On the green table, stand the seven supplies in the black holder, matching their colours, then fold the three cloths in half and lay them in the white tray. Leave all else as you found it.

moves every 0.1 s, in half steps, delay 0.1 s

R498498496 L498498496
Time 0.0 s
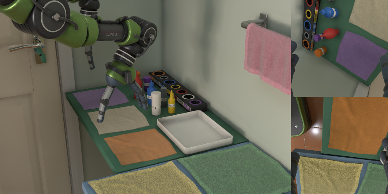C523 R478638547500600500582500558126t500425646i512574647m488574647e438553496 L461619629539588528428548449126t500575645i512426647m488426647e381557572

R497498499502498499500 L499498498
R498498501504496500500 L499496498501502502500
R497500508510490498500 L500496500503506501500
R498500516516484497500 L500494500503512503500
R499500522523476497500 L498494501506516504500
R499498527526470495500 L499492503507518506500
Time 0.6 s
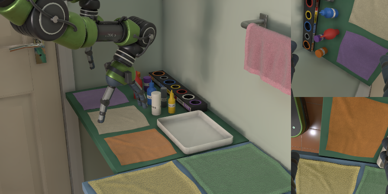C523 R478638549501600505578496562126t500425646i512574647m488574647e437555495 L462619630539588527426548452126t500575645i512426647m488426647e382556573

R495496528528468494500 L501492502508520508500
R495494528528466494500 L502492504508520508500
R492492527528464494500 L501492502508522508500
R491492526526464495500 L501492502506520508500
R491490524525464493500 L501492502506520508500
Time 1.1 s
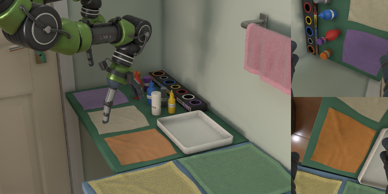C523 R477638556500597525561480576126t500425646i512574647m488574647e433559491 L462618631539589526418546466126t500575645i512426647m488426647e383555573

R490488522525464491500 L501492502507520506500
R488486518525462491500 L501492502507522506500
R486486517522462490500 L501492502507522506500
R485484515522462490500 L502492504508522508500
R484482513522462490500 L501492502508520508500
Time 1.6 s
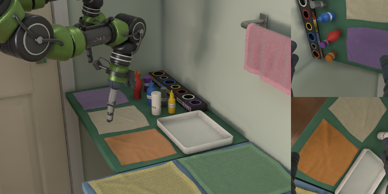C523 R475635562496591542536462585126t500425646i512574647m488574647e429564487 L463617632538589524411543482126t500575645i512426647m488426647e385554573

R484482509521460489500 L501492502508520508500
R483480505519460489500 L501492502508520508500
R482480504517460488500 L502492504508520508500
R481480502516460487500 L500492504508520508500
R480480500516460487500 L502492504507520506500
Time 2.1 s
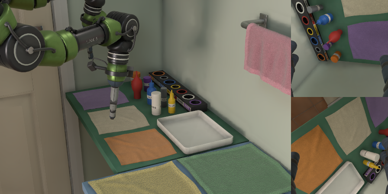C523 R472631564489584553507447585126t500425646i512574647m488574647e424568483 L463616632536590523407538498126t500575645i512426647m488426647e386553573

R480480498516460487500 L501492502507522506500
R479480496513460485500 L501492502507522506500
R480480494513460484500 L501492502508522508500
R479478492513460484500 L501492502508520508500
R480478489511460484500 L501492502508520508500
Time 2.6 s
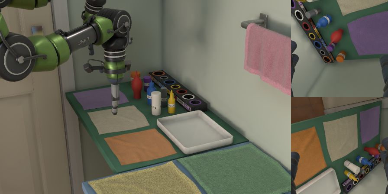C523 R467627564480579557473439575126t500425646i512574647m488574647e419572477 L464614634535591522407532517126t500575645i512426647m488426647e387552572

R479478487510460483500 L501492502508520508500
R480480485509460481500 L502492504508520508500
R481480482507460482500 L502492504507520506500
R482480479506460480500 L499492503505522507500
R481480478505460481500 L499492503505522507500
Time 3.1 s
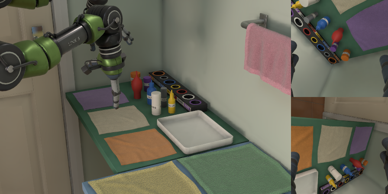C523 R463622561473579555444440558126t500425646i512574647m488574647e414575472 L465613635534592521409526533126t500575645i512426647m488426647e388552571

R483480477504460479500 L501492502508522508500
R484478474504460479500 L501492502508520508500
R486478473503460477500 L501492502508520508500
R487478471501462478500 L502492504507520506500
R487480471500462476500 L501492502507520506500
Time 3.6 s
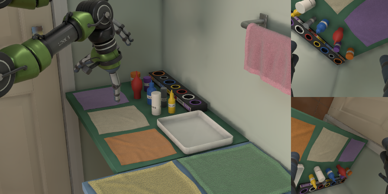C523 R460618556470582549421450535126t500425646i512574647m488574647e410577467 L465612636532593520414519548126t500575645i512426647m488426647e388552571

R489478470500462476500 L501492502507520506500
R491478469498462475500 L499492503508522508500
R492476466498464475500 L501492502508522508500
R494476466497464473500 L502492504508522508500
R496476465497464473500 L501492502507520506500
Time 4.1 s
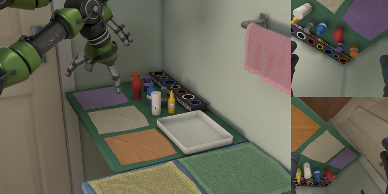C523 R458614550473587541407465513126t500425646i512574647m488574647e406579463 L465611637530593520422512561126t500575645i512426647m488426647e388553570

R497474464494466472500 L501492502507520506500
R499474463494466472500 L501494502508520508500
R501472462492468471500 L502494504508520508500
R502472464492470473500 L501494502507520506500
R503474468493472475500 L501492502507518506500
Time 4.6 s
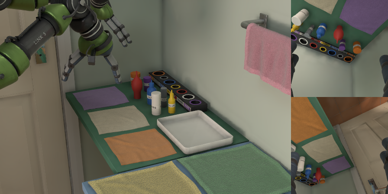C523 R458608542484594530402488487126t500425646i512574647m488574647e401581456 L466609638528594520433504574126t500575645i512426647m488426647e387553569

R503478472495478478500 L498494501504514505500
R502484480495484485500 L498494501503510503500
L498496501503506501500
R499496494498496496500
hold
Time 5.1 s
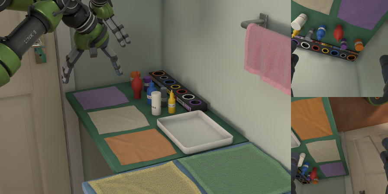C523 R459605537493597525403499474126t500425646i512574647m488574647e399581453 L466609638527594521439500579126t500575645i512426647m488426647e387554569

hold
R497498499
hold
hold
R495496498 L496496495
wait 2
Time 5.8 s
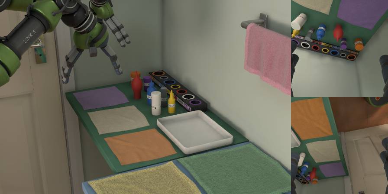C523 R459604537493597525404500474126t500425646i512574647m488574647e398581453 L466608638528594521439500580126t500575645i512426647m488426647e386555569

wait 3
L497498497
L494498496 B502501499
L491498495 B503501499
L490498498 B503501499
L489500496 B503501499
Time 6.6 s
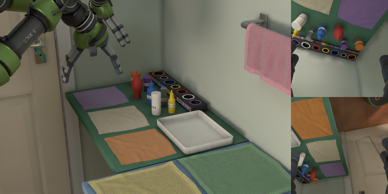C523 R460604537493597525403500474126t500425646i512574647m488574647e399581453 L466608638527594521440500580126t500575645i512426647m488426647e386555569

L486498493 B505501498
L485498491500498500500 B506502498
L483498492 B506502497
L482500493 B506502497
L478498490 B507502497
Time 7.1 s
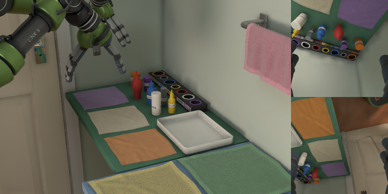C523 R462604539493597525403500475126t500425646i512574647m488574647e400581455 L467608638527594521440500580126t500575645i512426647m488426647e386557570

L477496488500498500500 B508503497
L477498488 B508503497
L474500487500498500500 B509503496
L472498487500498500500 B510503496
L471498485 B511503496
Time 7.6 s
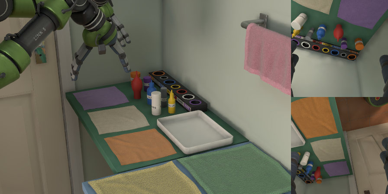C523 R465604541494597525403500476126t500425646i512574647m488574647e403581458 L467608638528594521440500580126t500575645i512426647m488426647e386561571

L472498487500498500500 B511503496
L469500486 B511504495
L466498485500496500500 B512504495
L463498482 B512504495
L464498484 B513504495
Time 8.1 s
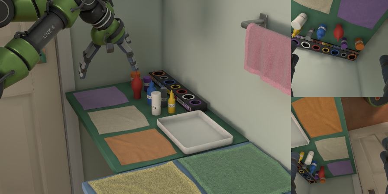C523 R470604544494597525403500478126t500425646i512574647m488574647e406581462 L467608639528594521440500580126t500575645i512426647m488426647e386566572

R499500498 L463500483500498500500 B513504494
L463498483500496500500 B514504494
L462500481 B514505494
L461498480 B515505494
L459500481500498500500 B515505494
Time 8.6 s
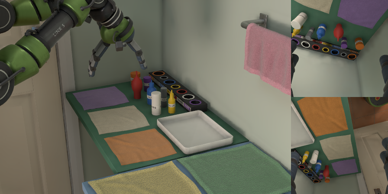C523 R477604547494597525402500480126t500425646i512574647m488574647e410581467 L467608639528594521440500580126t500575645i512426647m488426647e386570574

L458498479500496500500 B515505494
L458498479 B515505494
L455498479500496500500 B516505493
L455500479 B516505493
L456500478500496500500 B516505493
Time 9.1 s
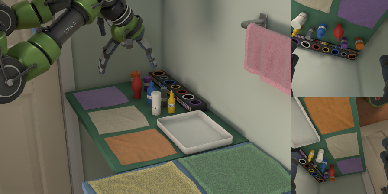C523 R483604551495597525402500482126t500425646i512574647m488574647e415581472 L467608639528594521440500580126t500575645i512426647m488426647e386574576

L456500478 B516505494
L454498480500496500500 B517505494
L454498480 B517505493
L454498480498496501500 B517505493
L455500478499496503500 B516505493
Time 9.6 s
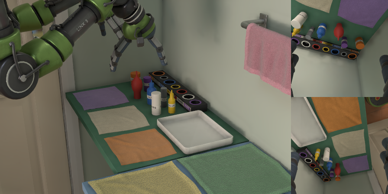C523 R492604556496597525401500485126t500425646i512574647m488574647e422581479 L468608639528594520440500580126t500575645i512426647m488426647e386578580

L455498478500496500500 B516505493
L454498476500496500500 B516506493
L454498478500496500500 B517506494
L455500480 B517505494
L455500480500496500500 B516505493
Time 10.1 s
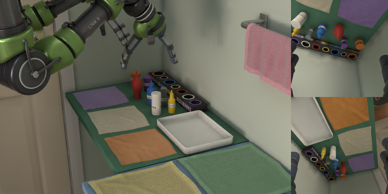C523 R500604560497597526401500487126t500425646i512574647m488574647e428581485 L468608639528594521440500580126t500575645i512426647m488426647e386580583

L457498480 B516505493
L456498478500496500500 B516505493
L456500478 B515505494
L458500479500496500500 B515505494
L456498480 B515505494
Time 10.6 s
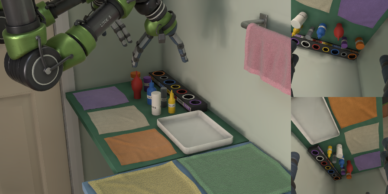C523 R506604563497597526401500490126t500425646i512574647m488574647e433581489 L468608639528594521440500580126t500575645i512426647m488426647e385581585

L459498481 B515504494
L462498482500498500500 B514504494
L462498482501496502500 B514504494
L462500482 B513505495
L463500481500496500500 B513504495
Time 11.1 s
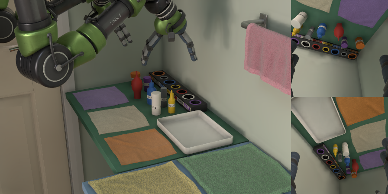C523 R514604566498597526400500492126t500425646i512574647m488574647e439581495 L468608639527594521440500580126t500575645i512426647m488426647e385581588

L464500483 B512504495
L467498484 B512504495
L467498484500498500500 B511504495
L468498486 B511503495
L470500485500498500500 B510503496
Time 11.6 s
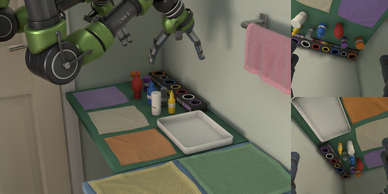C523 R519604568498597526400500494126t500425646i512574647m488574647e443581498 L468608639528594521440500580126t500575645i512426647m488426647e384581591

L472498485500498500500 B510503496
L473500487 B509503496
L475498489500498500500 B509503497
L477498489500498500500 B508503497
L479500491 B507502497
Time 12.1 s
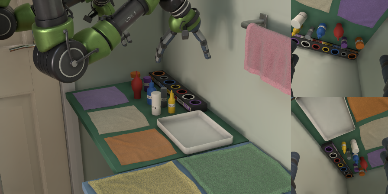C523 R524604570499597526400500495126t500425646i512574647m488574647e446581500 L468608639528594521440500580126t500575645i512426647m488426647e383580593

L481500491500498500500 B506502497
L483498490 B506502498
L484498492 B505502498
L485500494 B504501498
L488500494 B503501498
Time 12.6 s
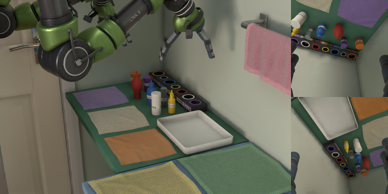C523 R526604571499597526400500496126t500425646i512574647m488574647e448581502 L468608639528594521440500580126t500575645i512426647m488426647e382580595

L490498493 B503501499
L492498496500498500500 B502501500
L493498498 B502500500
hold
hold
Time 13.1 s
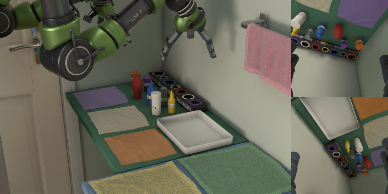C523 R527604571499597526400500497126t500425646i512574647m488574647e449581503 L467608639527594521439500579126t500575645i512426647m488426647e382579595

hold
hold
hold
R499504498 L499504498
R499518498e500518500 L499516498e500518500
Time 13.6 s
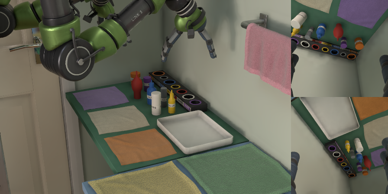C523 R528604571499597526400500497126t500425646i512574647m488574647e450581503 L467608639527594521439500579126t500575645i512426647m488426647e382579595

R499534498e500536500 L499534498e500536500
R499550498e500550500 L499552498e500550500
R499558498e499552498 L499560498e499552498
R497560500e499552498 L497560500e497552500
R497556500e499552498 L497554500e500552500
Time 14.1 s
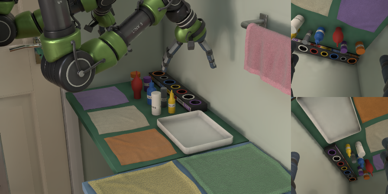C523 R528614571499597526400500496126t500425646i512574647m488574647e449588503 L468618639527594521439500579126t500575645i512426647m488426647e382586595

R497552500e500552500 L497552500e500552500
R499550498e501552502 L499550498e501552502
R499550498e501552502 L499550498e501552502
R499550498e501552502 L499550498e501552502
R499542498e502552503 L499544498e503552500
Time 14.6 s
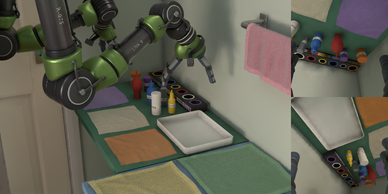C523 R528627571499597526400500497126t500425646i512574647m488574647e449602503 L467631639527594521439500579126t500575645i512426647m488426647e381600595

R499530498e505544504 L499530498e506546501
hold
hold
hold
hold
L498500504t500492500i500508500m500508500
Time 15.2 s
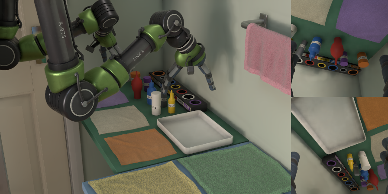C523 R528630571499597526400500497126t500425646i512574647m488574647e450607503 L468634639527594521439500579126t500575645i512426647m488426647e382606595

L502500509t500488500i500512500m500512500
L503500518500498500500t500488500i500512500m500512500
L506500525t500489500i500511500m500511500
L508500534500496500500t500489500i500511500m500511500
R497498500 L510500543t500489500i500511500m500511500
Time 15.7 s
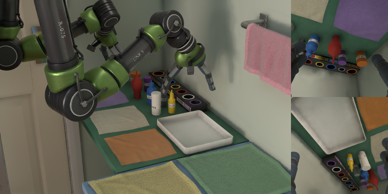C523 R528631571499597526400500497126t500425646i512574647m488574647e450607503 L469634643527594521438500579099t500558646i512443647m488443647e385606595

L509500546498496501500t500489500i500511500m500511500
L509500546t500489500i500511500m500511500
L511500544501496502500t500489500i500511500m500511500
L511500544501496502500t500499500i500500499m500500499
L511500544t500491499i500507499m500507499
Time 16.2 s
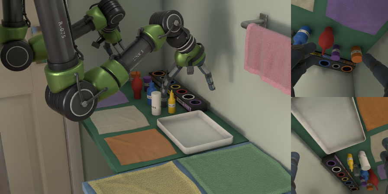C523 R527630571499597526400500497126t500425646i512574647m488574647e450607503 L471635653525594521436500577069t500544646i512457647m488457647e392607596

L511500544500496500500t500497500i500503500m500503500
L512500546500496500500t500495499i500505500m500505500
L512502546500496500500t500491499i500508500m500508500
L514504545498496501500t500478496i500517498m500517498
L512506543500496503500t500501500i500501500m500501500
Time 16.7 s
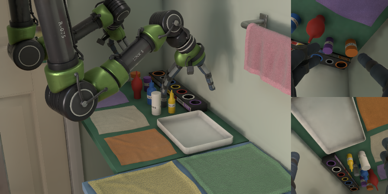C523 R527630571499597526400500497126t500425646i512574647m488574647e450607503 L474635664524595521434500575048t500532644i512467646m488467646e400608599

L512508543501496502500t500507501
L514508542500496500500
L514512542
L516514541500498500500
L514518539
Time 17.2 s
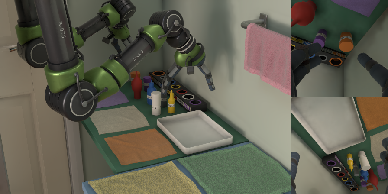C523 R527630571499597526400500497126t500425646i512574647m488574647e450607503 L477638672523595521432500574058t500538645i512463646m488463646e405608602

L515518536500498500500
L515522534500496500500
L515524534
L514530529
L513532528500498500500
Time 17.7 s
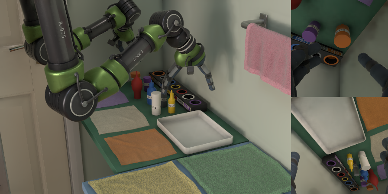C523 R527630571499597526400500497126t500425646i512574647m488574647e450607503 L481643680522595521431500572058t500539645i512463646m488463646e411607606

L510538523
L509540518
L506540511
L502536506
L498526501
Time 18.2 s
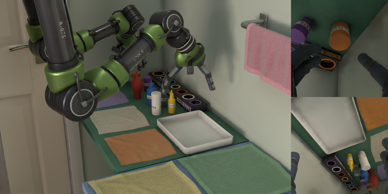C523 R527630571499597526400500497126t500425646i512574647m488574647e449607503 L483651685522595521430500572058t500539645i512463646m488463646e414606609

L499516498
L499508498
hold
L499500498
hold
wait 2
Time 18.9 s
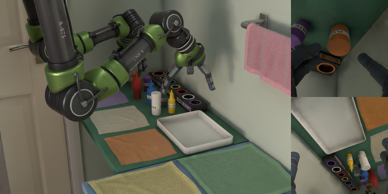C523 R527630571499597526400500497126t500425646i512574647m488574647e449607503 L483655685522595521430500572058t500539645i512463646m488463646e414606609

Lt500499500
L499498498502500499500t500495500i500503500m500503500
L499500498503502498500t500499500i500501500m500501500
L498504497505504496500
L498506497506504495500
L498508497507506492500
L498510497507508492500
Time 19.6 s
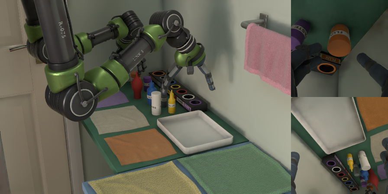C523 R527630571499597526400500497126t500425646i512574647m488574647e449607503 L483655685525594523432500573056t500537645i512464646m488464646e411607607

L496514495507508492500
L498514497507506492500
L498512497505504494500
L496512498
L497512500
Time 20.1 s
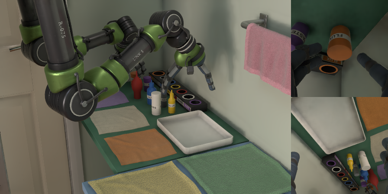C523 R527630571499597526400500497126t500425646i512574647m488574647e450607503 L483658685531591526435500576056t500537645i512464646m488464646e408607605

L499514498
L499512498
L499510498
hold
L499502498
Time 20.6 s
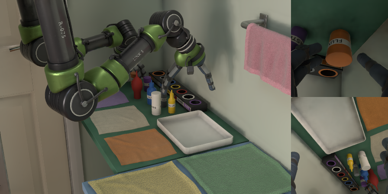C523 R527630571499597526400500497126t500425646i512574647m488574647e450607503 L483661685531591526435500576056t500537645i512464646m488464646e408607604

hold
L499500498
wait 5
L500498500
hold
hold
hold
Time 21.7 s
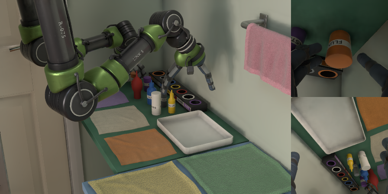C523 R527630571499597526400500497126t500425646i512574647m488574647e450607503 L483662685531591526435500576056t500537645i512464646m488464646e408607605

Lt500497500i500503500m500503500
Lt500495500i500505500m500505500
hold
Lt500495500i500505500m500505500
Lt500495500i500505500m500505500
Lt500495500i500505500m500505500
Lt500495500i500505500m500505500
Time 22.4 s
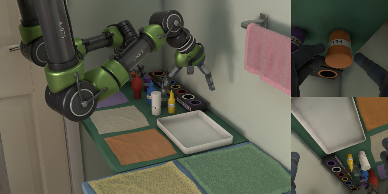C523 R527630571499597526400500497126t500425646i512574647m488574647e450607503 L483662685531591526435500576042t500530646i512471646m488471646e408607605

Lt500495500i500505500m500505500
Lt500498500i500505500m500505500
Lt500499500i500501500m500501500
Lt500496498i500502499m500502499
L499500498t500492498i500504499m500504499
Lt500491497i500506498m500505498
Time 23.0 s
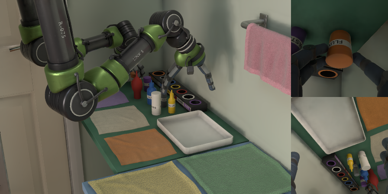C523 R527630571499597526400500497126t500425646i512574647m488574647e450607503 L483662685531591526435500576036t500528646i512474647m488475647e408607605

Lt500492498
hold
Lm500506499
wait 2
L499494498
L499486498
L499474498
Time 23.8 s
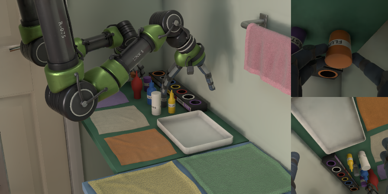C523 R527630571499597526400500497126t500425646i512574647m488574647e450607503 L483661685531591526435500576035t500526645i512474646m488475646e408607605

L499462498
L503452500
L507446502
L520450510500496500500
L531458514500490500500
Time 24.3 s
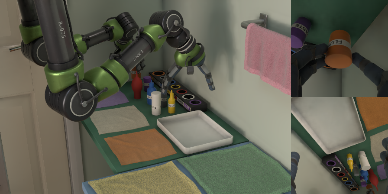C523 R527630571499597526400500497126t500425646i512574647m488574647e450607503 L484652686531591527435500576035t500526645i512474646m488475646e410607606

L542472519500486500500
L548484524500484500500
L550492527500482500500
L552494526500482500500
L551494524500484500500
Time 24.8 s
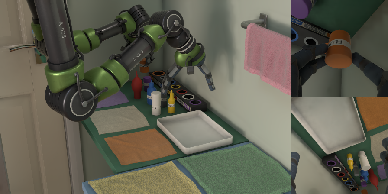C523 R528630571499597526400500497126t500425646i512574647m488574647e450607503 L494648691528591530427500569035t500526645i512474646m488475646e419605612

L551494524500484500500
L548496524500482500500
L545500524500482500500
L536512518499486498500
L527522512
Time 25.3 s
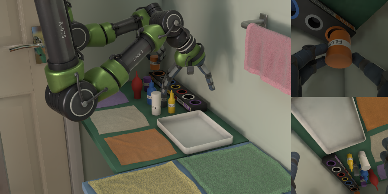C523 R527630571499597526400500497126t500425646i512574647m488574647e449607503 L504648696524591533419500559035t500526645i512474646m488475646e432600620

L515522506
L507516502
hold
L499504498
hold
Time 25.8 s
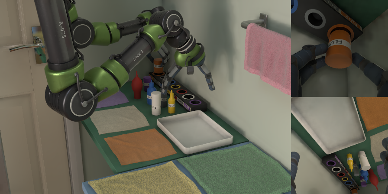C523 R527630571499597526400500497126t500425646i512574647m488574647e449607503 L507653698524591533418501557035t500526645i512474646m488475646e436598622

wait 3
L497498500
L497500500
hold
L497502500
L497502500
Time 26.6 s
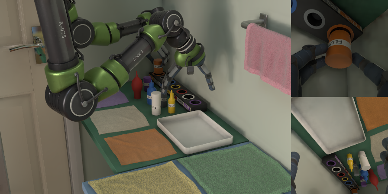C523 R527630571499597526400500497126t500425646i512574647m488574647e449607503 L507653698524591533418501557035t500526645i512474646m488475646e436598622

L499504498
L499506498
L499506498
L499508498
L499508498
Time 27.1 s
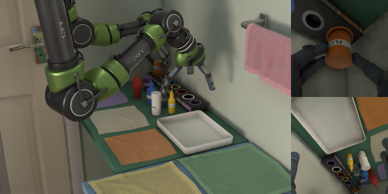C523 R527630571499597526400500497126t500425646i512574647m488574647e449607503 L507655698524592533418501557035t500526645i512474646m488475646e436598622

L499508498
L499510498
L499510498
L499510498
L499508498
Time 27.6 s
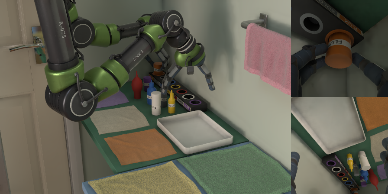C523 R527630571499597526400500497126t500425646i512574647m488574647e449607503 L507657698523592533418501557035t500526645i512474646m488475646e436598622

L499508498
L499506498
L499504498
L499502498
hold
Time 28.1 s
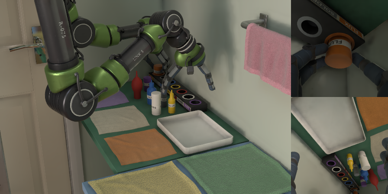C523 R527630571499597526400500497126t500425646i512574647m488574647e449607503 L507659698524592533418501557035t500526645i512474646m488475646e437598623

L499500498
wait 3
Lt500497499i500503499m500503499
Lt500499500i500501500m500501500
Lt500502500i500499500m500498500
Lt500503500i500497500m500497500
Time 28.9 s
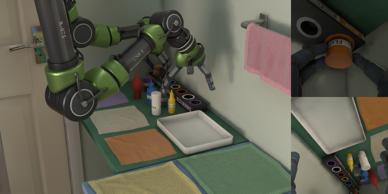C523 R527630571499597526400500497126t500425646i512574647m488574647e449607503 L507660698524591533418501557036t500527645i512474646m488475646e437598623

Lt500504500i500496500m500496500
Lt500504500i500495500m500495500
hold
Lt500502500i500498500m500497500
hold
Lt500501500
L498496497
L498494497
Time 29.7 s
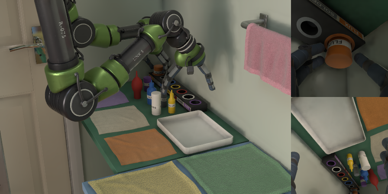C523 R527630571499597526400500497126t500425646i512574647m488574647e449607503 L507660698524591533418501557047t500533645i512468646m488468647e437598623

L499488498
L499480498
L499474498
L499470498
L499474498
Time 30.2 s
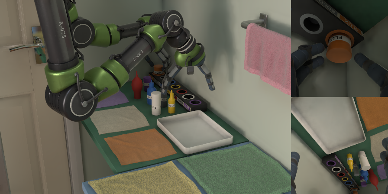C523 R527630571499597526400500497126t500425646i512574647m488574647e449607503 L507656698524591533418501557047t500533645i512468646m488468647e436598622

L499480498
L497486500
hold
hold
hold
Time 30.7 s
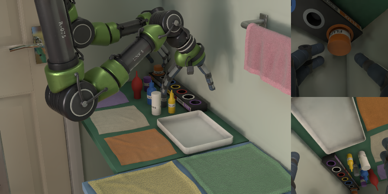C523 R527630571499597526400500497126t500425646i512574647m488574647e449607503 L507653698524591533418501557047t500533645i512468646m488468647e436598622

L498496494500502500500
L497494490498504501500t500496500i500503500m500503500
L494490482498508501500t500500501i500500501m500501500
L489486476498510501500t500497500i500503500m500503500
L484484465498514504500t500501500i500499500m500499500
L482480456498516504500
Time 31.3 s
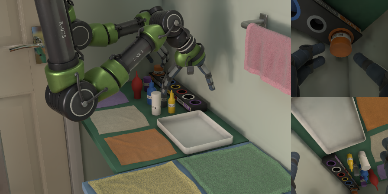C523 R527630571499597526400500497126t500425646i512574647m488574647e449607503 L506651694524592530421500562044t500531645i512470647m488470647e433600620

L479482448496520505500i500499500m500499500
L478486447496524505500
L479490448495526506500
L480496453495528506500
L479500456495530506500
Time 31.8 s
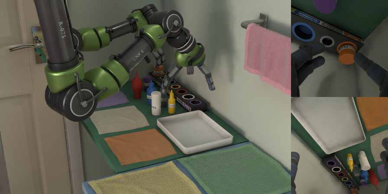C523 R527630571499597526400500497126t500425646i512574647m488574647e449607503 L501649683525594523434499575046t500532645i512469647m488469647e425604614

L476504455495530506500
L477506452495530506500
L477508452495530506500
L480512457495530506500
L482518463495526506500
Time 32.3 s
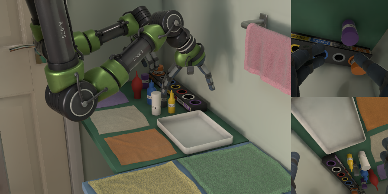C523 R527630571499597526400500497126t500425646i512574647m488574647e449607503 L497650674525596515450500587046t500532645i512469647m488469647e418606609

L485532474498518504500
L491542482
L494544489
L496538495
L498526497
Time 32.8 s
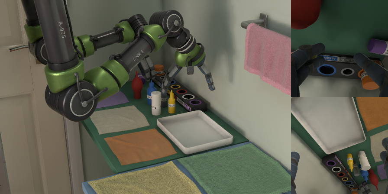C523 R527630571499597526400500497126t500425646i512574647m488574647e450607503 L495659670523597511459500591046t500532645i512469647m488469647e413607606

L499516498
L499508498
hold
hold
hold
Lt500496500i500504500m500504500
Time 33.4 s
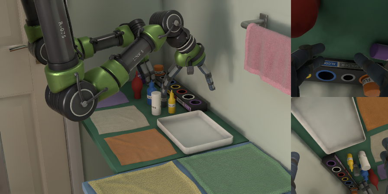C523 R527630571499597526400500497126t500425646i512574647m488574647e449607503 L495661670524597511459500591046t500532645i512469647m488469647e413607606

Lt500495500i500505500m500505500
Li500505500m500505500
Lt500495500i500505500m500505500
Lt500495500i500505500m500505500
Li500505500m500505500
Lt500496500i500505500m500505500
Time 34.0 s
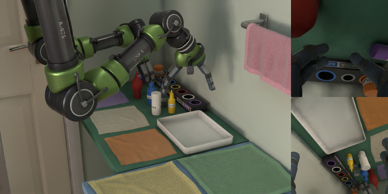C523 R527630571499597526400500497126t500425646i512574647m488574647e449607503 L495661670524597511459500591032t500525645i512476647m488476647e413607606

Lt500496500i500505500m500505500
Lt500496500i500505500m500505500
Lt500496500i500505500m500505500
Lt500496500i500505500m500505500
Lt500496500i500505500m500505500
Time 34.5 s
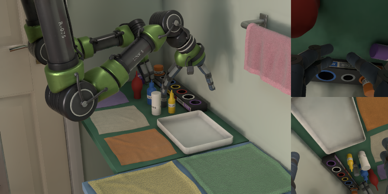C523 R527630571499597526400500497126t500425646i512574647m488574647e449607503 L495661670524597511459500591018t500519645i512483647m488484647e413607606

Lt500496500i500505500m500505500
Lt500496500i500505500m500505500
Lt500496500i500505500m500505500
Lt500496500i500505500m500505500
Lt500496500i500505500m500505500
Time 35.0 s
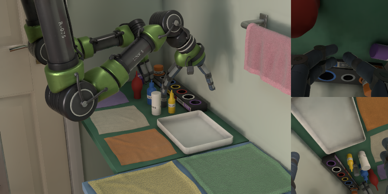C523 R527630571499597526400500497126t500425646i512574647m488574647e449607503 L495661670524597511459500591007t500513645i512490647m488490647e413607606

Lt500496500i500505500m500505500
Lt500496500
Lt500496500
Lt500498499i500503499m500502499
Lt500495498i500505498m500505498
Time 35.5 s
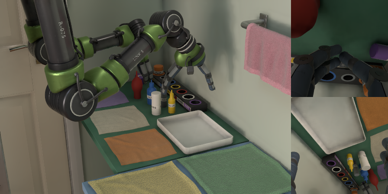C523 R527630571499597526400500497126t500425646i512574647m488574647e449607503 L495661670524597511459500591000t500507645i512495647m488496647e413607606

Lt500493497i500506497m500506497
hold
Lt500499499i500501499m500501499
Lm500501500
Lt500499500
L497496500t500502500i500498500m500498500
L497492500t500513502i500486502m500486502
L499486498t500525501i500472501m500473501
L500478500500502500500t500528500i500474500m500474500
L500466500500504500500i500478499m500478499
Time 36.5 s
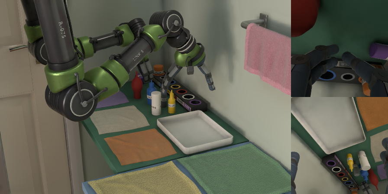C523 R527630571499597526400500497126t500425646i512574647m488574647e449607503 L495660670524597511459500591024t500522646i512481647m488481648e413607606

L500456500500504500500
L499446498500506500500t500504500
L499440498500506500500
L499438496500506500500
L500438490500506500500
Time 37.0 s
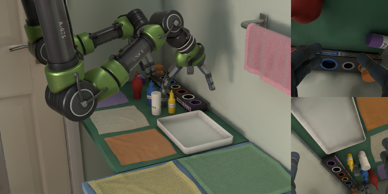C523 R527630571499597526400500497126t500425646i512574647m488574647e449607503 L495650670524597510463500593056t500537645i512464646m488464647e413607606

L501446482500512500500
L502458476500520500500
L502472469498528501500
L502484463498532501500
L503490458500532500500
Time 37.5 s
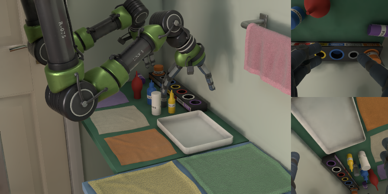C523 R527630571499597526400500497126t500425646i512574647m488574647e449607503 L496640666525597507473500596056t500537645i512464646m488464647e413607606

L505494454500532500500
L505494454500532500500
L505496454500532500500
L506496455500532500500
L506498458500532500500
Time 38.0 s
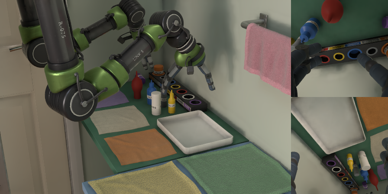C523 R527630571499597526400500497126t500425646i512574647m488574647e450607503 L497639656525597501497500600056t500537645i512464646m488464647e408607603

L504502459498532501500
L504504459500530500500
L503510458500524500500
L502514453500518500500
L504518455500512500500
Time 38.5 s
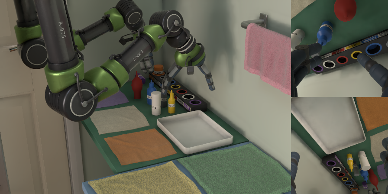C523 R527630571499597526400500497126t500425646i512574647m488574647e450607503 L498640647524597495520500598056t500537645i512464646m488464647e404608601

L504518462499508498500
L503516470499506498500
L500512480
L499506488500504500500
hold
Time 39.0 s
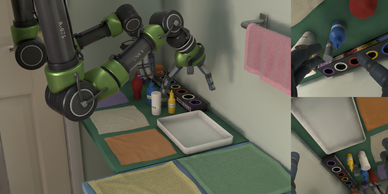C523 R527630571499597526400500497126t500425646i512574647m488574647e450607503 L499644640524597493527500596056t500537645i512464646m488464647e401608600

hold
hold
L499500498
L499502498
L499506498
L499510498
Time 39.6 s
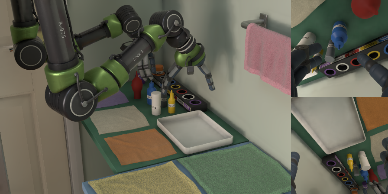C523 R527630571499597526400500497126t500425646i512574647m488574647e450607503 L499644639523597493528500596056t500537645i512464646m488464647e401608599

L499512498
L499512498
L499512498
L499512498
L499514498
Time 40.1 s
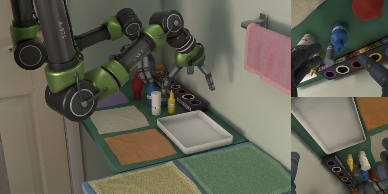C523 R527630571499597526400500497126t500425646i512574647m488574647e450607503 L499647639523597493528500596056t500537645i512464646m488464647e400608599

L499514498
L499512498
L499512498
L499512498
L499514498
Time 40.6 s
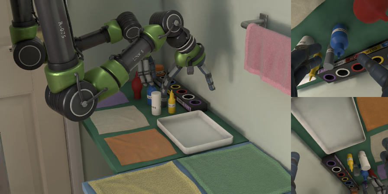C523 R527630571499597526400500497126t500425646i512574647m488574647e450607503 L500650639523597493528500596056t500537645i512464646m488464647e400608599

L497512500
L497512500
L497512500
L499514498
L499514498
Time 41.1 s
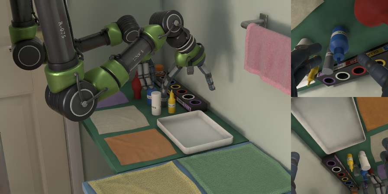C523 R527630571499597526400500497126t500425646i512574647m488574647e450607503 L499653639523597493528500596056t500537645i512464646m488464647e400608599

L499514498
L499512498
L497512500
L497512500
L497512500
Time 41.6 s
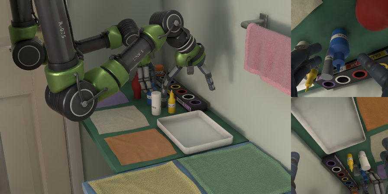C523 R527630571499597526400500497126t500425646i512574647m488574647e450607503 L500656639523597493528500596056t500537645i512464646m488464647e400608599

L499512498
L499512498
L499514498
L499514498
L497512500
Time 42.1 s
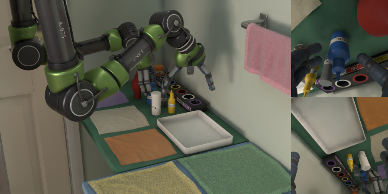C523 R527630571499597526400500497126t500425646i512574647m488574647e450607503 L499660639523597493528500596056t500537645i512464646m488464647e399608599

L497510500
L498508501
hold
hold
hold
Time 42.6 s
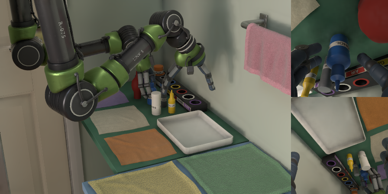C523 R527630571499597526400500497126t500425646i512574647m488574647e450607503 L499662639523597493528500596056t500537645i512464646m488464647e399608599

L499498498t500495500i500505500m500505500
hold
Lt500495500m500505500
Lt500495500i500505500m500505500
Lt500495500i500505500m500505500
Lt500495500i500505500m500505500
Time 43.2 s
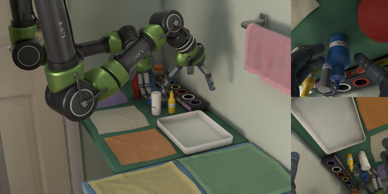C523 R527630571499597526400500497126t500425646i512574647m488574647e450607503 L499662639523597493528500596044t500531645i512470646m488470647e399608599

Lt500495500i500505500m500505500
Lt500495500i500505500m500505500
Lt500495500i500505500m500505500
Lt500495500i500505500m500505500
Lt500499500i500505500m500501500
Lt500497499i500502499m500502499
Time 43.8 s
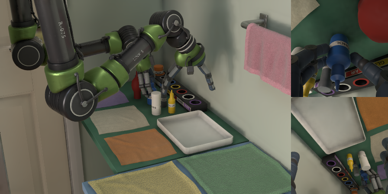C523 R527630571499597526400500497126t500425646i512574647m488574647e450607503 L499662639523597493528500596031t500524646i512477647m488477647e399608599

Lt500494498i500503499m500505499
Lt500491497i500504498m500506498
hold
Li500506498m500506498
hold
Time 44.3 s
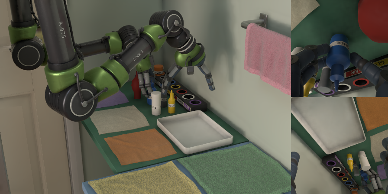C523 R527630571499597526400500497126t500425646i512574647m488574647e450607503 L499662639523597493528500596029t500523645i512477646m488477647e399608599

hold
L499496498
L499490498
L499482498
L499474498
L499466498
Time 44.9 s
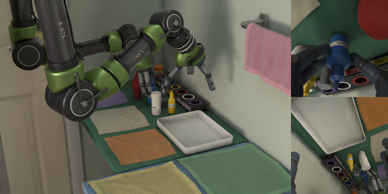C523 R527630571499597526400500497126t500425646i512574647m488574647e450607503 L499659639524597493528500596029t500523645i512477646m488477646e399608599

L499456498
L500448503
L503446508
L509452518500496500500
L516462531500494500500
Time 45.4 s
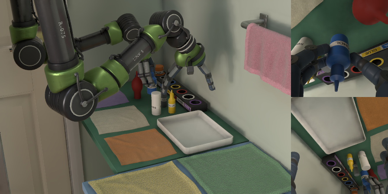C523 R527630571499597526400500497126t500425646i512574647m488574647e450607503 L500649640524597493527500596029t500523645i512477646m488477646e401608600

L521476542498492501500
L523488548498492501500
L526494551500492500500
L526498551500492500500
L524498549500492500500
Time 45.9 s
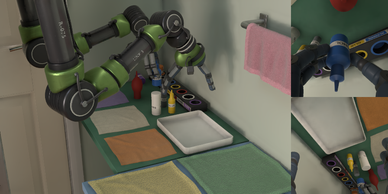C523 R528630571499597526400500497126t500425646i512574647m488574647e450607503 L505647649523597494522501598029t500523645i512477646m488477646e408607602

L524498549500492500500
L524498549502492499500
L524498549500494500500
L526498551500492500500
L527496550500492500500
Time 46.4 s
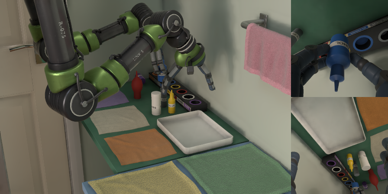C523 R527630571499597526400500497126t500425646i512574647m488574647e449607503 L511647662524597495516502599029t500523645i512477646m488477646e419606609

L526496551500492500500
L524498549502492499500
L521506542
L518516534500494500500
L508522521
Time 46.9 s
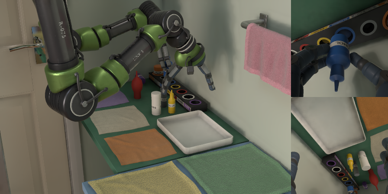C523 R527630571499597526400500497126t500425646i512574647m488574647e449607503 L516647671524597496511501599029t500523645i512477646m488477646e426603613

L506524511
L500520503
L499514498502500499500
hold
hold
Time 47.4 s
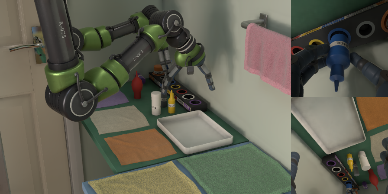C523 R527630571499597526400500497126t500425646i512574647m488574647e449607503 L518652673524597496510502600029t500523645i512477646m488477646e427603615

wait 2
L499500498
hold
L499502498
L500502497
L500504497
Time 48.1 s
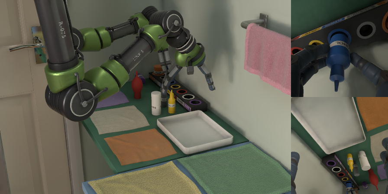C523 R527630571499597526400500497126t500425646i512574647m488574647e449607503 L518653673524597496510501600029t500523645i512477646m488477646e427603615

L500506500
L499506498
L499506498
L499508498
L499508498
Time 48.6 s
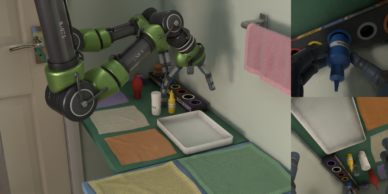C523 R527630571499597526400500497126t500425646i512574647m488574647e449607503 L518654673524597496510501600029t500523645i512477646m488477646e428603615

L497510500
L499510498
L499512498
L499510498
L499508498
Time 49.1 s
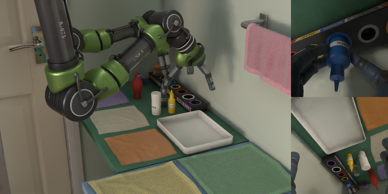C523 R527630571499597526400500497126t500425646i512574647m488574647e449607503 L518657673524597496510501600029t500523645i512477646m488477646e428603615

L499508498
L499506498
L499506498
hold
L497502500
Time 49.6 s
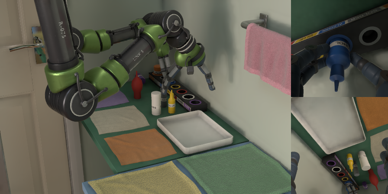C523 R527630571499597526400500497126t500425646i512574647m488574647e449607503 L518659673524597496510501600029t500523645i512477646m488477646e428603615

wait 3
Lt500495499i500505499m500505499
Lt500498500i500502500m500502500
Lt500501500i500499500m500499500
Lt500502500i500498500m500498500
Lt500503500i500496500m500496500
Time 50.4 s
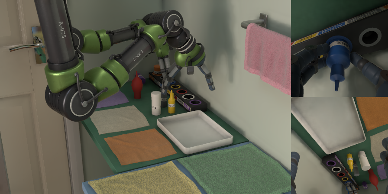C523 R527630571499597526400500497126t500425646i512574647m488574647e449607503 L518659673524597496510501600031t500524645i512476646m488476647e427603615

Lt500504500i500495500m500496500
Lt500505500m500495500
Li500497500
Lt500503500i500498500
hold
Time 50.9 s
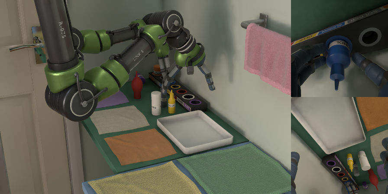C523 R527630571499597526400500497126t500425646i512574647m488574647e449607503 L518659673524597496510501600042t500530645i512471647m488471647e427603615

hold
L499496498
L499492498
L499484498
L499476498
L499468498498500501500
L499460498
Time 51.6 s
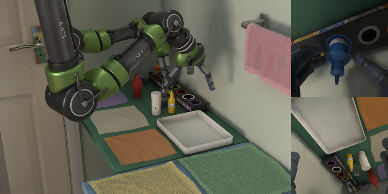C523 R527630571499597526400500497126t500425646i512574647m488574647e449607503 L518657673524597496510501600044t500531645i512470647m488470647e427603615

L499456498
L499456498
L499460498
L499466498
L497476500
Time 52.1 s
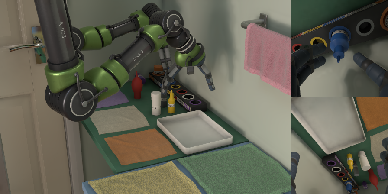C523 R527630571499597526400500497126t500425646i512574647m488574647e449607503 L518649673524597496510502600044t500531645i512470647m488470647e428602615

L499484498
hold
hold
hold
L498494497t500504500i500496500m500496500
L496488495t500505500i500495500m500494500
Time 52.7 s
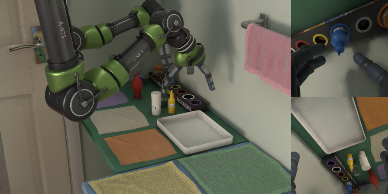C523 R527630571499597526400500497126t500425646i512574647m488574647e449607503 L518646673524597496510502600044t500531645i512470647m488470647e428602615

L492480489502498499500t500505500i500495500m500495500
L488472481
L486470468500496500500
L482470453500494500500
L482478439500492500500
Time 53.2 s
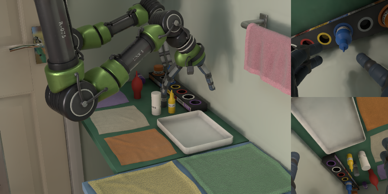C523 R527630571499597526400500497126t500425646i512574647m488574647e449607503 L516641669524597496508502600054t500536645i512465647m488465647e426603613

L482488429500490500500
L482498423500490500500
L483502420500490500500
L483504420500492500500
L483504420500492500500
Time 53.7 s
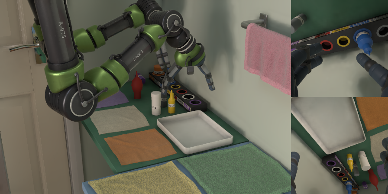C523 R527630571499597526400500497126t500425646i512574647m488574647e449607503 L512639654524597499501501600054t500536645i512465646m488465647e419606606

L484502419500492500500
L483502420500492500500
L483504420500490500500
L483504420500490500500
L481506422500490500500
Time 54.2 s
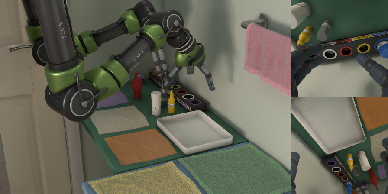C523 R527630571499597526400500497126t500425646i512574647m488574647e450607503 L509640637525597501494501600054t500536645i512465646m488465647e414607602

L480510423500492500500
L479514428500494500500
L479518436500496500500
L480518447
L483516458500498500500
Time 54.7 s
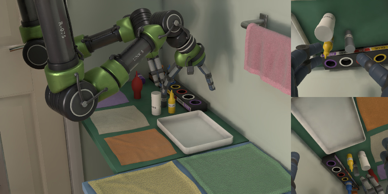C523 R527630571499597526400500497126t500425646i512574647m488574647e450607503 L505643622525597503489500599054t500536645i512465646m488465647e409607600

L486512471
L491508482
L494504489
hold
hold
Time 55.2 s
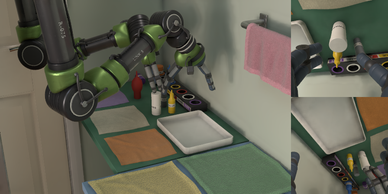C523 R527630571499597526400500497126t500425646i512574647m488574647e450607503 L503646616525597503488500599054t500536645i512465646m488465647e407608599

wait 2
L500500500
L500504500
L499508498
L499512498498498501500
L499512498
L499512498
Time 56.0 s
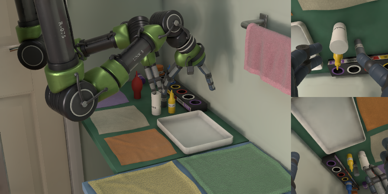C523 R527630571499597526400500497126t500425646i512574647m488574647e450607503 L503647616524597503487500599054t500536645i512465646m488465647e407607599

L499512498
L497514500
L497514500
L497514500
L499512498
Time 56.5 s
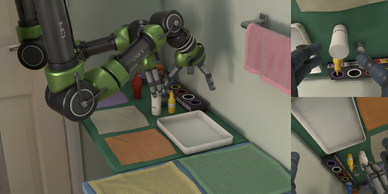C523 R527630571499597526400500497126t500425646i512574647m488574647e450607503 L503650616524597503487501599054t500536645i512465646m488465647e406608599

L499512498
L499512498
L497514500
L497514500
L498512501
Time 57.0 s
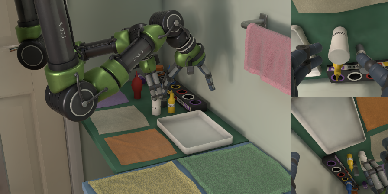C523 R527630571499597526400500497126t500425646i512574647m488574647e450607503 L503653616524597503487501599054t500536645i512465646m488465647e406608599

L500510500
hold
L499504498
hold
hold
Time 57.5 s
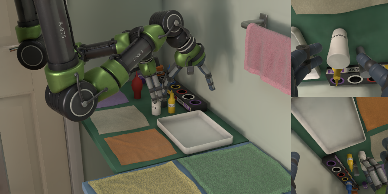C523 R528630571499597526400500497126t500425646i512574647m488574647e450607503 L503656616524597503487501599054t500536645i512465646m488465647e406608599

hold
Lt500497500i500503500m500504500
Lt500495500i500505500m500505500
Lm500505500
Lt500495500i500505500m500505500
Lt500495500i500505500m500505500
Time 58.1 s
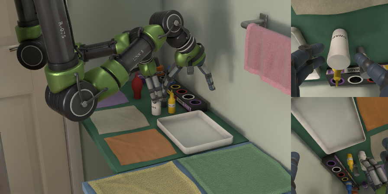C523 R527630571499597526400500497126t500425646i512574647m488574647e450607503 L503656616524597503487501599045t500531645i512470647m488470647e406608599

Lt500495500i500505500m500506500
Lt500495500i500505500m500506500
Lt500495500i500505500m500505500
Lt500495500i500505500m500506500
Lt500495500i500505500m500506500
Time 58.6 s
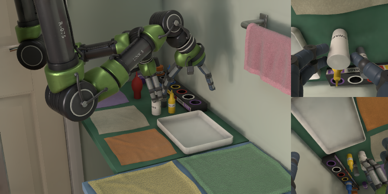C523 R527630571499597526400500497126t500425646i512574647m488574647e450607503 L503656616524597503487501599031t500525645i512476647m488477647e406608599

Lt500500501i500505500m500502500
Lt500498499i500501499m500502499
Lt500494498i500503499m500504498
Lt500491497i500504499m500506498
Li500505498
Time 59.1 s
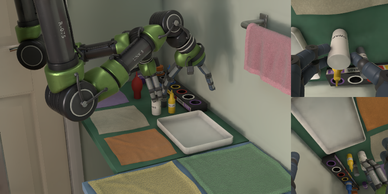C523 R527630571499597526400500497126t500425646i512574647m488574647e450607503 L503656616524597503487501599028t500523645i512478647m488479647e406608599

Li500506498
Lm500507498
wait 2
L497494500
L497488500
L497478500
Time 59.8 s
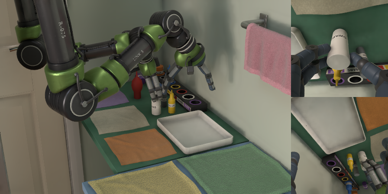C523 R528630571499597526400500497126t500425646i512574647m488574647e450607503 L503655616524597503487501599027t500523645i512478646m488479647e406608599

L499468498
L500452500
L499442498
L500430500
L499426498
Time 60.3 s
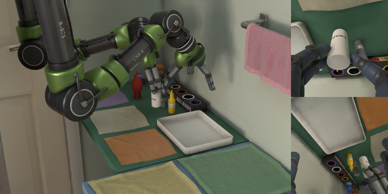C523 R527630571499597526400500497126t500425646i512574647m488574647e450607503 L503647616524597503487501599027t500523645i512478646m488479647e407607599

L499422498
L498422501
L505424504
L514428509
L532448519
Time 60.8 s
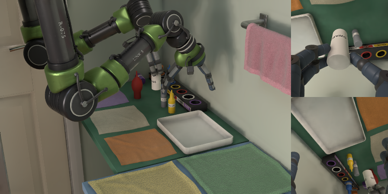C523 R527630571499597526400500497126t500425646i512574647m488574647e450607503 L504630616524597503487501599027t500523645i512478646m488479647e411607599

L548468531
L559486538
L563494540
L563498540500502500500
L564500542
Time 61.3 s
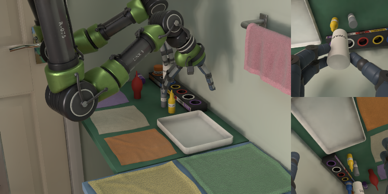C523 R528630571499597526400500497126t500425646i512574647m488574647e450607503 L515625623524597502487501599027t500523645i512478646m488479647e424605600

L564500542
L563504540500500500500
L558516537
L550532533
L537550522
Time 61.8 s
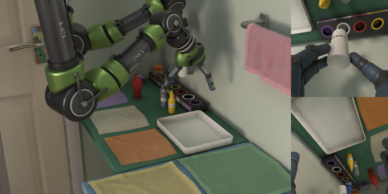C523 R528630571499597526400500497126t500425646i512574647m488574647e449607503 L529627632523597502488501599027t500523645i512478646m488479647e436601604

L522564513
L510568507
L502566503
L501556502
L500546500
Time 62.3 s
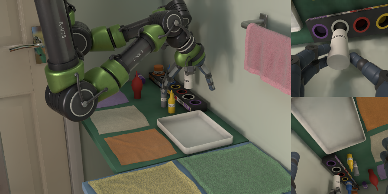C523 R527630571499597526400500497126t500425646i512574647m488574647e449607503 L534642635523597502488501599027t500523645i512478646m488479647e438600605

L499530498
L499518498
L497510500
hold
L497500500
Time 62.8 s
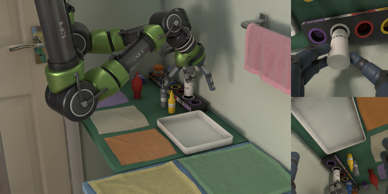C523 R528630571499597526400500497126t500425646i512574647m488574647e449607503 L534646635523597502488501599027t500523645i512478646m488479647e438600605

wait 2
L499498498
L499500498
L499502498
hold
L499502498
L499504498
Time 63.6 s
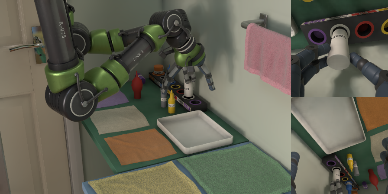C523 R528630571499597526400500497126t500425646i512574647m488574647e449607503 L534647635523597502488501599027t500523645i512478646m488479647e437600604

L497506500
L497508500
L497508500
L497510500
L499510498
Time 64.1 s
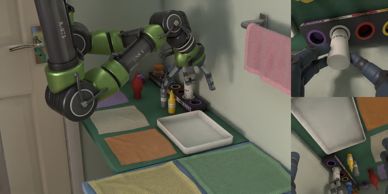C523 R527630571499597526400500497126t500425646i512574647m488574647e449607503 L534649635523597502488501599027t500523645i512478646m488479647e437600604

L499510498
L499510498
L497510500
L497512500
L497510500
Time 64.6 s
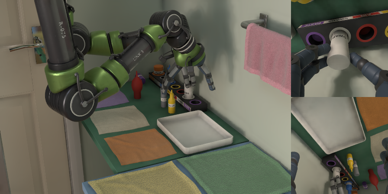C523 R528630571499597526400500497126t500425646i512574647m488574647e449607503 L534651635523597502488501599027t500523645i512478646m488479647e437600604

L497508500
L499506498
L499504498
L499502498
hold
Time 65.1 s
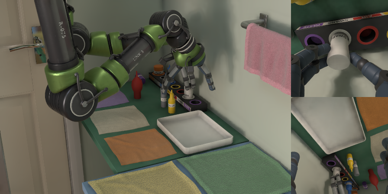C523 R527630571499597526400500497126t500425646i512574647m488574647e449607503 L534653635523597502488501599027t500523645i512478646m488479647e437600604

hold
L498500501t500494499i500504499m500505499
Lt500498500i500501500m500502500
Lt500501500i500499500m500499500
Lt500502500i500498500m500498500
Lt500503500i500497500m500497500
Lt500504500i500496500m500496500
Lt500505500i500495500m500494500
hold
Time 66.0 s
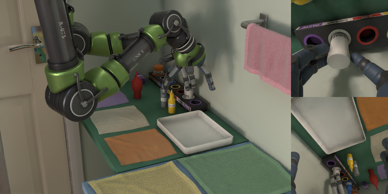C523 R527630571499597526400500497126t500425646i512574647m488574647e449607503 L534653635523597502488501599035t500527646i512474647m488475647e437600604

hold
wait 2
L499496498
L499492498
L499486498
L497478500
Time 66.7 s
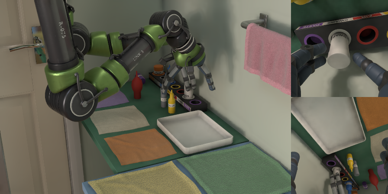C523 R527630571499597526400500497126t500425646i512574647m488574647e449607503 L534653635523597502488501599042t500530646i512471647m488471647e437600604

L497470500
L497466500
L499466498
L499470498
L499478498
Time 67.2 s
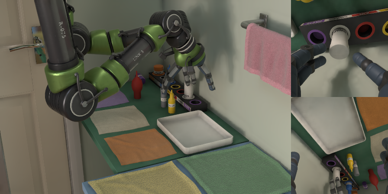C523 R527630571499597526400500497126t500425646i512574647m488574647e449607503 L534647635523597502488501599042t500530646i512471647m488471647e437600604

L497486500
L497492500
hold
hold
hold
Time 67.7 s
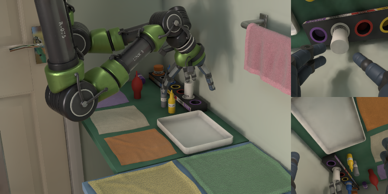C523 R527630571499597526400500497126t500425646i512574647m488574647e449607503 L534644635523597502488501599042t500530646i512471647m488471647e438600604

L496498498500502500500t500501500i500499500m500499500
L493496498500504500500
L486494498499508498500
L478492497500512497500
L469492496499516496500
L462492493501520494500
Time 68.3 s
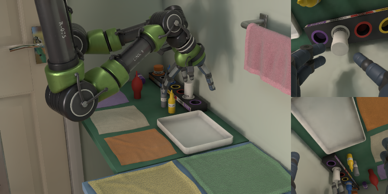C523 R528630571499597526400500497126t500425646i512574647m488574647e449607503 L531644634524597501493501600043t500531646i512470647m488470647e435601604

L458494494500522493500
L457498492500526493500
L461500494498526491500
L464504495498528491500
L466506495498528491500
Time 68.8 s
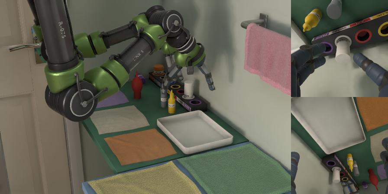C523 R527630571499597526400500497126t500425646i512574647m488574647e449607503 L523643633529596495511502599043t500531646i512470647m488470647e423605603

L466508495500530493500
L465510496500530493500
L464512495498528491500
L464512495498526491500
L466510495500524493500
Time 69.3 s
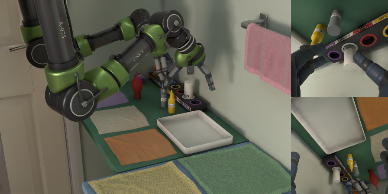C523 R527630571499597526400500497126t500425646i512574647m488574647e450607503 L515646632533594487535501594043t500531646i512470647m488470647e408607601

L470508497500522493500
L478506497499518496500
L483506498499512496500
L489504498499508498500
hold
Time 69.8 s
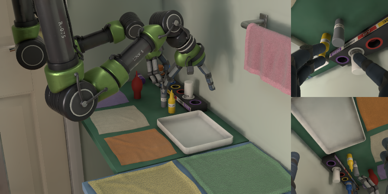C523 R527630571499597526400500497126t500425646i512574647m488574647e450607503 L511647631534592482546500589043t500531646i512470647m488470647e402608600

hold
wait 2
L499500498
L499504498
L499508498502500499500
L497512500
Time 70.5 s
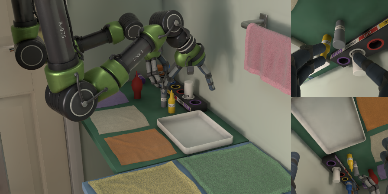C523 R527630571499597526400500497126t500425646i512574647m488574647e450607503 L510648631534592482547500588043t500531646i512470647m488470647e402608600

L496512498
L499512498
L499512498
L499514498
L499512498
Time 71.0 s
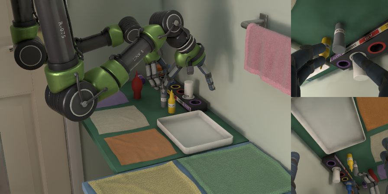C523 R527630571499597526400500497126t500425646i512574647m488574647e450607503 L510651631534592482547500588043t500531646i512470647m488470647e401608599

L499514498
L497512500
L497512500
L497512500
L499514498
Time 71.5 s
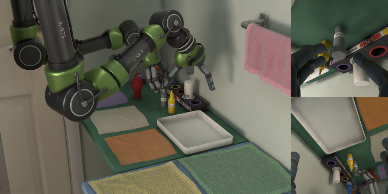C523 R527630571499597526400500497126t500425646i512574647m488574647e450607503 L510654631534592482547500588043t500531646i512470647m488470647e400608599

L499514498
L499512498
L500510500
L500508500
hold
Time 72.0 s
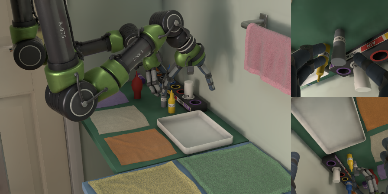C523 R527630571499597526400500497126t500425646i512574647m488574647e450607503 L510657631534592482547500588043t500531646i512470647m488470647e401608599

hold
hold
Lt500495500i500505500m500506500
hold
Lt500495500i500505500m500506500
Lt500495500i500505500m500506500
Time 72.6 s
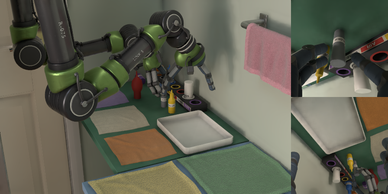C523 R527630571499597526400500497126t500425646i512574647m488574647e450607503 L510658631534592482547500588035t500527646i512474647m488475647e401608599

Lt500495500i500505500m500506500
Lt500495500i500505500m500506500
Lt500495500i500505500m500506500
Lt500495500i500505500m500506500
Lt500495500i500505500m500506500
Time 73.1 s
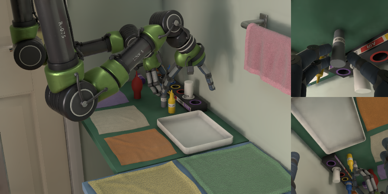C523 R527630571499597526400500497126t500425646i512574647m488574647e450607503 L510658631534592482547500588021t500520646i512481647m488483647e401608599

Lt500495500i500505500m500506500
Lt500500499i500505500m500501499
Lt500496498i500502499m500504498
Lt500493497i500504498m500506497
Lt500491497
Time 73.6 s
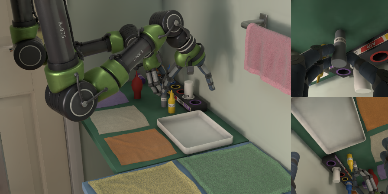C523 R527630571499597526400500497126t500425646i512574647m488574647e450607503 L510658631534592482547500588016t500518645i512484647m488486647e401608599

Lt500494498
hold
hold
Lt500494498
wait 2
L497494500
L497488500m500506498
L497478500t500493498i500505498
L499470498
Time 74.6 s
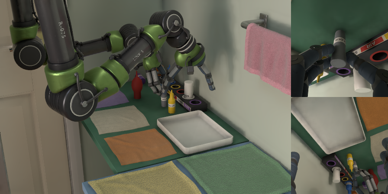C523 R527630571499597526400500497126t500425646i512574647m488574647e450607503 L510656631534592482547500588016t500517645i512484647m488486647e400608599

L499456498
L499446498
L498438507m500507498
L493438518
L488448534500498500500
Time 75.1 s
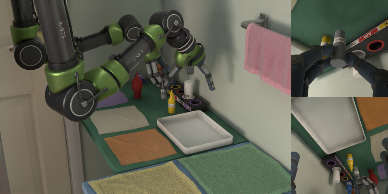C523 R527630571499597526400500497126t500425646i512574647m488574647e450607503 L510646632534592482547500588015t500517645i512484646m488486647e402608600

L483464550498496501500t500492497
L481480562500496503500
L479488568500494503500
L479490568
L479492568501494502500
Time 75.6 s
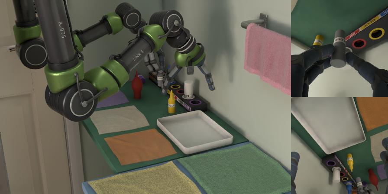C523 R527630571499597526400500497126t500425646i512574647m488574647e450607503 L507640644534592483544501590015t500517645i512484646m488486647e404608601

L479492568
L479492568501494502500
L479492568
L479492568501494502500
L483492570501494502500
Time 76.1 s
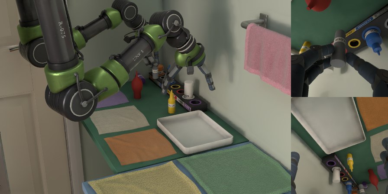C523 R527630571499597526400500497126t500425646i512574647m488574647e450607503 L503639658534593484541501591015t500517645i512484646m488486647e407607604

L490492570500494503500
L502492569
L515494566501496502500
L528496561
L538498557501498502500
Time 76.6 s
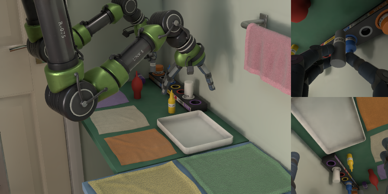C523 R527630571499597526400500497126t500425646i512574647m488574647e449607503 L503638674533593485537502593015t500517645i512484646m488486647e415606612

L544504555501498502500
L543510550501496502500
L535526536
L523538520
L513544508
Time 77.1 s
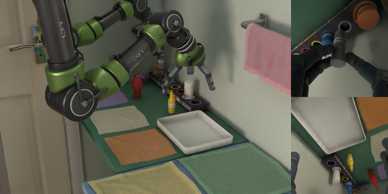C523 R528630571499597526400500497126t500425646i512574647m488574647e449607503 L511640685532594486536502593015t500517645i512484646m488486647e423603619

L506538501
L502528499
L499518498t500493498i500506498m500508497
hold
L499502498
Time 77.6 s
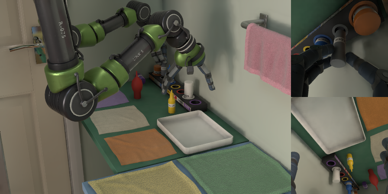C523 R527630571499597526400500497126t500425646i512574647m488574647e449607503 L513648686532594486536502593015t500517645i512484646m488486647e424603620

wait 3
L498498497
L499500496
L499502496
L499502496
L499504496
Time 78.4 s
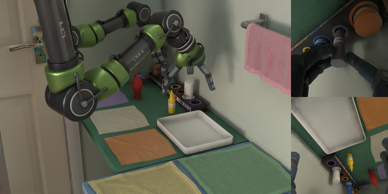C523 R527630571499597526400500497126t500425646i512574647m488574647e449607503 L513649686532594486536502593015t500517645i512484646m488486647e424603620

L499506498
L499508498
L499506498
L499506498
L499508498
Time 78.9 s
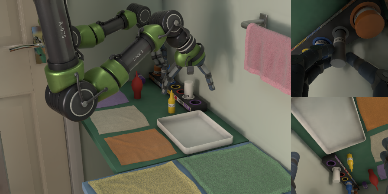C523 R527630571499597526400500497126t500425646i512574647m488574647e449607503 L513650686532594486536502593015t500517645i512484646m488486647e424603620

L499510498
L499510498
L499510498
L498510497
L496510498
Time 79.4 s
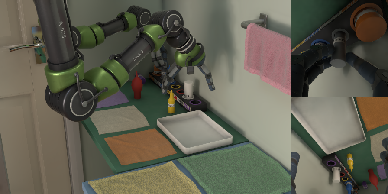C523 R527630571499597526400500497126t500425646i512574647m488574647e449607503 L513653686532594486536502593015t500517645i512484646m488486647e424603620

L499510498
L499508498
L499506498
hold
L499502498
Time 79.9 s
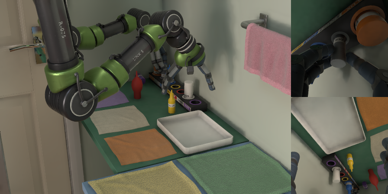C523 R527630571499597526400500497126t500425646i512574647m488574647e449607503 L513655686532594486536502593015t500517645i512484646m488486647e424603620

hold
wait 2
Lt500496499i500503499m500504499
Lt500501500i500501500m500501500
Lt500502500i500498500m500498500
Lt500503500i500497500m500497500
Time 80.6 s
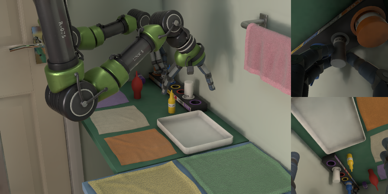C523 R527630571499597526400500497126t500425646i512574647m488574647e449607503 L513656686532594486536502593016t500518645i512484646m488486647e424603620

Lt500503500i500495500m500496500
Lt500505500i500494500m500492500
Li500496500
hold
Li500499500
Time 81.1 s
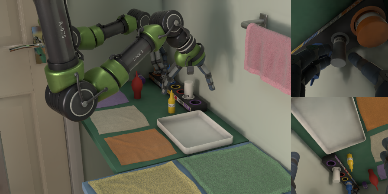C523 R527630571499597526400500497126t500425646i512574647m488574647e449607503 L513655686532594486536502593028t500523646i512478646m488479647e424603620

hold
Lm500500499
L499494498
L499490498
L499482498
L499476498
L499468498
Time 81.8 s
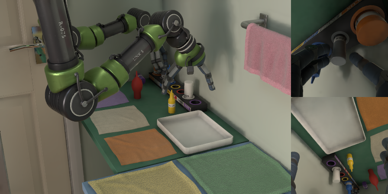C523 R527630571499597526400500497126t500425646i512574647m488574647e449607503 L513654686532594486535502593031t500524646i512477646m488477646e424603620

L499462498
L499460498
L498462497
L498468497
L499476498
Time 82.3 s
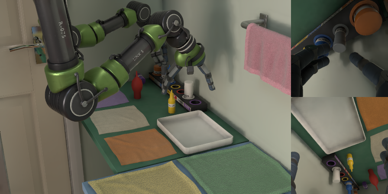C523 R527630571499597526400500497126t500425646i512574647m488574647e449607503 L513646686532594486535502593031t500524646i512477646m488477646e424603620

L499482498
hold
hold
hold
hold
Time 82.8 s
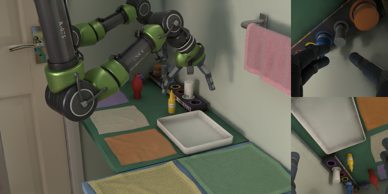C523 R527630571499597526400500497126t500425646i512574647m488574647e449607503 L513644686532594486536502593031t500524646i512477646m488477646e424603620

L498494497t500507500i500492500m500493500
L497490492
L494484482502502499500
L492478473m500497500
L490474460t500501500
L492474446
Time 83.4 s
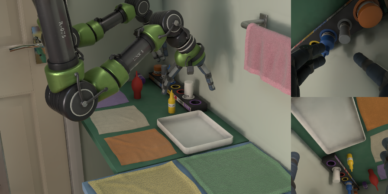C523 R527630571499597526400500497126t500425646i512574647m488574647e449607503 L512640682532594486536501593045t500531646i512469647m488470646e422603618

L495480434500502500500
L501488424499502498500
L504496419500504497500
L506500418
L506504418499504498500
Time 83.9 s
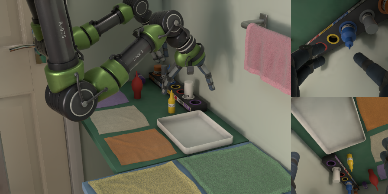C523 R527630571499597526400500497126t500425646i512574647m488574647e449607503 L512638666533593486538500593045t500531646i512469647m488470646e417606610

L507502420
L507504420499502498500
L507504420500502497500
L506504418500504497500
L506502418
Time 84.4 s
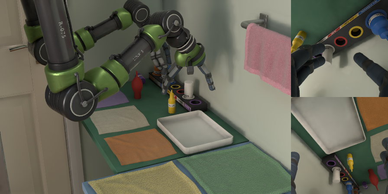C523 R527630571499597526400500497126t500425646i512574647m488574647e450607503 L514639649534593486539500592045t500531646i512469647m488470646e412607604

L507502420499504498500
L507504420
L507510420499502498500
L506512421499502498500
L505518426
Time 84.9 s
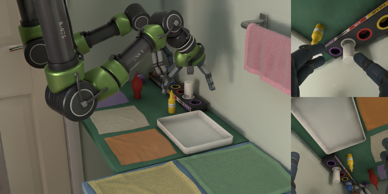C523 R527630571499597526400500497126t500425646i512574647m488574647e450607503 L516641633535593485541499591045t500531646i512469647m488470646e408607602

L502520433499502498500
L504522445
L502518456
L502514469
L500510480
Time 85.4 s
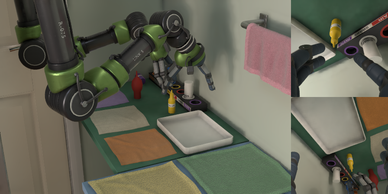C523 R527630571499597526400500497126t500425646i512574647m488574647e450607503 L517645620535592484542499591045t500531646i512469647m488470646e405608600

L499504488
hold
hold
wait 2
L497502500
L497504500
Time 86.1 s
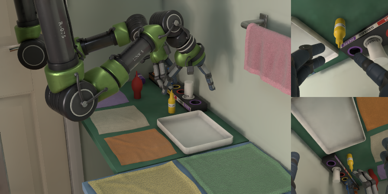C523 R527630571499597526400500497126t500425646i512574647m488574647e450607503 L517646618535592484542500591045t500531646i512469647m488470646e405608600

L499508498
L500510500499502498500
L500512500
L497514500
L499514498
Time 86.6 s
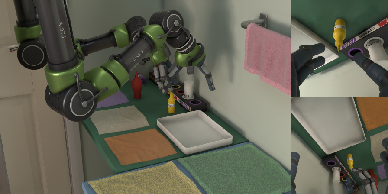C523 R527630571499597526400500497126t500425646i512574647m488574647e450607503 L517648618535592483543500590045t500531646i512469647m488470646e405608600

L499514498
L499512498
L499512498
L497512500
L497514500
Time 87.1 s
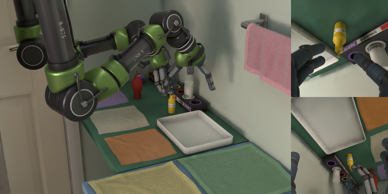C523 R527630571499597526400500497126t500425646i512574647m488574647e450607503 L517651618535592483543500590045t500531646i512469647m488470646e404608600

L497514500
L499512498
L499512498
L499512498
L500514500
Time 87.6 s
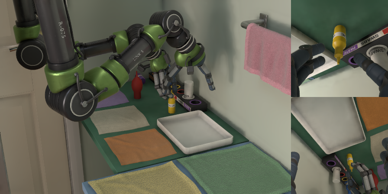C523 R527630571499597526400500497126t500425646i512574647m488574647e450607503 L517655618535592483543500590045t500531646i512469647m488470646e404608600

L500512500
L500512500
L497512500
L497514500
L497514500
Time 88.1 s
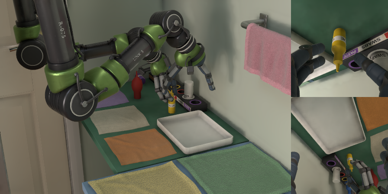C523 R527630571499597526400500497126t500425646i512574647m488574647e450607503 L517658618535592483543500590045t500531646i512469647m488470646e404608600

L499512498
L499512498
L499512498
L499512498
L499512498
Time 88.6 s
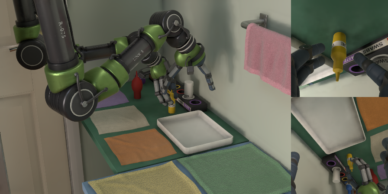C523 R527630571499597526400500497126t500425646i512574647m488574647e450607503 L517661618535592483543500590045t500531646i512469647m488470646e404608600

L500510500
hold
L497502500
L497500500
hold
hold
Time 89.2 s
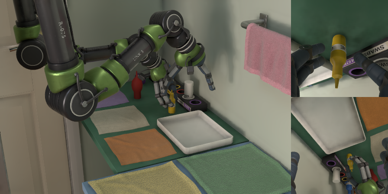C523 R527630571499597526400500497126t500425646i512574647m488574647e450607503 L517662618535592483543500590045t500531646i512469647m488470646e404608600

Lt500495500i500505500m500505500
hold
Lt500495500i500505500
Lt500495500i500505500m500504500
Lt500495500i500505500m500504500
Lt500495500i500505500m500504500
Lt500495500i500505500m500504500
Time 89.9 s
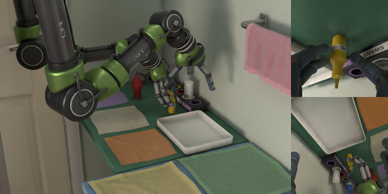C523 R527630571499597526400500497126t500425646i512574647m488574647e450607503 L517662618535592483543500590030t500523646i512477647m488477646e404608600

Lt500495500i500505500m500504500
Lt500495500i500505500m500504500
Lt500495500i500505500m500504500
Lt500499500i500501500m500504500
Lm500501500
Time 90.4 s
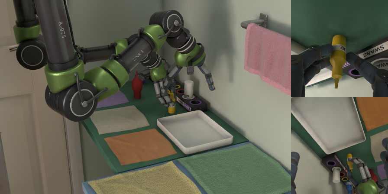C523 R527630571499597526400500497126t500425646i512574647m488574647e450607503 L517662618535592483543500590019t500518646i512482647m488481647e404608600

Lt500495498i500503499m500502499
Lt500492497i500506498m500503499
hold
Lt500494498
Lm500504499
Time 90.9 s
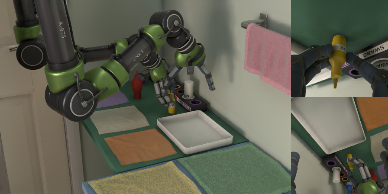C523 R527630571499597526400500497126t500425646i512574647m488574647e450607503 L517662618535592483543500590018t500517645i512482647m488482647e404608600

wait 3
L499496498
L499490498i500506498m500505498
L499482498
L497472500
L497460500
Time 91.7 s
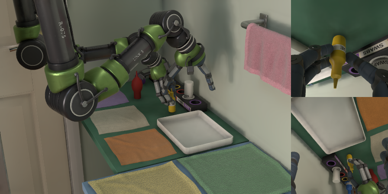C523 R527630571499597526400500497126t500425646i512574647m488574647e450607503 L517661618535592483543500590018t500517645i512482647m488482646e404608600

L498450501
L498444504
L496440508
L494446522
L492456539
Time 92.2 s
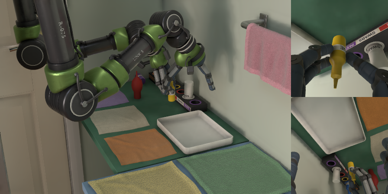C523 R527630571499597526400500497126t500425646i512574647m488574647e450607503 L517649620536592483543500590018t500517645i512482647m488482646e404608600

L490470553
L489482558498502501500
L487488562
L487490562
L487490562
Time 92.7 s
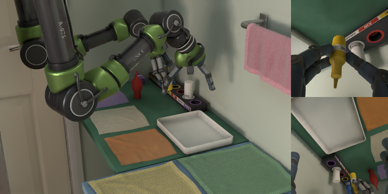C523 R527630571499597526400500497126t500425646i512574647m488574647e450607503 L515645631535592482544501590018t500517645i512482647m488482646e406608601

L487490562500502500500
L492492563
L500492563
L508494561
L519496558500500500500
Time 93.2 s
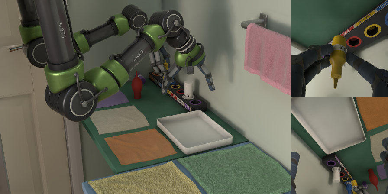C523 R527630571499597526400500497126t500425646i512574647m488574647e450607503 L514643646535592481544501590018t500517645i512482647m488482646e410607604

L528498557
L535500554
L536504551500500500500
L534512545
L522526533
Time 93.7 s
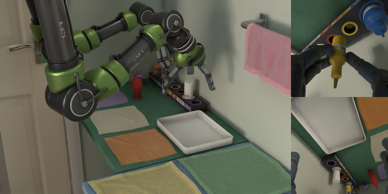C523 R528630571499597526400500497126t500425646i512574647m488574647e449607503 L521644658534592481545502589018t500517645i512482647m488482646e420605610

L513538520
L504540509
L500536503
L500526500
L499516498
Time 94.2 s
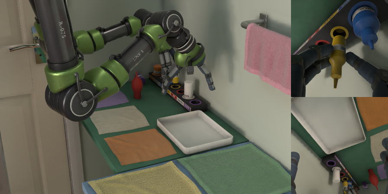C523 R527630571499597526400500497126t500425646i512574647m488574647e449607503 L523652661534592481545502589018t500517645i512482647m488482646e422605612

L499508498
hold
hold
hold
L499498498500502500500
hold
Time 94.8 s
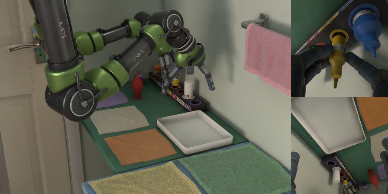C523 R527630571499597526400500497126t500425646i512574647m488574647e449607503 L523653661534592481545502589018t500517645i512482647m488482646e421605612

L499500498498500501500
L499502498
L499502498
L499504498
L499506498
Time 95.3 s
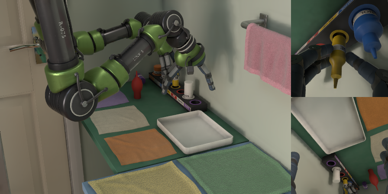C523 R527630571499597526400500497126t500425646i512574647m488574647e449607503 L523654661534592480545503589018t500517645i512482647m488482646e422605612

L499506498
L499506498
L499508498
L499508498
L499510498
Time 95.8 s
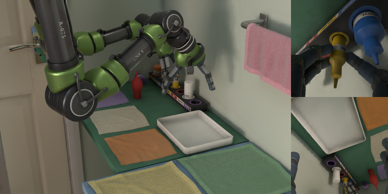C523 R527630571499597526400500497126t500425646i512574647m488574647e449607503 L523656661534592480545503589018t500517645i512482647m488482646e422605612

L497510500
L497512500
L497510500
L499510498
L499508498
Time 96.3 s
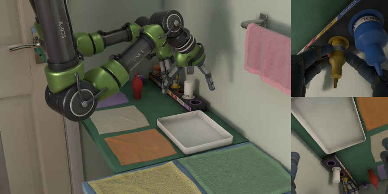C523 R527630571499597526400500497126t500425646i512574647m488574647e449607503 L523658661534592480545503589018t500517645i512482647m488482646e422605612

L499508498
hold
L499504498
hold
hold
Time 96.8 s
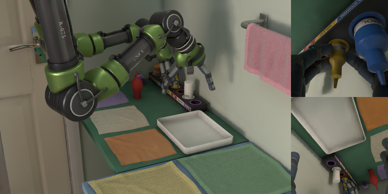C523 R527630571499597526400500497126t500425646i512574647m488574647e449607503 L523660661534592480545503589018t500517645i512482647m488482646e422605612

hold
Lt500496499i500505498m500503499
Lt500499500i500502500m500501500
Lt500501500i500499500m500499500
Lt500502500i500497500m500498500
Lt500503500i500496500m500496500
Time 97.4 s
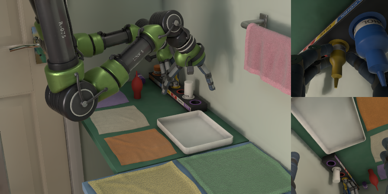C523 R527630571499597526400500497126t500425646i512574647m488574647e449607503 L523660661534592480545503589021t500519646i512481647m488481646e422605612

Lt500504500i500495500m500495500
Lt500505500i500497500m500496500
Lm500499500
hold
hold
Lm500500501
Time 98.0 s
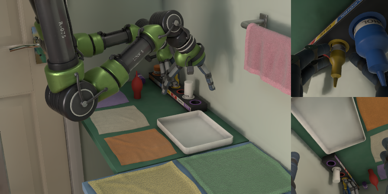C523 R527630571499597526400500497126t500425646i512574647m488574647e449607503 L523660661534592480545503589030t500524646i512477647m488477646e422605612

L499496498
L499492498
L499486498
L499480498
L497472500
L499464498m500500499
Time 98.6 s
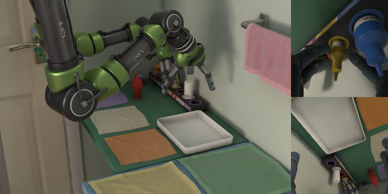C523 R527630571499597526400500497126t500425646i512574647m488574647e449607503 L523657661534592480545503589030t500524646i512477647m488477647e422605612

L499460498
L499460498
L499458498
L499460498
L499464498
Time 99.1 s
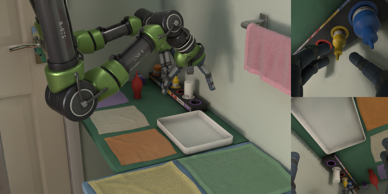C523 R527630571499597526400500497126t500425646i512574647m488574647e449607503 L523649661534592480545503589030t500524646i512477647m488477646e422605612

L499470498
L499478498
L499486498
L499492498
hold
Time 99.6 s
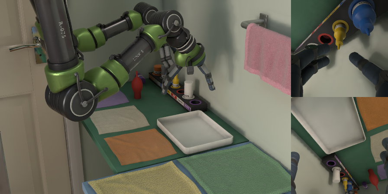C523 R527630571499597526400500497126t500425646i512574647m488574647e449607503 L523644661534592480545503589030t500524646i512477647m488477646e423604612

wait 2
L496496498t500508500i500492500m500492500
L490494497t500517500i500483500m500483500
L485490496
L478488494
L470482493m500496500
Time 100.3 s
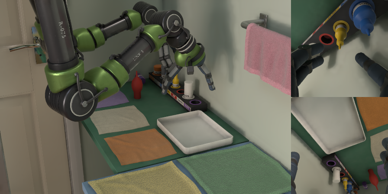C523 R527630571499597526400500497126t500425646i512574647m488574647e449607503 L522644661534592480545503589056t500537646i512464647m488465647e422605612

L463480490
L456478491
L449480488
L446482488502498499500
L445486486
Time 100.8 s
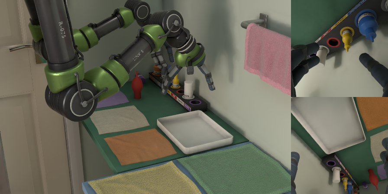C523 R527630571499597526400500497126t500425646i512574647m488574647e449607503 L513639659534592480545503589063t500541646i512460647m488461646e414606608

L444492485
L444498485
L444500485502500499500
L444502485502498499500
L444502485
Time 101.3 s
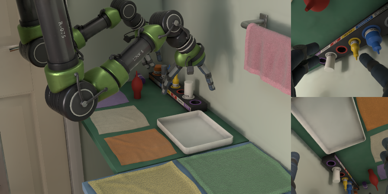C523 R527630571499597526400500497126t500425646i512574647m488574647e450607503 L502638657535592481544502590063t500541646i512460647m488461646e406607603

L444502485
L445502486500498497500
L450502487
L457500490
L466500491
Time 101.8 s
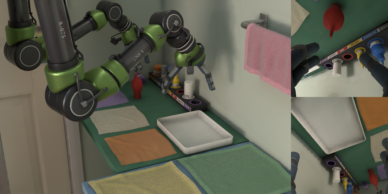C523 R527630571499597526400500497126t500425646i512574647m488574647e450607503 L489639653537591483542500591063t500541646i512460647m488461646e395607594

L475500494
L484500495
hold
hold
hold
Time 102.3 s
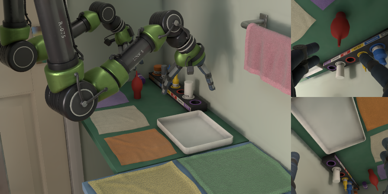C523 R527630571499597526400500497126t500425646i512574647m488574647e450607503 L485639653537591483542500591063t500541646i512460647m488461646e392607592

hold
L499500498
L499502498
L499506498
L499510498
L499512498502500499500
L499512498
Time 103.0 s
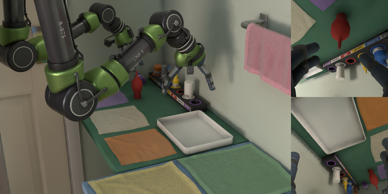C523 R527630571499597526400500497126t500425646i512574647m488574647e450607503 L485641652537591483542500591063t500541646i512460647m488461646e392607592

L499512498
L499512498
L499512498
L499514498
L499514498
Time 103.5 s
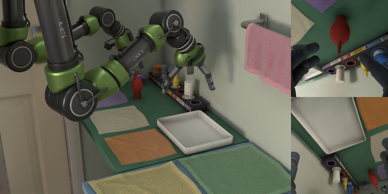C523 R527630571499597526400500497126t500425646i512574647m488574647e450607503 L485644652537591483542500591063t500541646i512460647m488461646e392607591

L499512498
L499512498
L499512498
L497514500
L497512500
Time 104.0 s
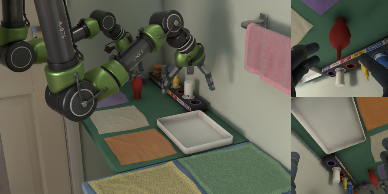C523 R527630571499597526400500497126t500425646i512574647m488574647e450607503 L485647652537591483542500591063t500541646i512460647m488461646e391607591

L499512498
L499512498
L499514498
L499514498
L499512498
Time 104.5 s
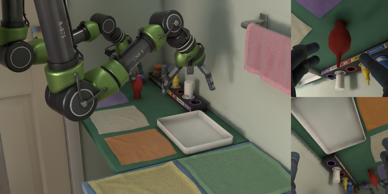C523 R527630571499597526400500497126t500425646i512574647m488574647e450607503 L485650652537591483542500591063t500541646i512460647m488461646e391607591

L499512498
L497514500
L497514500
L499512498
L499512498
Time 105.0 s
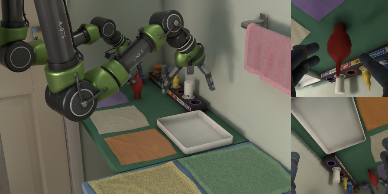C523 R527630571499597526400500497126t500425646i512574647m488574647e450607503 L485653652537591483542500591063t500541646i512460647m488461646e391607591

L499512498
L499514498
L499514498
L499512498
L499512498
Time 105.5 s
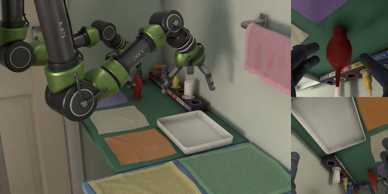C523 R527630571499597526400500497126t500425646i512574647m488574647e450607503 L485656652537591483542500591063t500541646i512460647m488461646e391607591

L499512498
L499512498
L497508500
L498504501
hold
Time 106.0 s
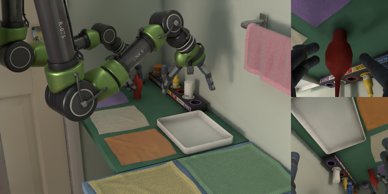C523 R527630571499597526400500497126t500425646i512574647m488574647e450607503 L485659652537591483542500591063t500541646i512460647m488461646e391607591

L499500498
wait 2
Lt500495500i500505500m500505500
hold
Lt500495500i500505500m500505500
Lt500495500i500505500m500505500
Lt500495500i500505500m500505500
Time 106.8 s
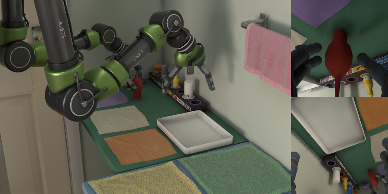C523 R527630571499597526400500497126t500425646i512574647m488574647e450607503 L485659652537591483542500591054t500536646i512465647m488465647e391607591

Lt500495500i500505500m500505500
Lt500495500i500505500m500505500
Lt500495500i500506500m500505500
Lt500494500i500506500m500505500
Lt500494500i500506500m500505500
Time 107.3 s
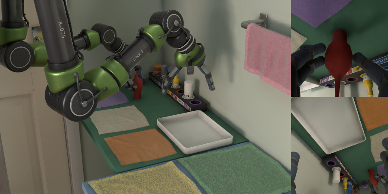C523 R527630571499597526400500497126t500425646i512574647m488574647e450607503 L485659652537591483542500591041t500530646i512471647m488471647e391607591

Lt500499500i500501500m500501500
Lt500496498i500503498m500503499
Lt500492497i500506498m500505498
Lm500506498
Li500506499
Li500507499
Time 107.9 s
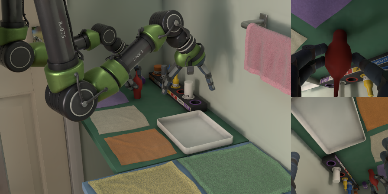C523 R527630571499597526400500497126t500425646i512574647m488574647e450607503 L485659652537591483542500591036t500526645i512474646m488474646e391607591

hold
hold
L499494498
L499490498
L499482498
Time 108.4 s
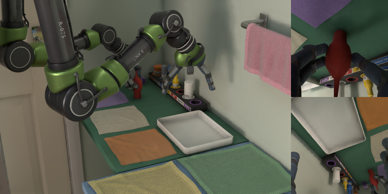C523 R527630571499597526400500497126t500425646i512574647m488574647e450607503 L485659652537591483542500591035t500526645i512475647m488474646e391607591

L499474498
L499462498
L499452498
L504444499
L512444496
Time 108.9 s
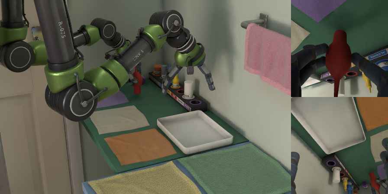C523 R527630571499597526400500497126t500425646i512574647m488574647e450607503 L485652652537591483542500591034t500526645i512475647m488474646e391607591

L526452491
L540464487
L552478483
L557486482
L558492481
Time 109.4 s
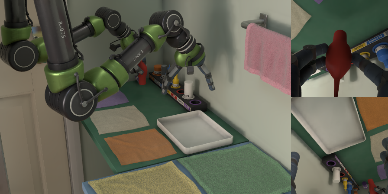C523 R527630571499597526400500497126t500425646i512574647m488574647e450607503 L493644650537591483542499591034t500526645i512475647m488474646e396607596

L558494481497500500500
L558494481
L558492481
L558492481
L558492481500502500500
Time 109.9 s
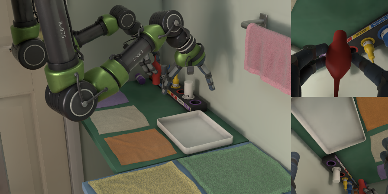C523 R527630571499597526400500497126t500425646i512574647m488574647e450607503 L505643647537591482542501591034t500526645i512475647m488474646e402608600

L560492483
L559494486
L558496494
L558496504499500498500
L555498516
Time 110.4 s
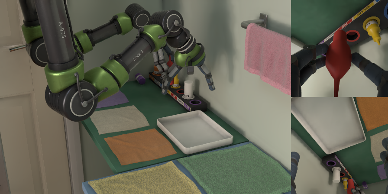C523 R527630571499597526400500497126t500425646i512574647m488574647e450607503 L518642644536591482543501590034t500526645i512475647m488474646e412607604

L549502526
L535518524
L518530517
L506536508
L500532503
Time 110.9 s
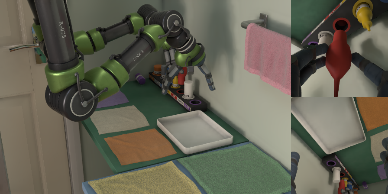C523 R528630571499597526400500497126t500425646i512574647m488574647e449607503 L528644648537591481543501590034t500526645i512475647m488474646e421605608

L497524500
L496516498
L499508498
hold
hold
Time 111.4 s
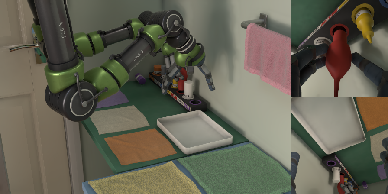C523 R527630571499597526400500497126t500425646i512574647m488574647e449607503 L528650648537591481543501590034t500526645i512475647m488474646e421605608

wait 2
L498500497501500502500
hold
L498502497
L498502497
L496504498
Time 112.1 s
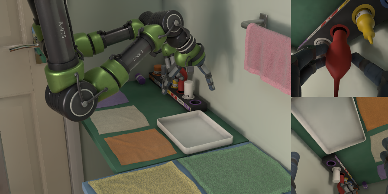C523 R527630571499597526400500497126t500425646i512574647m488574647e449607503 L528650648536591482543501590034t500526645i512475647m488474646e421605608

L496506498
L497508500
L499508498
L499508498
L499506498
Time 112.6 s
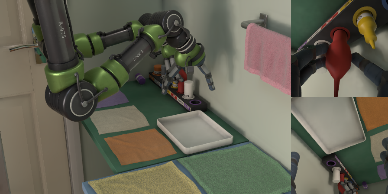C523 R527630571499597526400500497126t500425646i512574647m488574647e449607503 L528652648536591482543501590034t500526645i512475647m488474646e421605608

L499508498
L499510498
L499512498
L499512498
L497510500
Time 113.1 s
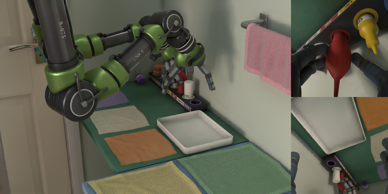C523 R527630571499597526400500497126t500425646i512574647m488574647e449607503 L528655648536591482543501590034t500526645i512475647m488474646e421605608

L498508501
L498506501
L499504498
L499502498
L499502498
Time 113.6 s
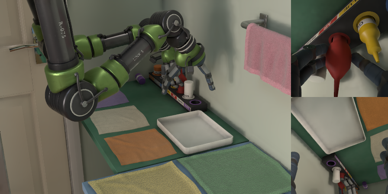C523 R527630571499597526400500497126t500425646i512574647m488574647e449607503 L528656648536591482543501590034t500526645i512475647m488474646e421605608

hold
hold
hold
Lt500496499i500505498m500504499
Lt500499500i500502500m500501500
Lt500501500i500499500m500499500
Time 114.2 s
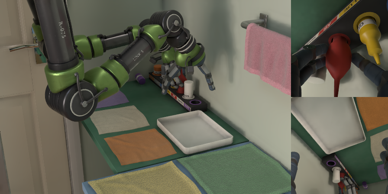C523 R527630571499597526400500497126t500425646i512574647m488574647e449607503 L528657648536591482543501590035t500526645i512475646m488474646e421605608

Lt500502500i500498500m500498500
Lt500503500i500496500m500496500
Lt500504500i500495500m500495500
Lm500497500
Lt500503500i500497500m500498500
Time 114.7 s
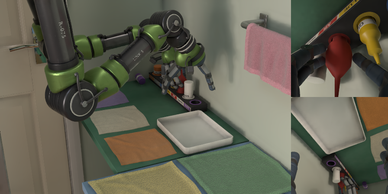C523 R527630571499597526400500497126t500425646i512574647m488574647e449607503 L528657648536591482543501590043t500530645i512470647m488470646e421605608

Li500498500m500499500
Lm500499500
hold
L499496498t500501501
L499494498
L499488498
L497480500
L497472500
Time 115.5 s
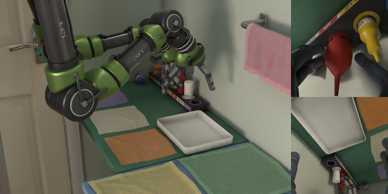C523 R527630571499597526400500497126t500425646i512574647m488574647e449607503 L528656648536591482543501590048t500533646i512468647m488469646e421605608

L497466500
L499464498
L499462498
L499462498
L499462498
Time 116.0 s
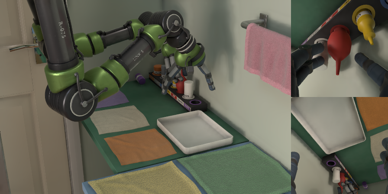C523 R527630571499597526400500497126t500425646i512574647m488574647e449607503 L528649648536591482543501590048t500533646i512468647m488469646e421605608

L499462498
L499462498
L499466498
L499472498
L499480498
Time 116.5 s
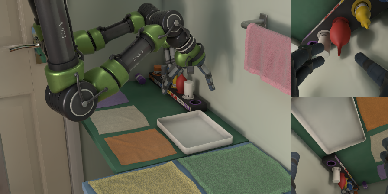C523 R527630571499597526400500497126t500425646i512574647m488574647e449607503 L528642648536591482543501590048t500533646i512468647m488469646e422605608

L500486500
hold
hold
L497498500
hold
hold
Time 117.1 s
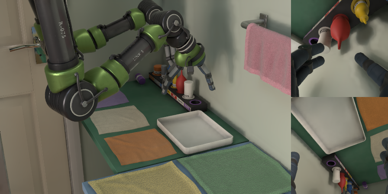C523 R527630571499597526400500497126t500425646i512574647m488574647e449607503 L528639648536591482543501590048t500533646i512468647m488469646e422605609

L494498499500498500500t500497499i500502499m500501500
L493498500500496500500t500494499i500504500m500503500
L485496504500490500500t500498499i500501500m500501500
L479494506500484500500t500496499i500504500m500503500
L472492509500478500500t500502500i500499500m500500501
L466492511501472502500
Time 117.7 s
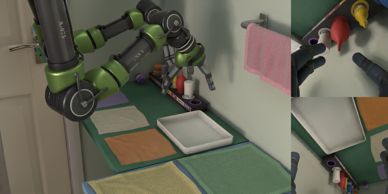C523 R527630571499597526400500497126t500425646i512574647m488574647e449607503 L525638649537591484537501593041t500529645i512471646m488471646e420605608

L460492513501468502500t500502501i500499500m500499500
L455490514501464502500
L452490516501462502500
L452490516501462502500
L452494519501462502500
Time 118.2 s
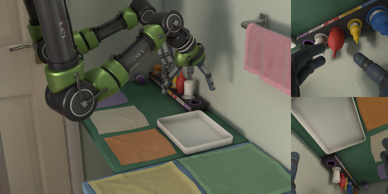C523 R527630571499597526400500497126t500425646i512574647m488574647e449607503 L517637653539592494512501599044t500531646i512470646m488470646e415607605

L453496520501462502500
L456498521501462502500
L460502520501462502500
L464504519500462500500
L469504518502462499500
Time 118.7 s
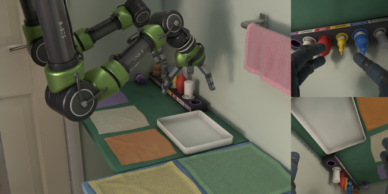C523 R527630571499597526400500497126t500425646i512574647m488574647e450607503 L508636657539592505487500599044t500531646i512470646m488470646e412607604

L472506519502462499500
L473508520502462499500
L473510520500462500500
L471512522500462500500
L472512523502462499500
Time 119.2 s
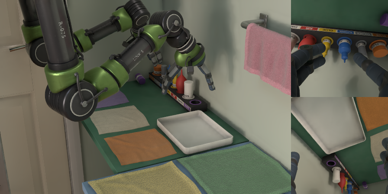C523 R527630571499597526400500497126t500425646i512574647m488574647e450607503 L502638662537592516459500591044t500531646i512470646m488470646e411607604

L471512524502462499500
L471512524502462499500
L472514523500462500500
L475514524500462500500
L477512522500462500500
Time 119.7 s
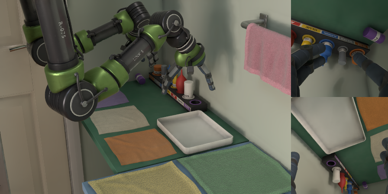C523 R527630571499597526400500497126t500425646i512574647m488574647e450607503 L496641667531591527435500576044t500531646i512470646m488470646e412607604

L478514521503462500500
L480514520502462499500
L481516522502462499500
L481516522500462497500
L484520522501462494500
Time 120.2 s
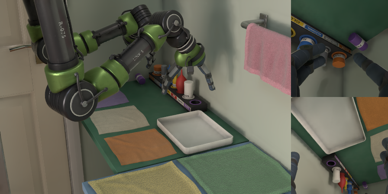C523 R527630571499597526400500497126t500425646i512574647m488574647e449607503 L491645673523591535416500554044t500531646i512470646m488470646e416606607

L485522524500462490500
L488524524499464488500
L488524524499464488500
L492524523499464488500
L494526522500464487500
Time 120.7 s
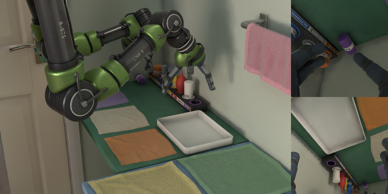C523 R527630571499597526400500497126t500425646i512574647m488574647e449607503 L488650678518590541404506528044t500531646i512470646m488470646e419605609

L496526521500464487500
L496526521500464487500
L497524520500466490500
L496522518500468490500
L496518515498474491500
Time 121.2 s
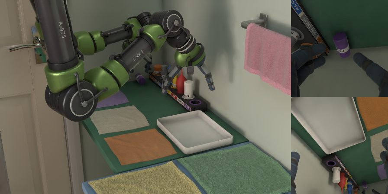C523 R527630571499597526400500497126t500425646i512574647m488574647e449607503 L487656684514588546401516499044t500531646i512470646m488470646e424604613

L497514512500478493500
L498510507499484496500
L498506504500490497500
hold
hold
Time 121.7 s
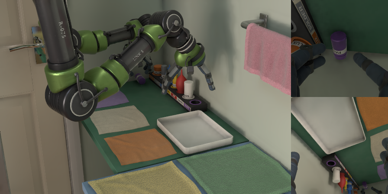C523 R527630571499597526400500497126t500425646i512574647m488574647e449607503 L487659686511588547403520486044t500531646i512470646m488470646e425603615

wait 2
L500500500
L501502502
L501506504
L501508504502498499500
L501510504
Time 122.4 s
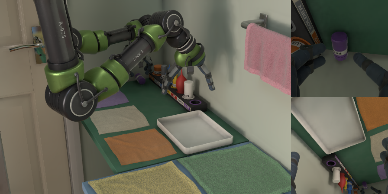C523 R527630571499597526400500497126t500425646i512574647m488574647e449607503 L487660687511588547403520485044t500531646i512470646m488470646e426603616

L501510504
L501510504
L499510506
L499510506
L499510506
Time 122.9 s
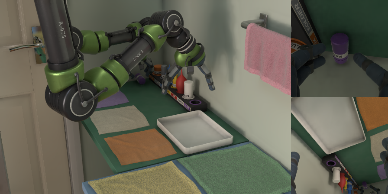C523 R527630571499597526400500497126t500425646i512574647m488574647e449607503 L488663688511587548403521485044t500531646i512470646m488470646e427602617

L502510506
L501512504
L501512504
L499510506
L499510506
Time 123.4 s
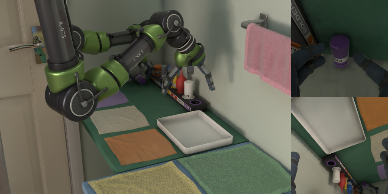C523 R527630571499597526400500497126t500425646i512574647m488574647e449607503 L488666690511587548403521485044t500531646i512470646m488470646e428602617

L499510506
L501510504
L501508504
L500506503
hold
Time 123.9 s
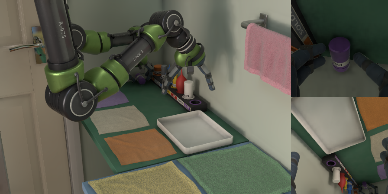C523 R527630571499597526400500497126t500425646i512574647m488574647e449607503 L488668691511587548403521485044t500531646i512470646m488470646e429601619

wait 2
Lt500495500i500505500m500505500
hold
Lt500495500
Lt500495500i500505500m500504500
Lt500495500i500505500m500504500
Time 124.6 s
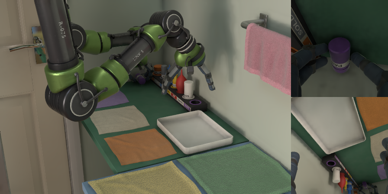C523 R527630571499597526400500497126t500425646i512574647m488574647e449607503 L488668691511587548403521485035t500526646i512474646m488474646e429601619

Lt500495500m500504500
Lt500499500i500499500m500504500
Lt500501500i500499500m500504500
Lm500504501
Lt500495499i500503500m500501500
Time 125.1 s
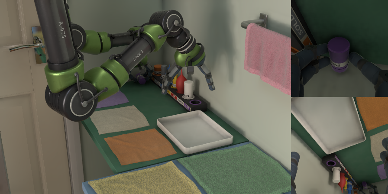C523 R527630571499597526400500497126t500425646i512574647m488574647e449607503 L488668691511587548403521485029t500524646i512476647m488479647e429601619

Lt500491498i500506499m500503499
Lt500493498
Lt500494498i500506498m500505498
hold
hold
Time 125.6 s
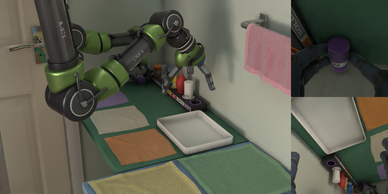C523 R527630571499597526400500497126t500425646i512574647m488574647e449607503 L488668691511587548403521485027t500522645i512477647m488479647e429601619

hold
L499494496t500493498
L498488494
L496478488m500505499
L494470482i500506499
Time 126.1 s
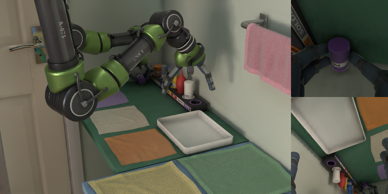C523 R527630571499597526400500497126t500425646i512574647m488574647e449607503 L488667691511587548403521485027t500522645i512477646m488479646e428602618

L493464470500504500500t500492498
L492464463500512500500
L492470463501522502500m500506498
L492482466501532502500i500507498
L492488466503540500500
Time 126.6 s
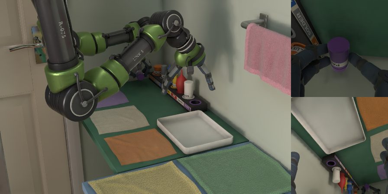C523 R527630571499597526400500497126t500425646i512574647m488574647e449607503 L487661684516587546402520496026t500521645i512477647m488479647e422604613

L494492465503542500500
L493494460504544502500
L494494459504544502500
L494496459504544502500
L496496458503542500500
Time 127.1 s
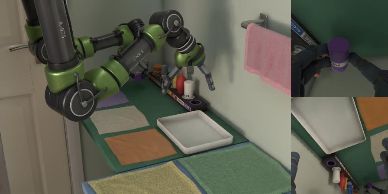C523 R527630571499597526400500497126t500425646i512574647m488574647e449607503 L486660677528587541405519525026t500522646i512477647m488480646e413607607

L496496458503542500500
L498496457503542500500
L498496461504544502500
L501498464504544502500
L501498472504544502500
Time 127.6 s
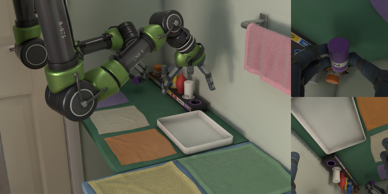C523 R527630571499597526400500497126t500425646i512574647m488574647e450607503 L486659668539586532418517554026t500522646i512477647m488480646e403608601

L501498474503542500500
L500498477503542500500
L500500477501542502500
L502500476503542500500
L504500475503542500500
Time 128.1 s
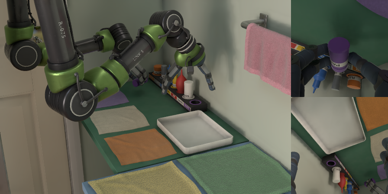C523 R527630571499597526400500497126t500425646i512574647m488574647e450607503 L487659662547586518442515580026t500522646i512477647m488480646e395607596

L504500475503544500500
L504500475504544502500
L504498475504544502500
L505500474503542500500
L505500474503542500500
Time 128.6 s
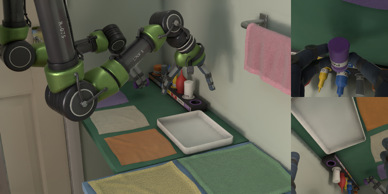C523 R527630571499597526400500497126t500425646i512574647m488574647e450607503 L489659656550587504471512595026t500522646i512477647m488480646e391607594

L506500475503542500500
L506498475503544500500
L506500475503544500500
L505500474503542500500
L507500472504542502500
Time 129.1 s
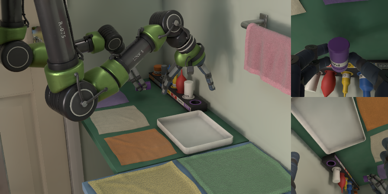C523 R527630571499597526400500497126t500425646i512574647m488574647e450607503 L490660650548587490503510599026t500522646i512477647m488480646e390607592

L507500472504542502500
L507500472503544500500
L506500475503544500500
L506500475503542500500
L506500475501542502500
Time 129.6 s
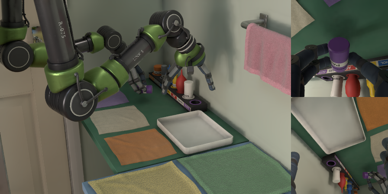C523 R527630571499597526400500497126t500425646i512574647m488574647e450607503 L492660644542588478534508594026t500522646i512477647m488480646e391607592

L506500478501542502500
L506502481503542500500
L504508482503540500500
L502520483503532500500
L502528486501522502500
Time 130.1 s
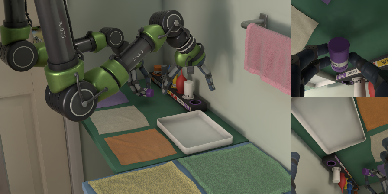C523 R527630571499597526400500497126t500425646i512574647m488574647e450607503 L493661640533589468559507581026t500522646i512477647m488480646e393607594

L501528492501514502500
L499520496500508500500
L499510498500504500500
hold
hold
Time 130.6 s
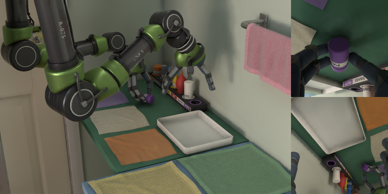C523 R527630571499597526400500497126t500425646i512574647m488574647e450607503 L493666639529589466565507575026t500522646i512477647m488480646e395607595

hold
L499500498
L499502498
L499504498
L499506498
L499506498
L499504498
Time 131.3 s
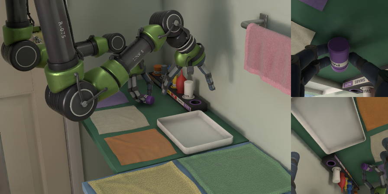C523 R527630571499597526400500497126t500425646i512574647m488574647e450607503 L493667639529589466565507575026t500522646i512477647m488480646e395607595

L499504498
hold
L499502498
hold
hold
Lt500494498i500506498m500504499
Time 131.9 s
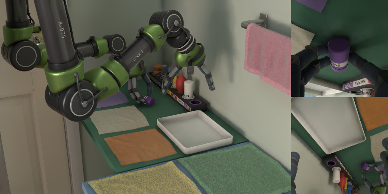C523 R527630571499597526400500497126t500425646i512574647m488574647e450607503 L493668639529589466565507575027t500522646i512477647m488479647e395607595

Lt500498500i500502500m500501500
Lt500501500i500499500m500499500
Lt500502500i500498500m500498500
Lt500503500i500496500m500497500
Lt500504500i500495500m500495500
Lt500508500i500493500m500492500
Li500496500
hold
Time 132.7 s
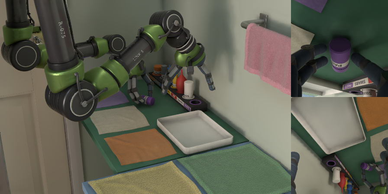C523 R527630571499597526400500497126t500425646i512574647m488574647e450607503 L493668639529589466565507575042t500530646i512470647m488472647e395607595

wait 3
R498500497 Lt500501500i500499500m500499500
R496500495 L497496500
R491502492499498498500 L497492500
R487504490497496500500 L499486498501500502500
R484506485497496500500 L500482497509500508500
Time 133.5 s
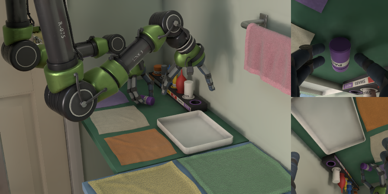C523 R527631570499597525400500496126t500425646i512574647m488574647e448607502 L493668639529589466565507575047t500533646i512469647m488469647e395607595

R480508483494494499500 L504476495515500516500
R477510480494494499500 L506474495518500521500
R475512476494492499500 L506474495521500524500
R475512476494492499500 L506478495522500526500
R472512476494492499500 L505482494522500526500
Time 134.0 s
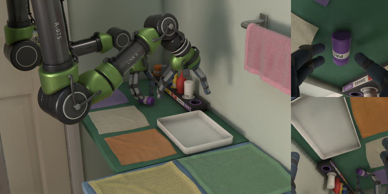C523 R522633566498598522400500491126t500425646i512574647m488574647e444608498 L494663638517596477565507576047t500533646i512469647m488469647e397608598

R472512476494494499500 L505488494524500525500
R472512476494494499500 L505492494524500525500
R472512476493492498500 L505496494522500526500
R472512476493492498500 L505498494522498526500
R474510475493492498500 L505498494522498526500
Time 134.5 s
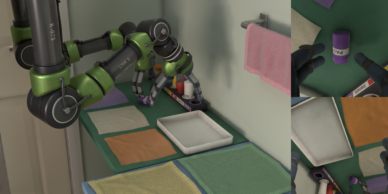C523 R517636562498598518401501487126t500425646i512574647m488574647e440608495 L495661638500600492563506577047t500533646i512469647m488469647e402608600

R474512475494494499500 L505498494524500525500
R475512476494494499500 L505498494524500525500
R472512476494492499500 L506498495522500526500
R472512476494492499500 L505500494522500526500
R472512476494492499500 L505500494522500526500
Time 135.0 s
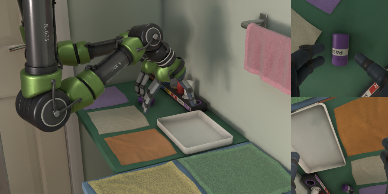C523 R511639556499599512402501480126t500425646i512574647m488574647e433607488 L496661637479597511562505579047t500533646i512469647m488469647e413607602

R473512478494492499500 L505500494522500526500
R472512476494492499500 L505500494522498526500
R472512476494494499500 L505500494524498525500
R472512476494494499500 L505500494524500525500
R473512478493492498500 L505500496524500525500
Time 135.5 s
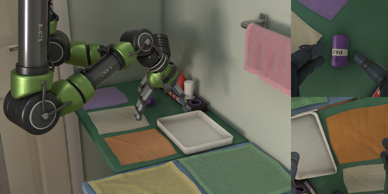C523 R506641551499600508403501475126t500425646i512574647m488574647e429606484 L497662636462589525560504580047t500533646i512469647m488469647e421605601

R473512478493492498500 L505500496522500526500
R473512478494492499500 L505500496522500526500
R472512476494494499500 L504502495521500524500
R473510478494494499500 L504502495521498524500
R474510479494494499500 L504502495521498524500
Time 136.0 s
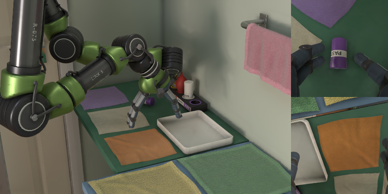C523 R500644546499600503405500470126t500425646i512574647m488574647e423603477 L498662635444573540560502580047t500533646i512469647m488469647e435601599

R480508483494494499500 L504502495520500523500
R484508485 L502502496516500518500
R488504491497496500500 L502500499511500512500
R491502494 L500498500508500507500
hold
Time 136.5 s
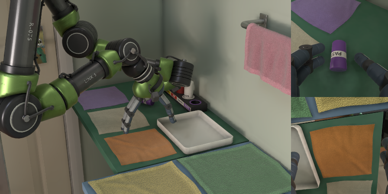C523 R497646542500600500406500466126t500425646i512574647m488574647e421602474 L499662635435559548559500581047t500533646i512469647m488469647e445597598

hold
L497500500
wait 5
L498500501
R500500500
hold
hold
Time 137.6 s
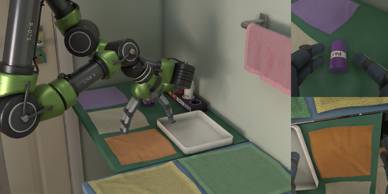C523 R497646542500600500406500466126t500425646i512574647m488574647e421602474 L499662635434557549559500581047t500533646i512469647m488469647e445597597

hold
Lt500499500
hold
L497500500
L497504500
L497506500
L498508501498500501500
L498510501
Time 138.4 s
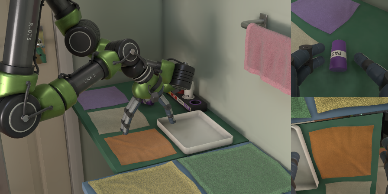C523 R497646542500600500406500466126t500425646i512574647m488574647e421602474 L498663635434557549559500581046t500532646i512469647m488469647e446597597

L498510501
L497512500500498500500
L499510498
L497510500
L498510501
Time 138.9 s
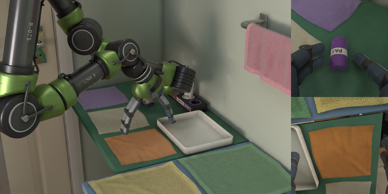C523 R497646542500600500406500466126t500425646i512574647m488574647e421602474 L499665635433557548559500581046t500532646i512469647m488469647e447596597

L498512501
L500510500
L499508498
L499506498
L497504500
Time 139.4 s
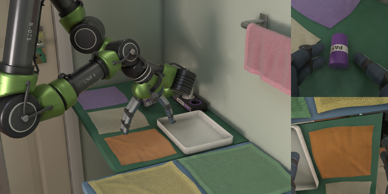C523 R497646542500600500406500466126t500425646i512574647m488574647e421602474 L499668635433557548558500581046t500532646i512469647m488469647e450594597

hold
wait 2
Lt500494500i500505500m500505500
hold
Lt500494500i500505500m500505500
Lt500494500i500505500m500505500
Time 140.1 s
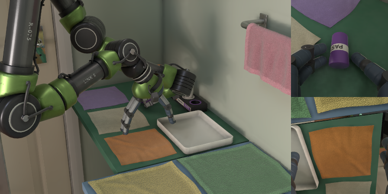C523 R497646542500600500406500466126t500425646i512574647m488574647e421602474 L499668635433557548559500581037t500527646i512473647m488473647e450594597

Lt500494500i500505500m500505500
Lt500494500i500505500m500505500
Lt500494500i500505500m500505500
Lt500499500i500505500m500501500
Li500505500
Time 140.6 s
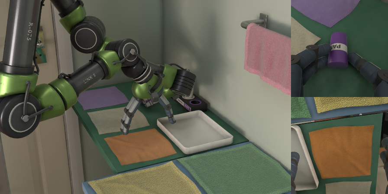C523 R497646542500600500406500466126t500425646i512574647m488574647e421602474 L499668635433557548559500581026t500521646i512479647m488477647e450594597

Lt500496498i500502499m500503499
Lt500491497i500503498m500506498
Lt500490497m500507498
Li500504498
Li500505499
hold
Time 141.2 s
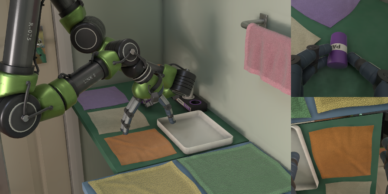C523 R497646542500600500406500466126t500425646i512574647m488574647e421602474 L499668635433557548559500581024t500519645i512480646m488477647e450594597

Lm500508498
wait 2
L498496501
L498490501499500498500i500506499
L498480501498500497500i500506498
L497472500498500494500t500491497
L500460497497500492500m500509497
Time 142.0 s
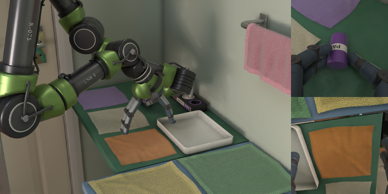C523 R497646542500600500406500466126t500425646i512574647m488574647e421602474 L499666635434558547559500581024t500519646i512480647m488477647e447596598

L501454494494500489500
L502458493490496483500i500506498
L501468494487492472500
L502478496485488466500
L502482496484488465500
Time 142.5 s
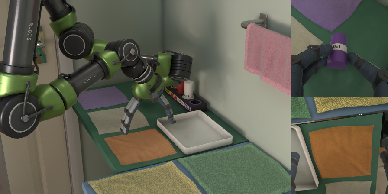C523 R497646542500600500406500466126t500425646i512574647m488574647e421602474 L500659634442570541556498583024t500519645i512481646m488477647e437601599

L502484496484486465500
L501484494484486465500
L502484493484486465500
L504484492484486465500
L504484492484488465500
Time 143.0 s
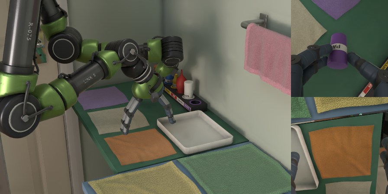C523 R497646542500600500406500466126t500425646i512574647m488574647e421602474 L501656632459588526546495588024t500519645i512481646m488477647e428604600

L504486492484488465500
L504486492485486464500
L504486492485486464500
L504486492484486465500
L504486492484486465500
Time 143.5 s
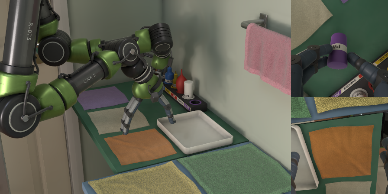C523 R497646542500600500406500466126t500425646i512574647m488574647e421602474 L503654630481597513537495593024t500519645i512481646m488477647e421606601

L506488491482486463500
L507488490482486463500
L508490491485486464500
L509490488486484465500
L513490488492478469500
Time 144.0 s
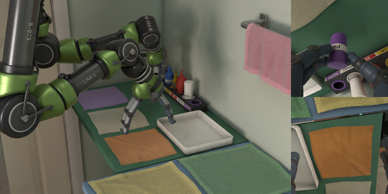C523 R497646542500600500406500466126t500425646i512574647m488574647e421602474 L505651628510600499525498597024t500519645i512481646m488477647e410607601

L516490485497472472500
L522492483502468476500
L526494481503466478500
L527496480503466478500
L530496480503464478500
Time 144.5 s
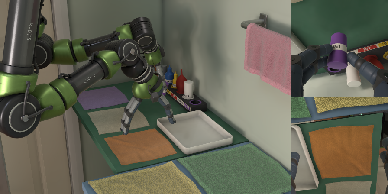C523 R497646542500600500406500466126t500425646i512574647m488574647e421602474 L510649625529596502502497600024t500519645i512481646m488477647e408607600

L530496480503464478500
L530494480502464479500
L530494480502466479500
L528496481502464479500
L528498484503464478500
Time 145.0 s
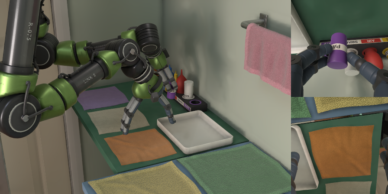C523 R497646542500600500406500466126t500425646i512574647m488574647e421602474 L518649621542590514475497597024t500519645i512481646m488477647e413607599

L529498486503464478500
L533498490502464483500
L538498491502462489500
L540498497501460494500
L543500500502458496500
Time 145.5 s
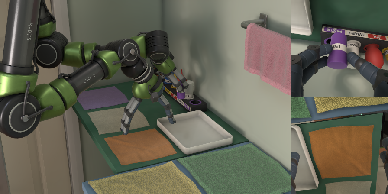C523 R496646542500600500406500466126t500425646i512574647m488574647e421602474 L524648619548583527451499587024t500519645i512481646m488477647e421606597

L544500505502458499500
L542500506502458499500
L538500507500460500500
L532504506500462500500
L524512505500474500500
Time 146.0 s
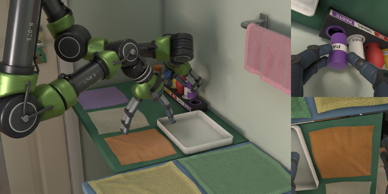C523 R497646542500600500406500466126t500425646i512574647m488574647e421602474 L534649620538582542427499568024t500519645i512481646m488477647e440599595

L512518503
L504518502
L500514500
hold
hold
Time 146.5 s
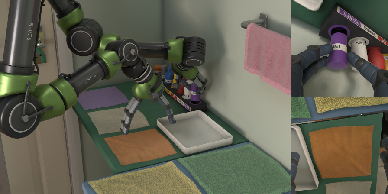C523 R497646542500600500406500466126t500425646i512574647m488574647e421602474 L537652621533582546419499559024t500519645i512481646m488477647e448595594

L498500501
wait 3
L497498500497500500500
L497500500494500502500
L498502501
L498502501497500502500
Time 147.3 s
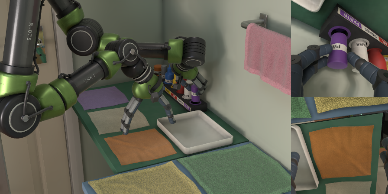C523 R497646542500600500406500466126t500425646i512574647m488574647e421602474 L537653621533583545419500559024t500519645i512481646m488477647e448595595

L498502501
L497504500
L497506500
L497506500
L498508501
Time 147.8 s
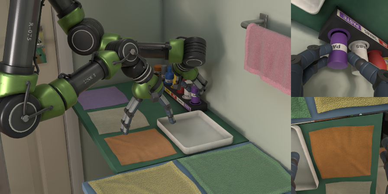C523 R497646542500600500406500466126t500425646i512574647m488574647e421602474 L537654621532584544419500559024t500519645i512481646m488477647e448595595

L498508501
L498510501
L497510500
L497510500
L499510498
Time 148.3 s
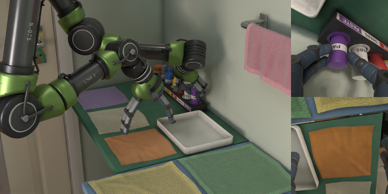C523 R497646542500600500406500466126t500425646i512574647m488574647e421602474 L537657621532584544419500559024t500519645i512481646m488477647e449595595

L499510498
L497510500
L498508501
L498506501
L498504501
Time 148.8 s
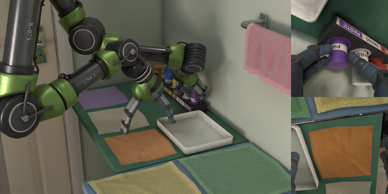C523 R497646542500600500406500466126t500425646i512574647m488574647e421602474 L537659621532584544419500559024t500519645i512481646m488477647e450594594

L497504500
hold
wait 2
Lt500493498i500505499m500507498
Lt500498500i500502500m500503500
Lt500501500i500499500m500499500
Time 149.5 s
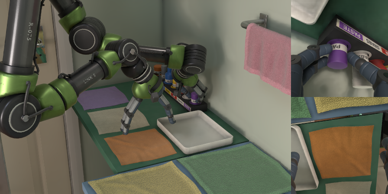C523 R497646542500600500406500466126t500425646i512574647m488574647e421602474 L537660621532584544419500559024t500520646i512481646m488477647e450594594

Lt500502500i500498500m500498500
Lt500503500i500496500m500497500
Lt500504500i500495500m500496500
Lt500507500i500494500m500494500
Lm500498500
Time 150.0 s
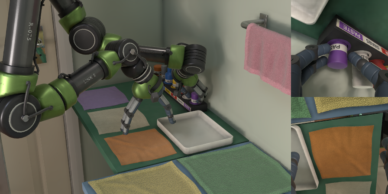C523 R497646542500600500406500466126t500425646i512574647m488574647e421602474 L537660621532584544419500559031t500523646i512477647m488474647e450594594

Li500497500
hold
hold
L497496500
L496492498
L494484495
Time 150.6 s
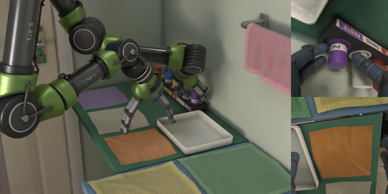C523 R497646542500600500406500466126t500425646i512574647m488574647e421602474 L537659620532584544419500559040t500529646i512472647m488471647e449594594

L492478493
L491470492
L490468490
L490466490
L490470490
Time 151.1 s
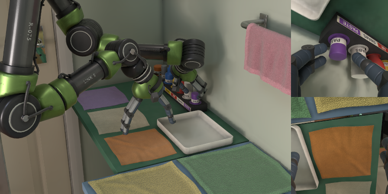C523 R497646542500600500406500466126t500425646i512574647m488574647e421602474 L536654619532584544419500559040t500529646i512472647m488471647e447596594

L492478493
L494486495
L496492498
hold
hold
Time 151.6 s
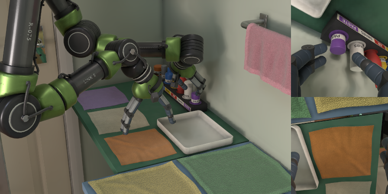C523 R497646542500600500406500466126t500425646i512574647m488574647e421602474 L535651617532584544419500559040t500529646i512472647m488471647e446596594

hold
Rt500508500i500492500m500492500 L497498500500502500500t500499500i500501500m500502500
R497500500t500512500i500488500m500488500 L496498498498506501500
R497502500t500511500i500489500m500489500 L493498498498512501500
R496506501t500510499i500490499m500490499 L490496497498520504500
R496508501t500511500i500489500m500489500 L485496496498528504500
R497508500t500511500i500489500m500489500 L482496496499534506500
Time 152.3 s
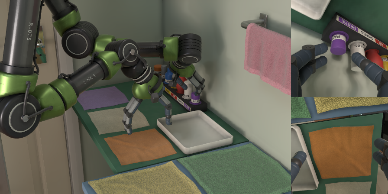C523 R496647542500600500406500466102t500439646i512559647m488559647e421602474 L534651617534585540425499566038t500528646i512473647m488473647e442598594

R497510500502500499500t500512500i500488500m500488500 L482496496498538507500
R497510500t500511500i500489500m500489500 L482496496498540507500
R498510501503498500500t500511500i500489500m500489500 L482496496496540505500
R498510501t500511500i500488500m500488500 L481496494496540505500
R498510501t500512500i500488500m500488500 L481496494498540507500
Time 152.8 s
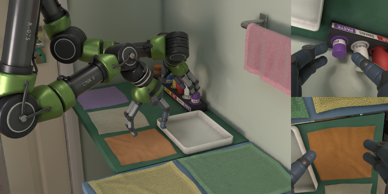C523 R496649542500600501406500465069t500456646i512542647m488542647e420602474 L531650615540588527447498585038t500528646i512473647m488473647e431603596

R497510500t500512500i500488500m500488500 L482496496498540507500
R497510500t500505500i500497500m500497500 L484496495498540507500
R497510500t500510498i500492499m500492499 L482496493496540505500
R497510500t500504500i500496500m500496500 L481496492496540505500
R497510500t500509498i500492499m500492499 L481496492496540505500
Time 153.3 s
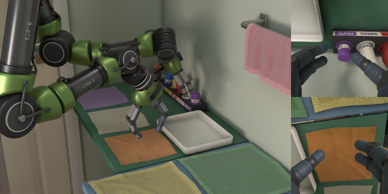C523 R496652542499600501406500465042t500470645i512530647m488530647e420602474 L527649614541590513475498597038t500528646i512473647m488473647e422605598

R497510500t500521493i500483495m500483495 L480498493498540507500
R497510500503498500500t500505499i500496499m500496499 L481498492498540507500
R497510500t500494502i500503501m500503501 L480498490498540507500
R497510500 L479496488498540507500
R497510500 L474498485500540507500
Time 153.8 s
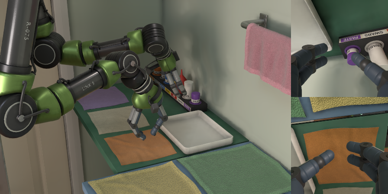C523 R496654542499600502407500464028t500477644i512523646m488523646e419601473 L523649612538592499505500600038t500528646i512473647m488473647e415607599

R497510500 L473498480503540508500
R497510500 L468500477506540508500
R497510500 L465500474506538508500
R499510498 L463502470506538511500
R499510498 L462502466506538511500
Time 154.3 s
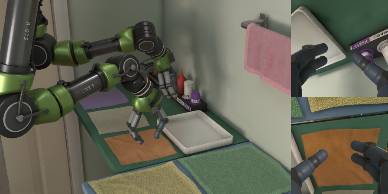C523 R496657542499600502407500464036t500472645i512526646m488526646e419601473 L517649607530595491534498594038t500528646i512473647m488473647e408607599

R497510500503498500500 L462502466506540511500
R497510500 L460502467506540508500
R497510500 L460502467506540508500
R497510500 L459504466504538509500
R497510500 L461504464506538511500
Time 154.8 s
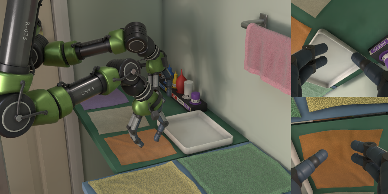C523 R496659542499600504407500463036t500472645i512526646m488526646e418601473 L509650599520597488561497579038t500528646i512473647m488473647e401608600

R499510498 L462504466506538511500
R499510498 L463506468507540510500
R499510498 L462510466504538509500
R498510501 L457518460506532508500
R498510501 L451526452506524505500
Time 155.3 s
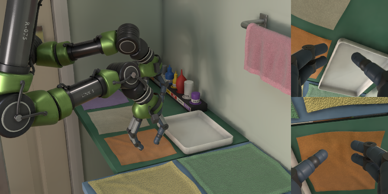C523 R496662542499600503407500463036t500472645i512526646m488526646e418601473 L500652592509599488581500559038t500528646i512473647m488473647e396607600

R497510500503498500500 L448536447506520505500
R497510500 L448540447505518504500
R497510500 L449542448505518504500
R498510501 L452540449505518504500
R498508501 L456536455505516504500
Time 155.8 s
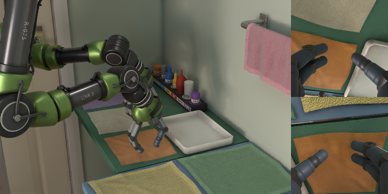C523 R495664542498600505407500463036t500472645i512526646m488526646e418601473 L489660581504600493589500546038t500528646i512473647m488473647e389607604

R499508498 L464530462504514502500
R499506498 L474522475
L482512483501506502500
L490506490
hold
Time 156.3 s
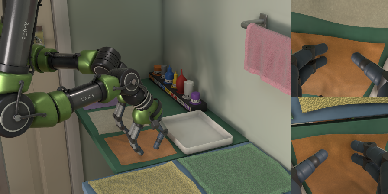C523 R495665542498600505407500462036t500472645i512526646m488526646e418601474 L483665574502600495592500538038t500528646i512473647m488473647e387606606

hold
hold
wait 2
R498502501 L500502500
R500506500 L498506501
R500510500501500502500 L498510501
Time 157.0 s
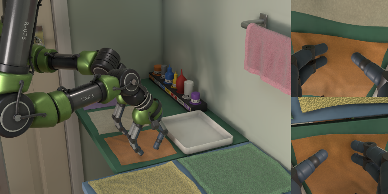C523 R495666542498600505407500462036t500472645i512526646m488526646e418601474 L483666574502600495593500538038t500528646i512473647m488473647e387606606

R500512500 L498512501
R500512500 L500512500
R500512500 L500512500
R500512500 L500512500
R500510500
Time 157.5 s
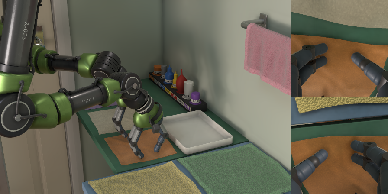C523 R496669542498600505407500462036t500472645i512526646m488526646e418601474 L483669574502600495593500538038t500528646i512473647m488473647e387606606

L498506501
R499504498
L498504501
R497504500
L500504500
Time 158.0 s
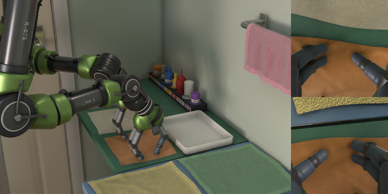C523 R496670542498600505407500462036t500472645i512526646m488526646e418601474 L483670574502600495593500538038t500528646i512473647m488473647e387606606

R498504501
R500506500 L500504500
R500500500i500502501 L500500500
hold
Lt500500499
Li500501500
hold
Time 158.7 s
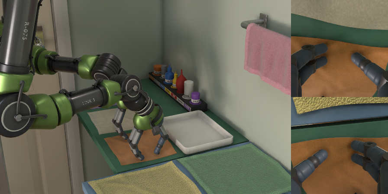C523 R496670542498600505407500462036t500472645i512526646m488526646e418602475 L483670574502600495593501538038t500528645i512473647m488473647e388606606

R497500500
hold
R498502501 L497502500
R500504500
Ri500503501 L499504498500500497500
L500504500t500500501
hold
Rt500503499i500499500m500498500 Lt500498500i500502500m500503499
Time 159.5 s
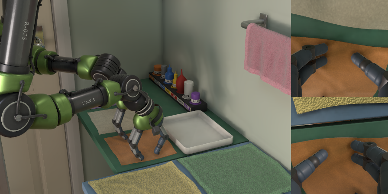C523 R496670542498600505407500462036t500472645i512526646m488526646e418602475 L483670574502600495593500538037t500528645i512474646m488473647e387606606

Rt500510497i500493498m500493498 Lt500489497i500508499m500510498
R498504501t500516495i500488497m500488497 Lt500482493i500515496m500516495
Rt500515495i500487497m500488497 Lt500482494i500516496m500515496
R501504502t500513496i500486497m500489497 L501504502t500505502i500500501m500496501
Rt500490504i500505502m500507502 L500502500
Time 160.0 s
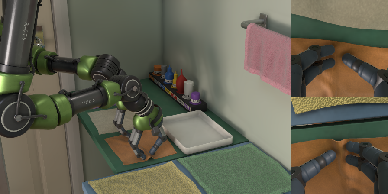C523 R496670542498600505407500462011t500488641i512516644m488515644e418602474 L483670574502600495593500538007t500511640i512486643m488488643e387606606

R500498500500500500500i500510503 L497498500m500490503
R497498500i500513504m500510503 L497500500i500491503
Rt500493502i500512504 Lt500504502i500491503m500497501
Rt500495501i500510503 Li500491503
Rt500496501i500510502 Lt500503501i500490503
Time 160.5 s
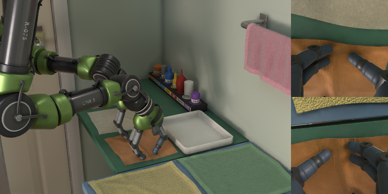C523 R496670542498600505407500462027t500477645i512520646m488522646e418602474 L483670574503600495593499538026t500522645i512481645m488478646e387606606

Rt500500501i500505502m500498500 Lt500500501i500494502m500502500
Rt500507498i500496500m500495499 Lt500495498i500501500m500504499
Rt500518493i500486496m500486496 Lt500488496i500507498m500509497
R497506500t500528487i500478492m500480492 Lt500483494i500511497m500512496
R500504500t500496502i500501501m500503501 L497504500t500489496i500509498m500509498
L500504500t500509503i500494502m500495502
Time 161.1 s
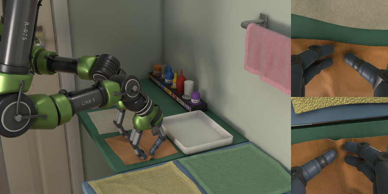C523 R495670542497600505407499462000t500496638i512507642m488508642e418602474 L483670574503600495593499538007t500510641i512487644m488487644e387606606

R500500500 L500500500t500513505i500489504
Ri500511503 Li500487504
Rt500494502i500510503m500502501 Li500487504m500495502
Rt500494502i500510503 Lt500505502i500487504m500498501
Rt500494502i500510503 Lt500505501i500487503
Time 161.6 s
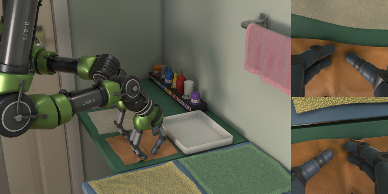C523 R496670542498600505407500462020t500482645i512516645m488520646e418602474 L483670574503600495593499538020t500519645i512483645m488480646e387606606

Rt500494502i500510503
Rt500493502i500510503 Lt500504501i500487503
Ri500511503 Li500487503
hold
Rt500493502i500511503 Li500487503
Ri500511503
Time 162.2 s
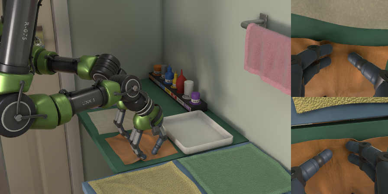C523 R496670542498600505407500462022t500480645i512518646m488520647e418602474 L483670574503600495593499538025t500522646i512481646m488480647e387606606

Rt500493501i500512503 Li500487503
Rt500492501 Lt500502500
Rt500503501i500500502m500495500 Lt500495500i500499502m500505500
Rt500504500i500497501 Li500502501
Rt500505500i500496501m500495500 Lt500494500i500503501m500505500
R496506498t500507499i500494500m500495500 Lt500494500i500504501m500505500
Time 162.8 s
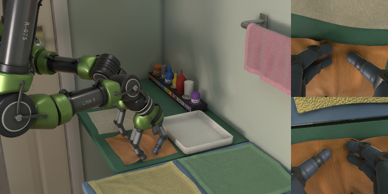C523 R496670542498600505407500462023t500479646i512519647m488518647e418602475 L483670574503600495593499538021t500520646i512481646m488483647e387606606

Rt500507500i500494500m500495500 L498506501t500494500i500504501m500505500
Ri500499500m500495500 Lt500494499i500505500m500505500
Rt500506500m500495500 Lt500494500i500500499m500506500
Rt500507500m500495500 L501506502t500494500i500499500m500506500
Rt500507499m500494500 Lt500495500m500506500
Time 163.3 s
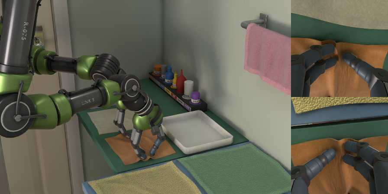C523 R495670542498600505407500463011t500486646i512516647m488511647e418602474 L482670574502600495592500538008t500512646i512484646m488489647e387606606

Rt500502499m500494500 Lt500494500m500506500
Rm500494500 Lt500494499m500506499
Rm500494499 Lt500498499m500504499
Rt500511495i500492497m500493496 Lt500488494i500510497m500509496
Rt500523488i500483493m500485491 Lt500477486i500519493m500518490
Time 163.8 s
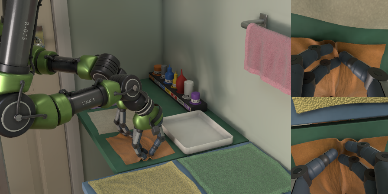C523 R496670542498600505407500463005t500488646i512517647m488504647e418602474 L483670574503600495592499538001t500507646i512482647m488496647e387606606

Rt500531480i500475488m500478486 Lt500468478i500527488m500525484
Rt500526482m500479486 Lt500473480
R500504500t500522485i500485493m500478487 L498504501t500476483i500515492
Rm500478487 L498506501
R499506498
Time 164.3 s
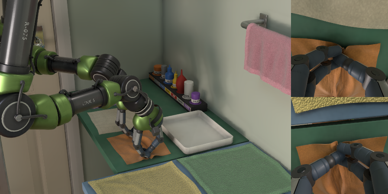C523 R495670542498600505407500462000t500500640i512504642m488501645e418602474 L483670574503600495593499538000t500499641i512495642m488498646e387606606

hold
hold
hold
L498508501
hold
L498506501
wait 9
R500502500
R500500500 L498502501
R500496500 L500498503
R500488500 L500490503
R502480499 L500482503
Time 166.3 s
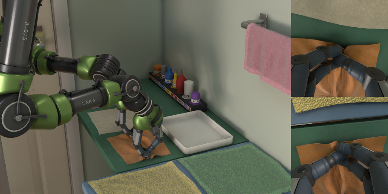C523 R496670542497600505407500462000t500501640i512504642m488499644e418602474 L483670574503600495593499538000t500498641i512495642m488498645e387606606

R500474500t500520486 L500474500m500524486
R500470500 L500470500
R500468500 L500468500
R503466500 L501466502
R503466500 L501464502
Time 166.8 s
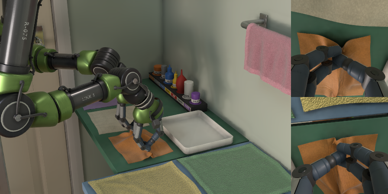C523 R496663542498600505407500462000t500502640i512504642m488498644e418601474 L483664574503600495593499538000t500497641i512495642m488500645e387606606

R503466500 L501464502501500502500
R500476500 L500476500
hold
hold
Rt500520487m500481488
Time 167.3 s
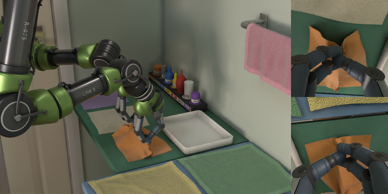C523 R496659542498600505407500462000t500502640i512504642m488498644e418601474 L483659574502600496593500538000t500497641i512495642m488501644e387606606

Rt500514491i500491496m500486492
Rt500510493i500494497m500490494
R498502501t500496499i500505501m500504499 L498502501
R500504503t500478504i500516504m500521503 L498508501
R499508506t500473505i500520505m500526504 L500514503
R499512506t500475505i500517504m500524504 L498518504499500498500
R499514508t500487502i500509501 L499522506
R499514508502500499500t500496501i500503500m500505500 L499524506497500500500
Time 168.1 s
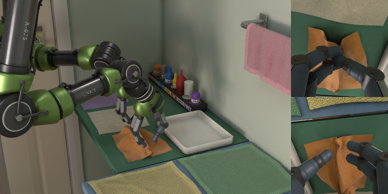C523 R496660543497600505407499462027t500478644i512522647m488521647e419602475 L483661575502600496593500538000t500497641i512494642m488502644e387606606

R498516511 L499526506i500515492
R499516508503500500500m500500499 L499526506
R499514508t500501500 L501524504499500498500
R498510507i500499500m500499500 L500518503
R499508506t500501500m500499500 L498514501
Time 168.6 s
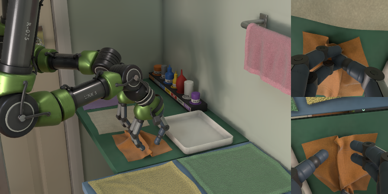C523 R496664545497600506407500462034t500474645i512525647m488525647e420602475 L484667576502600494593500538000t500496640i512494642m488503644e386606606

hold
R498502501 L498504501
hold
hold
hold
Lt500483488i500512494m500515490
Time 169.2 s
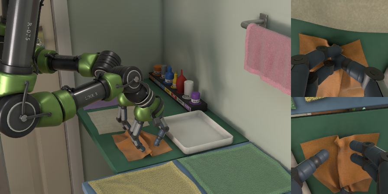C523 R496665546497600506407500462033t500475645i512524647m488524647e420602475 L484668576503600494593500538000t500496640i512494642m488504643e386606606

Lt500500498i500501499m500499498
Lt500521504i500487503m500481502
Lt500528505i500482504m500474503
Lm500475504
Lt500518504
hold
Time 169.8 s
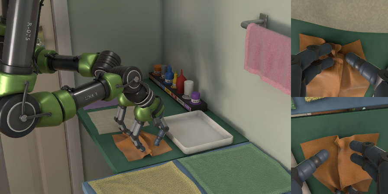C523 R496665546497600506407500462033t500475645i512524647m488524647e420602475 L484669576503600494593500538025t500521645i512478646m488481646e386606606

Li500499500
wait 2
Rt500498501i500502500m500502500 L497496500
R498502501t500498501 L497492500
Rt500499500 L496486501
R498504501 L496482501t500504500i500496500m500496500
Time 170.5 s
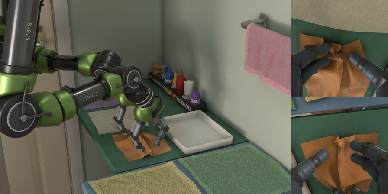C523 R496665546497600506407500462035t500473646i512525647m488526647e420602475 L484668576503600494593500538031t500525646i512476647m488476647e386606606

R498506501 L490482500498502501500t500510500i500490500m500490500
R500508503 L486486498m500490500
R500508503 L483496498i500493500
R500506503 L485506496
R498504501 L489510498
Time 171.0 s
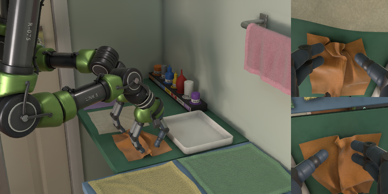C523 R496666546497600506407500462036t500473645i512526647m488526647e421602475 L481665576502600493593501537050t500534646i512467647m488467647e384606607

L494510499
hold
hold
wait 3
R500502500 L499502498
R500506500502500499500 L499506498500498497500
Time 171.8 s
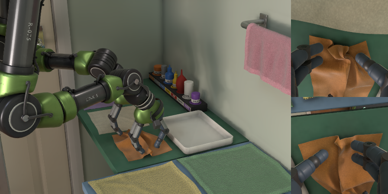C523 R496667546497600506407500462036t500473645i512526647m488526647e421603475 L480667576502600493593501537051t500535646i512466647m488466647e384606607

R498510501 L497510500
R497512500 L498512501
R497510500 L498510501
R499508498 L498508501
R500504500
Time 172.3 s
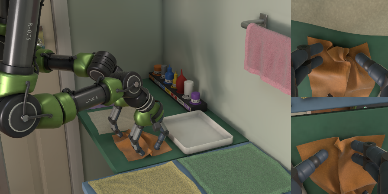C523 R496669546498600507407500462036t500473645i512526647m488526647e421602475 L480669576503600493593500538051t500535646i512466647m488466647e383606607

R500504500 L499504498
hold
R500504500 L499504498
R500506500 L500504500
R500500500 L500500500
hold
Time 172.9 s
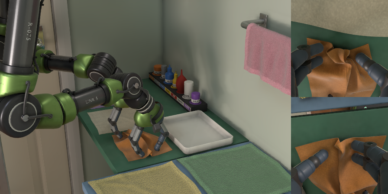C523 R496670546498600507407500462036t500473645i512526646m488526647e421603476 L480670576503600493593500538051t500535646i512467646m488466647e384606607

Li500499501
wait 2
Ri500499500 Li500499500
Rt500499500i500500499 Lt500502500i500497500m500499500
Li500496500m500498500
R497502500500498500500t500498500i500501500m500501500 L500502500501500502500m500499500
Lt500504500i500493500m500496500
L500502500i500492500
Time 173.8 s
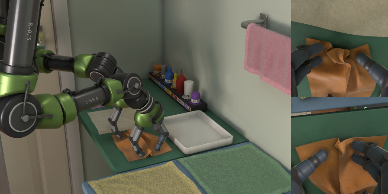C523 R496670547498600507408500462037t500472646i512526646m488527647e421603475 L480670576503600494593500538054t500536646i512466646m488465647e384606607

R497502500i500502501 Li500492500
Rt500499500i500503501m500501500 Li500493501
L499502498t500503500i500491501m500497500
R497502500i500504501 Li500491501m500497500
Ri500505501 L499504498
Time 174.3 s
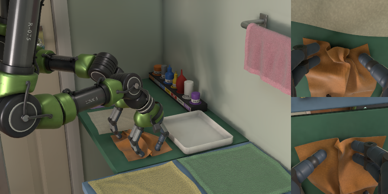C523 R496670547498600507408500462039t500471646i512526646m488528647e421602475 L481670576502600494593500538063t500541646i512461646m488460647e384606607

Rt500499500i500506501m500502499 Li500491500
Ri500507501 L497502500t500503500i500488500m500497500
R496504498m500501500 L497502500i500487500m500497500
R496502498i500508502
Rt500499500i500509502m500501500 Lt500502500i500490500m500498500
Rm500501500 Lt500503500i500490500m500497500
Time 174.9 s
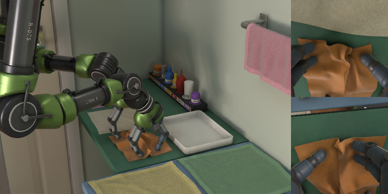C523 R496670547498600507408500462041t500470646i512527646m488529647e421602475 L481670576502600494593501538072t500544646i512453646m488457647e384606607

R496504498t500499500i500510502 L498504501t500503500m500497500
Li500493500
R496502498t500499500i500511501m500501500 Lt500503500i500493500m500497500
R495502496t500499500 L497502500t500503500i500492499m500497500
Rt500499500i500512501 Li500493500
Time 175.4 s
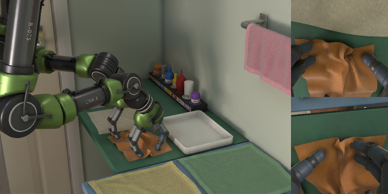C523 R496670547498600507408500462044t500469646i512530646m488530647e421602475 L481670576502600494593501538078t500547646i512450647m488454647e385606607

Rt500498500i500511501m500502500 Lt500505500i500490499m500496500
R496504498 L499502498
Lt500505500m500497500
R496502498t500499500 L500502500t500505500m500497500
Rt500499500m500501500 Lt500507499i500497500m500497500
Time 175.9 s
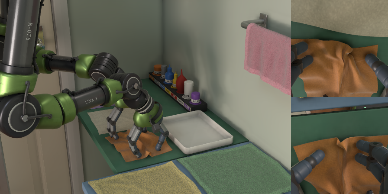C523 R496670546498600507408500461049t500467645i512534646m488532647e421602475 L481670576502600494593500538089t500551646i512442646m488449647e385606607

R496504498t500498500i500508501m500502500 Lt500507499m500497500
R496504498 L500504500t500508499i500497500m500496500
Rt500498500i500508501m500502500 Lt500503500
R495502496 L500502500t500502501i500496501m500495500
hold
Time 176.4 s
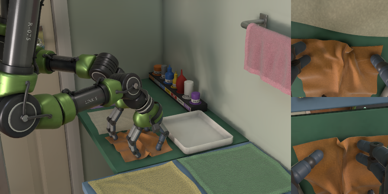C523 R496670546497600507408500461052t500465645i512535646m488534646e421602475 L481670576502600494593501538100t500560645i512440646m488445647e385606607

hold
R496504498t500498500m500502500 Lt500502500i500495500m500497500
Lt500503500i500494500m500497500
R495502496t500498500i500508501m500502500 L498504501500500497500t500504499i500493499m500497500
Lt500506499i500491499m500496500
R493504498t500498500i500509501m500502500 Lt500505499
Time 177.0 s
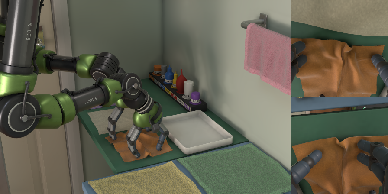C523 R495670546497600507408500461056t500463645i512536647m488536646e421602475 L482670576502600494593501538106t500562646i512438647m488440647e385606606

Lt500505500i500489498m500495500
R493502498t500499500 L497502500t500502501i500490498
hold
Rt500499500i500510500m500501500 L497502500t500502500i500493498m500497500
Lt500503500m500497500
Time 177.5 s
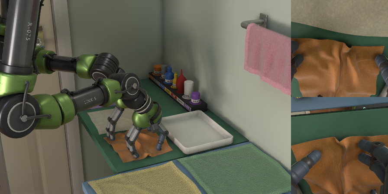C523 R495670546497600507408500461059t500461645i512538647m488537646e421602474 L482670576502600494593500538120t500568646i512428646m488434647e385606607

Rm500501500 L500502500
R499504498 Li500500501
Ri500504500 Lt500502500i500502501
Ri500503500 Lt500502499
Ri500502500 Lt500496501i500507503m500504501
Ri500501501 Lt500488502i500513504m500509502
Lt500482504i500518505m500514503
R499502498i500500501
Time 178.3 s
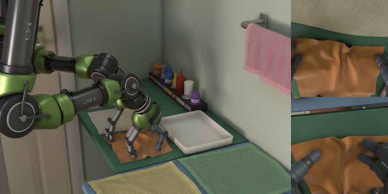C523 R494670546497600507408500462062t500461645i512542646m488538646e420602474 L481670576503600494593500538118t500566647i512428646m488435648e385606607

Ri500499501 Lt500488502i500514503m500509501
Lt500492501
Ri500498500 Lt500496500i500507501m500502500
Lt500500499i500505500m500499499
Ri500498500 Lt500503499i500503500m500497499
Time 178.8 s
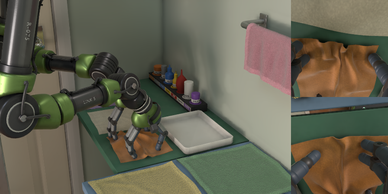C523 R494670546497600507408500462062t500461645i512541647m488538646e420602474 L481670576503600494593500538102t500558648i512435647m488443649e385606607

Ri500497500 Lt500504499m500496499
Lt500503499i500503500m500496499
Ri500496500 Lt500504499i500502500
Lm500498499
Lt500504499
Ri500495500 L501506502t500504499i500501500m500498499
Lt500509499i500497500m500493500
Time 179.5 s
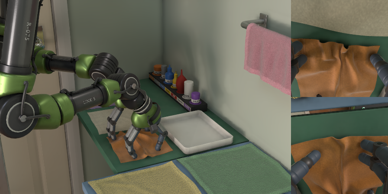C523 R494670546497600507408500462061t500461645i512541646m488538646e420602474 L481670576503600494593500538106t500560647i512435647m488439647e385606607

Lt500513499i500493500m500489500
Ri500494500 Lt500513499i500492500m500489500
Lt500510499i500491500
Ri500493500 Li500490498
Lt500501500i500490498
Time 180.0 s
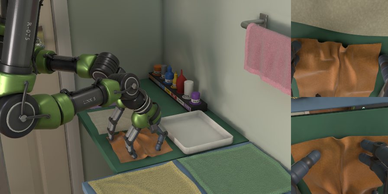C523 R494670546497600506408500462061t500461645i512541646m488538646e420602474 L482670576502600494593500537126t500576646i512432648m488426647e385606606

Lt500499500i500491497
Ri500492500 L497502500i500492497
L497496500t500499500i500494497
Ri500492500 L497488500
Ri500492500 L500478500i500498499
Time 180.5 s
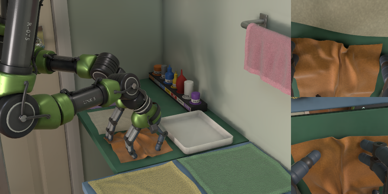C523 R494670546497600506408500462061t500461645i512540647m488538646e420602474 L482670576502600494593500538126t500575646i512423646m488426647e385606606

Ri500492500 L500476500i500503501
Ri500492500 L500478500i500505502
L500486500
L500492500
hold
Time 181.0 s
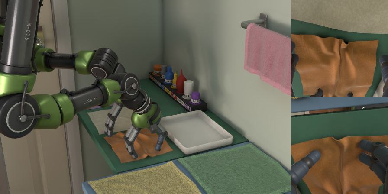C523 R494670546497600506408500462060t500461645i512538647m488538646e420602474 L481666576503600494593500538126t500575646i512425646m488426647e384606607

hold
Lt500495500i500506500m500505500
hold
hold
Lt500496501i500502501m500502501
Lt500487503i500509502m500509502
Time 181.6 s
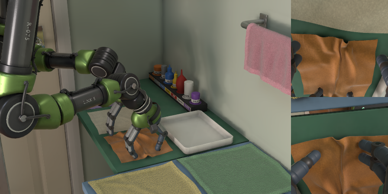C523 R494670546497600506408500462060t500461645i512538647m488538646e420602474 L481666576503600494593500538121t500570646i512431647m488431647e384606607

Lt500500499i500500499m500500499
L499502498t500499499i500502499m500502499
Lt500502498i500501499m500500499
Ri500494500 Lt500498500i500502500
Lt500484502i500512502m500511502
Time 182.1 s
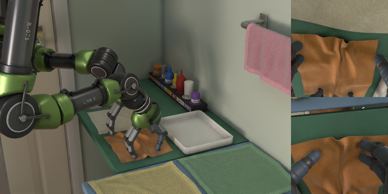C523 R494670546497600506408500462060t500461645i512538647m488538646e420602474 L481666576503600494593500538112t500565646i512436647m488436647e384606607

Lt500496501i500503501m500502501
Lt500486501i500511501m500511501
Lt500503498i500500498m500500498
Lm500499498
Ri500494499 L497500500t500502499i500498499m500497499
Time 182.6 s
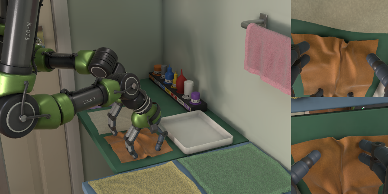C523 R494670546497600506408500462060t500461645i512538647m488538646e420602474 L481666576503600494593500538096t500557646i512444647m488443647e384606607

Lt500502499i500498499m500499499
Lt500496500i500505500m500504500
L500502500
Li500504500m500505500
Ri500496500 Lt500496500i500503500
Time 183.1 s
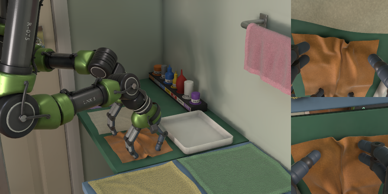C523 R494670546497600506408500462059t500461645i512537646m488538646e420602474 L481666576503600494593500538092t500554646i512447647m488445647e384606607

Lt500487500i500510501m500510501
Ri500497500 Lt500497500i500504500m500503500
Ri500497501 Lt500488499i500511500m500511500
Ri500498501 L499500498t500499500i500501500m500500499
Lt500487499i500508500m500508500
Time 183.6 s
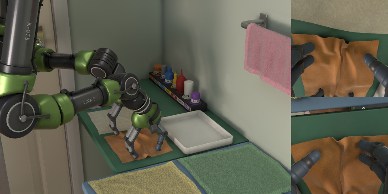C523 R494670546497600507408500462059t500461645i512537646m488538646e420602474 L481666576503600494593500538073t500545646i512455647m488454647e384606607

L497502500t500499500i500502500m500503500
Ri500499500 L497502500t500492499i500507499m500507500
Lt500483497i500515498m500515498
Lt500498500i500504500m500505500
L497500500t500497500i500505500m500505500
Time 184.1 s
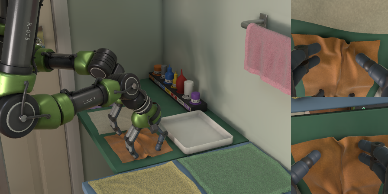C523 R494670546497600506408500462060t500461645i512537646m488538646e420602474 L481667576503600494593500538046t500529644i512468646m488466646e384606607

Lt500508502i500496501m500498501
Ri500500501
hold
Lt500502500m500499500
hold
Ri500501500 Lt500498500i500501500m500501500
L499500498t500489498i500508499m500508499
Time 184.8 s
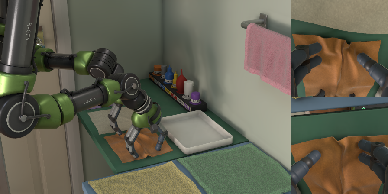C523 R494670546497600506408500462060t500461645i512537647m488538646e420602474 L480667576503600494593500538056t500537646i512464647m488464647e384606607

Lt500496500i500504500m500504500
Lt500491498i500508499m500508499
Lt500501500i500501500m500501500
Ri500501501 L500500500
Lt500503501
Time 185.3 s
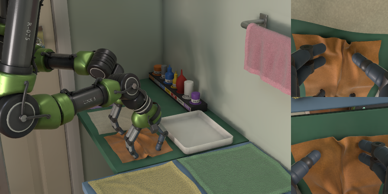C523 R494670546497600507408500462060t500461645i512538646m488538646e420602474 L480667576503600494593500538043t500530645i512470646m488470646e384606607

hold
Lm500499500
Ri500502500
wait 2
Ri500502501 L497500500
L493502498498500501500
L490506497
L489508496
L492510496
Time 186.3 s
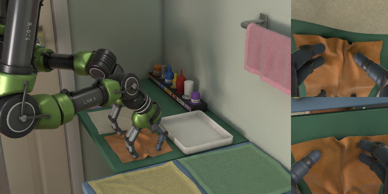C523 R494670546497600507408500462060t500461645i512538647m488538646e420602474 L480667576502600493593500538045t500532645i512470646m488469646e383606608

L496510498
Ri500503500 L497508500
L497506500
L497506500
Ri500503501 L500506500
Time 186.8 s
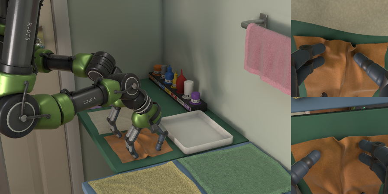C523 R494670546497600507408500462060t500461645i512538646m488538646e420602474 L479669575502600493593500538045t500532645i512470646m488469646e383606608

L500504500
L500502500
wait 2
Rt500505500i500496500m500495500 L500502500t500495500i500504500m500505500
Ri500495500 L500504500
Rt500505500 Lt500495500
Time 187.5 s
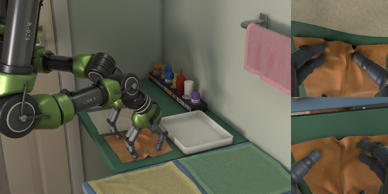C523 R494670546497600507408500462057t500463645i512538647m488536646e420602474 L479670575502600493593501538043t500530646i512469646m488471646e383606608

Rt500505500i500495500m500495500 Lt500495500m500504500
Rt500505500i500495500m500495500 L500506500t500495500i500504500m500504500
R501504502t500505500i500499500m500495500 Lt500495500i500500501m500504500
R501506502t500505500m500495500 Lt500495500m500504500
Rt500505500m500495500 Lt500494499m500504500
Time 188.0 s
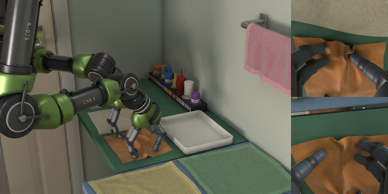C523 R494670546497600506408500462046t500470645i512537646m488529646e420602474 L479670575502600493593500538035t500525646i512469646m488477646e383606608

R500504500t500505500i500500501m500495500 Lt500494500m500504500
Rt500505500m500495500 L499504498t500494500m500504500
Rt500505500m500495500 Lt500495500m500504500
Rt500505500m500495500 Lt500494500m500504500
Rt500505500m500495500 L497506500t500494500m500504501
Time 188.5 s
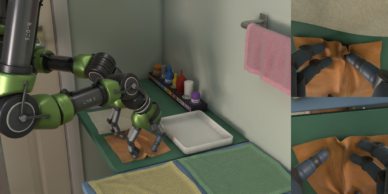C523 R494670546497600506408500461038t500475646i512537647m488522646e420602474 L479670575502600493593501538026t500519646i512469647m488483646e383606608

R500506500t500506500m500495500 Lt500494500m500504501
Rt500506500m500495500 Lt500493499m500505500
R500504500t500506500m500495500 L497506500t500493499i500501500m500506500
Rt500506499m500495500 Lt500493499m500506499
Rt500507499m500495500 Lt500494500m500506500
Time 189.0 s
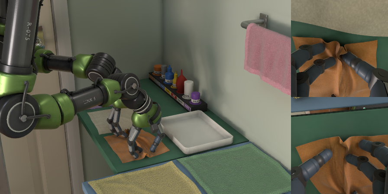C523 R494670546497600506408500461029t500481646i512538647m488515647e421602474 L479670575502600493593501538015t500511646i512469647m488489647e383606608

Rt500506500m500495500 Lt500495500m500506500
Rt500505500m500495500 Lt500494500m500505500
Rt500505500m500495500 Lt500493499m500506499
R499506498t500506500m500495500 Lt500493497i500505499m500506498
Rt500506500m500495500 Lt500480489i500516496m500516492
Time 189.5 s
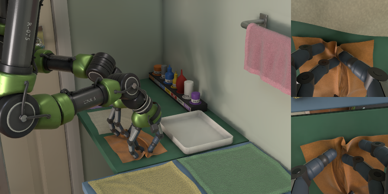C523 R494670546497600506408500461019t500488646i512538647m488509647e421602474 L479670575503600493593500538009t500508647i512469647m488494648e383606608

Rt500506500m500494500 Lt500470479i500526492m500525485
R497504500t500501500i500499500m500494500 Lt500468477i500526491m500528483
Rt500503499i500499500m500496500 Li500517494m500529483
Rt500515492i500489498m500489494 L497504500i500510497
R499506498t500527484i500478495m500481488
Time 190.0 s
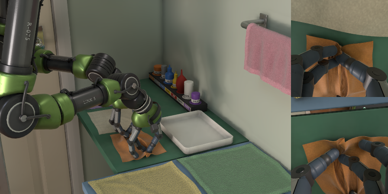C523 R494670546498600507408500462013t500491646i512538647m488504648e420602474 L479670575502600493593500538000t500503644i512488642m488494647e383606608

Rt500533477i500471492m500475483
Rt500527481m500475485 L500506500t500470479i500510496
R499504498t500522484i500487496m500474485
Rt500520487
R500504500t500520486 L497506500
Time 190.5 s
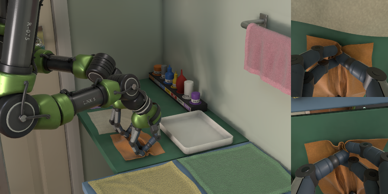C523 R494670546498600507408500462000t500506639i512517642m488502645e420602474 L479670575502600493593500538000t500502644i512488642m488494647e383606608

Rt500521486i500490497m500474485
R500506500t500521485m500473485
hold
Rt500521484i500488496
Rt500522484
R499504498
hold
hold
Ri500487495
L497504500
hold
hold
L497506500
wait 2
R500504500498502501500 L499504498
R498502501 L499502498
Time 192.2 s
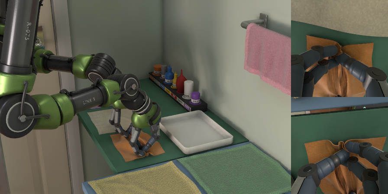C523 R494670546498600507408501462000t500507641i512518644m488502646e420602474 L479670575503600493593500538000t500502644i512488642m488494647e383606608

R498500501498502501500 L499500498
R497498502 L500496497
R497494502 L500494497
R497490502 L502490499m500530483
R497488500 L500488500
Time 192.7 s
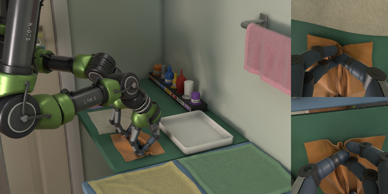C523 R494669546497600506407500463000t500507640i512518644m488500646e421602474 L479670575502600493593500538000t500502644i512488642m488494647e384606608

R497486500 L500486500
R497484500 L500484500
R498482501 L500484500
R500482500 L500482500
R499484498i500486495 L500482500
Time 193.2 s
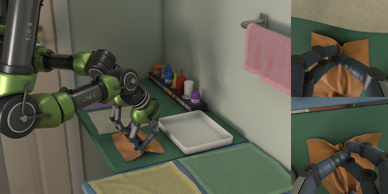C523 R494666546497600506407500463000t500508640i512518644m488496644e421602473 L479667575502600493593500538000t500502644i512488642m488494647e384606608

R499484498 L500484500
R499486498 L500486500
R500490500 L498490501
Rt500519485
hold
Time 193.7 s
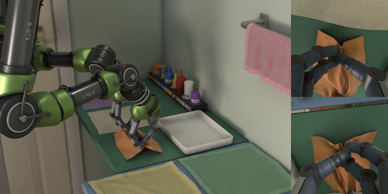C523 R494663546497600506407500463000t500509640i512518644m488496644e420602473 L480663575502600493593500538000t500502644i512488642m488494647e384606608

hold
R500496500 L500496500502500499500
R500492500499500498500 L500492500
R503482500500500497500 L503482500
R504474502 L507474502500500497500
R510464503502500496500 L510462503502500496500
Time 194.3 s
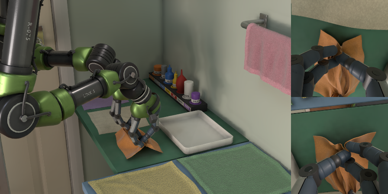C523 R494661546498600506407500463000t500509640i512518644m488496644e420602473 L480661575503600494593500538000t500502644i512488642m488494647e384606608

R511454504502500496500 L511454504502500496500
R514446505502500493500 L514446505502500493500
R514440505502502493500 L516440505502500493500
R518440504502502493500 L519438506502500493500
R522440506502500493500 L522440506502500493500
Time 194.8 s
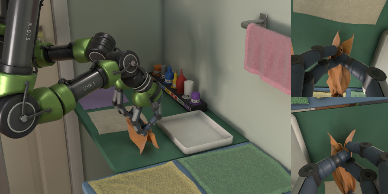C523 R497652547501600508407504463000t500509640i512518644m488496644e421602474 L483652576507600495593496538000t500502644i512488642m488494647e385606607

R530446510502500493500 L530446510502500493500
R538454514504500492500 L538454514504498492500
R548468517504500489500 L548468517504498489500
R553480518506502488500 L554480519505498486500
R558488517505502486500 L557490520505500486500
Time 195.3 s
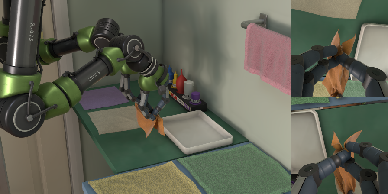C523 R505641550508599511408511463000t500509640i512518644m488496644e424604479 L491641579513599498592488538000t500502644i512488642m488494647e390607604

R559494518505502486500 L560494520505500486500
R559498518505500486500 L559498518506500488500
R559498518506500488500 L560498520506498488500
R559498518506500488500 L560498520506498488500
R559498518506502488500 L560498520505498486500
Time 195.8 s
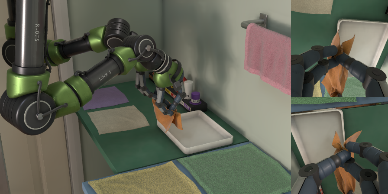C523 R519640554517597515409521464000t500509640i512518644m488496644e429606486 L505640583522597502590479538000t500502644i512488642m488494647e397608601

R559498518505502486500 L558498521505500486500
R559498518503502488500 L557498520505500486500
R559498518505502486500 L557498520505500486500
R559498518505500486500 L559496518505498486500
R559498518506500488500 L560498520504498489500
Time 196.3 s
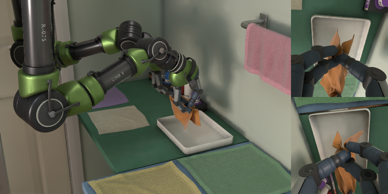C523 R531639558525595518411530466000t500509640i512518644m488496644e434607491 L517640587531595505588470538000t500502644i512488642m488494647e403608599

R559498518506500488500 L558498521504498489500
R556498518504502489500 L554498519504500489500
R550498517504502489500 L550498517504500489500
R542498513503502490500 L542498513504500489500
R533498510502500493500 L534498512
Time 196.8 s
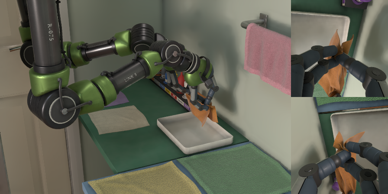C523 R544639563533592521413538468000t500509640i512518644m488496644e441608496 L531639591538592508585462537000t500502644i512488642m488493647e411607598

R523498508502500493500 L522498509502500493500
R515498504 L515496506
R507498502
hold
hold
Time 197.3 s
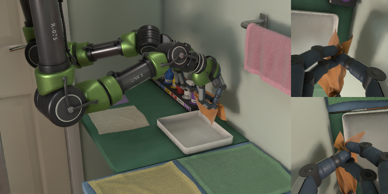C523 R549639564537590522415542469000t500509640i512518644m488496644e443608498 L536639593542590509583458537000t500502644i512488642m488493647e414607597

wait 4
R499502498 L500502500
R500506500 L500506500
R503512500 L501514502
R504518502 L504520502
R507526502502500499500 L506526505500500497500
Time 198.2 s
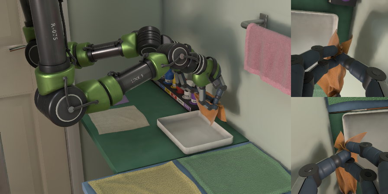C523 R550641565537590522415542469000t500509640i512518644m488496644e444608498 L537641593542590509583458537000t500502644i512488642m488493647e414607597

R508530504 L508530504
R508532504500502497500 L508532504
R508534504500502497500 L508534504500498497500
R508534504 L506534505
R510534503500500497500 L508534504
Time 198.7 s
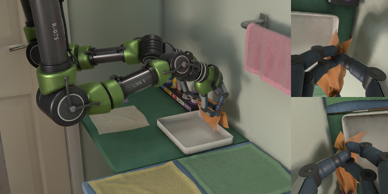C523 R552648566538590522415543469000t500509640i512518644m488496644e445608499 L539648594543590510582456537000t500502644i512488642m488493647e415607597

R510534503502500499500 L508534504502500499500
R507534502 L506534505
R500532500502500499500 L500532503
R492530496 L492530499
R481522492 L481522494
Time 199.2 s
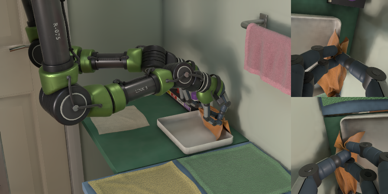C523 R554655566538589523416544470000t500509640i512518644m488496644e446608499 L540655595544589510582456537000t500502644i512488642m488493647e416606597

R472514489498500501500 L472516489498500501500
R468510487 L466510488
R468508487500500503500 L465508486
R469508488500500503500 L467506490500500503500
R472506489 L473506490
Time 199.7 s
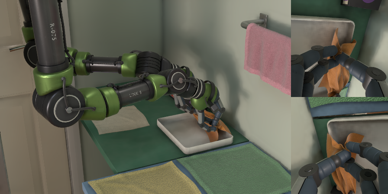C523 R548659564537590523415543470000t500509640i512518644m488496644e441608496 L534659593543590510582456537000t500502644i512488642m488493647e411607598

R478504491498500501500 L480504493
R485502494 L485504494
L490500497498500501500
hold
hold
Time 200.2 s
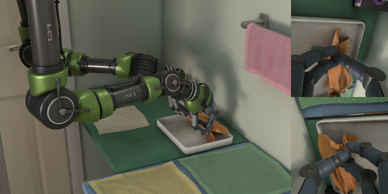C523 R544660562537590522415542469000t500509640i512518644m488496644e439608495 L531660591542590509583458538000t500502644i512488642m488493647e409607598

hold
R496498498 L496498498
R492498496 L493498498502500499500
R485498494 L486498495
R481498492502500499500 L481498494
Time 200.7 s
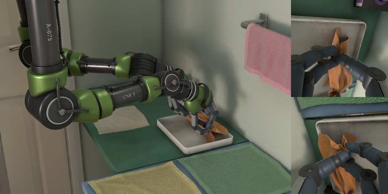C523 R544660562537590522415542469000t500509640i512518644m488496644e438607494 L530660591542590510582458537000t500502644i512488642m488493647e408607598

R476498491 L474498492500500497500
R472496489500500497500 L470496490
R470496487500500497500 L469496488502500496500
R470496487 L470496490
R473498488503500498500 L473496490
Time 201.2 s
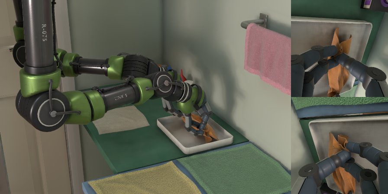C523 R539659560538590523415544469000t500509640i512518644m488496644e434607491 L525659589544589510582456537000t500502644i512488642m488493647e404608599

R476498491 L476496491500500497500
R481498492 L480498493
R486498495 L486500495
R492498496499500498500
L496500498
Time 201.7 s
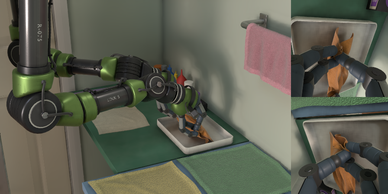C523 R534659558539589524416545470000t500509640i512518644m488496644e430606488 L521659587545589510581455537000t500502644i512488642m488493647e400608600

hold
L497498500
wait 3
R497500500 L494500499501500502500
R493502498500500503500 L492502499500502503500
R490502497498500507500 L490502497499502506500
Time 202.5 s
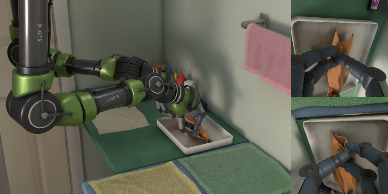C523 R534659558539589524416545469000t500509640i512518644m488496644e430606487 L521659587544589510582455537000t500502644i512488642m488493647e400608600

R489502496496500508500 L488502497498502507500
R489504496496500508500 L488504497496500508500
R489508496496500508500 L488506497496500508500
R491508494496500508500 L489508496497500510500
R493508498496500511500 L492508499497500512500
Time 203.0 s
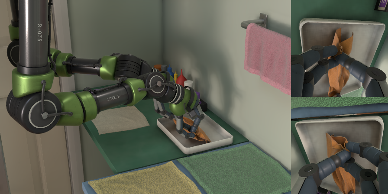C523 R532661557533592521413538468000t500509640i512518644m488496644e430606488 L518661586539592508584461537000t500502644i512488642m488493647e399608600

R496508498494500515500 L494508499494502515500
R499510498495500516500 L498510501494502515500
R500512500493498518500 L501510502494502515500
R500512500494498515500 L501512502495502516500
R503510500494498515500 L501512502495502516500
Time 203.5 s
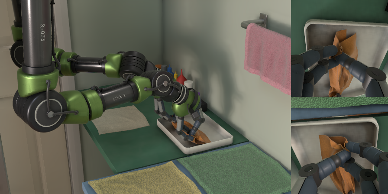C523 R532663557522596517410527466000t500509640i512518644m488496644e434607491 L518663586528596503588473538000t500502644i512488642m488493647e403608599

R503512500494500515500 L502512503494500515500
R504510502494500515500 L504510502494500515500
R501510502495498514500 L502510503494502515500
R500508500496498511500 L501508502496502511500
R500506500 L501506502498500507500
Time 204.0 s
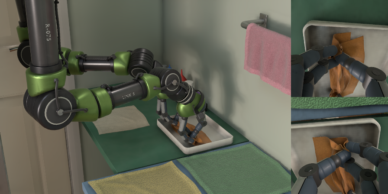C523 R532666558512598514408516464000t500509640i512518644m488496644e438607494 L519666587518598499591483538000t500502644i512488642m488493647e408607598

R500502500498500504500
hold
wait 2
Rm500480487 Lt500471480m500529484
Rt500510492i500488497m500488492 Lt500479486i500508498m500523488
Rt500493501i500490500m500503499 Lt500496497i500504502m500508496
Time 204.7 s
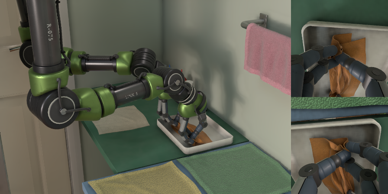C523 R532666558509599513408514464000t500509640i512518644m488496644e440608495 L519667587516599499591486538000t500502644i512488642m488493647e409607598

Rt500481505i500493502m500514502 Lt500508501i500501504m500497499
Rt500480506i500494503m500516503 Lt500510502i500501504m500495500
Rt500479506i500495502 Lt500511502m500494500
Rt500478507m500515505 Lt500507501m500496500
Rt500477507i500497500 Lt500502500m500499500
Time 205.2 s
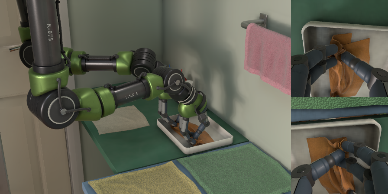C523 R532666558510599513408514464000t500498641i512511647m488498642e440608495 L519666587516599499591486538007t500513646i512489647m488489647e409607598

Rt500486505i500502500m500515505 Lt500502500i500497500m500497500
Rt500499500i500504500 Lt500501500
Rt500504498m500504500 Lm500498500
Rt500504499m500502500
Rt500499500i500504500m500504500 Lt500503500i500496500m500497500
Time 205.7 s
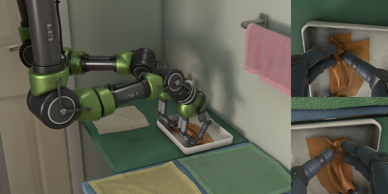C523 R532666558510599513408514464013t500483646i512513647m488513647e440608495 L519666587516599499591486538012t500515646i512486647m488486647e409607598

Rt500498500 L497498500
R497496500t500497500i500504500m500504500 L497496500t500503500m500497500
Rt500497500i500504500m500503500 Lt500503500i500497500m500496500
R497494500 L497496500m500497500
R496492498 L496494498
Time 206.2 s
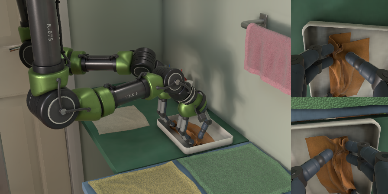C523 R532666557510599513408514464021t500480646i512518647m488518647e440608495 L519666587516599499591486538020t500519646i512482647m488482647e409607598

R493490498m500501500 L493490498
R489486496 L489484496
R485482494 L485480494
R482476493 L482476493
R482472493t500498500i500502500m500502500 L481474494t500502500i500498500m500498500
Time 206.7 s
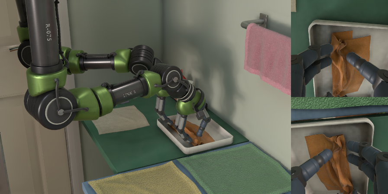C523 R530664557510599513408514464022t500480646i512519647m488519647e438607494 L517663586516599499591486538022t500520646i512481647m488481647e408607598

R484468495 L485468496
R488466497t500497500i500503500m500503500 L489464496t500503500i500497500m500497500
R493464498t500496500i500504500m500504500 L493464498t500504500i500496500m500496500
R496466498t500497500 L496466498m500497500
R497472500t500496500i500504500m500504500 L497472500t500504500i500495500m500496500
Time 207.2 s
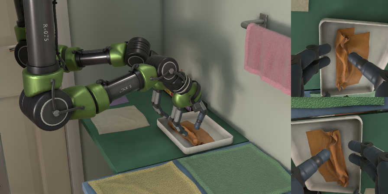C523 R528656556510599513408514464031t500475646i512523647m488523647e436607492 L515656585516599499591485538030t500524646i512477647m488477647e405608599

R497478500 L497478500
hold
hold
hold
hold
R503500500t500501499i500500499 L501500502498500501500t500499500i500502500m500501500
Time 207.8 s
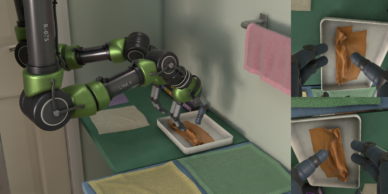C523 R528653556510599513408514464036t500473646i512526647m488526647e436607492 L515653585516599499591486538036t500527646i512474647m488474647e405608599

R506502501498500501500 L504504502498502504500
R511508504496500505500 L509508506498502507500
R516512505494500509500 L513514508498500511500
R523516508492500513500 L520518510496500515500
R527518510491498514500 L521520512495500516500
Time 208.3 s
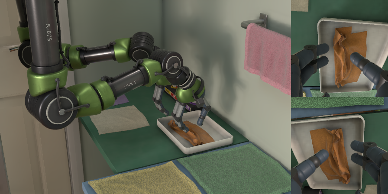C523 R530655556506599511407509464035t500474645i512526646m488526647e439608495 L516655586511599497592491538034t500526646i512475647m488475647e408607598

R528520511491498514500 L524520512495502516500
R528520511492498513500 L522520513495502516500
R525522506492500513500 L518522511496502515500
R520522507493500510500 L514522509497500512500
R512524503 L508522504
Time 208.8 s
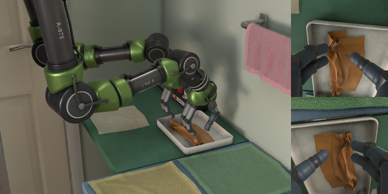C523 R537660559494600504407496463035t500474645i512526646m488526647e451607503 L521661589498600493593505537033t500526646i512476647m488475647e420606597

R507524502 L502524503498500504500
R503518500 L501518502
R498512501500500500500 L498514501
R498506501
hold
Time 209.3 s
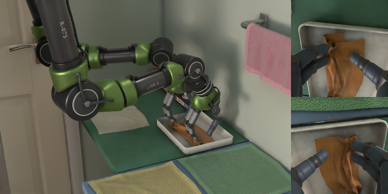C523 R538664559493600502407494463035t500474645i512526646m488526647e453607504 L522665589496600492593507537033t500526646i512476647m488475647e422605597

hold
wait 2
R497504500501498502500 L497502500502500499500
R497508500 L497508500
R497512500 L498512501
R497510500 L500512500
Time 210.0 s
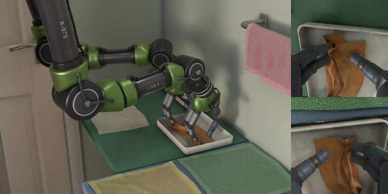C523 R538666559492600503408494462035t500474645i512526646m488526647e453607504 L522666589496600493593506537033t500526646i512476647m488475647e422605597

R497510500 L500510500
R497508500 L498508501
R499506498 L497506500
R499504498 L497504500
R499504498
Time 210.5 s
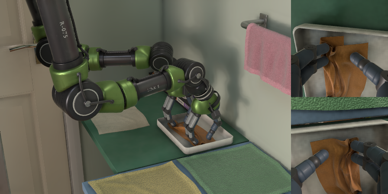C523 R538668559492600503408494462035t500474645i512526646m488526647e453607504 L522668589496600493593506537033t500526646i512476647m488475647e422605597

L498502501
R497502500 L498502501
R497502500 L498504501
R497504500
L497504500
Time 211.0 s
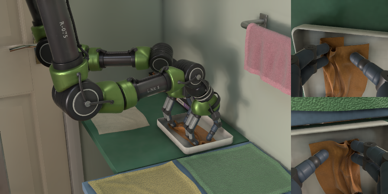C523 R538668559492600503408494462035t500474645i512526646m488526647e453607504 L522668589496600493593506537033t500525646i512476647m488475647e422605597

R498504501 L497506500
R498498501t500499501 L498498501
Ri500500501 L497498500t500501500i500500499
hold
R499500498
hold
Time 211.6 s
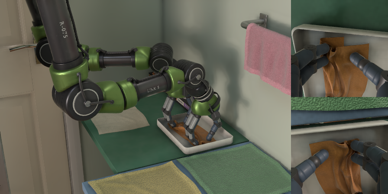C523 R538668559492600503408494462035t500474646i512526647m488526647e453607504 L522668589496600493593506537033t500526645i512476646m488475647e422605597

hold
Rt500499500i500499500
R497502500 L500502500
R497502500498500501500 L500504500500498500500
Ri500500499
R498504501 L497504500
hold
Rt500497500i500502500m500502500 Lt500503501i500498501m500498500
R497504500 L497504500i500497501
Rt500494501i500504501m500503500 Lt500506501i500496501m500497500
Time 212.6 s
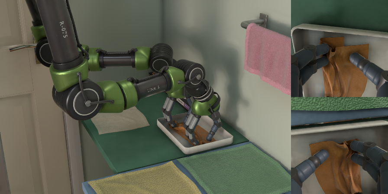C523 R538669559492600502408494462035t500474645i512526646m488526647e453607504 L522669589497600493592506538033t500525645i512475646m488475647e422605597

Rt500494501m500503500 L500504500t500507500i500495500m500497499
R497502500t500493501i500504501 Lt500507500i500495500
Ri500503500 Lt500506500i500496500m500498500
R497504500t500492501i500504500m500502500 Lt500507500i500495500m500497500
Ri500504500 L498504501t500507501
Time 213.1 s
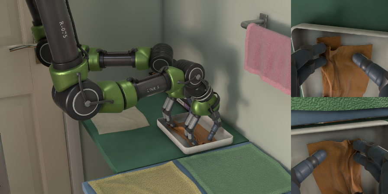C523 R537668559492600502408494462043t500469645i512530647m488530647e453607504 L523669589497600493592506538043t500531645i512470647m488471646e423605597

Rt500493501i500504500 L498506501m500498500
Ri500501500
R499504498 L498504501t500498500i500503500m500503500
Ri500499500 Lt500489498i500509498m500509498
Lt500482496i500515497m500514497
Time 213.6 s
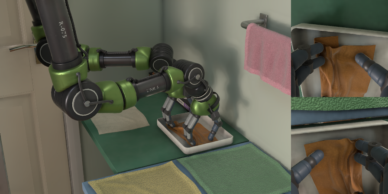C523 R537668559492600503408494462049t500466646i512533647m488531647e453607504 L523669589497600493592505538047t500533645i512468647m488470646e423605597

Ri500499500 L497506500t500483496i500513497m500512497
Rt500497501 Lt500492498i500508499m500507499
R497502500 Lt500499501i500503501m500503501
Lt500503503i500500502m500500502
Rt500498500 L499502498
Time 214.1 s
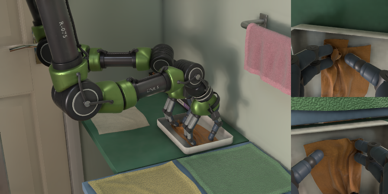C523 R537668559492600503408494462049t500465646i512532647m488531647e453607504 L523669590496600493592506538018t500518642i512481644m488483644e423605597

Rt500499500 Lt500502502
hold
R499504498t500498500i500502500m500503500
L498500501t500505501i500497501m500497501
L498498501t500511501i500491501m500490501
R497504500 L500496500t500515501i500487501m500486501
L500496500t500514501i500487501m500487500
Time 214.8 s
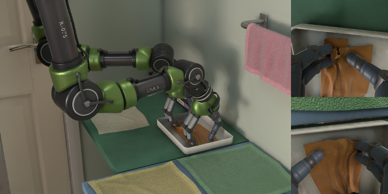C523 R537668559492600503408494462051t500465645i512534647m488533647e453607504 L523669590496600493592506538029t500524645i512477646m488478646e423605597

Lt500511501m500492500
Lt500507501
Lt500505500i500499500
Rt500495501i500502500m500502500 Lt500505500i500498500m500497500
L498502501
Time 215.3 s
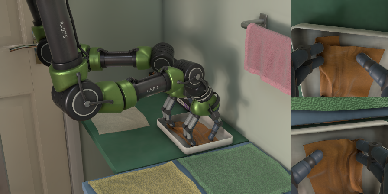C523 R537668559492600503408494462051t500465645i512534647m488533647e453607504 L523668590496600493592506538052t500537646i512467646m488468646e423605597

L500502500
Rt500495500 L500504500
Rt500493500i500503500m500503500 Lt500503500i500497500m500497500
Rt500493500 L500504500
Lt500502500
R499502498
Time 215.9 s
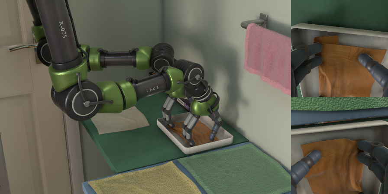C523 R537668559493600503408494462060t500460645i512537647m488537647e453607504 L523669590497600493592505538059t500540645i512463646m488464646e423605597

Rt500494500i500503500m500503500 L498504501t500503500i500497500m500497500
R497504500 Lt500504501
R497504500t500493500i500504500m500504500 L500504500t500506501i500496500m500496500
L500504500t500506501m500496500
Lt500506500i500497500
Rt500498501 Lt500505500
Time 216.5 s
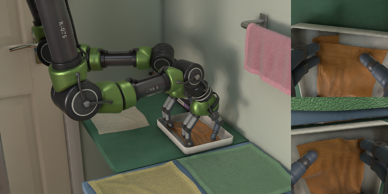C523 R537668559493600503408494462070t500454645i512541647m488541647e453607504 L524669590497600493592505538066t500543646i512460646m488460646e423605597

Rt500497501i500503500m500503500 Lt500506500i500497500m500497500
L501504502
Rt500495500i500504500m500505500 Lt500507500i500496500m500496500
R497504500t500495500 L501504502
Rt500493500i500504500m500504500 Lt500506500i500496500m500496500
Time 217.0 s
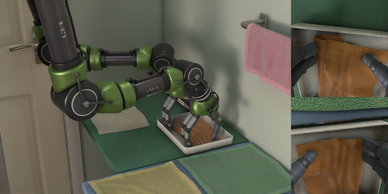C523 R537668559493600503408494462075t500453646i512544647m488544647e453607504 L524669590497600493592505538075t500548645i512456646m488456646e424605597

Rt500494500 L501504502t500505500i500496500
Li500497500
hold
Rt500499500 Lt500501500m500499500
hold
Rt500501500 Lt500499500
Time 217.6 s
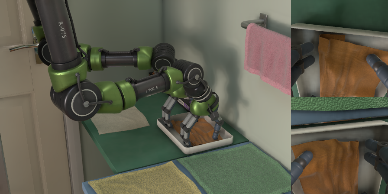C523 R537668559493600503408494462082t500448645i512548647m488547647e452607504 L524669590497600493592505538083t500552645i512452646m488452646e424605597

Lt500499501
Rt500501500 Lt500498501
Rt500502500 Lt500497500i500502500m500502500
L496506498t500489500i500509500m500509500
R496504498t500502500i500499500m500499500 L496508498498502504500t500479498i500516499m500516499
Rt500507501i500495500m500495500 Lt500466495i500525497m500525497
R496504498t500512500i500491499m500491499 L493506498t500500501i500497500m500496500
Rt500503501i500501500m500501500 L494504499500500503500t500512502
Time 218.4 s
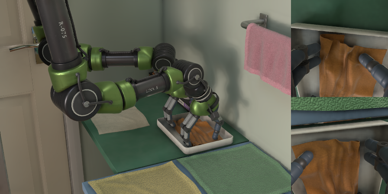C523 R537668559493600503408494462078t500450645i512545647m488545647e452607503 L524669590497600493593506537041t500528643i512470645m488471645e424605597

Rm500504500 Lt500523503
Rt500497500 Lt500519501
R500506500t500497500 Lt500515500m500498500
hold
Ri500499500 L497508500t500499500i500502500m500502500
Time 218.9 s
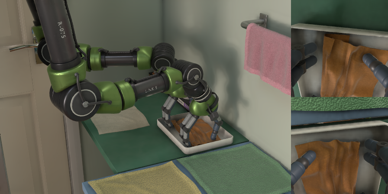C523 R537668559493600503408494462077t500453645i512547647m488547647e452607503 L524669590497600493593505537076t500550645i512457646m488456646e424605597

Ri500499500 Lt500483499i500511499m500511499
Lt500469496i500521498m500521498
Rt500497500 Lt500459490i500528494m500528494
Rt500498500m500499500 Lt500502501i500495501m500495501
L496502498t500518503
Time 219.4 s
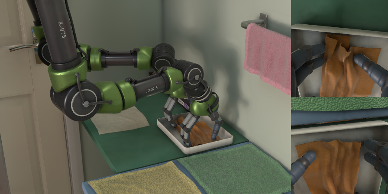C523 R537668559493600503408495462076t500453645i512547647m488547647e452607503 L524669590497600493593506537034t500525642i512474644m488474644e424605597

Lt500522505
Rt500498501 Lt500516503
Lt500512502
hold
Lt500509501
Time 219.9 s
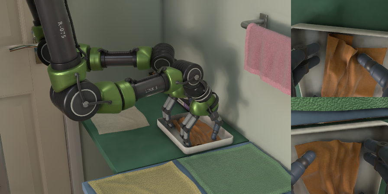C523 R537668559493600503408495462077t500453646i512546647m488546647e452607503 L524669590497600493593505537061t500539645i512461647m488461647e424605597

hold
Rt500501500i500499500m500499500 Lt500499500i500502500m500502500
Rt500507500i500494500m500494500 Lt500486498i500510499m500510499
Rt500513499i500490500m500490500 Lt500473494i500520497m500520497
Rt500500499i500500499m500500499 L494508499t500463489i500527494m500527494
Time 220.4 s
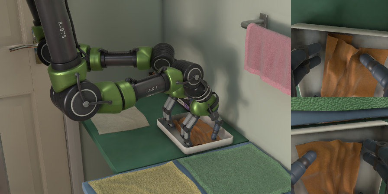C523 R537668559493600503408495462072t500455646i512544647m488544647e452607504 L524669590497600493593505537055t500538645i512466646m488465646e424605597

Rt500498500i500502500m500503500 Lt500504502i500496501m500496501
Rt500494501 Lt500517505
Ri500502500 L496498498t500521506
Rt500495501 Lt500516503i500492501
Lt500512501
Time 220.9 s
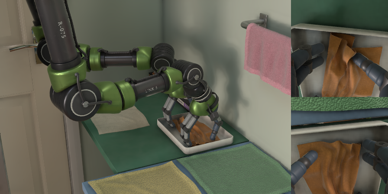C523 R536668558493600503408494462072t500456646i512544647m488544647e452607503 L523669590497600493593506537049t500532645i512466647m488466647e423605597

Rt500496500 Lt500511501
Rt500496500 Lt500509501
hold
R499504498
R499502498 L497504500
R500498500 L498500501t500504501
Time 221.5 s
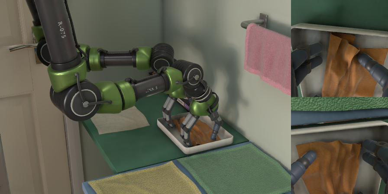C523 R537668558493600503408494462074t500453645i512544646m488544647e452607503 L523669590497600493593505537057t500539645i512465647m488465647e423605597

R500492500498502501500 L498494501t500503501
R500484500t500502500i500498500m500499500 L498486501t500499500i500501500m500501500
R498478501500502500500t500511500i500493500m500493500 L497478500t500489499i500508499m500508499
R501474502t500502500i500497500m500498500 L500474500500500500500t500496500i500502500m500502500
R504476502500502500500t500502500i500498500m500498500 L505474504t500496500
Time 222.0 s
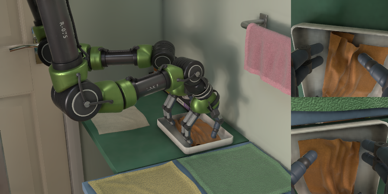C523 R537666559492600502407494463067t500458646i512541646m488542647e452607503 L523666590496600493593507537050t500536646i512469646m488469646e423605597

R511482504t500511498i500490499m500490499 L512482506t500498500i500499500m500499500
R516492508t500503500i500497500m500497500 L519492508
R520500510t500505500i500496500m500495500 L524500509i500502500m500502500
R522502509t500505500i500496500m500496500 L524504509t500491498i500507499m500507499
R522504509t500503500i500498500m500497500 L524504509t500497500i500502500m500502500
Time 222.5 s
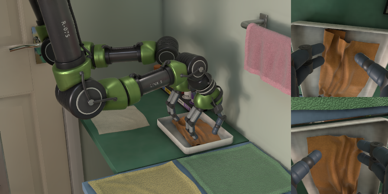C523 R540664560492600502407494464056t500463645i512536646m488536647e455607505 L527664591496600493593507537047t500533646i512469646m488469646e426604597

R518504507t500507499i500495499m500494499 L519504508t500487497i500509498m500509498
R515502506t500516497i500487498m500487498 L515504506t500502501i500499501m500499501
R509502506t500501500i500499500m500499500 L511502504
Rt500512498i500491499m500490499 L508500504i500496501m500496501
Rt500495502i500503501m500503501
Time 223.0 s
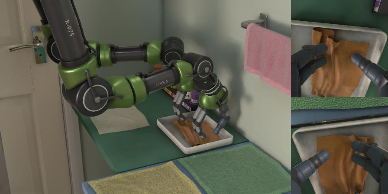C523 R544665561492600502407494464036t500474644i512527645m488527646e459606507 L531665593496600493593507537039t500529645i512473647m488473647e431603597

R500500500
hold
Ri500502501
hold
Rt500501500i500498500m500498500 Lt500496500i500503500m500503500
R497502500502500499500t500505499m500497500 L500502500500500497500t500495500i500505500m500505500
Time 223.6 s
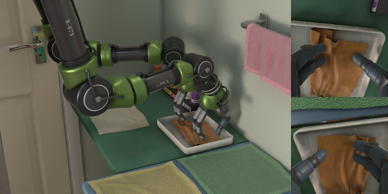C523 R544665561492600502407494463041t500471646i512529647m488529646e459606508 L532665593496600493593506537042t500530646i512471647m488471647e431603597

R496506498502502496500t500501500i500498500m500498500 L503506500t500499500i500501500m500501500
R498510497 L506510501500500497500t500489497i500508498m500508498
R498510497 L506510501t500497500i500502500m500502500
R499510498 L506510501t500488497i500509498m500509498
R499508498 L503508500t500503501i500499501m500499501
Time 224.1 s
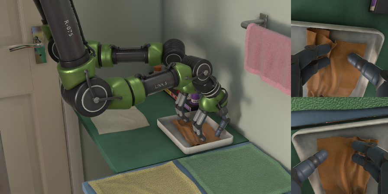C523 R544667561494600503407495464038t500472646i512527647m488527646e458606507 L533667593497600493593505537026t500521645i512478646m488478646e432602597

R497506500 L500506500
R497504500
R497504500 L497504500
hold
R500502500 L498504501
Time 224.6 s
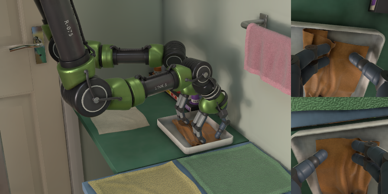C523 R544668561494600503407495464038t500472646i512527647m488527646e458606507 L533668593497600493593505537030t500524645i512477647m488477647e432602597

R500502500 L500502500
R497504500 L500502500
R497504500 L499502498
R497504500 L497504500
hold
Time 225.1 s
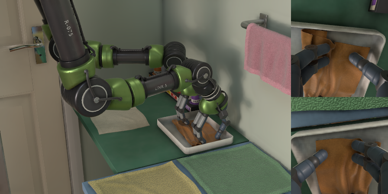C523 R544669561494600503407496464038t500472645i512527647m488527646e458606507 L533669593498600493593505537030t500524645i512477647m488477647e432602597

R497498500 L498498501t500501501
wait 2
L499500498
Lt500502500
hold
L497500500
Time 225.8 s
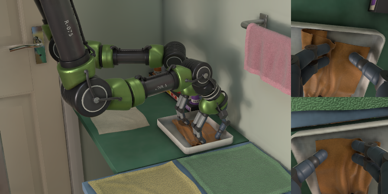C523 R544668561494600503407496464038t500472646i512527647m488527646e458606507 L533669593497600493593505537031t500525645i512477647m488477647e432602597

R500502500 L497502500
R500504500 L497504500
R497504500
R497504500 L497506500
R497506500
Lt500501501
L497506500
Rt500504500i500496500m500496500 Lt500497501i500504500m500504500
Ri500495500 Lt500496500i500505500m500505500
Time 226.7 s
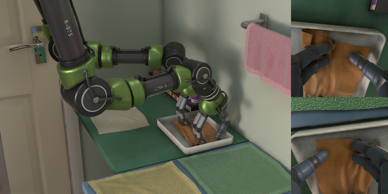C523 R544669561495600503407496464037t500473645i512527647m488527646e458606507 L533669593498600493593504537031t500524645i512477647m488477647e432602597

Rt500504500i500495500m500496500 Lt500495500i500505500m500505500
Rt500504500i500495500m500496500 Lt500495500i500505500m500505500
R496506498t500504500i500495500m500496500 Lt500496500i500505500m500505500
Ri500495500m500496500 Lt500496500i500505500m500505500
Rt500503501i500495500m500496500 Lt500496500i500505500m500505500
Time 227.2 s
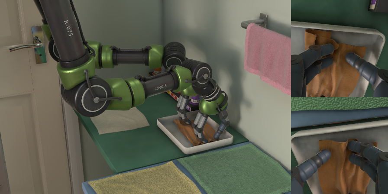C523 R544669561495600504407496464024t500479645i512520646m488520646e458606507 L533669593498600493593504537017t500518645i512484646m488484647e432602597

Rt500503501i500495500m500496500 Li500505500m500505500
Rt500503501i500495500m500496500 Lt500497501i500504500m500505500
Rt500504500i500495500m500496500 Lt500497501i500504501m500505500
Rt500504500i500495500m500496500 L497506500t500497501i500504501m500505500
Rt500504500i500495500m500496500 Lt500496500i500504500m500505500
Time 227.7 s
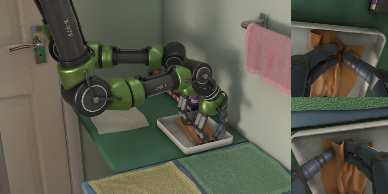C523 R544669561495600504407496464013t500484645i512513646m488515646e458606507 L533669593498600493593505537005t500512645i512490646m488491647e433602597

Rt500504500i500496500m500496500 Lt500495500i500505500m500506500
R497506500i500496500m500496500 Lt500495500i500505500m500506500
Rt500503501i500496501m500496501 Lt500496500m500506499
Rt500503501m500496500 Lt500501500i500504500m500505499
Rt500503501i500496501m500495500 Lt500497499i500502499m500505498
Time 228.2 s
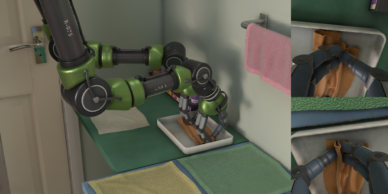C523 R544669561494600503407496464002t500489645i512507646m488509647e458606507 L533669593498600493593505537000t500508646i512495647m488495648e433602597

Rt500504500i500496500m500494499 L497506502t500490496i500506497m500509496
Rt500505500i500495500m500495500 L498506501t500484493i500510495m500513494
Rt500505500i500499500m500495500 Lt500483491i500512494m500515492
Rt500501500m500497500
R496506498t500508496i500493497m500494497
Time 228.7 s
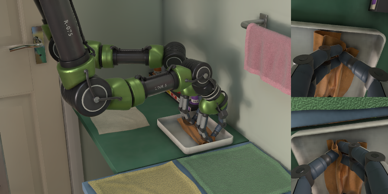C523 R544669561494600503407496464000t500492647i512505647m488505648e458606507 L533669593498600493593505537000t500507645i512496646m488496647e433602597

Rt500514493i500488495m500489494 L497506500t500484492
Rt500518491i500485493m500486493
Rt500518491
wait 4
R497508500
L496508501
R496506498
L496506501
hold
R499506498
hold
hold
R496504498500498500500 L497504500502500499500
R497502500 L497502500
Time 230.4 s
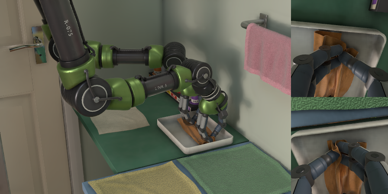C523 R544669561494600503407496464000t500492646i512504647m488504647e458606507 L533669593498600493593505537000t500507645i512496646m488496647e433602597

R499500498502498499500 L496498501502498499500
R499496498 L496496501500498497500
R497492500503498498500 L496492498502500496500
R497488500502500496500 L496488498502500496500
R498484501502500496500 L496484498502500496500
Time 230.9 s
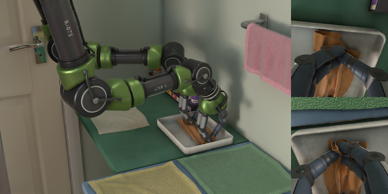C523 R544668561495600504407497463000t500492646i512504647m488504647e458606507 L533668593500600494593502538000t500506645i512499645m488496647e431603597

R500482500502500496500 L496482498
R500480500502498496500 L497482500501500494500
R500480500502498496500 L497480500
R500480500502500496500 L497480500501500494500
R498482501502500496500 L497482500
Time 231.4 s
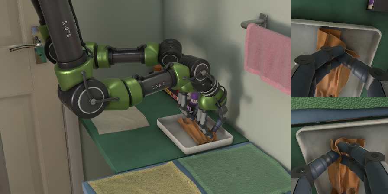C523 R545664561498600506407501462000t500492646i512504647m488504647e456606505 L533664593503600495593499538000t500506645i512499645m488496647e428604597

R497486500502500496500 L496486498500500497500
R497488500 L497488500500500497500
L497492500
hold
R500498500
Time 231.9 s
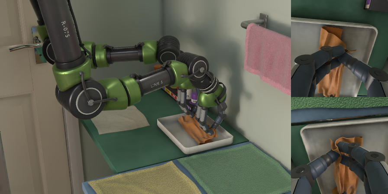C523 R544662561500600507407503462000t500492646i512504647m488504647e455607505 L533662593505600495593497538000t500506645i512499645m488496647e427604597

hold
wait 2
R497496500 L497496500502500499500
R494492499500500497500 L494494499
R490488497 L490488497
R486482495 L488482494500500497500
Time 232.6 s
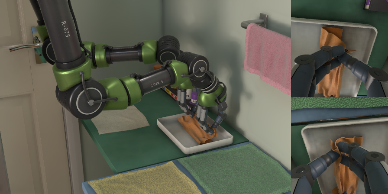C523 R545661561500600507407503462000t500492646i512504647m488504647e455607505 L532662593505600496593497538000t500506645i512499645m488496647e427604597

R482476493503500498500 L485476494
R478474491502500496500 L481476492500498497500
R474476489502500496500 L478476491500498497500
R472478489 L477478490500500497500
R469484488502500496500 L474480489502500496500
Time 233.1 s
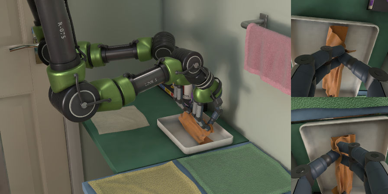C523 R541657560503600508407506462000t500492646i512504647m488504647e451607502 L529657591507600496592495538000t500506645i512499645m488496647e423605597

R469486488 L472486489502500496500
R469490488502500496500 L472488489
R474492489 L474490489500500497500
R478496491 L482492493500500497500
R486496495 L488496497
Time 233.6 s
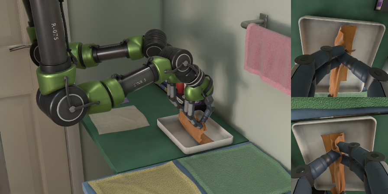C523 R535654558505599509408508462000t500492646i512504647m488504647e444608498 L524654589510599497592492538000t500506645i512499645m488496647e417606597

L492498499
R496498498
hold
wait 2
R497500500 L497500500
R494502499 L496504498
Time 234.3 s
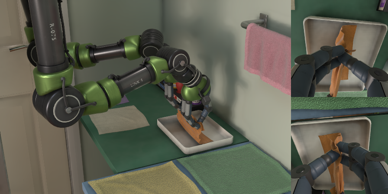C523 R533654557505599509408508463000t500492646i512504647m488504647e443608497 L523653588511599497592491538000t500506645i512499645m488496647e415607597

R490506497 L490508497498500501500
R486510495500502497500 L485512494500500503500
R484512495 L482516493498500504500
R482512493 L480518493498500504500
R481514494500500500500 L477520492498500504500
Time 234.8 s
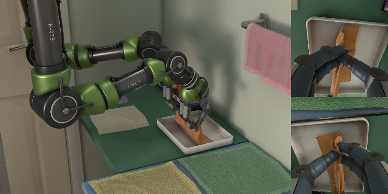C523 R532655556506599509407509463000t500492646i512504647m488504647e441608496 L521656588509600497592493538000t500506645i512499645m488496647e414607597

R481514494 L477520492499502506500
R481516494 L477520492498502507500
R482516493 L478520491
R482514493 L480518493498500504500
R484512495 L482516493498500504500
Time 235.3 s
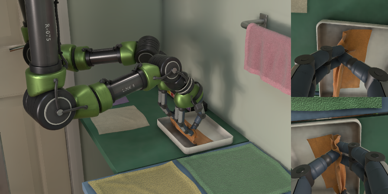C523 R528659555506599509407509463000t500492646i512504647m488504647e437607493 L516660586505600495593497538000t500506645i512499645m488496647e412607598

R486508495 L486512495
L489508496
R494502499 L493504498
R497500500
hold
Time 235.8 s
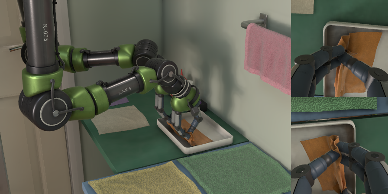C523 R526661554506599509407509463000t500492646i512504647m488504647e436607492 L513663585503600494593499538000t500506645i512499645m488496647e410607598

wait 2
R500500500 L500500500
R504500502 L501500502
R508502504498500501500 L502500503
R509502506 L505500504500500503500
R511502504498500501500 L505502504
R512502506498500501500 L505502504
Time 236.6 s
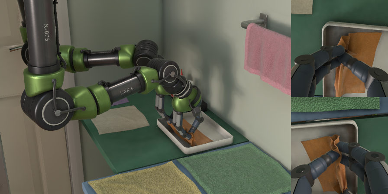C523 R527661555506599509407508463000t500492646i512504647m488504647e437607493 L514663585503600494593499538000t500506645i512499645m488496647e411607598

R512502506 L504502505
R509504506498500501500 L504502505
R511504504 L502502503
R511502504500500503500 L504502502
R512502506 L504504502
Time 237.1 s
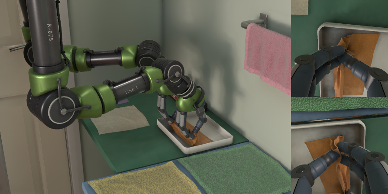C523 R530662556505600508407507463000t500492646i512504647m488504647e440608495 L515664586502600494593500538000t500506645i512499645m488496647e413607598

R509504506500500503500 L504504502
R509506506498500501500 L502504503
R508508504497500502500 L500504503501500502500
R508508504 L500506503
R505510504498500504500 L500506503
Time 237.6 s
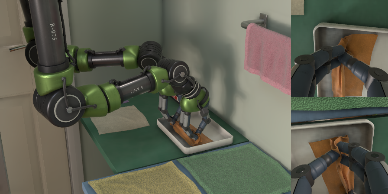C523 R532664557502600507407505463000t500492646i512504647m488504647e444608498 L516665587501600494593501538000t500506645i512499645m488496647e414607597

R505510504498500504500 L501506502498500501500
R505510504498500504500 L501506502
R505510504498498504500 L500506500
R504510502 L498506501
R503508500500500503500 L498504501
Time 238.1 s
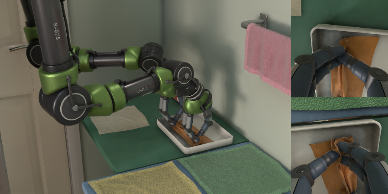C523 R534666558499600505407501462000t500492646i512504647m488504647e447608500 L517667587501600494593502538000t500506645i512499645m488496647e415607597

R501504502 L498502501501500502500
R500502500
hold
hold
hold
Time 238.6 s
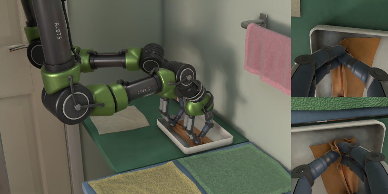C523 R534667558498600505407500463000t500492646i512504647m488504647e447607500 L517667587500600494593502538000t500506645i512499645m488496647e415607597

R497496500500500497500 L497498500500500497500
R497494500502500496500 L499494498501500494500
R500488500502500493500 L500488500503500490500
R500484500504500489500 L500482500504500489500
R501480502506500485500 L501478502506500485500
R503478500508500481500 L503476500507500482500
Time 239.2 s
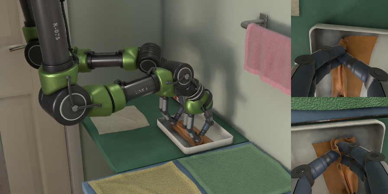C523 R535665558504600508407507463000t500492646i512504647m488504647e445608499 L517665587506600497592495538000t500506645i512499645m488496647e412607598

R506478501510500480500 L507476502509500478500
R510480503509502478500 L510476503508500477500
R511484504509502478500 L511482504509498476500i500508496
R515488506509502478500 L515486506509498476500
R515494506509502478500 L516492508509498476500
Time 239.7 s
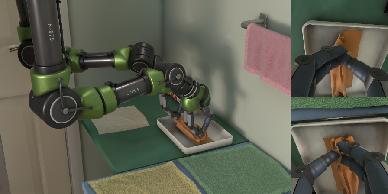C523 R537661559520597514409523465000t500492646i512504647m488504647e440608495 L520660588523597503590477538000t500506645i512499645m488496647e407607598

R516496508509502478500 L519494508509498476500
R516496508509502478500 L519496508509498478500
R515496506508500481500 L516496505508500481500
R511498504506500485500 L511496504506500485500
R508498504 L507498502504500489500
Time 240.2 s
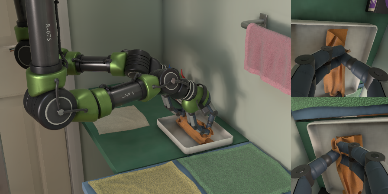C523 R541660561533593519413537467000t500492646i512504647m488504647e438607494 L525659590537593509585463537000t500506645i512499645m488496647e405608599

R504500502501500494500
R501498502500500497500
hold
R497498500
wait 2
R497498500 L497498500
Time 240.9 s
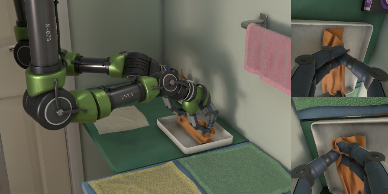C523 R542660561536591520415541468000t500492646i512504647m488504647e438607494 L525659590540591510584459536000t500506645i512499645m488496647e405608599

R494498499 L494498499
R492498496 L493498498498500501500
R488496494 L490498497
R486494495 L489498496498500501500
R486494495501500502500 L488498497500500503500
R485494494 L489496496
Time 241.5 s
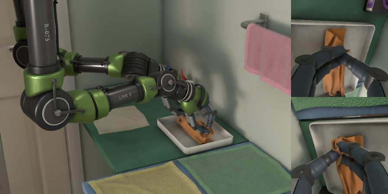C523 R541660560536591520415540468000t500492646i512504647m488504647e436607493 L524659590539592509584460536000t500506645i512499645m488496647e404608599

R485496494500500503500 L489496496500500503500
R485496494 L489498496
R486496495 L486498495497500502500
R486496495 L486498495
R485494494 L486498495500500503500
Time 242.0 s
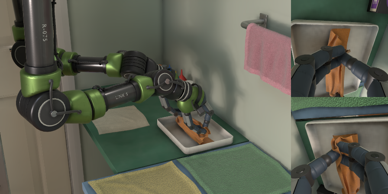C523 R538659559534592520414539468000t500492646i512504647m488504647e434607491 L522659589537592509585462537000t500506645i512499645m488496647e403608599

R485496494 L489498496500500503500
R485496494498500501500 L489498496
R486496495 L489498496500500503500
R486494495 L488500497500500503500
R486496495 L488500497498500504500
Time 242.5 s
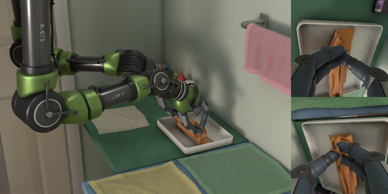C523 R535658558534592520414539467000t500492646i512504647m488504647e432607489 L519659588535593508586464537000t500506645i512499645m488496647e401608600

R484496495501500502500 L488500497
R484496495500500503500 L489500496498500504500
R485496494 L489502496498500504500
R486498495 L489502496496500505500
R486500495 L489502496496500505500
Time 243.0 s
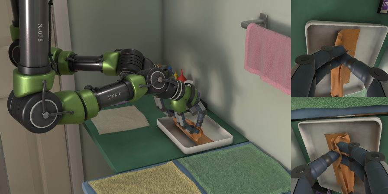C523 R532658557533592520413538467000t500492646i512504647m488504647e430606488 L517659587533594507587467537000t500506645i512499645m488496647e401608600

R486500495500500503500 L489502496498500507500
R485502494 L489504496
R485502494498500504500 L490504497499500506500
R485504494498500504500 L490504497498500507500
R486502495498500504500 L490504497498500507500
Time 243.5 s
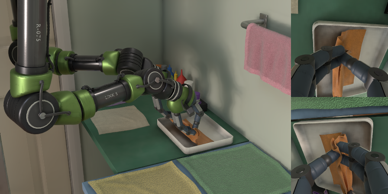C523 R529658556531593519413536467000t500492646i512504647m488504647e429606486 L515660586529596505588472538000t500506645i512499645m488496647e401608600

R486504495498500504500 L492504496498500507500
R488504497498500504500 L490506497498500507500
R486506495498500504500 L489506496498502507500
R486504495 L489504496496502505500
R489504496500500503500 L492504496496500505500
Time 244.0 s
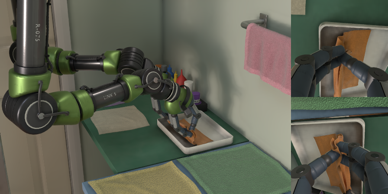C523 R526660555528594517412532466000t500492646i512504647m488504647e428606485 L513662585523597503590477538000t500506645i512499645m488496647e401608600

R492502496500500503500 L493502498
hold
R497500500
R501500502500500497500 L498500501502500499500
R504500502 L500500500502500496500
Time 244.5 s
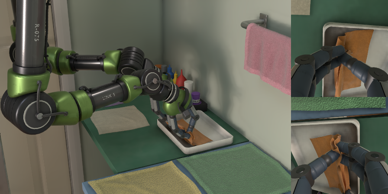C523 R525660554526595517411531466000t500492646i512504647m488504647e428606485 L512662585522598502590479539000t500506645i512499645m488496647e401608600

R507502502502500493500 L501500502502500493500
R508502504502500493500 L501498502504500492500
R509502506504500492500 L501498502503500490500
R511502504504500492500 L501500502503500490500
R511502504504500492500 L504500502503500490500
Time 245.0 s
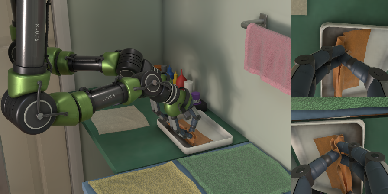C523 R527661555530594519412535467000t500492646i512504647m488504647e428606485 L513662585526597504589475538000t500506645i512499645m488496647e400608600

R511502504502500493500 L502500503504500492500
R509502506502502493500 L502500503506498491500
R511504504501502492500 L501500502506498491500
R509506506503500490500 L501500502504498489500
R509506506504500492500 L503500500503500490500
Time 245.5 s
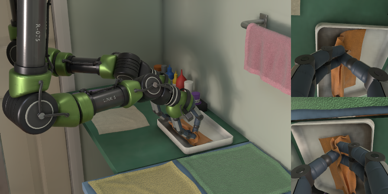C523 R530662556536591520414541468000t500492646i512504647m488504647e429606486 L514662586533594507586467538000t500506645i512499645m488496647e398608600

R508506504 L504502502504500492500
R507508502 L504502502502500493500
R507508502 L504504502502500493500
R507508502 L505504504
R505508504 L505504504502500496500
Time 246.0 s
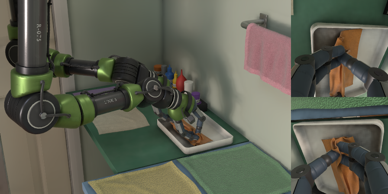C523 R533664557538590522416544469000t500492646i512504647m488504647e430606487 L516663586538592509584461537000t500506645i512499645m488496647e398608601

R504508502 L505504504
L504502502500500497500
L501500502
hold
hold
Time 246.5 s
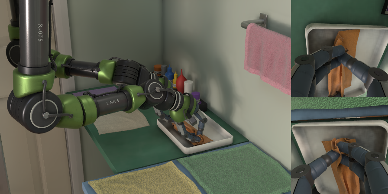C523 R533665558538590522416544469000t500492646i512504647m488504647e431606488 L517664587540591510584460537000t500506645i512499645m488496647e398608600

hold
R500496500 L500496500
R501492502 L503492500
R505482504 L507484502
R508474504498500501500 L510478503
R512464506 L515468504498500501500
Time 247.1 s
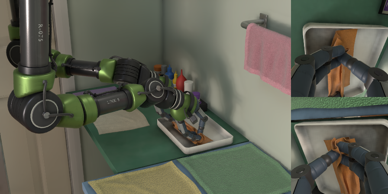C523 R534663558538590522415543469000t500492646i512504647m488504647e431606488 L518662587540591510584459537000t500506645i512499645m488496647e399608600

R515456506500500503500 L519462506
R516452505500500503500 L523456508500500503500
R518450507498500504500 L523454508
R518448507 L523454508
R518448507500498503500 L522454506498500501500
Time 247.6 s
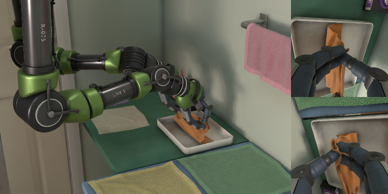C523 R538654559536591521415541468000t500492646i512504647m488504647e433607490 L523654589539592509584461537000t500506645i512499645m488496647e402608599

R518450507500498503500 L523454508498500501500
R519448506500500503500 L523454508
R519450506498500504500 L524458509500500503500
R518450507 L530462510
R523452510500500503500 L536468511500500500500
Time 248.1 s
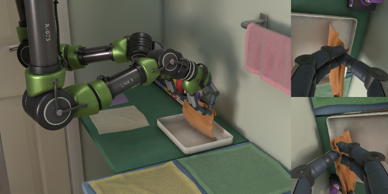C523 R542643561534592520414539468000t500492646i512504647m488504647e438607493 L528645590537592508585462537000t500506645i512499645m488496647e408607598

R527458510 L541478514500500497500
R537468512 L542488516
R540480513502500499500 L543494518502500496500
R538488514502500496500 L539496516
R532494513 L531498512501500494500
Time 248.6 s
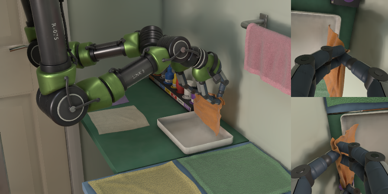C523 R550636563533592521413539468000t500492646i512504647m488504647e445608498 L537641594538592509584461537000t500506645i512499645m488496647e416607597

R523498508502500496500 L520498507
R514498505 L514498505
R506498501
R501498502
hold
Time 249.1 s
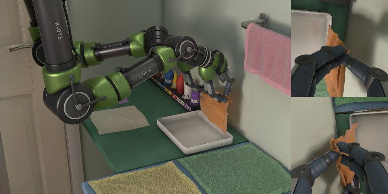C523 R554636565535591522414541468000t500492646i512504647m488504647e448607501 L542641595540591509583459537000t500506645i512499645m488496647e419606597

hold
hold
hold
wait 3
R500498500 L500498500
R503498500500500497500 L501498502500498497500
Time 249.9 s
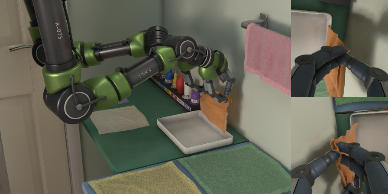C523 R554636565535591522414541468000t500492646i512504647m488504647e448607501 L542641595540591509583459537000t500506645i512499645m488496647e419606597

R507496502502500493500 L506496505504498495500
R511494504504502492500 L509494506504500492500
R512494506504502489500 L515492506504500489500
R516492508505502486500 L516490508505498486500
R518494507505500486500 L519492508506498485500
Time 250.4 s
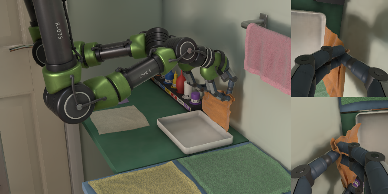C523 R557635566540589523416546470000t500492646i512504647m488504647e448607501 L544640596545589511581454537000t500506645i512499645m488496647e420606597

R518494507505500486500 L519494508506498485500
R515500506506500488500 L515502506505500486500
R511506504504502489500 L508508504
R505514504 L502518503501500494500
R501518502502500496500 L498522501502500496500
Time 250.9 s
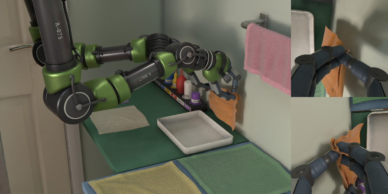C523 R561636568548584526421554472000t500492646i512504647m488504647e448607501 L548641598553584515576446536000t500506644i512499645m488496647e420606597

R500520500502500496500 L498522501
R499520498 L497520500
R499514498 L497514500
R497508500 L497508500
hold
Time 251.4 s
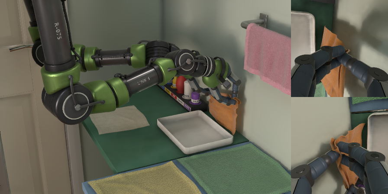C523 R561639568550583527422556473000t500492646i512504647m488504647e447607500 L548645598554583515576445535000t500506644i512499645m488496647e419606597

hold
R496498498 L497500500
R493500498498500501500 L493500498
R486500495500500503500 L488502497500500503500
R482502493499500506500 L482504493498500504500
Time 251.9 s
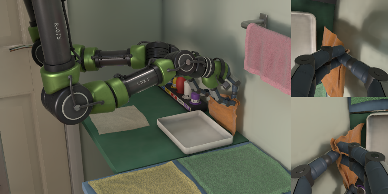C523 R560640567549583526421555473000t500492646i512504647m488504647e447608500 L547646598553583515576445535000t500506644i512499645m488496647e419606597

R476502491498500507500 L478504491498500507500
R473504490496500508500 L474506489496500508500
R472504489496498508500 L472504489496500508500
R472506489496498508500 L472506489496502508500
R472506489498498507500 L472508489496502508500
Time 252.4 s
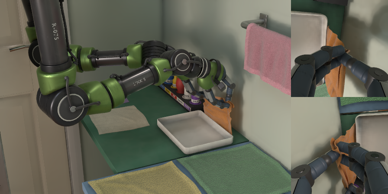C523 R555641565544586525418550471000t500492646i512504647m488504647e444608498 L542647596549586513579450536000t500506644i512499645m488496647e416606597

R473510490498500507500 L473510490496500508500
R473514490498500507500 L474514492498500507500
R476516491 L475516494
R477516492498500504500 L477518492500500503500
R477518492498500504500 L477520492498500504500
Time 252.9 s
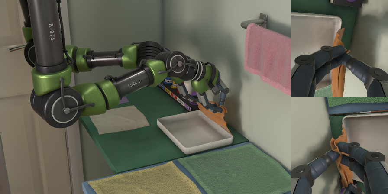C523 R550644563540588524417546470000t500492646i512504647m488504647e442608496 L537650594545589511581454537000t500506644i512499645m488496647e413607597

R477520492 L478520494
R477520492500500503500 L478520494
R478520494500500503500 L478520494500500503500
R480518493 L477520492500500503500
R480518493500500503500 L480518493500500503500
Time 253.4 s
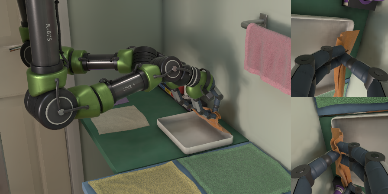C523 R545649562538590523415544470000t500492646i512504647m488504647e438607494 L532655592543590510582457537000t500506644i512499645m488496647e409607598

R482516493500500503500 L481516494500500503500
R486512495 L486512495
R490506497498500501500 L490508497498500501500
L494504499
hold
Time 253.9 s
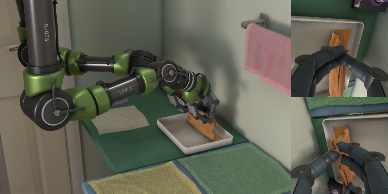C523 R542651561537590522415542469000t500492646i512504647m488504647e436607493 L530658591542590510583458537000t500506644i512499645m488496647e408607598

R497500500
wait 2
R496500498 L497500500
R493504498
R486510495 L493504498
R482516493 L490506497502500499500
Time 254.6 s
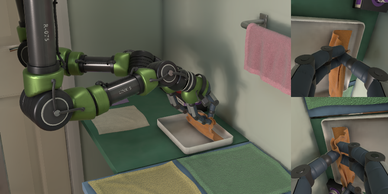C523 R542652561537590522415542469000t500492646i512504647m488504647e436607492 L530658591542590510583458538000t500506644i512499645m488496647e408607598

R477520492 L490508497
R476524491 L489508496502500496500
R473526490 L489510496
R472528489 L489510496
R474524489500498500500 L490510497500500497500
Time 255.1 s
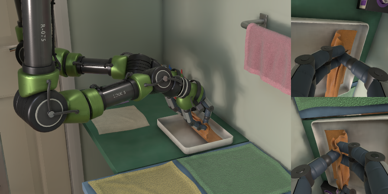C523 R537657559537590522415542469000t500492646i512504647m488504647e432607489 L528660590543590511582456537000t500506644i512499645m488496647e406608598

R478520491 L490508497
R482516493 L492506499502500499500
R486510495 L494504499502500499500
hold
L497500500
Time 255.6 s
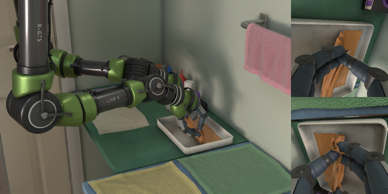C523 R533661557537590522415542468000t500492646i512504647m488504647e430606487 L526662590544589511581455537000t500506644i512499645m488496647e405608599

R500500500500500497500
R504500502502502496500
R512502503503502490500
R519502508505502486500
R524504509508502481500
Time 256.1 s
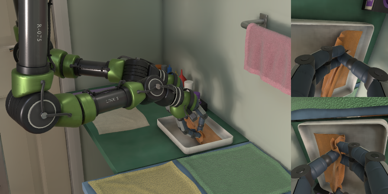C523 R534662557540589523416545470000t500492646i512504647m488504647e430606487 L526662590544589511581455537000t500506644i512499645m488496647e405608599

R527504512509502478500
R527504512509502478500
R524502512508500481500
R517502510506500485500
R509502506
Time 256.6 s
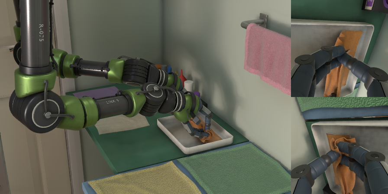C523 R540662560551581527423558474000t500492646i512504647m488504647e432607489 L526662590544589511581455537000t500506644i512499645m488496647e405608599

L497500500
R500500500 L496502498
R497502500 L493504498500502503500
R496504498500500503500 L489506496498502504500
R494508499498498504500 L486510495496500505500
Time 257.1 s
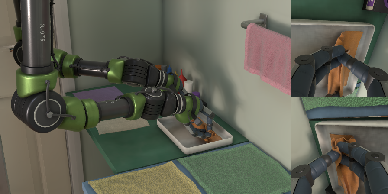C523 R542663561554579528425561474000t500492646i512504647m488504647e432607489 L526662590543589511582456536000t500506644i512499645m488496647e404608599

R493508498498498507500 L486512495498500507500
R493510498498498507500 L485514494498500507500
R493510498498500507500 L485512494498500507500
R493510498496500505500 L485512494
R493508498496500505500 L486510495498500504500
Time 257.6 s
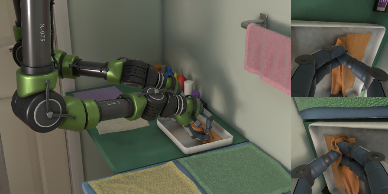C523 R540665560550582527422557473000t500492646i512504647m488504647e433607489 L523665589539592509584460537000t500506644i512499645m488496647e404608599

R496504498498500504500 L490508497498502504500
R496502498 L493506498
hold
hold
L497498500
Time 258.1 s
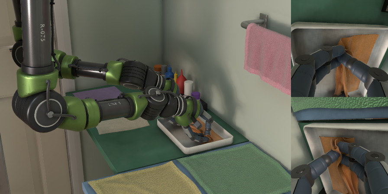C523 R540667560548583526421555472000t500492646i512504647m488504647e433607490 L521667588537592508585463537000t500506644i512499645m488496647e403608599

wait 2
Lt500486493m500514493
Rt500512494i500491496m500492496 Lt500491495i500503498m500509495
Rt500502497i500500498m500501498 Lt500500499i500495501m500499498
Rt500495500i500507500m500507500 Lt500507501i500490502m500493499
Rt500494500i500508500m500508500 Lt500508502i500490502m500492500
Rt500494501i500508501m500508501 Lt500508502m500492500
Ri500504500m500504500 Lt500504500m500496500
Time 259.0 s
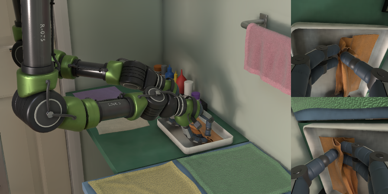C523 R540667560548583526421555472005t500488645i512510646m488510646e433607489 L521667588537592508585463537004t500511645i512490647m488490646e403608599

Rt500499500i500501500m500501500 Lt500501500
Rt500497500i500503500m500503500 Lt500503500i500496500m500497501
Lm500497500
R498498501
hold
Rt500497500i500503500m500503500 Lt500503500i500497500m500497500
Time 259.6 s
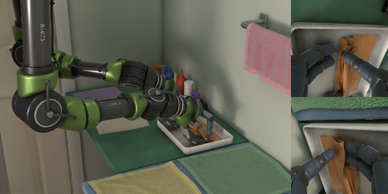C523 R540666560548583526421555472015t500483645i512515647m488515647e433607490 L521667588537592508585463537015t500517646i512485647m488485646e403608599

R499496498i500503500 L497496500
R499494498t500497500i500504500m500503500 L497494500t500503500i500497500m500497501
R499494498500500503500 L498494501500500503500m500498500
R497494500498500507500t500498500m500502500 L500494500499500506500t500502500i500498500m500497500
R500490500494500512500i500502500 L500490500497500510500
R500486500490498517500t500498500i500502500m500502500 L500486500496500511500t500502500i500498500m500497500
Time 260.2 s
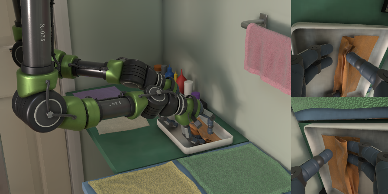C523 R540666560546585526420552472022t500480646i512519647m488519647e433607490 L521666588535593507586465537022t500520646i512481647m488481647e404608599

R498484501488498524500m500502500 L498484501494500515500
R496482501487498530500t500498500i500502500m500502500 L498482501493500520500t500502500i500497500m500498500
R497480502487498530500m500502500 L498482501492502523500
R497482502486496531500t500498500i500502500m500502500 L501480502492502523500t500502500m500498500
R500484503486496531500 L502482503493502520500
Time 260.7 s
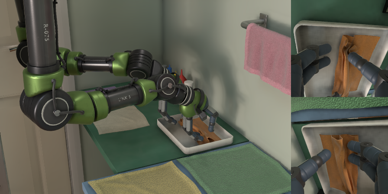C523 R540663560531593519413536468027t500478646i512521647m488521647e437607493 L521663588524597503589476538027t500523646i512478647m488478647e408607598

R501486502486496531500 L502484503493500520500i500499500
R504486502487498532500 L506486505491500522500
R504488502488498531500 L508488507491502522500
R504488502489498528500 L509490506493502520500
R504490502489498526500 L506492505493502518500
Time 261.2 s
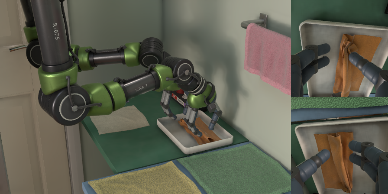C523 R540660560506599509408509463029t500476646i512523647m488523647e449607501 L522660589507600496592495538030t500524646i512477647m488477647e418606597

R504492502492500519500 L504494505495500514500
R501496502494500512500 L502494503496500508500
hold
hold
R497498500498500501500
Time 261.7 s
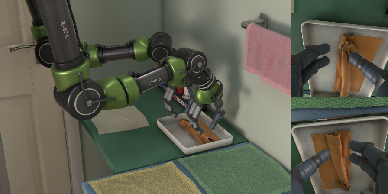C523 R540659560495600504407497462029t500476646i512523647m488523647e454607504 L523659590499600493592504538030t500524646i512477647m488477647e422605597

hold
hold
hold
R500500500t500503499i500498499m500498499 L500500500t500497499i500503499m500502499
R500502497t500507498i500495499m500495499 L503502500500500503500t500493498i500506499m500505499
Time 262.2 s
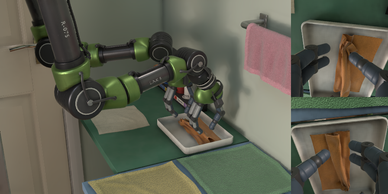C523 R540659560494600503407496462029t500477645i512522647m488522647e454607505 L523659590499600493592504538029t500523646i512477647m488477647e422605597

R502506496501500502500t500502500i500498500m500498500 L507506500t500495500i500505500m500505500
R504510495501502502500t500505499i500495499m500495499 L512508499498500504500t500496500i500505500
R504510495501502502500t500499500i500500501m500500501 L514512499496502505500t500497501i500504501m500504501
R502510493501502502500t500505499i500496499m500496499 L517512500496502505500t500499500i500501500m500501500
R501508494t500499501i500500501m500500501 L514508499t500494498i500505498m500505498
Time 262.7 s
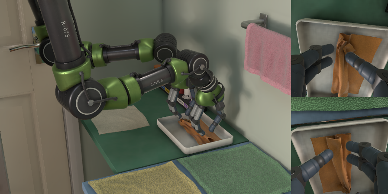C523 R541661559494600504407495463020t500481644i512519646m488519646e455607505 L526661590496600492593507537017t500517645i512484647m488483647e425605597

R499506496t500504499i500496499m500496499 L507504500500500503500t500499500i500501500m500502500
Rt500498501i500501500m500501500 L503502500
R499500498i500501500m500501500 L500500500i500499501
hold
hold
hold
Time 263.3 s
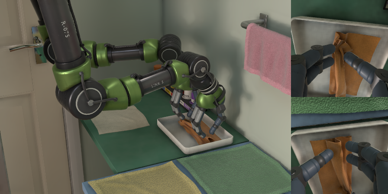C523 R541662559493600504407495463020t500481645i512518646m488518646e455607505 L527662590494599491592509537014t500516645i512485647m488485647e428604597

R498502501500502500500 L497502500
R497506500 L497506500499500498500
R497508500 L496510498
R497510500 L497512500
R497512500 L497512500
R497512500 L497512500
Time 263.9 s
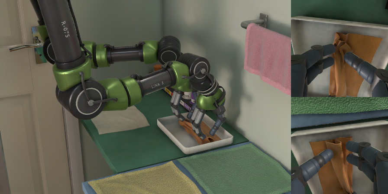C523 R541664559493600504407495464020t500481645i512518646m488518646e455607505 L527664590494599491593509537014t500516645i512485647m488485647e428604597

R497512500 L497510500
R497510500 L497510500
R497510500 L497510500
L497508500
R499506498
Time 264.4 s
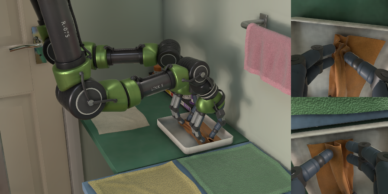C523 R541666559493600504407495464020t500481645i512518646m488518646e455607505 L527666589495599491592508537014t500516645i512485647m488485647e428604597

R500504500 L500502500
L500502500
R498502501 L500504500
R497502500
R497504500 L497502500
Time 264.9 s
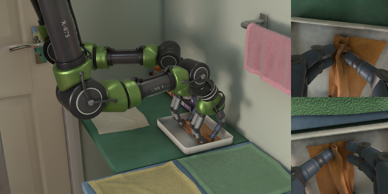C523 R541668559493600504407495464020t500481645i512518646m488518646e455607505 L527668589494599491592509537014t500516645i512485647m488485647e428604597

L497502500
R500502500 L497504500
R500502500 L497504500
R499504498
Rt500499501 L497504500
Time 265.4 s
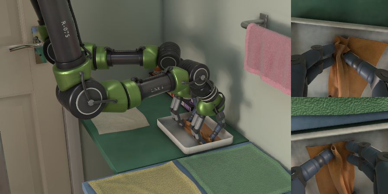C523 R541668559493600504407495464019t500481645i512518646m488518646e455606505 L527668589495599491593508537014t500516645i512485647m488485647e428604597

hold
R500498500 L500498500
R497500500 L497498500t500501501
hold
R497500500 L497500500
Lt500501500
Rt500498500
hold
Lt500501500
R497502500498500501500t500498501 L498502501499500498500
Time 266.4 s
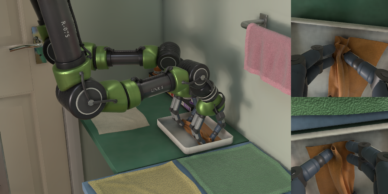C523 R541668559493600504407495464020t500481645i512518646m488518646e455607505 L527668589495599491593508537014t500516645i512485647m488485647e428604597

hold
Rt500497501i500501501m500501501 Lt500502501i500499500m500499500
L498502501500498500500t500503501
R500504500i500501500m500501500 L501502502500492500500
Rt500496501i500502500m500501500 L501504502500490500500t500506501i500498500m500498500
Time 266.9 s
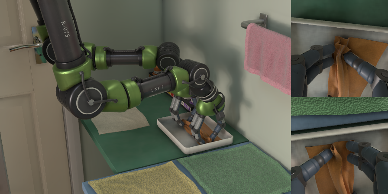C523 R541668559493600504407495464021t500480646i512519647m488519647e455606505 L527669590496599490592508538015t500516645i512484647m488484647e428604597

R500502500t500497501i500501500m500500499 L501502502500488500500t500505501i500499500m500499500
R500502500t500494501i500502500m500502500 L500502503500490500500t500508501i500496500m500497500
Rt500495501i500501500m500501500 L501504504502490499500t500506501i500499500m500499500
R500504500t500492500i500503500m500503500 L501504504502490499500t500510501i500496500m500496500
Rt500494500i500502500m500501500 L501502504502490499500t500507501i500499500m500499500
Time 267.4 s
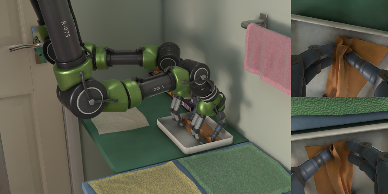C523 R542668559493600504407495464024t500478646i512519646m488520647e456606505 L528669590497600491589507545021t500520645i512482647m488482647e428604597

R500504500t500492500i500505500m500503500 L501502504500492500500t500511501i500495500m500495500
R500502500500500500500i500503500 L501504504500492500500t500507501i500498500m500498500
Rt500493501i500503500m500503500 L501504504500494500500t500510500i500495500m500495500
Rt500494501i500503500m500503500 L500502503500494500500t500507501i500498500m500498500
R500504500m500503500 L500502503500494500500t500509500i500496500m500496500
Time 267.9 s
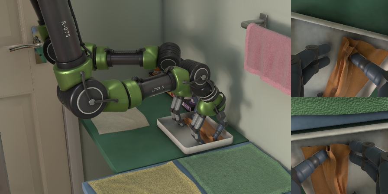C523 R542668559493600504407495464036t500471645i512524646m488524647e456606505 L528668591499600491586506550036t500529645i512477647m488477647e428604597

R500504500499500498500t500495501i500503500m500503500 L501502504500494500500m500497500
Lt500507500i500496500m500496500
Rt500495501i500502500m500502500 L501504504500496500500i500496500m500496500
R499504498m500502500 L501502504502494499500t500505501i500496500m500496500
Ri500502500m500502500 L501502504t500505501i500496500m500496500
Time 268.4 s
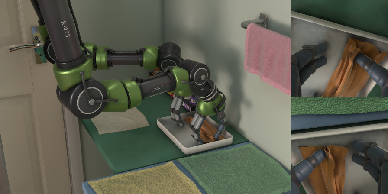C523 R542668559494600504407496464042t500469646i512527646m488527647e456606505 L529669592500600491585505553046t500535645i512472647m488472647e429604597

R500502497m500502500 L501502504i500497500m500497500
R500504497t500496500i500502500m500502500 L501504504501496502500i500497500m500497500
R502504499500500500500t500496500i500502500m500502500 L501504504t500505500i500497499m500497499
Ri500502500m500502500 L501502504500496500500t500504500
Rt500496500i500502500m500502500 L501502504500496500500t500506501i500497500m500497500
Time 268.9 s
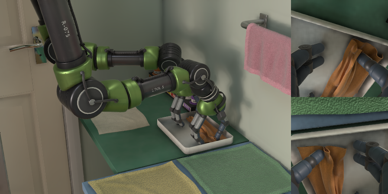C523 R543668559495600504407496464046t500467645i512530647m488530647e456606505 L529669592501600492583504555052t500537645i512468647m488468647e429603596

L501502504500496500500t500505500i500497500m500497500
R499502498 L501502504t500504500
Rt500499501 Lt500502500
hold
Rt500500501 Lt500500501
Lt500500501
Rt500501500 Lt500499501
L496504501t500501500
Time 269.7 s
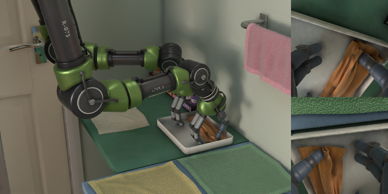C523 R543668559495600504407497464048t500466646i512531647m488531647e456606505 L530668593501600492582503556057t500539646i512465647m488465646e429603596

R494504495t500501500 L492502499501500502500t500495499i500504500m500504500
R490502493m500499500 L488502497500502503500t500496500i500502500m500502500
R487502492500500503500t500505499i500497499m500496499 L484502495500504503500t500496500i500503500m500503500
R484502492t500501500i500499500m500499500 L482500493500506503500t500491499i500507499m500507499
R485502494t500506499i500496499m500496499 L482502493500508503500t500498500i500502500m500501500
R485502494t500500501i500501500m500501500 L484502492500508503500t500493499i500505499m500505499
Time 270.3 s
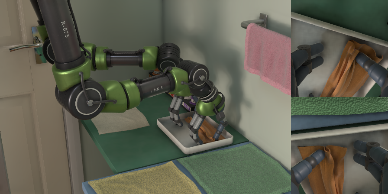C523 R541668558494600505407496463044t500468645i512530646m488529646e454607504 L528669592500600492584504554045t500532645i512470646m488470646e427604597

R485502494t500504500i500497500m500497500 L484500492500508503500t500500501i500500501m500500501
R485502494498502501500t500500501i500500501m500500501 L484500492500508503500t500495500i500504500m500504500
R485502494m500501500 L484500492498508501500t500501501i500499501m500499501
R485502494t500501500m500499500 L484502492498508501500t500495499i500504499m500504499
R485502494500500503500t500501500m500501500 L484502492498508501500t500500501i500501500m500500501
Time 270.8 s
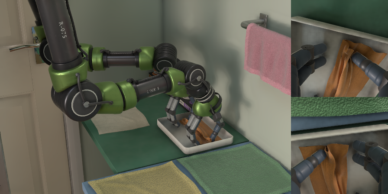C523 R539668557494600504407496464042t500470646i512529647m488528647e452607503 L525668590499600492587505549040t500529645i512472647m488472647e424605597

R485502494t500502500i500499500m500499500 L484500492500510503500t500495499i500504499m500504499
R486502495t500501500 L485500494500510503500t500498501i500502501m500503501
R486502495t500501500 L485500494500512503500t500497500i500503500m500503500
R484502495t500501500 L486500491498512501500t500492498i500506499m500507499
R484502495498500501500 L486500491497512502500t500498499i500502499m500502499
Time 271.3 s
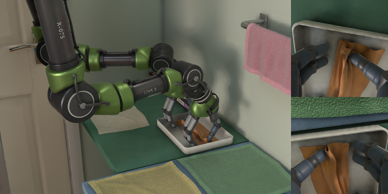C523 R536668556493600504407495464040t500471645i512528647m488528646e450607502 L522668589497600492590506543033t500525645i512475647m488475647e422605597

L489500496498508501500t500492498i500506498m500507498
Rt500501500 Lt500503502i500499501m500499501
Lt500504502
Lt500505502
L499500498t500504501
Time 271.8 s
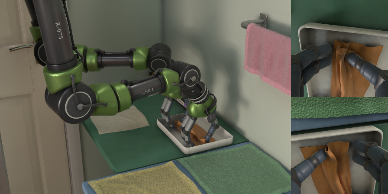C523 R535668556493600504407495464039t500471645i512528647m488528646e449607501 L520669588496600491592507538025t500521645i512478646m488479646e421606597

Li500501500
R497500500 L499500498i500501500
R497498500 L500498500
R497494500 L500494500502500499500
R498490501502500499500 L498488501502500496500
R498482501 L497480500t500500501
R498474501502500496500t500501500i500499500 L497474500502502493500t500499500m500501500
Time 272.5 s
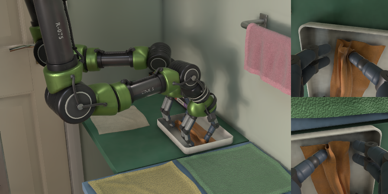C523 R535667556493600504407495464039t500472645i512528647m488528646e449607501 L521667588497600492592506538029t500525646i512479647m488478647e420606597

R500470500502500493500t500502500i500498500m500499500 L499472498502502493500t500497499i500502499m500502499
R502472503t500507498i500494499m500495499 L502472499504500492500t500492497i500506498m500507498
R506476505502500496500t500505500i500495500m500495500 L507476500502500493500t500498500i500501500m500501500
R511484504i500495500 L511482502t500495498i500503499m500504499
R511490504t500503501i500496500m500496500 L511490502t500499501i500501501m500502501
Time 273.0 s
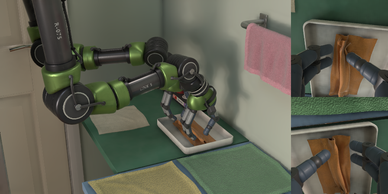C523 R536662556497600505407499464029t500477645i512523646m488524646e448607501 L521662588502600494593501538021t500520645i512482646m488481646e418606597

R508496504i500496500m500496500 L510494500t500501501i500499501m500499501
R504498502t500503499i500498499m500498499 Lt500496500i500503500m500503500
R501498502t500508497i500494498m500494498 Lt500498500i500502500m500502500
Rt500502500i500498500m500499500 Lt500496499i500503499m500504499
Rt500507498i500495499m500495499 Lt500491497i500508498m500508498
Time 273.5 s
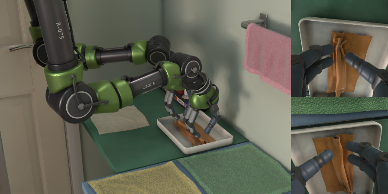C523 R537661557497600506407499464017t500484644i512517645m488518645e450607502 L523661588502600494593500537015t500516645i512484646m488484646e420606597

Rt500510496i500492497m500492498 Lt500498500i500501500m500502500
Rt500496501i500502501m500501501 Lt500494498i500505499m500505499
L498500501t500505502i500497501m500497501
R497502500497500500500 L498504501500500503500t500500501i500500501m500501500
R498506501 L500508503t500504502i500498501m500497501
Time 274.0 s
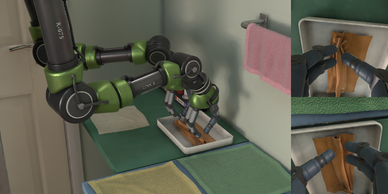C523 R537661557497600505407499464020t500481645i512518646m488518646e450607502 L523661588502600494593501537009t500514644i512487646m488488646e420606597

R498510501497500500500 L502510503500500503500i500499501
R498512501 L502512503
R500512500 L501512502
R500512500 L498512501
R500512500 L497510500
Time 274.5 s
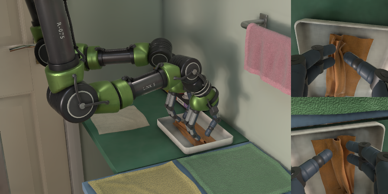C523 R538664557497600504407498464021t500480645i512519647m488519646e450607502 L524664589500600494593502537012t500515645i512486646m488486646e421605597

R497512500 L497510500
R497510500 L497512500
R497510500 L500512500
R497508500 L500510500
R497508500 L500506500
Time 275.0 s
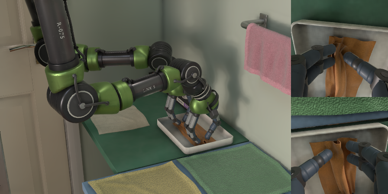C523 R537666557497600504407498464021t500480645i512519647m488519646e450607502 L524667589500600494593502537012t500515645i512486647m488486646e421605597

L497504500
R499504498 L497504500
R500502500
R500502500 L497502500
R498502501 L498502501
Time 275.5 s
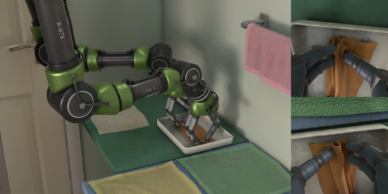C523 R538668557497600504407498464021t500480645i512519647m488519646e450607502 L524668589500600494593502537012t500515645i512486646m488486646e421605597

R497502500 L498504501
R497502500
R497504500 L499502498
L497502500
R499504498 L497504500
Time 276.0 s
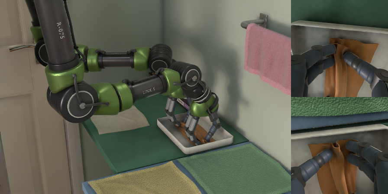C523 R537668557497600504407498464021t500480645i512519647m488519646e450607502 L524668589500600494593502537012t500515645i512486646m488486646e421605597

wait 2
R498500501t500500501i500501500 L500500500
hold
Li500499501
R499500498 L497500500
hold
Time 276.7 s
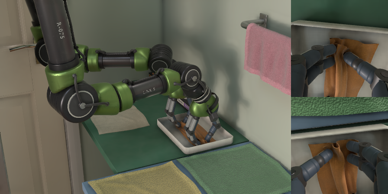C523 R538668557497600504407499464021t500481646i512519646m488519646e450607502 L524668589500600494593502537012t500515645i512486646m488486646e422605597

Rt500499500 L497500500
R497500500t500498500
R497504500 L497502500
R497506500 L497506500i500498501
hold
R497508500 L498508501
hold
Rt500498501
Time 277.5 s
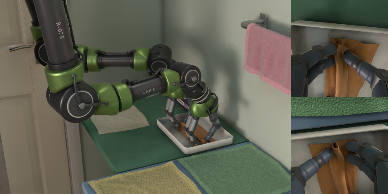C523 R537669557497600504407499464021t500480645i512519646m488519646e450607502 L524669589501600494593502537012t500515645i512487646m488486646e422605597

Li500497502
R497510500i500500501 L497508500
hold
R497508500t500498502 L497510500i500497502
hold
Li500496502
Rt500497501
Lt500501501
hold
Li500496503
hold
L497508500497500502500
R497510500498500504500t500496500i500501500m500501500 L498510501497498502500t500503500i500493502m500498500
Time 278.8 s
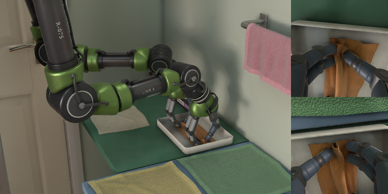C523 R538669557498600504407499464021t500480646i512519647m488519646e450607502 L524669589501600494593502537012t500515646i512487646m488486646e422605597

R500508500t500496500i500502500 L498510501497496502500t500503500
Rt500494501i500503500m500502500 L498508501498492501500t500505500i500490502m500497500
R500508500i500504501 L498508501500492500500t500505500
Rt500492502i500505501m500502500 L500510503500492500500t500507500i500488502m500497500
R500508500 L498510501500492500500
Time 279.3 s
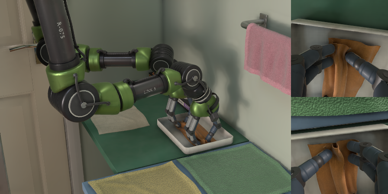C523 R538669557496600503407498464024t500480645i512520646m488520646e451607503 L524669589500600493591503541018t500519645i512484646m488483646e423605597

Rt500491502i500506501m500503501 L498508501500492500500t500506501i500487502m500496500
Rt500491502 L498508501500492500500t500506501i500487502
R500508500t500490502i500506501m500503500 L500508503500494500500t500507501i500486502m500496500
Rt500490502i500506501 L500510503500494500500
R500508500500500500500t500489502i500507501m500502500 L500510503500494500500t500507501i500487502m500496500
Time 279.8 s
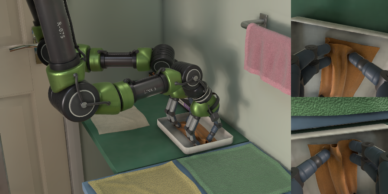C523 R538669558496600503407498464031t500476645i512524647m488524647e451607503 L525669589500600493589503546031t500525645i512476646m488478646e424605597

R500508500t500489501 L500510503500494500500
R501508502t500489501i500507500m500502500 Lt500507501i500487502m500497500
R503508500t500490501 L497510502500496500500t500507501i500489502
L497508502500496500500
Rt500495501m500499500 Lt500504500i500497500
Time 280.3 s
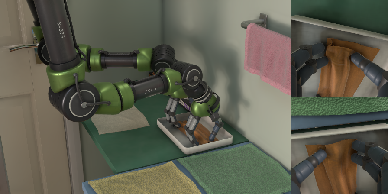C523 R539669558497600504407499464041t500469645i512529646m488526647e452607503 L525669590501600493587502549041t500529645i512467647m488475646e424605596

Rt500506499i500495499m500494499 L498508501t500493498i500508498m500505499
Rt500513497i500489498m500490497 Lt500485496i500514497m500510498
Rt500517495i500486497m500488496 Lt500482495i500517496m500512497
Ri500490498m500491497
Rt500505500i500495500m500496500 Lt500495499i500506499m500505499
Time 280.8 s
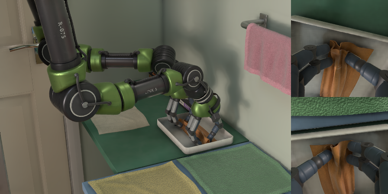C523 R539669558497600504407498464018t500483642i512519644m488516644e452607503 L525670590501600493587502549016t500515641i512479644m488484644e424605596

Rt500501501i500498501m500498501 Lt500498501i500504501m500503500
Rt500499502 Lt500500502i500502501
Rt500501501i500498501m500498501 Li500502501
Rt500499501i500500501m500499501 Lt500501502i500501501m500500501
Rt500497502i500501502m500501501 Lt500503502i500499501m500499501
Lt500504502i500498501
Rt500496502i500502502 Lt500504502i500498501m500499501
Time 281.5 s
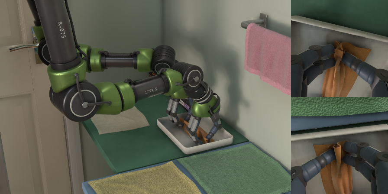C523 R539669558497600503407498464012t500485643i512515645m488513645e452607503 L525669590501600493587502550010t500512643i512484645m488487645e424605596

Rm500501501
Lt500504502i500498501m500498501
Rm500501501 Li500498501m500499501
R497502500i500503501m500501501 L497502500t500504502m500498501
R498500501t500497502m500503501 L497498500t500505502i500499501m500497501
R500498503502500499500m500504501 L497496500502506499500t500506502m500497501
R502496506503500498500i500503501m500504500 L498492501502512496500
R503496508t500497501 L498494501502512496500t500505501
R503496508t500497501i500502501 L497494500m500499500
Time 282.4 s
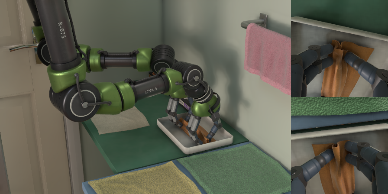C523 R539669558497600504407499464018t500482645i512517646m488517647e452607503 L525668590502600494589501546019t500518645i512482646m488483647e423605597

Lt500501500
Rt500498501
Rt500499500 Lt500499500
Rt500505500i500494500m500495500 Lt500495500i500504500m500505500
Rt500506500
Lt500495500i500504500m500505500
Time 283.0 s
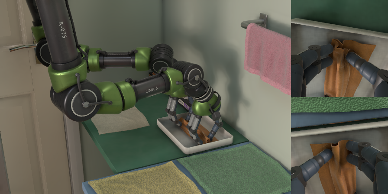C523 R540668559498600505407499464017t500482646i512517647m488516646e452607503 L525668590502600494590500544017t500518645i512483646m488484647e422605597

Rt500506500i500494500m500495500 Lt500495500i500504500m500506500
Rt500506500i500494500m500495500 Lt500495500i500504500m500506500
Rt500506500i500494500m500495500 Lt500495500i500504500m500506500
Rt500506500i500494500m500495500 Lt500495500i500505500m500506500
Rt500506499i500494499m500495500 Lt500495500i500505500m500506500
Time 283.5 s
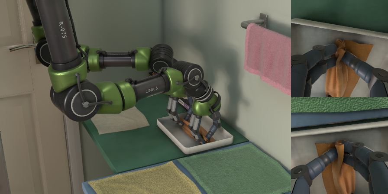C523 R540668559498600505407499464003t500490646i512509647m488510647e452607503 L525668590502600494590500544005t500511646i512488646m488491647e422605597

Rt500506499i500494499m500495500 Lt500495500i500505500m500506500
Rt500506499i500493499m500495500 Lt500494499i500506499m500506499
Rt500502499m500494499 Lt500498499i500508499
Rt500504498i500496498m500497498
Rt500511495i500491496m500492496 Lt500493497i500506497m500506497
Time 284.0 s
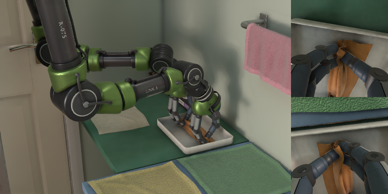C523 R540668559498600505407499464000t500492647i512505648m488505647e452607503 L525668590503600494590500544000t500511647i512491649m488496648e422605597

Rt500518491i500487493m500488494 L500500500t500486494i500509495m500510495
R500500500t500520490i500484492m500486493 Lt500481491i500512493m500514493
Lt500481490i500512494m500515492
Rm500486494
hold
Lt500482491
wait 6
R497498500 L497498500
R497494500 L497494500
R497490500500500497500 L497490500500502497500
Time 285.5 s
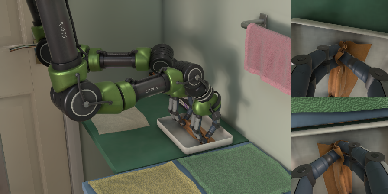C523 R540668559498600505407499464000t500494646i512505648m488505647e452607503 L525668590503600494590500544000t500508646i512493646m488496647e423605597

R497484500 L497484500
R497476500502498496500 L497478500500504497500
R494470499502498496500 L497472500502504496500
R494468499504500495500 L497470500
R494468499 L496470498502502496500
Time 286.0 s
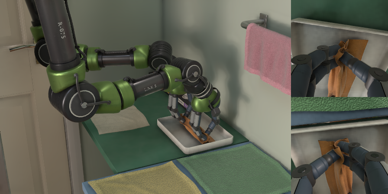C523 R539664559500600506407502463000t500494646i512505648m488505647e450607502 L525664590505600495591498542000t500508646i512493646m488496647e421606597

R496468498502500496500 L496470498502502496500
R497468500502498496500 L496470498501504494500
R496468498502498496500 L497470500501504494500
R494468499502500496500 L494470499502504496500
R494468499502500496500 L494470499502504496500
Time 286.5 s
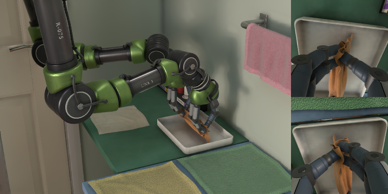C523 R539658559503600507407505463000t500494646i512505648m488505647e449607501 L525658590508600496591495540000t500508646i512493646m488496647e419606597

R494468499502500496500 L496470498
R497472500 L497474500500502497500
R497476500503500498500 L497478500500502497500
R497482500 L497484500500502497500
R497488500
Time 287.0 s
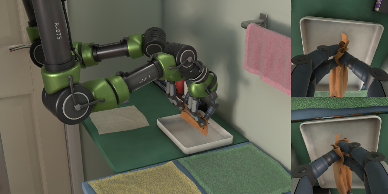C523 R538651559505599509407508463000t500494646i512505648m488505647e447607500 L524653590510599497592492538000t500508646i512493646m488496647e417606597

L497494500
hold
hold
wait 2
R494498499 L494498499
R489496496 L490494497
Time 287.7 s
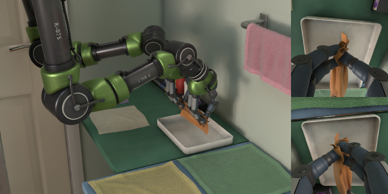C523 R538650559505599510407509463000t500494646i512505648m488505647e447608500 L524651590511599497592492538000t500508646i512493646m488496647e417606597

R480492493 L481490494
R470488490497500500500 L472486489
R458484484 L459482486501500502500
R448482481498500501500 L451480482
R442486479500498503500 L443484480500500503500
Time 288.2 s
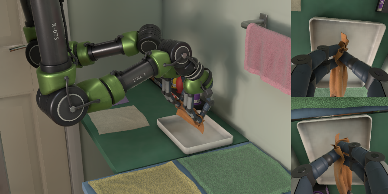C523 R534648557506599509407508463000t500494646i512505648m488505647e444608498 L520649588510599497592492538000t500508646i512493646m488496647e413607597

R440492480498498504500 L442490479498500504500
R439498478 L440496480
R439502478498500504500 L439502478498500504500
R439504478 L440504480
R439506478500500503500 L439506478500500503500
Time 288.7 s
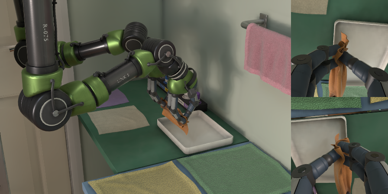C523 R520647552503600508408506462000t500494646i512505648m488505647e433607490 L506648583508600496592494538000t500508646i512493646m488496647e402608599

R439506478500500503500 L439506478498500504500
R437506480498500504500 L439504478
R438506481498500504500 L440504480498500504500
R440504480498500504500 L437506480
R439506478 L439506478500500503500
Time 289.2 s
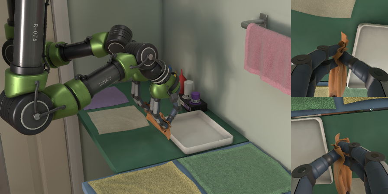C523 R507648548501600507407503462000t500494646i512505648m488505647e424604481 L493649579506600495592496538000t500508646i512493646m488496647e392607603

R439504478500500503500 L439506478500500503500
R439506478498500504500 L440506480498500504500
R439508478498500504500 L440508480498500504500
R442516479 L442514479
R444520479 L444520479
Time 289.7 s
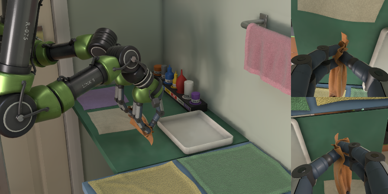C523 R495650544499600506407501462000t500494646i512505648m488505647e419601473 L481650575504600494592499538000t500508646i512493646m488496647e386606607

R454524482 L454522482
R464522485 L463522488
R474518489 L473518490
R482512493 L482512493
L492506496
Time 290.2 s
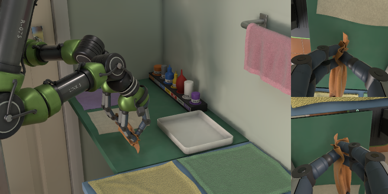C523 R486654540498600506407501462000t500494646i512505648m488505647e415597464 L472655571503600494592499538000t500508646i512493646m488496647e380604612

hold
R501502502 L501502502
R505502504 L505504504
R511506504 L511506504
R518508507 L516508508
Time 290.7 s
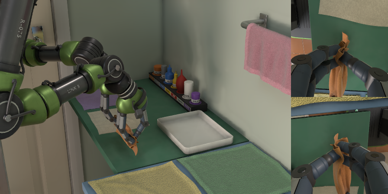C523 R485655540498600506407500462000t500494646i512505648m488505647e415597463 L471656571503600494593499538000t500508646i512493646m488496647e380604613

R522510509 L522510509
R526512511 L526512511
R528514511 L528514511
R528514511 L527514512
R527514510 L528512511
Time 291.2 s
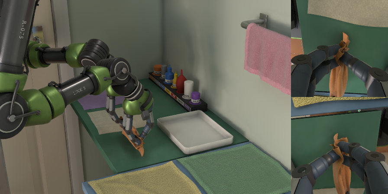C523 R490658542498600506407500462000t500494646i512505648m488505647e417600470 L477659573503600494592500538000t500508646i512493646m488496647e383605609

R527512512 L527512512
R528510511502500496500 L528512511500500497500
R528510511 L527510512502500496500
R527510512502500493500 L528508511502500493500
R527508512502500493500 L527508510504500492500
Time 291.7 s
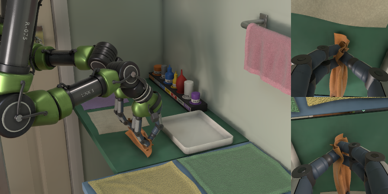C523 R497661544500600507407502462000t500494646i512505648m488505647e419602474 L483661576504600495592498538000t500508646i512493646m488496647e386606606

R526508511502500493500 L526508511502500493500
R523506508502500493500 L523506510502500493500
R516504505 L516506508
R511502504502500496500 L511504504502500496500
hold
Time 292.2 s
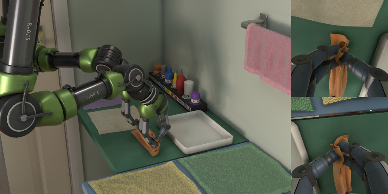C523 R502662546504600508408507462000t500494646i512505648m488505647e421603477 L488663578509600497592493538000t500508646i512493646m488496647e387606605

R501500502
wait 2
R500500500 L500500500
R503502500 L501500502498500501500
R505504504498500501500 L505502504500500503500
R508506504498500504500 L509506506498500504500
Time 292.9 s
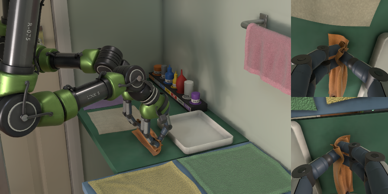C523 R503663547505600509408507462000t500494646i512505648m488505647e421603477 L489663578509600497592493538000t500508646i512493646m488496647e388606605

R511508504 L514508505498500504500
R514510505498500507500 L515510506498500504500
R515512506 L516508505499500506500
R515512506496500505500 L515510506499500506500
R512512506496500505500 L515508506499500506500
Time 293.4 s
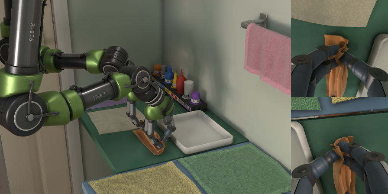C523 R505665548501600507407504462000t500494646i512505648m488505647e424604481 L492665579506600495592496538000t500508646i512493646m488496647e391607603

R512508506 L512508506498500504500
R507506502 L509506506498500504500
R506504501500502503500 L505504504
hold
R500500500
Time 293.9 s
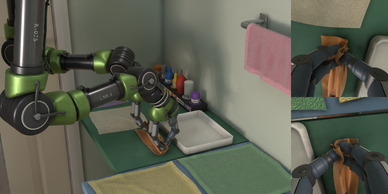C523 R508667549498600505407500463000t500494646i512505648m488505647e427605484 L495667580502600494593500538000t500508646i512493646m488496647e395607602

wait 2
R497500500 L499500498
R498504501499498498500 L500504500
R498506501 L500506500
R500506500 L501506502
R500504500 L500504500
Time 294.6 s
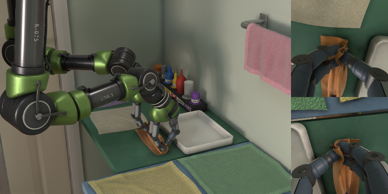C523 R508668549498600505407500462000t500494646i512505648m488505647e427605484 L495668580502600494593500538000t500508646i512493646m488496647e395607601

L500504500
R500502500
R499502498 L500502500
R497504500 L499504498
R497504500
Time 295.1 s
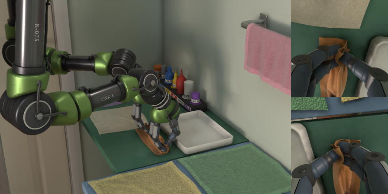C523 R508669549498600505407500462000t500494646i512505648m488505647e427605484 L495669580502600494593500538000t500508646i512493646m488496647e395607601

R497504500 L497504500
R499506498i500485493
R499498498 L498498501
hold
hold
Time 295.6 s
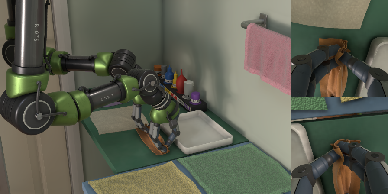C523 R508669549498600505407500462000t500494646i512505647m488505647e427605484 L495669580502600494593500538000t500508646i512493646m488496647e395607601

R498500501
hold
hold
R499498498503500500500t500518491 Lm500515493
Rt500513493i500489494m500490495 L497496500502502499500t500487494i500508496m500510495
R499496498t500501497i500500497m500501498 Lt500498498i500500499m500499498
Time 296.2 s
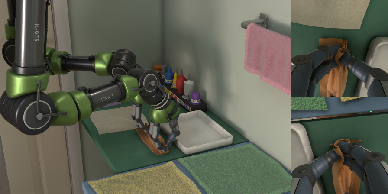C523 R508669549498600505407500462000t500494646i512505647m488505647e427605484 L495669580502600494593500538000t500508646i512493646m488496647e395607601

Rt500498499i500502499m500503499 L497494500t500502499i500498500m500495499
R497492500t500490500i500510500m500511500 L496492498t500509500i500492500m500489499
R494490499t500493501i500507501m500508501 L495490496t500506500i500495500m500493500
R493490498t500490501i500510500m500510501 L493490498t500509500i500491500m500491500
R492490496t500496500i500504500m500504500 L493490498t500504500i500495500m500496500
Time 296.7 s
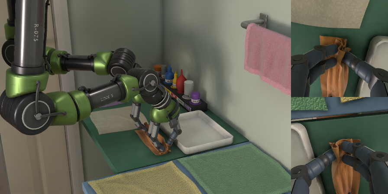C523 R508668549498600506407500462008t500487645i512512647m488512646e427605484 L495668580502600495593500537009t500514645i512488646m488488646e395607602

R492492496t500495500i500505500m500505500 L492492496t500505500i500495500m500495500
R492494499t500497500 L492496496t500503500i500496500m500496500
R492498499t500497500i500503500m500503500 L492498496
R493498498i500502500 L492498499
L494498499
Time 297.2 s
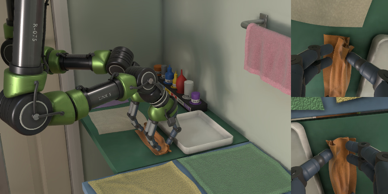C523 R507666548498600506407500462020t500481646i512518647m488518647e426605483 L494666580502600495593500537022t500520645i512481646m488481646e394607602

hold
R497500500
hold
hold
R499500496498508501500t500498500i500502500m500502500 L500500503497500502500t500501500m500499500
R501500494498514501500 L499500506496500505500
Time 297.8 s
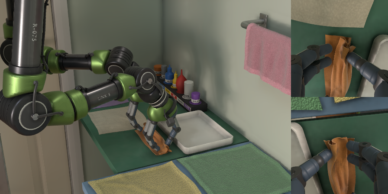C523 R506666548498600506407500462022t500480646i512519647m488519646e425605482 L493666579502600495593500537023t500520645i512480646m488481646e393607602

R499500496498520504500
R499498498498520504500
R500498500
hold
hold
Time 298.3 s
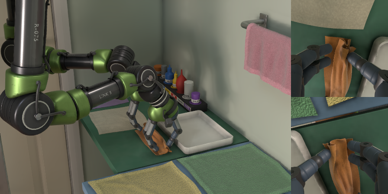C523 R506666547496600505404498474026t500478646i512521647m488521647e427605483 L493666580500600493593502537024t500521645i512480646m488480646e394607602

hold
R497500500
R497504500 L498504501501498502500
R497508500498502501500 L498508501
R497512500 L498510501
R497512500 L497510500
L497508500
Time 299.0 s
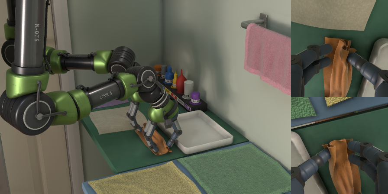C523 R506668548496600504403497475026t500478646i512521647m488521647e427605484 L493668580499600494592503538024t500521645i512480646m488480646e394607602

R499506498 L497506500
L497504500
R499504498 L497504500
hold
R497504500 L498504501
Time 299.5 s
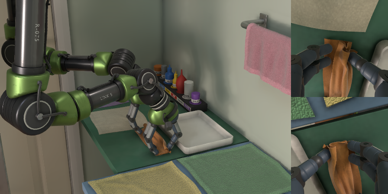C523 R506669547496600504403497475026t500478646i512521647m488521647e427605484 L493669580499600494592503538024t500521645i512480646m488480646e394607602

hold
R497504500 L500504500
R497506500
L499504498
R497498500 L497498500t500501501
hold
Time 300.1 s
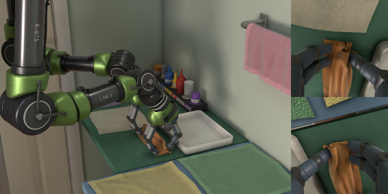C523 R506670547496600504403497475026t500478645i512521647m488521647e427605484 L493670580500600494592503538024t500521645i512480646m488480646e394607602

Lt500501501i500499500
L500500500
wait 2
Lt500502500
R500502500502500499500
Rt500501500 L499502498502502499500
R498502501
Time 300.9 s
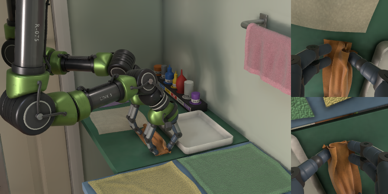C523 R506670547496600505403497475026t500478645i512521647m488521647e427605483 L493670580499600494592503538025t500521645i512479646m488480646e394607602

R497502500t500497500i500502500m500502500 L497502500500500500500t500504500i500498500m500498500
R494502499499498498500 L496502498t500505500
R493502498500496500500t500494500i500504500m500504500 L494502499500498500500t500508500i500496500m500495500
R493502498500496500500t500494500i500504500 L493500498500498500500t500508501i500496500
R493502498t500491500i500507500m500505500 L493502498t500510501i500493500m500495500
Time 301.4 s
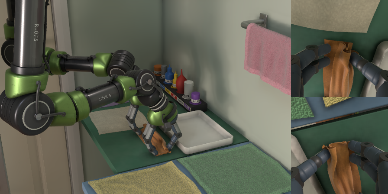C523 R506670547497600505404498474031t500475645i512523647m488524647e427605483 L492670580500600495592502538031t500525645i512478646m488477646e394607602

R494502499500498500500i500507500 L493502498500498500500t500508501i500493500
R494502499t500490501i500509500m500505500 L494502499t500510500i500494500m500495500
R495502496500496500500t500491501i500508500 L494502499500498500500
R495500496t500489501i500509500m500505500 L493502500t500511500i500496500m500495500
R495502496i500507500 L493502500500498500500t500509501
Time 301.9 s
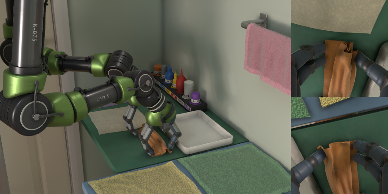C523 R504670547497600505404498472044t500469645i512531646m488529647e426605482 L491670580500600495592502539045t500533645i512470646m488471646e393607602

R496502498t500489500m500505500 L494502499t500510501i500496500m500495500
R496502498500498500500t500491500i500501500 L494502499
R496502498t500489500i500501500m500505500 L494502499500498500500t500509500i500495500m500495500
R496502498m500504500 L494502499
R494502499t500492500i500503500m500505500 L494502499t500509500i500495500m500495500
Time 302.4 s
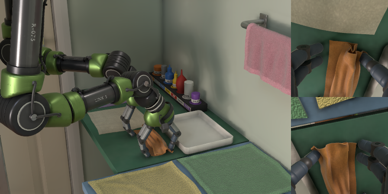C523 R503670546497600505404498471061t500458645i512537646m488535647e425605481 L490670579501600495592501540058t500541645i512466646m488466646e392607603

R493502498500498500500t500495500m500504500 L494502499
R493502498t500494500i500506500m500505500 L493502500t500508500i500495500m500494500
R493502498t500497500i500507500m500504500 L493502500t500506500m500496500
R493502498t500496500i500510500m500505500 L492502499t500507499i500494500m500495500
R493502498t500498500i500510500m500504500 L493502498501498502500t500505500m500496500
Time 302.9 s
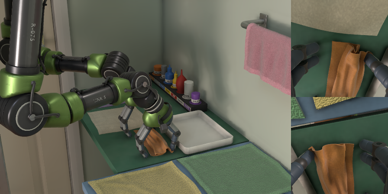C523 R502670546497600505405499470075t500449645i512541646m488542647e424604480 L489670579501600495592501540073t500549645i512459646m488459646e391607603

R493502498t500497500i500511500m500505500 L493502498t500506499i500495500m500495500
R492502496500498500500i500509500m500504500 L494502499t500504500i500495500
Rt500497500i500509500m500505500 L493502500t500506500i500495500m500495500
R492502496m500504500 L493502500t500504500i500495500
Rt500496500i500508500m500505500 L493504500500498500500t500506500i500493500m500495500
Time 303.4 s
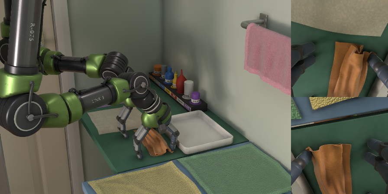C523 R501670545497600505405499469088t500445645i512553646m488548647e423604479 L487670579501600495591501541085t500554645i512452646m488453646e390607604

R492502496 L493502500t500504500i500496500m500496500
Rt500496500i500507499m500505500 L492502499t500506500i500493500m500495500
R492502496 L492502499t500504500i500493500m500496500
Rt500496501m500505500 L492502499t500505500i500491500m500495500
R494502495i500498501 Li500492500m500496500
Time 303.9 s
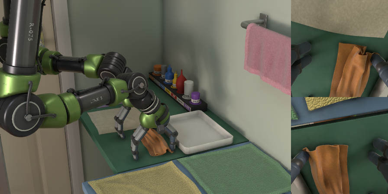C523 R500670545497600505405499469100t500440645i512561646m488554647e422603478 L486670578501600495591501541097t500560645i512445646m488446647e389607604

R495502496500500500500t500495501i500498501m500505500 L494502499t500505500i500494500m500495500
R492504496t500496500 L494502499i500498500
Rt500495499i500502500m500505499 L492502499t500506500i500498500m500495500
R495504496m500504500 L492504499i500499500
R494502495t500495499i500507500m500505500 L493504500500498500500t500506499i500497500m500495500
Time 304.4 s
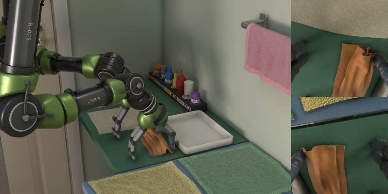C523 R499670544498600505405500469107t500435646i512559647m488559647e422603477 L485670578501600495591501541108t500565645i512439647m488441647e388607605

R492502496500498500500i500508500m500504500 L493502500m500496500
R492502496t500495500i500511499m500505500 L493502500t500507499i500495500m500495500
R493502498i500508499 L492504499i500494500
R493502498t500495500i500507499m500505500 Lt500506500i500492500m500495500
R493502498i500501500 L494502499t500504500i500493500
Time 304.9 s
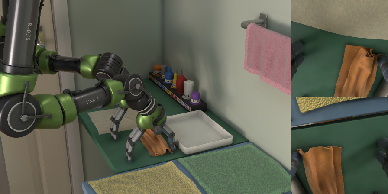C523 R498670544498600505405499468123t500428645i512569646m488567647e421603476 L484670578501600495591501542121t500572645i512434647m488434647e387606605

R493502498t500496500i500501501m500504500 L494502499t500505499i500493499m500495500
R493502498 L494502499t500504499i500498500m500497500
R495502496t500497500i500502500m500504500 L493502500t500505499i500499500m500496500
R495502496i500502500 L493502500
R495502496t500500501i500503500 L494502499t500502500
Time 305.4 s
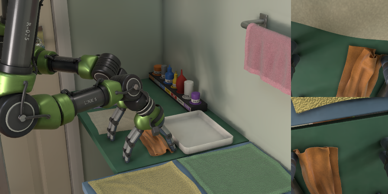C523 R496670543498600505405499468126t500422644i512572647m488573646e420602475 L482671577502600496591500542126t500578644i512426646m488427646e386606606

R496502498i500503500 Lt500500501
Rt500503501 Lt500498501
Rt500504501 Lt500497501
Rt500505501i500501499 Lt500497501
Rt500505502 Lt500496501
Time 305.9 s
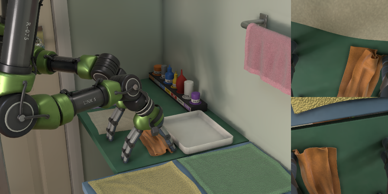C523 R496670543498600505405499468126t500421644i512575647m488574646e420602475 L482671577502600496591500542126t500579644i512426646m488426647e386606606

Lt500495501
R497500500t500504502 L497500500t500495502i500500501
R497498500t500505502 L497498500t500495502
R497494500 L497494500t500495502
R497490500i500499500 L497490500
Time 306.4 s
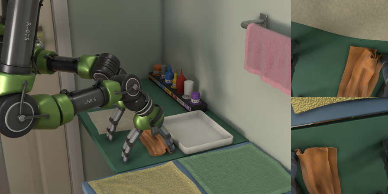C523 R496670543498600505405500468126t500424645i512575646m488574646e420602475 L482670577502600496591500542126t500576645i512426647m488426647e386606606

R500486500499500498500t500503501 L498486501t500496501
R500484500t500503499i500495500m500496500 L500484500t500496500i500504499m500504500
R500484500t500502501i500496502m500496502 L500484500499500498500t500497501i500504501m500504501
R500484500t500501499i500497500m500497500 L500484500t500499499i500502499m500503500
R500486500t500503499i500495500m500496500 L500484500t500497499i500503499m500504499
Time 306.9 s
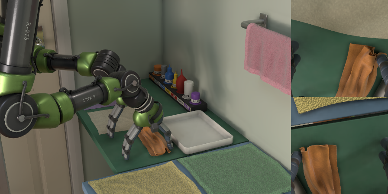C523 R496667543498600505405500468125t500429647i512571647m488571647e419602474 L482667577502600495591501542124t500570646i512429647m488429647e385606606

R498486501t500502499i500497499m500493499 L500486500i500507499
R498486501t500503499i500496499m500497499 L500486500500502500500t500496500i500504500m500504500
R501484502t500504500i500496500m500496500 L501484502t500495500i500505500m500505500
R504484502t500505500i500495500m500496500 L503484500t500495500i500505500m500506500
R505486504t500508500i500495500m500491500 L506486501t500492500i500509500m500509500
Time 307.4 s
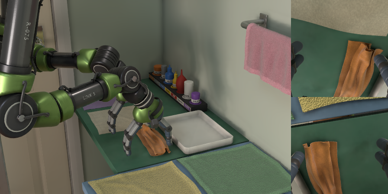C523 R496664543498600505405500468113t500434646i512564647m488565647e419602474 L482664578502600495591500541112t500565646i512436647m488436647e385606606

R508490504500498500500t500504500i500495500m500496500 L508490501t500496500i500504500m500505500
R509492506t500507500i500492500m500493500 L510492503500502500500t500492500i500505500m500505500
R511494504i500495500 L512494503t500495500i500505500m500505500
R511496504500498500500t500508500i500492500m500492500 L514496505t500492500i500509500m500509500
R512498506t500509500m500495500 L514498505t500498500i500502500m500502500
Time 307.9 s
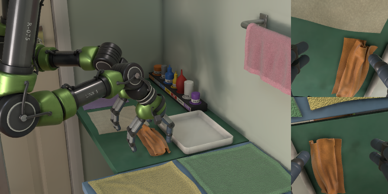C523 R499662544498600505406500467093t500444646i512555646m488554647e421603476 L485662578502600495591501541091t500554646i512446647m488446646e387606605

R512498506i500491500m500492500 L514498505500502500500t500493500i500505500m500506500
R512498506500498500500t500501500i500498500m500499500 L514498502t500496500i500505500m500505500
R512498506t500505500i500494500m500494500 L512498503t500492500i500509500m500509500
R512498506i500495500 L512498503t500499500i500501500m500501500
R512498506t500511500i500491500m500488500 L514498505500502500500t500493500i500504500m500505500
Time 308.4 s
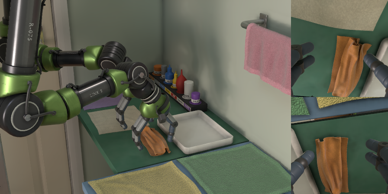C523 R501662545498600505406500466077t500453646i512547646m488547647e422604479 L488662579501600495592501540076t500547646i512454647m488454647e389607604

R512496506500498500500t500502500i500499500m500499500 L514498505t500494500i500506500m500507500
R512496506t500505500i500496500m500496500 L514498505t500489500i500512500m500512500
R512498506t500503500i500497500m500497500 L512498503502502499500t500489500i500512500m500512500
R511498504499498498500t500511500i500488500m500488500 L512498503t500497500i500502500m500502500
R508498504t500512500i500488500m500488500 L510498503t500491498i500506499m500506499
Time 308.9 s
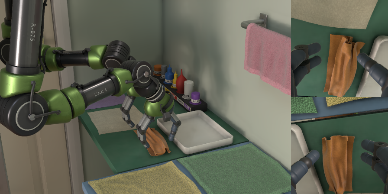C523 R504662547498600505406500465064t500459646i512541646m488541647e424604481 L491662580502600495592501538054t500536646i512464647m488465647e391607603

R505498504t500507500i500488500m500489500 Lt500495500i500505500m500505500
Rt500505499i500496500m500496500 L503498500i500505500m500505500
Rt500503500i500497500m500497500 Lt500497500i500505500m500504500
Rt500505499i500497499m500497499 Lt500496500i500503500
Rt500511497i500492498m500492498 Lt500490498i500507499m500507499
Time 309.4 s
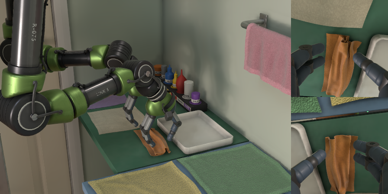C523 R505662547498600504407500464042t500470645i512530647m488529647e425605482 L492662580502600495592500538043t500530645i512470647m488470646e393607602

Rt500499500i500499500m500499500 Lt500498500i500502500m500502500
Rt500497501 Lt500502500
Rt500496502i500501501m500501501 Lt500502501
R499502498500504500500 L498500501t500496500i500503500m500503500
R497504500502508499500t500501500 L500504503t500498500m500502500
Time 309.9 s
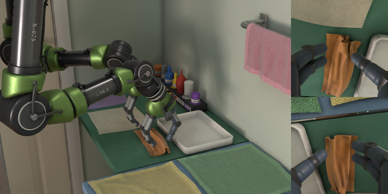C523 R505662547498600504406500465038t500472646i512527646m488527647e425605482 L492662580502600495592500538036t500526645i512473646m488473646e393607602

R497508500502514499500 L502508503t500496499i500504499m500503499
R496510498500518497500 L504510505500502500500t500491497i500508498m500508498
R496512498500520497500 L504512505t500498500i500501500m500501500
R496510498500518497500 L504512505t500494499i500504500m500504500
R497508500500514500500 L502508503t500506502i500497501m500497501
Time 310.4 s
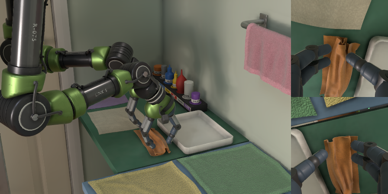C523 R505664547500600505403501475036t500473646i512526646m488526647e425605481 L493664581502600495593500538024t500519644i512479645m488478645e393607602

R497504500500508500500 L501504502i500498501m500498501
hold
hold
hold
hold
R497504500499502498500 L497504500501500502500
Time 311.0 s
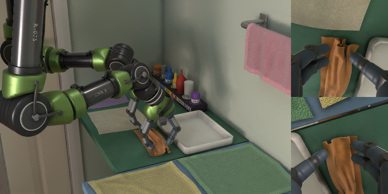C523 R505665547500600505402501480036t500473646i512526646m488526647e426605480 L493665581502600495593500537031t500525645i512477647m488476646e393607602

R497508500 L498508501
R497512500 L498512501
R498512501 L498512501
R498512501 L497512500
R497512500 L497510500
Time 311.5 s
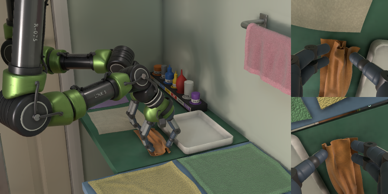C523 R505667547501600505402502481036t500473646i512526646m488526647e426605480 L493667582501600496593501537031t500525645i512477647m488476646e394607602

R499510498 L497510500
R499508498 L499508498
L499506498
R498504501 L499504498
hold
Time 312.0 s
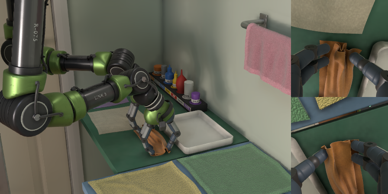C523 R505669547501600505402502481036t500473646i512526646m488526647e426605480 L493669582501600496593501538031t500525645i512477647m488476646e394607602

R497504500 L498502501
L498504501
R499504498
L497504500
R500504500
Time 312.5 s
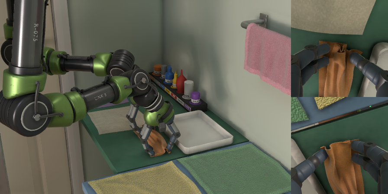C523 R505670547501600505402502481036t500473646i512526646m488526647e426605481 L493670582501600496593501537031t500525645i512477647m488476646e394607602

L499504498
R499500498 L500500500
Ri500500501 Li500499500
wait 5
L497500500
R499504498 L497504500
hold
L499506498
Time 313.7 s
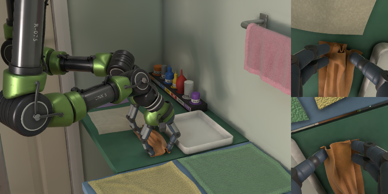C523 R505670547501600505402502481036t500473646i512526647m488526647e426605481 L493670582501600496593501537031t500524645i512477646m488476646e394607602

Li500499501
R500506500 Lt500501501
hold
hold
Ri500501501 Li500498501
L499506498498500501500
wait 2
Lt500502500
R499504498501500502500
R500504500501500504500
hold
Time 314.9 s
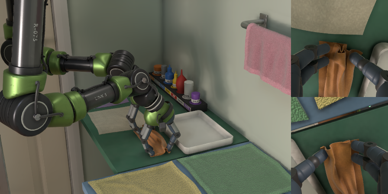C523 R505670547500600504402501481036t500473646i512526646m488526647e426605481 L493670582501600496593501538031t500525645i512477646m488476646e394607602

Li500497501
R499506498501500502500
hold
hold
hold
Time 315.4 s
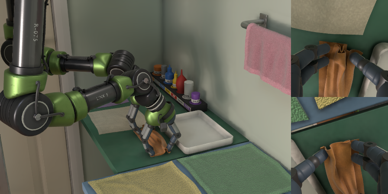C523 R505670547498600505402499481036t500473645i512526647m488526647e427605482 L493670582501600496593501537031t500525645i512477646m488476646e394607602

hold
R497504500500498500500t500498500i500503501m500502500 Lt500504501i500494501m500498500
R496506498500496500500t500497500i500504501 L496504498500498500500i500493501
R494506499t500495500i500506501m500504500 Lt500507501i500490501m500496500
R493506498500496500500t500494501i500507501 L493506498t500508501i500490501
R492504496500496500500t500492501i500511501m500505500 L493506498t500510500i500488500m500495500
R492506496500496500500i500512501 L490506497t500510500i500489501
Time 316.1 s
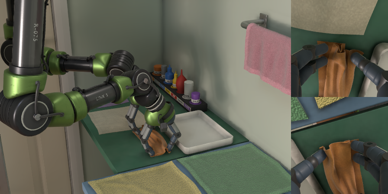C523 R504670547499600505402500479040t500470645i512526646m488529647e426605481 L493670581501600496592501538037t500527645i512473646m488473646e394607602

R492506496t500491500i500514500m500505500 L492506496498498501500t500512500i500487501m500495500
R492506496500496503500t500492500i500513500 L493504498t500510500i500489501
Rt500490500i500514500m500504500 L493504498t500511500i500486500m500495500
R495506496t500491500i500512500 L492506499
R495506496500498500500t500489500i500510500m500505500 L492506499t500509500i500487500m500495500
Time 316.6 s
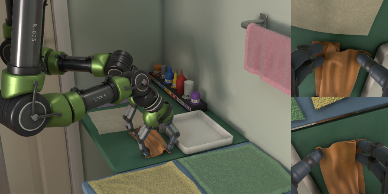C523 R503670546498600505403499476055t500464645i512538646m488534647e425604480 L492670581501600495592501539055t500538645i512465646m488468646e393607602

R495506496t500489500 L493506498
R495506496500498500500t500488500i500508500m500505500 L493506498t500508500i500490500m500495500
R492506496i500507500 L493504498500498500500t500507501i500491501
R492506496500498500500t500498500i500509500m500506500 L492504499t500508501i500490501m500493500
R489506496t500504500 L492506499
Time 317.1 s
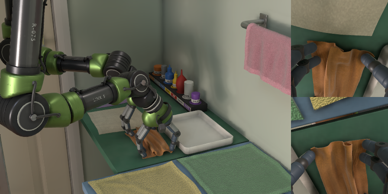C523 R502670546498600505403499475074t500450645i512543646m488540647e424604480 L490670580501600495592501539069t500545645i512456646m488461646e392607603

R489506496500498500500t500503500i500512500m500508500 L490506497t500508500i500491500m500495500
R488506494500498500500i500512501m500508500 L490506497t500506500
R491506494500498500500t500498501i500514501m500509500 L490506497t500508500i500489500m500496500
R491508494500498500500t500498500i500514500m500508499 L490506497t500506500m500497500
R491508494i500514500m500503500 Li500493500m500501500
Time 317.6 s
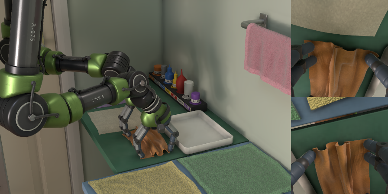C523 R501670546498600505404499473079t500452645i512546646m488549647e424604479 L489670580501600495592501539081t500551646i512451646m488455646e391607603

R491508494m500498500 Lt500494500i500504500m500506500
L494506499t500485500i500511500m500511500
Ri500514499m500497500 Lt500479498i500515499m500514499
Rm500498500
Li500513499m500508499
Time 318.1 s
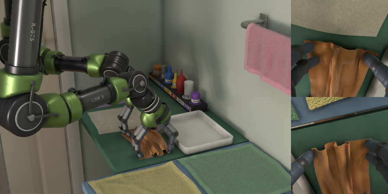C523 R501670546497600505404499473080t500451645i512547646m488549646e424604479 L489670580501600495592501540069t500545646i512455646m488463646e391607603

Ri500513500 Lt500493500i500512500m500506500
Ri500510500 Lt500495500i500513500m500506500
Rt500501501 Lm500504500
Ri500509500 Lt500495500i500511500m500503500
Ri500508500 Lt500498500i500508500m500501500
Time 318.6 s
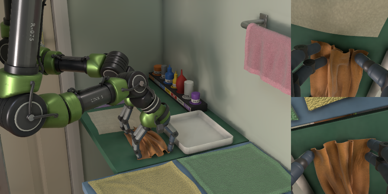C523 R501670545498600505404499473082t500451645i512551646m488548646e424604479 L488670580501600495592501540047t500533644i512463646m488474646e391607603

Ri500508500 Lt500499500
Rt500506500i500498501m500495501 Lt500501501m500499501
Rt500512499i500491500m500490500 Li500507500
Rt500519498i500486500m500486499 Lt500501501i500506500m500499501
Ri500486500 Li500506500
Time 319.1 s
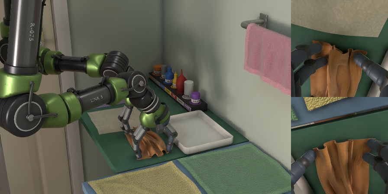C523 R500670545498600505404499473069t500459645i512549646m488541647e423604478 L488670579501600495592501540045t500531645i512465646m488474646e391607603

Rt500515498i500483499m500488499
Rt500510499i500482499m500491499
Rt500508499i500481499m500491499
Rt500504500m500495500
Rt500500501i500485500
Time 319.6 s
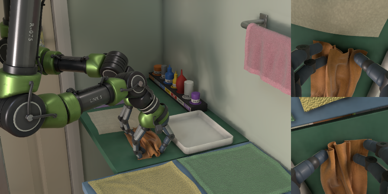C523 R499670545497600504404498473043t500475643i512544646m488527645e423604478 L488670579501600495592501540046t500532645i512465646m488473647e390607603

Rt500498501m500500501 Lt500501500
Rt500497502i500487501m500501501 Li500505500
Rt500496501i500488500
Ri500489500m500502500
Rt500496501
hold
Rt500496501
Ri500490500m500501500 L501506502t500501500i500504500m500499500
R503506500500498497500t500493501i500491500m500504501 L500506500t500502500i500502500m500496500
R503504500t500489501i500495500m500508501 L497506500t500506500i500498500m500491500
R502504499500496497500t500488501m500509500 Li500497500m500490500
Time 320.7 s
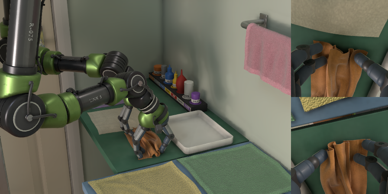C523 R499670545497600504404499473050t500470645i512543646m488532647e423604478 L488670579501600495592501540048t500533645i512466646m488470647e390607603

Rt500486501i500497500m500509500 L497504500t500509501i500494501m500490500
R499504498t500488500 L496504501t500510501i500492501m500493500
Rt500487500i500499500m500506500 L494504499t500511501i500489501m500493500
R498504497500498500500t500489500 L494506499t500511500i500488500
R498504497i500502501m500506500 L494506499t500512500i500485500m500494500
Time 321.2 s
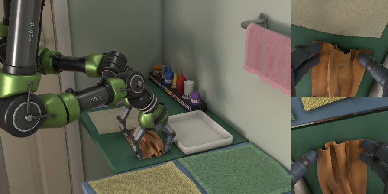C523 R499670545498600504404499472070t500454645i512542646m488541647e423603478 L487670579501600495592501540063t500541646i512463646m488460647e390607604

R498504497t500499500 L494506499t500512500i500485500
R496506495500498497500t500499500i500506501m500506500 L494504499t500512500i500484500m500494500
R495506496i500507501 L494504499t500510499i500486499m500496500
R494506495t500498500i500511501m500505500 L493504498t500510499i500485499m500495500
R494506495500498500500t500498500i500513500
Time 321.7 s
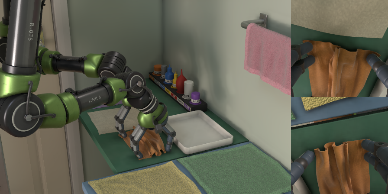C523 R499670545498600504404500471078t500450645i512542646m488548647e422603477 L486670579501600495592501540088t500555645i512447646m488452647e389607604

R492506493t500496500i500517500m500505500 L493504498t500507499i500489499m500494500
R492506493500498500500i500519499 Lm500493500
R491506494t500495500i500522499m500505500 L493504498t500506500i500502501m500489500
Rt500496500i500520498m500504500 L493504498t500504500i500506501m500488499
R492506496500498500500t500495500i500520497m500505500 Lt500504500i500504501m500484499
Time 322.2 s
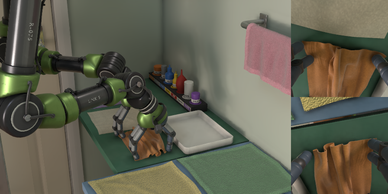C523 R499670544498600504405499469091t500445645i512554647m488553647e422603477 L486670579501600495592501540101t500562645i512439646m488450647e389607604

R492506496t500496500m500504500 L492504499i500502501m500486499
Rt500494500i500512498m500506500 L493504498t500504500i500498500m500487498
R495504496t500494500i500496501m500507500 L493504498t500502501m500498500
R495504496t500493500i500493502m500511499 L493506498t500504500i500492500
R493506498t500496500i500491502m500512499 Lt500503500i500491500m500503501
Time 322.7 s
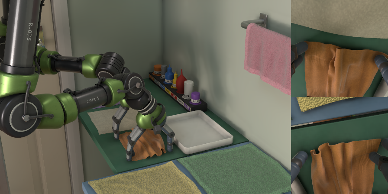C523 R498670544498600504405499469108t500438646i512570645m488556647e421603476 L485670578501600495592501540111t500566645i512442646m488434646e388607605

R493506498t500496500i500498501m500515498 L492506499t500505500i500489500m500500501
R493506498m500514498 Lt500504500i500490499
R495504496499498498500t500495500i500503501m500515497 L494504499t500505500i500490499m500497500
R495504496t500495500i500504501m500510498 L494504499t500504500i500499500
R496506498t500493499i500507500m500501500 Lt500506499i500500501m500495500
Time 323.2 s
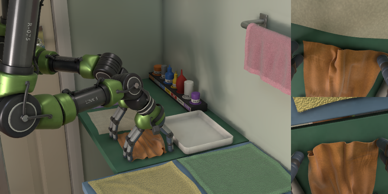C523 R497670544498600504405499468121t500432646i512566647m488574645e421603476 L484670578502600495592500539123t500571645i512428646m488434647e387606605

R496506498i500507500m500496502 L496504501i500502501m500496500
Rt500493499i500510498m500497502 L496506501500498503500t500507498i500498500m500495500
R495504496502500499500i500508498 L496504498t500506499i500498500
Rt500495500i500507499 L496504498t500505499i500497500m500497500
R496504498 L496504498i500497500
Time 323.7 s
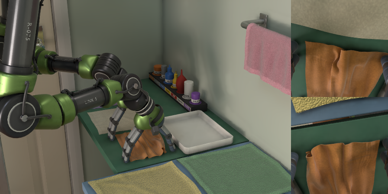C523 R496671543498600504405500468126t500422645i512577646m488574646e421602475 L482671577501600496592501540126t500578645i512427647m488427646e386606606

R497504500t500499500i500501500 L497504500
R497504500t500501500 Lt500501500
Rt500502500i500497500m500501500 L498504501t500500501
Ri500496500 Lt500499501
Rt500503501i500495501 Lt500498501
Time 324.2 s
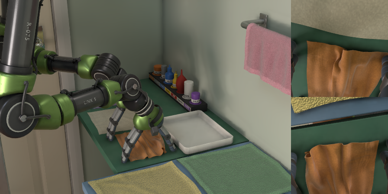C523 R496671543498600504405500468126t500421644i512578645m488574647e420602475 L482671577502600496592500540126t500579645i512425647m488426646e386606606

Rt500504501i500495501
R500500500t500504502 Lt500497500
Rt500504502i500496502 Lt500496500i500501500
R497500500t500504502i500496502
R497496500 Lt500495501
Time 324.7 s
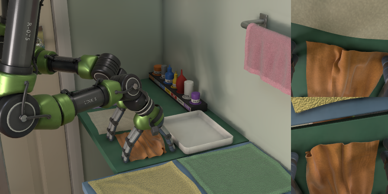C523 R496671543498600504405500468126t500424645i512575646m488574647e420602475 L482671577501600496592501540126t500578644i512424646m488426646e386606606

R496492498t500504501 Li500502500
R499488498500498500500 Lt500494502
R500486500t500504500i500496500m500496500
R500484500t500505502i500496501m500495502 Lt500494503i500502501
R500484500t500501499i500499499m500497500 Li500502501
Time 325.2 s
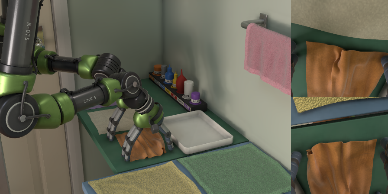C523 R496669543498600504406500467125t500429646i512570647m488572647e420602474 L482671577501600496592501540126t500577644i512425646m488425646e386606606

R500484500t500503499i500497499m500496499 Lt500494503
R500484500t500501498m500493499 Lt500494503i500502501
R500486500t500503499i500496499m500497499
R500486500t500504500i500495500m500496500
R501486502t500505500i500495500m500495500 Lt500493503
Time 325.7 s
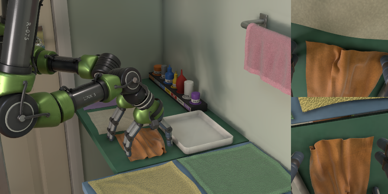C523 R496665543498600504406500467114t500434645i512564646m488565647e420602474 L482671577502600496592500540126t500576645i512426646m488426646e386606606

R504486502t500509500i500495500 Li500502501
R507488502t500505500i500495500m500495500
R510490503500498500500t500508500i500495500m500492500 Lt500493503
R511492504t500505500i500495500m500495500
R511494504t500508500i500491500m500492500
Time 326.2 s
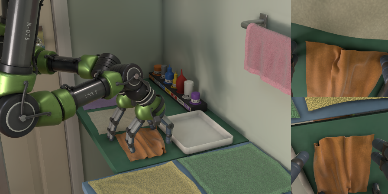C523 R498663543498600504406500466097t500443646i512558646m488557647e420602475 L483671577502600496592500540126t500576645i512426647m488426646e386606606

R512496506500498500500t500505500i500494500 Lt500493503
R512498506t500508500i500492500m500491500
R512498506t500505500m500495500
R514498505t500508500i500491500m500492500
R514498505500498500500t500505500i500495500m500495500
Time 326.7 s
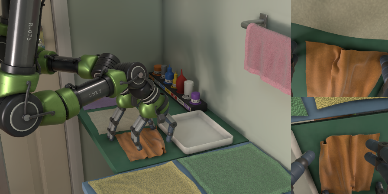C523 R501662545498600504406500466077t500453646i512547646m488547647e422603478 L483670577502600496592500540126t500576645i512426647m488426646e386606606

R514498505t500508500i500491500m500491500 Lt500492503
R512498506t500505500i500495500m500495500
R512498506502498499500t500508500i500491500m500492500
R512498506t500505500i500495500m500495500
R511498504500498500500t500508500i500492500m500492500
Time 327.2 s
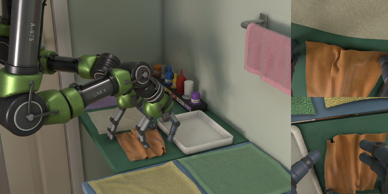C523 R504662546498600505407500464059t500462646i512538646m488538647e423604480 L483670578502600496592500540126t500575646i512426647m488426646e386606606

R508498504t500505500i500495500m500495500
R507498502t500505500i500495500m500495500
Rt500504500i500495500m500495500
Ri500498500m500498500
Rt500508498i500494499m500494499
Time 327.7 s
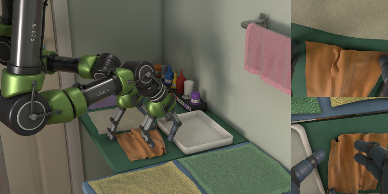C523 R505662547498600504407500464044t500469646i512530647m488530647e425605482 L483670578502600496592500540126t500575646i512426647m488426646e386606606

Rt500503500i500498500m500498500
Rt500508498i500494499m500493499
Rt500497501i500501501m500500501
R497500500t500495500i500503500m500503500
R496500498t500493501 L496504498
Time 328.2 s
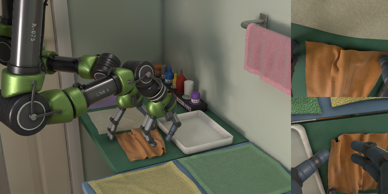C523 R505662547498600505407500464037t500473645i512527646m488527647e425605482 L483670578502600496592500540126t500575646i512426647m488426646e386606606

R493500498t500494500i500505500m500506500 L496500498
R490500497 L496498498500502503500
R488500497t500495500i500505500m500505500 L496494498t500493502
R486500495 L497492500500502503500i500499500
R486500495t500495500i500505500m500505500 L497490500t500499500i500501500m500502501
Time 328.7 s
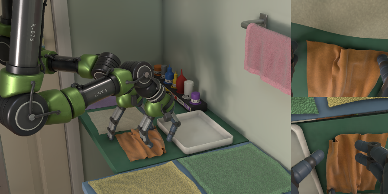C523 R504662546498600504407500464051t500465645i512533646m488533646e424604480 L482670577501600496592501539126t500569647i512427647m488426646e386606606

R486500495 L498488501498502501500t500497501i500505501m500507502
R486500495t500495500i500505500m500505500 L500488500498502501500t500500498i500504499m500505500
R488500497 L500488500i500503499
R488500497t500495500i500505500m500505500 L502488499500502500500t500500498i500502499m500502499
R488500497500502500500 L503490500500502500500t500498499i500504500m500503500
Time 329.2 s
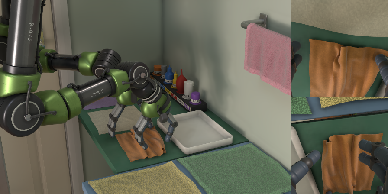C523 R501662545498600505407500464062t500459645i512539646m488539646e422603478 L482667577500600495592502538119t500568646i512432647m488432647e386606606

R486500495 L507492502t500496500i500505500m500504500
R486502495 L510496503t500496500i500504500m500504500
R486504495 L510498503t500496500i500504500m500504500
R488506497 L510500503t500496500i500504500m500504500
R492508499 L510500503t500496500i500504500m500504500
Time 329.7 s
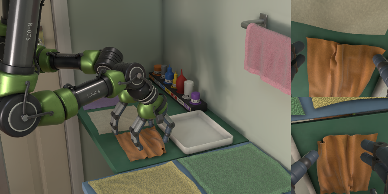C523 R499663544498600504406500465067t500457645i512541646m488541646e421603477 L484666578500600495593502538108t500563646i512438647m488437647e387606605

R494510499 L510500503t500496500i500504500m500504500
R497512500 L510500503t500496500i500504500m500509500
R499512498 L510500503t500496500i500504500m500504500
R500510500 L507500502t500496500i500504500m500509500
R500506500 L504500502t500496500i500504500m500504500
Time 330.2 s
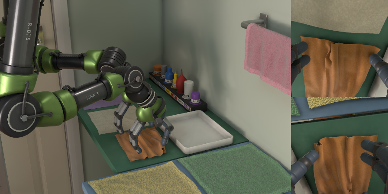C523 R498665544498600505407500465067t500457645i512541646m488541646e421603476 L487666579500600495593502538096t500557646i512444647m488445647e389607604

R498504501 L503500500t500496500i500504500m500504500
Lt500496500i500504500m500503500
Lt500496500i500504500
Lm500503500
Li500502500m500501500
Lt500495500i500504500m500504500
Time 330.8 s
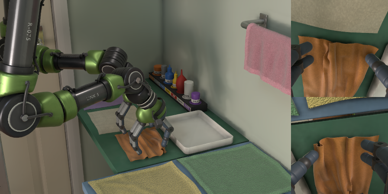C523 R498666544498600505406500465067t500457645i512541646m488541646e421603476 L487667579500600495593502538082t500550646i512451647m488452647e390607604

R499500498 L498500501t500499500i500501500m500501500
R499504498 L498502501m500499500
R499508498498500501500 L498504501
R500512500 L500506500502500499500
R500512500 L501508502
R500512500 L503508500
L500508500
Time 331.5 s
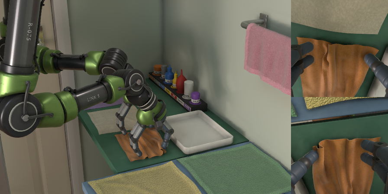C523 R498668544497600504407499465067t500457645i512541646m488541646e421603477 L487668579500600496593501538081t500549646i512452647m488451647e390607604

R499506498 L500506500
hold
R497504500 L498504501
L497504500
R498504501 L497504500
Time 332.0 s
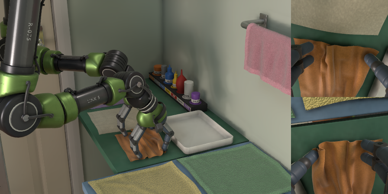C523 R498669544497600504406499465067t500457645i512541646m488541646e421603477 L488669579500600496593501538081t500549646i512452647m488451647e390607604

R500504500
L500502500
R499504498 L500504500
hold
Lt500501500
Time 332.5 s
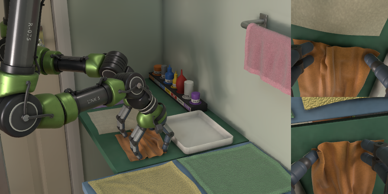C523 R498670544497600504407499465067t500458645i512541646m488541646e421603477 L488670579501600496593501538081t500549646i512451647m488451647e390607604

R500500500 L500500500
Rt500499501
Ri500501501 Lt500502500
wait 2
Rt500498500
Ri500500499
R497502500 L497502500
R497504500t500498500 L497504500t500501499
hold
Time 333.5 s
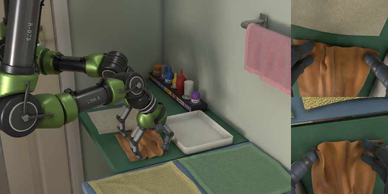C523 R498670544498600504407499465067t500457646i512542646m488541646e421603477 L488670579501600496593501538082t500550646i512451647m488451647e390607604

Rt500498500
R500504500 L500504500i500499500
hold
hold
Li500499500
Ri500500501 Lt500500501
hold
Rt500497500i500501501
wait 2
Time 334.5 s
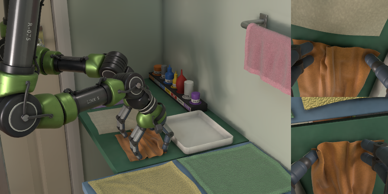C523 R498670544498600504407499465067t500457645i512541647m488541646e421603477 L488670579501600496593501538082t500550646i512451646m488451647e390607604

Rt500494500i500504500m500504500 L497506500t500503500i500496500m500498499
R499506498i500505500
Rt500491500i500508500m500505500 L494504499497500500500t500506500i500493500m500496500
R497504500i500509500 L493504498t500506500i500492500
R496504498t500493500i500512500m500505500 L492506496t500508499i500490500m500496500
Rt500499500i500513500 L492506496t500508499i500490500
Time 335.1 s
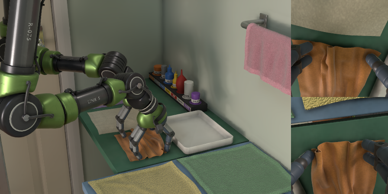C523 R498670544497600504407499464079t500448645i512543646m488546647e422603477 L487670579501600495593501538088t500553646i512449646m488447647e389607604

R495504496t500499500i500516500m500505500 L490504497t500508499i500488500m500496500
R495506496i500515499 L490504497500498500500t500506500i500487500
Rt500498500i500517499m500505500 L489504498t500505500i500485499m500496500
R492504496i500515498 L488506497t500500501i500487498
Rt500496500i500513498m500505500 Lt500499501i500487498m500496500
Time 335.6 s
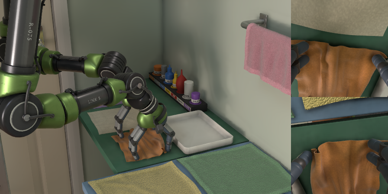C523 R498670544497600504407499464090t500446645i512555646m488552647e421603477 L486670578501600495593502538103t500563645i512442647m488443647e389607604

R495504496498502501500t500496500 L490504497
Rt500494500i500498501m500505500 L490504497t500499501i500494499m500496500
Rt500494500i500493502m500505500 L490504497i500497499
R499506498t500492500i500495502m500507500 L492506499t500500501m500496500
R499506498t500493500m500504500 L492506499i500503501
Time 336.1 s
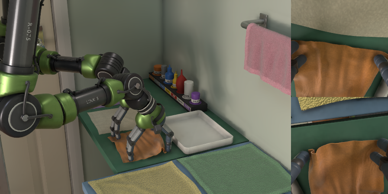C523 R497670544498600503406499465103t500440646i512563646m488559647e421603476 L485670578502600495592501538115t500566645i512429645m488439647e387606605

Rt500491499i500501500m500504499 L492506499t500500501i500504502m500494500
R499504498t500493499m500502500 L490506497i500505501m500492499
Rt500492499i500504501m500504500 L489506498501498502500t500501501i500502501m500489499
Rt500494499 L489506498t500501501
R496504498t500494499i500507500m500504500 L489506498t500502501i500498501
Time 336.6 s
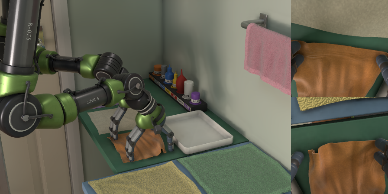C523 R497670544497600503406498465117t500430645i512563647m488565647e421603476 L484670577501600495592501539121t500570645i512433646m488431647e387606605

Rt500498500i500508499 Lm500501500
R495506496t500500501i500511498m500504500 L489506498t500502500i500494500m500501500
Rt500502501i500511498 L489508498i500492499
Rt500500501i500513497m500504500 L486506498t500503499i500488498m500497500
R495504496i500509498m500503500 Lt500503500i500486497
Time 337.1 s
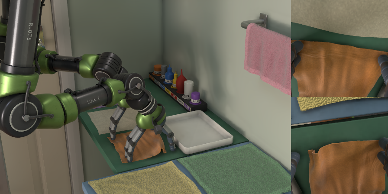C523 R497671544497600503406498465126t500426645i512572647m488570647e421603476 L483670577500600495592502539124t500573646i512435649m488429646e387606606

Rt500499501i500508498m500503500 L487504500t500503500i500487496m500497500
R495504496t500499501i500503499m500502500 L489504498
R496504498i500496501m500502500 Li500500499
Ri500493502 Lt500498501i500504501
Rt500501501 Li500505502
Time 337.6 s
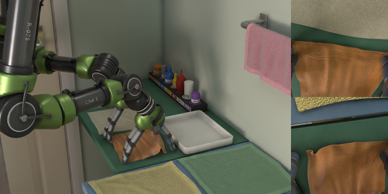C523 R497671543498600504406499465126t500424645i512578645m488573647e421602476 L481671577501600495592501539126t500579644i512421645m488426646e385606607

Ri500496502m500502500 Lt500496501
Rt500502501 Lt500495502
Ri500496502 Lt500495502i500503501
Rt500502500 Lt500495502m500500501
R500500500500500500500t500502500i500495501m500501499 Lt500495502
R499502498i500495502 Lt500494502
Rt500502500 Li500502501m500501500
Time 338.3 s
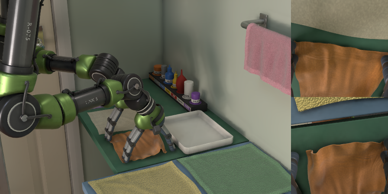C523 R497670543498600504406499465126t500425645i512574646m488575647e421602476 L481670577501600495592501539126t500576645i512425646m488426647e385606607

R499498498500500503500m500499500
R499494498m500499500 L497504500t500495502i500502500
R499492498t500502501i500496501
R498490501502498499500t500503501i500499500m500498500
R498490501t500508503i500496501m500494502 Li500502501
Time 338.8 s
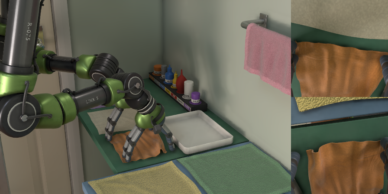C523 R497670543496600503406498465126t500426646i512571648m488574646e421603476 L481670577501600495592500539126t500575645i512427646m488426647e385606607

R498488501t500513503i500493502m500490503 Lm500501500
R500490500t500503499i500498499m500496500 Li500501501
R499490498t500499498i500499498m500498499
R499490498501498502500t500498498i500501498m500500498
R500488500t500502499i500498499m500498499
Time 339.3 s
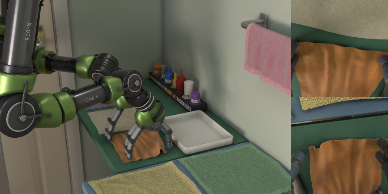C523 R497667543497600504407498464117t500433646i512567647m488566647e420602476 L481670577501600496592500539126t500575645i512427647m488426646e385606607

R498488501502498499500i500496499m500497499
R500488503t500504500i500496500m500496500
R500490503502498499500t500504500i500496500m500496500 Lt500495503
R500492503t500504500i500495500m500495500
R501492504501498502500t500504500m500495500 Li500501500
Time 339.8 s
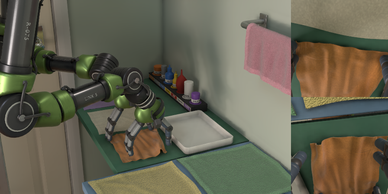C523 R497665544497600505407499463105t500439646i512561647m488561647e420602475 L481670577502600496592500539126t500575646i512427647m488426646e385606607

R499494506501496502500t500507500i500494500m500495500 Li500499500
R500494507t500505501i500496501 Li500499500
R500496507500496500500t500502500i500497500m500497500
R502498509500496500500t500503500i500495500m500495500 Lt500495501
R500498510501496502500t500509499i500489500m500489500
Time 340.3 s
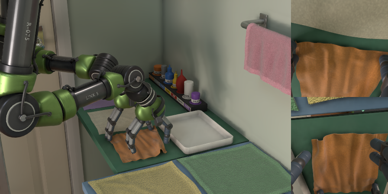C523 R497664545496600506408499460093t500444646i512555647m488555647e420603476 L481670577502600496592500539126t500575646i512426647m488426646e385606607

R500500510501496502500t500506500i500496500m500496500 Li500501500
R499498508501496502500t500504500i500497500m500496500
R500498507500496500500t500502500i500498500m500497500
R500498507500496500500t500510500i500489500m500489500 Lt500496502m500500501
Rt500503500i500497500m500497500
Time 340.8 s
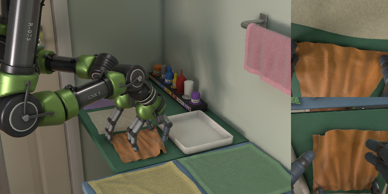C523 R497664547495600506410498457076t500453646i512546647m488546647e422603477 L481670577502600496592500539126t500575645i512426646m488426646e385606607

R498500504i500499500m500498500
R498500501t500500499i500500499m500499500
Rt500508499i500494499m500494499
Rt500503500i500497500m500497500 Lm500499499
Rt500502500i500498500
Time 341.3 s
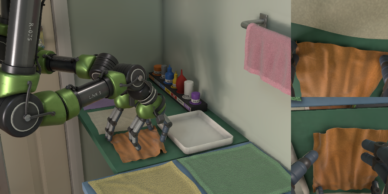C523 R497664548495600506410498457065t500459645i512541646m488541646e422603477 L481670577502600496592500539126t500575646i512426647m488426647e385606607

Rt500508499i500493500m500493500
Rt500501500i500499500m500499500 Lt500496501
R500504500t500507500i500494500m500494500
R498508501502498499500t500497500i500501500m500501500
R498512501t500498500
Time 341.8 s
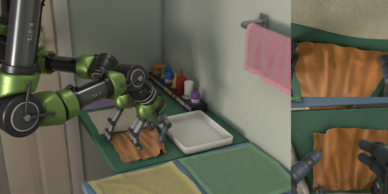C523 R497664548495600506410498457056t500464645i512537646m488536646e422603477 L481670577502600496592500539126t500575645i512426647m488426646e385606607

R498512501
R500512500 Lt500496502
R500512500m500501500
R500512500
R498514501
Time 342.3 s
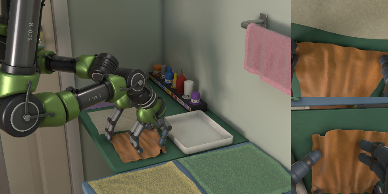C523 R497667548496600506410499456060t500461645i512538646m488538646e422603477 L481670577502600496592500539126t500575645i512426647m488426646e385606607

R498510501
R497508500 Lm500501500
R499504498
R499504498 Li500499500
R500504500
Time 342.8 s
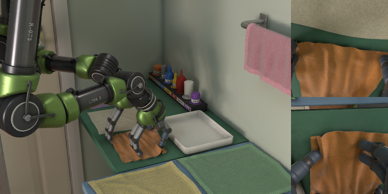C523 R497669548496600506410499456060t500461645i512538646m488538646e422603477 L481670577502600496592500539126t500575645i512426647m488426646e385606607

hold
R500504500 Li500501500
Li500501500
R498504501
R498504501t500499500
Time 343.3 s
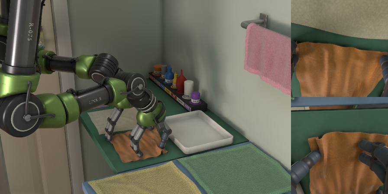C523 R497670548496600507410499456059t500462645i512538646m488538646e422603478 L481670577502600496592500539126t500575645i512426646m488426646e385606607

Lm500500501
R499506498t500498501
R500500500 L500500500500500500500
hold
Lt500496502
Rt500497500
Lt500498501m500501500
hold
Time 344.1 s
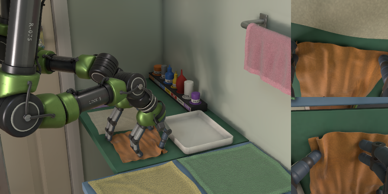C523 R497670548496600507410499456060t500461645i512538646m488538646e422603477 L481670577502600496592500539126t500574646i512426646m488426647e385606607

R497502500
Lt500499500m500501500
R498504501t500497500
hold
R500506500
Lt500499500m500501500
Rt500497501
hold
Lt500500501
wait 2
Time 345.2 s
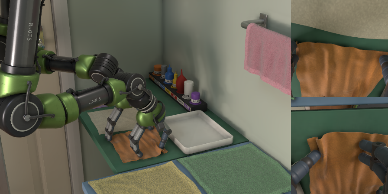C523 R497670548496600507410500456060t500461646i512539646m488538646e422603477 L481670577502600496592500539126t500575646i512426646m488426646e385606607

hold
Rt500495500i500502501m500502500
R501506502500500503500t500494500 Lm500499500
R501506502498502504500t500493500i500503501m500503500 Lt500500499
R504504502t500491500i500505501m500504500
R504506502i500505500m500503500
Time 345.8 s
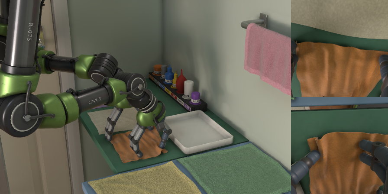C523 R498670548496600506410499457063t500459645i512539647m488540646e423603478 L481670577502600496592500539126t500575646i512426646m488425646e385606607

R507506502498502501500t500489500i500508500m500504500 Lm500501500
Rt500491500i500508500
R504504502500504500500t500489500i500510500m500505500 Lt500501500
R504504502i500510499
R506504501t500490499i500512499m500505500
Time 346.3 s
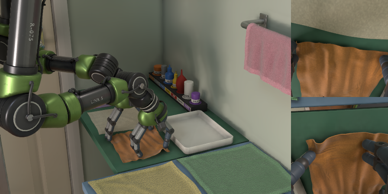C523 R499670548496600506409499458076t500451646i512544647m488544646e423604479 L481670577502600496592500539126t500575645i512426646m488426646e385606607

R506504501500502503500t500490499i500513499m500505500
R506504501t500490499
R507504502498502501500t500489499i500503500m500505500
R507504502i500498501 L500500500
R506504501500502500500t500490499i500499501m500505500
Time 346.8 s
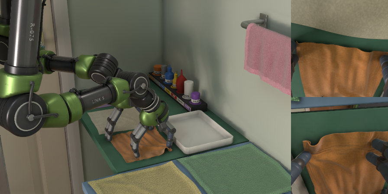C523 R500670549495600506409498459093t500444645i512557646m488551647e424604479 L481670577502600496592500539126t500576645i512426646m488426646e385606607

hold
R499504498t500492499i500502500m500505500
R496504498i500502500 Lt500499500
R495504496t500494499i500505500m500505500
R492504496t500497500
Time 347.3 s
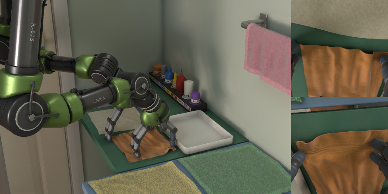C523 R500670549496600507408499460106t500434644i512556647m488557647e424604480 L481670577502600496592500539126t500575645i512426646m488426646e385606607

R491506494t500497500i500509500m500505500
R489504496t500499500i500510499m500503500
R488506494t500498500i500513499m500504500
R488506494i500513498m500503500
R490504493500500500500t500498501i500515498m500504500
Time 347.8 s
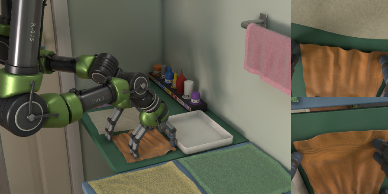C523 R499670548495600506408498460114t500430644i512560647m488563647e423604479 L481670577502600496592500539126t500575645i512426646m488426646e385606607

R490504493i500515497m500503500
R490504493t500498501i500516496m500504500 Lt500500501
R491504494i500502500m500503500
R492504496t500499501i500498501m500505500
R492504496i500495502
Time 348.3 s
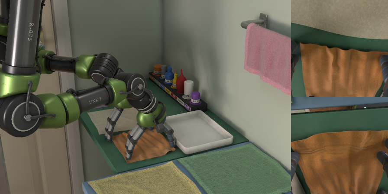C523 R497670548496600507409499460126t500425644i512577645m488568647e422603477 L481670577502600496592500539126t500575646i512426646m488426646e385606607

R492504496t500499501i500499501m500504500
R492506496i500500501
R492506496t500502502
R494506495
R495506496t500504502 Lt500499499
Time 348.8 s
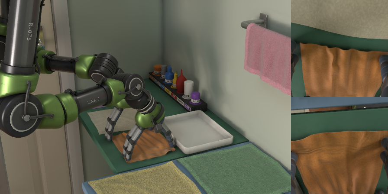C523 R496670547496600507409499460126t500422644i512572647m488574646e422603477 L481670577502600496592500539126t500575646i512426646m488426646e385606607

R495506496i500503499
Rt500505502i500504499
Rt500506502
Ri500504499
Rt500507503
Ri500503499
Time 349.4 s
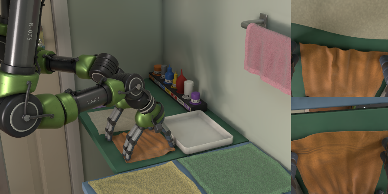C523 R496670547496600507408499460126t500423645i512575647m488574647e422603476 L481670577502600496592500539126t500575645i512426646m488426646e385606607

Rt500507503
Ri500502499 Lt500500501
R495504496 L500498500
R495500496t500507503 L500494500
R495492496t500507502 L497488500
R496484498t500507502i500500499 L497480500
R497480500i500499500 L497476500
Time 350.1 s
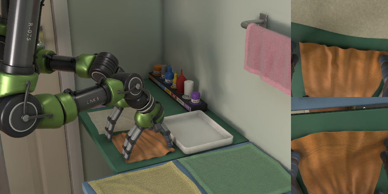C523 R496669547496600506408499460126t500429647i512576646m488574647e421603476 L481669577502600496592500539126t500575646i512426646m488426646e385606607

R500480500t500499499i500498500 L500478500
R500484500t500495498 L500486500
L500492500
Rt500496499
hold
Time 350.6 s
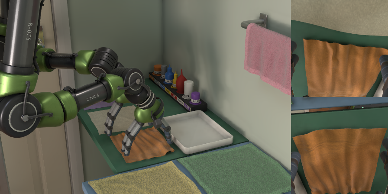C523 R496666547495600506408498460126t500426646i512574646m488574647e421603476 L481666577502600496592500539126t500575646i512426646m488426646e385606607

Rt500502501i500497501m500498501 Lt500499501i500502501m500502501
Rt500509502i500493502m500494502 Lt500493502i500506502m500506502
Rt500503501i500497501m500498501 Lt500498501i500502501m500502501
Rt500507502i500493502m500494502 Lt500493502i500506502m500506502
Rt500499500i500500499m500501500 Lt500488503i500509503m500510503
Rt500506501i500495501m500496501 Lt500484504i500512503m500513503
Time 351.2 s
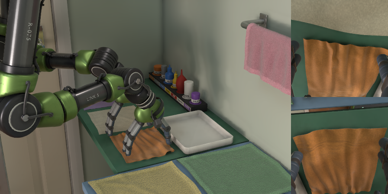C523 R496666547495600506408498460120t500432647i512568648m488569648e421603476 L481666577502600496592500539122t500569648i512431648m488431648e385606607

Rt500511502i500492502m500492502 Li500510502
Rt500496498i500504499m500502498 Lt500509497i500493498m500493498
Rt500494498i500504499m500503498 L500500500t500507497i500494498m500494498
Rt500496499i500502499m500504499 L502500499t500512495i500490496m500490496
R500500497t500498499i500501499m500501499 Lt500503499i500499499m500499499
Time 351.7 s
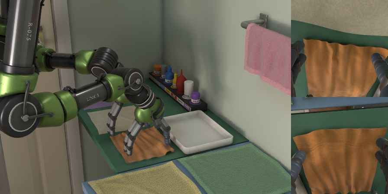C523 R496666547495600506408498460118t500433647i512567648m488568648e421603476 L481666577502600496592500539112t500564649i512434649m488435649e385606607

Rt500502499i500498499m500497499 L503498500t500504498i500497498m500497498
R500500497498500501500i500498499m500498499 L503498500t500499499i500502499m500502499
R500500497t500502499i500497499m500497499 L503500500498500501500m500502499
Rt500503500i500496500m500496500 L503500500t500492499i500509499m500504499
R502500499500502500500t500504500i500496500m500496500 L503500500t500497500i500504500m500504500
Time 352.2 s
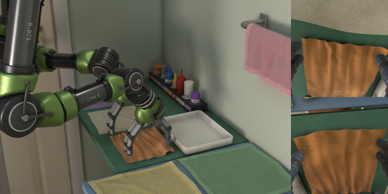C523 R496666546495600506408497460114t500434646i512564647m488566647e421603476 L482666577501600495592501539115t500567646i512434647m488435647e386606606

R502500499t500504500i500495500m500495500 L504500499500502500500t500494500i500504500m500505500
R500500497499502498500t500504500i500495500m500496500 Li500504500m500505500
R500498497t500504500i500495500m500496500 L503500500t500492500m500505500
R500500497t500504500i500495500m500495500 L503498500t500497499i500504500m500505500
R500500497498500501500t500509500i500495500 L504498499498500501500t500497499i500504500m500505500
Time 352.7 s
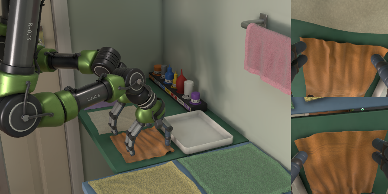C523 R497666546495600505408498461103t500439646i512558647m488560647e421603477 L483666577501600495592501538101t500559646i512441647m488441647e386606606

Rt500504500i500495500m500495500 Lt500496500i500505500m500505500
R502500499t500509500i500495500m500495500 L503500500t500495500m500505500
R502500499500502500500t500504500i500495500m500495500 L503500500t500495500i500505500m500505500
Ri500495500m500490500 L504500499t500495500i500505500m500505500
Rt500504500i500495500m500495500 Lt500495500i500505500m500505500
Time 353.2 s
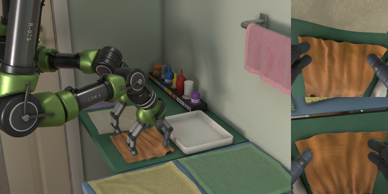C523 R497667545495600505408497461086t500449646i512551647m488553647e421603477 L484666577500600494592502538088t500553646i512447647m488448646e387606605

R499500498i500495500m500495500 L503500500500502500500t500495500i500510500m500505500
R499500498498500501500t500504500i500495500m500495500 L503500500t500495500i500505500m500505500
Rt500509500i500495500 L504500499t500495500i500505500m500505500
R500500497t500504500i500495500m500495500 L504500499498500501500t500495500i500505500m500505500
R500502497t500509500i500495500m500495500 Lt500495500m500505500
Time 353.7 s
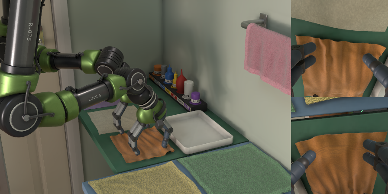C523 R497667545494600504408496462070t500456646i512543647m488544647e422603477 L485666577500600494593502537072t500545646i512456647m488456646e388607605

Rt500504500i500495500m500495500 L500500500t500495500i500505500m500505500
R499502498t500505500i500495500m500495500 L500502500t500495500i500505500m500505500
R499502498t500505500i500495500m500495500 Lt500495500i500505500m500505500
R499504498t500505500i500495500m500495500 L500504500t500495500i500505500m500505500
Rt500505500i500495500m500495500 Lt500495500i500505500m500505500
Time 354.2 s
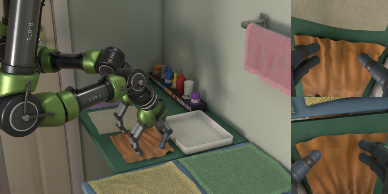C523 R498667545494600504408496462056t500463646i512536647m488537647e421603478 L485666577500600494593503538058t500538646i512463647m488463646e389607604

Rt500505500i500495500m500495500 Lt500495500i500505500m500505500
R498500501i500495500m500495500 Lt500495500i500505500m500505500
Rt500505499 Lt500495500i500505500m500505500
L497502500t500495500i500505500m500505500
Rt500504499i500498500m500497500 Lt500499500i500501500m500501500
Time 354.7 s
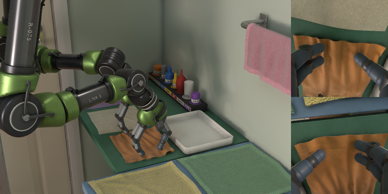C523 R498668545494600504408496462045t500469646i512531647m488531647e422603478 L485667577500600494593503538045t500531646i512469647m488469647e389607604

Rt500509498i500493499m500493499 Lt500494498i500505499m500505499
Rt500501500i500498500m500498500 Lt500498500i500502500m500501500
Rt500507499i500494499m500494499 Lt500492498i500506499m500506499
Rt500496501i500501500m500500501 Lt500501501i500500501m500501501
Li500499500
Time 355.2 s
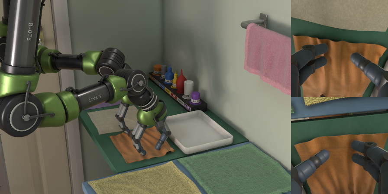C523 R498668545494600504408496462034t500475645i512526646m488526646e422603478 L485667577500600494593503538035t500526645i512474646m488473646e389607604

Rm500502500
Lm500499500
hold
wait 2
R499502498500502497500 L499502498
R499506498 L499508498
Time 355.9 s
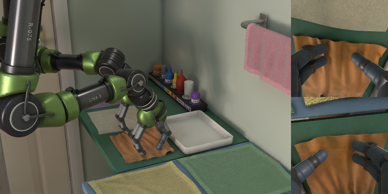C523 R498668545494600504408496462038t500472645i512527646m488527646e421603477 L485667577500600494593503538037t500527646i512473646m488473647e389607604

R497508500 L499510498
R498506501500500497500 L497510500
R498504501
R498504501 L499504498
L499502498
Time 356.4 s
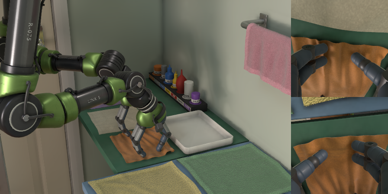C523 R497669545496600504407498463038t500472645i512527646m488527646e421603477 L485669577500600494593503538037t500527646i512473646m488473647e389607604

R500502500 L499504498
R500502500
R500504500 L497504500
hold
R497504500 L498504501
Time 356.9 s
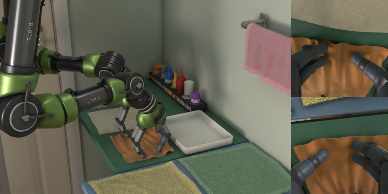C523 R498670545496600504407498462037t500473645i512527646m488527646e421603477 L485670576500600494593503538037t500527646i512473646m488473647e389607604

R497506500
hold
R500500500t500499501 L500500500t500501500
hold
Ri500499501
R497500500
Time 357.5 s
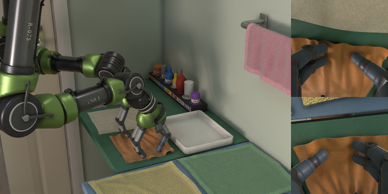C523 R498670545497600504407498462037t500473645i512527646m488527646e421603477 L485670576500600494593503538037t500527645i512473646m488473647e389607604

hold
Rt500498501
L497500500t500502500
R498504501i500501499 L497502500
L497504500
Rt500498500 L500504500
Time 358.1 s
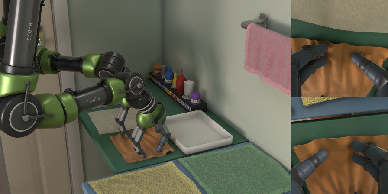C523 R498670545497600504407499463037t500472646i512527646m488527646e421603477 L485670576500600494593503538038t500528645i512473646m488473647e389607604

R498506501 L500506500t500501501
hold
Rt500498500
hold
Rt500504500i500496500m500496500 Lt500496501i500504501m500505500
Lt500496500i500504500
Rm500496500 Lt500495500i500505500m500505500
R497506500t500505500i500496500m500496500 L497506500t500494500i500506500m500505500
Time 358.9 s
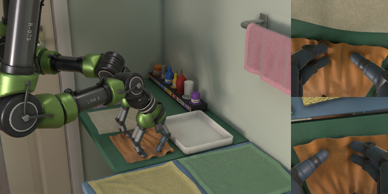C523 R498670545497600504407499463033t500474645i512524646m488524646e422603477 L485670576500600494593502538034t500526646i512473647m488477647e389607604

Rt500505500i500496500m500496500 Li500501500m500505500
Rt500501500m500496500 Lt500494500m500505500
Rt500499500i500496500m500496500 Lt500493499m500505500
Ri500496501m500496501 Lt500493499m500505500
Rm500496500 L494506499t500493499m500505500
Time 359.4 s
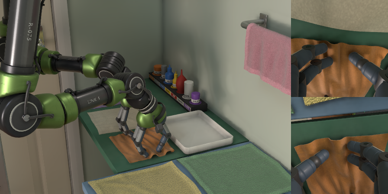C523 R498670545497600505407499463028t500474645i512520646m488519646e422603477 L485670576500600494593502538028t500523646i512473647m488484647e389607604

Ri500495500m500495500 Lt500493500m500505500
Ri500495500m500494500 Lm500505500
Ri500494500m500495500 Lt500493500m500506500
Ri500499500m500495500 Lt500492499m500506500
R499506498m500494500 L494508499t500492499m500506500
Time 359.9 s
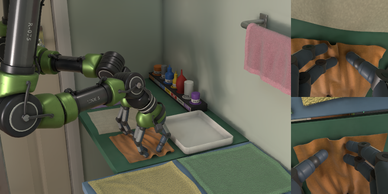C523 R497670545497600504407498463025t500473646i512518647m488512647e422603477 L485670576501600494593502538019t500518647i512473647m488491647e389607604

Lt500492499m500506500
R499504498m500494500 Lt500492499m500506500
Rm500494500 Lt500492499m500505500
R497506500m500494500 L494508499t500492499
Rt500502499i500498499m500498499 Lt500492499
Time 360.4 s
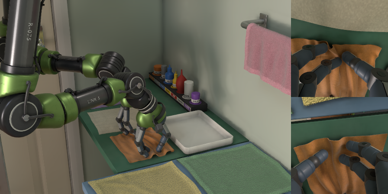C523 R498670545497600504407498463021t500473646i512519647m488504647e421603477 L485670576501600494593502538009t500511647i512473647m488498648e389607605

Rt500508498i500493498m500495497 Lt500492499m500502499
Rt500515496i500488496m500492495 Lt500492499
Rt500517495i500486496m500490495 L494506499t500495498i500502499m500503498
Ri500487496m500492496 Lt500489495i500507498m500507496
R500502500t500508497i500491497m500493497 Lt500484491i500512497m500512494
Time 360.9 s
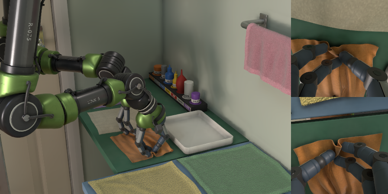C523 R497670545496600504407498462000t500485642i512507643m488497643e422603477 L485670576500600494593502538003t500507646i512475646m488498647e389607604

R500502500t500508497m500492497 L496506501t500482490i500513496m500514493
R499504498 L496506501i500509498
Ri500498500m500491497 Lt500487493
R497506500t500508497i500498500
hold
Rt500509497i500498500
L497508500
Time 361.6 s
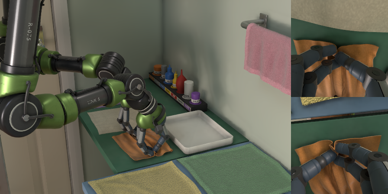C523 R498671545497600505407499462000t500486642i512502643m488497645e422603477 L485670576500600493593502538000t500502643i512487644m488499646e389607604

hold
Ri500498499
L498506501
hold
hold
R497504500
hold
R497506500
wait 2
R497500500 L497500500
R497494500 L497496500
R499488498 L498488501
R500480500t500509497 L498482501
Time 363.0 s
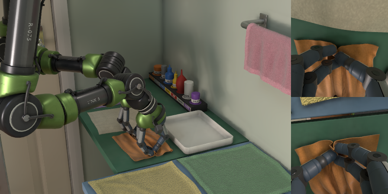C523 R497670545496600504407498462000t500487642i512501642m488497645e421603477 L485670576500600494593503538000t500501643i512487644m488499647e389607604

R500474500 L498474501t500488494i500502499
R498470501m500491495 L497472500
R497470500t500509496i500497499 L497472500
R500472500 L499474498
R500476500 L500476500
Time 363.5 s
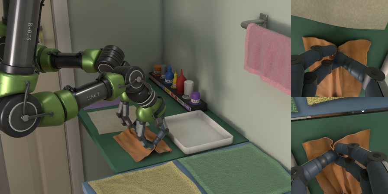C523 R497664545496600504407498462000t500487643i512501642m488497645e421603476 L485664576500600494593503538000t500500643i512486644m488499647e388607605

R500480500 L500480500
R500486500
hold
hold
hold
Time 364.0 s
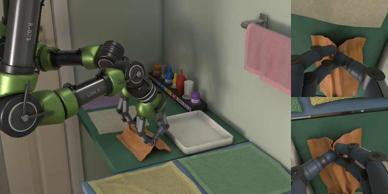C523 R498661545496600504407498462000t500487643i512501642m488497645e421603477 L485661576500600494593503538000t500500643i512486644m488499647e388607605

R497494500 L500494500
R500488500 L500486500502500499500
R500474500502500499500 L500474500500500497500
R503462500502500496500 L500460500502500496500
R504446502502500496500 L504446502502500493500
R511434504502500493500 L510434503502500493500
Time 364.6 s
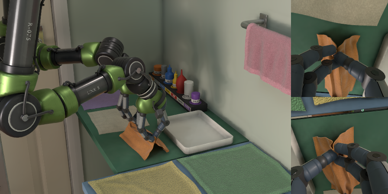C523 R498656545497600505407499463000t500487643i512501642m488497645e421603476 L485656576501600494593501538000t500500643i512486644m488499647e388607605

R523434508504500492500 L523434508503500490500
R536442511504500489500 L536442511504500489500
R549458516506500485500 L550458517508500484500
R558472521507502480500 L560472520510498480500
R567484522509502478500 L567486522509498478500
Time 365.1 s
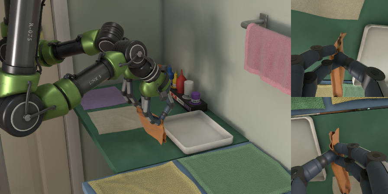C523 R504645547504600508408506463000t500487643i512501642m488497645e422604479 L491645578509600497592493538000t500500643i512486644m488499647e391607603

R568492524509502478500 L570492523509498478500
R570496523509502478500 L570494523509500478500
R571496524509502478500 L571496524509500478500
R571496524509500478500 L571496524509500478500
R572498526509500478500 L569498526509498478500
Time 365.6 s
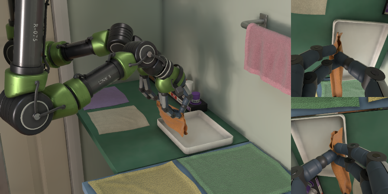C523 R520643552519597514409523465000t500487643i512501642m488497645e427605484 L507643583524597504590476537000t500500643i512486644m488499647e397608601

R571498524507502480500 L571498524507498480500
R570500527508502481500 L569500526507498482500
R569500528507502482500 L570500527507498482500
R569502528505500484500 L569502528505500484500
R569502528506500485500 L569502528505500484500
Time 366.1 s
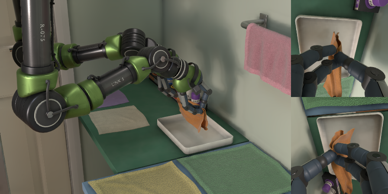C523 R536643558533592519413538467000t500487643i512501642m488497645e433607490 L523643589537592510585462537000t500500643i512486644m488499647e404608599

R569502528506500485500 L569502528506500485500
R569502528506502485500 L569502528506500485500
R568502527505502484500 L569502528506498485500
R561502524506502485500 L559502526506498485500
R550502520504500489500 L550502520505500486500
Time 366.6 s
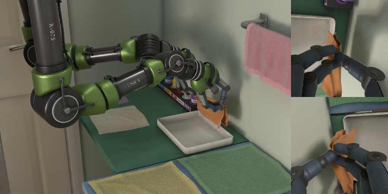C523 R553644565544587523419550470000t500487642i512501642m488497645e444608498 L541643596548587514579450535000t500500643i512486644m488499647e416607597

R534500515504500492500 L534500512
R520498510t500509497 L522500509501500494500
R508498504502500496500
hold
hold
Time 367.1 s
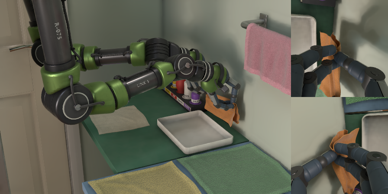C523 R560644568548584525421554471000t500488643i512501642m488498645e447607500 L547644599552584515577446534000t500500643i512486644m488499647e419606597

hold
Rt500509496
hold
hold
hold
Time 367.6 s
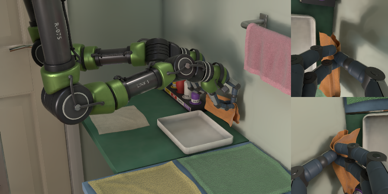C523 R560644568549584525421554471000t500488643i512501642m488498645e447608500 L547644599552584516577446534000t500500643i512486644m488499647e419606597

hold
hold
R500502500 L498500501502500499500
R503504500500500497500 L501504502
R507508502502500496500 L502508503502500496500
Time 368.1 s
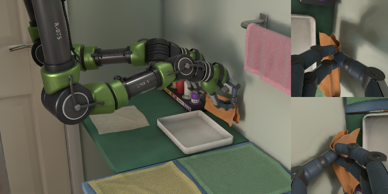C523 R560644568548584525421554471000t500488643i512501642m488498645e447607500 L547644599552584516577446534000t500500643i512486644m488499647e419606597

R508512504502502493500 L506514505502498493500
R508518504502502493500 L506518505504498492500
R505520504502500493500 L505520504502500493500
R502522503 L504520502502500496500
R501520502 L501520502
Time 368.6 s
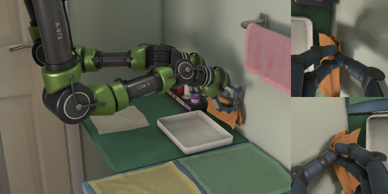C523 R562648569552581526423558473000t500488643i512501642m488498645e448607501 L549648600556581518574442533000t500500643i512486644m488499647e419606597

R500522500 L498520501
R499520498 L497522500
R497522500 L497522500
R497520500 L497520500
R497516500 L498514501
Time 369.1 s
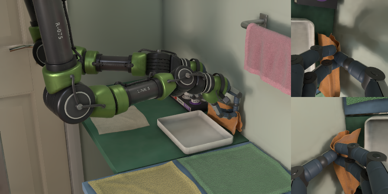C523 R562653569553581527424559473000t500488643i512501642m488498645e448607501 L549653600556581518574441533000t500500643i512486644m488499647e420606597

R497512500 L498510501
hold
hold
L499500498
hold
hold
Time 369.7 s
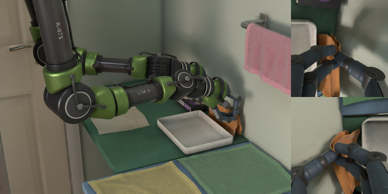C523 R562655569553581527424559473000t500488643i512501642m488498645e448607501 L549655600556581518574441533000t500500643i512486644m488499647e420606597

hold
L494498499
R496498498
R489500496 L488500497
R484500495 L485502494
R480502493 L480502493
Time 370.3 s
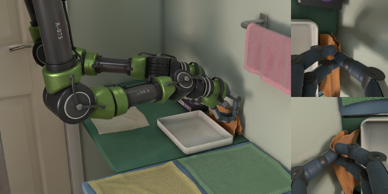C523 R561655568553581527424559473000t500488643i512501642m488498645e448607501 L548655600556581518574441533000t500500643i512486644m488499647e420606597

R478502491 L478502491
R477502490 L477504492
R476504491 L476506491
R476506491 L476506491
R477508492 L477508490
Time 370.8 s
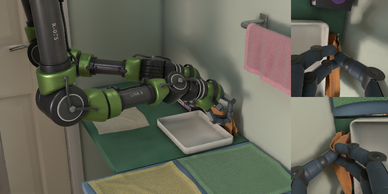C523 R556656567553581527424559473000t500488643i512501642m488498645e444608498 L543656598556581518574441533000t500500643i512486644m488499647e415607597

R478510491 L478508491
R478512491 L480512493
R480512493 L480512493
R480512493 L480512493
R480512493 L480512493
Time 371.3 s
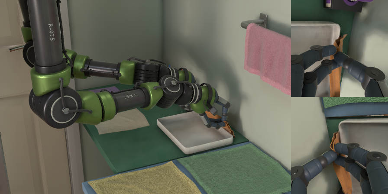C523 R552659565553581527424559473000t500488643i512501642m488498645e440608495 L539658596556581518574441533000t500500643i512486644m488499647e412607597

R480512493 L480512493
R480512493 L480514493
R481512492 L480514493
R481514492498500501500 L480514493498500501500
R481514492 L481512492
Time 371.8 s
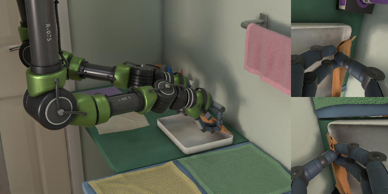C523 R548662563552581526424558472000t500488643i512501642m488498645e438607493 L535662595556581518574441534000t500500643i512486644m488499647e409607598

R480514493 L481512492
R480512493 L480512493
R478512491498500501500 L478512491498500501500
R478510491500500503500 L478510491500500503500
R478510491498500504500 L480510493498502504500
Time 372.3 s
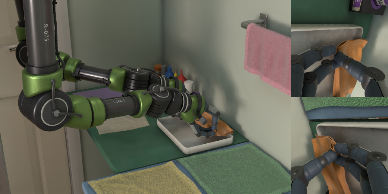C523 R544665561552582526423557472000t500488643i512501642m488498645e435607491 L531664593555582517574443534000t500500643i512486644m488499647e406608598

R478508491498500504500 L480508493498502504500
R480506493498500504500 L480506493498500504500
R481504494 L481504492498500504500
R485502496500500503500 L485504494
R489502496 L489502496
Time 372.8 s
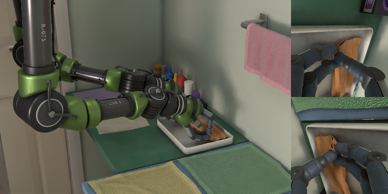C523 R540666560549583525422555471000t500488643i512501642m488498645e433607490 L527666591553583516576445534000t500500643i512486644m488499647e404608599

hold
hold
hold
R498498501500500503500 L498500501500500503500
R498498501498500504500t500506498i500501501m500497497 L498500501499500506500t500494496i500502500m500508495
R497498500498500507500t500500501i500509503m500509500 L497498500498500507500t500508501i500499502m500494499
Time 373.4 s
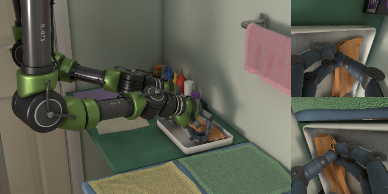C523 R539666560548584525421554471000t500488643i512501643m488498645e433607489 L526666591552584516577446534000t500500643i512486644m488499647e403608599

R496498498496500508500t500496503i500513504m500516501 L496496498497500510500t500511502i500502503m500491500
R493496498494500512500t500491503i500517503m500521501 L495496496496500511500t500519502i500494502m500483500
R490496497494498515500t500495502i500509502m500513501 L492496496494500515500t500510502i500500501m500491501
R489496496493498518500t500492501i500509501m500511501 L490498497493500518500t500512500i500492500m500488500
R489498496493498520500t500496500i500504500m500504500 L489498496493502520500t500504500i500497500m500495500
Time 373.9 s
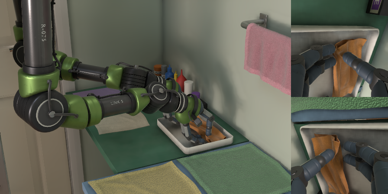C523 R539666559542588522417547470017t500482645i512516646m488516646e434607490 L526666591546588513580453536014t500516645i512484646m488486646e404608599

R488496497491498522500t500493500i500507500m500506500 L488496497491502522500t500508500i500492500m500491500
R488498497491498524500t500497500i500503500m500503500 L488496497491502524500t500504500i500496500m500496500
R488496497489498526500t500495500i500506500m500506500 L488496497489502526500t500507500i500494500m500493500
R488494497490498527500i500504500 L488494494488502527500t500504500m500496500
R486488495489498526500t500497500i500504500m500504500 L488490494489502526500t500504500i500496500m500496500
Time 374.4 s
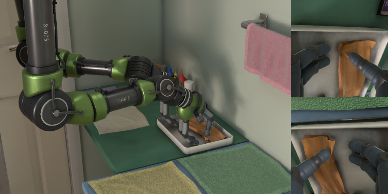C523 R536666558525596516411529466032t500475646i512524647m488524646e437607493 L523666590529596506588471538032t500525645i512476646m488476646e408607598

R486482495491498524500t500498500 L488484494491502524500
R488474497490498523500 L488474494491502522500
R489466496491498522500 L489466496491500522500
R493462498492500519500 L490462497492500519500
R493462498493500518500 L493460498493500518500
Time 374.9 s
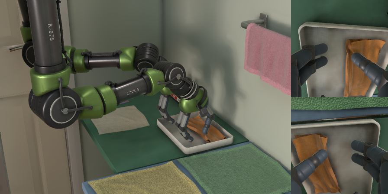C523 R533662557509599510408512463037t500472646i512527647m488527646e441608496 L520662589513599499592488538038t500528645i512473646m488474647e412607598

R494466499494500515500 L496466498494502515500
R494472499494500512500 L496472498494502512500
R497482500
L497490500
L497496500501500502500
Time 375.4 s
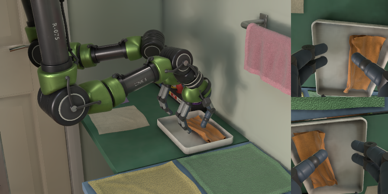C523 R532656557498600505407500463037t500472646i512527647m488527646e445608499 L519656588503600494593500538038t500528645i512473646m488473647e416606597

hold
hold
R497500500501500502500 L498500501
hold
hold
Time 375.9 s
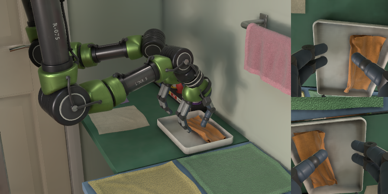C523 R532656557498600505407500463037t500472646i512527647m488527646e446608499 L519655588502600495593500538038t500528645i512473646m488473647e417606597

hold
R501498502t500503499i500498499m500499500 L501500502t500498500i500501500m500501500
R507500502t500507498i500494499m500495499 L505500504t500494499i500504499m500505499
R514502505498500501500t500501500i500499500m500499500 L512502506498500501500t500495500i500505500m500505500
R520502510t500505499i500496499m500496499 L519502508t500496500
R527502512500498503500t500501501i500498501m500498501 L528504511498500504500t500497501i500504501m500504501
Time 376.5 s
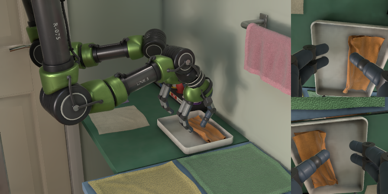C523 R533656557497600505407499463030t500476645i512523646m488524646e447608500 L520656589502600495593501538031t500524645i512476646m488477646e418606597

R531504514500498503500t500504501i500496501m500496501 L532504513t500496500i500504500m500504500
R534506515498498504500t500503501i500496501m500496501 L534506515498500504500t500496500i500505500m500505500
R535506516t500504500i500495500m500495500 L534506515t500497499i500502499m500502499
R532508516498500504500t500505500i500494500m500494500 L531510514498500504500t500493497i500506498m500506498
R531514514t500502499i500498499m500498499 L530516513t500498500i500502500m500501500
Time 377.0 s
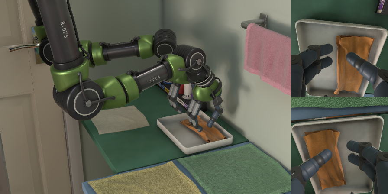C523 R541657561494600504408496462021t500481646i512518647m488519647e456606506 L528657592499600493593504538020t500519645i512482646m488482646e427604597

R524522512t500507498i500495498m500495498 L524522512t500495499i500504499m500504499
R520526510t500502499i500497499m500498499 L519526508t500492497i500507498m500507498
R512530506t500507497i500494498m500494498 L512528506t500501501i500499501m500500501
R508526504t500511496i500491497m500491497 L508526504t500497500i500503500m500503500
R504522502t500499501i500501501m500500501 L504522502t500504503i500498502m500498502
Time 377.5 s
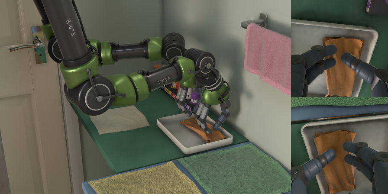C523 R546663563493600503408495462008t500487643i512512645m488513645e460605508 L533663594497600493593505537009t500512643i512487645m488487645e432603597

R501514502t500499501i500500501m500501501 L503514500t500498499i500502499m500502499
Rt500493504i500505503m500505503 Lt500503501i500499501m500498501
Rt500496502i500503501 Lt500502501
Rm500502501 Lm500498501
hold
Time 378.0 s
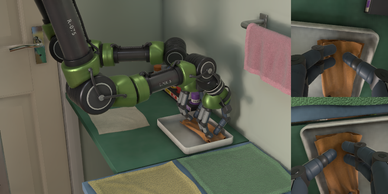C523 R547665563493600503408495462011t500485645i512513646m488514647e461605509 L534666594497600493593505538012t500515645i512486646m488486646e433602597

hold
L498500501
R498504501 L498502501
R498508501 L498506501
R498508501 L497506500
R497506500 L497506500
R499504498 L497504500
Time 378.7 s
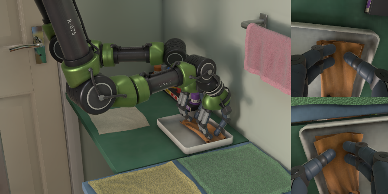C523 R546667564493600503408495462012t500485645i512514646m488514647e461605509 L534667594497600493593505537013t500515646i512486647m488486647e433602597

R499504498
L497502500
R497502500 L498502501
R497502500 L498504501
R497502500498500501500
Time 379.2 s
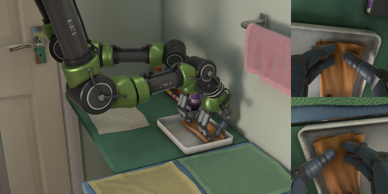C523 R547668563493600503408495462012t500485645i512514646m488514647e461605509 L534668594497600493593505537013t500515646i512486647m488486646e433602597

R498502501 L499502498
R498502501 L499502498
R500502500 L499504498
R499502498
R499502498
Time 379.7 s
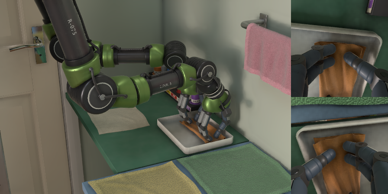C523 R547668563493600503408494462012t500485645i512514646m488514647e461605509 L534668594497600493593505538012t500515646i512486647m488486647e433602597

hold
Rt500499500
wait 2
R496500498502500499500t500497501i500502500m500502500 L497502500t500503500i500498500m500498500
R494502499t500494501i500504500m500504500 L494502499t500505500i500496500m500496500
R493502498502500499500t500493501 L492502499t500506500
R493502498t500493500i500504500m500504500 L492502499t500507500i500495500m500496500
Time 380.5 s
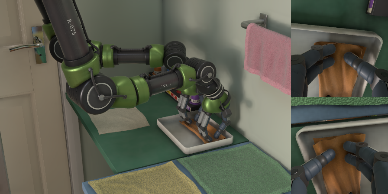C523 R546669563493600504408495462016t500483645i512516646m488516647e461605508 L533669594498600493593505538016t500517645i512484646m488484646e432602597

R493502498502500499500t500492500i500504500m500503500 L493502498t500507500i500495500m500497500
R493502498t500491501i500504500m500504500 L493502498t500508500i500493500m500495500
R493502498t500492501i500504500 L493500498500500497500t500507501i500493501
R493500498t500491501i500505500m500505500 L492500496t500508501i500492500m500495500
R492502499499500498500t500492501 L492500496i500493500m500497500
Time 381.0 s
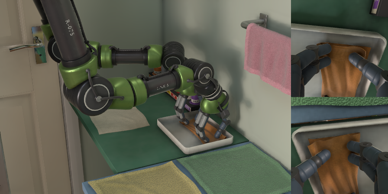C523 R545669563494600504408496462027t500476645i512521646m488521647e459606508 L532669594498600493593504538029t500524645i512478646m488479647e431603597

R493502498 L493502498t500505501
R494502499m500501500 Lt500502500i500498500m500501500
R497502500500500500500t500503499i500497499m500496499 Lt500493498i500506499m500506498
Rt500511497i500492498m500491497 L497502500t500486496i500512498m500511497
Rt500517495i500488497m500487496 Lt500483495i500513497m500512496
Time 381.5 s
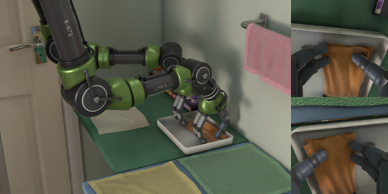C523 R544669562495600504408497462036t500471645i512524646m488524647e458606507 L531669593499600493593503538035t500527645i512474646m488477646e430603597

R497500500i500489497m500489497 Li500510498m500509498
Rt500507499i500494499m500494499 Lt500496500i500505500m500504500
Rt500500502i500498501m500498501 Lt500502502i500501501m500500501
Rt500497503i500501502m500501502 Lt500504503i500499502m500499502
R497496500t500496503i500502502m500502502 L498494501t500504503i500498502m500498502
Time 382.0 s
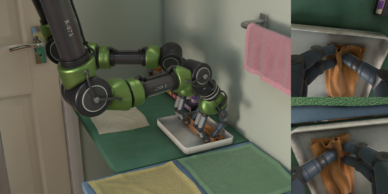C523 R544669562495600504408497462010t500485643i512513645m488512644e458606507 L531669593499600493593504538010t500514642i512486645m488488644e430603597

R500490500 L498490501t500504502i500498501
R500480500 L497480500
R500466500m500500501 L499468498
R491452502t500495501i500507501m500507501 L493452500t500501501i500499501
R481440504t500492501i500510501m500511501 L485440506t500508501i500492501m500489501
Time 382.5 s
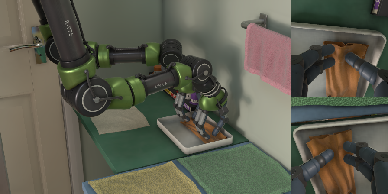C523 R544664563495600504408497462016t500482645i512515646m488514646e458606507 L531664593499600493593504537016t500518644i512484646m488486646e429603597

R466444511t500492501i500510501 L468442514t500508501i500491501
R449458518m500507500 L448458521500496500500
R434476525t500497500m500504500 L435476526500494500500t500504500m500495500
R425490526i500502500 L427490530501492502500t500502500i500498500
R423496528502500499500t500498500m500502500 L426496531503492500500i500498500m500498500
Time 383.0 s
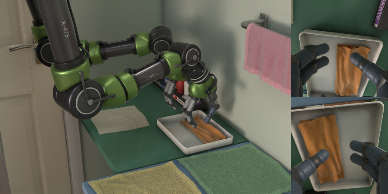C523 R533656566495600504408497462034t500474646i512525647m488525647e452607504 L521656598499600493592503540034t500526645i512475647m488475647e419606599

R423498528t500499500 L424498532t500501500
R423498528t500499500i500501500 L424498532500494500500t500501500m500498500
R423498528i500501500m500501500 L424498532500492500500
R422500526 L426500531500492500500m500499500
R423500528 L424500529
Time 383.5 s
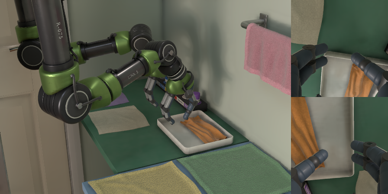C523 R518656572496600504408498462036t500473646i512526647m488526647e446608501 L506656604500600493589503545037t500527645i512474647m488473647e406608600

R423502528501502502500 L424502529501496502500
R424502529 L424502529501496502500
R424502529 L426504531
R423504528500502500500 L426504531
R423504528 L426504531502498499500
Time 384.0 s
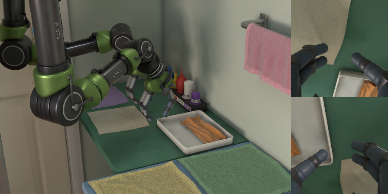C523 R502656578495600505407498463037t500473646i512526647m488527647e442608497 L490656611500600494588503547037t500528645i512474647m488473647e390607599

R424504529501502502500 L426504531503496500500
R424506529501502502500 L424504529
R424506529 L426504528
R426512528500502500500 L427512530
R430522527500502500500 L430522527
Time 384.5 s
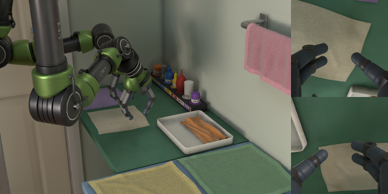C523 R484658586496600505407498464037t500472646i512526647m488527647e442608495 L473658618500600495587503549037t500528645i512474647m488473647e373603593

R442532523 L442532523
R458538517 L459540516500504500500
R476536511 L476538508
R486528505 L487530502
R494518502 L494518502
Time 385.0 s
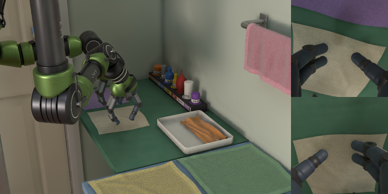C523 R475665589496600505406498465037t500472646i512526647m488527647e443608496 L464665622500600494588503547037t500528645i512474647m488473647e368601588

hold
hold
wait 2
L499498498500502500500
hold
hold
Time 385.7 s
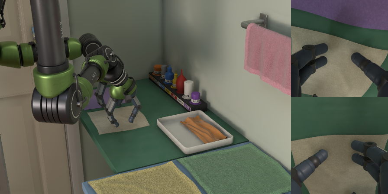C523 R475666589495600505406498465037t500472646i512526647m488527647e443608496 L464666622500600495588503547037t500528645i512474647m488473647e368601587

hold
R500500497500502500500 L499500498
R500504497 L500504497503500500500
R502508499 L500508497
R500510500 L500512497
R500512500 L502512499500498500500
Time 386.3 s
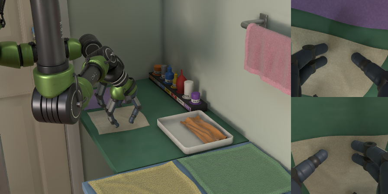C523 R475667589495600505406498466037t500472646i512526647m488527647e443608496 L464667622499600496588503547037t500528645i512474647m488473647e368601588

R499510498 L500510497
R499506498 L500506497
R499504498 L499504498
L499504498
R499504498
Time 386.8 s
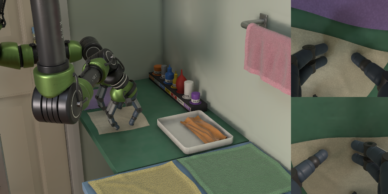C523 R475669589495600505406497466037t500472646i512526647m488527647e443608496 L464669622499600495588503547037t500528645i512474647m488473647e368601588

L500502500
R500504500 L500502500
L499504498
R499504498 L499504498
R499504498t500499500
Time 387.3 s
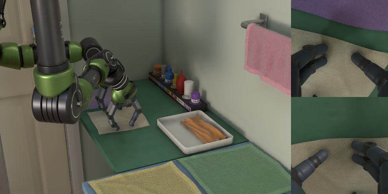C523 R475670589496600505406498466037t500473645i512527647m488527647e443608497 L464670622499600495588503547037t500527645i512474647m488473647e368601588

L499504498
R500500500 L499500498
Lt500501501
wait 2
Rt500498501
Lt500502500
R499500498
R499504498 L499502498
L499504498
hold
R499506498t500498500
L500504500
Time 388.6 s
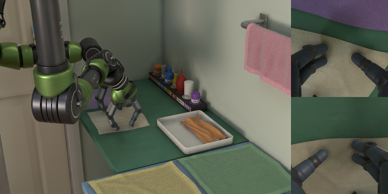C523 R475670589496600505406498466037t500472645i512526647m488527647e443608497 L464670622500600496588502547038t500528645i512474647m488473647e368601588

L500506500
R500506500
Rt500504500i500495500m500495500 Lt500496501i500505500m500505500
L499504498
Rt500504500m500495500 Lt500496500i500506500m500505500
Rt500505500i500499500m500495500 Lt500494500i500506500m500505500
Rm500495500 Lt500499500i500506500m500505500
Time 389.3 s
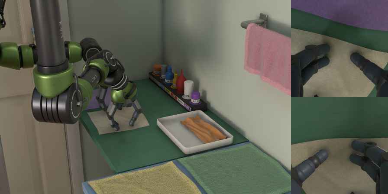C523 R475670589496600505406498466034t500474645i512527647m488522647e443608497 L464670622500600496588502547031t500526646i512478647m488478647e368601588

Rt500505500m500495500 L496506498i500506500m500505500
Rt500505500m500495500 Li500506500m500505500
R496506498t500501500m500495500 Li500506500m500505500
Rm500495500 Li500506500m500505500
Rm500495500 Li500506500m500505500
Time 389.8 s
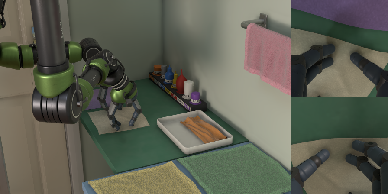C523 R476670590496600505406498466030t500475646i512527647m488515647e443608497 L464670622500600496588502547024t500526646i512485647m488485647e368601588

Rm500495500 Li500507499m500505500
Rm500495500 L499506498i500502499m500505500
Rm500495500 Lm500505500
Rm500495500 Lm500505500
Rm500495500 Lm500506500
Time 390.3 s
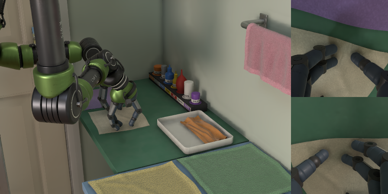C523 R476670589496600505406498466026t500474646i512527647m488508647e443608497 L464670622500600496588502547019t500526646i512488647m488492647e368601588

Rm500495500 L496504498m500506500
Rm500494500 Lm500506500
Rt500505499i500496499m500498499 L496506498t500493498i500505498m500504498
Rt500511497i500491498m500494497 Lt500486496i500510497m500507496
Rt500518494i500486496m500491494 Lt500481494i500513495m500510494
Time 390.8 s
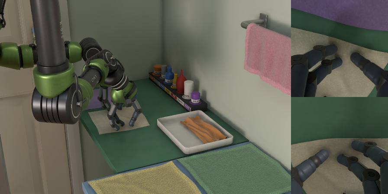C523 R476670589496600505406498466023t500474646i512527647m488502647e443608497 L464670622500600496588502547015t500526646i512489646m488499647e368601588

R498504497t500517494i500487497m500491495
Rt500511496i500488497m500492496 L499502498t500490497i500508497m500507497
R499502498t500507498i500493498m500493498 L502502499
R499500498t500494505i500503503m500504504 L499500498t500493498i500505499m500507497
Rt500496504i500502503 L499498498
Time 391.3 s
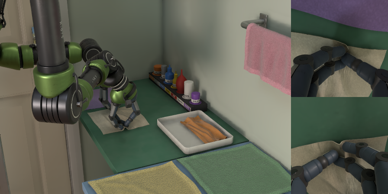C523 R475671589495600505406497466000t500489641i512511643m488496644e443608497 L464671622499600495588503547000t500511642i512500643m488504644e368601588

Rt500498503 Li500505498
Rt500501502i500499502m500502501 Lt500492497i500506498m500507497
Rt500502501i500498501
Rt500503501i500497501
Rt500499500i500498500m500508500
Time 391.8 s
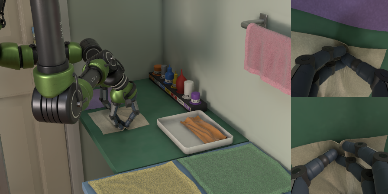C523 R475670589496600505406498466001t500488645i512513646m488500647e443608497 L464670622499600495588503547000t500511642i512501644m488505644e368601588

R499502498t500499500i500498500m500511500 Lt500493498i500503499m500503498
R499500498t500499500i500497500 L500498500t500498501i500495501m500493501
R500498500t500496500i500501500m500511500 L500494500t500503502i500486502m500483502
R502496499t500497500m500509501 L499492498t500502502i500487502m500485502
R500492500t500495500i500505500m500508501 L499488498t500507502i500486502m500481502
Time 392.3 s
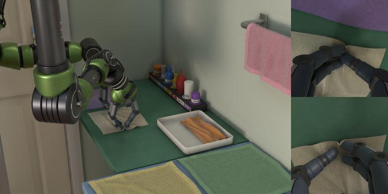C523 R475670589495600505406497466008t500486645i512512647m488511646e443608497 L464670622499600495588503547000t500511644i512494645m488496645e368601588

R499490498t500498500i500504500m500503500 L499488498t500503501i500494501
R499492498t500495500i500506500m500504500 L499490498t500507501i500492501m500489501
Rt500498500i500503500m500502500 Lt500503500i500497500m500497500
R502498499t500494500i500505500m500506500 L497496500t500507500i500493500m500496500
R503498500498498501500t500498500i500502500m500503500 L496498498502500499500t500503500i500497500m500499500
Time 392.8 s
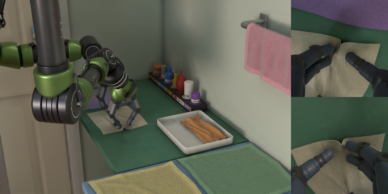C523 R475668589495600505406497466020t500481645i512518647m488518647e443608496 L464668622499600495588503547021t500519645i512482647m488480647e368601588

Rt500495500i500505500m500505500 L496498498t500506500i500494500m500496500
R503498500t500498500i500503500m500502500 L495498496t500503500i500497500m500498500
R503498500498498501500t500496500i500504500m500504500 L493496498t500504500i500496500m500497500
R503496500 L492496496500500497500m500498500
R503496500498498501500i500502500
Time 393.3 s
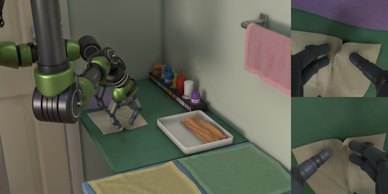C523 R476668590495600504407496465030t500476646i512523647m488523647e443608497 L463668622500600496588502547031t500525645i512477647m488477647e367600588

R503498500 L495498496
R502498499 L496498498
R502498499498500501500 L496498498
hold
hold
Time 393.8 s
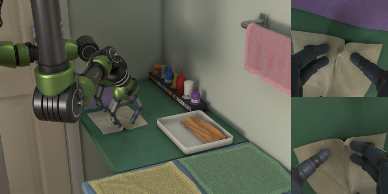C523 R477667590494600503407495464033t500475646i512524647m488524647e443608498 L462667621501600496588501547033t500526645i512476647m488476647e365600587

hold
hold
hold
L500500497
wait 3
R499502498 L499500498502500499500
R499506498502500499500 L499504498
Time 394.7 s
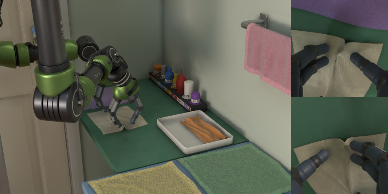C523 R477668590494600503407495464033t500475646i512524647m488524647e443608498 L462667621501600496588501547033t500526645i512476647m488476647e365600587

R496508498 L496508498
R496508498 L496508498
R496506498 L496506498
L497504500
R499504498 L497504500
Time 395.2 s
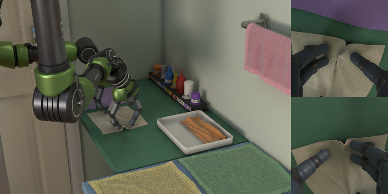C523 R476669590494600503407496464033t500475646i512524647m488524647e443608498 L462669621501600497588500547033t500526645i512476647m488476647e365599587

R499504498 L499504498
R499504498
R499504498 L499502498
L499504498
R499500498t500499500 L499500498
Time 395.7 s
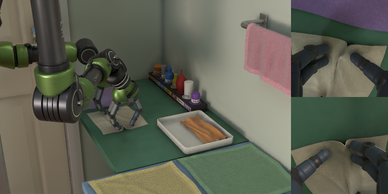C523 R476670590494600503407496464032t500475645i512524647m488524647e443608498 L461670621501600497588500547033t500526645i512476647m488476647e365599587

hold
hold
L500498500
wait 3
L499500498
R499504498t500499501 L499504498
L499506498
R499506498 L499508498
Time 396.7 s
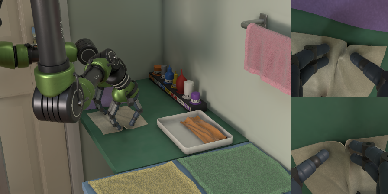C523 R476670590494600503407496464033t500475645i512524647m488524647e443608498 L461670621501600497588500547033t500526645i512476647m488476647e365599587

hold
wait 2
Rt500500501i500499500m500499500 Lm500501500
Rt500505500i500494500m500495500 Lt500496500i500504500m500505500
hold
Rt500506500i500494500m500495500 Lm500505500
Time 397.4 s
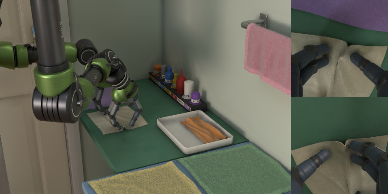C523 R476670590495600504407497464029t500475646i512522647m488522647e443608498 L461670621501600497588500547032t500526645i512476646m488477647e365599587

Ri500494500m500495500 L500504500t500495500i500504500m500506500
Rt500506500i500494500m500495500 Lt500495500i500505500
Rt500507499i500494500m500495500 L500506500t500495500i500499500m500507499
Rt500507499i500494500m500495500 Lt500494500i500498500m500502499
R496506498t500507499i500494500m500495500 Lt500494500
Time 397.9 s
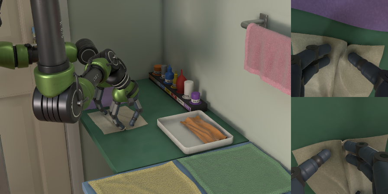C523 R477670590495600504407497464019t500478646i512514647m488515647e443608498 L461670621501600497588500547026t500521646i512478646m488478648e365599587

Rt500507499i500494500m500495500 L499504498
Ri500494500m500495500 Lt500495498i500504499m500505499
Rt500506500i500493500m500495500 L495506496t500490496i500510498m500510498
R498506497t500506500i500498499m500495500 Lt500484493i500514496m500514496
Rt500505500m500494500 Li500513497
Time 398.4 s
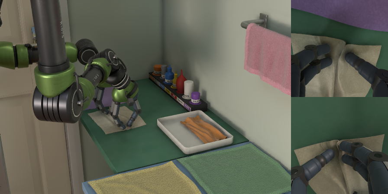C523 R476670590494600503407496464007t500484646i512508647m488509647e443608498 L461670621502600497588500547018t500516645i512478646m488483646e365599587

Rt500506500m500494500 L503504500t500491496i500511497m500508497
Rt500506500m500494500 L503504500t500495499i500506499m500506499
Rt500504498i500497499m500497498 Lt500495499i500505499m500506498
Rt500510495i500491497m500492496 L499504498
Rt500516492i500487495m500488494 Lt500495498i500506499m500507498
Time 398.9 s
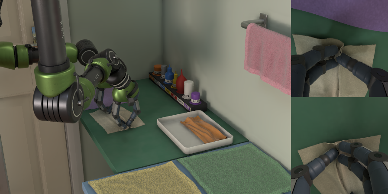C523 R476670590495600504407496464000t500489646i512506646m488503647e443608498 L461671621501600497588500547000t500504641i512490643m488492644e365599587

Rt500516492i500488495m500487494 Lt500494498
hold
R500506497t500515493 L500506500m500508497
R500508497 Li500507498
Lt500493497
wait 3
L500504500
hold
L500506500
hold
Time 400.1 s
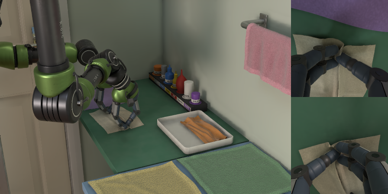C523 R476670590494600504407496464000t500491644i512503645m488502646e443608498 L461671621501600497588500547000t500504641i512490644m488492645e365599587

R500506497
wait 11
R499502496 L499500498
R499496496 L500494497
R499490496 L500488497
R499482496 L500480497m500509497
R499476496 L499474496
R501472494 L499470496
R502472496 L499470496t500492496i500507497
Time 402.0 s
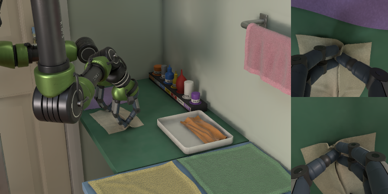C523 R476667589494600503407496464000t500491644i512503645m488502646e443608497 L462667620501600497588500547000t500504642i512490644m488492645e364599588

R502474496 L501472494
R500476497 L502476496
R500480497 L502480496
L500486497
hold
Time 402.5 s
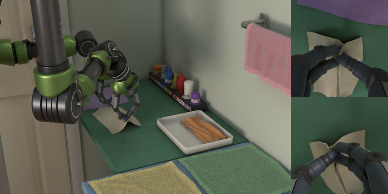C523 R477662589494600503407496464000t500491644i512503645m488502646e443608497 L462662620501600497588500547000t500504642i512491644m488492645e363599588

R499498498
hold
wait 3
R502496496 L500496497
R506490495500498497500 L505490496
R511480492502498496500 L511480492502500499500
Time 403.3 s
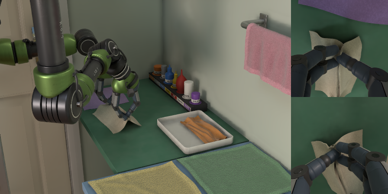C523 R477661588494600503407496464000t500491644i512503645m488502646e443608497 L462661620501600497588500547000t500504642i512491644m488492645e363599588

R516468488504500495500 L516468488502500496500
R522456483505500494500 L522456483501500494500
R527446480505500494500 L530448480501500494500
R534444475504498492500 L538444474501500494500
R540448470506498491500 L544446472501502494500
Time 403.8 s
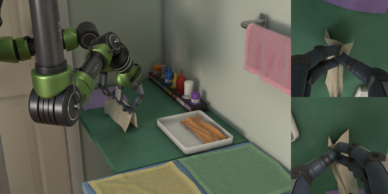C523 R482651585499600506407501463000t500491644i512503645m488502646e442608493 L468651616505600498588497547000t500504642i512491644m488492645e365600593

R548456467506498491500 L549456468501502492500
R552464466506500488500 L555464466502502489500
R556474465505502486500 L558476464503502488500
R558482464505502486500 L562484463505502486500
R561490462505502486500 L562490463506504488500
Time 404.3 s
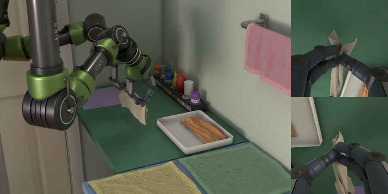C523 R494644578507599511408511463000t500492644i512503645m488502646e439607489 L480644609512599500588489546000t500504642i512491644m488493645e372603599

R561492462505500486500 L564492462506504488500
R561494462505500486500 L562494463506504488500
R561494462505502486500 L562494463505502486500
R561494462505502486500 L562494463503502488500
R562494463505502486500 L562494463503502488500
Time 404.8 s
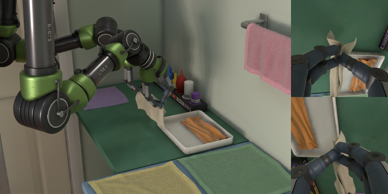C523 R507643571516598514409520464000t500492644i512503645m488502646e436607486 L493643602520598503588480543000t500504642i512491644m488493645e380605602

R561494464503502488500 L564494465506504488500
R563494468505502486500 L565494466506504488500
R566496471505502486500 L567496472505504486500
R568496477504502485500 L568496477505502486500
R570498483505502484500 L568498484506502485500
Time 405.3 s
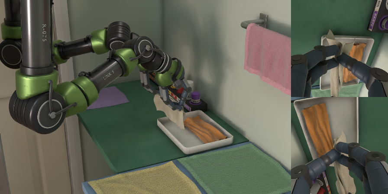C523 R521642564525595517410529466000t500492644i512503645m488502646e433606486 L508642595529595506587471540000t500504642i512491644m488493645e391607601

R570498490505500484500 L570498490506500485500
R570500497505500484500 L572500496508500484500
R570498503505502484500 L571500502508500484500
R569500508507502482500 L570502507507500482500
R568502511507502482500 L568502511505500484500
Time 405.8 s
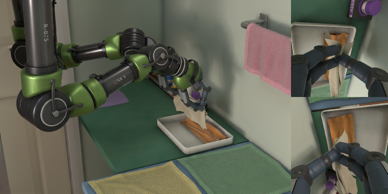C523 R537642563536591520414541468000t500492644i512503645m488502646e435607491 L524642594539591511583459538000t500504642i512491644m488493645e402608599

R568502514505500484500 L568502514505500484500
R568502517505500484500 L569502516508500484500
R568502517505500484500 L569502516508500484500
R566502515508502484500 L568502517508500484500
R560502513506502485500 L558502514506500485500
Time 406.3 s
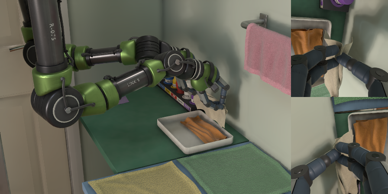C523 R553643566547585524420552471000t500492644i512503645m488502646e442608497 L540643597550585516578448536000t500504642i512491644m488493645e412607598

R548502511506502488500 L547502510504500489500
R533500508503500490500 L533500508503502490500
R521498504 L521500504
L510498503502500496500
hold
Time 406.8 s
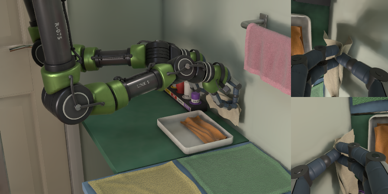C523 R562643568553581526424559473000t500492644i512503645m488502647e448607501 L549643599556581518574441534000t500504642i512491644m488493645e419606597

hold
hold
hold
hold
hold
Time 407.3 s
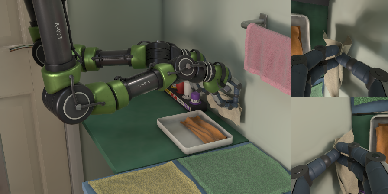C523 R562643568553581526424559473000t500492644i512503645m488502647e448607501 L549643599556581518574441534000t500504642i512491644m488493645e420606597

R496500501 L497498502
hold
hold
R498498501 L497498500
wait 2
R497500500 L497500500
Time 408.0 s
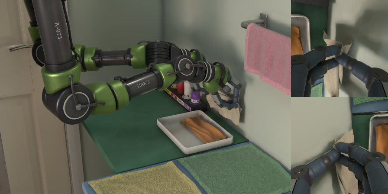C523 R562643568553581526424559473000t500492644i512503645m488502647e448607501 L549643600556581518573441534000t500504642i512491644m488493645e419606597

R496504498 L496504498
R493510498 L493510498
R492514496 L490514497
R489518496 L490518497
R489520496 L489522496
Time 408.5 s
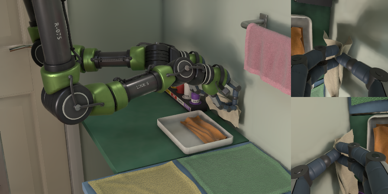C523 R561645568553581526424558473000t500492644i512503645m488502647e447608500 L548646599556581518574441534000t500504642i512491644m488493645e418606597

R489524496 L489524496
R489524496502502499500 L488524497
R488526494 L486522495
R486524495 L486522495
R484522495 L484522495
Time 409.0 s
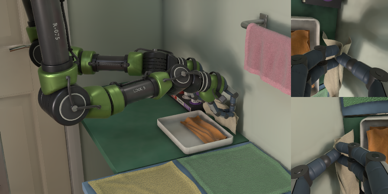C523 R559650567553580526424559474000t500492644i512503645m488502647e445608499 L546651599556581519573441534000t500504642i512491644m488493645e417606597

R482520493 L482522493498500501500
R481518492 L480520493
R480518493 L480518493
R478518491 L480516493
R478518491 L478516491
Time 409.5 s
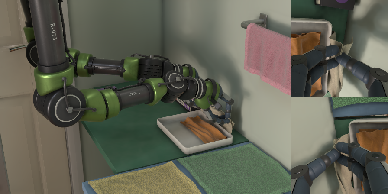C523 R555655565553580526424559474000t500492644i512503645m488502647e442608497 L542656597556581518574442534000t500504642i512491644m488493645e414607597

R478516491 L477516492
R478514491 L477514492
R477514492 L478514491
R476514491 L477512490
R476514491 L476514491
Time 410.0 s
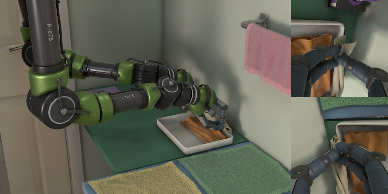C523 R551659563553581526424559474000t500492644i512503645m488502647e439608494 L538659595556581518574442534000t500504642i512491644m488493645e411607597

R476514491 L474514492
R476514491498500501500 L476512491
R476512491 L476512491498500501500
R476510491500500503500 L476512491
R476510491500500503500 L476512491500500503500
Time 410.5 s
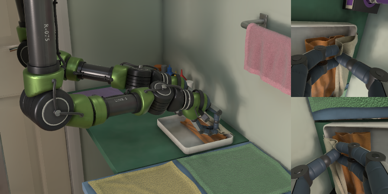C523 R546662562553581526423558474000t500492644i512503645m488502647e436607492 L533662593555581518574442535000t500504642i512491644m488493645e408607598

R476510491500500503500 L476508491500500503500
R476510491498500504500 L476506491498500504500
R476508491498500504500 L476506491498500504500
R478506491498498504500 L478506491498500504500
R482502493 L484502495
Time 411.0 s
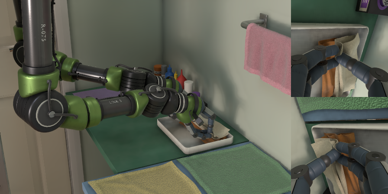C523 R541664560550583525422556473000t500492644i512503645m488502646e433607489 L527664591553583517576445535000t500504642i512491644m488493645e404608599

R489500496500500503500 L489500496500500503500
R493500498 L493500498
hold
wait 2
R496498498
R493498498498500501500 L494500499498500501500
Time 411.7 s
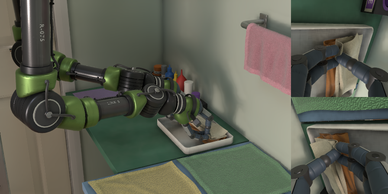C523 R540665559549584525421555473000t500492644i512503645m488502646e432607489 L526664591552584516576446535000t500504642i512491644m488493645e403608599

R489498496498500504500 L492500496498502504500
R486500495498498507500 L489500496496502505500
R484500495498498507500 L488500497498502507500
R484500495496498508500 L488500497498500507500
R482500493496500508500 L486500495498500507500
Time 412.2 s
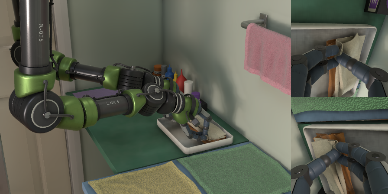C523 R537665558546586524419551471000t500492644i512503645m488502646e431606488 L525665590549586515578449535000t500504642i512491644m488493645e402608599

R484500495496500508500 L486500495498500507500
R486500495 L489500496496500505500
R490498497498500504500 L493498498498500504500
hold
L497498500
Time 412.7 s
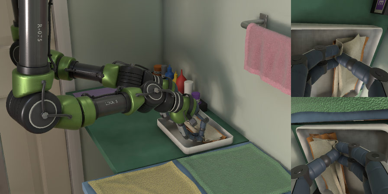C523 R534665557542588522417547470000t500492644i512503645m488502646e430606487 L522665589546588513580453536000t500504642i512491644m488493645e402608599

hold
hold
Rt500512494i500491496m500490495 L497500500500500503500t500494497i500506498m500507497
R499500498498500504500t500506497i500498498m500497497 L499500498496500505500t500501500i500501500m500501499
R499500498497500510500t500494501i500510501m500511500 L499498498496500511500t500511503i500495502m500493501
R499498498494498515500t500496501i500508501m500509500 L497498500494500515500t500512503i500494502m500492501
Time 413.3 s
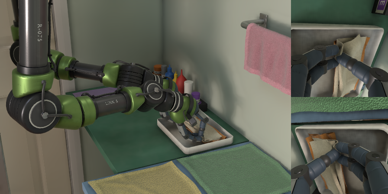C523 R534665557540589521416545470000t500492644i512504645m488503646e431606488 L522665589544589512582455537000t500505642i512490645m488492645e402608599

R497496500493498518500t500486501i500517501m500518500 L497498500493502518500t500516504i500490502m500488502
R494496499493498520500t500495501i500506501m500507501 L494496499492502519500t500508502i500494501m500494501
R493496498491498522500t500490500i500510500m500510500 L493494498491502522500t500508501i500493501m500493501
R492496499491498522500t500496500i500504500m500504500 L492494496491502522500t500503500i500496500m500496500
R490496497491498522500t500493500i500507500m500507500 L490496497491502522500t500505500i500494500m500494500
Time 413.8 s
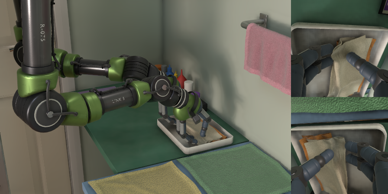C523 R534665556527595517411531467021t500480645i512518647m488518646e434607491 L521665589531595506587469538024t500521646i512481647m488481647e406608598

R489494496491498522500t500496500i500504500m500504500 L490496497491502522500t500502500i500497500m500497500
R489490496491498522500t500495500i500505500m500505500 L489492496491500522500t500504500i500495500m500495500
R488488497491500522500t500496500i500504500m500504500 L489488496491500522500
R488484497493500520500t500496500i500504500m500504500 L488484494492502519500t500504500i500496500m500496500
R488478497493500518500t500496500i500504500m500504500 L488478494492502516500m500497500
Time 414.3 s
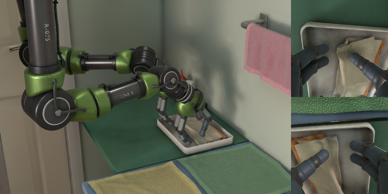C523 R531664555511599510408514464035t500473645i512525647m488525646e438608494 L519664588515599500591486539035t500526646i512475647m488475647e410607598

R486472495494498515500i500504500m500504500 L486472495494502515500t500504500i500496500m500496500
R486468495494498512500t500496500i500504500m500504500 L488468497495502514500
R489468496496498511500i500503500m500503500 L490468497496500511500t500504500i500496500m500496500
R492472496497500510500t500496500i500504500m500504500 L493470498496500508500
R494476499498500507500 L493476498498500507500t500504500i500497500m500497500
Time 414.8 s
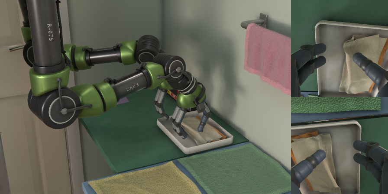C523 R529658555502600507407504463044t500469645i512530647m488530647e440608496 L517658587505600496592497538043t500531646i512470647m488470647e412607598

R496484498 L496482498
R497490500
hold
L497498500
Lm500499500
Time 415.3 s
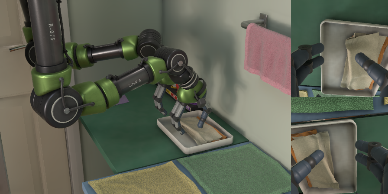C523 R528655554498600506407501463050t500466645i512533647m488533647e441608496 L516655586502600495592500538050t500534646i512468647m488468647e414607597

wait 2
L494500505t500497499i500502499m500503499
L487498510500498500500t500493499i500506499m500506499
L477498520500494500500t500497500i500502500m500502500
L468496531502492499500t500493498i500506499m500505499
L455496546502490499500t500498500i500501500m500502500
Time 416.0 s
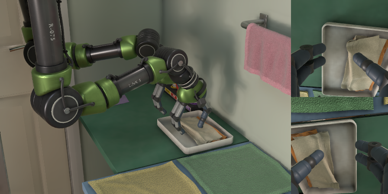C523 R528655554498600506407501463050t500466645i512533647m488533647e441608496 L514655589502600495592500540042t500530645i512471646m488471646e411607598

L443496558503488498500t500493498i500505499m500506499
L437496562504486499500t500500501i500501500m500500501
L435496564504484499500t500494499i500505499m500505499
L435496564503484500500t500503502i500499501m500499501
L435498564503484500500t500503501
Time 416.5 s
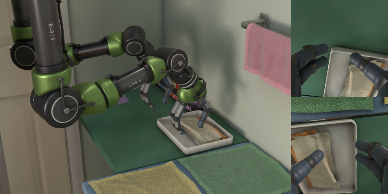C523 R528655554498600506407501463050t500466645i512533647m488533647e442608496 L502654601504600497587498549032t500524644i512476645m488475646e397608600

L435498564504484499500t500504501
L435500564504484499500
L435502564504484499500
L435504564503484500500
L435506564504484499500
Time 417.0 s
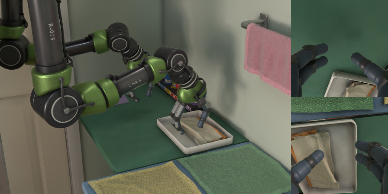C523 R528655554498600506407501463050t500466645i512533647m488533647e442608496 L488654615505600499581497559037t500528645i512474647m488474647e384606598

L435508564504484499500
L437510562504484499500
L437512562504484499500
L437512562504484499500
L436512561503484500500
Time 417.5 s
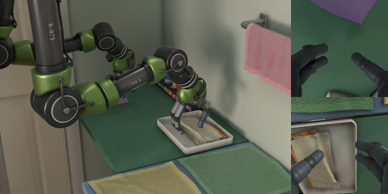C523 R528655554498600506407501463050t500466645i512533647m488533647e442608496 L474657630505600502573495568037t500528645i512474647m488474647e375604591

L437520560503484500500
L441528554503486500500
L452538543504490499500
L466540531
L479534518503498500500
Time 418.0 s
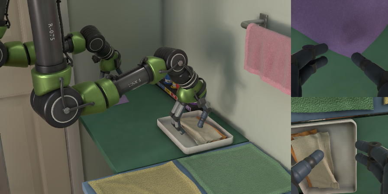C523 R528655554498600506407501463050t500466645i512533647m488533647e442608496 L463661641505600504566494575037t500528645i512474647m488474647e373602584

L487524510
hold
hold
L499500498
hold
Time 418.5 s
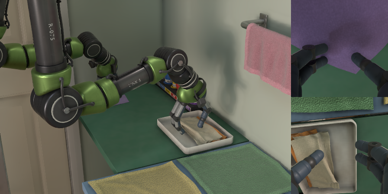C523 R528655554498600505407501463050t500466645i512533647m488533647e442608496 L460667643505600505565493575037t500528645i512474647m488474647e373602582

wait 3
L500504500
L500508500
L500508500
L500506500
L500506500
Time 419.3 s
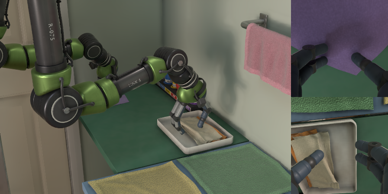C523 R528655554498600505407501463050t500466645i512533647m488533647e442608496 L461668643505600505565493575037t500528645i512474647m488474647e373602583

hold
L498504501
hold
L497502500
L499502498
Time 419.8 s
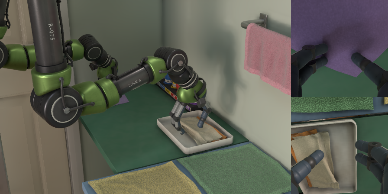C523 R528655554498600505407501463050t500466645i512533647m488533647e442608496 L461669644505600505565493575037t500528645i512474647m488474647e374602583

L499504498
hold
L499504498
hold
L499498498m500499500
hold
Li500499500
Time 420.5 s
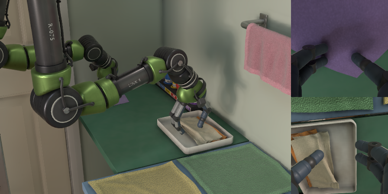C523 R528655554498600506407501463050t500466645i512533647m488533647e442608496 L461669643505600505565493575037t500528645i512474647m488474647e374602583

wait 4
L497500500
L498502501
hold
hold
L499502496
L501502494
L503502488i500501500
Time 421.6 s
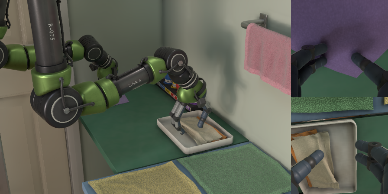C523 R528655554498600506407501463050t500466645i512533647m488533647e442608496 L461670643505600505565493575038t500528645i512473646m488473646e374602583

L507502480
L510502470
L514502462i500499501
L516502455
L518502451i500498501m500498501
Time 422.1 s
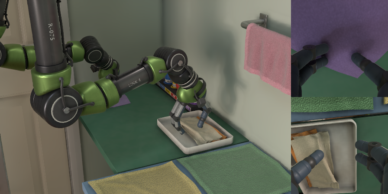C523 R528655554499600505407501463050t500466645i512533647m488533647e442608496 L462670639504600505565493575036t500528645i512475646m488475646e372602585

L519504448i500497501
L520504447m500497501
L520504447i500496501
L519504446m500496502
L519504446i500495501m500495502
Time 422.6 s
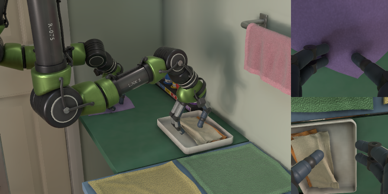C523 R528655554499600505407501463050t500466645i512533647m488533647e442608496 L467670628504600506566493575035t500528645i512476646m488475646e370602593

L521504444
L521504444i500495501m500494502
L519504446i500495501m500493501
L519504446i500495501
L521504444i500495501m500492501
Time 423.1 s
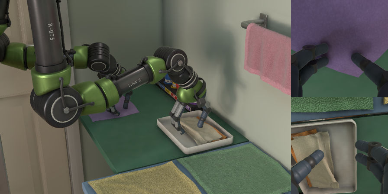C523 R528655554499600505407501463050t500466645i512533647m488533647e442608496 L471670617504600506566493575036t500528645i512474646m488475646e373603600

L521504444
L519504446
L520504447m500494502
L519504446
L521504444
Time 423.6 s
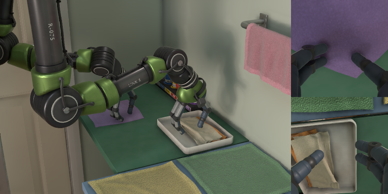C523 R528655554499600505407501463050t500466645i512533647m488533647e442608496 L476670606504600506566493575038t500528645i512473646m488473646e378605604

L521504444
L521504444
L521504444
L520504447
L518504451
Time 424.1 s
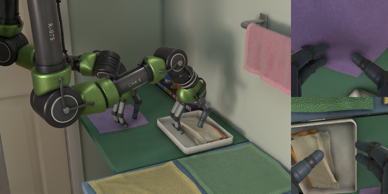C523 R528655554499600505407501463050t500466645i512533647m488533647e442608496 L480670596504600506566493575038t500528645i512472647m488473647e384606605

L516504458i500498501
L512504463
L508502471
L506502481
L503502488
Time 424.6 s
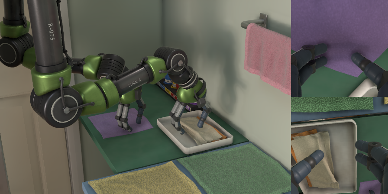C523 R528655554499600505407501463050t500466645i512533647m488533647e442608496 L483669588504600505566493575038t500528645i512473647m488473647e390607604

Li500498500
L499504496i500499500m500495501
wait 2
R496500501t500502500i500499500m500499500 L499500498
R490500503t500506499i500495499m500495499 L497494500i500499500m500496501
R481500504t500502500i500498500m500498500 L497484502i500500501
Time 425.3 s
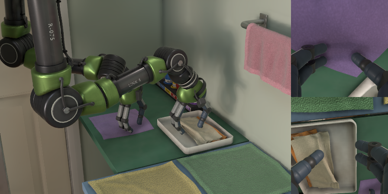C523 R528655554499600505407501463049t500466645i512533647m488533647e442608496 L484669587504600505565493575039t500528645i512472647m488472647e391607604

R470500507t500507499i500494499m500494499 L495474506i500501500
R458500511501500502500t500501500i500499500m500500501 L490468513500502500500m500502499
R450500517t500506499i500496499m500496499 L486470521498506501500m500504499
R446500521500500503500t500500501i500499501m500498501 L480480527498512501500
R443502520t500504500i500497500m500496500 L478490531498516501500
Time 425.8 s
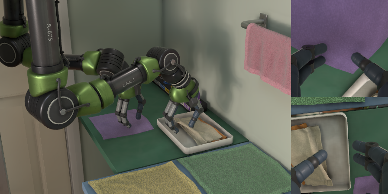C523 R522655557498600506407500463039t500472645i512528646m488529646e439608494 L483665589504600505566493575039t500528645i512472647m488471647e388607605

R442502519t500499501i500500501m500499501 L475494534496518501500
R443502520 L474496535496518501500
R442502519501498502500m500501500 L474496535496518501500
R443502520 L472498536498518501500
R444502519t500499500 L473498538497518502500
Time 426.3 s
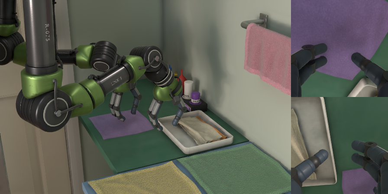C523 R508656562497600505407499462037t500473645i512527647m488526647e435607488 L477663597503600501576497565038t500528645i512473647m488473647e377604605

R444502519500500503500 L473500538497518502500
R444504522 L473498538496518501500
R446506525500500503500 L473498538497518500500
R446508528 L475498536497518500500
R450508530 L475500534497518502500
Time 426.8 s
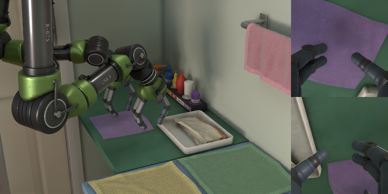C523 R496657567496600505407498462038t500472645i512527647m488527647e435607485 L472663605502600498585499553038t500528645i512473647m488473647e369602600

R451510532500500503500 L477504532497518502500
R454512535 L479508528498516501500
R455512536 L481514524497514500500
R457514540 L483518520500510500500
R460518537498500501500 L488518514500506500500
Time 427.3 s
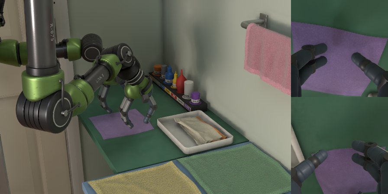C523 R487659573494600505407497462038t500472645i512527647m488527647e437607486 L467664611501600496590501543038t500528645i512473647m488473647e366601595

R464524535 L492514509500504500500
R472528529
R478526524 L498504501500502500500
R486522515500500500500
R492514509
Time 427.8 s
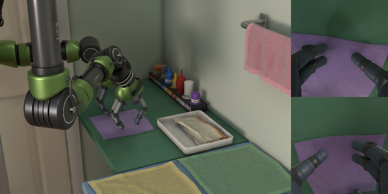C523 R480664581494600504407496462038t500472645i512527647m488527647e440607490 L466667614501600495591501540038t500528645i512473647m488473647e365600593

R497508502 L499498498
hold
R499500498
hold
hold
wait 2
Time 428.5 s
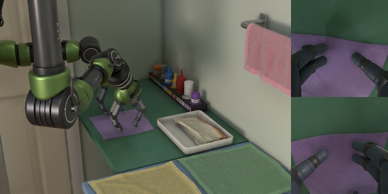C523 R479666582494600504407496462038t500472645i512527647m488527647e441607491 L466667614501600496592501540038t500528645i512473647m488473647e365600593

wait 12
R500502500 L500502500
R500506500499500498500 L500504500
R500510500 L500506500
R499510498 L500508500
R499510498 L500508500
R499508498 L500506500
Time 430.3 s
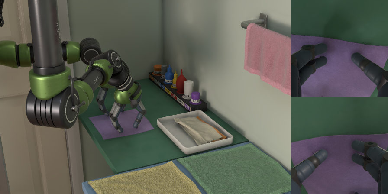C523 R479668582495600503407496462038t500472645i512527647m488527647e441607491 L466668614501600496592501540038t500528645i512473647m488473647e366600593

R500506500 L499504498
R500504500 L499504498
L499504498
R499502498 L499504498
R499504498
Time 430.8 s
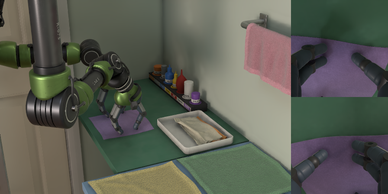C523 R479669582495600503407496462038t500472645i512527647m488527647e441607491 L466669614500600496592501540038t500528645i512473647m488473647e366600593

L499502498
R499504498 L500504500
R499504498
R499500498 L499500498i500501500
hold
hold
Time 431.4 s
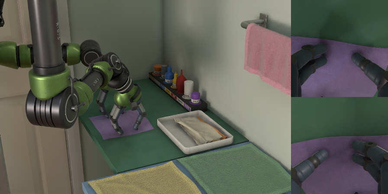C523 R479670582495600503407497462038t500472645i512527647m488527647e441607491 L466670614500600496592501540038t500528645i512473647m488473647e366600593

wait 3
L500500500
hold
R500504500 L500504500
Li500501499
R499506498 L500506500
Rt500500501 Li500502500
R499506498498498501500
hold
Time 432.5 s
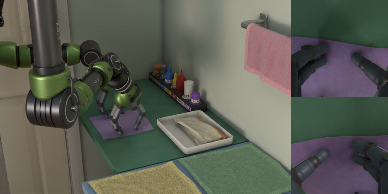C523 R479670582495600504407497462037t500472645i512527647m488527647e441607491 L466670614501600496592501540038t500527645i512473646m488473647e366600593

hold
R499508498
Lt500501501
Rt500499501
hold
Li500503500
Rt500498500
L500506500500500500500
hold
Lt500502500
hold
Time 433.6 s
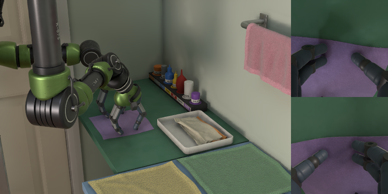C523 R479670582495600503408497462038t500472645i512527647m488527647e441607491 L466670614501600496592501540038t500528645i512473646m488473647e366600593

hold
L500506500
hold
hold
Rt500498501
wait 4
Rt500498502
R499506498500500500500
R499508498
Rt500498501
Li500503501
R499508498 Lt500501501
Rt500498500
hold
hold
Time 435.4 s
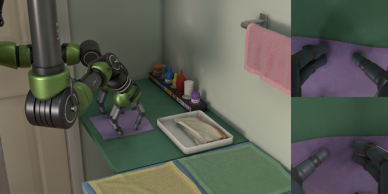C523 R479670582496600504408498462038t500472646i512527647m488527647e441607491 L466670614501600496592501540038t500528646i512473647m488473647e366600593

R500506500 Li500502500
Lt500501500
hold
L500508500498500501500
R499508498500500500500 L500506500
R499508498502500499500
hold
Li500502499
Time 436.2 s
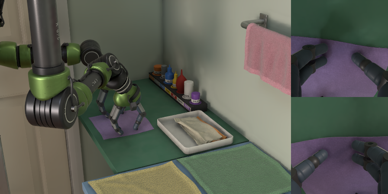C523 R479670582497600504408499462038t500472646i512527647m488527647e441607490 L466670614500600496592502540038t500528646i512473647m488473647e366601593

R500506500
hold
Ri500499500
Lt500501500
Li500500501
Li500499500
hold
Li500499500
L500506500
Rt500504500i500495500m500495500 Lt500496501i500504501m500506500
Rt500505500
Rm500495500 L499508498t500496500
Rt500506500i500499500m500495500 L499508498t500494500i500506500m500506500
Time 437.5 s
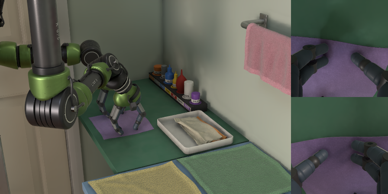C523 R479670582497600504408499462034t500474646i512527647m488523647e441607490 L466670614501600496592501540034t500526646i512474647m488477647e366601593

R499508498t500501500m500495500 Lt500498500i500502500m500506500
Rm500495500 Lm500506500
Rm500495500 L499506498t500499499i500502499m500506499
R499506498i500499500m500495500 Lm500506499
Rm500495500 Lm500506500
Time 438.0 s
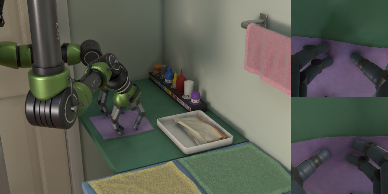C523 R479670582497600504408499462031t500474646i512527647m488517647e441607490 L466670614500600496592501540030t500526646i512474647m488484647e366601593

Rm500495500 L499506498t500499500i500501500
Rm500495500 Lm500504500
R499508498m500495500 L499508498i500501500m500505500
Rm500495500 Lm500505500
R499506498m500495500 L499506498m500505500
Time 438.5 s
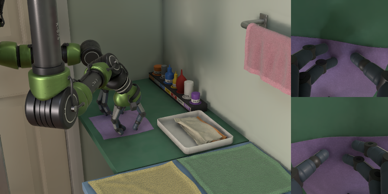C523 R479670582497600504408499462027t500474646i512527647m488509647e441607490 L466670614500600496592501540026t500526645i512474647m488492647e366601593

Rm500495500 Lm500505500
Rm500495500 Lm500505500
R499508498m500494500 Lt500496499i500503499m500502499
Rt500504499i500497500m500497499 L499508498t500490497i500508498m500506496
Rt500511497i500492498m500494497 Lt500484495i500513497m500510495
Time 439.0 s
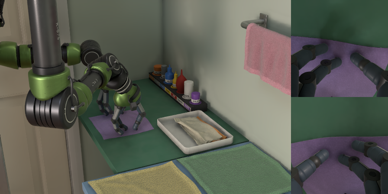C523 R479670582497600504408499462024t500474646i512527647m488503647e441607490 L466670614500600496592501540023t500526645i512474647m488498647e366601593

R499506498t500517494i500487496m500491494 Lt500484495i500513497m500509495
Rt500516494i500486496m500491494 L500504500i500513497m500507497
Rt500510496i500487497m500493496 Lt500493498i500512498m500506498
R501504502t500506498m500494498 L503504500500500500500t500494498m500507497
R500504500i500496500 L500504500t500494498i500505499m500508497
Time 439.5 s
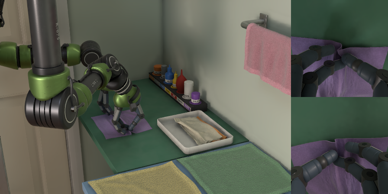C523 R479671582497600504408499462000t500489641i512514643m488496643e441607490 L466671614500600495592502540000t500511641i512487643m488504643e366601593

R497504500t500506499i500497500m500493498 L499506498t500493498i500504499
Ri500496500m500493497 Li500504499
R500506500t500507498
Ri500496500m500493497 Lt500493498i500503500
L500508500
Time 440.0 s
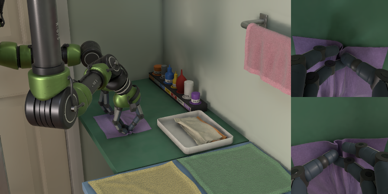C523 R479671582497600504408499462000t500490642i512512643m488496644e441607490 L466671614500600496592502540000t500511642i512491643m488505644e366601593

Rt500507498 Lt500492498i500502500
Lt500492497
Rt500508497i500496499 L499508498i500502499
Ri500495499m500492496 Lt500492497
hold
Li500501500
Rt500508497
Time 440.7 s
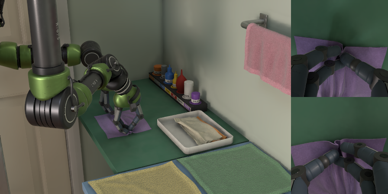C523 R479671582497600504408499462000t500491642i512508643m488496644e441607490 L466671614500600496592501540000t500510642i512494642m488504644e366601593

hold
R500504500 L499506498
R500500500i500499500 L499500498i500501500
R499494498 L499494498
R500486497 L499486498
R500478497t500508497i500499500 L500480497t500492497i500501500
R500474497 L499474496
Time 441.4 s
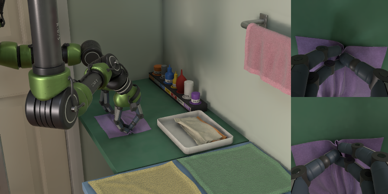C523 R479669582497600504408499462000t500492642i512506642m488496645e441607490 L466669614500600495592502540000t500509642i512494643m488504645e366601593

R500472497 L499472496
R499472496t500496503i500505504m500503502 L499472496i500501500
Rt500498503i500503504 L500480497
R499490498m500507501
Rt500503501i500498501 Lt500492497
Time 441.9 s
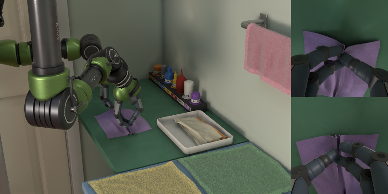C523 R479664581497600504408499462000t500490644i512509645m488499646e440607489 L466664613500600495592502540000t500508642i512495643m488504645e366600593

Rt500504500i500496500 Li500501499
Rt500497500i500502500m500510500
Li500502499
R500500500t500494500i500505500
R501502502497500500500t500495500i500505500m500506500
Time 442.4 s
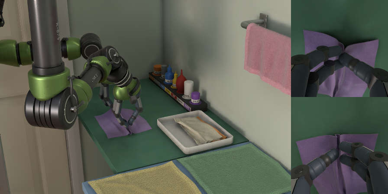C523 R479664581497600504408499462002t500490645i512509646m488508646e440607490 L466664613500600495592502540000t500508642i512495642m488503645e366600593

Rt500494500i500506500m500506500
R502504503496502498500t500495500i500506500m500506500
R502504503t500495500i500506500m500506500
R502506503t500496500i500505500m500505500
R501508502497500500500t500494500i500506500m500506500
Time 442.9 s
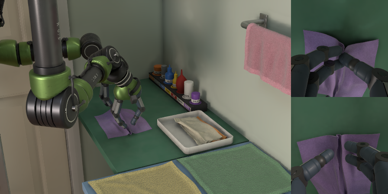C523 R480665582498600502407499462017t500482645i512517646m488517646e441607491 L466664613500600495592502540000t500508642i512495643m488503645e366600593

R500510500
R500510500t500496500i500504500m500504500
R499510498
R499508498
hold
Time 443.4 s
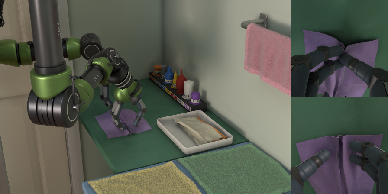C523 R480667582498600501407498462030t500476645i512523646m488523646e441608492 L466664613500600495592502540000t500508642i512495643m488503645e366600593

R499502498
hold
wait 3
R500504500
R500508500
R499508498
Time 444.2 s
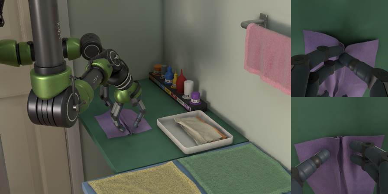C523 R480668582498600501407498462031t500476645i512524646m488524646e441608492 L466664613500600495592502540000t500508642i512495643m488503645e366600593

R499506498
R499504498
R499504498
R499504498502500499500
hold
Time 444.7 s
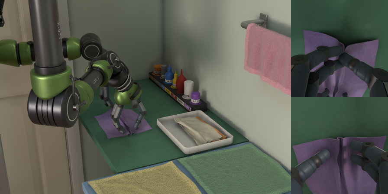C523 R480669582498600501407498463031t500476645i512524646m488524646e441608492 L466664613500600495592502540000t500508642i512495643m488503645e366600593

R499504498
hold
R500504500
hold
R500504500
hold
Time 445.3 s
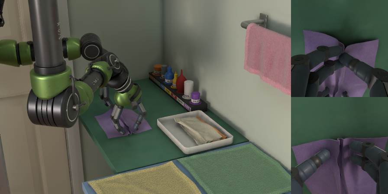C523 R480670582498600502407499462031t500476645i512524646m488524646e441607492 L466664613500600495592502540000t500508642i512495643m488503645e366600593

R499500498
Rt500499501
hold
Rt500499501i500499501
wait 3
R500502500500500503500t500499500i500500499
R500504500
Rt500498500
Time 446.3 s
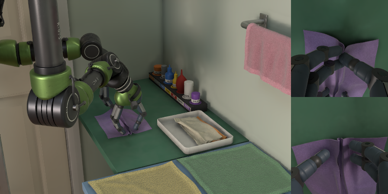C523 R480670582498600502407498463030t500476646i512523647m488524646e441607492 L466664613500600495592502540000t500508642i512495643m488503645e366600593

hold
R497506500
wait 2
Rt500500501i500499501m500498501
Rt500504500i500496500m500496500
hold
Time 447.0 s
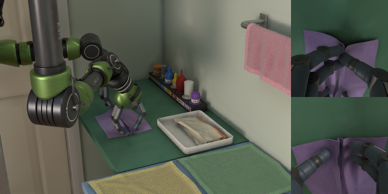C523 R480670582498600502407498463030t500476645i512523646m488523647e441607492 L466664613500600495592502540000t500508642i512495643m488503645e366600593

Rt500505500i500495500m500495500
Rt500499500i500495500m500495500
Rt500499500i500495500m500495500
Ri500495500m500495500
Ri500495500m500495500
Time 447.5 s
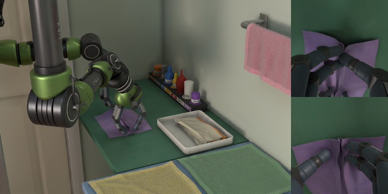C523 R480670582498600502407498463025t500476645i512519647m488516647e441608492 L466664613500600495592502540000t500508642i512495643m488503645e366600593

Ri500494500m500495500
R500504500i500499500m500495500
Rm500495500
R500506500m500495500
Rm500495500
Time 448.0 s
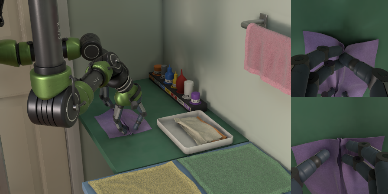C523 R480670582497600501407498463021t500475645i512518647m488509647e441608492 L466664613500600495592502540000t500508642i512495643m488503645e366600593

Rm500495500
Rm500494500
Rm500494500
Rt500502500i500497499m500498499
Rt500509497i500492497m500494496
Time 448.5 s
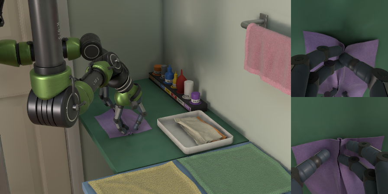C523 R480670582497600501407498463019t500475645i512518647m488504648e441608492 L466664613500600495592502540000t500508642i512495643m488503645e366600593

Rt500515495i500487496m500489494
Rt500517494i500488495m500489494
Ri500491497
R499502498m500493497
Rt500508498i500497500
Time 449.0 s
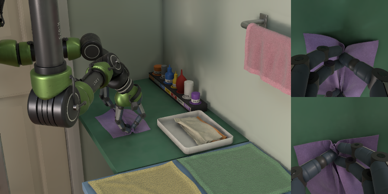C523 R480671582497600501407498462000t500486642i512504642m488497644e441608492 L466664613500600495592502540000t500508642i512495643m488503645e366600593

R499504498m500492497
R499506498i500498500
Rt500509497i500497499m500491496
hold
Rm500490496
hold
hold
R499506498
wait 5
R499498498
R499492498
R500484497501500502500
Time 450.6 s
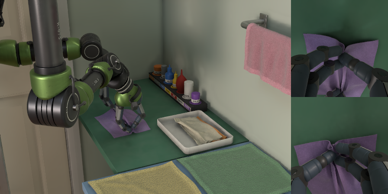C523 R480670582497600502407498462000t500487643i512503642m488497645e441608492 L466664613500600495592502540000t500508642i512495643m488503645e366600593

R500476497t500510496i500497499 L500498497500500497500
R500472497503500500500 L500494497
R500468497 L500492497
R502466499502500499500 L503486498499500498500
R503466498502500499500 L503480498
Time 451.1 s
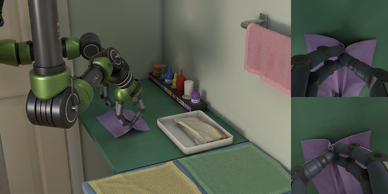C523 R480664582497600503407498462000t500487643i512502642m488497645e441607491 L467663613501600495592501540000t500508642i512495643m488503645e365600593

R503466498 L503472498
R504464495 L503468498
R504464495502500499500 L504466495500500497500
R505464496 L504466495
R505466496 L504466495
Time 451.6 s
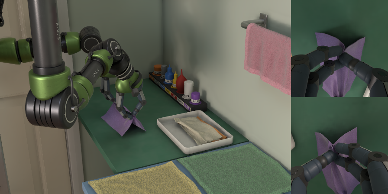C523 R481657581498600504407499462000t500487643i512502642m488497645e441607490 L468656612502600495592500540000t500508642i512495643m488503645e365600593

R505466496 L506466495
R505470496 L506470495
R506474495 L508474494
R506478495 L508480494
R505484494 L508484494
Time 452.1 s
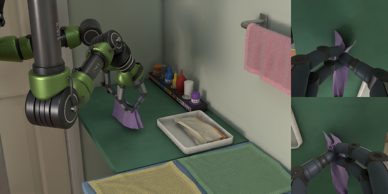C523 R482651581498600504407499462000t500487643i512502642m488497645e441607491 L469651611502600495592500540000t500508642i512495643m488503645e366601594

R504490495
hold
hold
hold
hold
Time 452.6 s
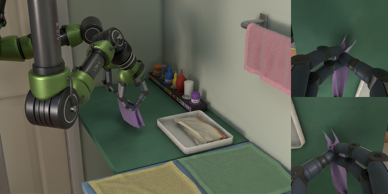C523 R483649580498600504407499462000t500487643i512502642m488497645e441607491 L470649611502600495592500540000t500508642i512495643m488503645e367601595

hold
hold
hold
hold
hold
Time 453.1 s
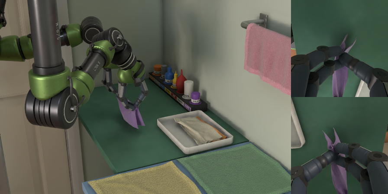C523 R483649580498600504407499462000t500487643i512502642m488497645e441607491 L470649611502600495592500540000t500508642i512495643m488503645e367601595

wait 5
R503496498 L503496498
R506494495502500499500 L506492495
R514486489503500498500 L516486491500500497500
R521482484504500495500 L522480486501500494500
R530474477507502492500 L533472480503500490500
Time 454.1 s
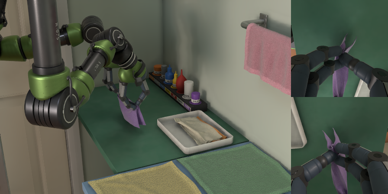C523 R485648579498600505407501462000t500487643i512502642m488497645e440607490 L472648610503600495592499540000t500508642i512495643m488503645e369602596

R540470473507502490500 L539466476503500490500
R547470470507502490500 L547466472503500490500
R553472470506502488500 L551470472503500490500
R556480471506500488500 L557478472503500488500
R556488471505500486500 L558484471505500486500
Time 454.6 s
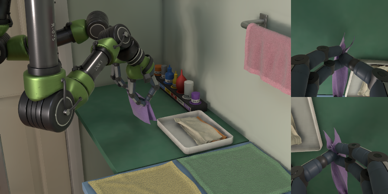C523 R495642574506599510407509464000t500487643i512502642m488497645e437607486 L481641605510599497591492540000t500508642i512495643m488503645e376604600

R557492472505502486500 L558490471506500485500
R557494472506502485500 L558492471506500485500
R558494471505502486500 L558494471505500486500
R558496471505500486500 L560494473505500486500
R560496473505500486500 L560494473505500486500
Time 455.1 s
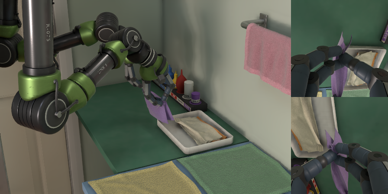C523 R508640568515598514408519465000t500487643i512502642m488497645e434606485 L495639599520598501590481539000t500508642i512495642m488503645e385606602

R559498476505500486500 L559496476505498486500
R560498480505502486500 L560496477505498486500
R562498483505502486500 L561498482506500488500
R563498488505502486500 L562498486506500488500
R563500490506502485500 L564498489506500485500
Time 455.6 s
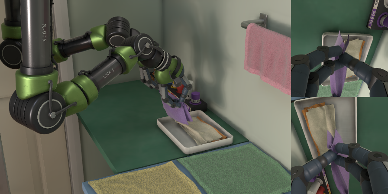C523 R520640564524596517410528466000t500487643i512502642m488497645e433607487 L507639595529596505588472539000t500508642i512495642m488503645e393607601

R562500496506502485500 L564498495506500485500
R563502500505500484500 L563500498506500485500
R564502505505500484500 L562500503506500485500
R563504508505500484500 L563502508506500485500
R563504510505502484500 L563502510506500485500
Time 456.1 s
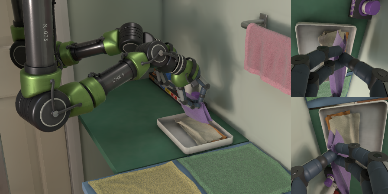C523 R535640563534592521414539468000t500487643i512502642m488497645e435607491 L522639594538592510584461538000t500508642i512495642m488503645e402608599

R561504512505502484500 L562502513505500484500
R561504514506502485500 L561504514506498485500
R561504514505500486500 L561504514506498485500
R561504514505500486500 L562504513506500485500
R560504513505502486500 L561504514506500485500
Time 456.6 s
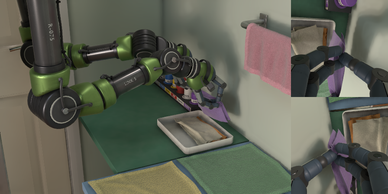C523 R551642566545586524419550471000t500487643i512502642m488497645e443608497 L538640597549586515579450536000t500508642i512495642m488503645e413607598

R552504513505502486500 L554502512505500486500
R543504510504502489500 L543502510504500489500
R529502506503500490500 L529500506504500492500
R518500504 L518500504
R508498501 L508498501
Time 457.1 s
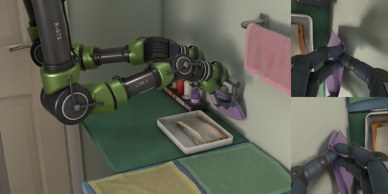C523 R561643569551582526423557473000t500488643i512502642m488497645e447608500 L548641599555582517574443534000t500508642i512495642m488503645e418606597

hold
hold
hold
hold
hold
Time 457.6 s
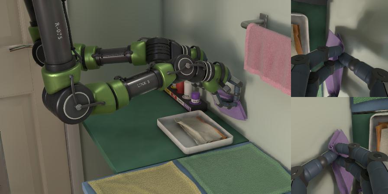C523 R562643569552581526423558473000t500488643i512502642m488497645e448607501 L549641599556581518574442534000t500508642i512495642m488503645e420606597

hold
hold
L496498501
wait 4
R497500500 L497500500
R496502501 L497504500
R492508499 L493508498
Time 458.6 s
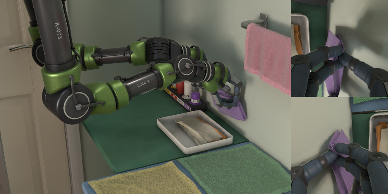C523 R562643569552581526423558473000t500488643i512502642m488497645e448607501 L549641600556581518574442534000t500508642i512495642m488503645e419606597

R490512497 L490514497
R486516495 L486518495
R486518495 L486520495
R484520495 L485522494500500497500
R484522495 L485522494
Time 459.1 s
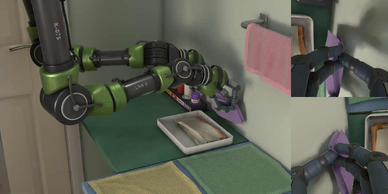C523 R560646568552581526423558473000t500488643i512502642m488497645e446608499 L547644599556581518574442534000t500508642i512495642m488503645e417606597

R484522495 L484524495
R484522495 L484524495500498500500
R484520495 L481522494
R482520493 L480520493
R481520492 L480518493
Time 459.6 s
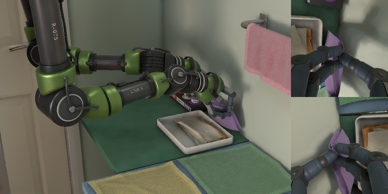C523 R557651567552581526423558473000t500488643i512502642m488497645e444608498 L544649598556581518573441534000t500508642i512495642m488503645e415607597

R481518492 L480518493
R480518493 L478518491
R480516493 L476516491
R478516491 L476516491
R478516491 L476514491
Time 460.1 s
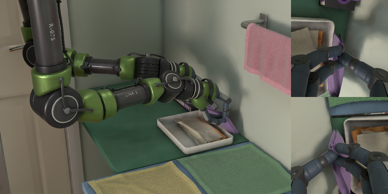C523 R553655565552581526423558473000t500488643i512502642m488497645e440608495 L539654596556581518573441535000t500508642i512495642m488503645e411607597

R477514492 L476514491
R477514492 L476514491
R476512491 L477514490
R476514491 L476514491
R476512491 L476512491
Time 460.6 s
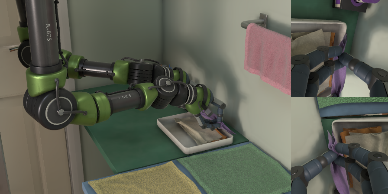C523 R548659563552581526423558473000t500488643i512502642m488497645e437607493 L534657594556581518573441534000t500508642i512495642m488503645e407607598

R476510491 L476512491
R476510491 L476510491
R476510491 L474510489498500501500
R476508491498500501500 L473510490
R476508491 L474510489500500503500
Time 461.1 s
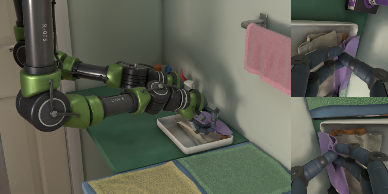C523 R544661562552581526423558473000t500488643i512502642m488497645e434607491 L530660592556581518573441535000t500508642i512495642m488503645e404608599

R474508489498500504500 L474508489500500503500
R474506489 L474508489498502504500
R474504489499500506500 L472506489496502505500
R473504490499500506500 L473504490498500507500
R476504491499500506500 L476502491499500506500
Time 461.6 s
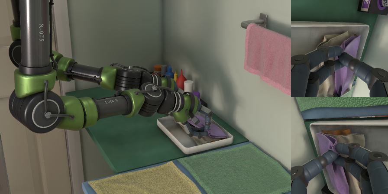C523 R538663559550583525422556472000t500488643i512502642m488497645e431606488 L524662590554582517575444535000t500508642i512495642m488503645e400608600

R480502493498500504500 L477502492498500504500
R485502494 L482502493498500504500
R489500496498500501500 L488500494
R493500498498500501500
hold
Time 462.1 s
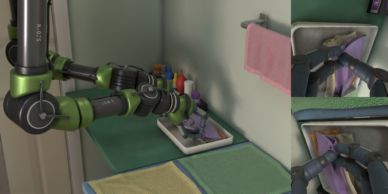C523 R534664558548584525420554472000t500488643i512502642m488497645e429606486 L520662588551585516577447536000t500508642i512495642m488503645e398608601

L497500500
hold
R497498500
hold
R497498500500500503500t500509497i500499500m500493496 L498498501498500501500t500494497i500501500m500506496
R497496500499498506500t500504499i500504502m500502499 L498496501498502504500t500499500i500496502m500497499
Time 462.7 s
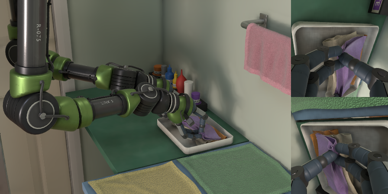C523 R534664558548585524420553472000t500488643i512502642m488497645e429606486 L520663588551585516577447536000t500508642i512495642m488503645e398608601

R499494498496498511500t500497502i500512504m500515501 L498494501496502511500t500508502i500490503m500484501
R499494498494498515500t500494503i500514504m500519502 L498494501495502516500t500510503i500488504m500481502
R499496498492500519500t500490503i500514503m500521502 L498494501492500519500t500511503i500489503m500482502
R496496498493500520500i500509501m500512501 L497494500493500520500t500508501i500492501
R494494499491498522500t500494500i500507500m500508500 L496496498491502522500t500507500i500493500m500492500
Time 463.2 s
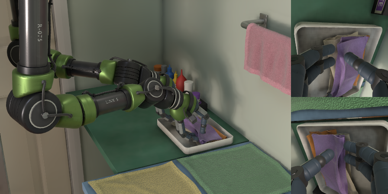C523 R534663557537590521415542469021t500480646i512518647m488519647e431606488 L520662588541591511583458538019t500518645i512483647m488483647e400608600

R492494499491498524500 L495494496491502524500m500495500
R490494497489498526500t500496500i500505500m500504500 L493494498489502526500t500505500i500495500m500495500
R490494497490498527500t500497500 L492494496489502526500m500496500
R490492497489498526500t500496500i500504500m500504500 L492492496489502526500t500504500i500496500m500495500
R488490497491498524500i500503500 L492490496490502523500
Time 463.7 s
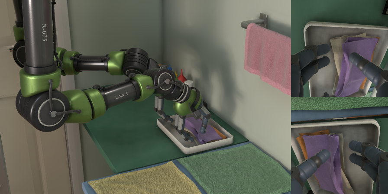C523 R532662557519597514409523465032t500475646i512524647m488524647e435607492 L518661587524597504589477539032t500525645i512476646m488476647e405608599

R488486497490498523500t500496500i500504500m500504500 L490486497490502523500t500504500i500496500m500496500
R486480495491498522500 L490480497491502522500
R488474494492498519500t500495500i500505500m500505500 L490474497493502520500t500504500i500495500m500496500
R488470494495498516500 L489470496495502516500t500503500
R489468496495500514500t500495500i500505500m500505500 L491468494494500512500t500505500i500495500m500495500
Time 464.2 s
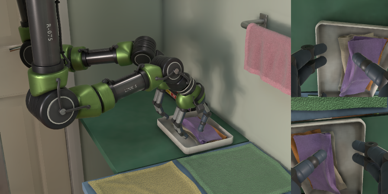C523 R529658556504600508407507463043t500469646i512530647m488529647e440608495 L516657587508600497592494538043t500530645i512470646m488471647e410607598

R490468497496500511500 L492468496494500509500
R492474499496500508500t500496500i500504500m500505500 L494474499496500508500t500505500i500496500m500495500
R494480499t500497500i500503500 L496480501i500497500
R497486500 L497486500500500503500
Rm500501500
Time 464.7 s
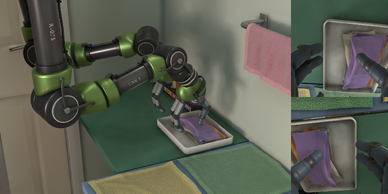C523 R528653555498600506407501463052t500465646i512534647m488534647e442608496 L515652586503600495592499538053t500536645i512466646m488466647e412607598

hold
hold
R497496500t500497500i500503500m500503500 L497496500t500503500i500497500m500497500
R497494500t500496500i500504500m500504500 L496494501t500504500i500495500m500496500
R496490498498498501500t500494500i500506500m500505500 L493488500t500505500i500494500m500494500
R493484498t500497500i500504500 L492482499i500496500m500496500
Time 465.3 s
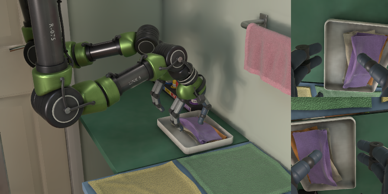C523 R528652555498600506407501463058t500462646i512537647m488537647e442608497 L515651586503600495592500538059t500539645i512463646m488463647e412607597

R490478497t500495500i500506500m500505500 L489476498500500503500t500505500i500495500m500495500
R489472496500498503500i500504500 L487472500
R486470495t500494500i500506500m500506500 L484468499t500506500i500494500m500494500
R485470494498496501500t500496500i500503500m500504500 L481466502t500503500i500496500m500496500
R482472493t500494500i500506500m500506500 L478468501501498502500t500506500i500494500m500494500
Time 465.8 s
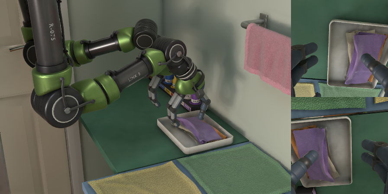C523 R526648554497600505408499462070t500456646i512543647m488543647e442608497 L513646586501600494592501538070t500544645i512457646m488457647e412607598

R482472493t500496500i500504500 L476470501t500504500i500496500m500496500
R481472492498498501500t500494500i500506500m500506500 L476472501t500506500i500494500m500494500
R480474493 L473474500498500501500t500503500i500497500m500496500
R478474491500496503500t500494500i500506500m500506500 L471476502500498503500t500506500i500494500m500494500
R477476492 L470478503498498504500t500504500i500496500m500496500
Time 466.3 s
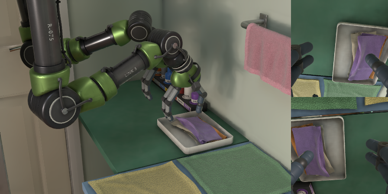C523 R523642553496600504408498460084t500449646i512550647m488550647e440608495 L508640586501600495592501539084t500551645i512450647m488450647e410607598

R476478491500496503500t500494500i500506500m500506500 L468480504t500506500i500493500m500494500
R476480491497496502500 L468482504500498503500i500496500m500496500
R473482490497496502500t500494500i500506500m500506500 L465484504501498504500t500506500i500494500m500494500
R472482489497496502500i500505500 L465486504501498504500t500504500
R470486490t500495500i500506500m500506500 L464488505t500506500i500494500m500494500
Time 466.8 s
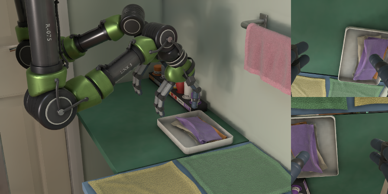C523 R517637551494600503410496457101t500440646i512558647m488558647e437607493 L501636587498600494591504541100t500559645i512442647m488442647e405608599

R470486490497496502500t500495500i500505500m500505500 L464490505500498503500
R470488490t500495500i500505500m500506500 L464490505500498503500t500506500i500494500m500494500
R470488490498496504500t500495500i500505500 L465490504500498503500
R470490490t500495500i500505500m500505500 L465490504500498503500t500505500i500494500m500494500
R470490490498498504500t500495500i500505500m500505500 L465490504500498503500t500504500
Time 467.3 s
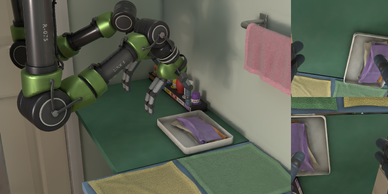C523 R511635549492600501411494455116t500433646i512566647m488566647e434607491 L493633588496600494591506542115t500567645i512434647m488434647e400608600

R469490488497498502500t500495500i500504500m500505500 L464490505500498503500t500505500i500495500m500495500
R469492488497496502500t500496500i500504500m500504500 L464490505500498503500t500504500
R473492490t500496500i500504500m500504500 L468490504500498503500t500505500i500495500m500495500
R478494491 L474492505500498503500i500497500m500497500
R485494494m500501500 L482494503
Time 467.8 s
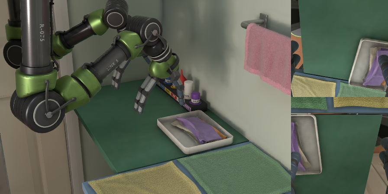C523 R505633546491600499412492453126t500425646i512574647m488574647e431607488 L486632589494600493590508543126t500574645i512427647m488427647e395607601

R489496496 L488496501
hold
hold
L497500500
hold
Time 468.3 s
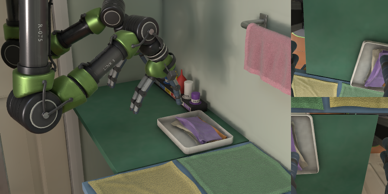C523 R503632546491600499412491453126t500425646i512574647m488574647e431606487 L484631589494600493590509544126t500575645i512426647m488426647e394607601

hold
hold
hold
hold
hold
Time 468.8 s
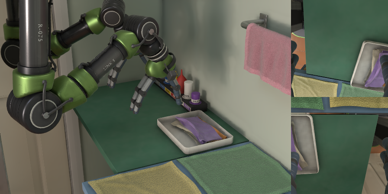C523 R503632546491600499412491453126t500425646i512574647m488574647e431606487 L484631589494600493590509544126t500575645i512426647m488426647e394607601

hold
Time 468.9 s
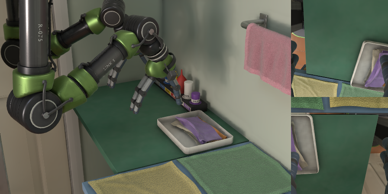C523 R503632546491600499412491453126t500425646i512574647m488574647e431606487 L484631589494600493590509544126t500575645i512426647m488426647e394607601

hold
hold
hold
hold
hold
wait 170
done
